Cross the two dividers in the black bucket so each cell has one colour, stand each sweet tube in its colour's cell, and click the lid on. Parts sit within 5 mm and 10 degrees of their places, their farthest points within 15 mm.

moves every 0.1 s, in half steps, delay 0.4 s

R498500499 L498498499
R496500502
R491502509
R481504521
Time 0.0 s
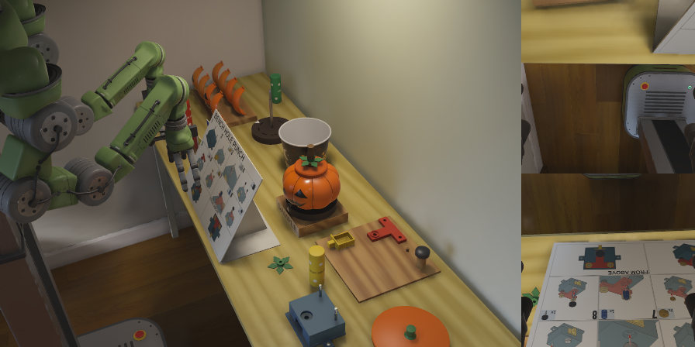C537 R432741572500600500464500593126t518426647i518574647m482574647r482426647e384706517 L403756661500600500536500407126t518574647i518426647m482426647r482574647e349714609

R469510534
R462512544
R461512548
R467510540
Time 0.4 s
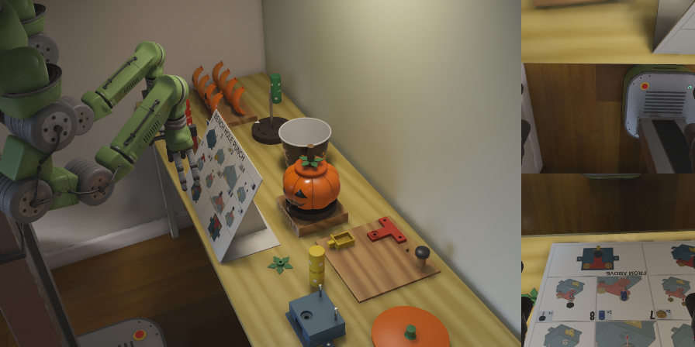C537 R431741573500600500464500593126t518426647i518574647m482574647r482426647e385706518 L403756661500600500536500407126t518574647i518426647m482426647r482574647e350714609

R477506525e501504513
R488502514e501498506
Re502498501
hold
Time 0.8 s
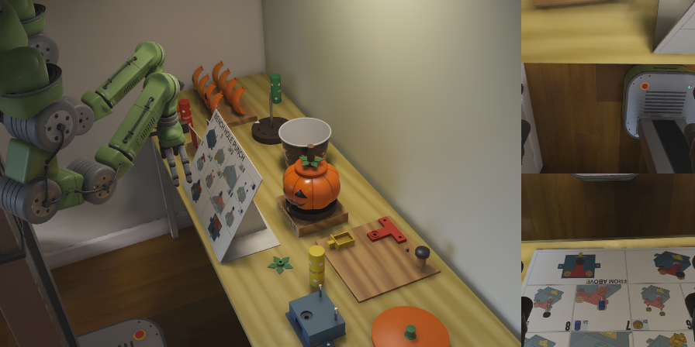C537 R424744582500600499464501593126t518426647i518574647m482574647r482426647e385709521 L403756661500600500536500407126t518574647i518426647m482426647r482574647e350714609

hold
hold
hold
hold
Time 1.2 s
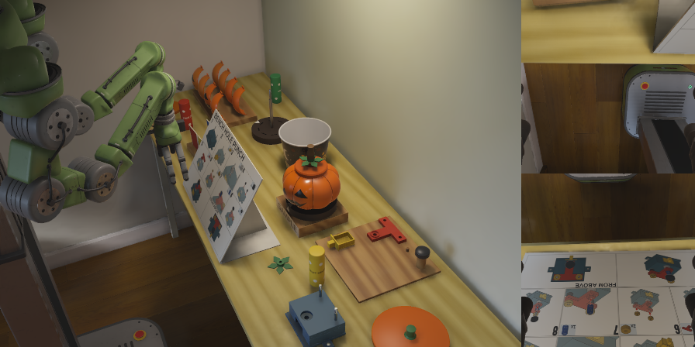C537 R422745585500600500464500593126t518426647i518574647m482574647r482426647e385709523 L403756661500600500536500407126t518574647i518426647m482426647r482574647e349713609

R498498496
R496498495
hold
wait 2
B501500501
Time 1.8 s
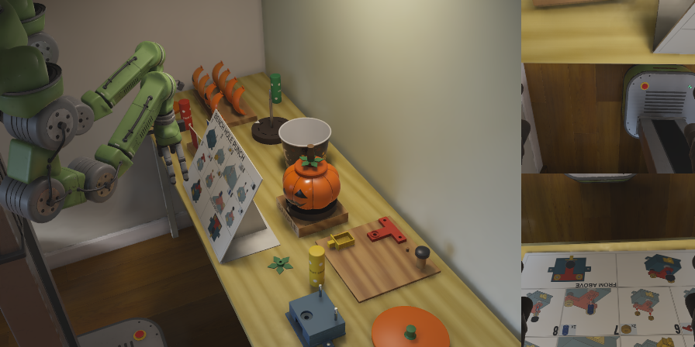C537 R422745585500600500464500593126t518426647i518574647m482574647r482426647e385709523 L403756661500600500536500407126t518574647i518426647m482426647r482574647e350713609

B505502508
B513506522
B523511537
R504502505 B531515551
B538518562
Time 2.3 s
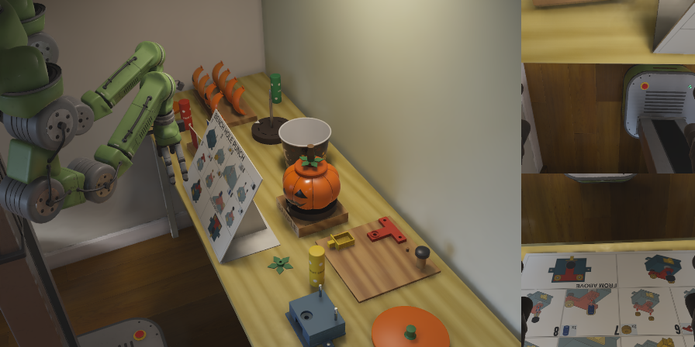C537 R421745585500600500464500593126t518426647i518574647m482574647r482426647e385709523 L402756661500600500536500407126t518574647i518426647m482426647r482574647e350713609

B543521571
B546523576
B547524578
B546523577
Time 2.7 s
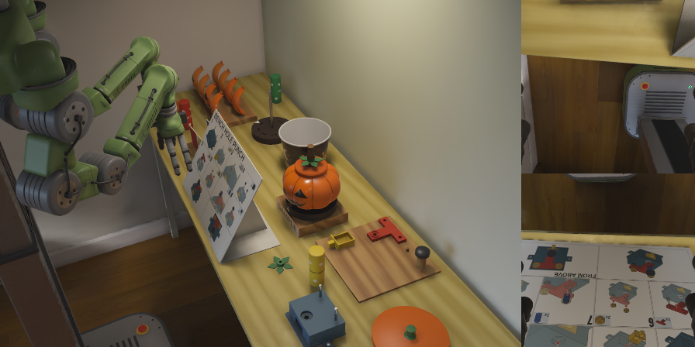C537 R423744597500600501455500589126t518426647i518574647m482574647r482426647e393709533 L397755672500600501545500411126t518574647i518426647m482426647r482574647e350713616

B543522573
B538519565
B533516555
B526512542
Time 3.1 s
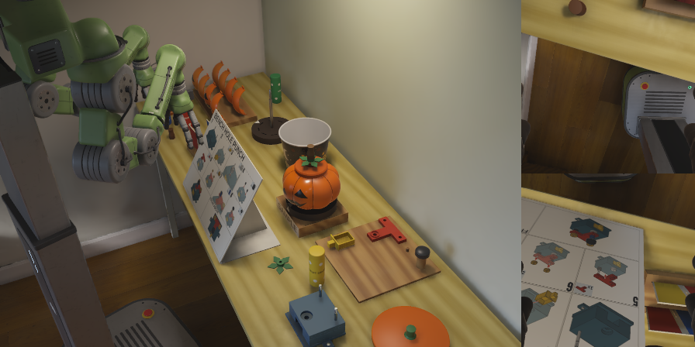C537 R424745631500600500438500578126t518426647i518574647m482574647r482426647e407709561 L383756698500600500562500422126t518574647i518426647m482426647r482574647e348713632

B517508528
hold
hold
hold
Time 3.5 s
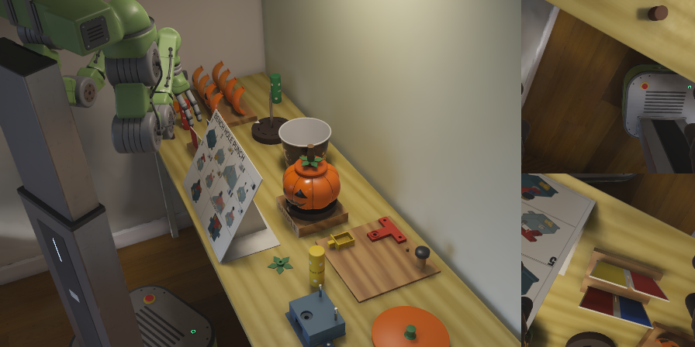C537 R417745660500600500424500565126t518426647i518574647m482574647r482426647e414709587 L365757718500600500576500435126t518574647i518426647m482426647r482574647e343713646

R500502496500492500500t500505500i500495500m500495500r500505500 L508498503500504500500t500495500i500505500m500505500r500495500 B501500501
R501510508500482500500t500510500i500490500m500490500r500510500e501496506 L520504520500508500500t500489500i500511500m500511500r500489500
R502520519500464500500t500512500i500489500m500489500r500511500 L538510542500516500500t500488500i500512500m500512500r500488500
R501526523500448500500t500510500i500489500m500489500r500511500 L553512557500522500500t500490500i500511500m500511500r500489500
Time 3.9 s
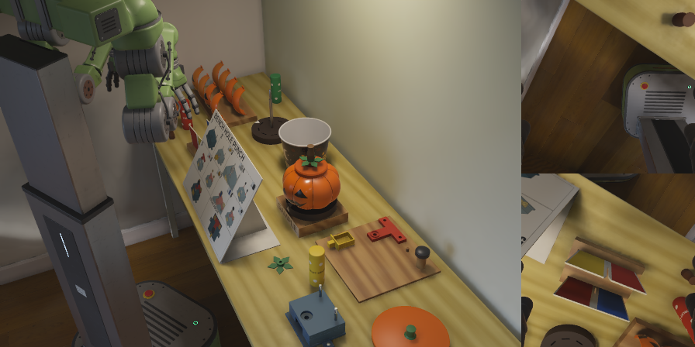C537 R415745667500600500421500561126t518426647i518574647m482574647r482426647e416709594 L359757722500600500579500439126t518574647i518426647m482426647r482574647e341713649

R500532520500434500500t500507500i500489500m500489500r500511500 L567512564500528500500t500493500i500511500m500511500r500489500
R501532517502426499500t500505500i500489500m500489500r500511500 L573510567502532499500t500495500i500511500m500511500r500489500
R500536515502424499500t500505500i500489500m500489500r500511500e500506504 L569510564504532498500t500495500i500511500m500511500r500489500e540500572
R501534517503424501500t500506500i500489500m500489500r500511500e500498504 L562508558504528498500t500494500i500511500m500511500r500489500e537500565
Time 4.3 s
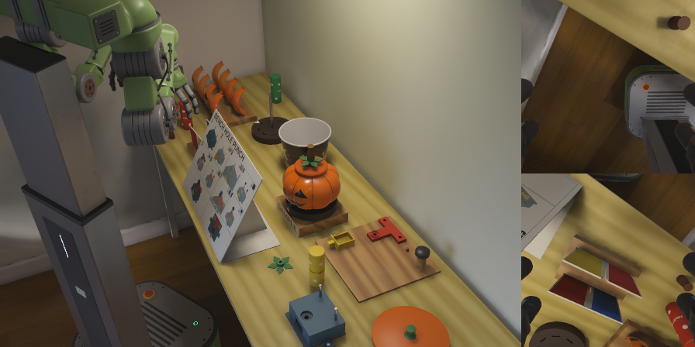C537 R415746668500600500413500550113t518435647i518564647m482564647r482436647e416709595 L363757726500600500576500435112t518564647i518436647m482436647r482564647e343713654

R501534517501430502500t500507500i500489500m500489500r500511500 L546506541502520499500t500493500i500511500m500511500r500489500
R501528517500438500500t500508500i500489500m500489500r500511500 L529502527502512499500t500492500i500511500m500511500r500489500
R501520513500456500500t500509500i500489500m500489500r500511500 L513500510t500491500i500512500m500512500r500488500
R499512507502472499500t500509500i500488500m500488500r500512500 L503498501t500491500i500512500m500512500r500488500
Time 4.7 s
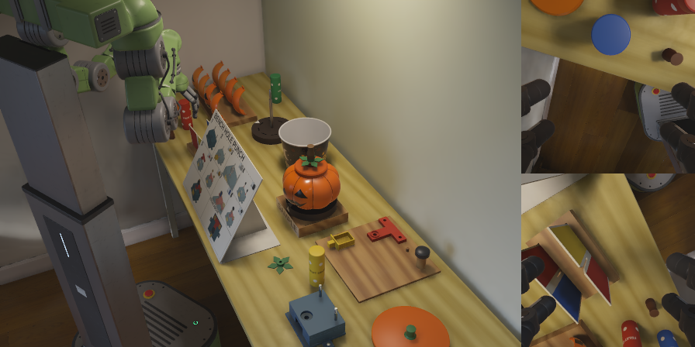C537 R415754673501600500400501502092t518444647i518552647m482552647r482448647e416710598 L377760740500600499561500420092t518556647i518449647m482449647r482551647e350712669

R500504500502486499500t500509500i500488500m500488500r500512500 Lt500491500i500511500m500511500r500489500
Rt500509500i500487500m500487500r500513500 Lt500491500i500505500m500505500r500495500
Rt500512500i500488500m500488500r500512500 Lt500488500i500504500m500504500r500496500
Rt500512500i500494500m500494500r500506500 Lt500498499i500504499m500504499r500496499
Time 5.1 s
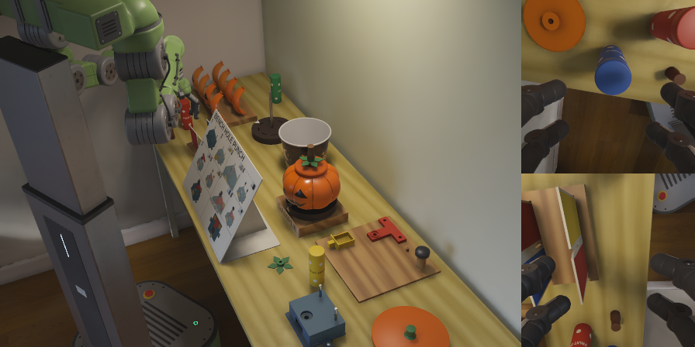C537 R415760676500600499408500460070t518453647i518539647m482539647r482461647e416710600 L384761747500600500552500415069t518547647i518461647m482461647r482539647e355711676

Rt500513499i500495499m500495499r500505499 Lt500491498i500516496m500516496r500484496
Rt500503499i500495499m500495499r500505499 Lt500496500i500501500m500501500r500499500
Rt500509497i500484495m500484495r500516495 L500498496t500493499i500507498m500507498r500493498
Rt500504500i500499500m500499500r500501500 Lt500499501i500492502m500492502r500508502
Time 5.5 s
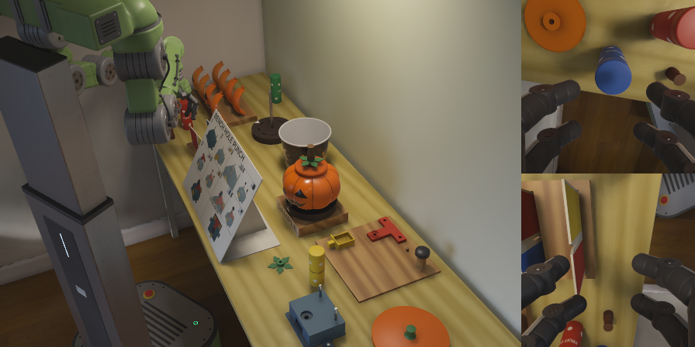C537 R415760677500600500411500454044t518465647i518525647m482525647r482475647e416710600 L384761746500600500552500415049t518535647i518470647m482470647r482530647e354712676

Rt500503501i500503501m500503501r500497501
Rt500499501i500506502m500506502r500494502
Rt500501501i500504501m500504501r500496501
Li500499500m500499500r500501500
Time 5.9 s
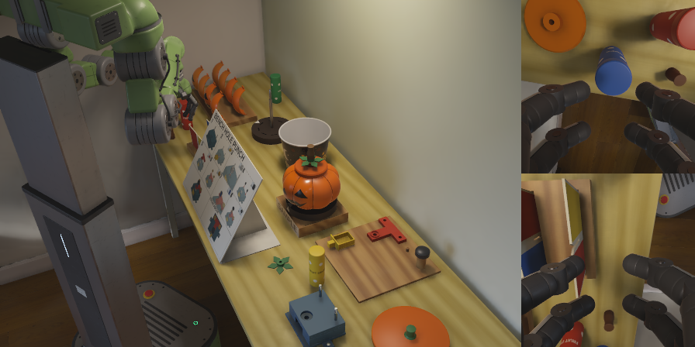C537 R415761677500600500411500454026t518475646i518517646m482517646r482483646e416710600 L384761747500600500552500415034t518528646i518478646m482478646r482522646e354712676

R504502498 L501502497
R512510502 L503510497
R524522505 L507526497
R539538509 L512546497
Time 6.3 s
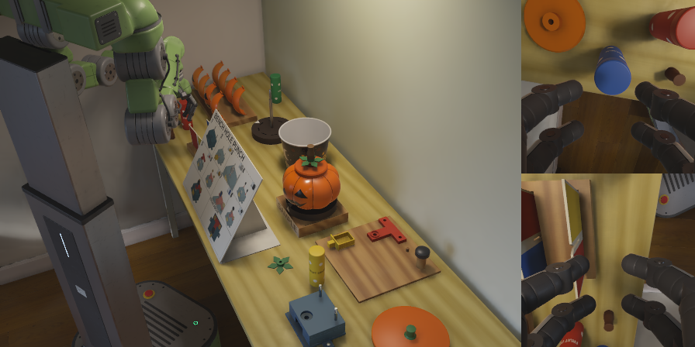C537 R415760677500600500411500454024t518479647i518519646m482519646r482481646e416710600 L384761746500600500552500415040t518528647i518472647m482472647r482528647e354712676

R545554513 L512556497
R542566512 L507556497
R529568507 L501544497
R513562501 L498532496
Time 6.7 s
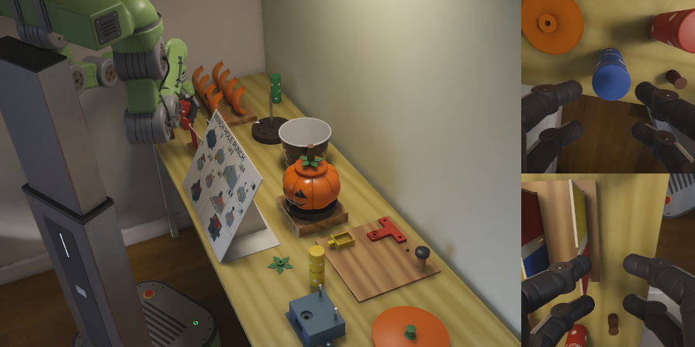C537 R419764678500600500411500454024t518480647i518520647m482520647r482480647e416711601 L385765746500600500552500415040t518528647i518472647m482472647r482528647e355713676

R501550497 L498516496
R498536496
R498520496
L501498497
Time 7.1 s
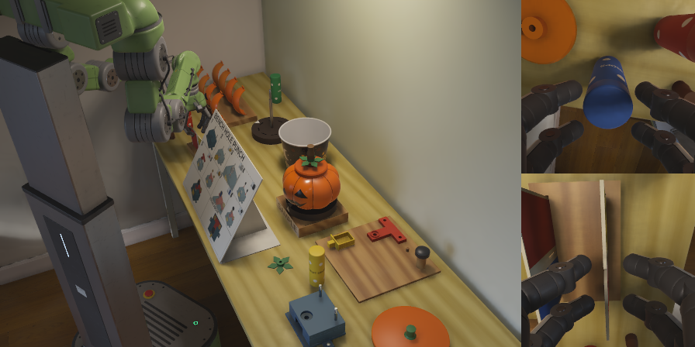C537 R426777681500600499411500454024t518480647i518520647m482520647r482480647e418716603 L386776746500600500552500415040t518528647i518472647m482472647r482528647e355716675

R501500497
hold
hold
Rt500506500i500495500m500495500r500505500 Lt500495500i500505500m500505500r500495500
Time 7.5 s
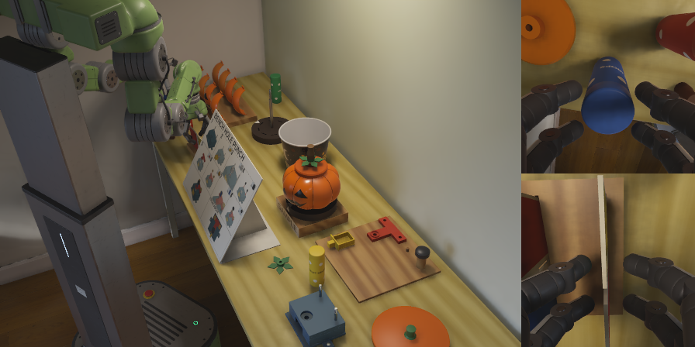C537 R426784680500600500411500454024t518480647i518520647m482520647r482480647e419719603 L386777746500600500552500415040t518528647i518472647m482472647r482528647e355717675

hold
Rt500506500i500495500m500495500r500505500 Lt500495500i500505500m500505500r500495500
Rt500506500i500495500m500495500r500505500 Lt500495500i500505500m500505500r500495500
Rt500506500i500495500m500495500r500505500 Lt500495500i500505500m500505500r500495500
Rt500506500i500495500m500495500r500505500 Lt500495500i500505500m500505500r500495500
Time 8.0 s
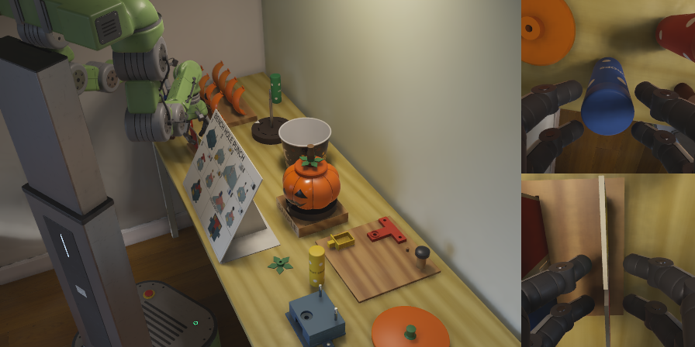C537 R426784680500600500411500454023t518481647i518519647m482519647r482481647e419719603 L386777746500600500552500415039t518527647i518472647m482472647r482527647e355717675

Rt500506500i500495500m500495500r500505500 Lt500499500i500501500m500502500r500494500
Rt500505500i500495500m500495500r500505500 Lt500494498i500508497m500508497r500492497
Rt500501500i500495500m500495500r500505500 Lt500486494i500521492m500520492r500481492
Rt500505498i500494498m500494498r500505498 Lt500479491i500530486m500529486r500473486
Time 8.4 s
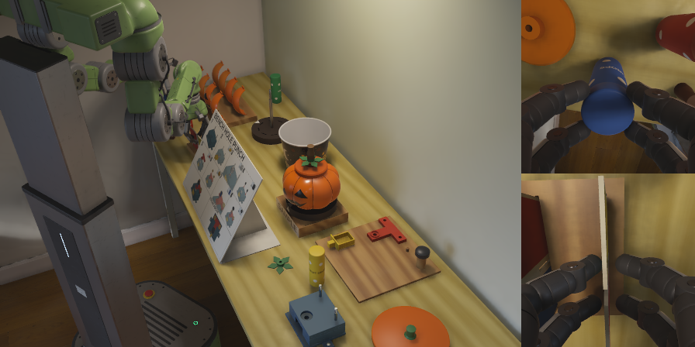C537 R426784680500600500411500454008t518489647i518513647m482513647r482487647e419719603 L386777746500600500552500415026t518521647i518478647m482479647r482521647e355717675

Rt500514493i500483491m500483491r500516492 Lt500484493i500524490m500523490r500478490
Rt500522487i500473483m500473483r500527483 Lr500479491
R499494498t500524485i500470480m500470480r500529481 L499492498m500521491
R499482498i500470481m500471481 L499482498
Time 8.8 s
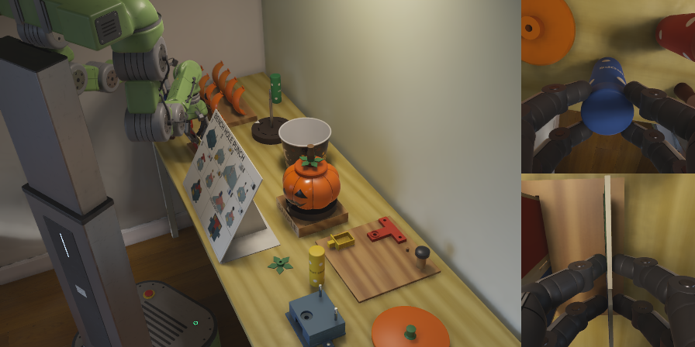C537 R426784680500600500411500454000t518493648i518509647m482509647r482492647e419719603 L386777746500600500552500415023t519519646i518480647m482481646r482518646e355717675

R499462498m500471482r500528483 L499462498
R501442497t500522487 L500438496
R501420497 L501416497500502500500i500524489m500523490r500478490
R501402497 L501400497500506500500t499482492i500527487m500526488r500475488
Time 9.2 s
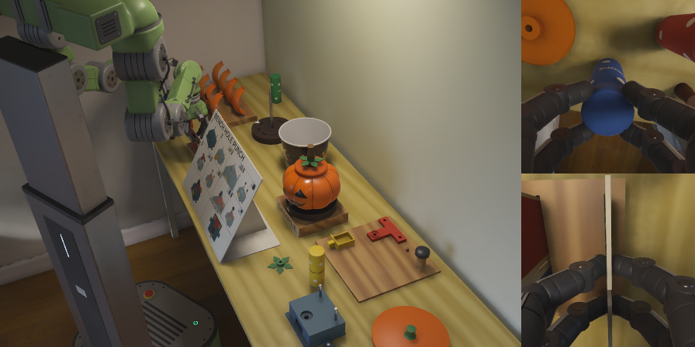C537 R426784680500600500411500454000t518495647i518507646m482507646r482494646e419719603 L386777746500600500552500415020t519517646i518481646m482482646r482518646e355717675

R504392498498498501500 L501392497500512500500t499480491i500530485m500529486r500472486e507458517
R506392499 L501392497500520500500t499479490i500531484m500530485r500470485
R510404502498498501500 L499402498498532501500
R514428503498496501500 L499420498498542501500i500531485
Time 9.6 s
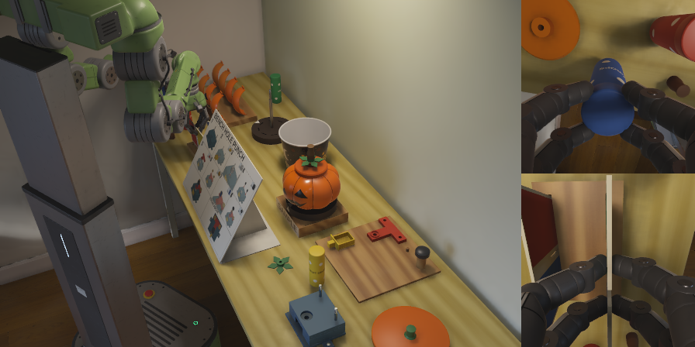C537 R426773680500600500411500454000t518495646i518507646m482507646r482494645e419715603 L386766746500600500552500415020t519517646i518481646m482482646r482518646e355713675

R524450505500492500500 L500442500500546500500
R537474510500488500500 L501464497500546500500
R556488513500482500500 L500482496498536501500
R581494515500474500500 L501492497498526501500
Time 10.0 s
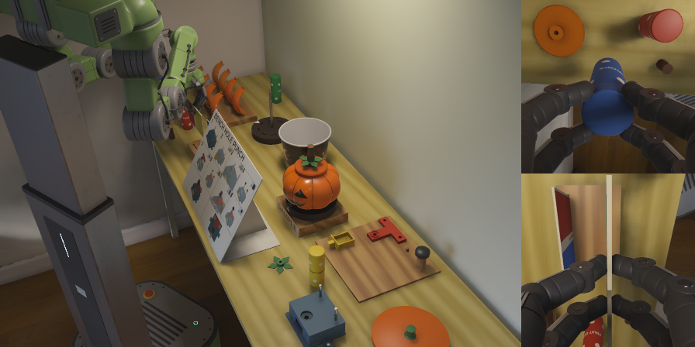C537 R427752681500600500412500453000t518495646i518507646m482507646r482494645e419705605 L386745746500600500539500408019t519517646i518482646m482482646r482517646e356704678

R600494509500470500500 L501498497500514500500
R608494499500466500500 L501498497
R609496485502466499500
R608500473502466499500
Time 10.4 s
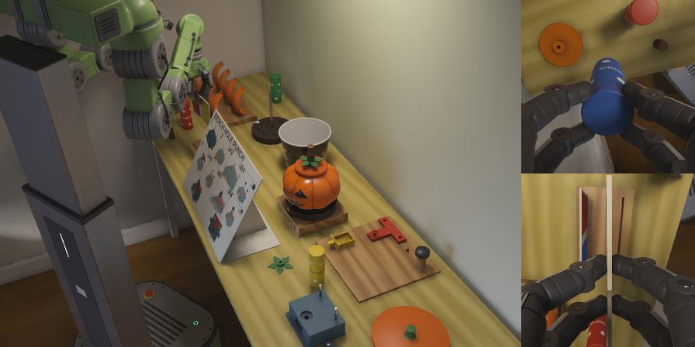C537 R434745683500600500416499446000t518495646i518507646m482507646r482494645e422700609 L386737746500600500510500401019t519517646i518482646m482482646r482517646e356699679

R607502464502466499500
R608500462501466497500
R608502462499466498500
R607502464499466498500
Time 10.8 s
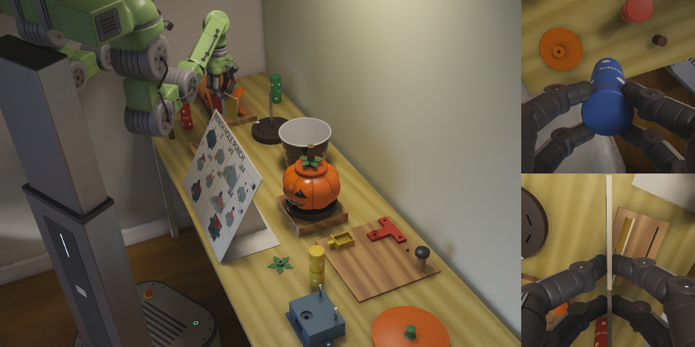C537 R456744684499600499430499428000t518495646i518507646m482507646r482494645e430696613 L386737746500600500504500400019t519517646i518482646m482482646r482517646e356699679

R607502464502466499500
R606500463502466499500
R605500461501466497500e554490505
R603500462501468497500e560494507
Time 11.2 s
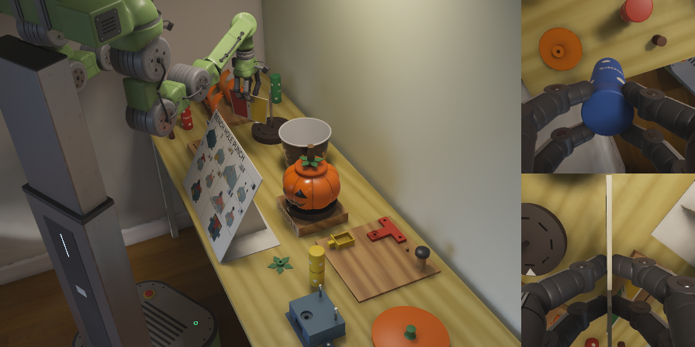C537 R478745677499600500449499414000t518495646i518507646m482507646r482494645e438694612 L386737746500600500504500400019t519517646i518482646m482482646r482517646e356699679

R600502463499468498500
R592500466499470498500
R573498473501476497500
R546498480502484499500
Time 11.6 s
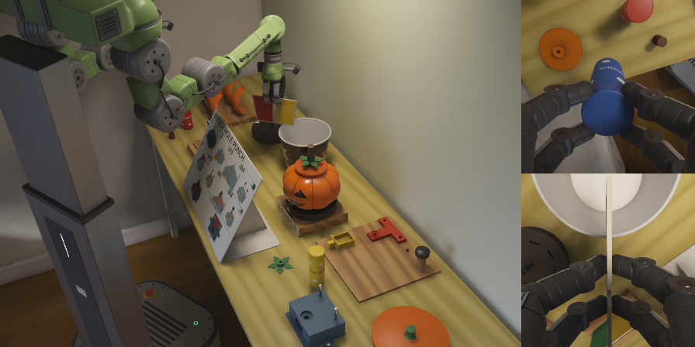C537 R500746670499600500472500404000t518495646i518507646m482507646r482494645e449691612 L386737746500600500504500400019t519517646i518482646m482482646r482517646e356699679

R523498488
hold
R499498498
hold
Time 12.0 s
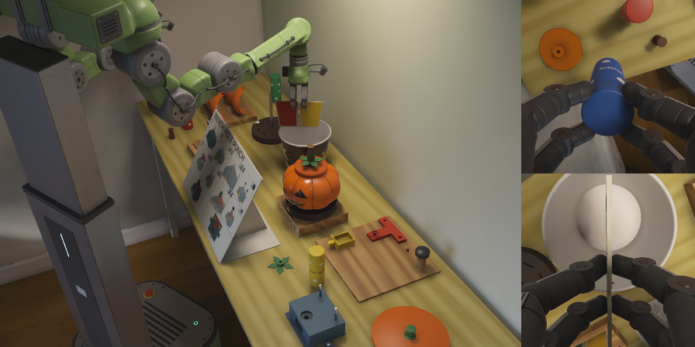C537 R519746664499600500492499400000t518495646i518507646m482507646r482494645e460688613 L386737746500600500504500400019t519517646i518482646m482482646r482517646e356700679

hold
hold
hold
R497498499
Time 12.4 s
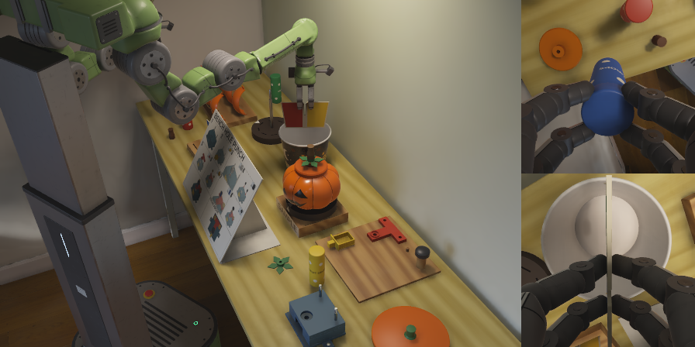C537 R522746662499600500495500400000t518495646i518507646m482507646r482494645e462687613 L386737746500600500504500400019t519517646i518482646m482482646r482517646e356700679

hold
Re501518502 Le499464494
R497498497
R497498497500498500500
R497500497
R497508499i500470481r500527484
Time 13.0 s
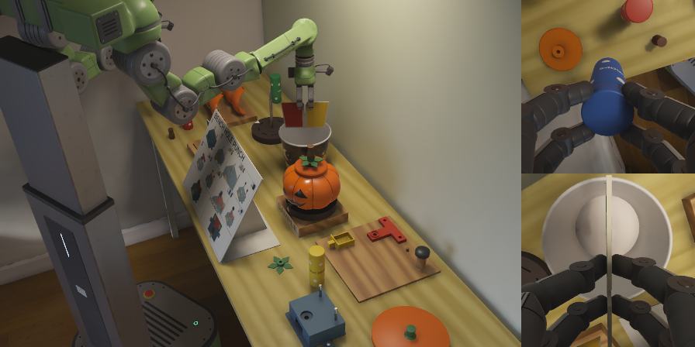C537 R522746662499600500495500400000t518495646i518507646m482507646r482494645e462687613 L386737746500600500504500400019t519517646i518482646m482482646r482517646e356700679

R497522499499500498500
R496542500
R495560498
R495576498
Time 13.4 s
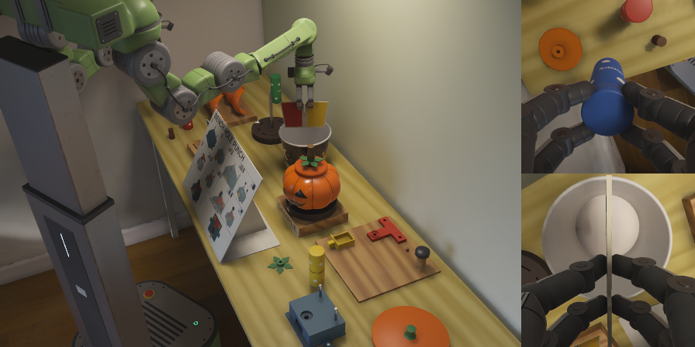C537 R522746662499600500496500400000t518495646i518507646m482507646r482494645e462688613 L386737746500600500504500400019t519517646i518482646m482482646r482517646e356695678

R497584497
R499586498 Li501531485m501530486r501470485
R499584498 Li501531485m501530486r501470485
R499570498 Li501531485m501530486r501470485
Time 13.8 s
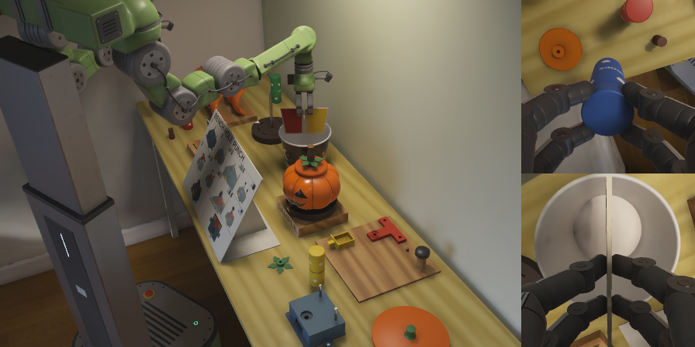C537 R521754663500600499496499400000t518495646i518507646m482507646r482494646e462692613 L386737746500600500504500400019t519517646i518482646m482482646r482517646e356695678

R497552499 Li501531485m501530486r501470485
R497536499 Li501531485m501530486r501470485
R497528497 Li501531485m501530486r501470485
R498520496 Li501531485m501530486r501470485
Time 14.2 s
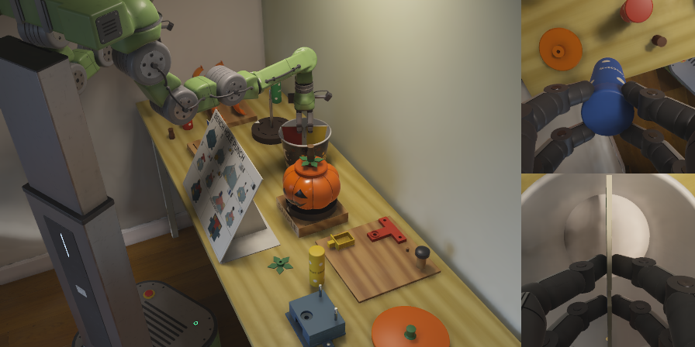C537 R521772663500600499496499400000t518495646i518507646m482507646r482494646e462700614 L386737746500600500504500400019t519517646i518482646m482482646r482517646e356695678

R499516498 Li501531485m501530486r501470485
R499510498502500499500 Li501531485m501530486r501470485
Li501531485m501530485r501470485
Li501531485m501530485r501470485
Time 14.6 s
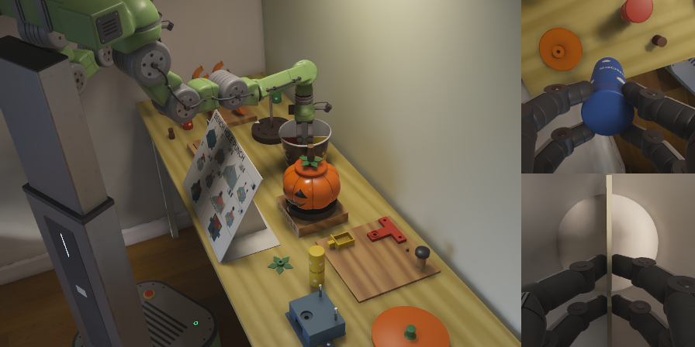C537 R521781663500600499496499400000t518495646i518507646m482507646r482494646e463703614 L386737746500600500504500400019t519517646i518482646m482482646r482518646e356695678

Li501531485m501530485r501470485
Rt500517491i500476486m500478488r500521489 Li501531485m501530486r501470485
Rt500506497i500491496m500492497r500507497 Li501531485m502530486r501470485
Rt500499500i500501500m500501500r500499500 Li502531485m502530485r502470485
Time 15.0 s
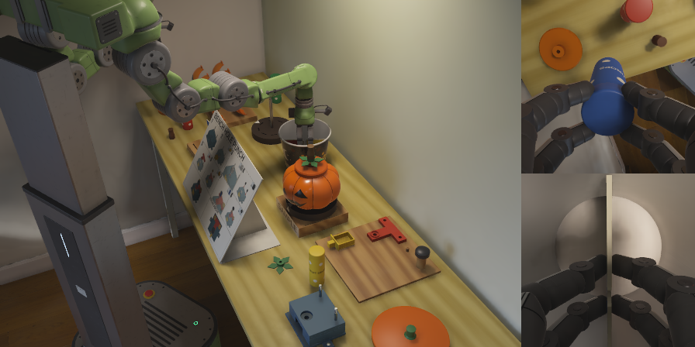C537 R521783663500600500496500400000t518495646i518507646m482507646r482494646e463704614 L386737746500600500504500400019t519517646i518482646m482482646r482518646e356695678

Rt500499500i500501500m500501500r500499500 Li502531485m502530485r502470485
Rt500498500i500501500m500502500r500499500 Li502531485m502530485r502470485
Rt500498500i500502500m500502500r500498500 Li502531485m502530485r502470485
Rt500493500i500505500m500505500r500494500 Li502531485m502530485r502470485
Rt500488500i500512500m500511500r500487500 Li502531485m502530485r502470485
Ri500510500m500509500r500489500 Li502531485m502530485r502470485
Ri500506500r500493500 Li502531485m502530485r502470485
Li502531485m502530485r502470485
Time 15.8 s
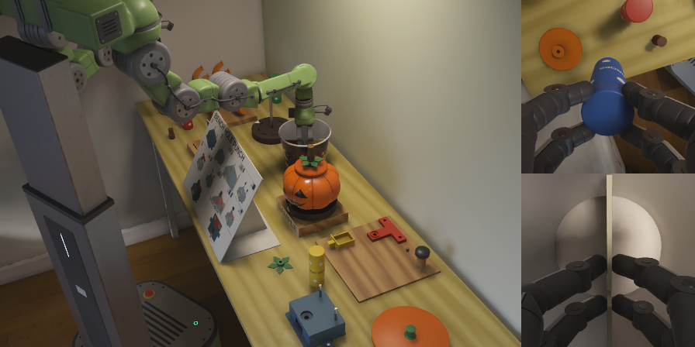C537 R521783663500600500496500400002t518492647i518510647m482510646r482492646e463704614 L386737746500600500504500400019t519517646i518482646m482482646r482518646e356695678

Rm500501500 Li502531485m502530485r502470485
Lt499480491i502531485m502530485r502470485
R499496498 Li502531485m502530485r502470485
R499494498 Li502531485m502530485r502470485
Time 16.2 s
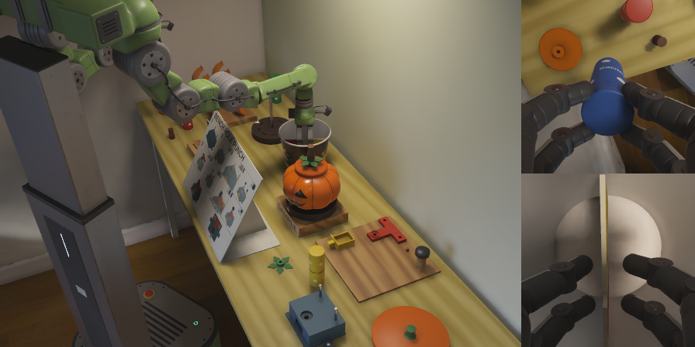C537 R521784663500600500496500400024t518480647i518520647m482519646r482480646e463704614 L386737746500600500504500400019t519517646i518482646m482482646r482518646e356695678

R497486499 Li502531485m502530485r502470485
R497474497 Li502531485m502530485r502470485
R497448499 Li502531485m502530485r502470485
R497426499 Li502531485m502530485r502470485
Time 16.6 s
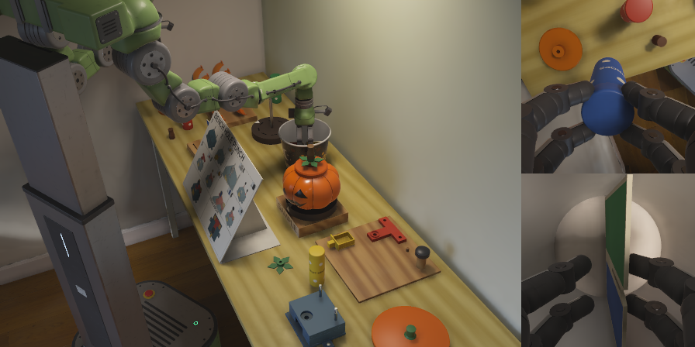C537 R521784663500600500496500400024t518480647i518520647m482520646r482480646e463704614 L386737746500600500504500400019t519517646i518482646m482482646r482518646e356695678

R496414500500502500500 Li502531485m502530485r502470485
R487416501498504501500 Li502531485m502530485r502470485
R470438511498512501500 Li502531485m502530485r502470485
R452466519498520501500 Li502531485m502530485r502470485
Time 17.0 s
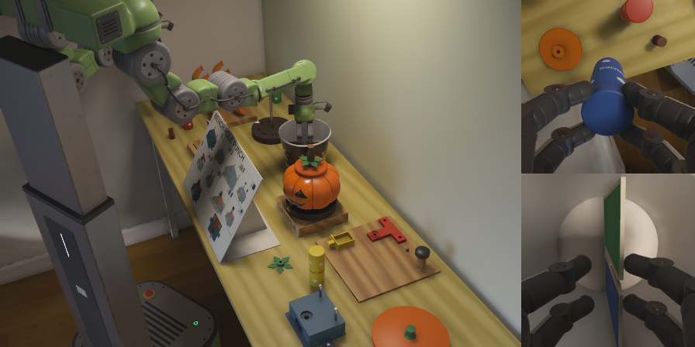C537 R521778663500600500496500400024t518480647i518520647m482520646r482480646e462703614 L386737746500600500504500400019t519517646i518482646m482482646r482518646e356695678

R431488528500528500500 Li502531485m502530485r502470485
R419496533500534500500 Li502531485m502530485r502470485
R409502537501538502500 Li502531485m502530485r502470485
R409500537501538502500 Li502531485m502530485r502470485
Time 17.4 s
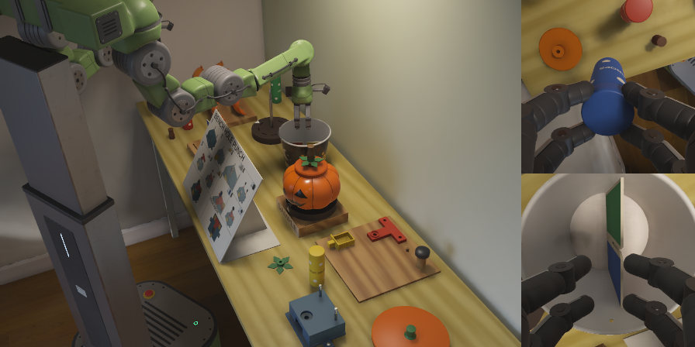C537 R519762664501600500492500400024t518480647i518520647m482520646r482480646e459698613 L386737746500600500504500400019t519517646i518482646m482482646r482518646e356695678

R409500537500538500500 Li502531485m502530485r502470485
R411502536498538501500 Li502531485m502530485r502470485
R411502536501540502500 Li502531485m502530485r502470485
R411502537501538502500 Li502531485m502530485r502470485
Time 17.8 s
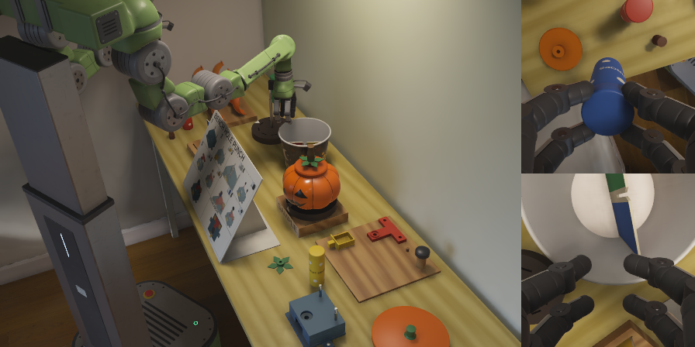C537 R503761670501600500469500405024t518480647i518520647m482520646r482480646e450702613 L386737746500600500504500400019t519517646i518482646m482482646r482518646e356695678

R411502537501538502500 Li502531485m502530485r502470485
R411500537500538500500 Li502531485m502530485r502470485
R411500537500538500500 Li502531485m502530485r502470485
R413500536500538500500 Li502531485m502530485r502470485
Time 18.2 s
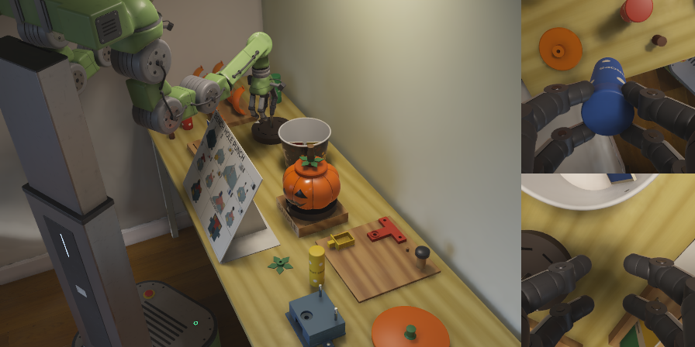C537 R485762679501600500445500417024t518480647i518520647m482520646r482480646e442706614 L386737746500600500504500400019t519517646i518482646m482482646r482518646e356695678

R420500533501536502500 Li502531485m502530485r502470485
R430502529501532502500 Li502531485m502530485r502470485
R450500520503522501500 Li502531485m502530485r502470485
R468498512503514501500 Li502531485m502530485r502470485
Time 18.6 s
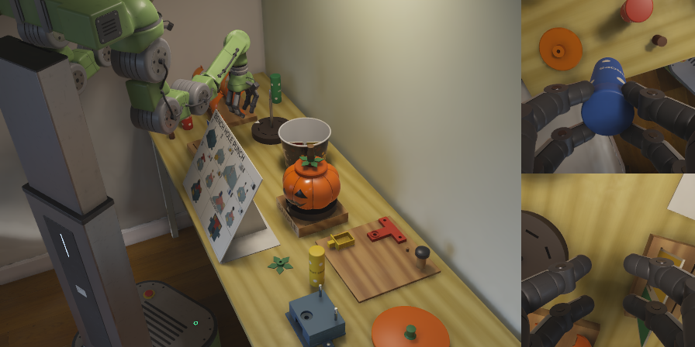C537 R467762687501600499424500434024t518480647i518520647m482520646r482480646e435709617 L386737746500600500504500400019t519517646i518482646m482482646r482518646e356695678

R486500502 Li502531485m502530485r502470485
Li502531485m502530485r502470485
Li502531485m502530485r502470485
Li502531485m502530485r502470485
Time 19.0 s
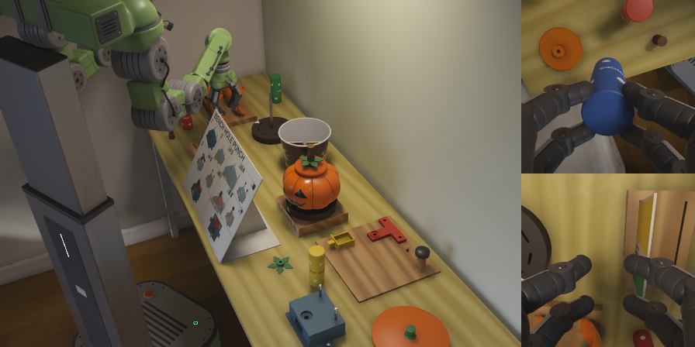C537 R453762693501600499412500453024t518480647i518520647m482520646r482480646e430710620 L386737746500600500504500400019t519517646i518482646m482482646r482518646e356695678

Li502531485m502530485r502470485
Li502531485m502530485r502470485
Li502531485m502530485r502470485
R502498495 Li502531485m503530485r502470485
Li503531485m503530485r503470485
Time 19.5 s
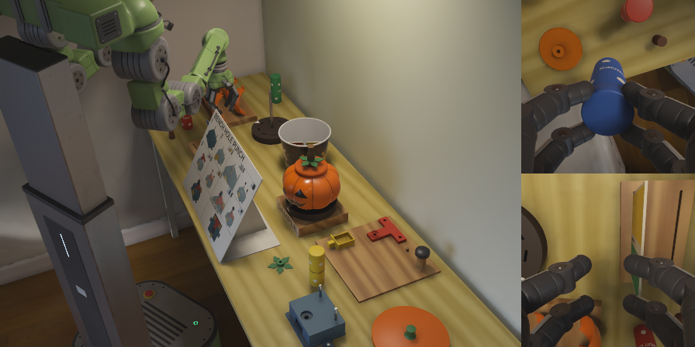C537 R451763694500600500411500455024t518480647i518520647m482520646r482480646e429710620 L386737746500600500504500400019t519517646i518482646m482482646r482518646e356695678

R501498497 Li503531485m503530485r503470485
Li503531485m503530485r503470485
Li503531485m503530485r503470485
R496502495 Li503531485m503530485r503470485
R490508491 Li503531485m503530485r503470485
R479522487 Lt498480491i503531485m503530485r503470485
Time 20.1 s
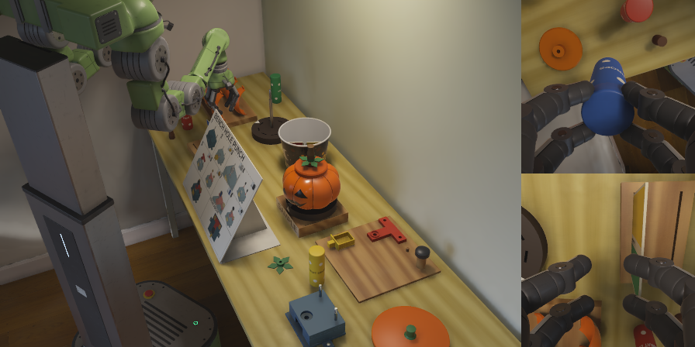C537 R451763693500600500411500455024t518480647i518520647m482520646r482480646e429710620 L386737746500600500504500400019t519517646i518482646m482482646r482518646e356695678

R465536480 Li503531485m503530485r503470485
R460552478 Li503531485m503530485r503470485
R464564478 Li503531485m503530485r503470485
R476568484 Li503531485m503530485r503470485
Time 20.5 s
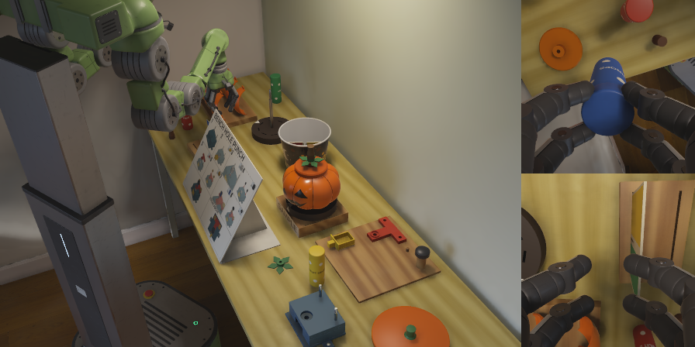C537 R450763693500600500411500455024t518480647i518520647m482520646r482480646e429711619 L386737746500600500504500400019t519517646i518482646m482482646r482518646e356695678

R490564491 Li503531485m503530485r503470485
R498550496500500500500 Li503531485m503530485r503470485
R501534497 Li503531485m503530485r503470485
R499518498 Li503531485m503530485r503470485
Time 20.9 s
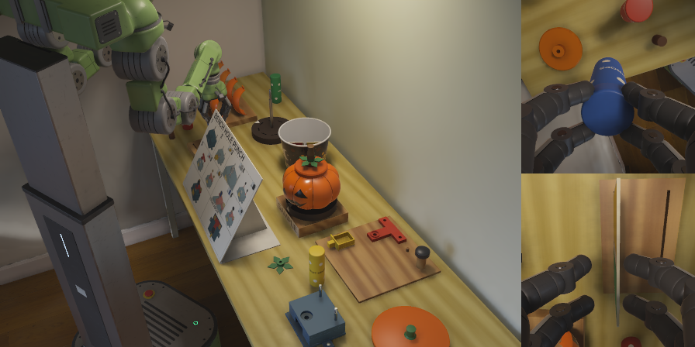C537 R443773690500600500411500455024t518480647i518520647m482520646r482480646e425717615 L386737746500600500504500400020t518517646i518482646m482482646r482517646e356695678

R499506498 Li503531485m503530485r503470485
Li503531485m503530485r503470485
Lt499480491i503531485m503530485r503470485
Li503531485m503530485r503470485
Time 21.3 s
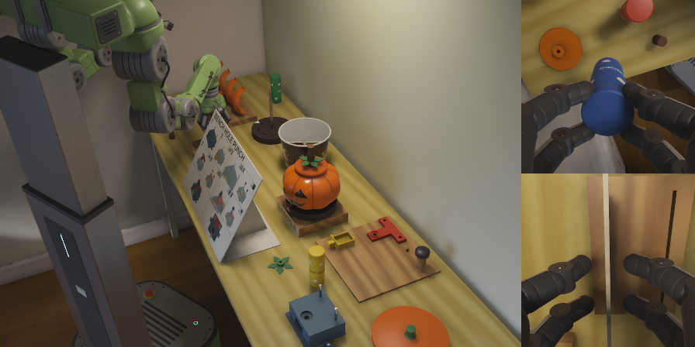C537 R442784689500600499411500455024t518480647i518520647m482520646r482480646e424721614 L386737746500600500504500400020t518517646i518482646m482482646r482517646e356695678

Rt500506500i500495500m500495500r500504501 Li503531485m503530485r503470485
R501500497 Li503531485m503530485r503470485
Rt500506500i500495500r500504500 Li503531485m503530485r503470485
Rt500506500i500495500m500495500r500506500 Li503531485m503530485r503470485
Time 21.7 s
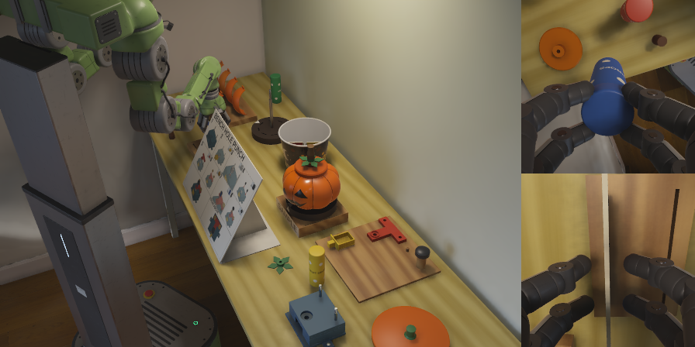C537 R442785689500600500411500455024t518480647i518520647m482520646r482480646e424721614 L386737746500600500504500400020t518517646i518482646m482482646r482517646e356695678

Rt500506500i500495500m500495500r500506500 Li503531485m503530485r503470485
Rt500506500i500495500m500495500 Li503531485m503530485r503470485
Rt500506500i500495500m500495500r500506500 Li503531485m503530485r503470485
Rt500505500i500495500m500495500r500506500 Li503531485m503530485r503470485
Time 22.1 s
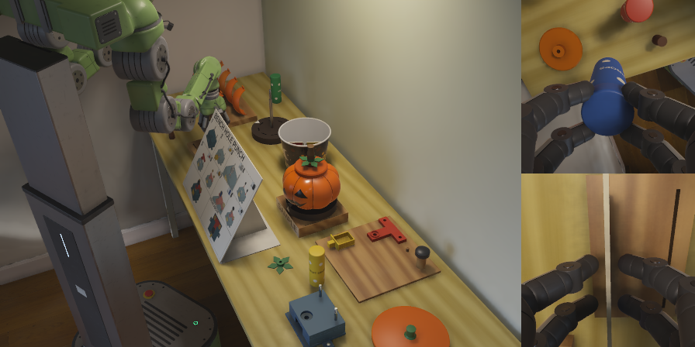C537 R442785689500600500411500455013t518486647i518515647m482515646r482484647e424721614 L386737746500600500504500400020t518517646i518482646m482482646r482517646e356695678

R501492497t500501500i500495500m500495500r500506500 Li503531485m503530485r503470485
R501484497t500505497i500494497m500494497r500506497 Li503531485m503530485r503470485
R499470498t500514493i500482491m500483491r500517491 Li503531485m503530485r503470485
R499452498t500522488i500472483m500473483r500527483 Li503531485m503530485r503470485
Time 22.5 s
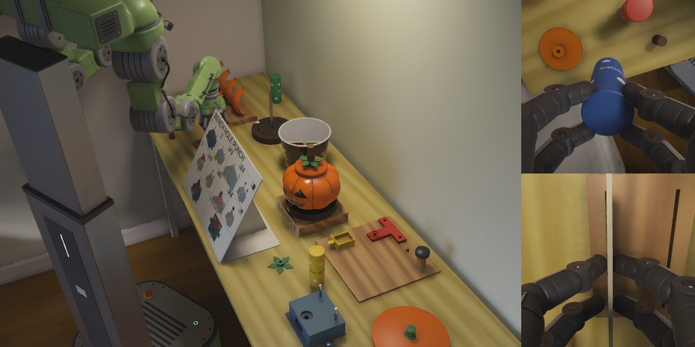C537 R442785689500600500411500455001t518493647i518510647m482510647r482490647e424721614 L386737746500600500504500400020t518517646i518482646m482482646r482517646e356695678

R499434498t500523486i500470481m500470481r500529481e502474506 Li503531485m503530485r503470485
R501416497t500522487m500471482r500528482 Li503531485m503530485r503470485
R501404497i500470481 Li503531485m503530485r503470485
R500400496 Li503531485m503530485r503470485
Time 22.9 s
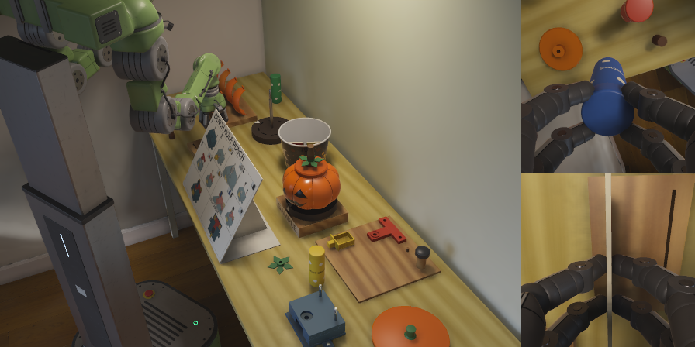C537 R442781689500600500411500455000t518494647i518508646m482508646r482494646e424720614 L386737746500600500504500400020t518517646i518482646m482482646r482517646e356695678

R499404498 Li503531485m503530485r503470485
R499416498 Li503531485m503530485r503470485
R499432498 Li503531485m503530485r503470485
R501454497500498500500 Li503531485m503530485r503470485
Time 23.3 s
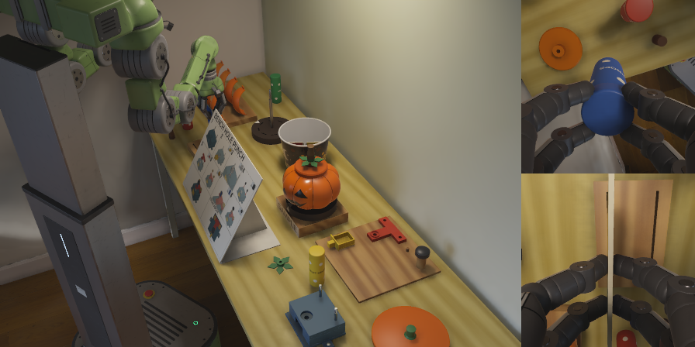C537 R442764689500600500411500455000t519496646i518508646m482507646r482494646e425714614 L386737746500600500504500400020t518517646i518482646m482482646r482517646e356695678

R501476497 Li503531485m503530485r503470485
Li503531485m503530485r503470485
Li503531485m503530485r503470485
Li503531485m503530485r503470485
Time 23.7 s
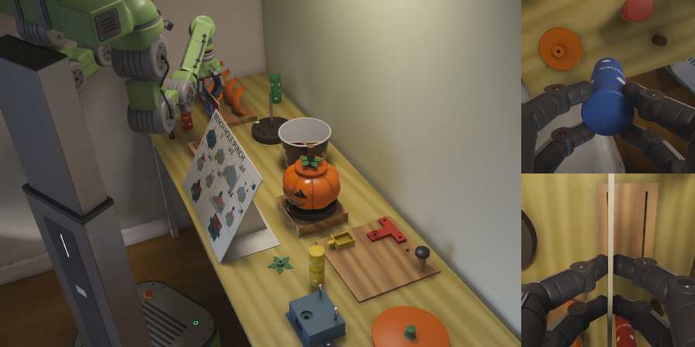C537 R442748689500600500411500455000t519496646i518508646m482507646r482494646e425706616 L386737746500600500504500400020t518517646i518482646m482482646r482517646e356695678

Li503531485m503530485r503470485
Li503531485m503530485r503470485 B502501497
Li503531485m503530485r503470485 B508502487
R501498497 Li503531485m503530485r503470485 B517504472
Li503531485m503530485r503470485 B527506456
Li503531485m503530485r503470485 B536508443
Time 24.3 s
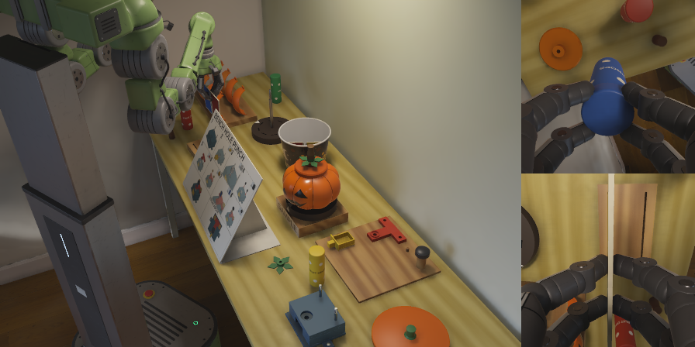C537 R442747689500600500411500454000t519496646i518508646m482507646r482494646e425705616 L386737746500600500504500400020t518517646i518482646m482482646r482517646e356695678

Li503531485m503530485r503470485 B543509434
Li503531485m503530485r503470485 B547510427
Li503531485m503530485r503470485 B549510424
Ri500469480r500527483 Li503531485m503530485r503470485 B549510423
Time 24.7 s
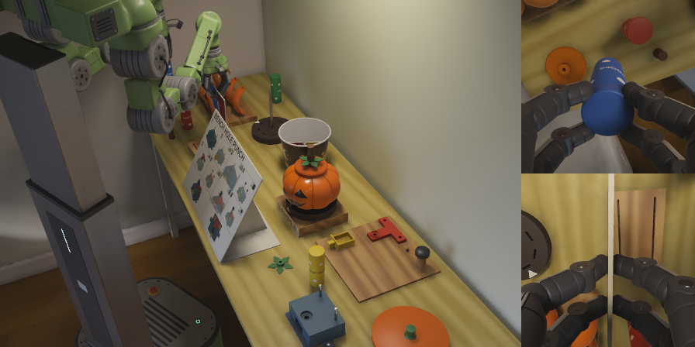C537 R450746688501600500408501460000t519496646i518508646m482507646r482494646e429705618 L398736749501600500497500400020t518517646i518482646m482482646r482517646e365695684

Li503531485m503530485r503470485 B547509426
R496496493 Li503531485m503530485r503470485 B542508432
Li503531485m503530485r503470485 B536507443
Li503531485m503530485r503470485 B528506455
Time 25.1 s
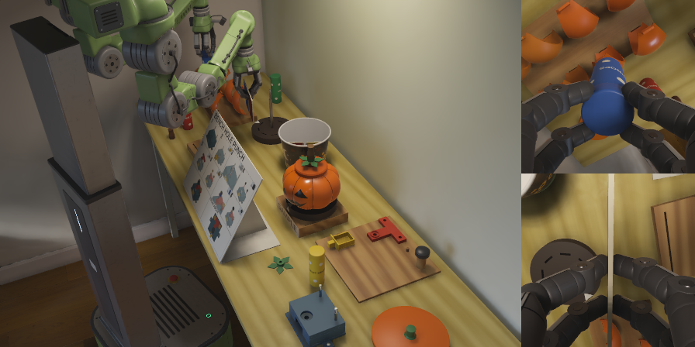C537 R478747687500600500402500480000t519496646i518508646m482507646r482494646e443705621 L440737757500600500477500403020t518517646i518482646m482482646r482517646e393695699

R494496495500500500500 Li503531485m503530485r503470485 B520505468
Li503531485m503530485r503470485 B510503483
Li503531485m503530485r503470485
Li503531485m503530485r503470485
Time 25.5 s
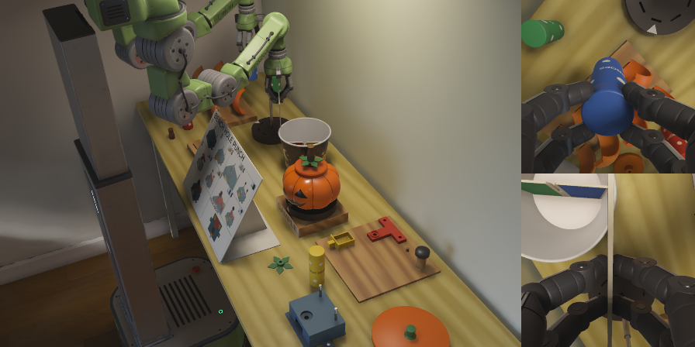C537 R504747679500600500400500499000t519496646i518508646m482507646r482494646e455705621 L479737755500600500459500409020t518517646i518482646m482482646r482517646e421695707

Li503531485m503530485r503470485
Li503531485m503530485r503470485
Li503531485m503530485r503470485
Li503531485m503530485r503470485
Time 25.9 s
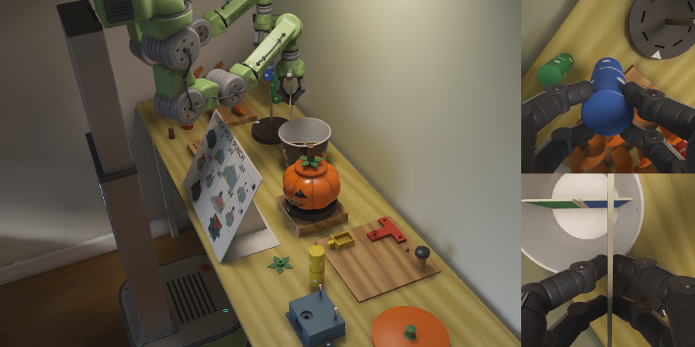C537 R511747675500600500400500505000t519496646i518508646m482507646r482494646e459705620 L491737753500600500453500412020t518517646i518482646m482482646r482517646e430695708

Li503531485m503530485r503470485
Li503531485m503530485r503470485
Rr500526484 Li503531485m503530485r503470485
Li503531485m503530485r503470485
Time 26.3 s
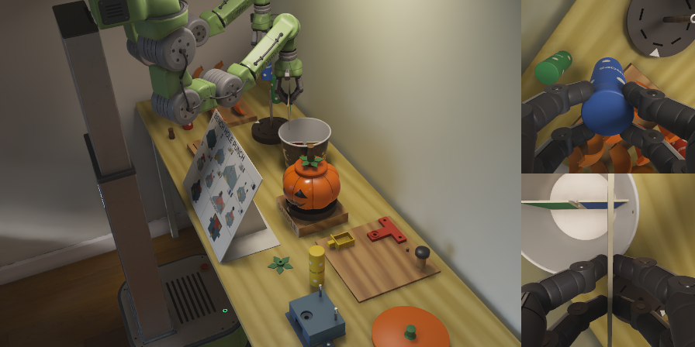C537 R510747675500600500400500505000t519496646i518508646m482507646r482494646e459705621 L490737753500600500453500412020t518517646i518482646m482482646r482517646e430695709

R499498494 Li503531485m503530485r503470485
R507500488 Li503531485m503530485r503470485
R512500477 Li503531485m503530485r503470485
R521498458 Li503531485m503530485r503470485
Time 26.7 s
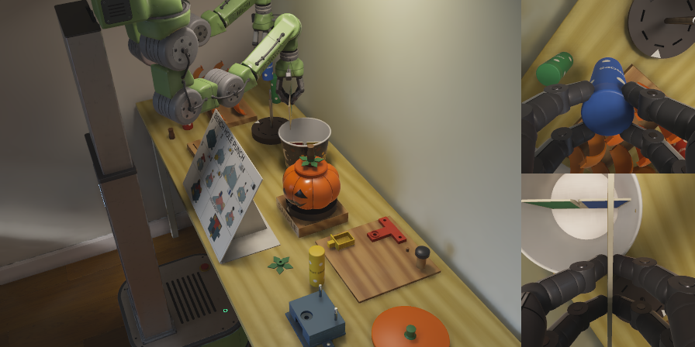C537 R510747675500600500400500505000t519496646i518508646m482507646r482494646e459705621 L491737753500600500453500412020t518517646i518482646m482482646r482517646e430695709

R528496441 Li503531485m503530485r503470485
R531496434 Li503531485m503530485r503470485
R528498439 Li503531485m503530485r503470485
R520498455 Li503531485m503530485r503470485
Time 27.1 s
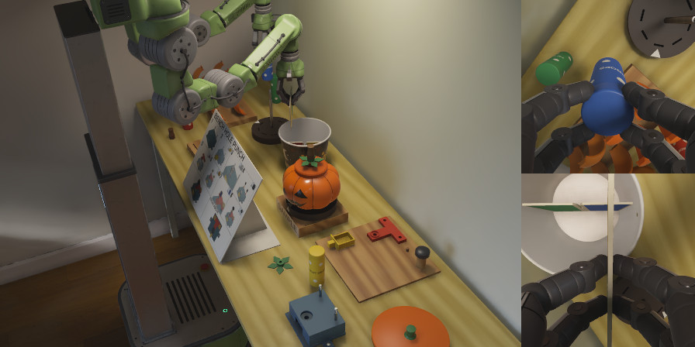C537 R511747673500600500400500505000t519496646i518508646m482507646r482494646e459705620 L491737753500600500453500412020t518517646i518482646m482482646r482517646e430695709

R513498472 Li503531485m503530485r503470485
R507498488 Li503531485m503530485r503470485
Li503531485m503530485r503470485
Li503531485m503530485r503470485
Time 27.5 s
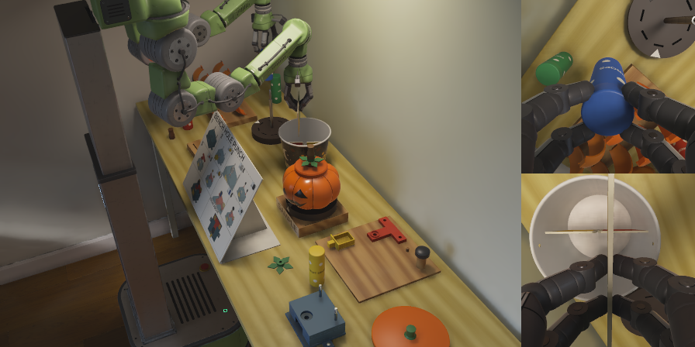C537 R517746662500600500400500505000t519496646i518508646m482507646r482494646e460705614 L491737753500600500453500412020t518517646i518482646m482482646r482517646e430695709

Li503531485m503530485r503470485
R498502499 Li503531485m503530485r503470485
R500510503 Li503531485m503530484r503470485
R504524505501502498500 Li503531485m503530484r503470485
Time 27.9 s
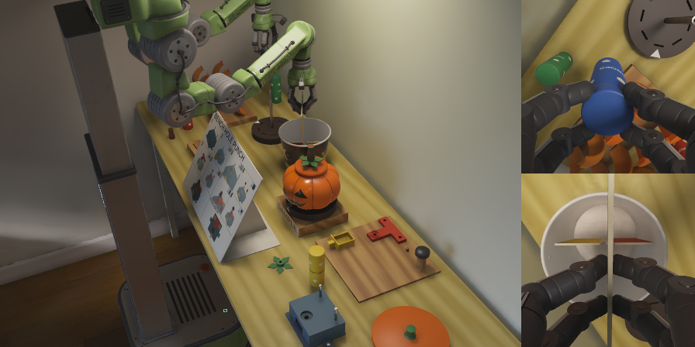C537 R520746658500600500400500505000t519496646i518508646m482507646r482494646e460705613 L491737753500600500453500412020t518517646i518482646m482482646r482517646e430695709

R505542506 Li503531485m503530485r503470485
R505556506 Li503531485m503530485r503470485
R500552503 Li503531485m503530485r503470485
R498540499 Li503531485m503530485r503470485
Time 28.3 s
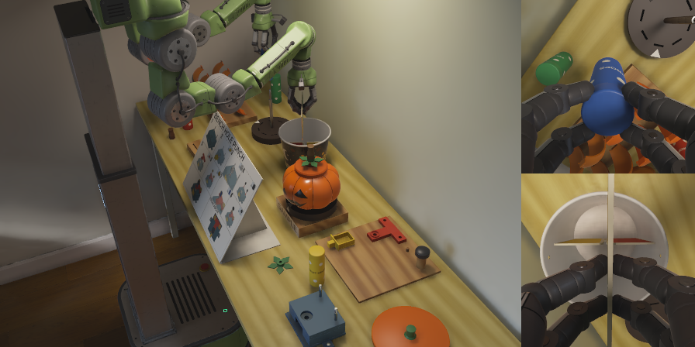C537 R520747659500600500400500505000t519496646i518508646m482507646r482494646e461705613 L491737753500600500453500412020t518517646i518482646m482482646r482517646e430695709

R497530498 Li503531485m503530485r503470485
R498530499 Li503531485m503530485r503470485
R499538504 Li503531485m503530485r503470485
R500546507 Li503531485m503530485r503470485
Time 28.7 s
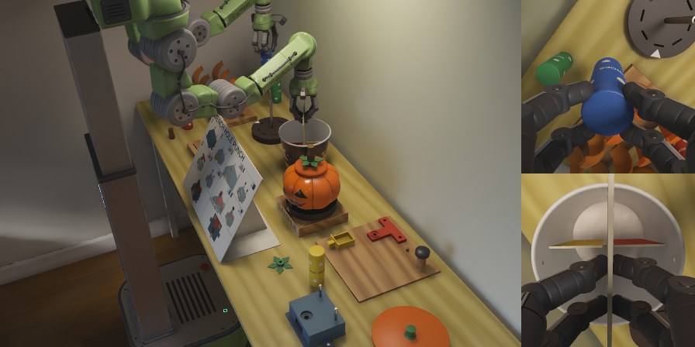C537 R521757660500600500400500506000t519496646i518508646m482507646r482494646e461711614 L491737753500600500453500412020t518517646i518482646m482482646r482518646e430695709

R500544507 Li503531485m503530485r503470485
R496542505i500468479m500472483r500526485 Li503531485m503530485r503470485
R498536503 Li503531485m503530485r503470485
R498532503 Li503531485m503530485r503470485
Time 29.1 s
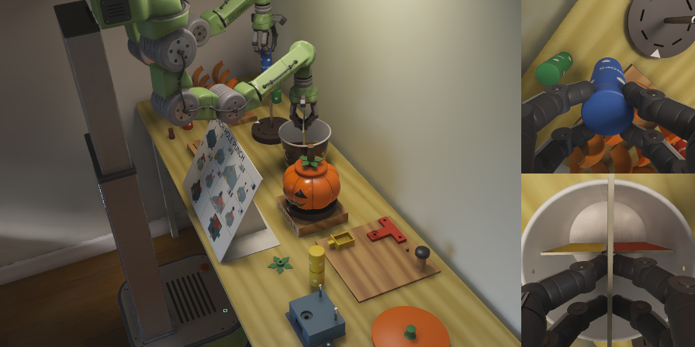C537 R521764661500600500400500506000t519496646i518508646m482507646r482494646e460714613 L491737753500600500453500412020t518517646i518482646m482482646r482518646e430695709

R499536502 Li503531485m503530485r503470485
R498542499 Li503531485m503530485r503470485
R498544496 Li503531485m503530485r503470485
R497544498 Li503531485m503530485r503470485
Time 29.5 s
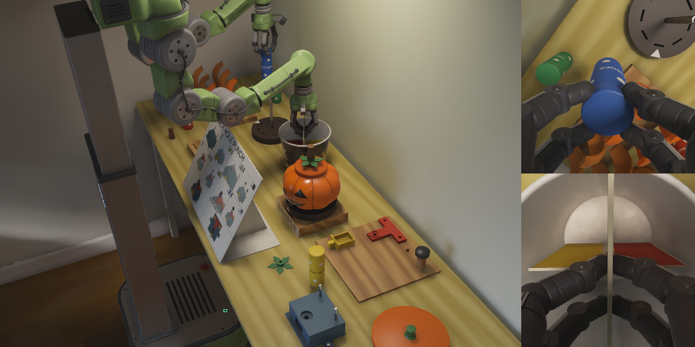C537 R521772663501600500400500506000t519495646i518508646m482507645r482494646e461717614 L491737753500600500453500412020t518517646i518482646m482482646r482518646e430695709

R498540496 Li503531485m503530485r503470485
R498536496 Li503531485m503530485r503470485
R498530496 Li503531485m503530485r503470485
R497524498 Li503531485m503530485r503470485
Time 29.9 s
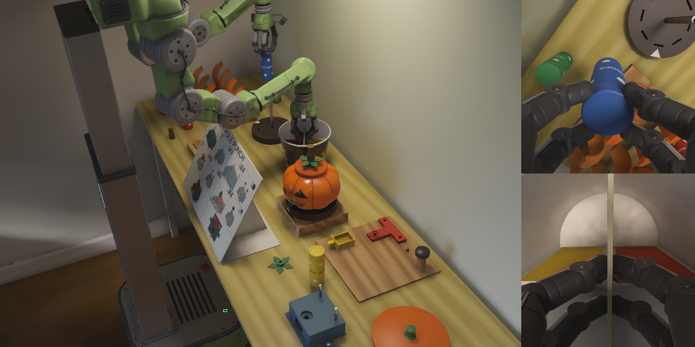C537 R521779663501600500400501506000t519495646i518508646m482507645r482494646e461719614 L491737753500600500453500412020t518517646i518482646m482482646r482518646e430695709

R494524495 Li503531485m503530485r503470485
R494520495i500470482r500528482 Li503531485m503530485r503470485
R495510494 Li503531485m503530485r503470485
R495500494 Li503531485m503530485r503470485
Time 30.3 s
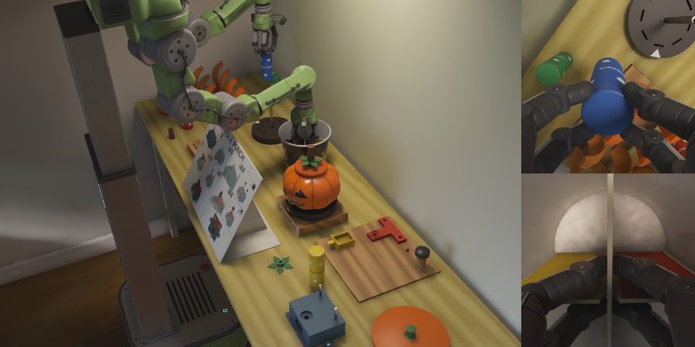C537 R522785663501600500400501506000t519496646i518508646m482507645r482494646e461721614 L491737753500600500453500412020t518517646i518482646m482482646r482518646e430695709

R496490495 Li503531485m503530485r503470485
R495482496 Li503531485m503530485r503470485
Li503531485m503530485r503470485
R495490496 Li503531485m503530485r503470485
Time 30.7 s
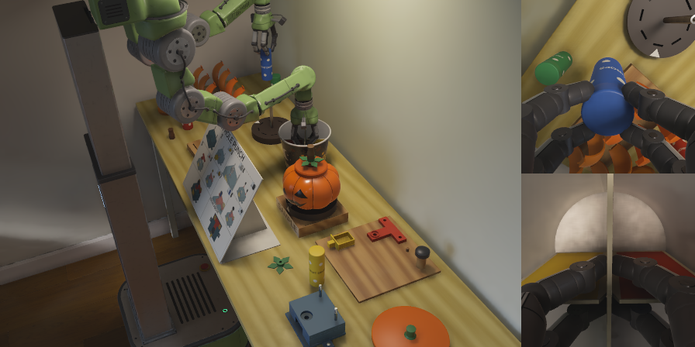C537 R521785663501600500400501506000t519496646i518508645m482507645r482494645e461721615 L490737753500600500453500412020t518517646i518482646m482482646r482518646e431695709

Li503531485m503530484r503470485
Li503531485m503530484r503470485
R501500498 Li503531485m503530485r503470485
Li503531485m503530485r503470485
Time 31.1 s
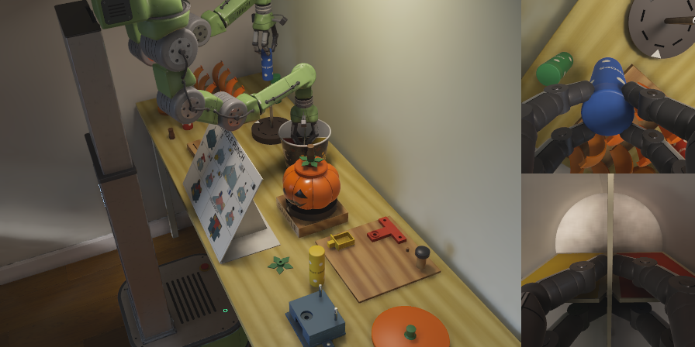C537 R521783663501600500400501506000t519496646i518508646m482507645r482494645e460720614 L491737753500600500453500412020t518517646i518482646m482482646r482518646e430695709

R501500498 Li503531485m503530485r503470485
Li503531485m503530484r503470485
Li503531485m503530484r503470485
R500498497 Li503531485m503530485r503470485
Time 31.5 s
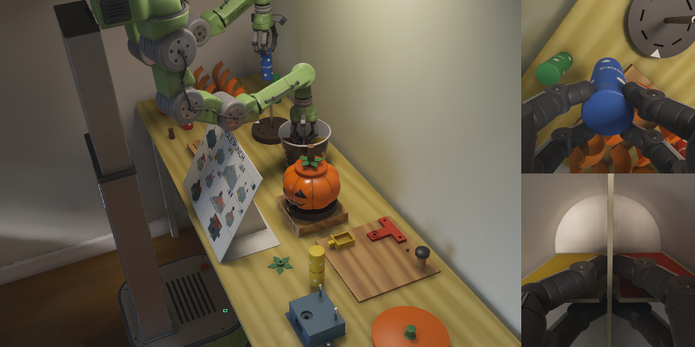C537 R521783663501600500400501506000t519496646i518508646m482507645r482494645e460720614 L491737753500600500453500412020t518517646i518482646m482482646r482518646e430695709

Li503531485m503530485r503470485
Li503531485m503530485r503470485
Li503531485m503530484r503470485
R498502499 Li503531485m503530484r503470485
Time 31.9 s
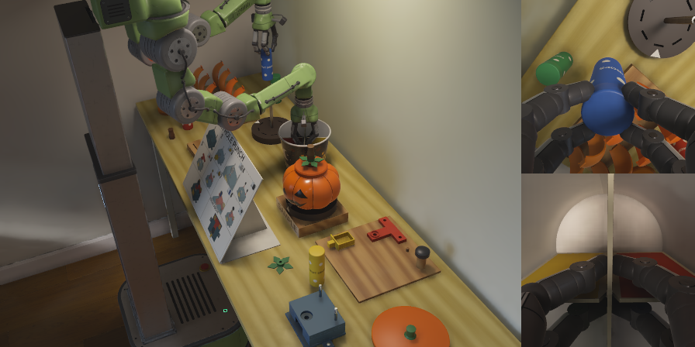C537 R521783663501600500400501506000t519496646i518508646m482507645r482494645e461720614 L491737753500600500453500412020t518517646i518482646m482482646r482518646e430695709

R497506498 Li503531485m503530485r503470485
R497508498499500502500 Li503531485m503530485r503470485
R497508498 Li503531485m503530485r503470485
R498506499 Li503531485m503530484r503470485
Li503531485m503530484r503470485
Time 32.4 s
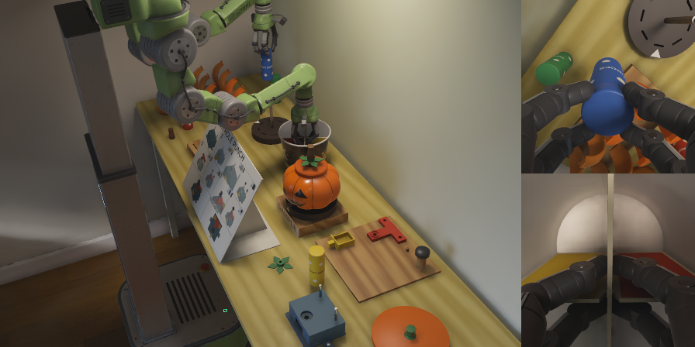C537 R522784663501600500400501506000t519496646i518508646m482507645r482494645e461720614 L491737753500600500453500412020t518517646i518482646m482482646r482518646e430695709

Li503531485m503530485r503470485
Li503531485m503530485r503470485
Li503531485m503530485r503470485
Li503531485m503530484r503470485
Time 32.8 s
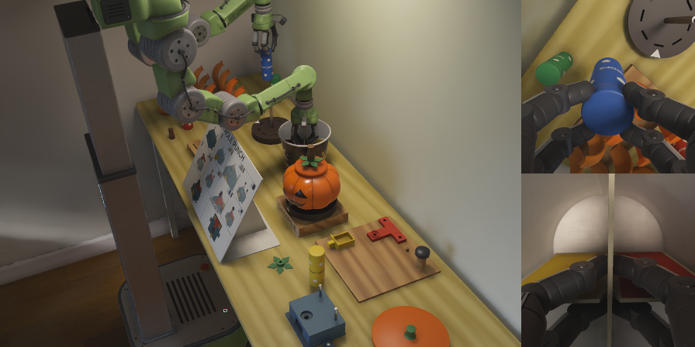C537 R521785663500600499400500506000t519496646i518508646m482507645r482494645e461720615 L491737753500600500453500412020t518517646i518482646m482482646r482518646e430695709

Rt500514493i500479489m500480490r500519490 L501494496i503531485m503530484r503470485
Rt500503498i500495498m500495498r500505498 L503486490500502500500i503531485m503530484r503470485
R500498497t500499500i500501500m500501500r500499500 L507474480500504500500i503531485m503530485r503470485
Rt500499500i500501500m500501500r500499500e503502502 L514456463500506500500i503531485m503530485r503470485e507462488
R500494497t500499500i500501500m500501500r500499500 L523444445500510500500i503531485m503530485r503470485
R500484497t500498500i500502500m500502500r500498500 L530442423500512500500i503531485m503530484r503470485
R498468496t500491500i500507500m500507500r500493500 L532452406500512500500i503531485m503530484r503470485
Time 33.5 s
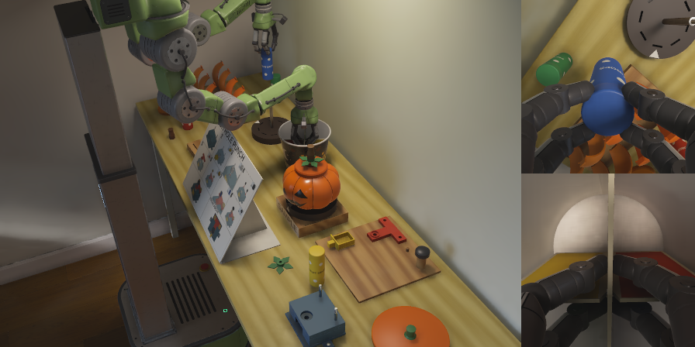C537 R521785663500600499400500506000t519494646i518509646m482508646r482493646e461720615 L491735752500600500452500412020t518517646i518482646m482482646r482518646e431694708

R498442499t500486500i500513500m500513500r500487500e500494500 L531464396500512500500i503531485m503530484r503470485e511480461
R498420499t500482500i500517500m500517500r500483500e505494504 L529480393500514500500i503531485m503530485r503470485e512496459
R500410497502500501500t500487500i500513500r500486500e508494506 L528498391500514500500i503531485m503530485r503470485e511506461
R502414494i500507500 L529508393500512500500i503531485m503530484r503470485e511506461
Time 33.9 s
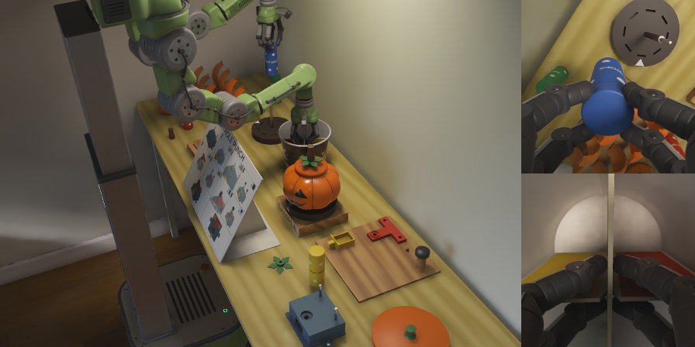C537 R521783663500600499400500506004t519492646i518511646m482510646r482491646e461721615 L497725740500600500446500416020t518517646i518482646m482482646r482518646e432686704

R506436485500498500500t500497500i500502500e509478504 L528518391499512502500i503531485m503530484r503470485e511510461
R514454471500494500500 L525520392498512499500i503531485m503530484r503470485
R524464448499492502500 L522528392498512499500i503531485m503530485r503470485
R534456430499488502500 L524526393498512499500i503531485m503530485r503470485
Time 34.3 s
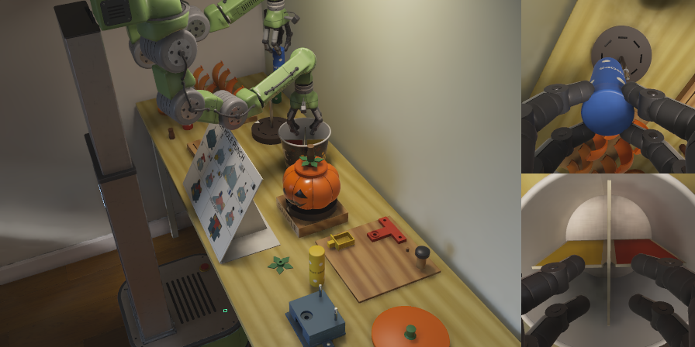C537 R521768663500600501400500506038t519474647i518527646m482526646r482475646e461720615 L503722718500600501439501421020t518517646i518482646m482482646r482518646e433684696

R537454416500486500500 L523534395499512502500i503531485m503530484r503470485
R539452407500484500500 L523534398500512500500i503531485m503530484r503470485e520524465
R539452402500484500500 L519534407498510499500i503531485m503530484r503470485
R538454401498484499500 L514530421498508499500i503531485m503530485r503470485
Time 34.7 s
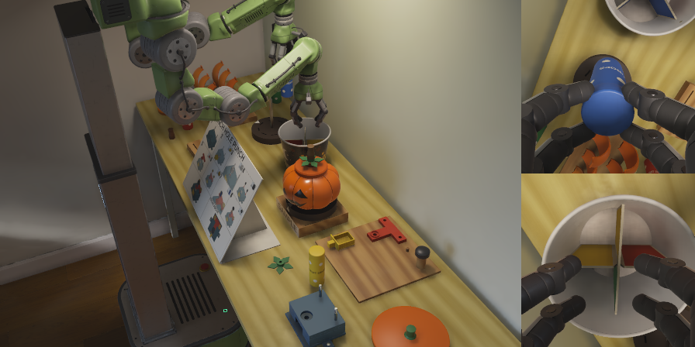C537 R525758655500600500400500502040t519472647i518528646m482528646r482473646e463715613 L509727696500600501432501426020t518517646i518482646m482482646r482518646e435687687

R535456399498484499500 L509522447498506499500i503531485m503530485r503470485
R530460398497484500500 L504510471i503531485m503530484r503470485
R527462399499484502500 L499502487498502499500i503531485m503530484r503470485
R523468395498484499500 L497500498i503531485m503530484r503470485
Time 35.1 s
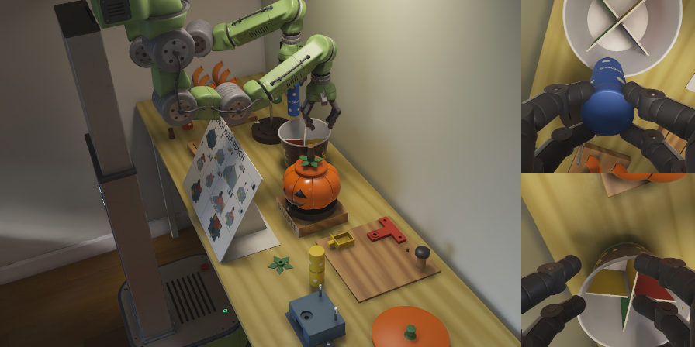C537 R534748636500600501400500490040t519472647i518528646m482528646r482473646e466709607 L513735676499600500427500432020t518517646i518482646m482482646r482518646e438691680

R517478393498484499500 Li503531485m503530485r503470485
R507490389498484499500 Li503531485m503530485r503470485
R499500387498484499500 Li503531485m503530484r503470485
R489510387498482499500 Li503531485m503530484r503470485
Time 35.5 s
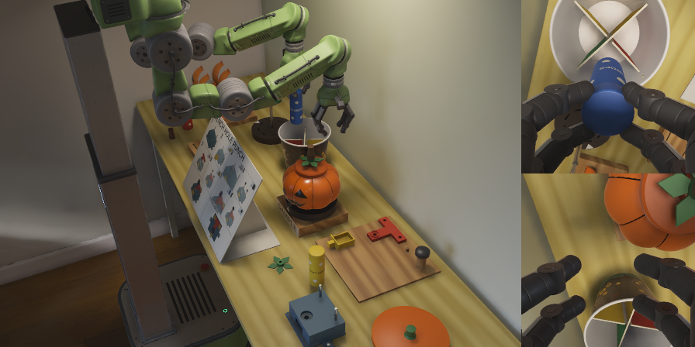C537 R540741615499600501402500479040t519472647i518528646m482528646r482473646e468702599 L515737670500600500425500434020t518517646i518482646m482482646r482518646e440692677

R481518391499482502500 Li503531485m503530484r503470485
R477522393499484502500 Li503531484m503530484r503470484
R474528394498484499500 Li503531484m503530484r503470484
R471530394498484499500 Li503531485m503530485r503470485
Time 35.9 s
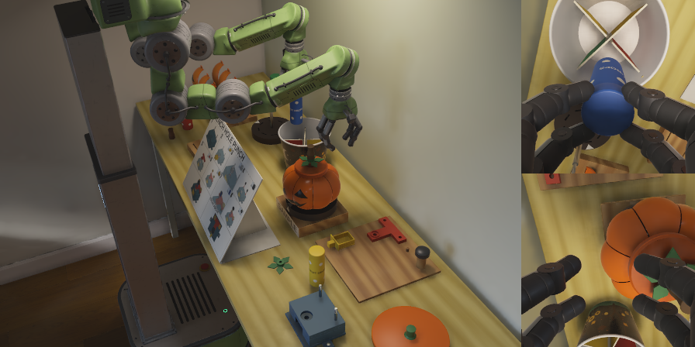C537 R542739592500600501405500468040t519472647i518528646m482528646r482473646e468699592 L515737670500600500425500434020t518517646i518482646m482482646r482518646e440692677

R467534396498484499500 Li503531485m503530485r503470485
R466534398498484499500 Li503531485m503530484r503470485
R466538398498484499500e489506472 Li503531485m503530484r503470485e503502500
R466536401497484500500 Li503531485m503530484r503470484
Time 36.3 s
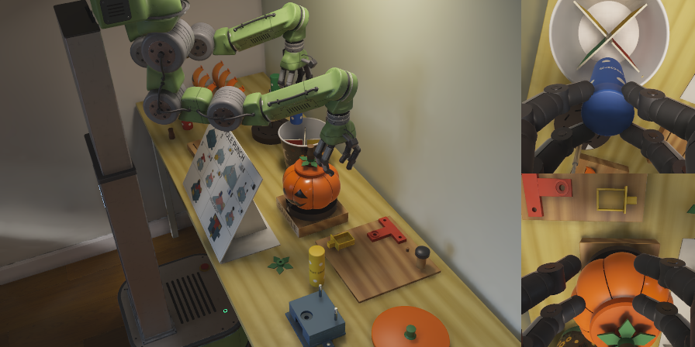C537 R538745570500600501410500457040t519472647i518528646m482528646r482473646e465701584 L515737670500600500425500434020t518517646i518482646m482482646r482518646e440692677

R465538402497484500500 Li503531485m503530484r503470484
R464540404498484499500 Li503531484m503530484r503470484
R466536411498486499500 Li503531485m503530484r503470485
R468530425500488500500 Li503531485m503530484r503470485
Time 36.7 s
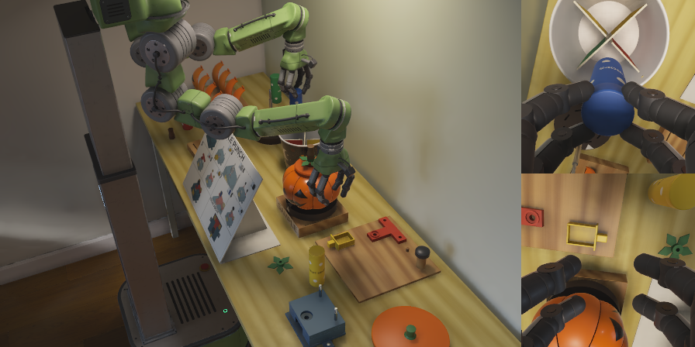C537 R531752548500600501415501447040t519472647i518528646m482528646r482473646e461703578 L515737670500600500425500434020t518517646i518482646m482482646r482518646e440692677

R476522448500492500500 Li503531485m503530484r503470484
R485512469498494499500 Li503531485m503530484r503470484
R492502487 Li503531485m503530484r503470484
Li503531485m503530484r503470485
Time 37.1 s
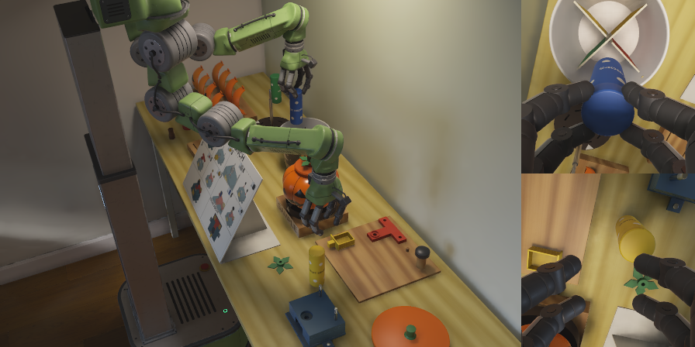C537 R525761529500600501422500438040t519472647i518528646m482528646r482473646e460704572 L515737670500600500425500434020t518517646i518482646m482482646r482518646e440692677

R498498503 Li503531485m503530484r503470485
Li503531484m503530484r503470484
Li503531485m503530484r503470484
Li503531485m503530484r503470484
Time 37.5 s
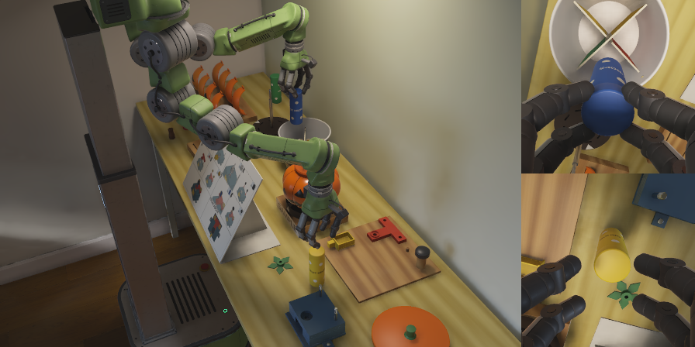C537 R523763523500600501424501435040t519472647i518528646m482528646r482473646e460705568 L515737670500600500425500434020t518517646i518482646m482482646r482518646e440692677

R494498501 L496498502i503531485m503530484r503470484
R493496502 Li503531485m503530484r503470485
R495496504 Li503531485m503530484r503470485
Li503531485m503530484r503470484
Li503531485m503530484r503470484
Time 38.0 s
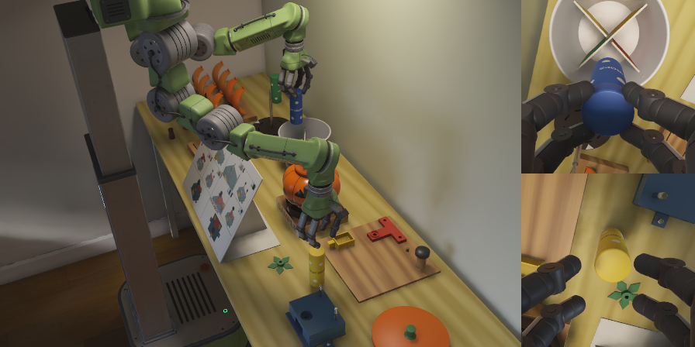C537 R523763523500600501424500435040t519472647i518528646m482528646r482473646e460705569 L515737670500600500425500434020t518517646i518482646m482482646r482518646e440692677

Li503531485m503530484r503470484
R496504502 L497504500i503531484m503530484r503470484
R493510502 L497514500501500498500i503531484m503530484r503470484
R490526503 L496532499i503531485m503530484r503470484
R488542503 L497552498i503531485m503530484r503470484
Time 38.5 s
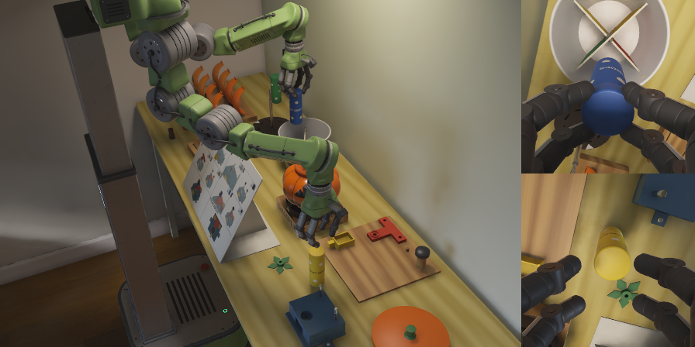C537 R522763523500600500424500435040t519472647i518528646m482528646r482473646e460705569 L515737670500600500425500434020t518517646i518482646m482482646r482518646e440692677

R488550503 L497570498i503531485m503530484r503470484
R490548503497500500500 L497582500i503531484m503530484r503470484
R496538502 L497588500i503531484m503530484r503470484
R499528502 L496588502i503531485m503530484r503470484
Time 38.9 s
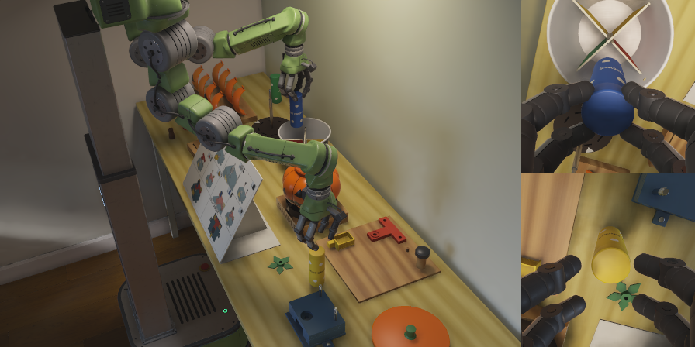C537 R521767524500600501424500435040t519472647i518528646m482528646r482473646e459706569 L514742670500600501425501434020t518517646i518482646m482482646r482518646e439694677

R499514502 L496580502i503531485m503530484r503470484e496540499
Re500502500 L497568500i503531485m503530484r503470484e497534500
R497498500 L497550500i503531484m503530484r503470484e500524500
Re503494500 L497532500i503531484m503530484r503470484e500514500
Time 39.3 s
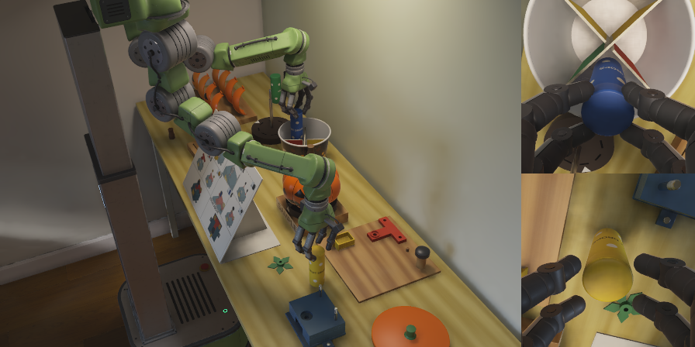C537 R520776524499600500424499435040t519472647i518528646m482528646r482473646e458711570 L515759670500600501425500434020t518517646i518482646m482482646r482518646e438702677

L496524502i503531485m503530484r503470484
L497516500i503531485m503530484r503470484
L497512500i503531485m503530484r503470484
Li503531484m503530484r503470484
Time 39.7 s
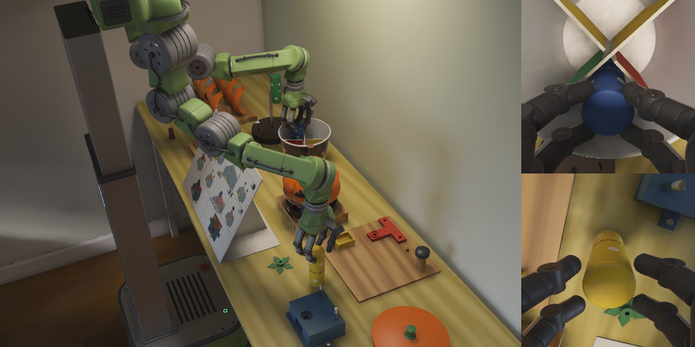C537 R520778524500600499424499435040t519472647i518528646m482528646r482473646e458711570 L515772670500600500425500434020t518517646i518482646m482482646r482518646e437709677

Li503531484m503530484r503470484
Li503531485m503530484r503470485
Rt500501500 Lt499481492i503529486m503529486r503471486
Rt500505500i500495500m500496500r500504500 Lt499491497i501515495m501515495r501485495
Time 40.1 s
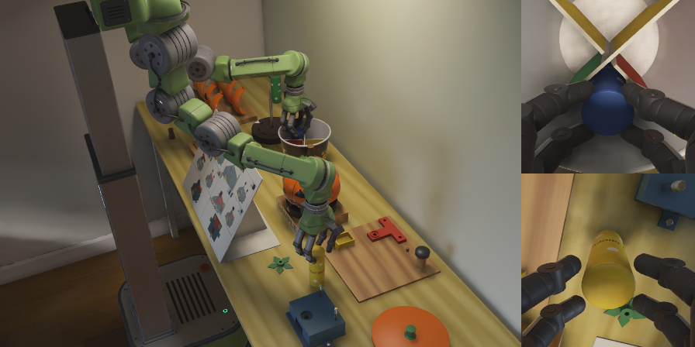C537 R520778524500600499424499435040t519472647i518528646m482528646r482473646e458711570 L515775670500600501425501434020t518517646i518482646m482482646r482518646e437711677

Lt500501500i500501500m500501500r500500501
Rt500505500 Li500499500m500499500r500501500
Rt500505500i500495500m500496500r500504500 Lt500501500i500499500m500499500r500501500
Rt500505500i500495500m500496500r500504500 Lt500501499i500498499m500498499r500501499
Rt500505500r500504500 Lt500502500r500502500
Rt500499500i500501500m500496501r500504501
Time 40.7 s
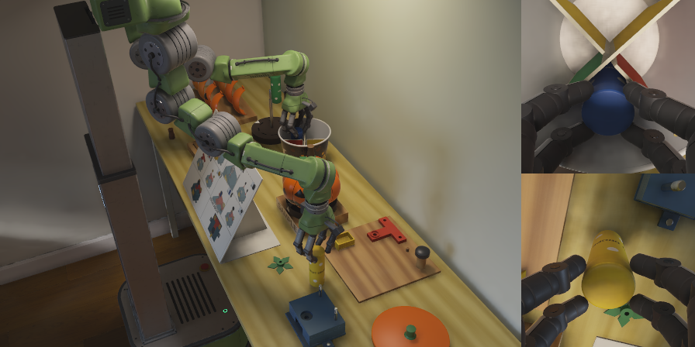C537 R520778524500600499424499435032t519476647i518524646m482525646r482476646e458711570 L515775670500600500425501434023t519519646i518480646m482481646r482519647e437711677

Rt500499500i500501500m500496501r500504501 Li500499500m500499500r500502500
Rm500501500r500505500
Rt500506498i500493498m500495498r500505498
Rt500511496i500486495m500487495r500512495
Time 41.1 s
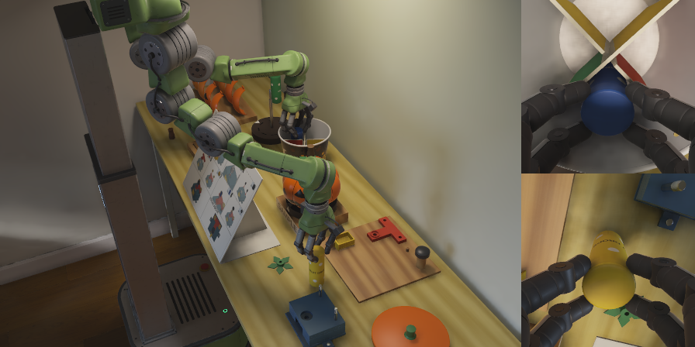C537 R520778524500600499424499435027t519480647i518522647m482521646r482480646e458711570 L514775670500600501425501434026t519521646i518478646m482479646r482520646e437711677

Rt500512496i500483494m500484494r500515494 Lr500499500
R497490500t500512496i500482494m500482494r500517493 L497494500m500499501
R497478500m500484494 L497484500i500499501
R497452500 L497472500
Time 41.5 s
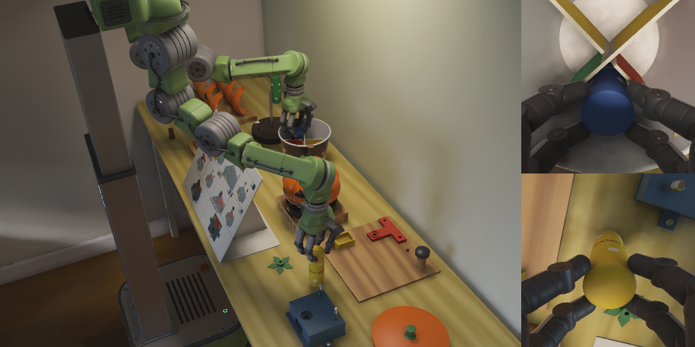C537 R520778524500600500424499435026t519480647i518522647m482521646r482482647e458711570 L514775670500600501425501434027t519521646i518478646m482479646r482522646e437711677

R498426503 L497460500i500501500m500501500
R499402502501500498500t499512496i500482494m500483494r500517493 L496452505t500501500i500501500m500500499r500501500
R501390506t499514495i500480493m500481493r500520492 L496444509500502500500i500501500m500499500r500502500
R506384509t499516494i500477491m500479491r500522490 L493450520t500501500i500499500
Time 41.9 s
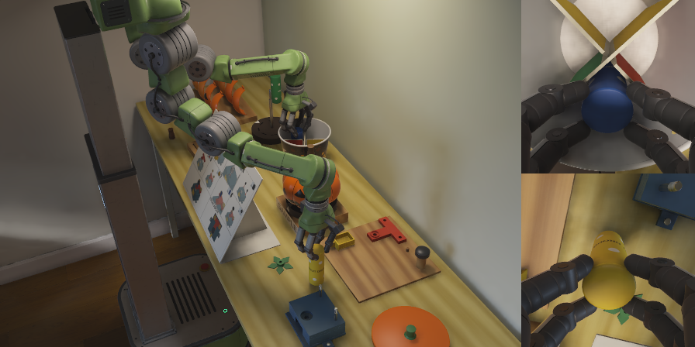C537 R520775524500600499424499435022t519482646i518520646m482518646r482483646e458711570 L515774670500600501425501434028t519521646i518477646m482478647r482521646e437710677

R512382514t500516493i500476490m500477490r500523489 L491466533499504502500t500501500
R521392523e524450495 L484476555499506502500
R532408534r500522490e528454499 L479474576500510500500e485502527
R546432549e534462505 L474470593500510500500e482506531
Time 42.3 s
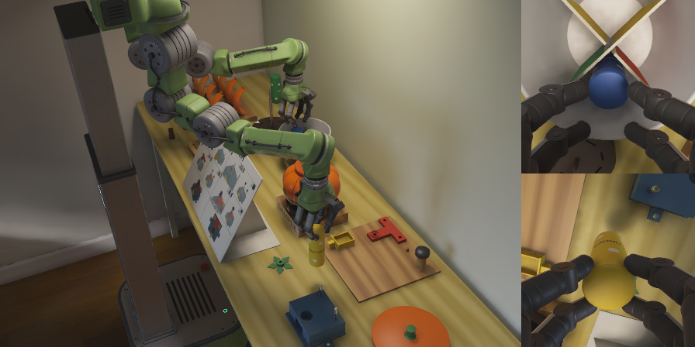C537 R521756524501600500424500435022t519482646i518520646m482518646r482483646e458704570 L514764671501600501425501434028t519522646i518478646m482478646r482522646e437707677

R555452563e522480504 L471470600500510500500e485500534
R563462576e541474515 L473468604500512500500e493498520
R566464583 L472470606502512501500
R562464591 L473472607502512501500
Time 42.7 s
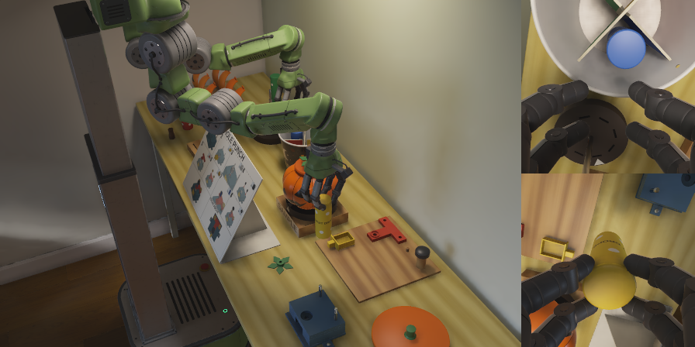C537 R526736530500600500424500435021t519483646i518520646m482518646r482484646e462694570 L511758683501600500421500438030t519523646i518477646m482477646r482523646e435705681

R556466596 L473474607502510501500
R548468600 L476480607500512500500
R540470604 L478492608500512500500
R529472609 L482504609500512500500
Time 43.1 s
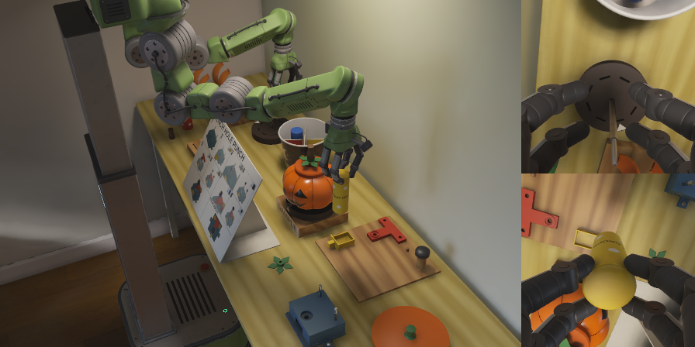C537 R540728545500600500424500435021t519483646i518520646m482518646r482484646e470688573 L506752704501600500417500445030t519523646i518477646m482477646r482523646e432706688

R523474611 L487514609502512501500
R514478612 L488522608503512500500
R506480614 L491528607503510500500
R495484615 L492534606501510498500
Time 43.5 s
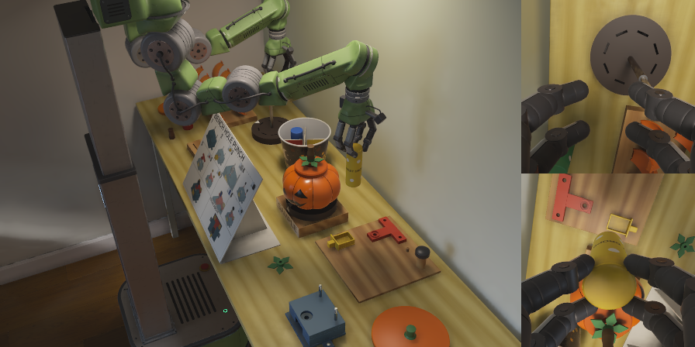C537 R550722566500600500424500435021t519483646i518520646m482518646r482484646e477684579 L502749726500600499412500452030t519523646i518477646m482477646r482523646e432704696

R486486614 L493534604501512498500e520504557
R479492613 L493534597501512498500
R471498613 L496532586503510500500
R465504611 L497524568503508500500
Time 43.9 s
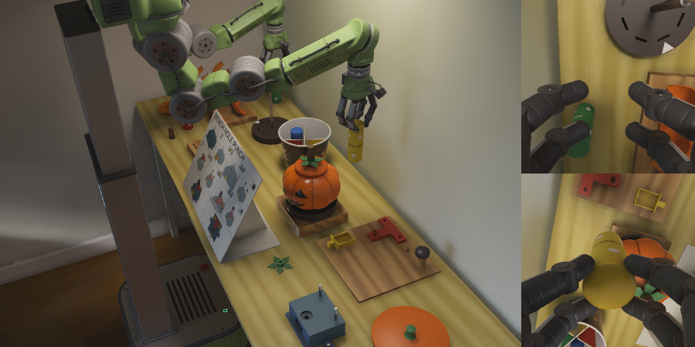C537 R553718589500600500424500435021t519483646i518520646m482518646r482484646e480681588 L500754748500600499409500459030t519523646i518477646m482477646r482523646e435704707

R459514604502498501500 L495516544
R451524598 L497508520
R442532592
R434542583 L500498497
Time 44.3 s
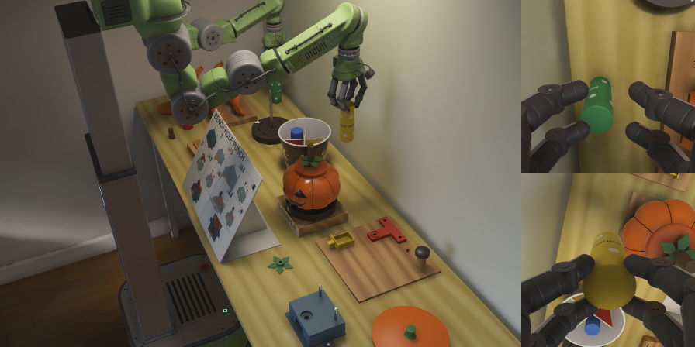C537 R549717613500600500424500435021t519483646i518520646m482518646r482484646e478682598 L499761768500600499406499466030t519523646i518477646m482477646r482523646e439704718

R429550572
R429554559
R433554547
R445546534e463532500
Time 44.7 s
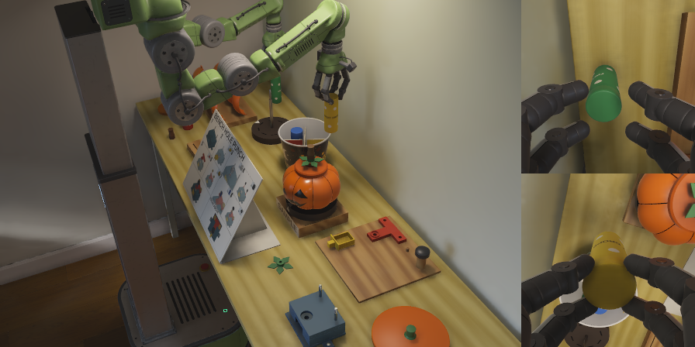C537 R539723633500600500424500434021t519483646i518520646m482518646r482484646e472687605 L499763772500600500405500467030t519523646i518477646m482477646r482523646e440702722

R461532519e474518498
R480516507
hold
Ri501476490m501478491r501521491
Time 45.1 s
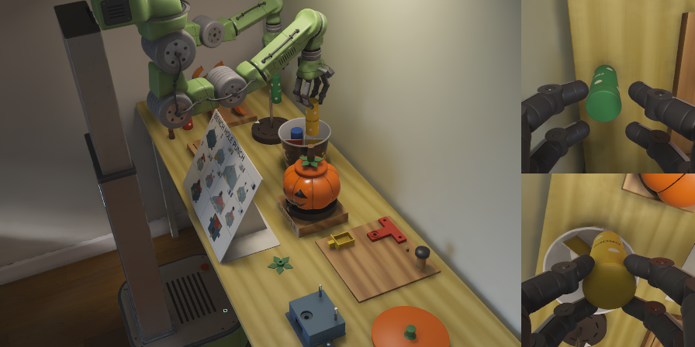C537 R525734645500600500424500435021t519483646i518520646m482518646r482484646e463697608 L499763772500600500405500467030t519523646i518477646m482477646r482523646e440703722

hold
L497498498
R497498498
R498498499 L497498500t500504500i500496500m500496500r500504500
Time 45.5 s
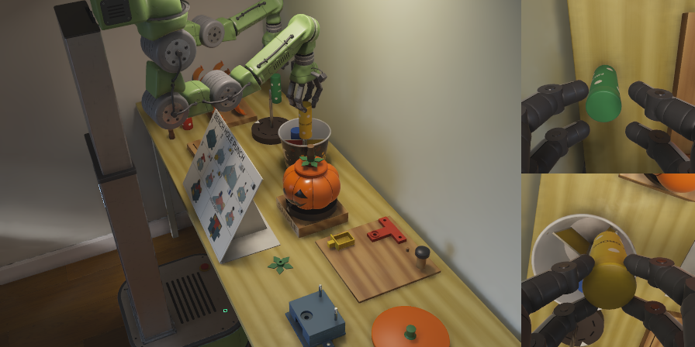C537 R521737647500600500424500435021t519483646i518520646m482518646r482484646e459700608 L499763772500600500405500467030t519523646i518477646m482477646r482523646e440702722

R504498505t499516493i501476489m501478490r501521491 L496504505t500505500i500495500m500495500r500505500
R512498514500498500500i501476489m501478490r501521491 L495514514
R521498525i501476489m501478490r501521491 L494530525
R528498533500498497500i501476490m501478491r501521491e530488527 L494542532501500498500e507494515
R523498529i501476490m501478491r501521491 L495548524
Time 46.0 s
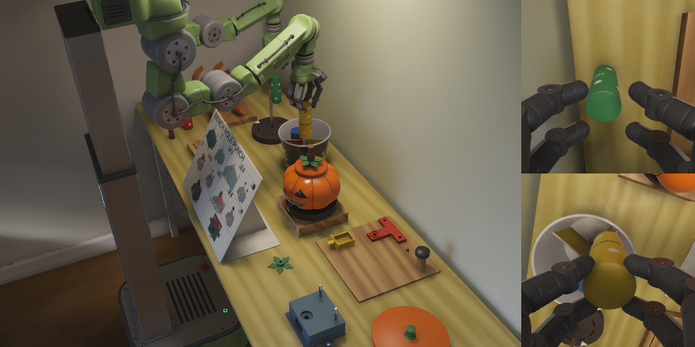C537 R521737647500600500424500434021t519483646i518520646m482518646r482484646e459700608 L499763772500600500405500467031t519524646i518476646m482477647r482524646e440702722

R515498521i501476490m501478491r501522491 L495546511
Ri501476490m501478491r501522491 L496536499
Ri501476490m501478491r501522491 L498522496
Ri501476490m501478491r501522491 L499508494e503508502
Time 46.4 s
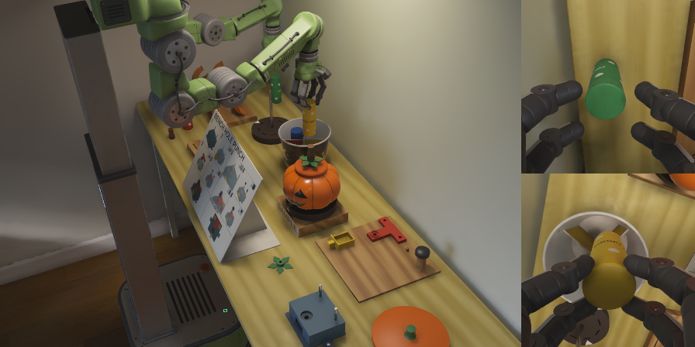C537 R525737652500600500425500434021t519483646i518520646m482518646r482483646e464698612 L498769777500600500405500467040t519528646i518472646m482472647r482528646e441702725

Ri501476490m501478491r501522491e503494502 L498500496
Ri501476490m501478491r501522491
Ri501476490m501478491r501522491
R498500499i501476490m501478491r501522491
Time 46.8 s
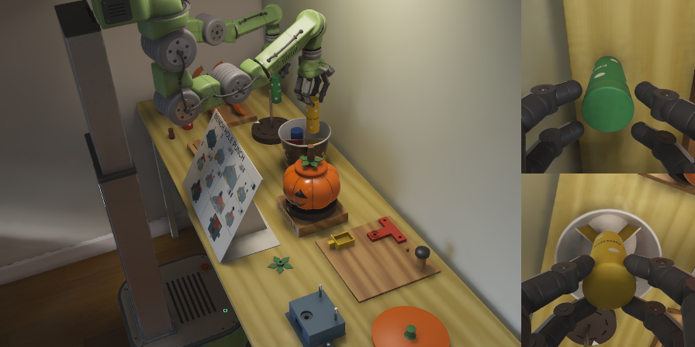C537 R527737655501600500425500434021t519483646i518520646m482518646r482483646e466698614 L498777779500600500405500467040t519528646i518472646m482472647r482528646e442703726

Ri501476490m501478491r501522491
Ri501476490m501478491r501522491
R499498494i501476490m501478491r502522491 L499496494
Ri502476489m502478490r502522490
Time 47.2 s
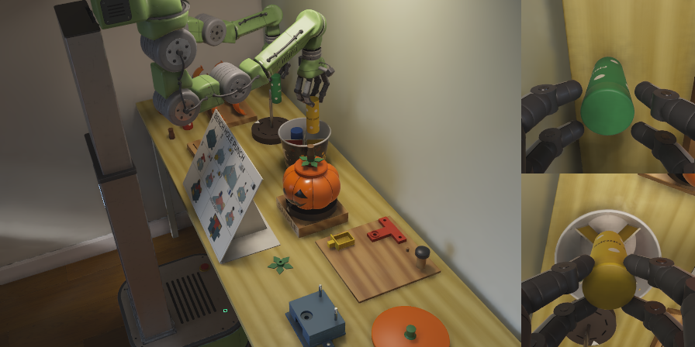C537 R527737655501600500425500433021t519483646i518520646m482518646r482483646e466697614 L498778779500600500405500467040t519528646i518472646m482472647r482528646e442703726

Ri502476489m502478490r502522490 L499496494
Ri502476490m502478491r502522491
Rt499516493i502476490m502478491r502522490
Ri502476490m502478491r502522490
Ri502476490m502478491r502522490 Lt500496500i500505500m500505500r500496500
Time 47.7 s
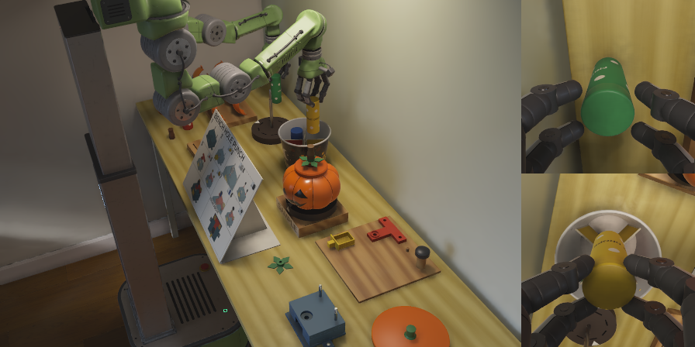C537 R528737655501600500425500434021t519483646i518520646m482518646r482483646e466697613 L498778779501600500405501467040t519528646i518472646m482472647r482528646e442703726

R498498496i502476490m502478491r502522491
Ri502476490m502478491r502522491 Lt500496500m500505500r500496500
Ri502476490m502478491r502522491 Lt500496500i500505500m500505500r500496500
Ri502476490m502478491r502522490 Lt500496500i500505500m500505500r500496500
Ri502476490m502478491r502522490 Lt500496500m500505500r500496500
Ri502476490m502478491r502522490 Lt500496500i500505500m500501500r500496500
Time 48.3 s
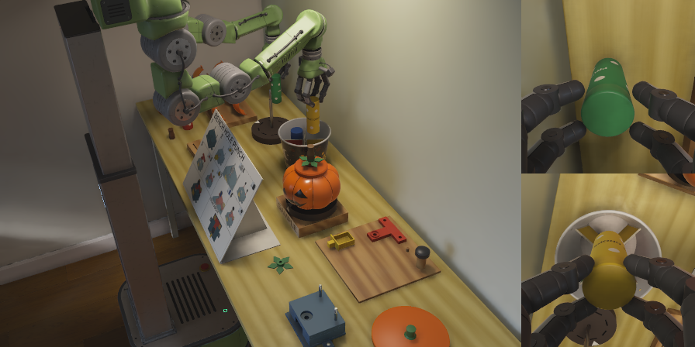C537 R528737655501600500425500433021t519483646i518520646m482518646r482483646e466697613 L498778778500600500405501467034t519525646i518475646m482475647r482526646e441703726

Ri502476490m502478491r502522490 Lt500501500i500505500r500501500
Ri502476490m502478491r502522490 Lt500497499i500506498m500507498r500495498
Ri502476490m502478491r502522490 Lt500491497i500514495m500517494r500486495
Ri502476490m502478491r502522491 Lt500487495i500516493m500519492r500481493
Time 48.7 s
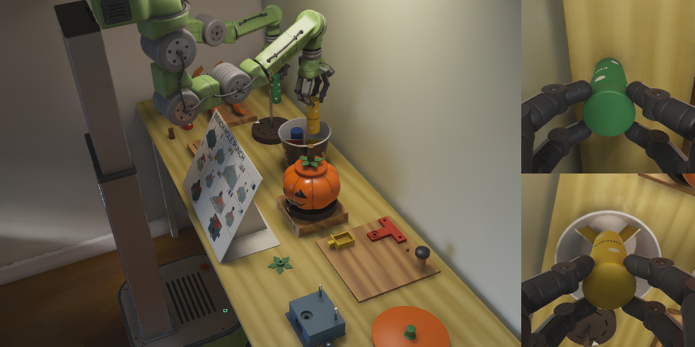C537 R528737655501600500425500434021t519483646i518520646m482518646r482483646e466697613 L498778778500600500405501467025t519521646i518480646m482479647r482522646e441703726

Ri502476490m502478491r502522491 Lm500517494r500482494
R497504498i502476490m502478491r502522490 L497490498
R497514498i502476490m502478491r502522490 L497478498
R496534499i502476490m502478491r502522490 L498456496i500515494m500517494e500496500
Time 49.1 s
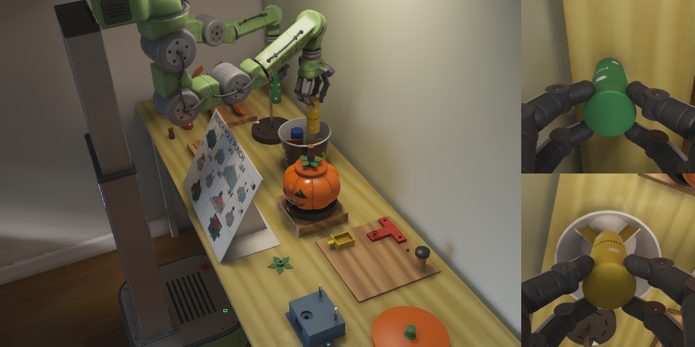C537 R528737655501600500425500434021t519483646i518520646m482518646r482483646e466697613 L498778778500600500405501467022t519520646i518482646m482481646r482521646e441703726

R497554500i502476490m502478491r502522490 L498434496e498490499
R497572500500500503500i502476490m502478491r502522490 L499412492500504500500t499488496i500516494m500518493r500482494e500482497
R500580497i502476490m502478491r502522491e504526501 L498398486499506502500t499486495i500518492m500520492r500479492e502474497
R498586496i502476490m502478491r502522491e494542495 L496392475499510502500t499485494i500521491m500522490r500477491e500470490
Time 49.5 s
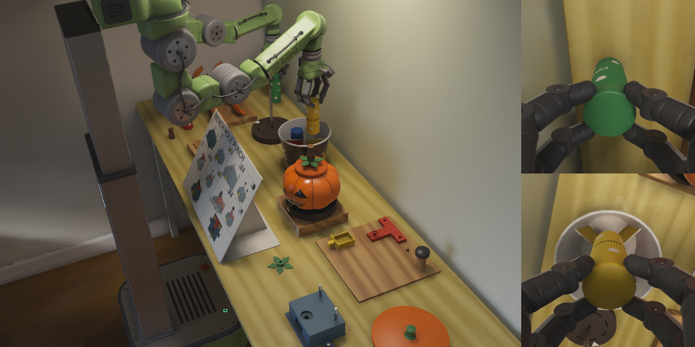C537 R528738655501600500425500434021t519483646i518520646m482518646r482483646e465698613 L498776779500600500405501467020t519519646i518483646m482482646r482520646e441703726

R498588496i502476490m502478491r502522490 L493394462499514502500m500523490e497468483
R496582495i502476490m502478491r502522490 L488410442499522502500e495480474
R498566496i502476490m502478491r502522490 L487422426499530502500e490488463
R497550498i502476490m502478491r502522490 L486444415499536502500
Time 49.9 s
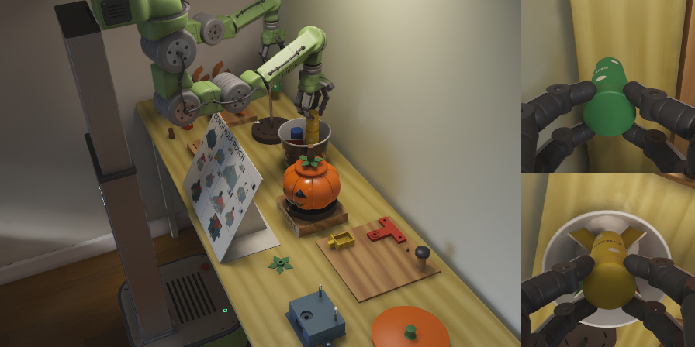C537 R527752655499600499425499433021t519483646i518520646m482518646r482483646e465705613 L498760777501600500405501469019t519518646i518483646m482482646r482520646e440701725

R498534499i502476490m502478491r502522490 L485464412499538502500
R498524499i502476490m502478491r502522490 L486482415499536502500
R500518497i502476490m502478491r502522491 L488492422499532502500
R500510497i502476490m502478491r502522491 L491498438497526500500
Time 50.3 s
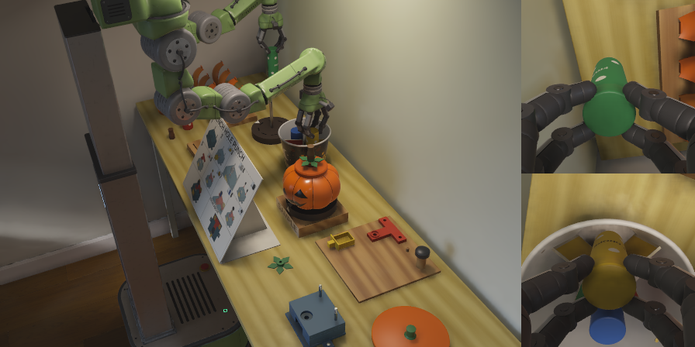C537 R527769655499600499425499433021t519483646i518520646m482518646r482483646e464713612 L496742767501600501401501483019t519518646i518483646m482482646r482519646e438698719

R498504499501500498500i502476490m502478491r502522490 L491500458497518500500
Ri502476490m502478491r502522490 L495500476499510502500
R498500499i502476490m502478491r502522490
Ri502476490m502478491r502522490
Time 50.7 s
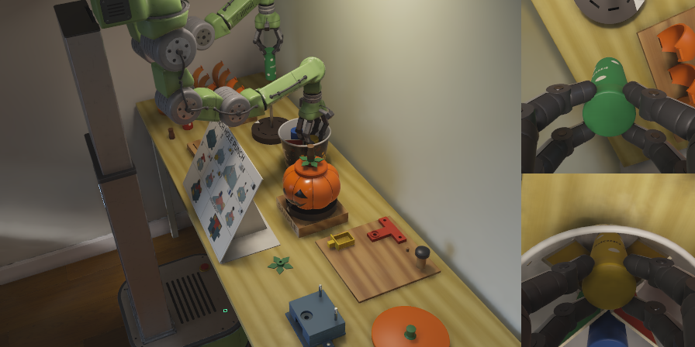C537 R527775655499600500425499433021t519483646i518520646m482518646r482483646e463715612 L494737751501600501400501508019t519518646i518483646m482482646r482519646e433699709

Ri502476490m502478491r502522491 L498498499
Rt499515493i502477490m502479491r502521491
Rt499507497i501489496m501490496r501510496
Rt500499500i500500501m500500501r500501500
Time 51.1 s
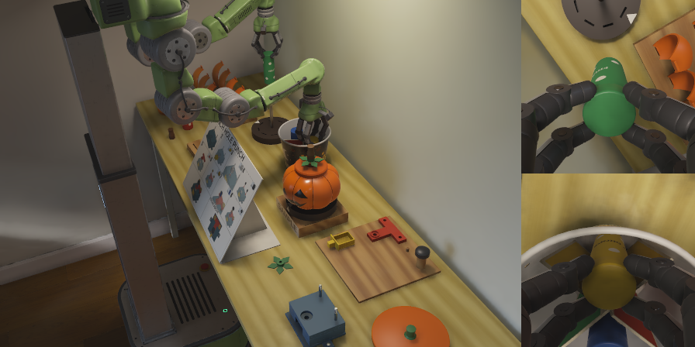C537 R527776655500600500425500433021t519483646i518520646m482518646r482484646e463716612 L493737745500600500401500517019t519518646i518483646m482482646r482519646e431699705

Ri500501500m500501500r500499500
Rt500499500i500501500m500501500r500499500
Rt500499500i500502500m500502500r500498500
Rt500498500i500502500m500502500r500498500
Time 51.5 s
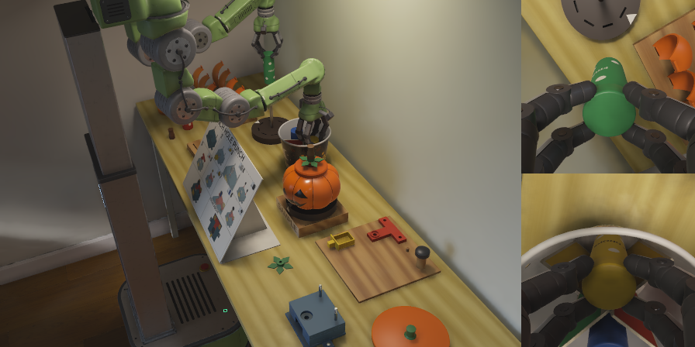C537 R527776655500600500425500433022t519482646i518520646m482519646r482483646e463716612 L493737745500600500401500517019t519518646i518483646m482482646r482519646e431699706

hold
Rt500498500r500498500
R498494499t500499500 L500490497
R498484499i500501500 L502480494
R498470499t500501500 L509460484
R497460498i500499500r500501500 L517440470
R499450494t500499500r500499500 L526434447
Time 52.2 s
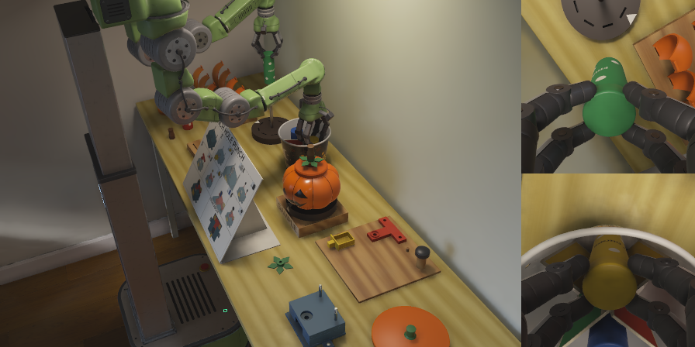C537 R527776655500600500425500433029t519478646i518523646m482522646r482480646e463716612 L493737745500600500401500517019t519518646i518483646m482482646r482519646e431699706

R502442491i500499500r500498500e506490502 L532440422e511434471
R507444483m500501500e508498503 L535460404e512452464
R513452469e510502503 L535480394e513478462
R520458450e508502499 L534502393e513500462
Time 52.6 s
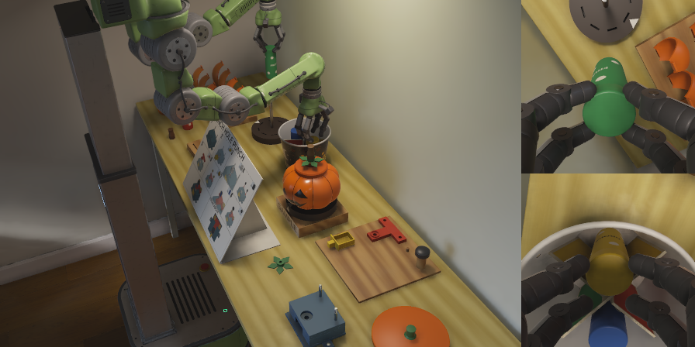C537 R527770655500600500425500433029t519479646i518523646m482522646r482479646e463714612 L496728741500600500401500517019t519518646i518483646m482482646r482519646e432693705

R528448431e513496492 L534510393e514506463
R532442416 L535518394
R530444408 L537522396
R527448403 L539524397498498499500
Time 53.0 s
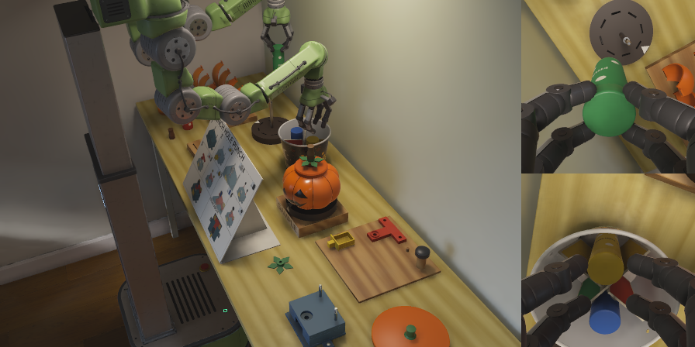C537 R529759651500600500425500433030t519477646i518523646m482523646r482477646e464713611 L503722722500600501401500517019t519518646i518483646m482482646r482519646e434684698

R526452400 L542526399
R523456398 L545530402498500499500
R520462395 L549532407
R517470393 L548532414
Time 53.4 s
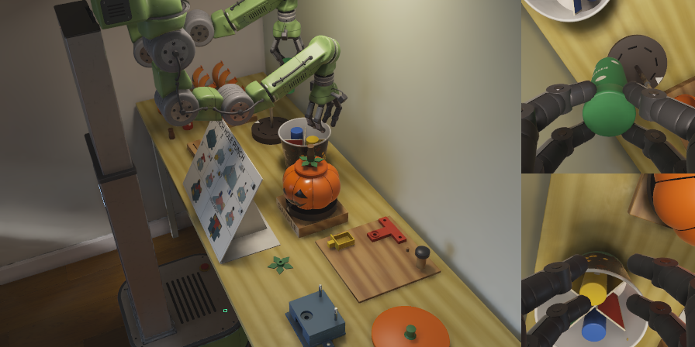C537 R536748634500600501425501433030t519477646i518523646m482523646r482477646e467710606 L511726701500600501401500516019t519518646i518483646m482482646r482519646e438686690

R515476392 L545528422
R511484391 L537522440
R505490389 L523514462
R499502390 L510506483
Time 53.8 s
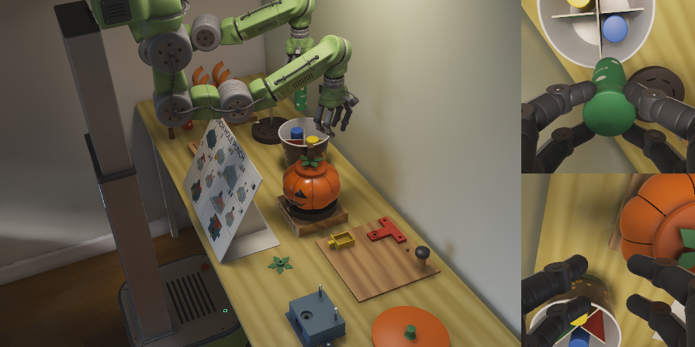C537 R541740613500600501425501433030t519477646i518523646m482523646r482477646e469703599 L521732681499600500401499516019t519518646i518483646m482482646r482519646e445687682

R493512391 L501500496
R486530398
R479544403
R471560414
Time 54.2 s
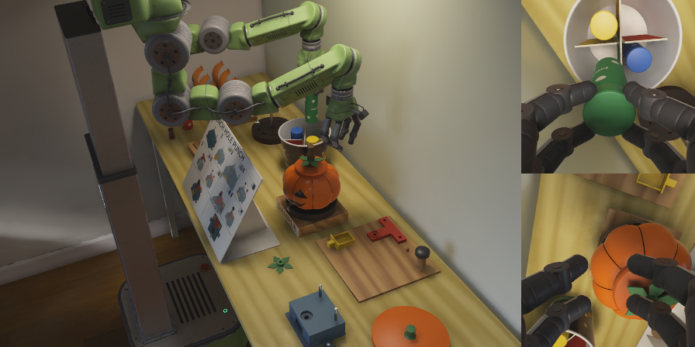C537 R543737590500600501425500433030t519477646i518523646m482523646r482477646e470699591 L528737670499600500401499516019t519518646i518483646m482482646r482519646e452686676

R465570422
R462576437
R463572453
R468560469
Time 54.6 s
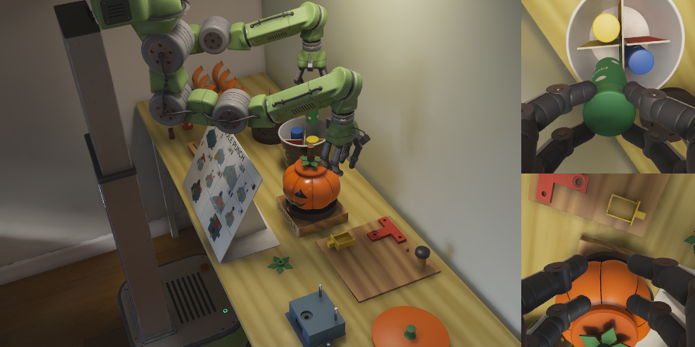C537 R541745569500600501425500433030t519477646i518523646m482523646r482477646e468702584 L528737669500600500401500516019t519518646i518483646m482482646r482519646e452687676

R479538482
R487520491
hold
hold
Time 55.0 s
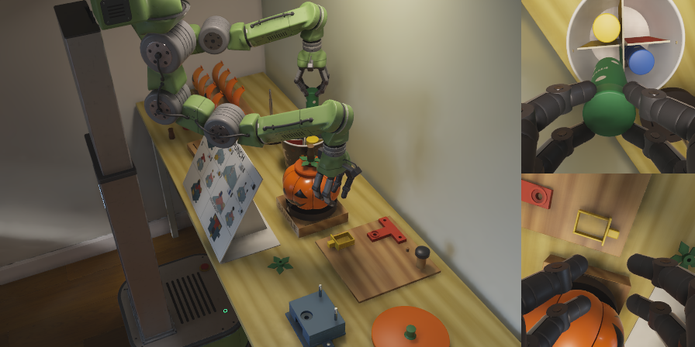C537 R534760556500600501425500433030t519477646i518523646m482523646r482477646e462711580 L529737669500600500401500516019t519518646i518483646m482482646r482519646e452687676

Re493450502
Re493452502
Re493452502
R496498502 L496500502
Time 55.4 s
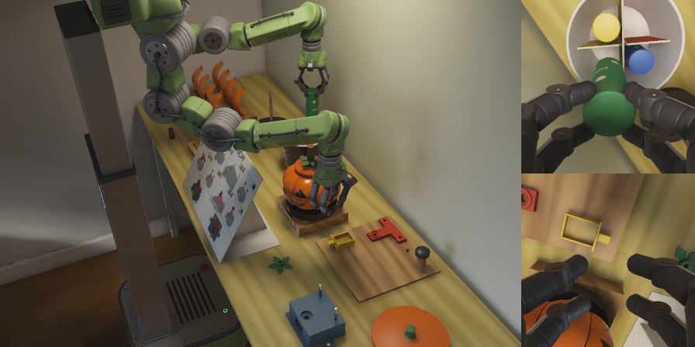C537 R532764554500600500425500433030t519477646i518523646m482523646r482477646e460714580 L529737669500600500401500516019t519518646i518483646m482482646r482519646e452687676

R496498505 L496500505
Re492450504 L495500506
hold
Re493450502
Re493450502
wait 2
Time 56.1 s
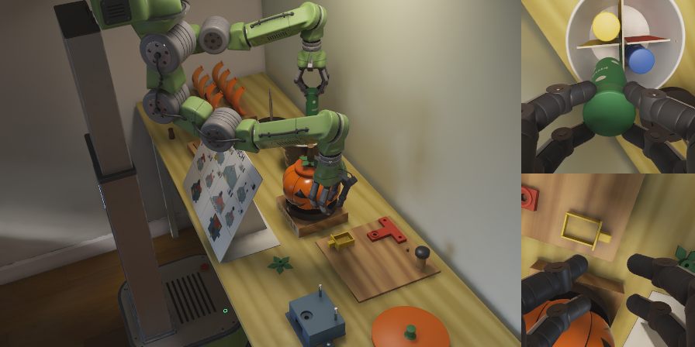C537 R532764555500600500425500433030t519477646i518523646m482523646r482477646e460714580 L528737670500600500401500516019t519518646i518483646m482482646r482519646e452687676

L497508498
L497520498
L497542498
L498558496
L497576498
L497584500
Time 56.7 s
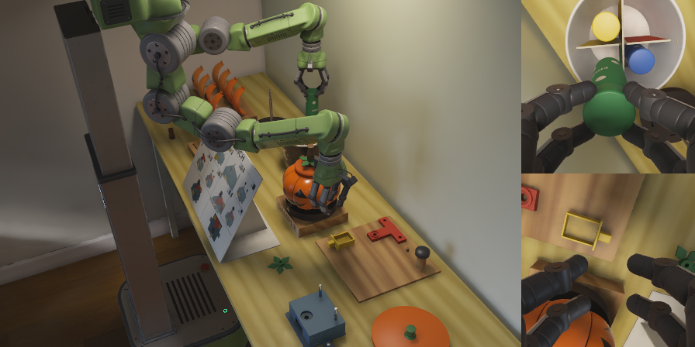C537 R532764555500600500425500433030t519477646i518523646m482523646r482477646e460714580 L528739670500600500401500516019t519518646i518483646m482482646r482519646e452687676

L496588502
L496584502
L496574502
L497560500
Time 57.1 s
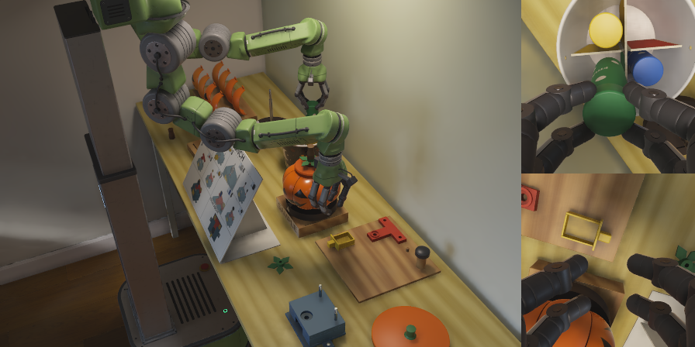C537 R532764555500600500425500433030t519477646i518523646m482523646r482477646e460714580 L528752669500600500401500516019t519518646i518483646m482482646r482519646e452693676

L497542500
L497528500
L497520500t500485494r500477490
L497516500
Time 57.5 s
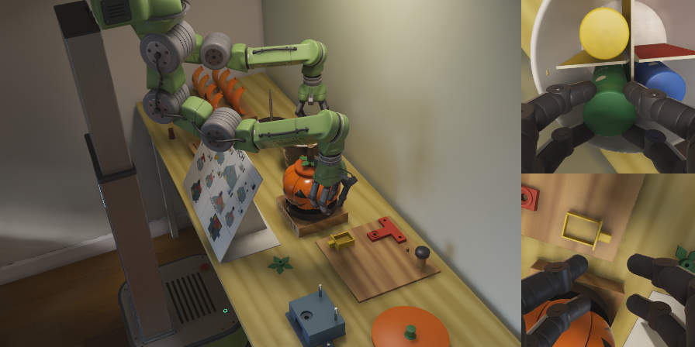C537 R532764555500600500425500433030t519477646i518523646m482523646r482477646e460714580 L528768669500600500401500516019t519518646i518483646m482482646r482519646e451700676

hold
hold
hold
L496500502500502500500t500492497i500511496m500512496r500488496
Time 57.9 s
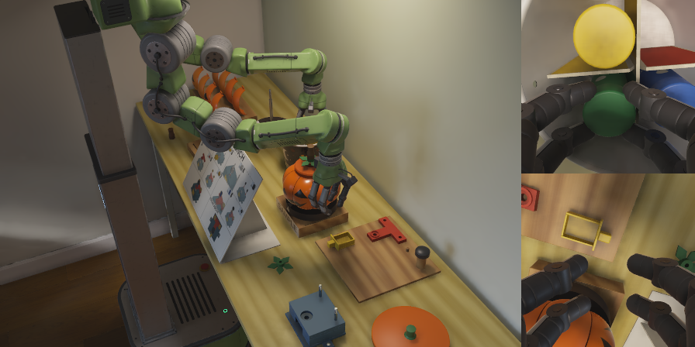C537 R532764555500600500425500433030t519477646i518523646m482523646r482477646e460714580 L528775669500600500401500516019t519518646i518483646m482482646r482519646e452703676

Lt499500500i500501500m500501500r500499500
Lt500501500i500499500m500499500r500501500
Lt500501500i500499500m500499500r500501500
Lt500502500i500498500m500498500r500501500
Lr500501500
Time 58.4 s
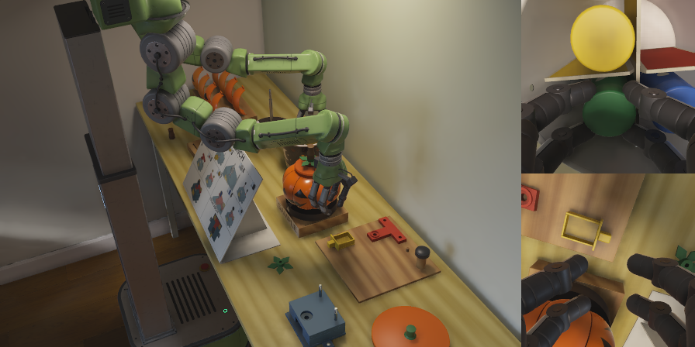C537 R532764555500600500425500433030t519477646i518523646m482523646r482477646e460714580 L529775669500600500401500517019t519518646i518483646m482482646r482520646e452703676

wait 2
L497494500m500498500
L497488500
L497478500
L497466500t500499500
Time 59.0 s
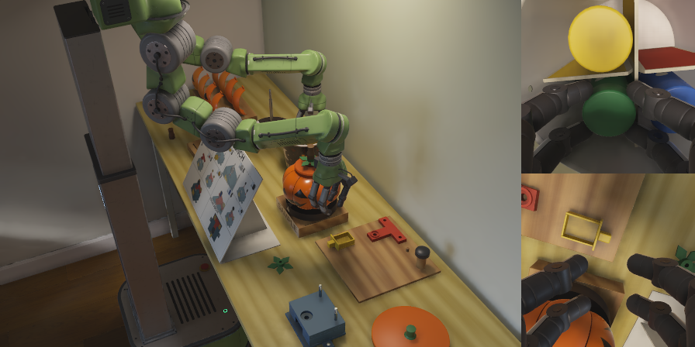C537 R532764555500600500425500433030t519477646i518523646m482523646r482477646e460714580 L528775669500600500401500517025t519521646i518480646m482480646r482522646e452703676

L495456504i500498500m500499500
L491448508t500501500
L477456521i500498500m500499500
L463472537t499502500i500498500r500501500e465512517
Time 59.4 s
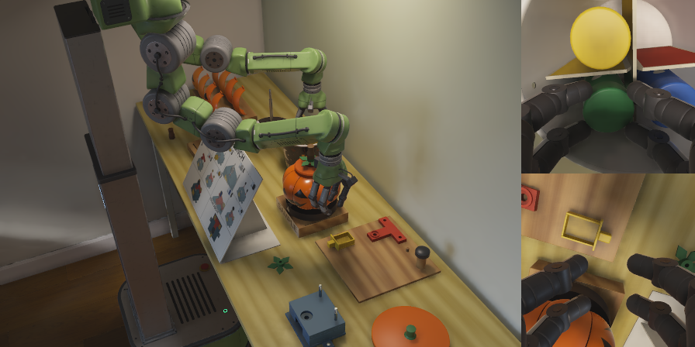C537 R532764555500600500425500433030t519477646i518523646m482523646r482477646e460714580 L528773669500600500401500517026t519522646i518480646m482478646r482522646e451703676

L449490549e457526521
L446498553
L454502546
L467504531
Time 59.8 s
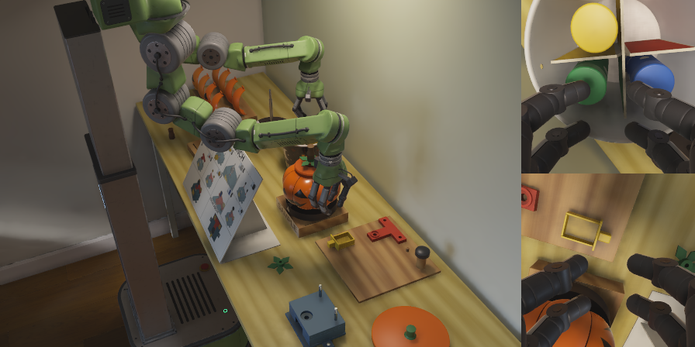C537 R532764555500600500425500433030t519477646i518523646m482523646r482477646e460714580 L526764672500600500401500517028t519522646i518478646m482477646r482522646e449700677

L483502517
L492500507
hold
hold
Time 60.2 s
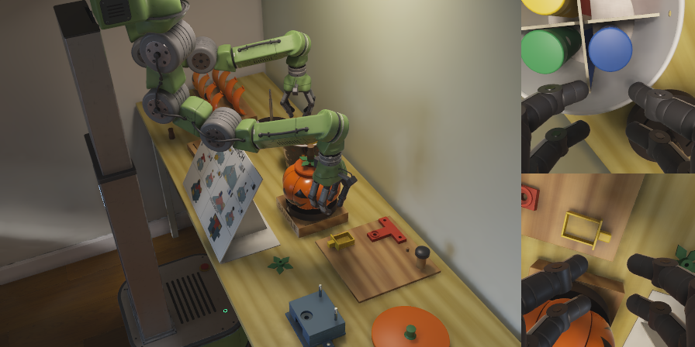C537 R532764555500600500425500433030t519477646i518523646m482523646r482477646e460714580 L516763681501600500401501517030t518523646i518477646m482477646r482523646e439705681

hold
B500498501
B499491504
B497480508
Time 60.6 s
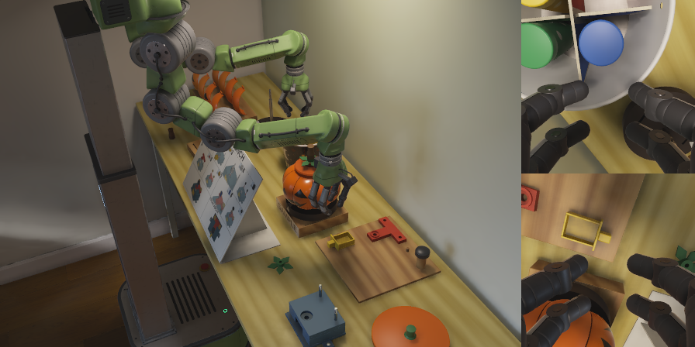C537 R532764555500600500425500433030t519477646i518523646m482523646r482477646e460714580 L515764682500600500401500517030t518523646i518477646m482477646r482523646e438706682

B496469512
B495460515
B494452517
B493446520
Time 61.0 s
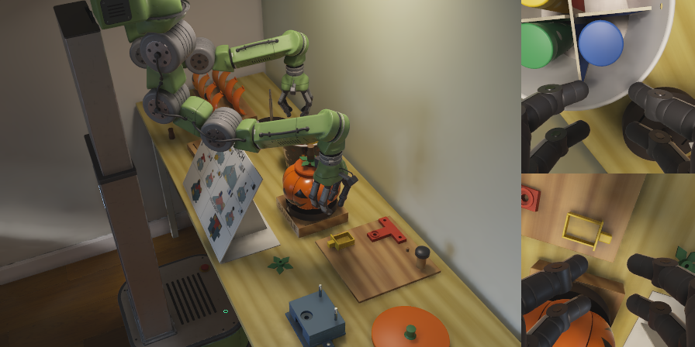C537 R533763555500600500426500433030t519477646i518523646m482523646r482477646e460714579 L515764682500600500401500516030t518523646i518477646m482477646r482523646e438706681

B492443522
B492441523
B493442522
B493444521
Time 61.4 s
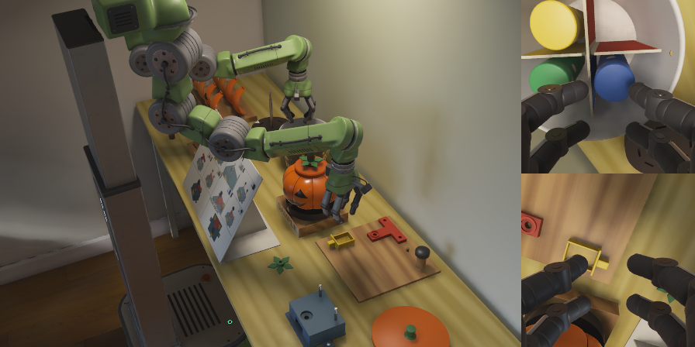C537 R541764544500600500429500430030t519477646i518523646m482523646r482477646e466714567 L517764670500600500401500512030t518523646i518477646m482477646r482523646e440706668

B494449520
B494455518
B496464514
B496473510
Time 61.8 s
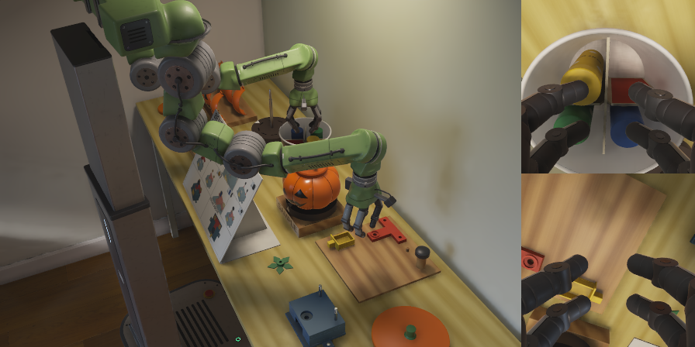C537 R552764530500600500433500425030t519477646i518523646m482523646r482477646e477714549 L521764654500600500400500506030t518523646i518477646m482477646r482523646e444706647

B498484506
hold
hold
hold
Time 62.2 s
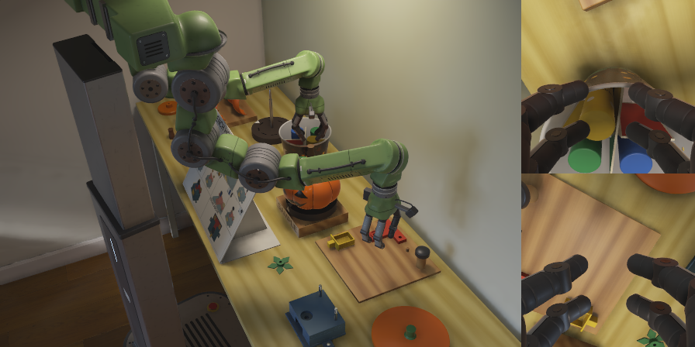C537 R562764520500600500437500422030t519477646i518523646m482523646r482477646e486714535 L525764643500600500400500501030t518523646i518477646m482477646r482523646e448706632

hold
hold
hold
hold
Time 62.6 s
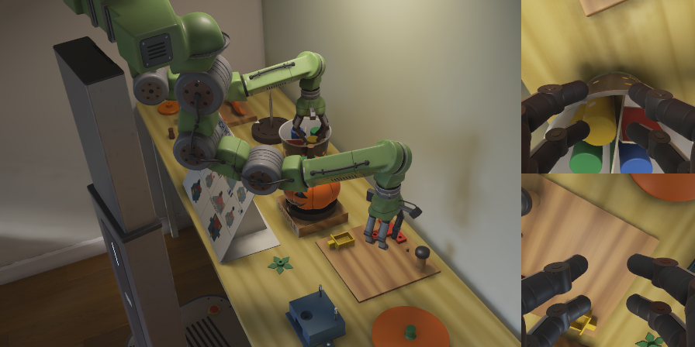C537 R563764519500600500438500422030t519477646i518523646m482523646r482477646e487714532 L525764642500600500400500500030t518523646i518477646m482477646r482523646e449706629

hold
hold
R499496490500504500500t500498500i500502500m500502500r500498500 L486498511t500502500i500498500m500498500r500502500
R503498472500510500500t500496500i500504500m500504500r500496500 L474498519t500505500i500495500m500495500r500505500
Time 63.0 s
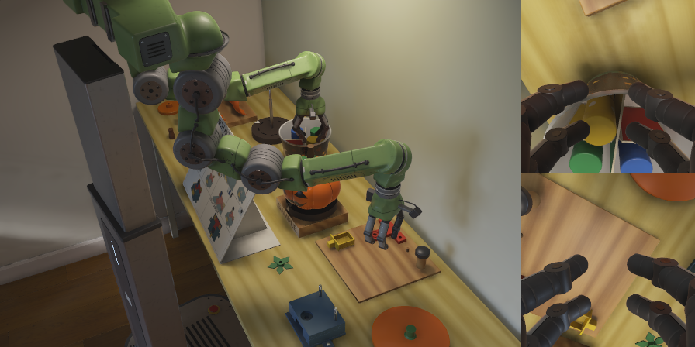C537 R563764519500600500438500422030t519477646i518523646m482523646r482477646e488714532 L525764642500600500400500500030t518523646i518477646m482477646r482523646e449706628

R509498444500518500500 L454498533500502500500
R514498420499526499500 L434498547
R517496400499532499500 L417498561500502500500
R519498393499536499500 L410500568500504500500
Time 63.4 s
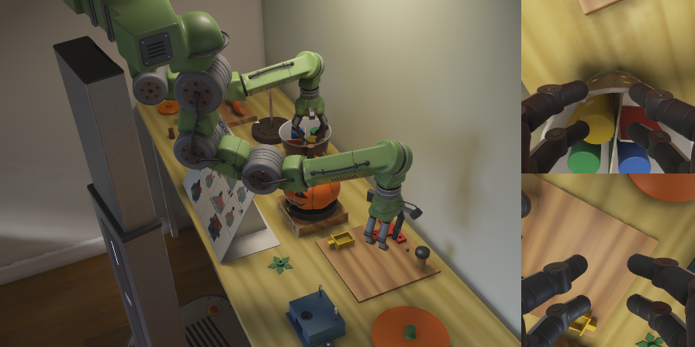C537 R563764518500600500436500423031t519476646i518523646m482524646r482476646e488714531 L524764643500600500400500500032t518524646i518476646m482476646r482524646e448706629

R520508391499536499500 L405500572
R519522398499534499500 L405500572
R514546422499526499500 L407500573501502501500
R509562449499518499500 L407500573501504501500
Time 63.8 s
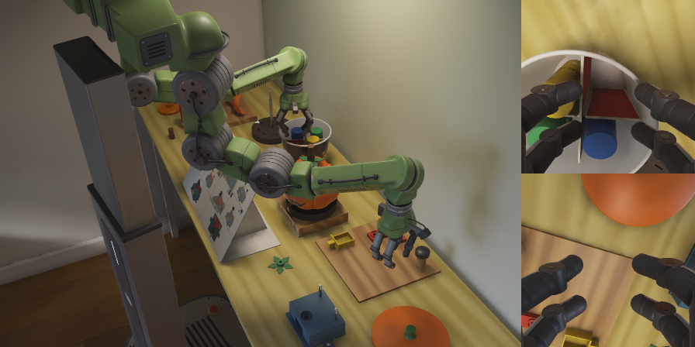C537 R567764501500600500423500437037t519473646i518527646m482527646r482473646e493713526 L510763653501600500400501502040t518528646i518472646m482472647r482528646e438709630

R502558476e507508490 L407498573e460514502
R499540493e501512499 L405500572500504503500e480508502
R497518500e497508503 L404500573e470512504
R497504503e499508501 L404500573500504500500e486506503
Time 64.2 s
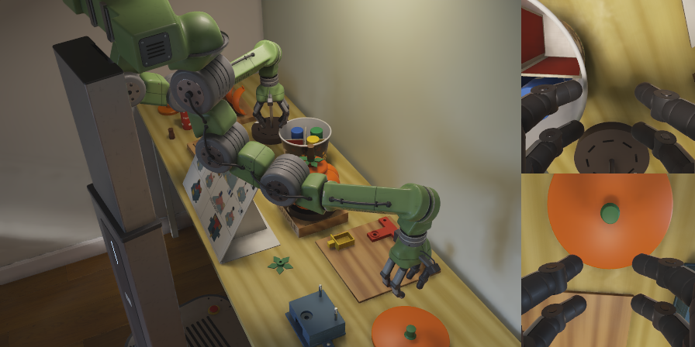C537 R571771482500600501411500454038t519473646i518527646m482527646r482473646e501711516 L492764668501600500400501504040t518528646i518472646m482472647r482528646e425711631

L407498573
L407500571501502501500
L407498571501502501500
L408498572501504501500
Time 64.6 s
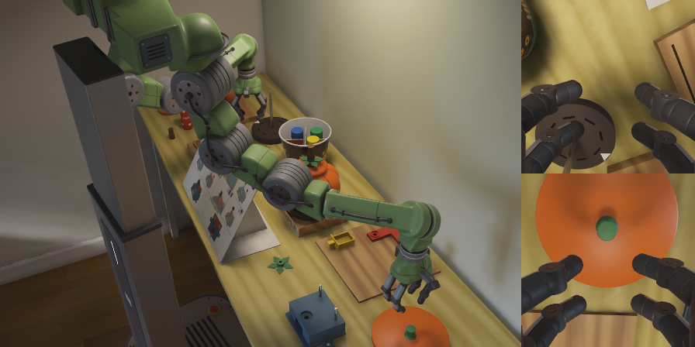C537 R571778480500600500410500456038t519473646i518527646m482527646r482473646e502713514 L473763683501600499400501506040t518528646i518472646m482472647r482528646e417714631

L407498573
L405500575501502501500
L405500575501502501500
L405500572501504501500
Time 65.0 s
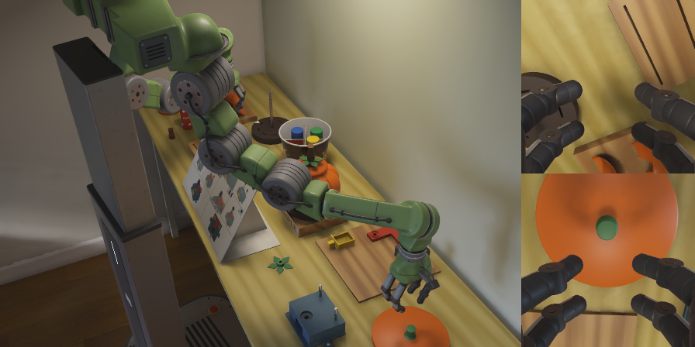C537 R571778480500600500410500456038t519473646i518527646m482527646r482473646e502713515 L454763697501600499400501508040t518528646i518472646m482472647r482528646e413715633

L405500572501504501500
L407498573
L415498568501502501500
L424498559
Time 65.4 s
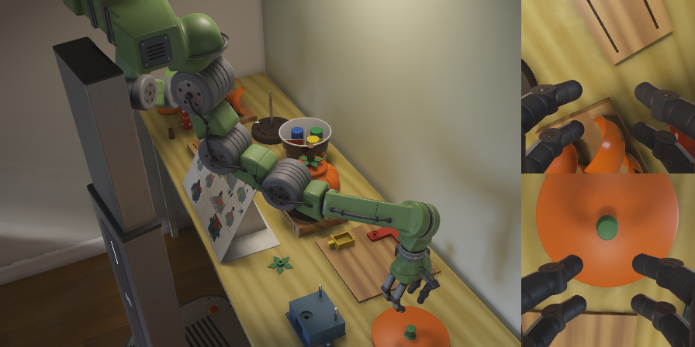C537 R571778480500600500410500456038t519473646i518527646m482527646r482473646e502713515 L435763712501600499401501510040t518528646i518472646m482472647r482528646e412715639

L444500543501502501500
L466498528
L483498514
hold
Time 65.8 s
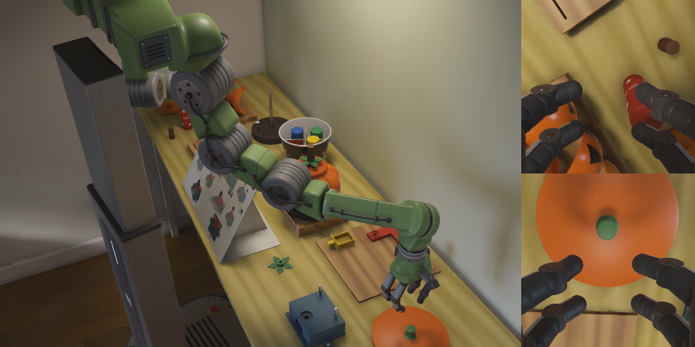C537 R571778480500600500410500456038t519473646i518527646m482527646r482473646e502713515 L417763726501600499401501512040t518528646i518472646m482472647r482528646e409714650

hold
hold
hold
hold
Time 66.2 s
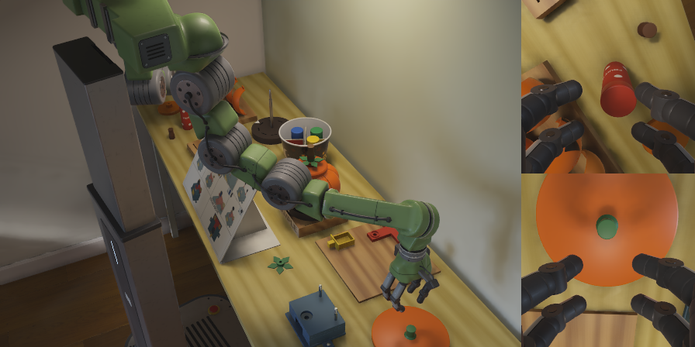C537 R571778480500600500410500456038t519473646i518527646m482527646r482473646e502713515 L411763731501600499401501513040t518528646i518472646m482472647r482528646e407713655

L499500499
L500500497
hold
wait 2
R500512497 L496506507
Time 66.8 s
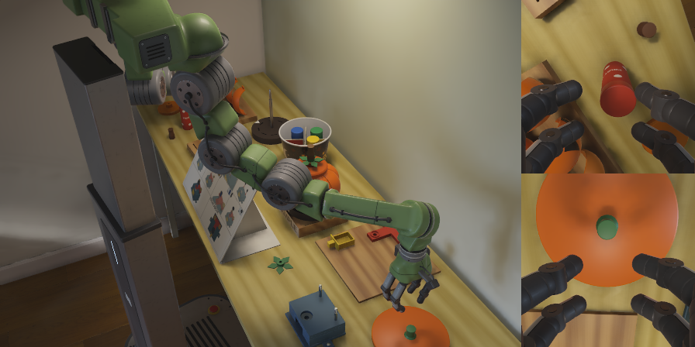C537 R571778480500600500410500456038t519473646i518527646m482527646r482473646e502713515 L411763731500600500401500513040t518528646i518472646m482472647r482528646e407713655

R502528493 L491516514
R503554489 L487532521
R504574487 L484544527
R503580492 L487550521
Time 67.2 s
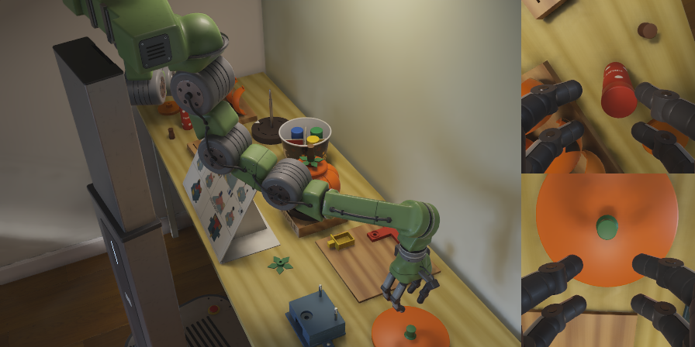C537 R571778480500600500410500456038t519473646i518527646m482527646r482473646e502713515 L411763731500600500401500513040t518528646i518472646m482472647r482528646e407713655

R501572496 L493548510
R500554497 L497538503
R499536499 L499526499503500500500
R497518500 L499514499
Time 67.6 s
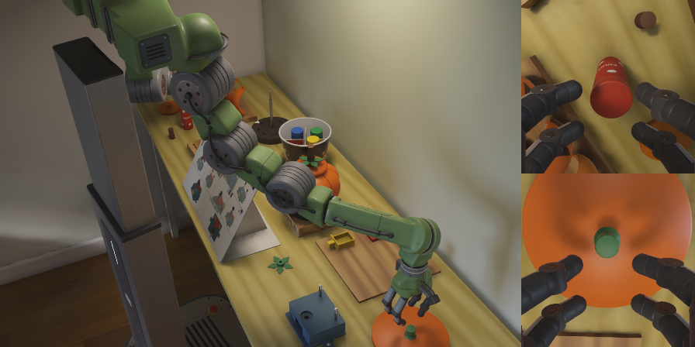C537 R572790478500600500410500456038t519473646i518527646m482527646r482473646e504715513 L409770735500600499401501513040t518528646i518472646m482472647r482528646e406715659

hold
hold
hold
hold
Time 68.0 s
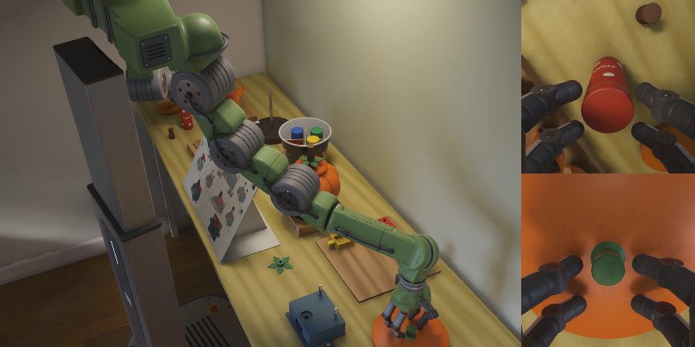C537 R572801478500600500410500456038t519473646i518527646m482527646r482473646e507715511 L409777736500600500401500513040t518528646i518472646m482472647r482528646e406717659

hold
R500500497
hold
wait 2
Rt500502500i500498500m500498500r500502500 Lt500498500i500502500m500503500r500498500
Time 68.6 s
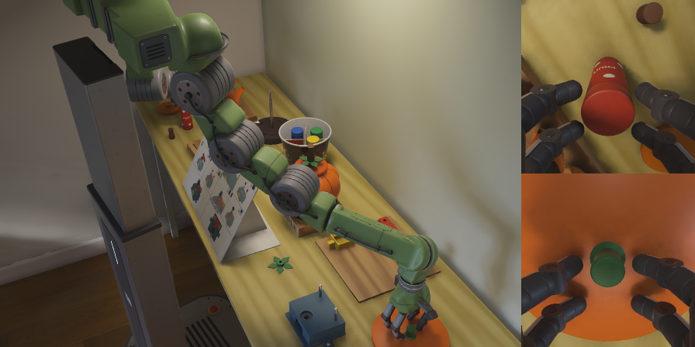C537 R572801478500600500410500456038t519473646i518527646m482527646r482473646e506716512 L409778736500600500401500513040t518528646i518472646m482472647r482528646e406718659

Rt500504500i500496500m500496500r500505500 Lt500496500i500505500m500505500r500496500
hold
Rt500504500i500496500m500496500r500505500 Lt500496500i500504500m500505500r500496500
Rt500504500i500496500m500496500r500505500 Lt500496500i500504500m500505500r500496500
Rt500504500i500496500m500496500r500505500 Li500504500m500505500r500496500
Rt500504500i500496500m500496500r500505500 Lt500496500i500504500m500505500r500496500
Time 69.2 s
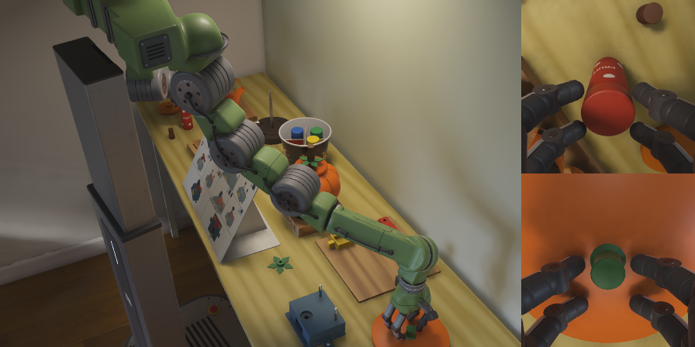C537 R573801477500600500410500456033t519476646i518524646m482524646r482476646e507716511 L409778736500600500401500513035t518525646i518475646m482475647r482526646e406718659

Rt500504500i500496500m500496500r500505500 Lt500501500i500505500m500500499r500496500
Rt500504500i500496500m500496500r500505500 Li500499500m500499500r500496500
Rt500499500i500501500m500496500r500505500 Lt500495499i500507498m500508498r500494498
Ri500501500m500496500r500505500 Lt500485495i500519492m500521492r500481492
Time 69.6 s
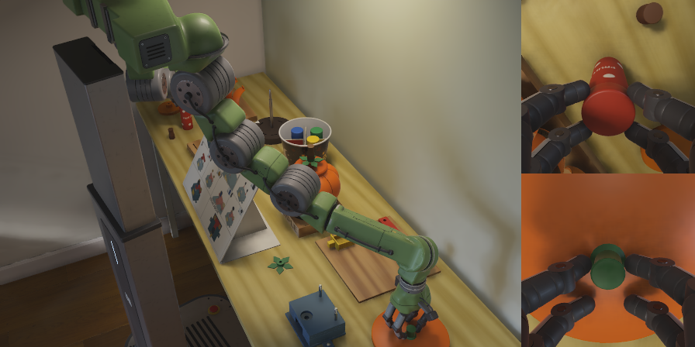C537 R573801477500600500410500456024t519481646i518520646m482520646r482481646e507716511 L409778736500600500401500513027t518522646i518478647m482480647r482522646e406718659

Rm500496500r500505500 Lt500483494i500524490m500525490r500478490
Rm500496500r500505500 Lr500478491
Rm500496500r500505500
Rm500496500r500505500 Lm500521491
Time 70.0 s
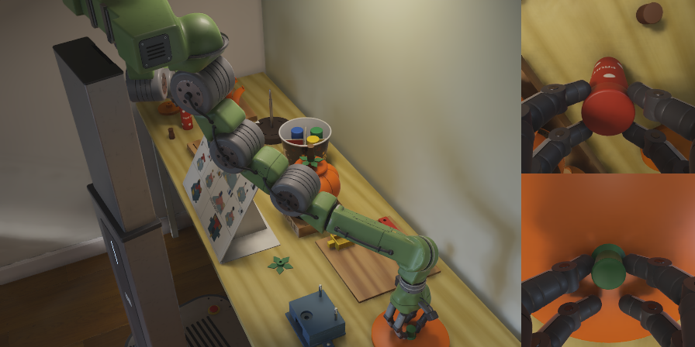C537 R573801477500600500410500456021t519482647i518519647m482516646r482487647e507716511 L409778736500600500401500513025t518521646i518479647m482481646r482520646e406718659

Rm500496500r500504500
Rm500496500
Rm500496500
Rm500495500
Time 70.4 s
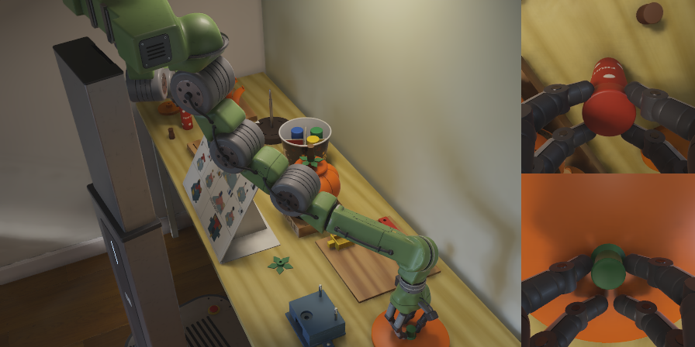C537 R573801477500600500410500456023t519481646i518520647m482511646r482493647e507716511 L409778736500600500401500513022t519519646i518482646m482483646r482518646e406718659

Rt500505499i500492498m500493497r500508496
Rt500513495i500480492m500482490r500520489
Rt500501500i500499500m500497499r500502499
Rt500507497i500490496m500487494r500513494
Rt499515493i500478490m500476487r500524486
R499496499t499522490i500469484m500468480r500532479 L497496500
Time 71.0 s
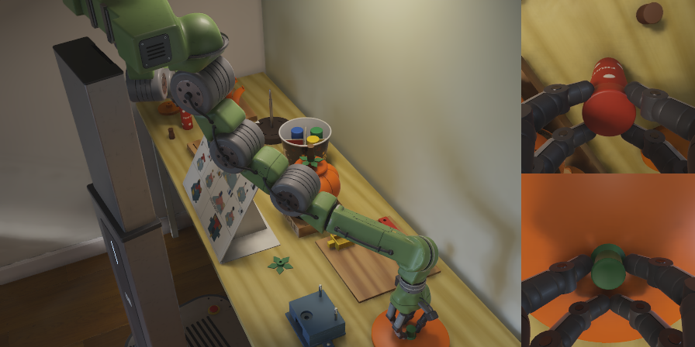C537 R573801477500600500410500456021t519482646i518519646m482507647r482494647e507716511 L409778736500600500401500513022t519519646i518482646m482483646r482518646e406718659

R497486500e500496500 L497486500e501506501
R497472500 L499472499
R499448501t501514494i500478491m500477487r500524486 L499446499
R499424501500502500500t501508497i500487495m500485493r500515492 L499420499
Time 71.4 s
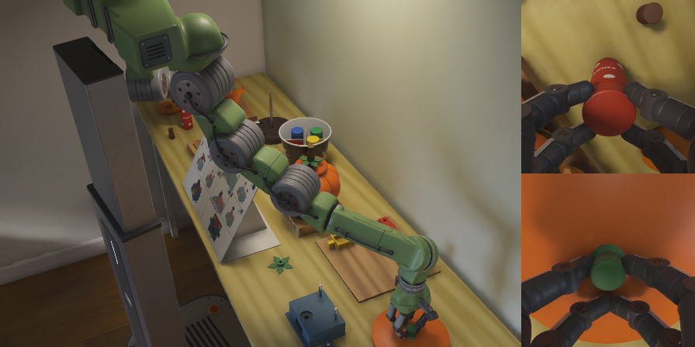C537 R573801477500600500410500456017t518484645i518517646m482506646r482496646e507716511 L409778736500600500401500513022t519519646i518482646m482483646r482518646e406718659

R497404506500504500500t500509497i500486495m500484492r500517492 L501398499t500484494i500522491m500522490r500478491
R496394513501508501500t500512496i500482493m500480490r500520490 L506390494t500482492i500525489m500525488r500475489
R491394528501516501500t500515494i500479491m500477487r500523487 L517388489t499480491i500528487m500528486r500472487
R487398541501526501500t500517492i500476489m500474485r500526484 L529394481t499479491i500530486m500530485r500471486
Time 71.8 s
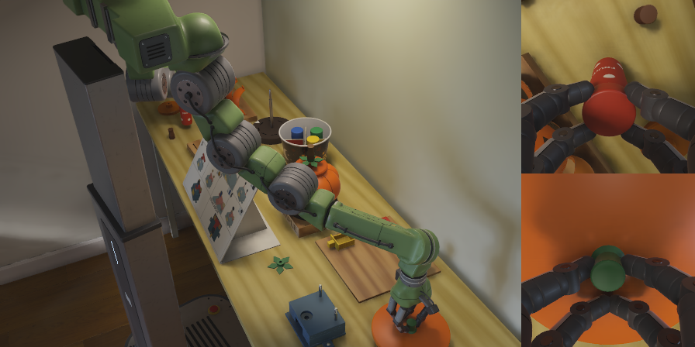C537 R573794478501600500410500456017t518484646i518517646m482506646r482496646e505715512 L409770736500600501401500513022t519519646i518482646m482483646r482518646e406717659

R481416560501536501500t500519491i500473487m500472482r500529481e491492514 L544412468e516432482
R479434573500544503500t500521490i500470485m500469480r500531479 L562436457497502500500
R476458582500548503500t500520490 L579466446
R474478586501550501500 L589490439
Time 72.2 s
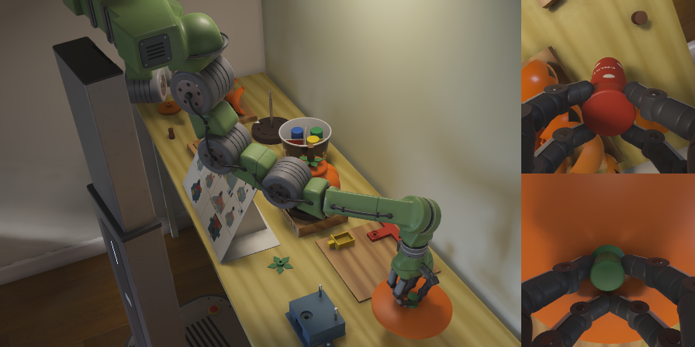C537 R571773482501600500407501464017t519484646i518516646m482506646r482496647e502712515 L411748734500600501401500513021t519519645i518482646m482483646r482518645e407708660

R474488586501550501500 L593498435e523508458
R474496586501550501500 L595500434e522512462
R473500584501550501500e486512520 L595500434499502499500e522514468
R474500586501550501500e471510531 L595498434e522506471
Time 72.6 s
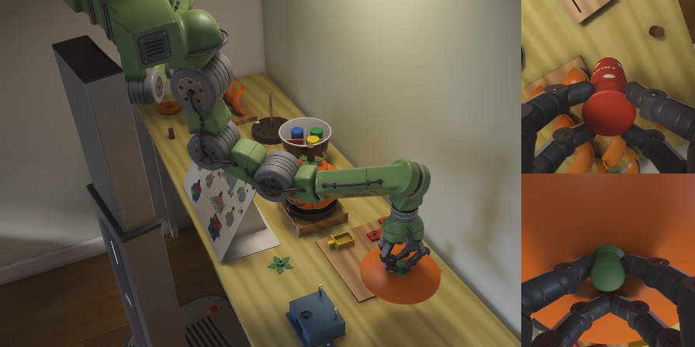C537 R567761497500600499400500493016t519484646i518516646m482506646r482496646e497713522 L425737725500600500401500514021t519518646i518482646m482484646r482518645e411698654

R473500584500550500500e484502518 L595500434e522508476
R473500584500550500500 L595502434e522504479
R474498586501550499500e484508515 L593502432499502499500e523500481
R475500583503550500500e488504514 L593500432e524500485
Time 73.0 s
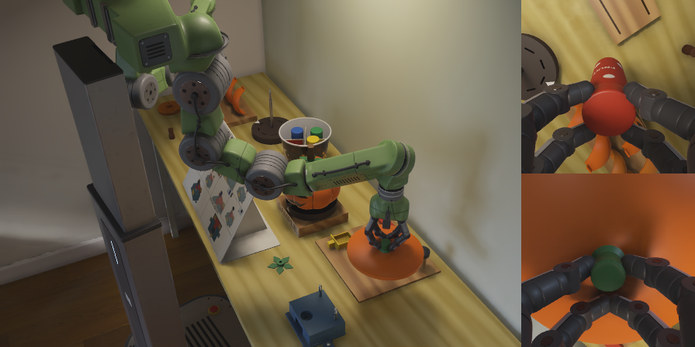C537 R563760514500600500404500528016t519484646i518516646m482506646r482496646e490717529 L444737712500600501401499515021t519518646i518482646m482484646r482518645e415700646

R475498583501550501500e491498511 L592498431e528500489
R475500583500548500500e481504521 L592500431e531498489
R477500577500544500500e484504518 L590500429e533494491
R479500568501540499500e487502515 L589500428e536492491
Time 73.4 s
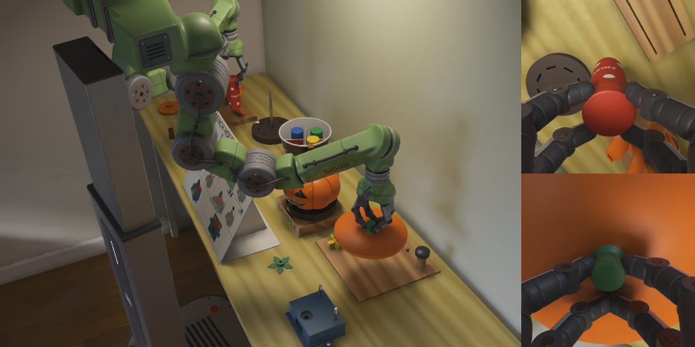C537 R558760532500600499420500560016t519484646i518516646m482506646r482496646e484719535 L464737699499600501401499515021t519518646i518482646m482484646r482518645e419701641

R484498546503530500500 L586498425499502499500e537492489
R488500528503518500500 L585498424e540492489
R494500511501508501500t500517492i499474487m500472483r500528482 L582498421e544492488
Rt500511496i499483494m500481491r500519490 L581498422
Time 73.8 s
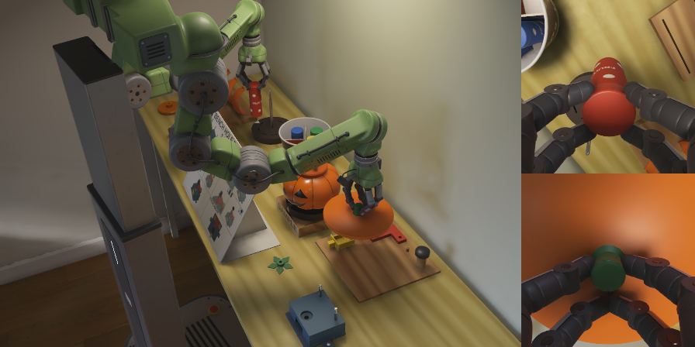C537 R553760548500600499444501583016t519484646i518516646m482506646r482496646e480720539 L483738685499600501401499515021t519518646i518482646m482484646r482518645e426700638

Rt500508497i499487496m500485493r500515493 L576496426
R497500500i499487496 L563496436
Ri499487495r500515492 L546496453500502497500
R497498500i499486495 L527496471
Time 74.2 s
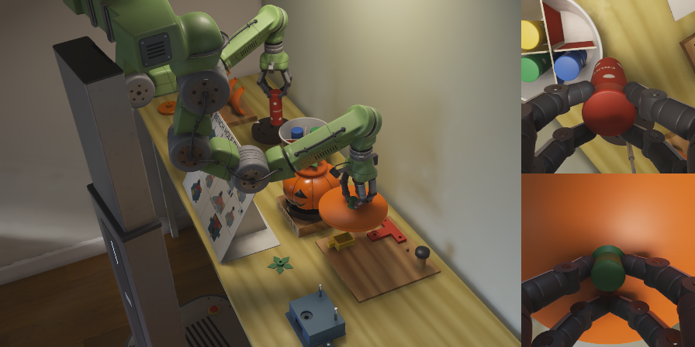C537 R551760554500600500454500589016t519484646i518516646m482506646r482496646e479720541 L500738669499600500401499516021t519518646i518482646m482484646r482518645e434698636

Ri499486495 L510496487
Ri499486495 L500498497
Ri498486495
Ri498486495 Lt499479491i501529486m501530485r501471487
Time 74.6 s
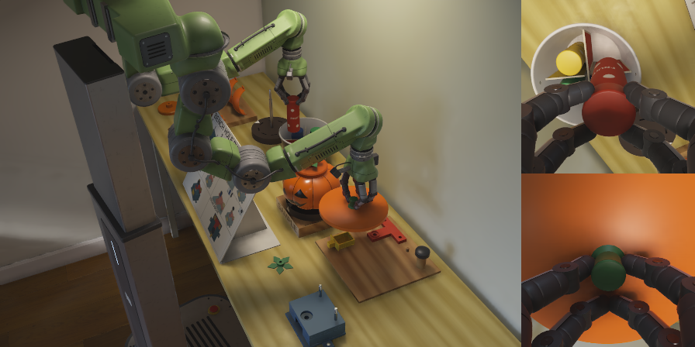C537 R552760554500600500454500589018t519484646i518517646m482506647r482495647e479720541 L513737657500600500401500517021t519518646i518482646m482484646r482518645e442696633

Ri498486495 Li501529486m501530485r501471487
Ri498486495 Li501529486m501530485r501471487
Ri498486495 L497502500i501529486m501530485r501471486
Ri498486495 L497512500i501529486m501530485r501471486
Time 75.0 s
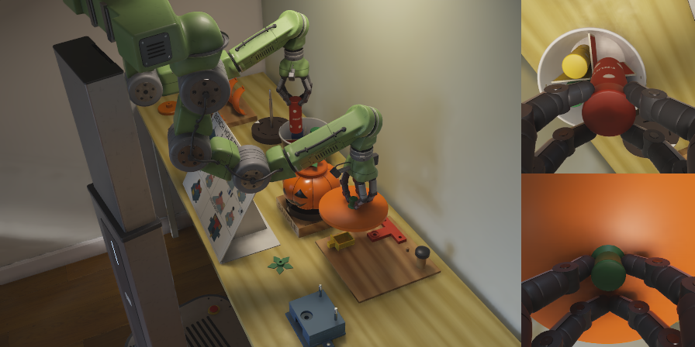C537 R552760554500600500454500589018t519484646i518517646m482506647r482495647e479720541 L514737656500600500401500517021t519518646i518482646m482484646r482518645e443696633

Ri498486495 L499530501i501529486m501530485r501471486
Ri498486495 L499552501i501529486m501530485r501471486
Ri498486495 L499570501i501529486m501530485r501471486
Ri498486495 L497582500i501529486m501530485r501471486
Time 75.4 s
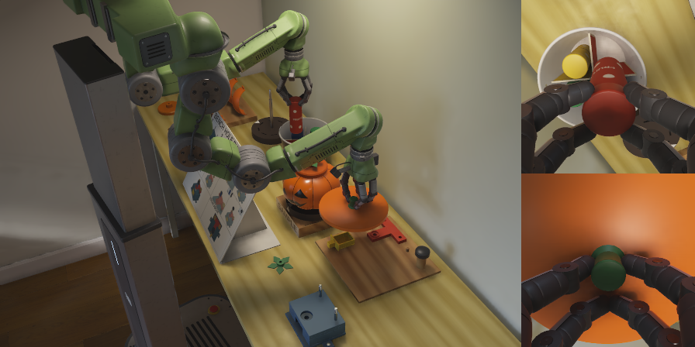C537 R552760553500600500454500589018t519484646i518517646m482506647r482495647e479720541 L514738657500600500402500517021t519518646i518482646m482484646r482518646e443696633

Ri498486495 L497586500i501529486m501530485r501471486
Ri498486495 L497588500i502529486m501530485r502471486
Ri498486495 L497580500i502529486m502530485r502471486
Ri498486495 L497568500i502529486m502530485r502471486
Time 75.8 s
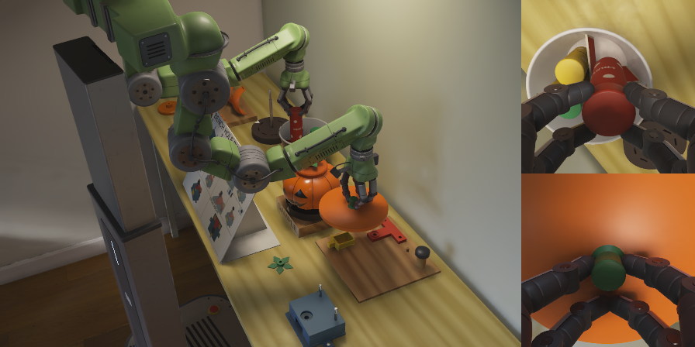C537 R552760553500600500454500589018t519484646i518517646m482506647r482495647e479720541 L514749657500600500401500517021t519518646i518482646m482484646r482518646e442702633

Ri498486495 L497552500i502529486m502530485r502471486
Ri498486495 L496538499i502529486m502530484r502471486
Ri498486494 L497524497i502529486m502530484r502471486
Ri498486494 L499518499i502529486m502530484r502471486
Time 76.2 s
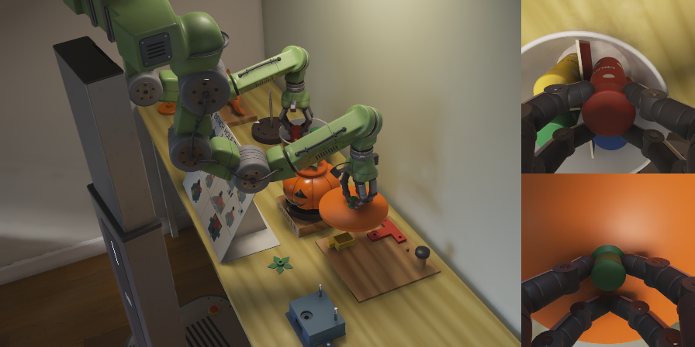C537 R552760554500600500454500589018t519484646i518517646m482506647r482495647e479720541 L514767657500600500402500517021t519518646i518482646m482484646r482518646e441710632

Ri498486495 L497512500i502529486m502530484r502471486
Ri498487495 Li502529486m502530484r502471486
Ri498487495 L497500500i502529486m502530484r502471486
Ri498487495 Li502529486m502530484r502471486
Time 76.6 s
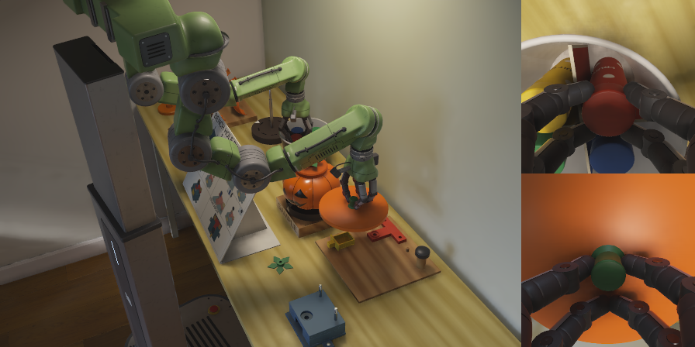C537 R552760554500600500454500589017t519484646i518517646m482506647r482495647e479720541 L514774657500600500401500517021t519518646i518482646m482484646r482518646e440714632

Ri498487495 Li502529486m502530484r502471486
Ri498487495 Lt499489496i501516495m501516494r501485495
Ri498487495 Lt500499500i500501500m500501500r500499500
Ri498487495 Lt500501500i500499500m500499500r500501500
Ri498487495 Lt500501500i500499500m500499500r500501500
Ri497487495 Lt500502499i500499499m500499499r500501499
Ri497487495
Ri497487495 Lr500501500
Ri497487495 Lm500499500r500501500
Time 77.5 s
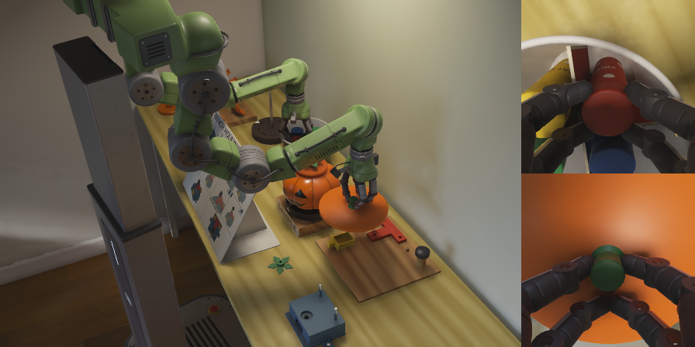C537 R552760553500600500454500589018t519484646i518517646m482506647r482495647e479720541 L514776657500600500402500517025t519520646i518480646m482481646r482520646e440714632

Ri497487495 L497494500
Ri497487495 L497486500i500499500
Ri497487495 L500474500
Ri497487495 L500462500
Ri497487495 L501458501499502501500
Ri497487495 L504462504499508501500t499500501i500501500
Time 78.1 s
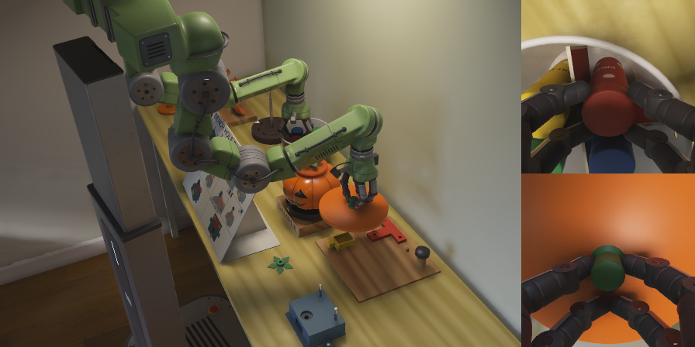C537 R552760554500600500454500589018t519484646i518517646m482506647r482495647e479720541 L514776657500600500402500517027t519522645i518479646m482480646r482521646e440714632

Ri497487495 L513472510500518500500
Ri497487495 L522486517500530500500
Ri497487495 L531496523500538500500t500499500
Ri497487495 L536500526500544500500
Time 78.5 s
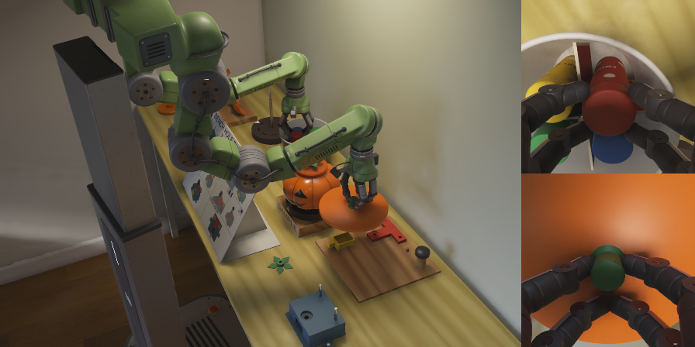C537 R552760553500600500454500589018t519484646i518517646m482506647r482495647e479720541 L514769657500600500402500518028t519522645i518478646m482480646r482521646e441712632

Ri497487495 L539500529499550499500i500499500m500499500
Ri497487495 L539500529500550497500i500499501m500497501r500501501
Ri497487495 L538500528501548499500t500501501i500498501r500502501
Ri497487495 L532500525501542499500
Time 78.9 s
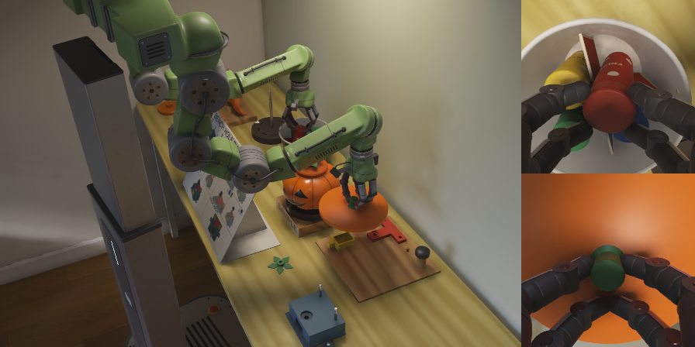C537 R552760553500600500454500589018t519484646i518517646m482506647r482495647e479720541 L519766660500600500407500536028t518522646i518479646m482480646r482521646e446709635

Ri497487495 L525498520501534499500
Ri497487495 L515498513501524499500t500501500m500499500
Ri497487495 L508498506501514499500
Ri497487495
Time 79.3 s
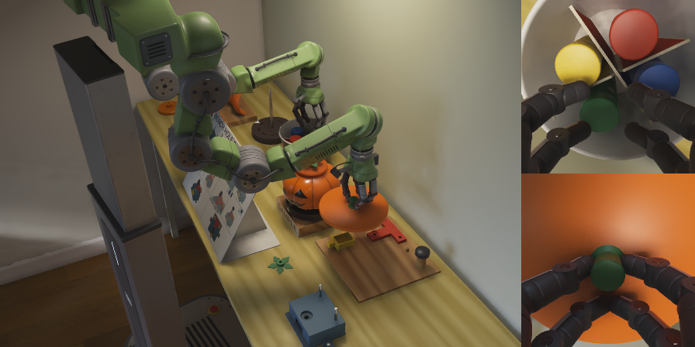C537 R552760554500600500454500589018t519484646i518517646m482506647r482495647e479720541 L527766666500600499424500565028t518522646i518477646m482478646r482522646e455707639

Ri497487495
Ri497487495
Ri497487495
Ri497487495
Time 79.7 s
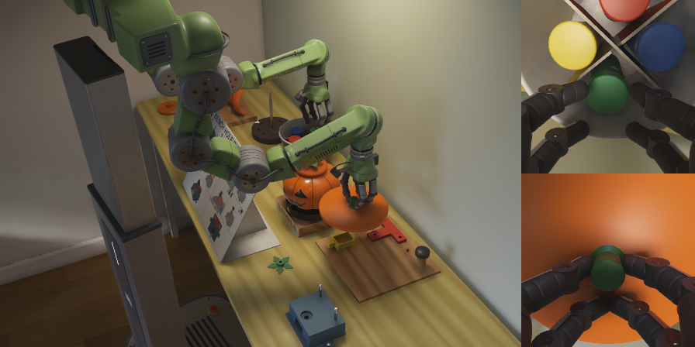C537 R552760554500600500454500589018t519484646i518517646m482506647r482495647e479720541 L532766669500600500438500578030t518523647i518477647m482477647r482523647e459705641

Ri496487495 L497500500t500501500i500498500m500499500r500501500
Ri496487495 L497510500
Ri496487495 L497520500i500499500
Ri496487495 L497528500499500499500r500501500
Ri496487495 L497534500
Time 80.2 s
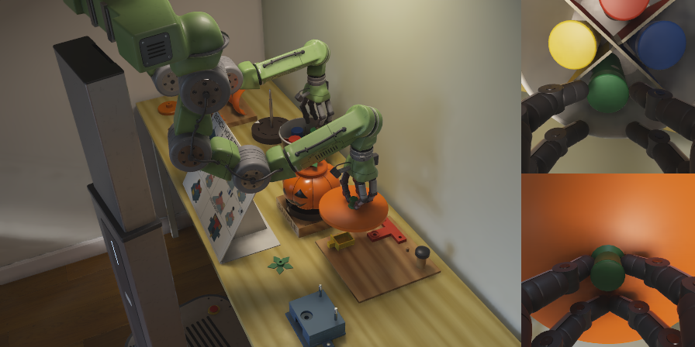C537 R552760553500600500454500589018t519484646i518517646m482506647r482495647e479720541 L532766669500600500438500578031t518523647i518477647m482477647r482523647e459705641

Ri496487495 L497530500
Ri496487495 L496524501
Ri496487495 L497512500
Ri496487495
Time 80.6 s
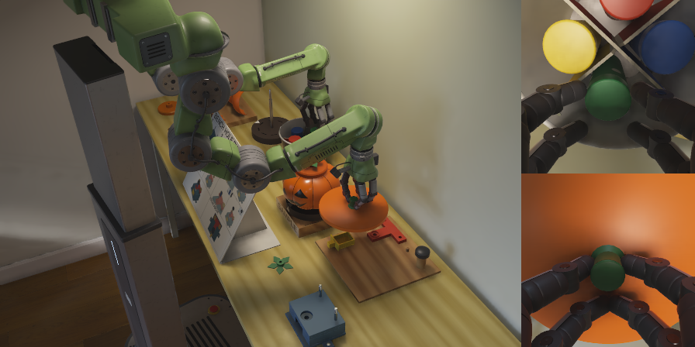C537 R552760553500600500454500589018t519484646i518517646m482506647r482495647e479720541 L532771669500600500438501578033t518524647i518475647m482476647r482524647e459706641

Ri496487495
Ri496487495
Ri496487495
Ri496487495 Lm500499500
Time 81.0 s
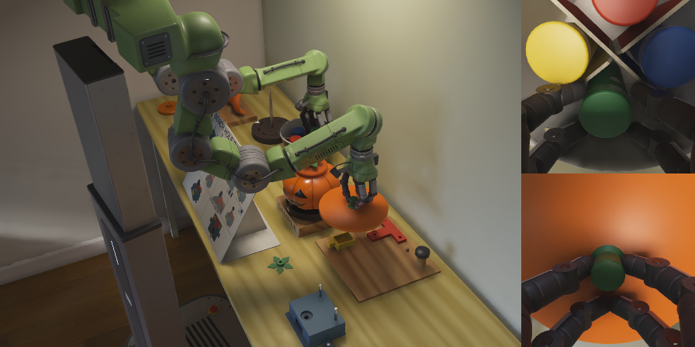C537 R552760554500600500454500589018t519484646i518517646m482506647r482495647e479720541 L532775669501600499438501578033t518524647i518475647m482476647r482524647e459707641

Ri496487495
Ri496487495
Ri496487495
Ri496487495
Ri496487495
Ri496487495
Ri496487495 Lt500494500i500505500m500505500r500495500
Ri496487495
Ri496487495 Lt500494500i500505500r500495500
Ri496487495 L497498500t500499500i500505500m500500499r500494500
Ri496487495 Lt500495498i500506498m500506498r500494498
Ri496487495 Lt500489495i500515494m500516494r500485494
Ri496487495 Lt500483493i500523490m500525490r500477490
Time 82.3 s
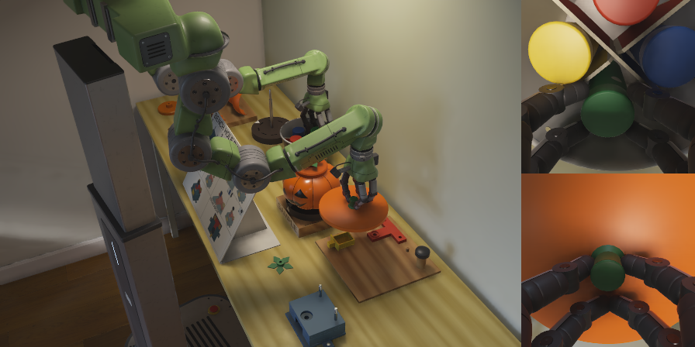C537 R552760553500600500454500589018t519484646i518517646m482506647r482495647e479720541 L532775669501600500438501578026t518520647i518478647m482478647r482522647e459707641

Ri495487495 Lt500483493i500524489m500526489r500476489
Ri495487495 L497492500i500523490m500525490
Ri495487495 L497484500
Ri495487495 L497476500
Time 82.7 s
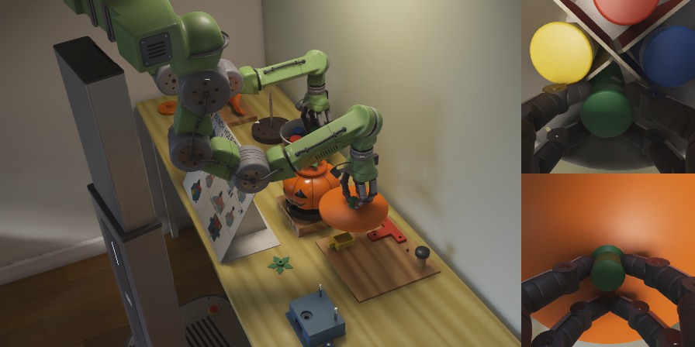C537 R552760553500600500454500589018t519484646i518517646m482506647r482495647e479720541 L532775669501600499438501578022t518518646i518480646m482479646r482519647e459707641

Ri495487495 L496474499501502501500e504496501
Ri495487495 L496480499501510501500e504498501
Ri495487495 L494488500500520500500e504500501
Ri495487495 L493494501500528500500e501504501
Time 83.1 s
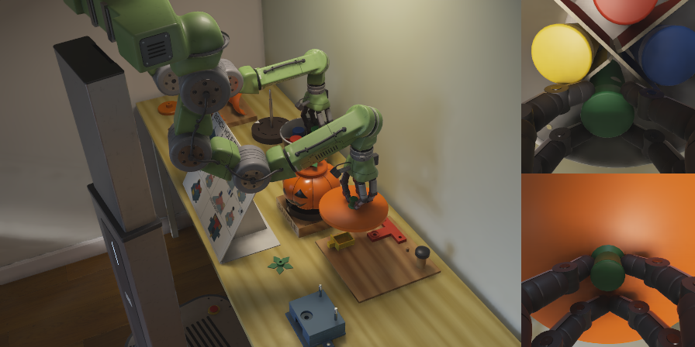C537 R552760554500600500454500589018t519484646i518517646m482506647r482495647e479720541 L532774669501600500438501578019t519517646i518482646m482481646r482519646e459707641

Ri495487495 L491498503500536500500
Ri495487495 L493498501500542500500
Ri495487495 L491494503500546500500
Ri495487495 L491496503500544500500
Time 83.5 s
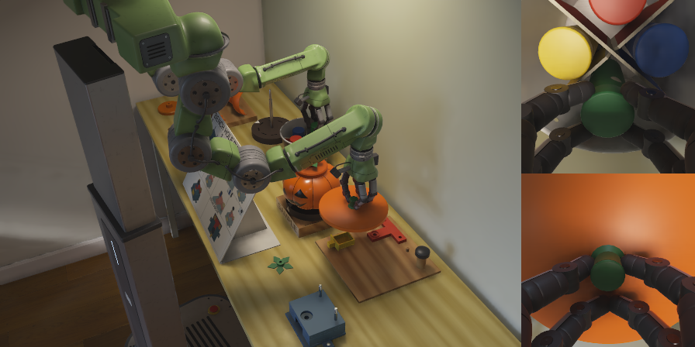C537 R552760553500600500453500589018t519484646i518517646m482506647r482495647e479720541 L532770669500600500444500583019t519517646i518482646m482481646r482519646e459707641

Ri495487495 L493496501500538500500
Ri495487495 L494496500500528500500
Ri495487495 L494496500500520500500
Ri495487495
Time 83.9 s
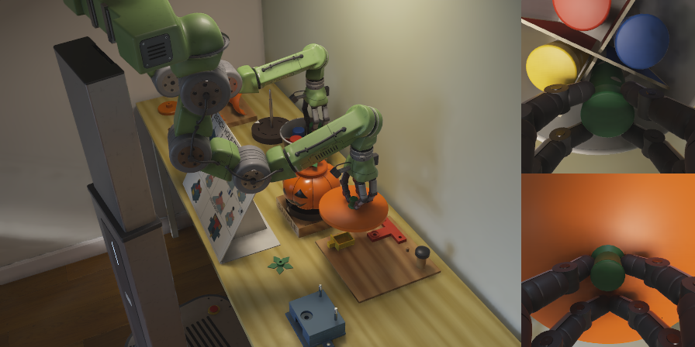C537 R552760554500600500454500589018t519484646i518517646m482506647r482495647e479720541 L531770669500600500469500595019t519517646i518482646m482481646r482519646e458708641

Ri495487495 L497498500500504500500
Ri495487495
Ri495487495
Ri495487495
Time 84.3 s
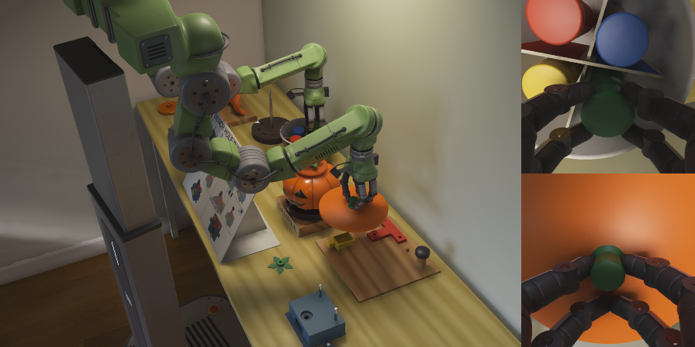C537 R552760553500600500454500589018t519484646i518517646m482506647r482495647e479720541 L530770669500600500490500600019t519517646i518482646m482481646r482519646e458709641

Ri495487495 L497500500
Ri495487495 L497504500500504500500
Ri495487495 L496508499500506500500
Ri495487495 L497512497500508500500
Ri495487495 L497514497501508499500
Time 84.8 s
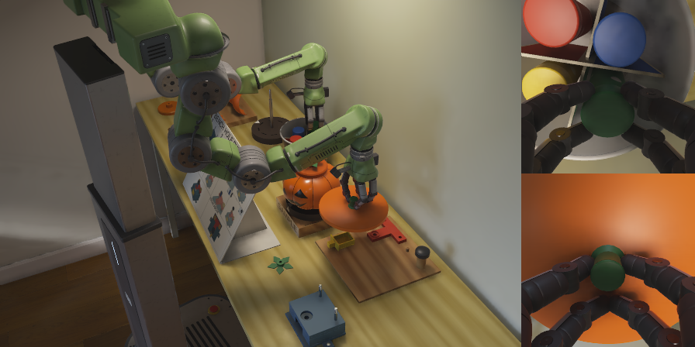C537 R552760554500600500454500589018t519484646i518517646m482506647r482495647e479720541 L530770669500600500492500600019t519517646i518482646m482481646r482519646e458709641

Ri495487495 L499514499
Ri494487495 L497514500
Ri494487495 L497514500
Ri494487495 L497510500
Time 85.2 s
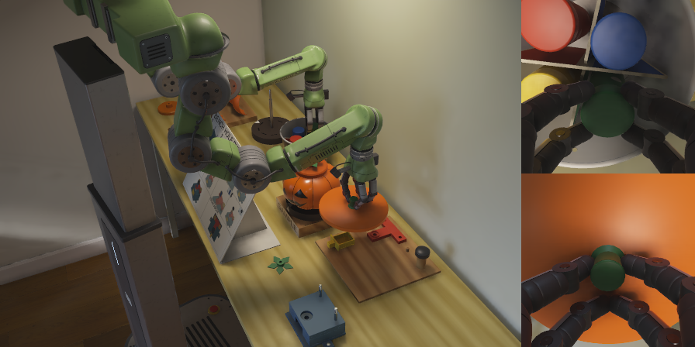C537 R552760554500600500454500589018t519484646i518517646m482506647r482495647e479720541 L530772669500600500497500600019t519517646i518482646m482481646r482519646e458710641

Ri494487495
Ri494487495
Rt501509496i494487495
Ri494487495
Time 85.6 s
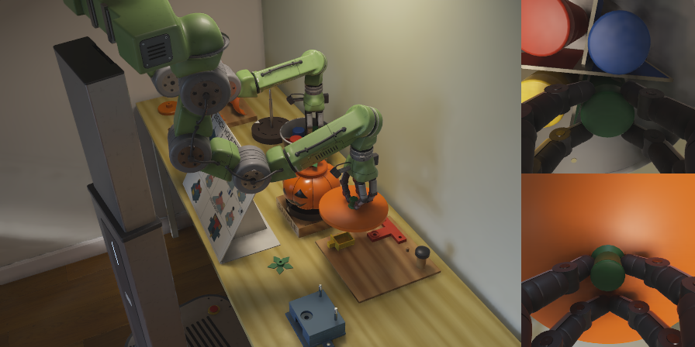C537 R552760553500600500454500589018t519484646i518517646m482506647r482495647e479720541 L530775669500600500498500600019t519517646i518482646m482481646r482519646e457711641

Ri494487495 Lt499492497i501512496m501512496r501487495
Ri494488495 Lt500501500i500501500m500501500r500499500
Ri494488495 Li500499500m500499500r500501500
Ri494487495 Lt500501500i500499500m500499500r500501500
Ri494487495 Lt500501500i500498500m500499500r500502500
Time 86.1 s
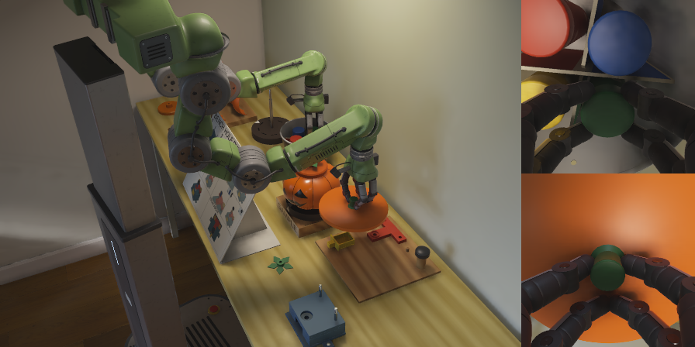C537 R552760553500600500454500589018t519483646i518517646m482506647r482495647e479720541 L530776669500600501498499600019t519517646i518482646m482481646r482519646e457711641

Ri495487495
Ri495487496 Lt500501499i500499499m500499499
Ri495487496
Ri495487495 L497496500t500501499r500502499
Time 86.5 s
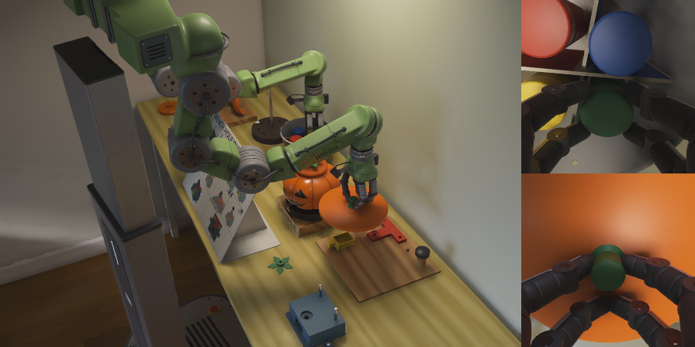C537 R552760553500600500454500589018t520484646i518517646m482506647r482495647e479720541 L530775669500600501498499600023t519519646i518479646m482478646r482520646e457711641

Ri495487495 L497490500t500501500
Ri495487495 L497482500
Ri495487495 L497476500m500501500
Rt499509497i495487495 L497470500497500500500t499502501i500500501m500500501
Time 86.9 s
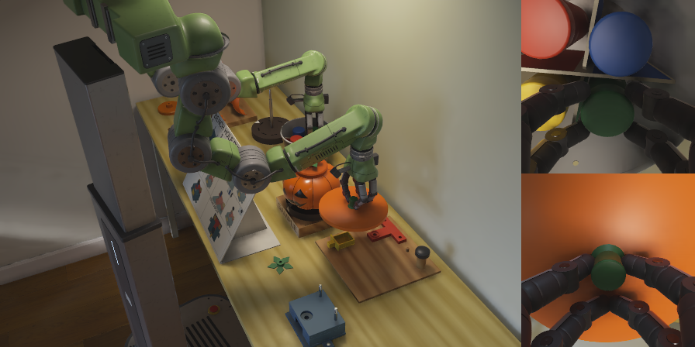C537 R552760553500600500454500589018t520484646i518517646m482506647r482495647e479720541 L530775669500600501498499600026t519520645i518478646m482478646r482521646e457711641

Ri495487495 L497462500t499498500i500505499m500505499r500495499
Ri495487495 L497462500t499501501i500500501m500500501r500500501
Ri495487495 L497468500t500502501i500498501m500499501
Ri495487495 L497480500
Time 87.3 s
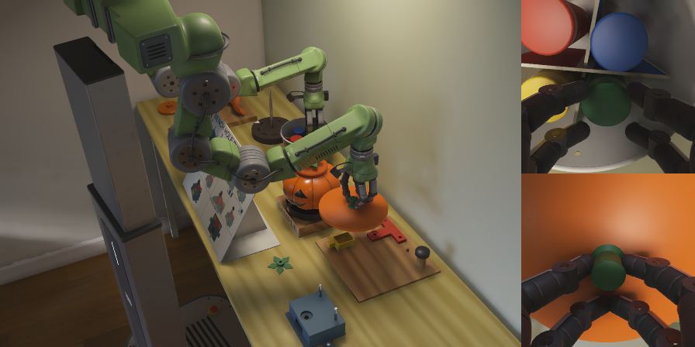C537 R552760554500600500454500589018t520484646i518517646m482506647r482495647e479720541 L530772669500600500498500600027t519521645i518478645m482478646r482523646e457710641

Ri495487495 L497490500
Ri495487495
Ri495487495
Ri495487495
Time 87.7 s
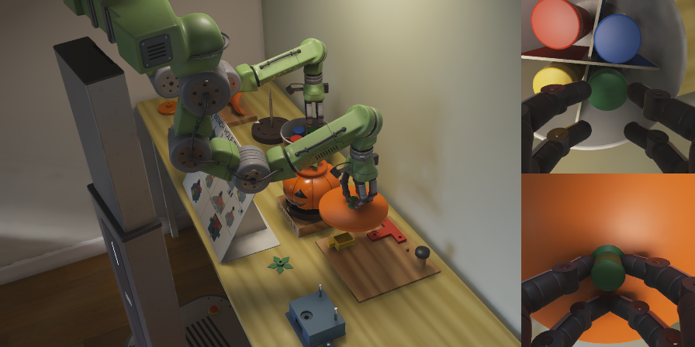C537 R552760553500600500454500589018t519484646i518517646m482506647r482495647e479720541 L530765669501600500498500600028t518522647i518478646m482478647r482522646e457708641

Ri495487495 L496498499500496500500
Ri495487495 L493498496500492500500
Ri495487495 L487500490500484500500
Ri495487495 L482502487500472500500
Ri495487495 L472504483500462500500
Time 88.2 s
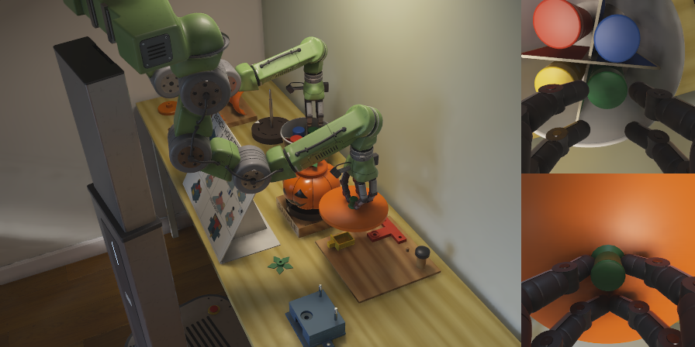C537 R552760554500600500454500589018t519484646i518517646m482506647r482495647e479720541 L530765669500600499498501600030t518523647i518477647m482478647r482522646e457707641

Ri495487495 L469502480500454500500
Ri495487495 L466502477500448500500
Ri495487495 L466502477500448500500
Ri495487495 L466504477499448501500
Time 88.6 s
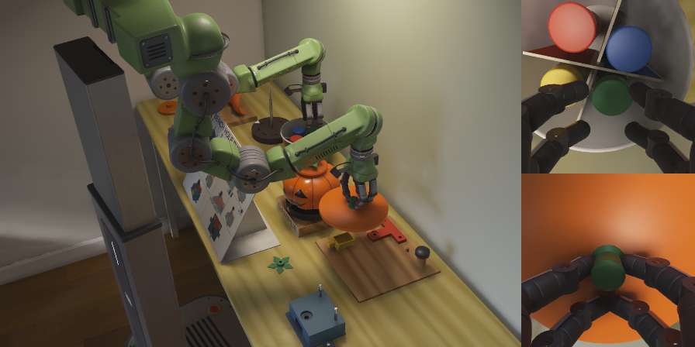C537 R552760553500600500454500589018t519484646i518517646m482506647r482495647e479720541 L527765667500600500483500598030t518523647i518477647m482478647r482522646e455708640

Ri495487495 L468504475499448501500
Ri495487495 L469504477499450501500
Ri495487495 L472502480500456500500
Ri495487495 L476502484500466500500
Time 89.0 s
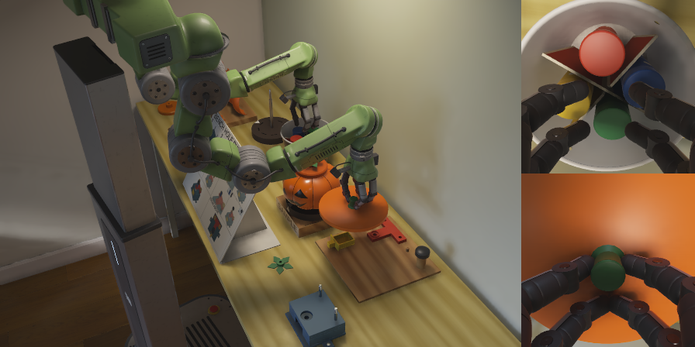C537 R552760553500600500454500589018t519484646i518517646m482506647r482495647e479720541 L521766663501600500449500586030t518523647i518477647m482477647r482522646e449711637

Ri495487495 L485500490500476500500
Ri495487495 L490500496499486501500
Ri495487495
Ri495487495 L497500500500500500500
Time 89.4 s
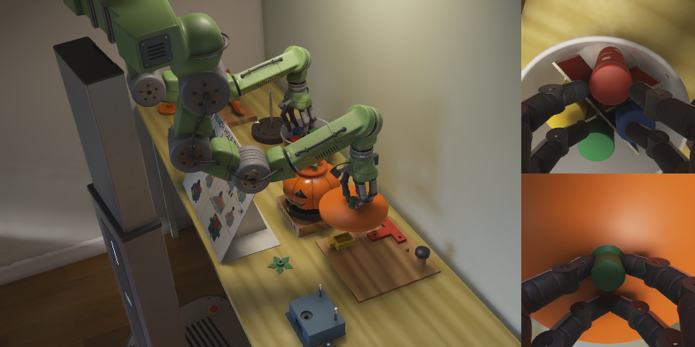C537 R552760553500600500454500589018t519484646i518517646m482506647r482495647e479720541 L515766658501600500424501565030t518523647i518477647m482477647r482522646e443712634

Ri495487495
Ri495487495
Ri495487495 L497504500
Ri495487495 L497514500
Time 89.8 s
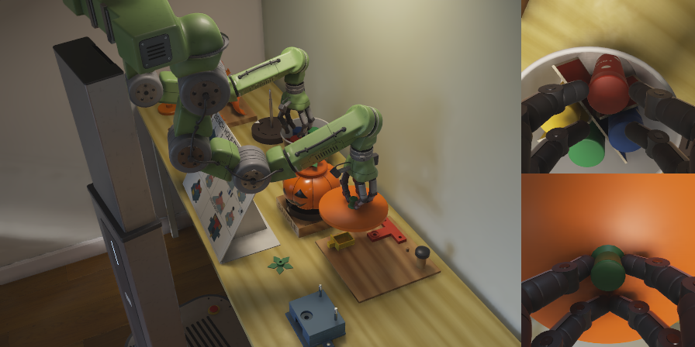C537 R552760554500600500454500589018t519484646i518517646m482506647r482495647e479720541 L514767657500600499418500558030t518523647i518477647m482477647r482522646e441712633

Ri495487495 L499524501
Ri495487495 L499530501
Ri495487495 L499528501
Ri495487495 L496524501
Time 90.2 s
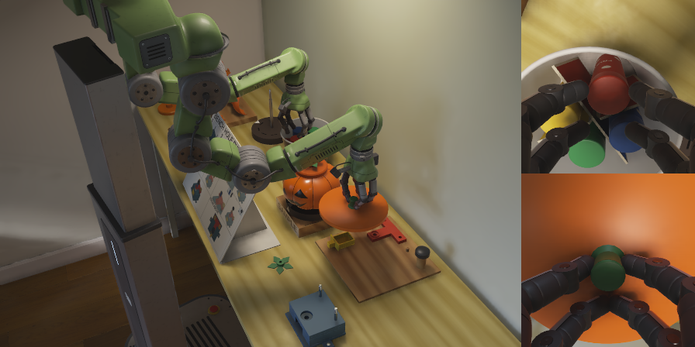C537 R552760553500600500454500589018t519484646i518517646m482506647r482495647e479720541 L514767657500600500419500558030t518523647i518477647m482477647r482522646e441712633

Ri495487495 L497516500
Ri495487495
Ri495487495 L499500499501502499500
Ri495487495
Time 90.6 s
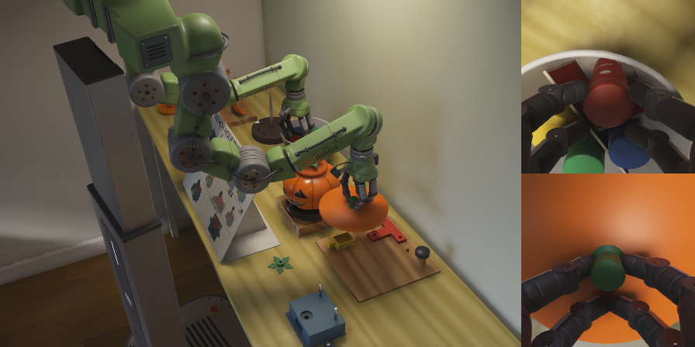C537 R552760554500600500454500589018t519484646i518517646m482506647r482495647e479720541 L514773657500600500419500558030t518523647i518477647m482477647r482522646e441714633

Ri494487495
Ri494487495 Lt500494500i500505500m500506500r500495500
Ri494487495
Ri494487495 Lt500494500i500505500
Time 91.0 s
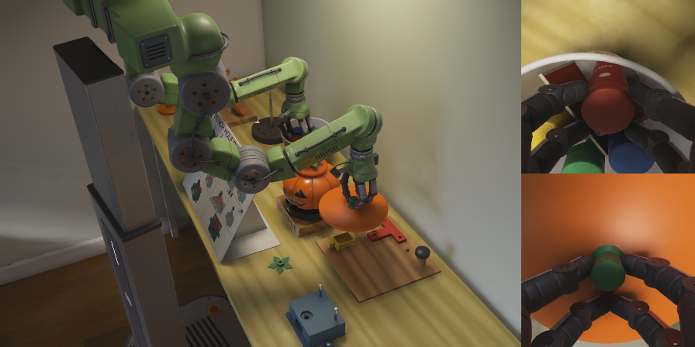C537 R552760553500600500454500589018t519484646i518517646m482506647r482495647e479720541 L514775657500600500419500559030t518523647i518477647m482478647r482522646e440715633

Ri494487495 Lt500498499i500502499m500502499r500499500
Ri494487495 Lt500492497i500512496m500512496r500490497
Ri494487495 Lt500485493i500521491m500521491r500481492
Ri494487495 Lt500481492i500526489m500526488r500475489
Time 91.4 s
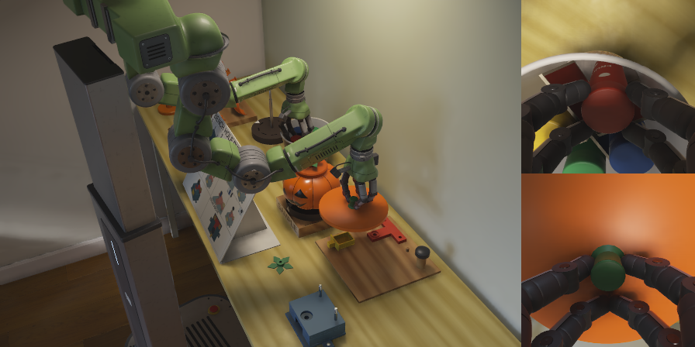C537 R552760553500600500454500589018t519484646i518517646m482506647r482495647e479720541 L514775657501600500419500559026t519520647i518479647m482480647r482520647e440715632

Ri494487495 Lm500524489
Ri494487495 L499494501t499488496i500518494m500516494r500485495
Ri494487495 L497486500
Ri494487495 L497482500500494500500r500485494
Ri494487495 L499486499500488500500
Ri494487495 L500494500500478500500
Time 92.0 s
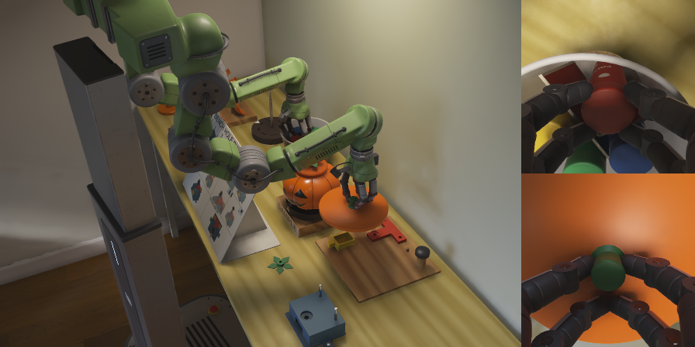C537 R552760554500600500454500589018t519484646i518517646m482506647r482495647e479720541 L514775657500600500419500559022t519518646i518481646m482483646r482517646e440715632

Ri494487495 L501498499500468500500
Ri494487495 L501498499500462500500
Ri494487495 L501500499500462500500
Ri494487495 L501500499500468500500
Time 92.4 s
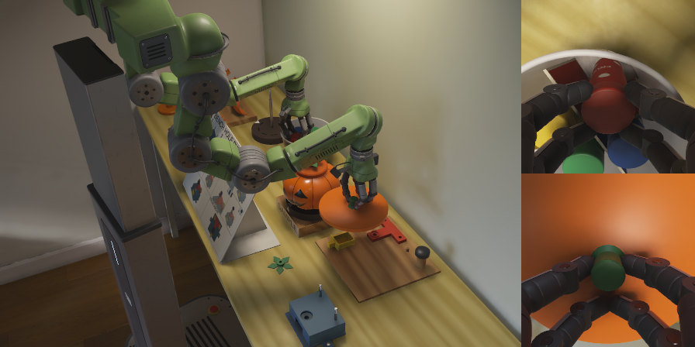C537 R552760553500600500454500589018t519484646i518517646m482506647r482495647e479720541 L514773657500600500417500556022t519519647i518481646m482483646r482517646e440714632

Ri494487495 L500504500500478500500
Ri494487495 L500506500500488500500
Ri494487495 L497512500
Ri494487495 L497510500
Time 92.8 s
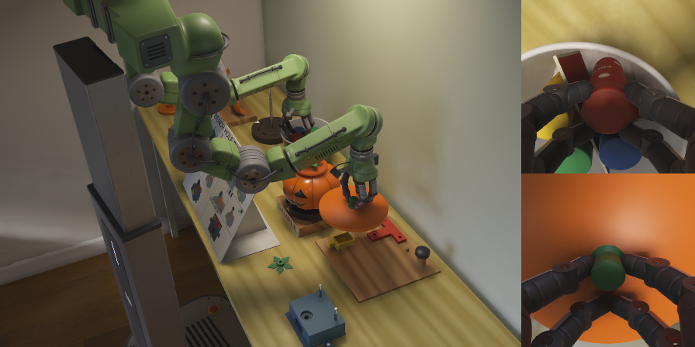C537 R552760554500600500454500589018t519484646i518517646m482506647r482495647e479720541 L515772657500600500406500534022t519519647i518481646m482483646r482517646e441713633

Ri494487495
Ri494487495
Ri494487495
Ri494487495
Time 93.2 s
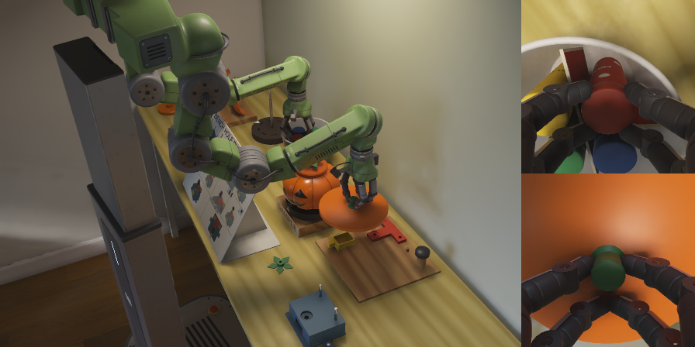C537 R552760553500600500454500589018t519484646i518517646m482506647r482495647e479720541 L515774657500600500403500523022t519519647i518481646m482483646r482517646e442712633

Ri494487495 Lt500493498i500509497m500508497r500492497
Ri494487495 Lt500501500i500501500m500501500r500499500
Ri494487495 Li500499500m500499500r500501500
Ri494487495 Lt500502500i500499500m500499500r500501500
Ri494487495 Lt500502500i500498500m500498500r500502500
Ri494487495 Li500498500
Ri494487495 Lm500498500
Ri494487495
Ri494487495 L497496500i500499500
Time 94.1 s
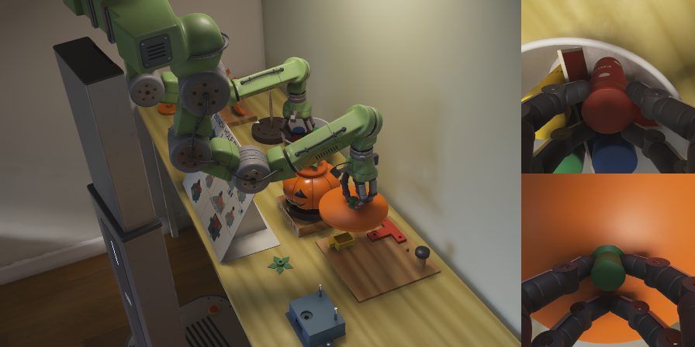C537 R552760553500600500454500589018t519484646i518517646m482506647r482495647e479720541 L515775657500600500403500524026t519521647i518479647m482481647r482519646e442713633

Ri494487495 L497490500
Ri494487495 L499482499
Ri494487495 L499474499i500501500r500501500
Ri494487495 L500470503499500499500m500499500
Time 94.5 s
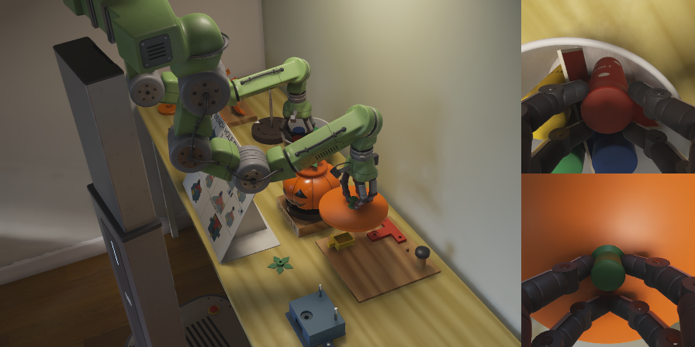C537 R552760553500600500454500589018t519484646i518517646m482506647r482495647e479720541 L515775657500600500403500524030t519523647i518477647m482480646r482521646e442713633

Ri494487495 L506466506499498499500
Ri494487495 L517472517500494500500t499500500r500501500
Ri494487495 L536484532500490500500m500499500r500501500
Ri494487495 L549496542500488500500
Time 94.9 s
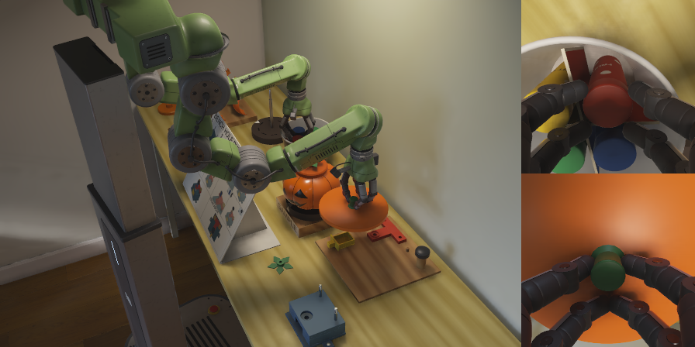C537 R552760554500600500454500589018t519484646i518517646m482506647r482495647e479720541 L515772657500600500403500524030t519523647i518476647m482479647r482521646e442712633

Ri493487495 L553500546500488500500
Ri493487495 L543500539501490499500
Ri493487495 L529498527500492497500
Ri493487495 L513498513
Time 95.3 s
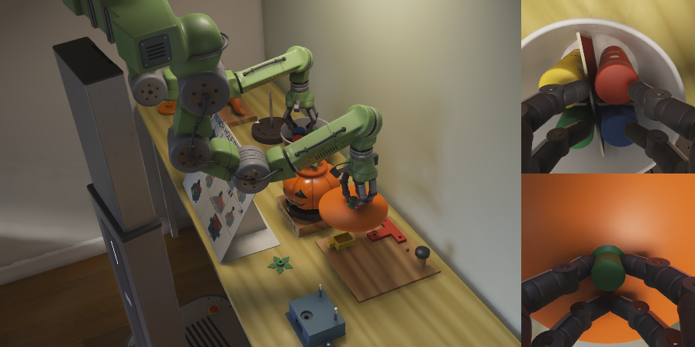C537 R551760553500600500454500589018t519484646i518517646m482506647r482495647e479720541 L519767660500600500402500520029t518523647i518477647m482478647r482522647e446708635

Ri493487495
Ri493487495 L497498500
Ri493487495
Ri493487495
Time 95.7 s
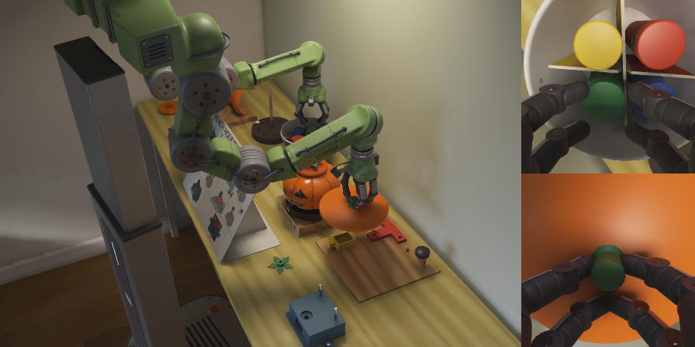C537 R552760554499600500454500589018t519484646i518517646m482506647r482495647e479720541 L529767668500600500401500513029t518523647i518477647m482478647r482522647e456703640

Ri493487495 L500500500500498500500
Ri493487495
Ri493487495 L497510500
Ri493487495 L496520501501500501500
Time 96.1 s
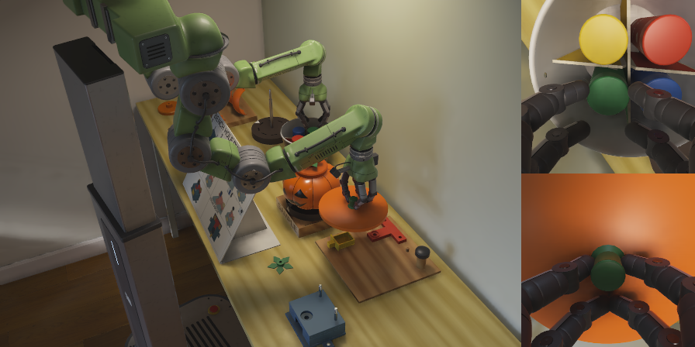C537 R551760553500600500454500589018t519484646i518517646m482506647r482495647e479720541 L529767669501600500401501512029t518523647i518477647m482478647r482522647e457703641

Ri493487495 L497528500
Ri493487495 L499526501
Ri493487495 L497526500
Ri493487495 L497520500
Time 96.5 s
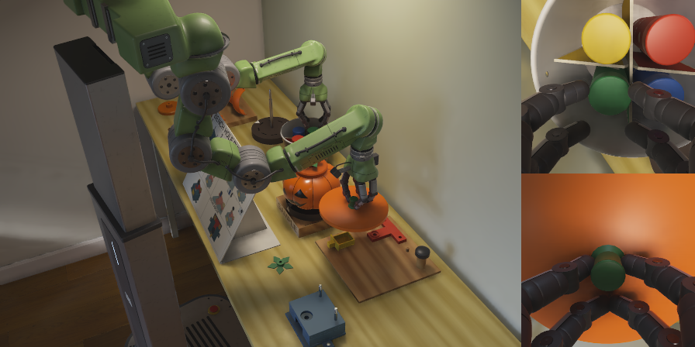C537 R552760554500600500454500589018t519484646i518517646m482506647r482495647e479720541 L529768669501600500401501511029t518523647i518477647m482478647r482522647e457703641

Ri493487495 L497512500
Ri493487495
Ri493487495
Ri493487495
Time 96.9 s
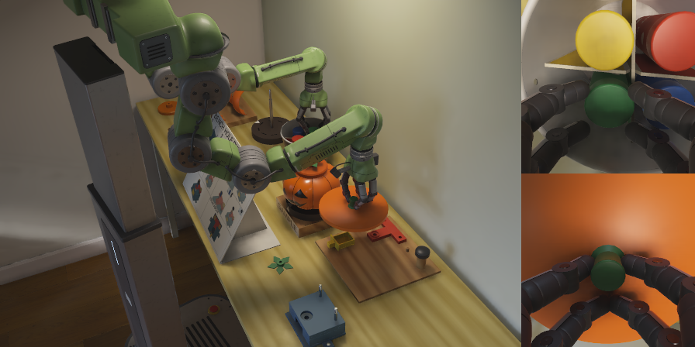C537 R552760553500600500454500589018t519484646i518517646m482506647r482495647e479720541 L529773669500600500401500511029t518523647i518477647m482478647r482522647e457705641

Ri493487495 Lt500496500i500503500m500503500r500497500
Ri493487495 Lt500494500i500506500m500505500r500495500
Ri493487495 Lt500494500
Ri493487495 Lt500498499i500502499m500501500r500499500
Ri493487495 Lt500492497i500511496m500510497r500491497
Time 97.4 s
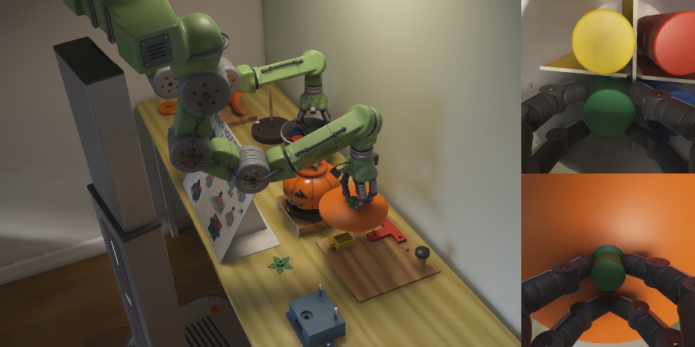C537 R552760553500600500454500589018t519484646i518517646m482506647r482495647e479720541 L529775669500600500401500511029t518523647i518478647m482478647r482522647e457705641

Ri493487495 Lt500486494i500520491m500519492r500482492
Ri493487495 L497498500t500481492i500526488m500526488r500475489
Ri493487495 L499492501499498499500t500485494i500521492m500520492r500480492
Ri493487495 L499488501499496499500t500488495i500517494m500516494r500484494
Ri493487495 L500494503500494500500
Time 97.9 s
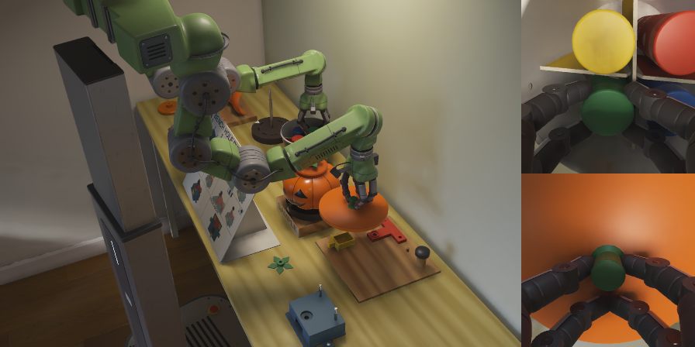C537 R552760553500600500454500589018t519484646i518517646m482506647r482495647e479720541 L529775669500600500401500511023t518519647i518480647m482480647r482519647e457705641

Ri493487495 L499506501
Ri493487495 L499506501500498500500
Ri493487495
Ri493487495
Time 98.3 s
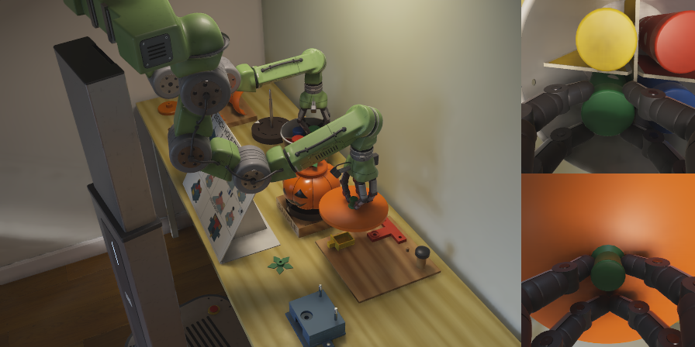C537 R552760554500600500454500589018t519484646i518517646m482506647r482495647e479720541 L530774669500600500400500509021t519518646i518481646m482482646r482518646e457705641

Ri493487495
Ri493487495 Lt500491497i500513496m500512496r500488496
Ri493487495 Lt500497499i500504499m500504499r500496499
Ri493487495 Lt500501500i500499500m500499500r500501500
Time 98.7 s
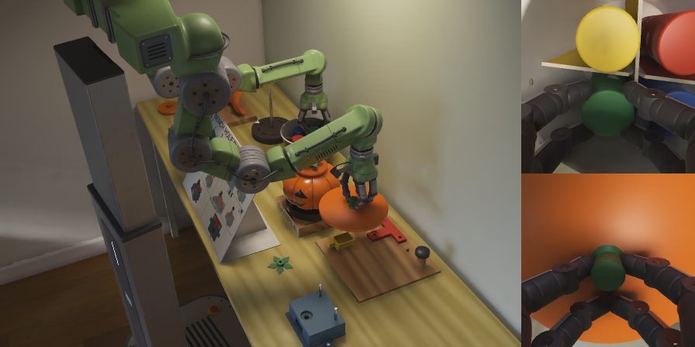C537 R552760553500600500454500589018t519484646i518517646m482506647r482495647e479720541 L530775670500600500400500508021t519518646i518481646m482482646r482518646e458705641

Ri493487495 Lt500501500m500499500r500501500
Ri493487495 Lt500502500i500499500m500498500r500501500
Ri493487495 Li500499500r500501500
Ri493487495
Ri493487495
Ri493487495 Li500499499m500499499r500501499
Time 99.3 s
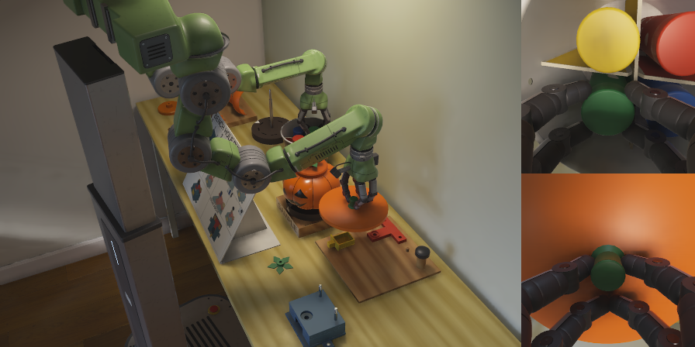C537 R552760554500600500454500589018t519484646i518517646m482506647r482495647e479720541 L530775670500600500400500508025t519520647i518479647m482480646r482520646e458705641

Ri492487495 L497492500
Ri492487495 L497484500
Ri492487495 L497476500m500499500
Rt501509496i492487495 L496472499
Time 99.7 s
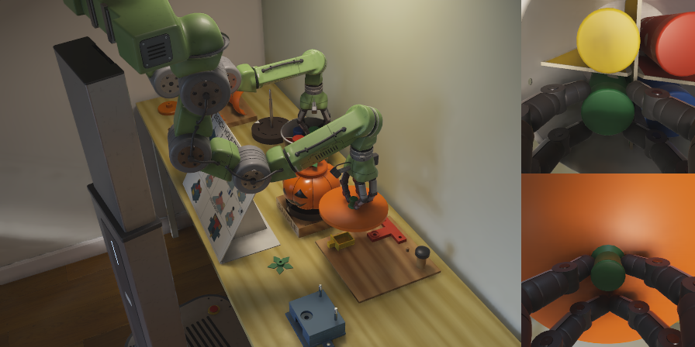C537 R552760553500600500454500589018t519484646i518517646m482506647r482495647e479720541 L530775670500600500400500508027t519521647i518479647m482479646r482521646e458705641

Ri492487495 L493466496t500501500i500500501m500500501r500500501
Ri492487495 L487466490501504499500m500499501r500501501
Rt500509497i492487495 L475474480501508499500t499501500
Ri492487495 L464488471500512500500
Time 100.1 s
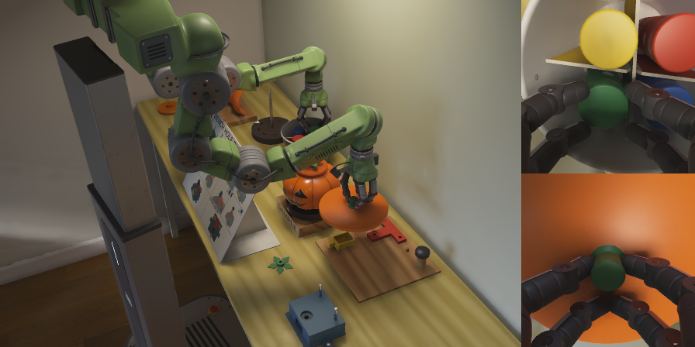C537 R552760554500600500454500589018t519484646i518517646m482506647r482495647e479720541 L530772670500600500400500508027t519521647i518478646m482478645r482521645e458704641

Ri493487495 L465496473499510501500
Ri493487495 L475500480499508501500
Ri493487495 L487500490
Ri493487495 L494500497500502500500
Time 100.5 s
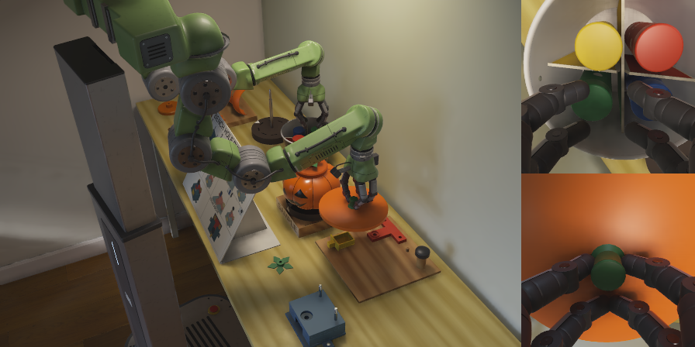C537 R552760554499600500454500589018t520484646i518517646m482506647r482495647e479720541 L527766667501600501401501512028t519522647i518478647m482478646r482522646e454704639

Ri493487495
Ri493487495
Ri493487495
Ri493487495 L501500501500506500500
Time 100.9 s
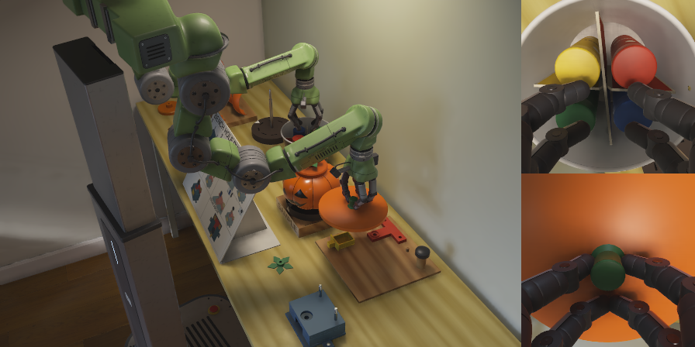C537 R552760553500600500454500589018t520484646i518517646m482506647r482495647e479720541 L523766663501600500401501516028t518522647i518478647m482478646r482522646e450706637

Ri493487495 L504500504500514500500
Ri493487495 L511502509500526500500
Ri493487495 L518504513500536500500
Ri493487495 L525504517500546500500
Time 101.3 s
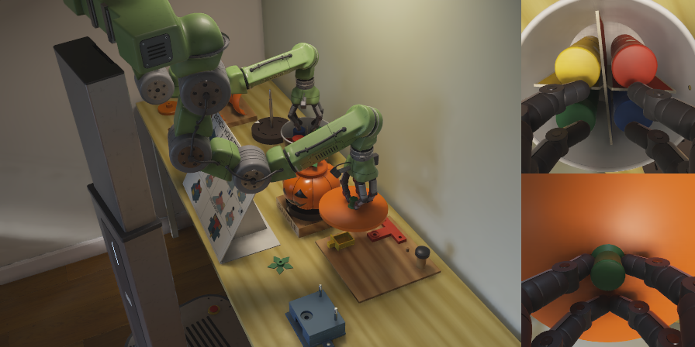C537 R552760554500600500454500589018t520484646i518517646m482506647r482495647e479720541 L523766663501600500401501517028t518522647i518478647m482478646r482522646e449706637

Ri493487495 L527504519500552500500
Ri494487495 L524504519500552500500
Ri494487495 L521502516500544500500
Ri494487495 L515500510501532499500
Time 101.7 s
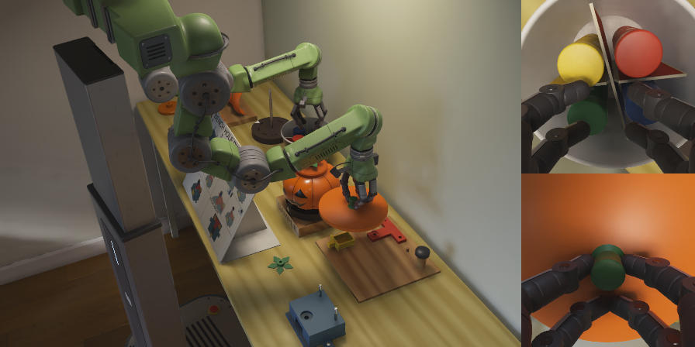C537 R552760553500600500454500589018t520484646i518517646m482506647r482495647e479720541 L526767665500600500407500536028t518522647i518478647m482478646r482522646e452705638

Ri494487495 L508498506501520499500
Ri494487495 L503500503500510500500
Ri494487495
Ri494487495
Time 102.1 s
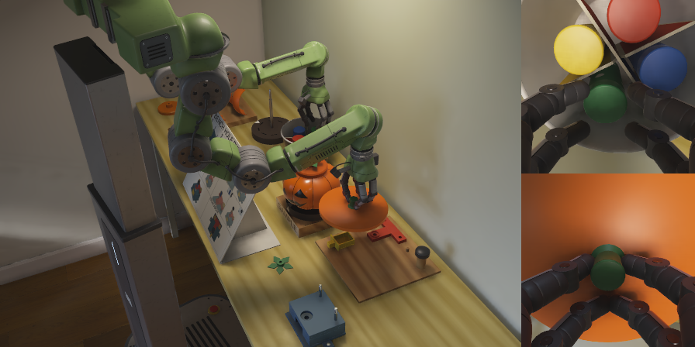C537 R552760554500600500454500589018t520484646i518517646m482506647r482495647e479720541 L531768669500600500424500565028t518522647i518478647m482478646r482522646e459704641

Ri494487495
Ri494487495
Ri494487495 L496506501501500499500
Ri494487495 L496514501
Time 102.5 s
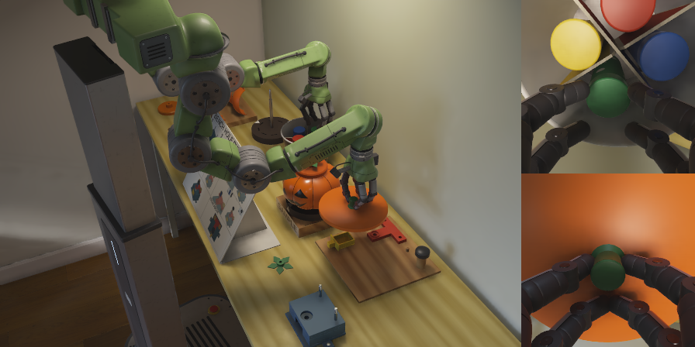C537 R552760553500600500454500589018t520484646i518517646m482506647r482495647e479720541 L532768670500600500429500570028t518522647i518478647m482478646r482522646e460703642

Ri494487495 L496522501
Ri494487495 L497522500
Ri495487495 L497522500499500499500
Ri495487495 L499516499
Ri495487495 L497508500
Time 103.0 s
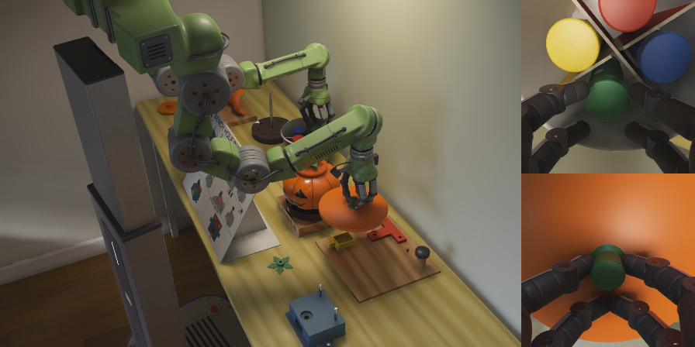C537 R552760553500600500454500589018t520484646i518517646m482506647r482495647e479720541 L532770670500600500429500570028t518522647i518478647m482478646r482522646e460704642

Ri495487495 L497502500
Ri495487495
Ri495487495
Ri495487495 Lt500497500i500503500m500502500r500498500
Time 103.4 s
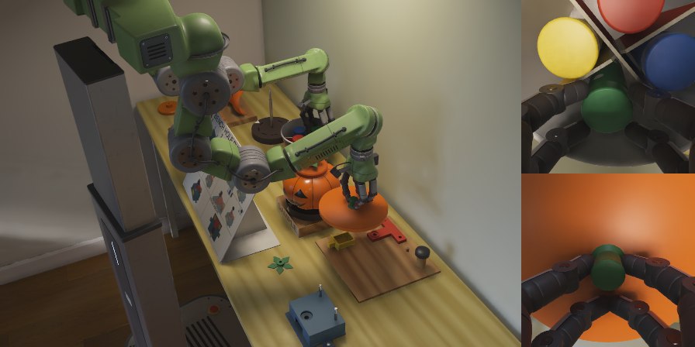C537 R552760554500600500454500589018t520484646i518517646m482506647r482495647e479720541 L532775670500600500429500570028t518522647i518478647m482478646r482522646e460705642

Ri495487495 Lt500495500i500505500m500504500r500496500
Ri495487495 Li500505500m500504500
Ri495487495 Lt500501500i500501500m500499500r500496500
Ri495487495 Lt500496499i500505498m500504499r500496499
Ri495487495 Lt500491497i500513495m500512496r500489496
Ri495487495 Lt500486495i500519493m500519494r500484494
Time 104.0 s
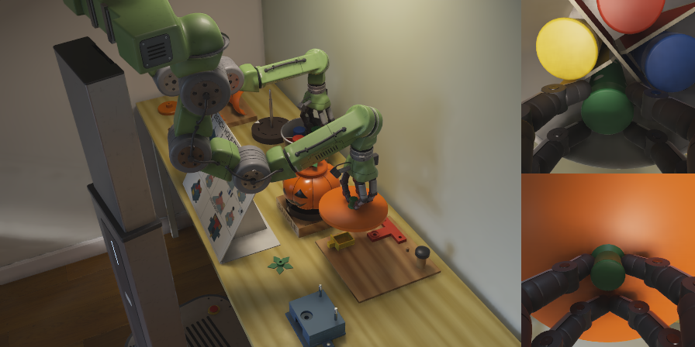C537 R552760553500600500454500589018t520484646i518517646m482506647r482495647e479720541 L532775670501600500429501570025t518520647i518479647m482479647r482520646e460705642

Ri495487495 Lt500490496i500515495m500514495r500487495
Ri496487495 L497496500
Ri496487495 L497488500
Ri496487495 L497480500
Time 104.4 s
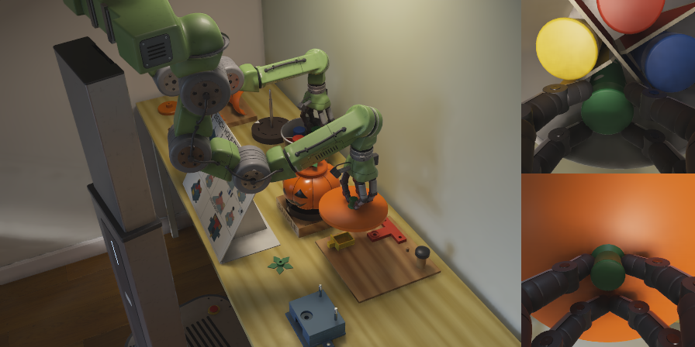C537 R552760553500600500454500589018t520484646i518517646m482506647r482495647e479720541 L532775670501600500429500570022t518519647i518481646m482480646r482519646e460705642

Ri496487495 L497478500500504500500
Ri496487495 L496482499501510501500
Ri496487495 L496488499500520500500t500489496i500515495m500514495r500486495
Ri496487495 L494494500500530500500t500488496i500517494m500516494r500484494
Ri496487495 L493498501500540500500t500486495i500519493m500518493r500482493
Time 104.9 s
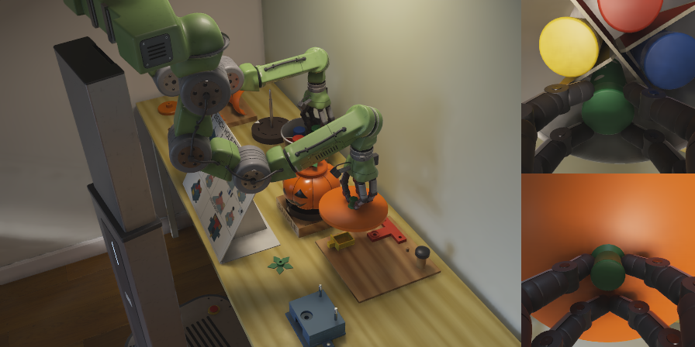C537 R552760554500600500454500589018t520484646i518517646m482506647r482495647e479720541 L532773670501600500429501570021t518518646i518482646m482481646r482518646e460705642

Ri496487495 L492500500500546500500
Ri496487495 L492500500500548500500
Ri496487495 L492498500500548500500i500519492
Ri496487495 L494496500500546500500
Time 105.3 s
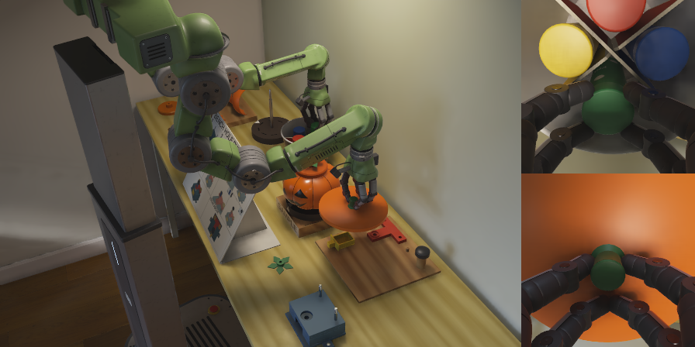C537 R552760553500600500454500589018t520484646i518517646m482506647r482495647e479720541 L532771670500600500439500579021t519518646i518482646m482481646r482518646e459705642

Ri496487495 L494498500500542500500
Ri497487495 L494500500500534500500
Ri497487495 L494502500500524500500
Ri497487495 L496508499
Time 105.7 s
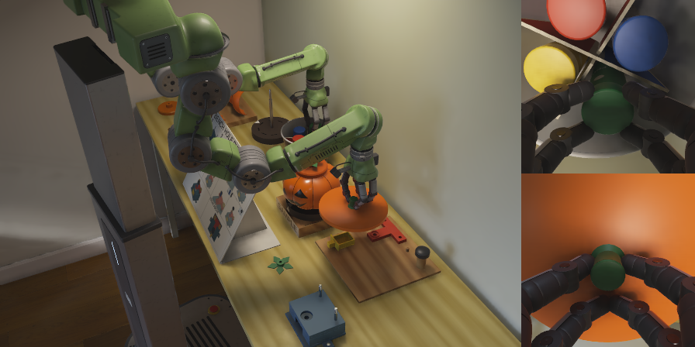C537 R552760554500600500454500589018t520484646i518517646m482506647r482495647e479720541 L531771670500600500468500595020t519518646i518482646m482481646r482518646e459706642

Ri497487495 L497514500501504499500
Ri497487495 L497516500
Rt499509496i497487495 L497514500
Ri497487495
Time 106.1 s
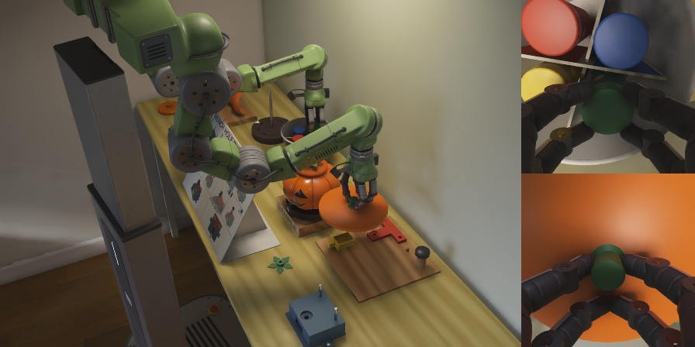C537 R552760553500600500454500589018t520484646i518517646m482506647r482495647e479720541 L530771670500600500492500600020t519518646i518482646m482481646r482518646e458707642

Ri497487495
Rt500509497i497487495
Ri497487495 L499498499
Ri497487495 Lt499490496i500515495m500514495r500486495
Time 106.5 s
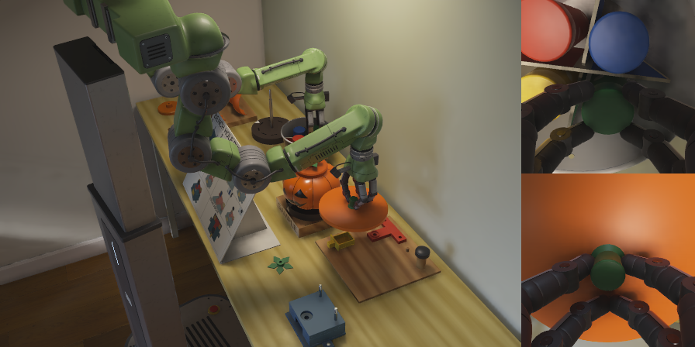C537 R552760554500600500454500589018t519484646i518517646m482506647r482495647e479720541 L530774670501600501494500600020t519518646i518482646m482481646r482518646e458708641

Ri497487495 Lt500497499i500505499m500505499r500495499
Ri497487495 L497498500t500501500i500499500m500499500r500501500
Ri497487495 Lt500501500i500499500m500499500r500501500
Ri497487495 Lt500501500i500498500m500498500r500502500
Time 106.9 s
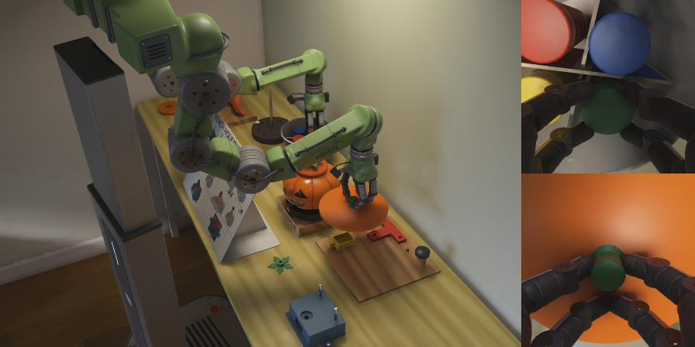C537 R552760553500600500454500589018t519484646i518517646m482506647r482495647e479720541 L530775670501600501494500600020t519518646i518482646m482481646r482518646e458709641

Ri497487495 Lt500502500i500498500m500498500r500502500
Ri497487495
Ri497487495 Lr500502500
Ri497487495 Li500499499m500499499
Ri497487495 Lr500502500
Ri497487495 Lm500501500r500502500
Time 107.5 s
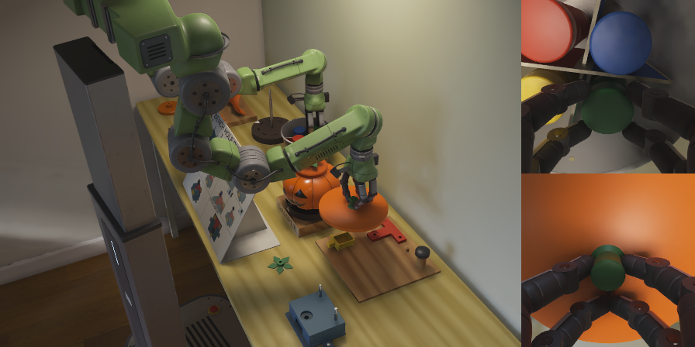C537 R552760553500600500454500589018t519484646i518517646m482506647r482495647e479720541 L530775670501600501494500600026t519521647i518479647m482478646r482520646e458709641

Ri497487495
Ri497487495 Lr500502500
Ri497487495
Ri497487495 L497494500r500502500
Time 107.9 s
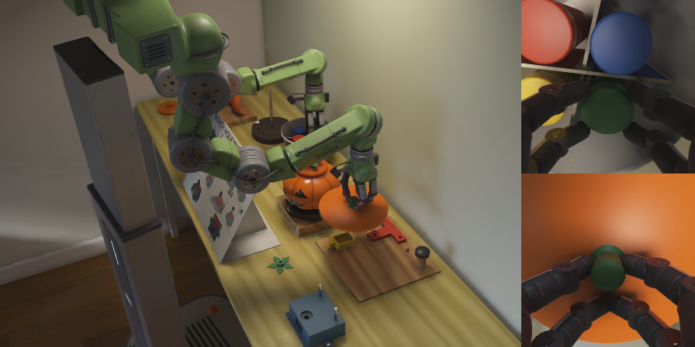C537 R552760553500600500454500589018t519484646i518517646m482506647r482495647e479720541 L530775670501600501494499600028t519522647i518478646m482478646r482521646e458709641

Ri497487495 L497490500
Ri497487495 L497486500
Ri497487495 L497486500r500499500
Ri497487495 L497478500
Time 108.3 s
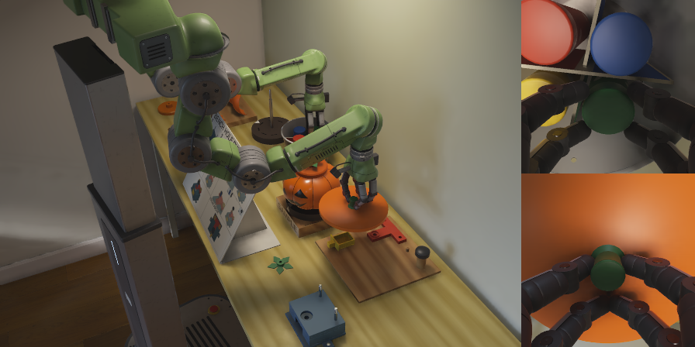C537 R552760553500600500454500589018t519484646i518517646m482506647r482495647e479720541 L530775670501600501494499600028t519522647i518478646m482478646r482522646e458709641

Ri497487495 L497470500t500501500i500500501m500499500
Ri497487495 L497466500
Ri497487495 L497468500r500501501
Ri497487495 L497480500m500499500
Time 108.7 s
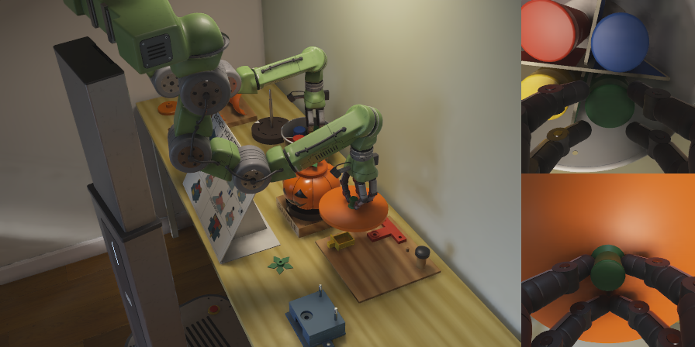C537 R552760554500600500454500589018t519484646i518517646m482506647r482495647e479720541 L530772670501600501494500600028t519522647i518478646m482479646r482523646e458708641

Ri497487495
Ri497487495
Ri497487495
Ri497487495 Lt500503500i500497500m500497500r500502500
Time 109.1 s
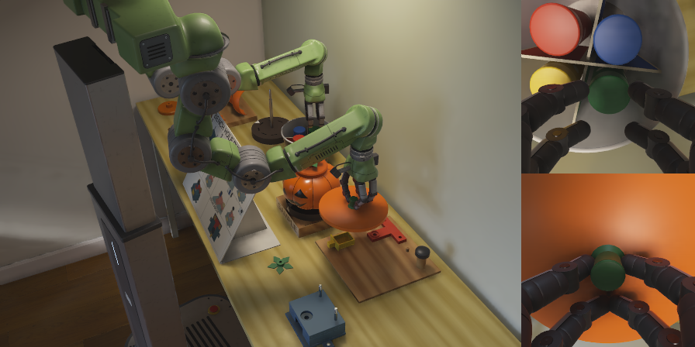C537 R552760553500600500454500589018t519484646i518517646m482506647r482495647e479720541 L530766670501600501494499600029t519523647i518477647m482478646r482523646e458706641

Ri497487495 L496498499500496500500t500508500i500492500m500492500r500508500
Ri497487495 L496498499500492500500t500513500i500486500m500487500r500513500
Ri497487495 L494498497500486500500t500517500i500483500m500483500r500517500
Ri497487495 L493498496500480500500t500518500i500481500m500481500r500518500
Ri497487495 L490500493500474500500t500518500i500481500m500481500r500519500
Ri497487495 L490500493499470501500t500518500i500481500m500481500r500519500
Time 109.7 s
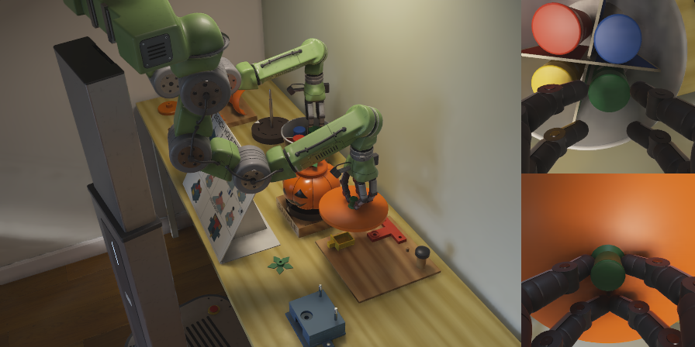C537 R552760554500600500454500589018t519484646i518517646m482506647r482495647e479720541 L530766670501600501493500600035t519526647i518475647m482475646r482525647e458706641

Ri497487495 L490498493500468500500t500515500i500481500m500481500r500519500
Ri497487495 L490498493500468500500t500515499i500484499m500484499r500516499
Ri497487495 L487500493500470500500t500508499i500490499
Ri497487495 L489498494499470499500t499506499
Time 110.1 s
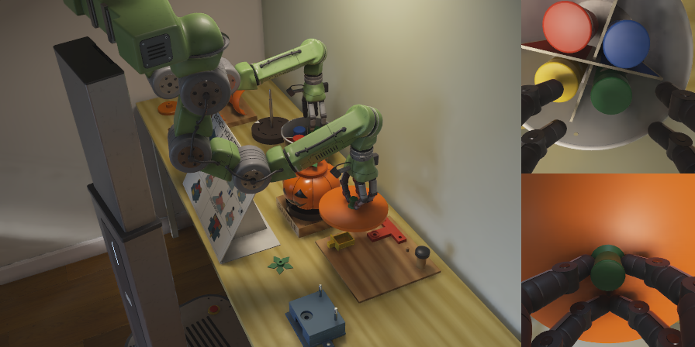C537 R552760553500600500454500589018t519484646i518517646m482506647r482495647e479720541 L529766669500600501480499598076t519547647i518454647m482454647r482545647e457706641

Ri497487495 L490500493500470500500t499502500m500498500
Ri497487495 L492498494500468500500
Ri497487495 L492498494499468501500
Ri497487495 L490500493499470501500
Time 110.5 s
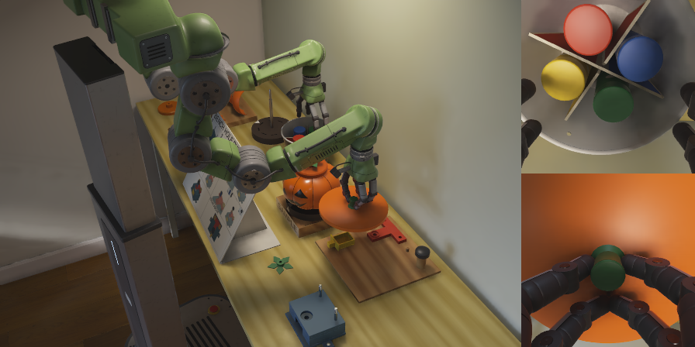C537 R552760553500600500454500589018t519484646i518517646m482506647r482495647e479720541 L528766668500600501459499591115t519565646i518434647m482434646r482565647e455706640

Ri497487495 L490500493500470500500
Ri497487495 L490498493500470500500
Ri497487495 L489498494500468500500
Ri497487495 L489498494499470499500
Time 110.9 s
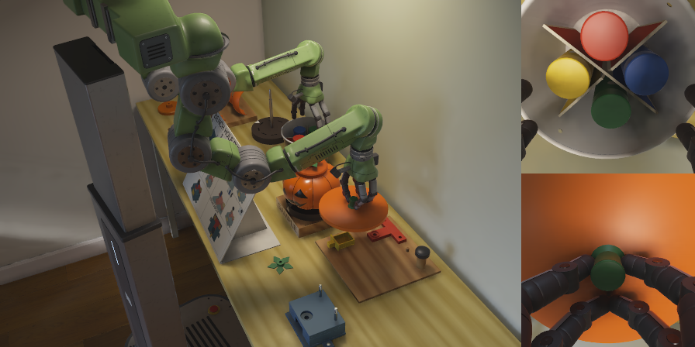C537 R552760553500600500454500589018t519484646i518517646m482506647r482495647e479720541 L526766666500600500439500580118t518567646i518433646m482432646r482567647e454705639

Ri497487495 L490500493499470499500
Ri497487495 L490500493500470500500
Ri497487495 L493498496500470500500
Ri497487495 L494500497500470500500
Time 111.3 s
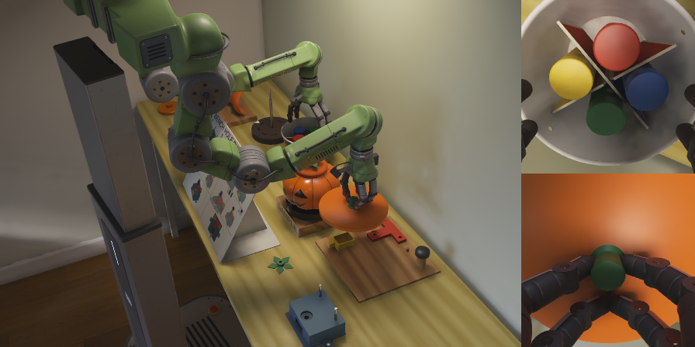C537 R552760553500600500454500589018t519484646i518517646m482506647r482495647e479720541 L525766665500600500423500564118t518567646i518433646m482432646r482567647e452705638

Ri497487495 L497500500500468500500
Ri497487495 L497500500500468500500
Ri497487495 L499500501500472500500
Ri497487495 L497500500500476500500
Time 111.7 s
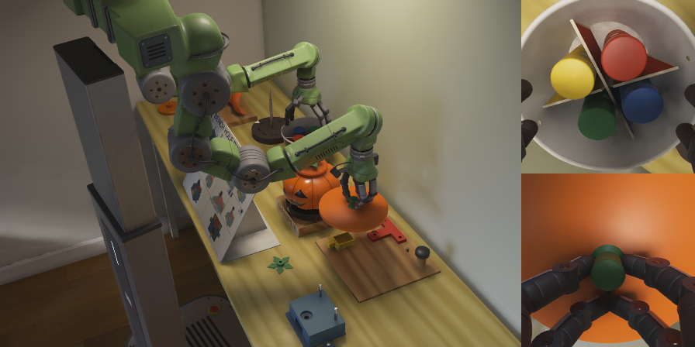C537 R552760553500600500454500589018t519484646i518517646m482506647r482495647e479720541 L523766664500600500411500546118t518567646i518433646m482432646r482567647e451705637

Ri497487495 L497500500500482500500
Ri497487495 L497498500500488500500
Ri497487495
Ri497487495
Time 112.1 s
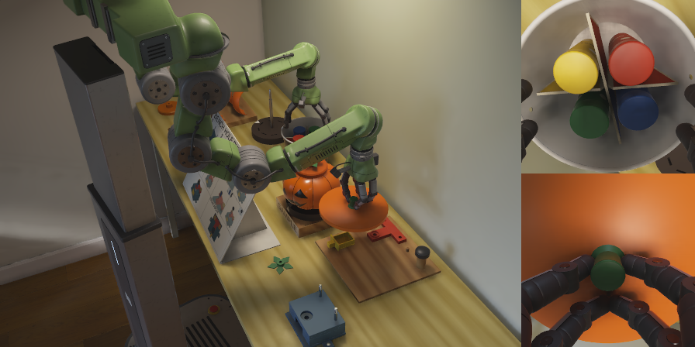C537 R552760553500600500454500589018t519484646i518517646m482506647r482495647e479720541 L523766664500600500404500526118t518567646i518433646m482432646r482567647e451704637

Ri497487495
Ri497487495
Ri497487495
Ri497487495
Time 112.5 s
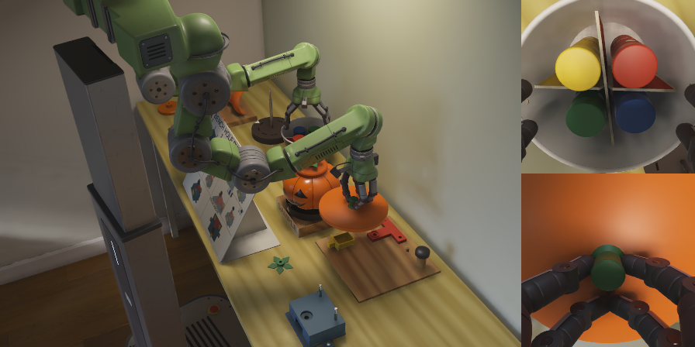C537 R552760553500600500454500589018t519484646i518517646m482506647r482495647e479720541 L523766664500600500401500517118t518567646i518433646m482432646r482567647e451703637

Ri497487495 L497502500
Ri497487495 L497510500
Ri497487495 L497522500
Ri497487495 L499538499
Ri497487495 L497550497501500499500
Ri497487495 L496546499
Ri497487495 L496538499
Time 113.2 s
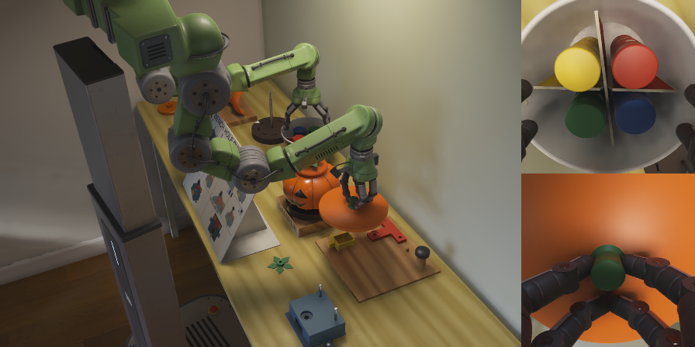C537 R552760553500600500454500589018t519484646i518517646m482506647r482495647e479720541 L523767664500600500401500517118t518567646i518433646m482432646r482567647e451704637

Ri497487495 L499528501
Ri497487495 L497522500
Ri497487495 L497512500500498500500
Ri497487495 L499504499500496500500
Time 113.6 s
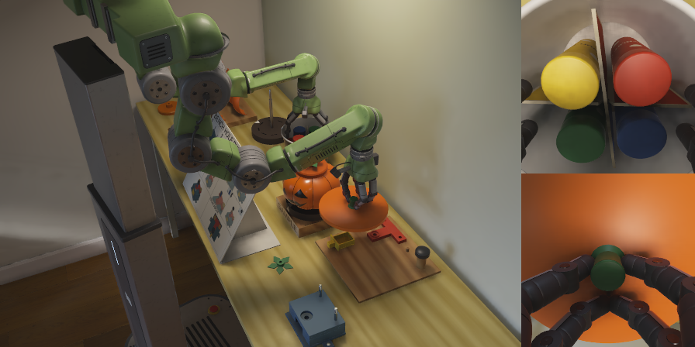C537 R552760554500600500454500589018t519484646i518517646m482506647r482495647e479720541 L523776664500600500401500517118t518567646i518433646m482432646r482567647e451707637

Ri497487495 L499498499500494500500
Ri497487495 L497498500499492499500
Ri497487495 L497498500499488499500
Ri497487495 L497500500500486500500
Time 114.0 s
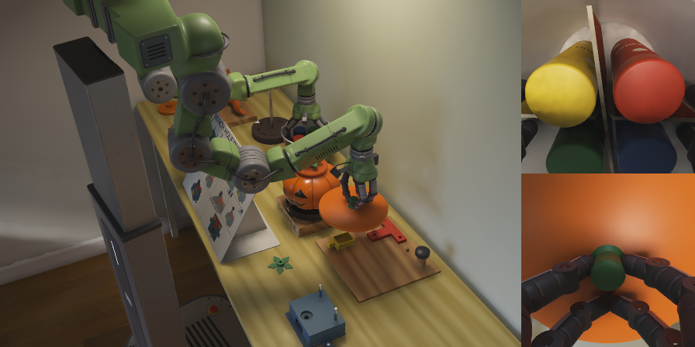C537 R552760553500600500454500589018t519484646i518517646m482506647r482495647e479720541 L523781664500600500401500517118t518567646i518433646m482432646r482567647e451709637

Ri497487495 L497498500500486500500
Ri497487495 L497498500500486500500
Ri497487495 L497498500501486499500e500504500
Ri497487495 L497498500501486499500
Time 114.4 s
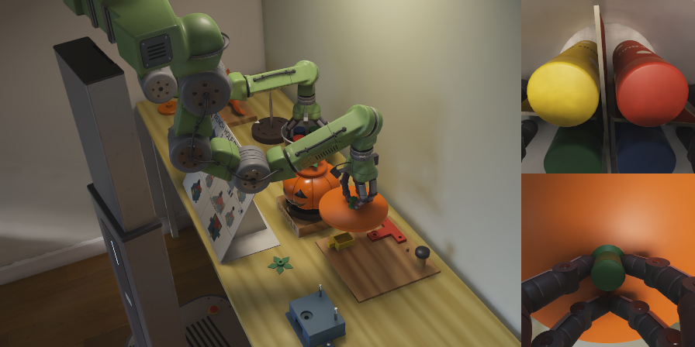C537 R552760553500600500454500589018t519484646i518517646m482506647r482495647e479720541 L523781664500600500401500511118t518567646i518433646m482432646r482567647e451709637

Ri497487495 L497498500500486500500
Ri497487495 L497498500500488500500
Ri497487495 L497500500500492500500
Ri497487495 L499500499500496500500
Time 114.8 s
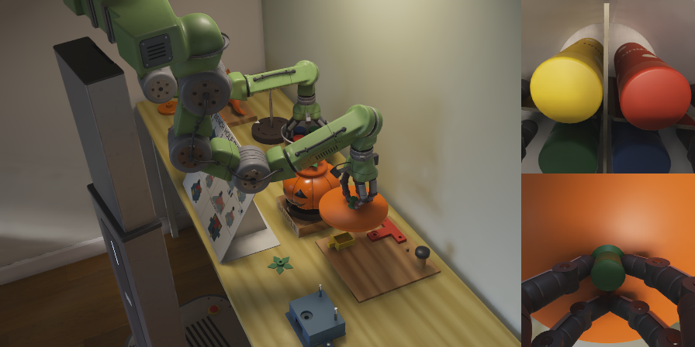C537 R552760554500600500454500589018t519484646i518517646m482506647r482495647e479721541 L523781664500600500400500501118t518567646i518433646m482432646r482567647e451709637

Ri497487495
Ri497487495 L497498500
Ri497487495
Ri497487495
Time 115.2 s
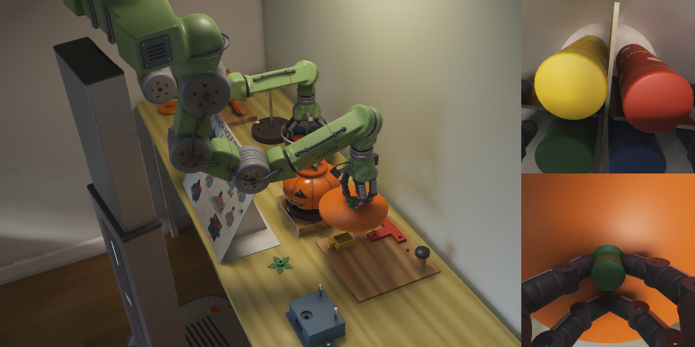C537 R552760553500600500454500589018t519484646i518517646m482506647r482495647e479721541 L523781664500600500400500492118t518567646i518433646m482432646r482567647e451709637

Ri497487495
Ri497487495
Ri497487495 L497498500500504500500
Ri497487495
Ri497487495 L499498499500506500500
Ri497487495 L499498499500506500500
Ri497487495 L497496500499506499500
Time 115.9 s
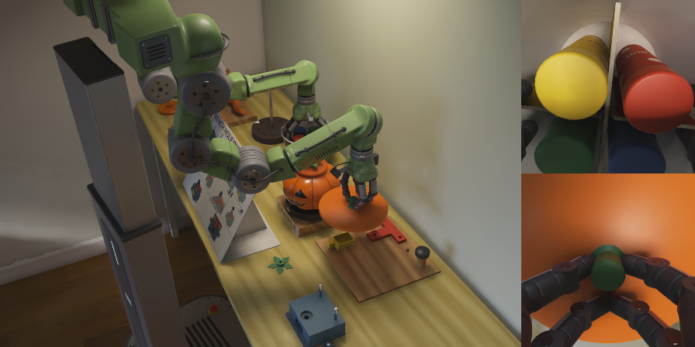C537 R552760553500600500454500589018t519484646i518517646m482506647r482495647e479721541 L523781664500600500400500492118t518567646i518433646m482432646r482567647e451709637

Ri497487495 L499496501499506499500
Ri497487495 L497496500500506500500
Ri497487495 L497492500
Ri497487495 L497484500500504500500
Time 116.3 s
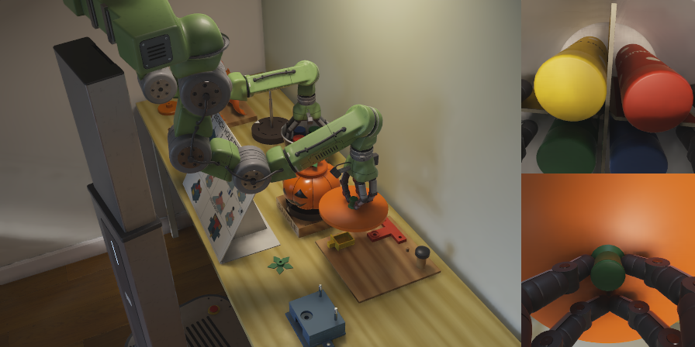C537 R552760553500600500454500589018t519484646i518517646m482506647r482495647e479721541 L523781664500600500400500496118t518567646i518433646m482432646r482567647e451709637

Ri497487495 L497468500
Rt500509496i497487495 L497452500500502500500
Ri497487495 L497440500
Ri497487495 L497438500
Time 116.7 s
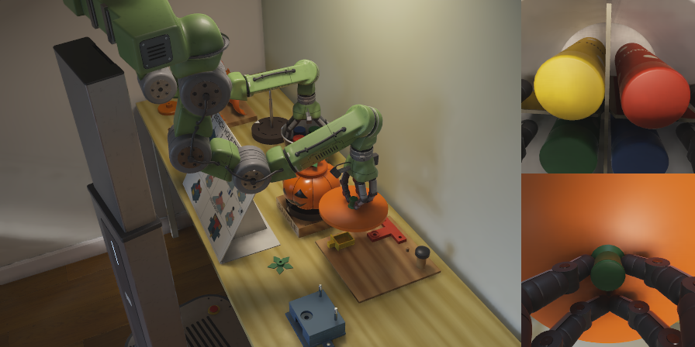C537 R552760554500600500454500589018t519484646i518517646m482506647r482495647e479721541 L523780664500600500400500499118t518567646i518433646m482432646r482567647e451708637

Ri497487495 L497450500
Ri497487495 L497466500
Ri497487495 L497484500
Ri497487495
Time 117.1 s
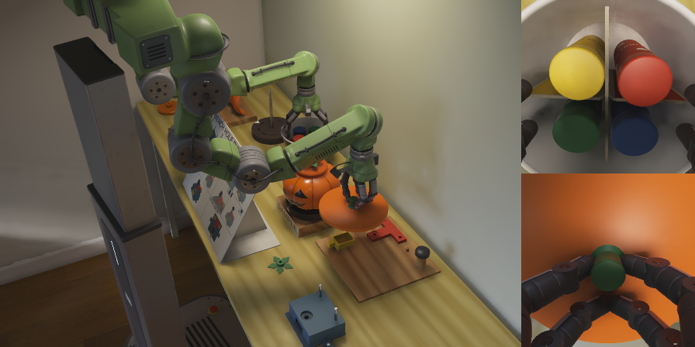C537 R552760553500600500454500589018t519484646i518517646m482506647r482495647e479721541 L523772664500600500400500501118t518567646i518433646m482432646r482567647e450705637

Ri497487495
Ri497487495
R499496501i497487495 L497498500
R503488503i497487495 L490498507
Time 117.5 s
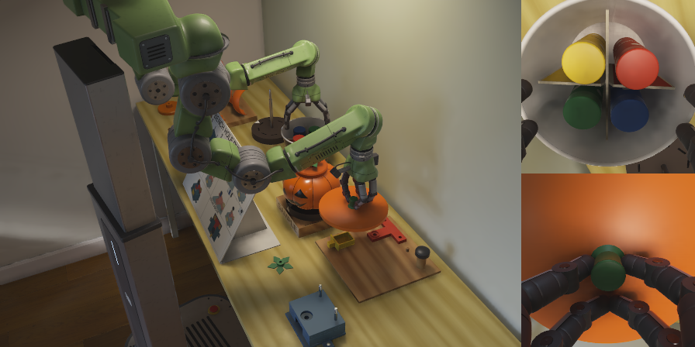C537 R552760553500600500454500589018t519484646i518517646m482506647r482495647e479721541 L523764664500600500400500501118t518567646i518433646m482432646r482567647e450702637

R510476507i497487495 L477498517
R519454517i497487495 L456498532
R526434530500502500500i497487495 L438498548e459520509
R527420549i497487495 L421500559
R520416564500502497500i497487495 L413500568
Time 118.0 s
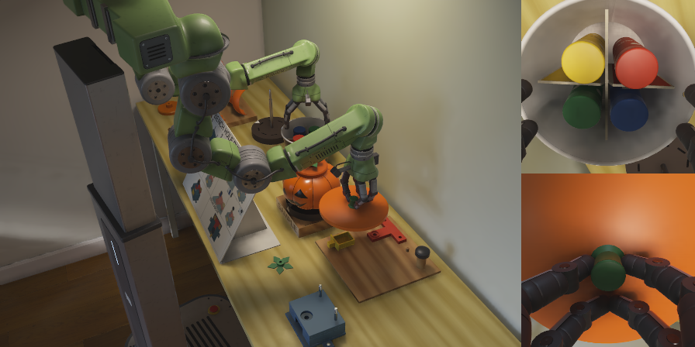C537 R552759554500600500454500589018t519484646i518517646m482506647r482495647e480720541 L523764664500600500400500501118t518567646i518433646m482432646r482567647e450702637

R509422578500502497500i497487496 L408500569
R496430588i497487495 L408498569
R481444596500502500500i497487495 L410498568
R471454600i497487495 L411498569
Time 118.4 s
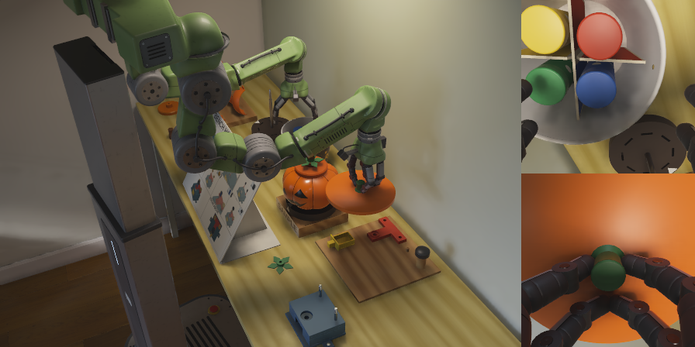C537 R557748560499600500454500589018t519484646i518517646m482506647r482495647e487711544 L512764673501600500400501501118t518567646i518433646m482432646r482567647e442706639

R464466601501502501500t500510496i497485494m500483491r500517491 L408498569
R459474601503502500500t500509497i497487495m500485492r500516492 L410498568
R453482601i497487495 L418498562
R450488598501502499500t500511496i497484494m500482491r500519490 L430498554
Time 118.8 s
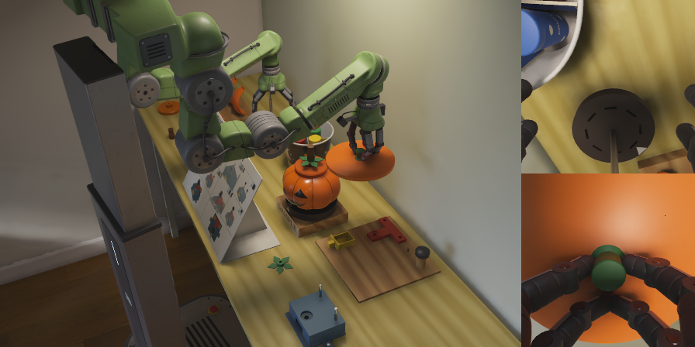C537 R558734577500600499456501590018t519484646i518517646m482506647r482495647e491699550 L493764687501600499400501501118t518567646i518433646m482432646r482567647e431708641

R447492598t500510496i497486495m500484492r500517491 L448498539
R445496598501502501500i497485495m500483492 L467498523
R443500597501502501500t500512495i497482493m500480490r500520489e491488545 L484498510e499502504
R442504592t500514494i497479491m500477487r500523487e487486544 Le500510503
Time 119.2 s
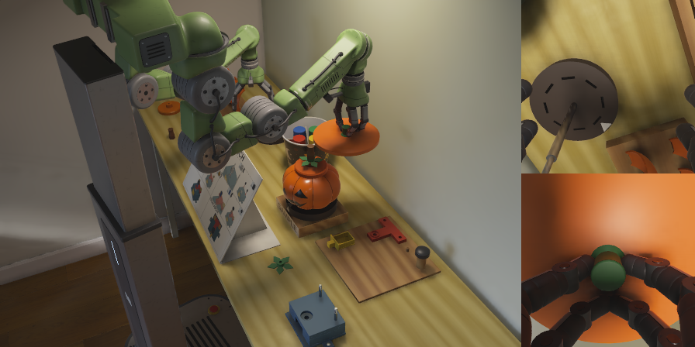C537 R550728598500600500457500590018t519484646i518517646m482506646r482495647e489694558 L476764701501600499400501501118t518567646i518433646m482432646r482567647e425709643

R439510589t500517493i497476489m500474485r500526484e487488544
R436514587503502500500t500519491i497473487m500472482r500529481e484490544 Le503504503
R432520585t500521490i498470485m500469480r500531479e484498544
R431530581503502500500t500520490i498470485e479508542
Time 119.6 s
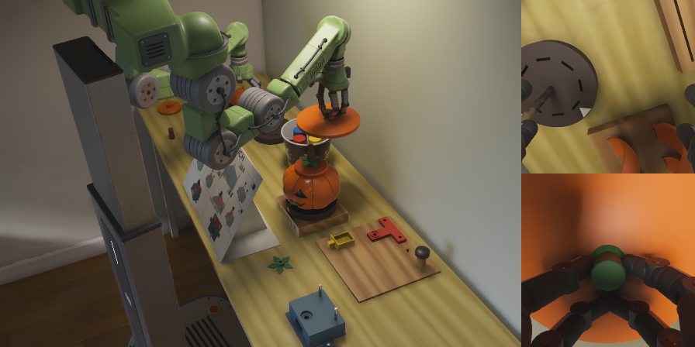C537 R539728619500600499458501591017t519484646i518517646m482506646r482496647e488692568 L468764707500600500400500501118t518567646i518433646m482432646r482567647e423709645

R427540574i498470484
R427548562501502499500i498470484
R426562547i498470485
R427572531503502500500i498471485
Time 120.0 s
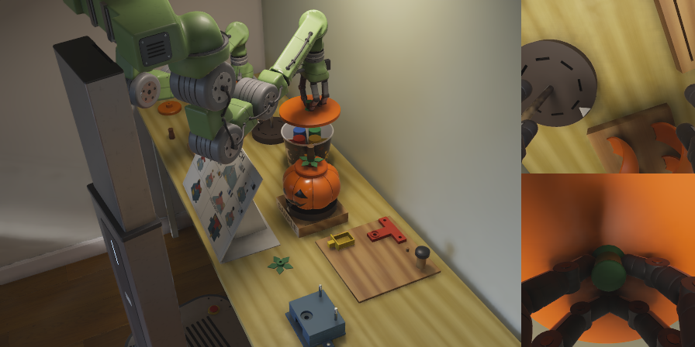C537 R526731638500600499459501591016t519485646i518517646m482506646r482496646e484690576 L468764707500600500400500501118t518567646i518433646m482432646r482567647e423710645

R433574514i498470485
R445570500501502501500i498470485 L499498496
R462554495t500517492i498474487m500473483r500528482
R479534493t500511496i498483493m500481490r500519490
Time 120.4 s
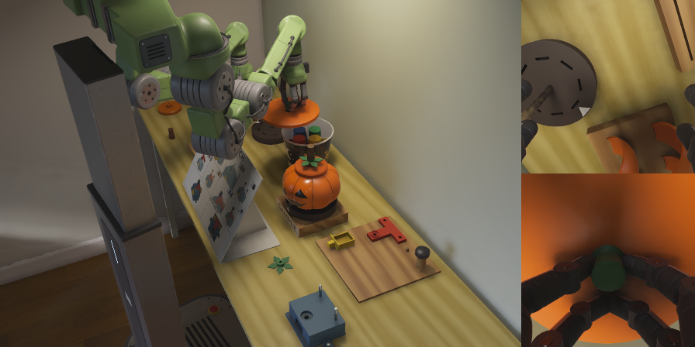C537 R511741652501600499460501592016t519485645i518516646m482506646r482496646e479695583 L468764707500600500400500501118t518567646i518433646m482432646r482567647e423711645

R492514494t500508497i497487495m500485493r500515492
Ri498487495
Ri498487495
Ri498487495
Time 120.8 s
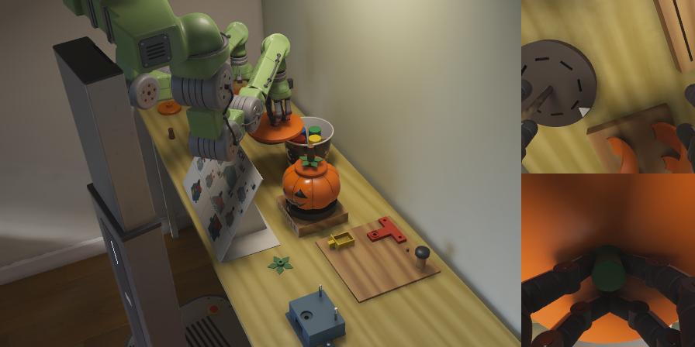C537 R499755654500600499461501592016t519485645i518517646m482506646r482496646e474705582 L468764707500600500400500501118t518567646i518433646m482432646r482567647e423711645

Ri498487495
Ri498487495
R499498496i498487495
Ri498487495 L501498496
Ri498487495
R500498497i498487495
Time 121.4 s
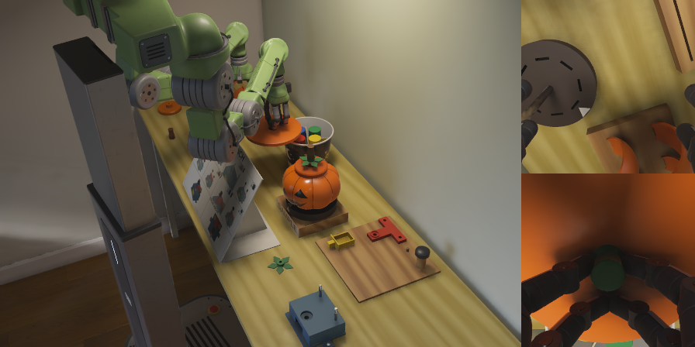C537 R498757653500600500461500592017t519484646i518517646m482506646r482495647e473706581 L468764707500600500400500501118t518567646i518433646m482432646r482567647e423711645

Ri498487495
Ri498487495
R507498499i498487495
R517498503i498487495
R537500512i498487495
R560504522i498487495
R584504533i498487495
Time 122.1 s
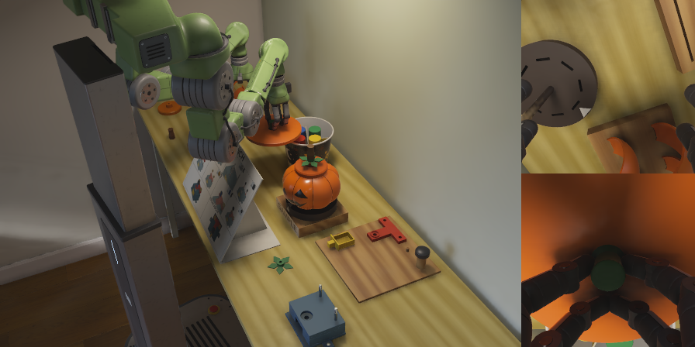C537 R498757653500600500461500592017t519484646i518517646m482506646r482495647e473706581 L468764707500600500400500501118t518567646i518433646m482432646r482567647e423711645

R598504538t499511495i498484493m500482490r500519490
R596510536t499513494i498480492m500479488r500522488
R582518530t499515493i498477490m500476486r500525485
R553526518t500517492i498475488m500473484r500527483
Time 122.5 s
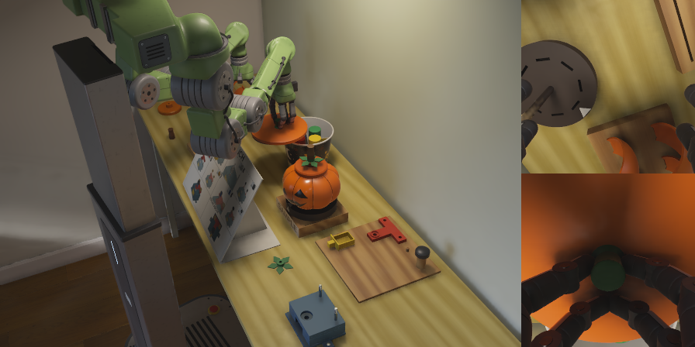C537 R505757656500600499461500592017t519484646i518517646m482506646r482495647e477705585 L468764707500600500400500501118t518567646i518433646m482432646r482567647e423711645

R525528509t500519491i498472486m500471482r500530481
R506528500t500520490i498470485m500469480r500531479
R500524497i498470485
R499522496t500514494i498478491m500477487r500524486
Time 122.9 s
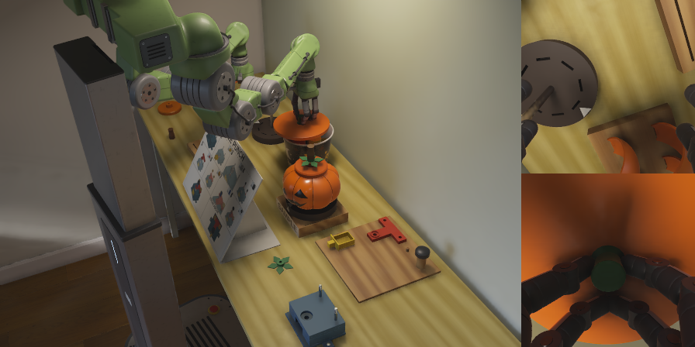C537 R524760664499600499461501592017t518484645i518517646m482506646r482495646e488697596 L468764707500600500400500501118t518567646i518433646m482432646r482567647e423711645

R499522496t500507498i498487496m500485493r500515493
R500522497i498487496
R499530496t500509497i498486495m500483492r500517492
R497540494500500500500t500512495i498483493m500480490r500520489
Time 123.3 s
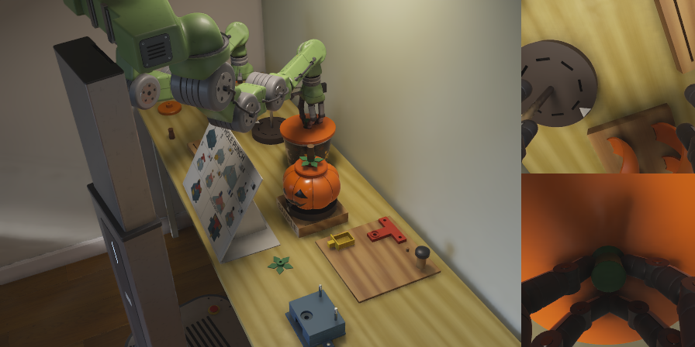C537 R528766665500600499461501592016t518485645i518517646m482505646r482496646e491697598 L468764707500600500400500501118t518567646i518433646m482432646r482567647e423711645

R497548491t500514494i500479491m500477487r500523487
R497550491t500516493i500476489m500474485r500526484
R497550491t500518492i500473487m500472483r500529482
Rt500520491i500471485m500469480r500531480
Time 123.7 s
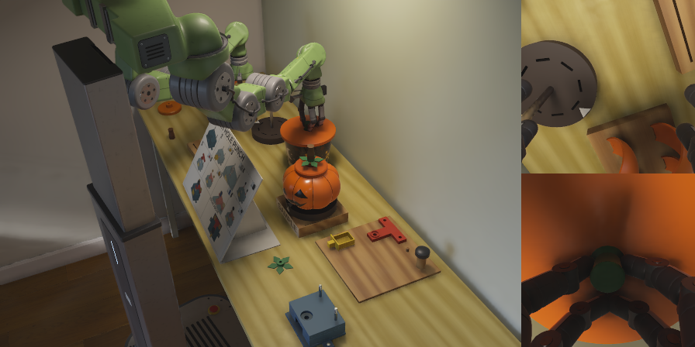C537 R528768666501600501461500592017t518484646i518516646m482506646r482495646e491697598 L468763707500600500400500501118t518567646i518433646m482432646r482567647e423711645

hold
Rm500470481
hold
hold
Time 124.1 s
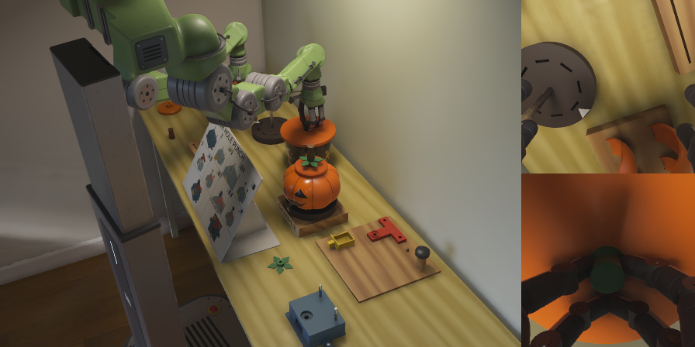C537 R528768666501600502461499592017t518484645i518516645m482505646r482496646e491697599 L467763706501600500400501501118t518567646i518433646m482432646r482567647e423711645

R499540490
R499528490
R497512491
R497496491e499498496
R497486491
R497478491
R496476493t500518493i500474488m500472484r500528483
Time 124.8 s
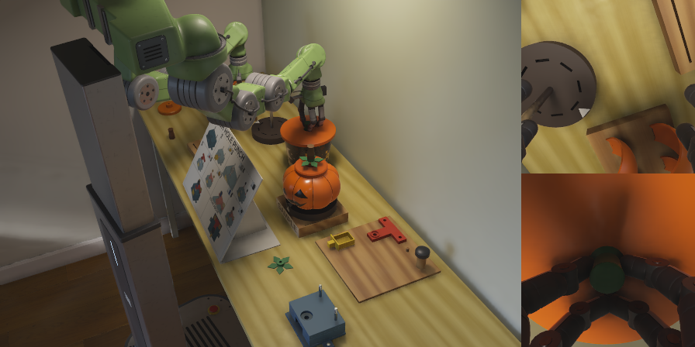C537 R528768666501600502461499592016t518484645i518516645m482505646r482496646e491698598 L468763707500600500400500501118t518567646i518433646m482432646r482567647e423711645

Rt500520491i500471486m500470481r500531480
hold
R499496499i500471485
hold
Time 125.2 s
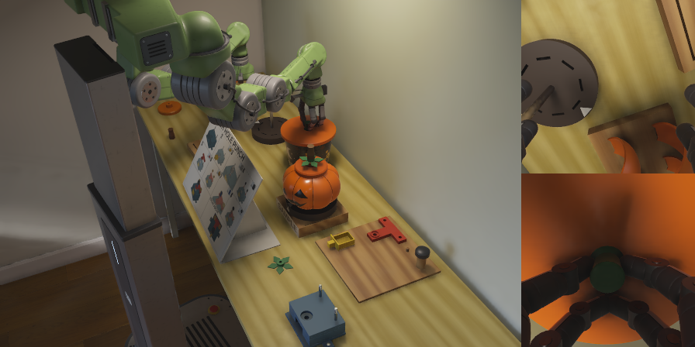C537 R528767666500600500461500592016t518484645i518516645m482505646r482496646e490698597 L469764708500600499400500501118t518567646i518433646m482432646r482567647e423710645

L500500497
hold
hold
hold
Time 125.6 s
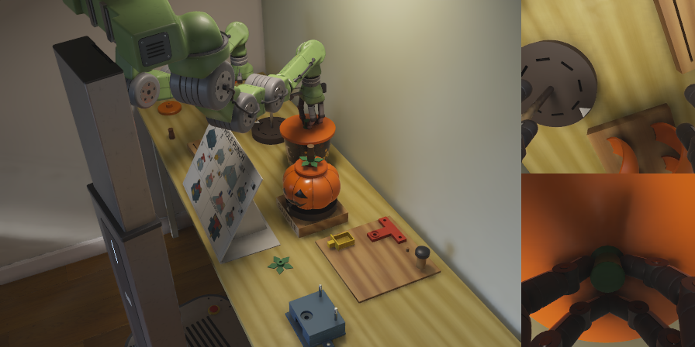C537 R527765665501600500461500592016t518484645i518516645m482505646r482496646e490697597 L468764707500600500400500501118t518567646i518433646m482432646r482567647e423710645

hold
hold
hold
hold
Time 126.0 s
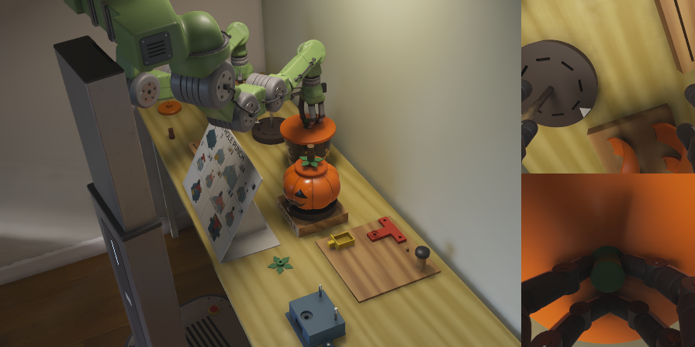C537 R528765665501600500461500592016t518484645i518516645m482505646r482496646e490697597 L468764707500600500400500501118t518567646i518433646m482432646r482567647e423710645

hold
R499500496
R499506496500500503500
R499510496
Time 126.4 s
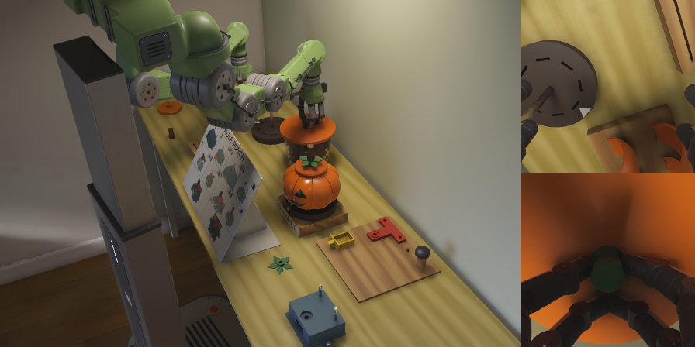C537 R528765665501600500461500592016t518484645i518516645m482505646r482496646e490697597 L468764707500600500400500501118t518567646i518433646m482432646r482567647e423710645

R499510499
hold
hold
hold
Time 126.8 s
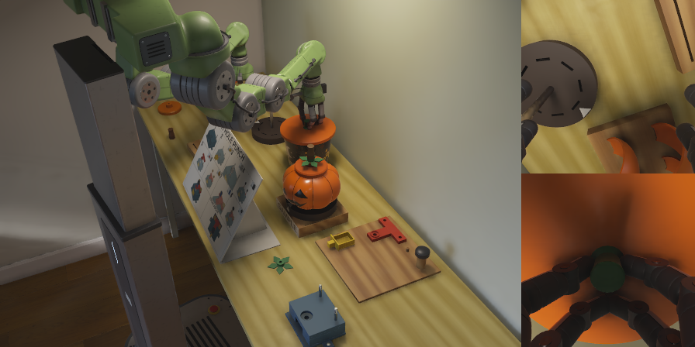C537 R527766665500600500461500592016t518484645i518516645m482505646r482496646e490697597 L468764707500600500400500501118t518567646i518433646m482432646r482567647e423710645

hold
hold
R499498496
R497498494
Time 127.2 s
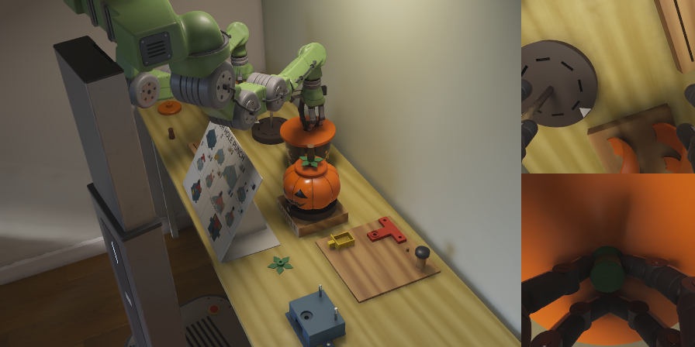C537 R527768666499600500461500592016t518484645i518516645m482505646r482496646e491697598 L468764707500600500400500501118t518567646i518433646m482432646r482567647e423710645

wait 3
R499500496t500511496i500484494m500484492r500517492
Rt500499500i500499500m500499500r500501500
R499498496i500501500m500501500r500499500
Rt500499500i500502500m500501500r500498500
Rt500499499m500501499r500498499
Rt500498500i500502500m500502500r500498500
Rt500490500i500509500m500513500r500488500
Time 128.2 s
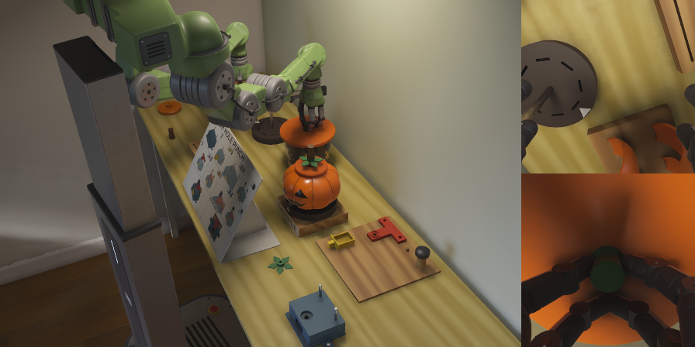C537 R527768665499600500461500592018t518483646i518516646m482506646r482495646e491698597 L468764707500600500400500501118t518567646i518433646m482432646r482567647e423710645

Rt500485501i500515500m500523500r500476500
Rt500481501i500519500m500532499r500466499
Rt500486500i500515500m500532498r500466498
Rt500493500i500508500r500473497
Rt500499500i500502500m500505500r500488499
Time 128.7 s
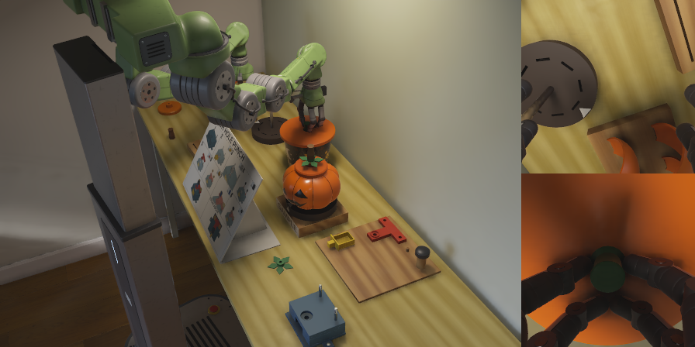C537 R527768665499600500461500592026t518479646i518520646m482510646r482491646e491698597 L468764707500600500400500501118t518567646i518433646m482432646r482567647e423710645

Rt500502501i500501501m500495502r500504502
Rr500510503
R500494497t500501500m500495501r500510502
R500486497m500497500
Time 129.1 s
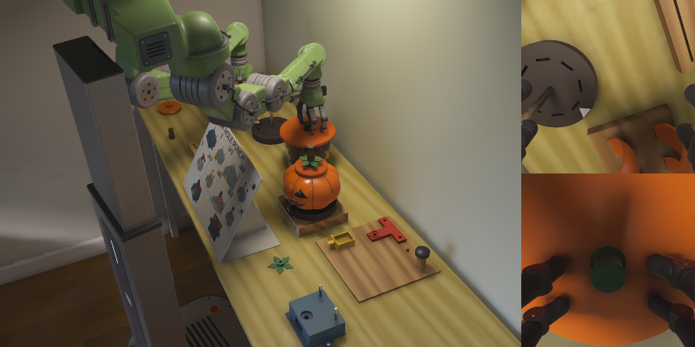C537 R527768665499600500461500592062t518460646i518538646m482544645r482455645e491698597 L468764707500600500400500501118t518567646i518433646m482432646r482567647e423710645

R500470497i500499500
R499452496
R492436486
R485424470499500499500
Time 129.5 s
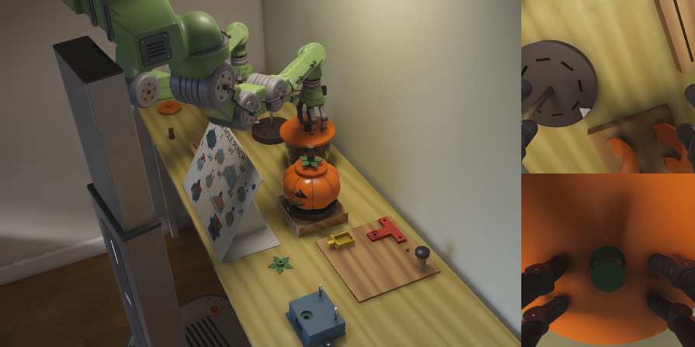C537 R527767665499600500461500592061t518462647i518539647m482540647r482459647e491698597 L468764707500600500400500501118t518567646i518433646m482432646r482567647e423710645

R478426460
R477436456
R479454461
R486470471
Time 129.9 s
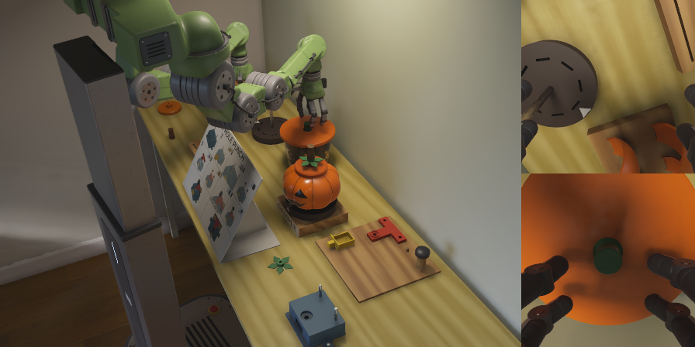C537 R527759665499600500461499592060t518462647i518538647m482538646r482461647e490696596 L468764707500600500400500501118t518567646i518433646m482432646r482567647e423710645

R492486483
R496494490
hold
R499500496500500500500
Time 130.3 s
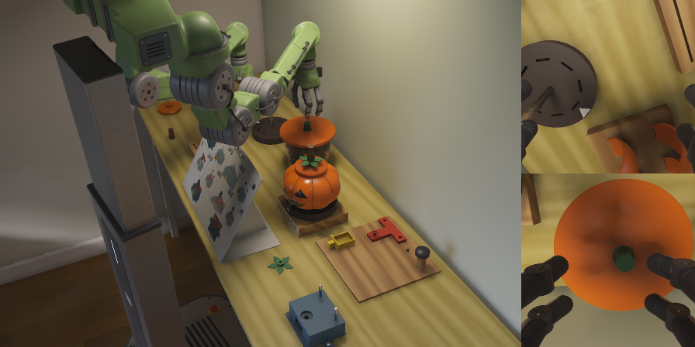C537 R523746657500600501461500592060t518462647i518538647m482538646r482462647e486696590 L468764707500600500400500501118t518567646i518433646m482432646r482567647e423710645

hold
R499498496
hold
hold
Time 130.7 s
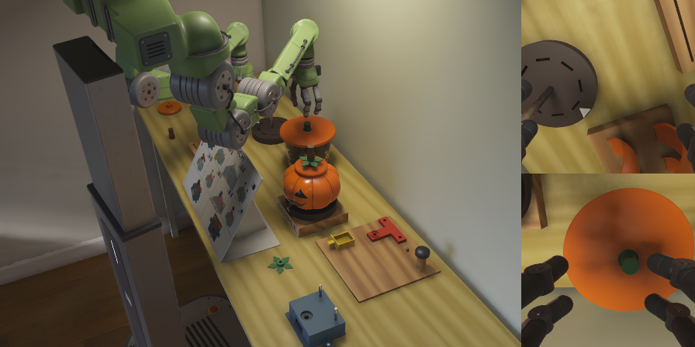C537 R522744655500600500461500592060t518462647i518538647m482538646r482462647e486696588 L468764707500600500400500501118t518567646i518433646m482432646r482567647e423710645

hold
hold
hold
hold
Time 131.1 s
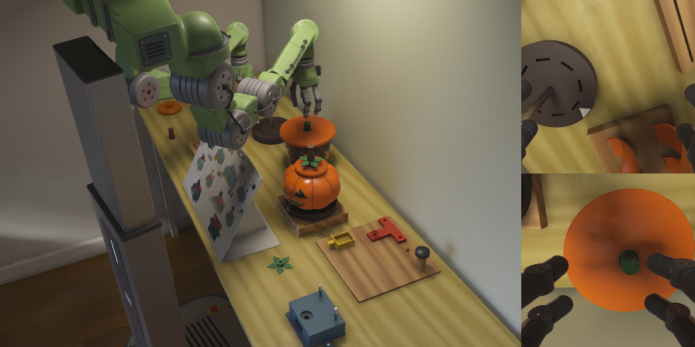C537 R522744655500600500461500592060t518462647i518538647m482538646r482462647e485696588 L468764707500600500400500501118t518567646i518433646m482432646r482567647e423710645

hold
hold
hold
hold
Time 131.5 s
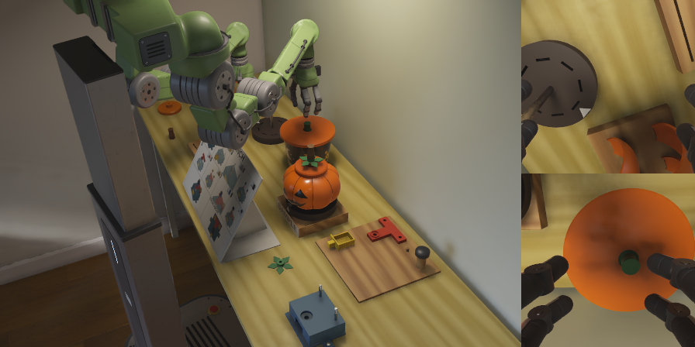C537 R522744655500600500461500592060t518462647i518538647m482538646r482462647e485696588 L468764707500600500400500501118t518567646i518433646m482432646r482567647e423710645

hold
hold
hold
hold
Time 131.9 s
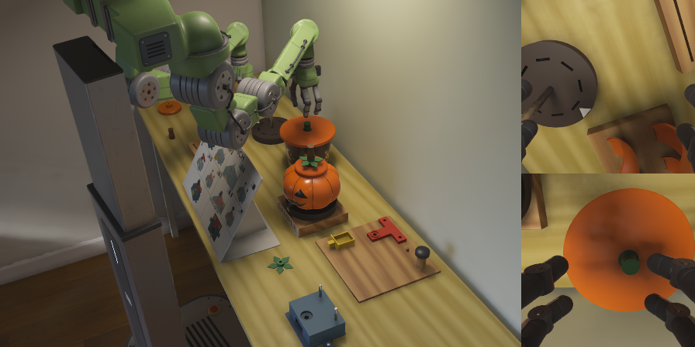C537 R522744655500600500461500592060t518462647i518538647m482538646r482462647e485696588 L468764707500600500400500501118t518567646i518433646m482432646r482567647e423710645

done
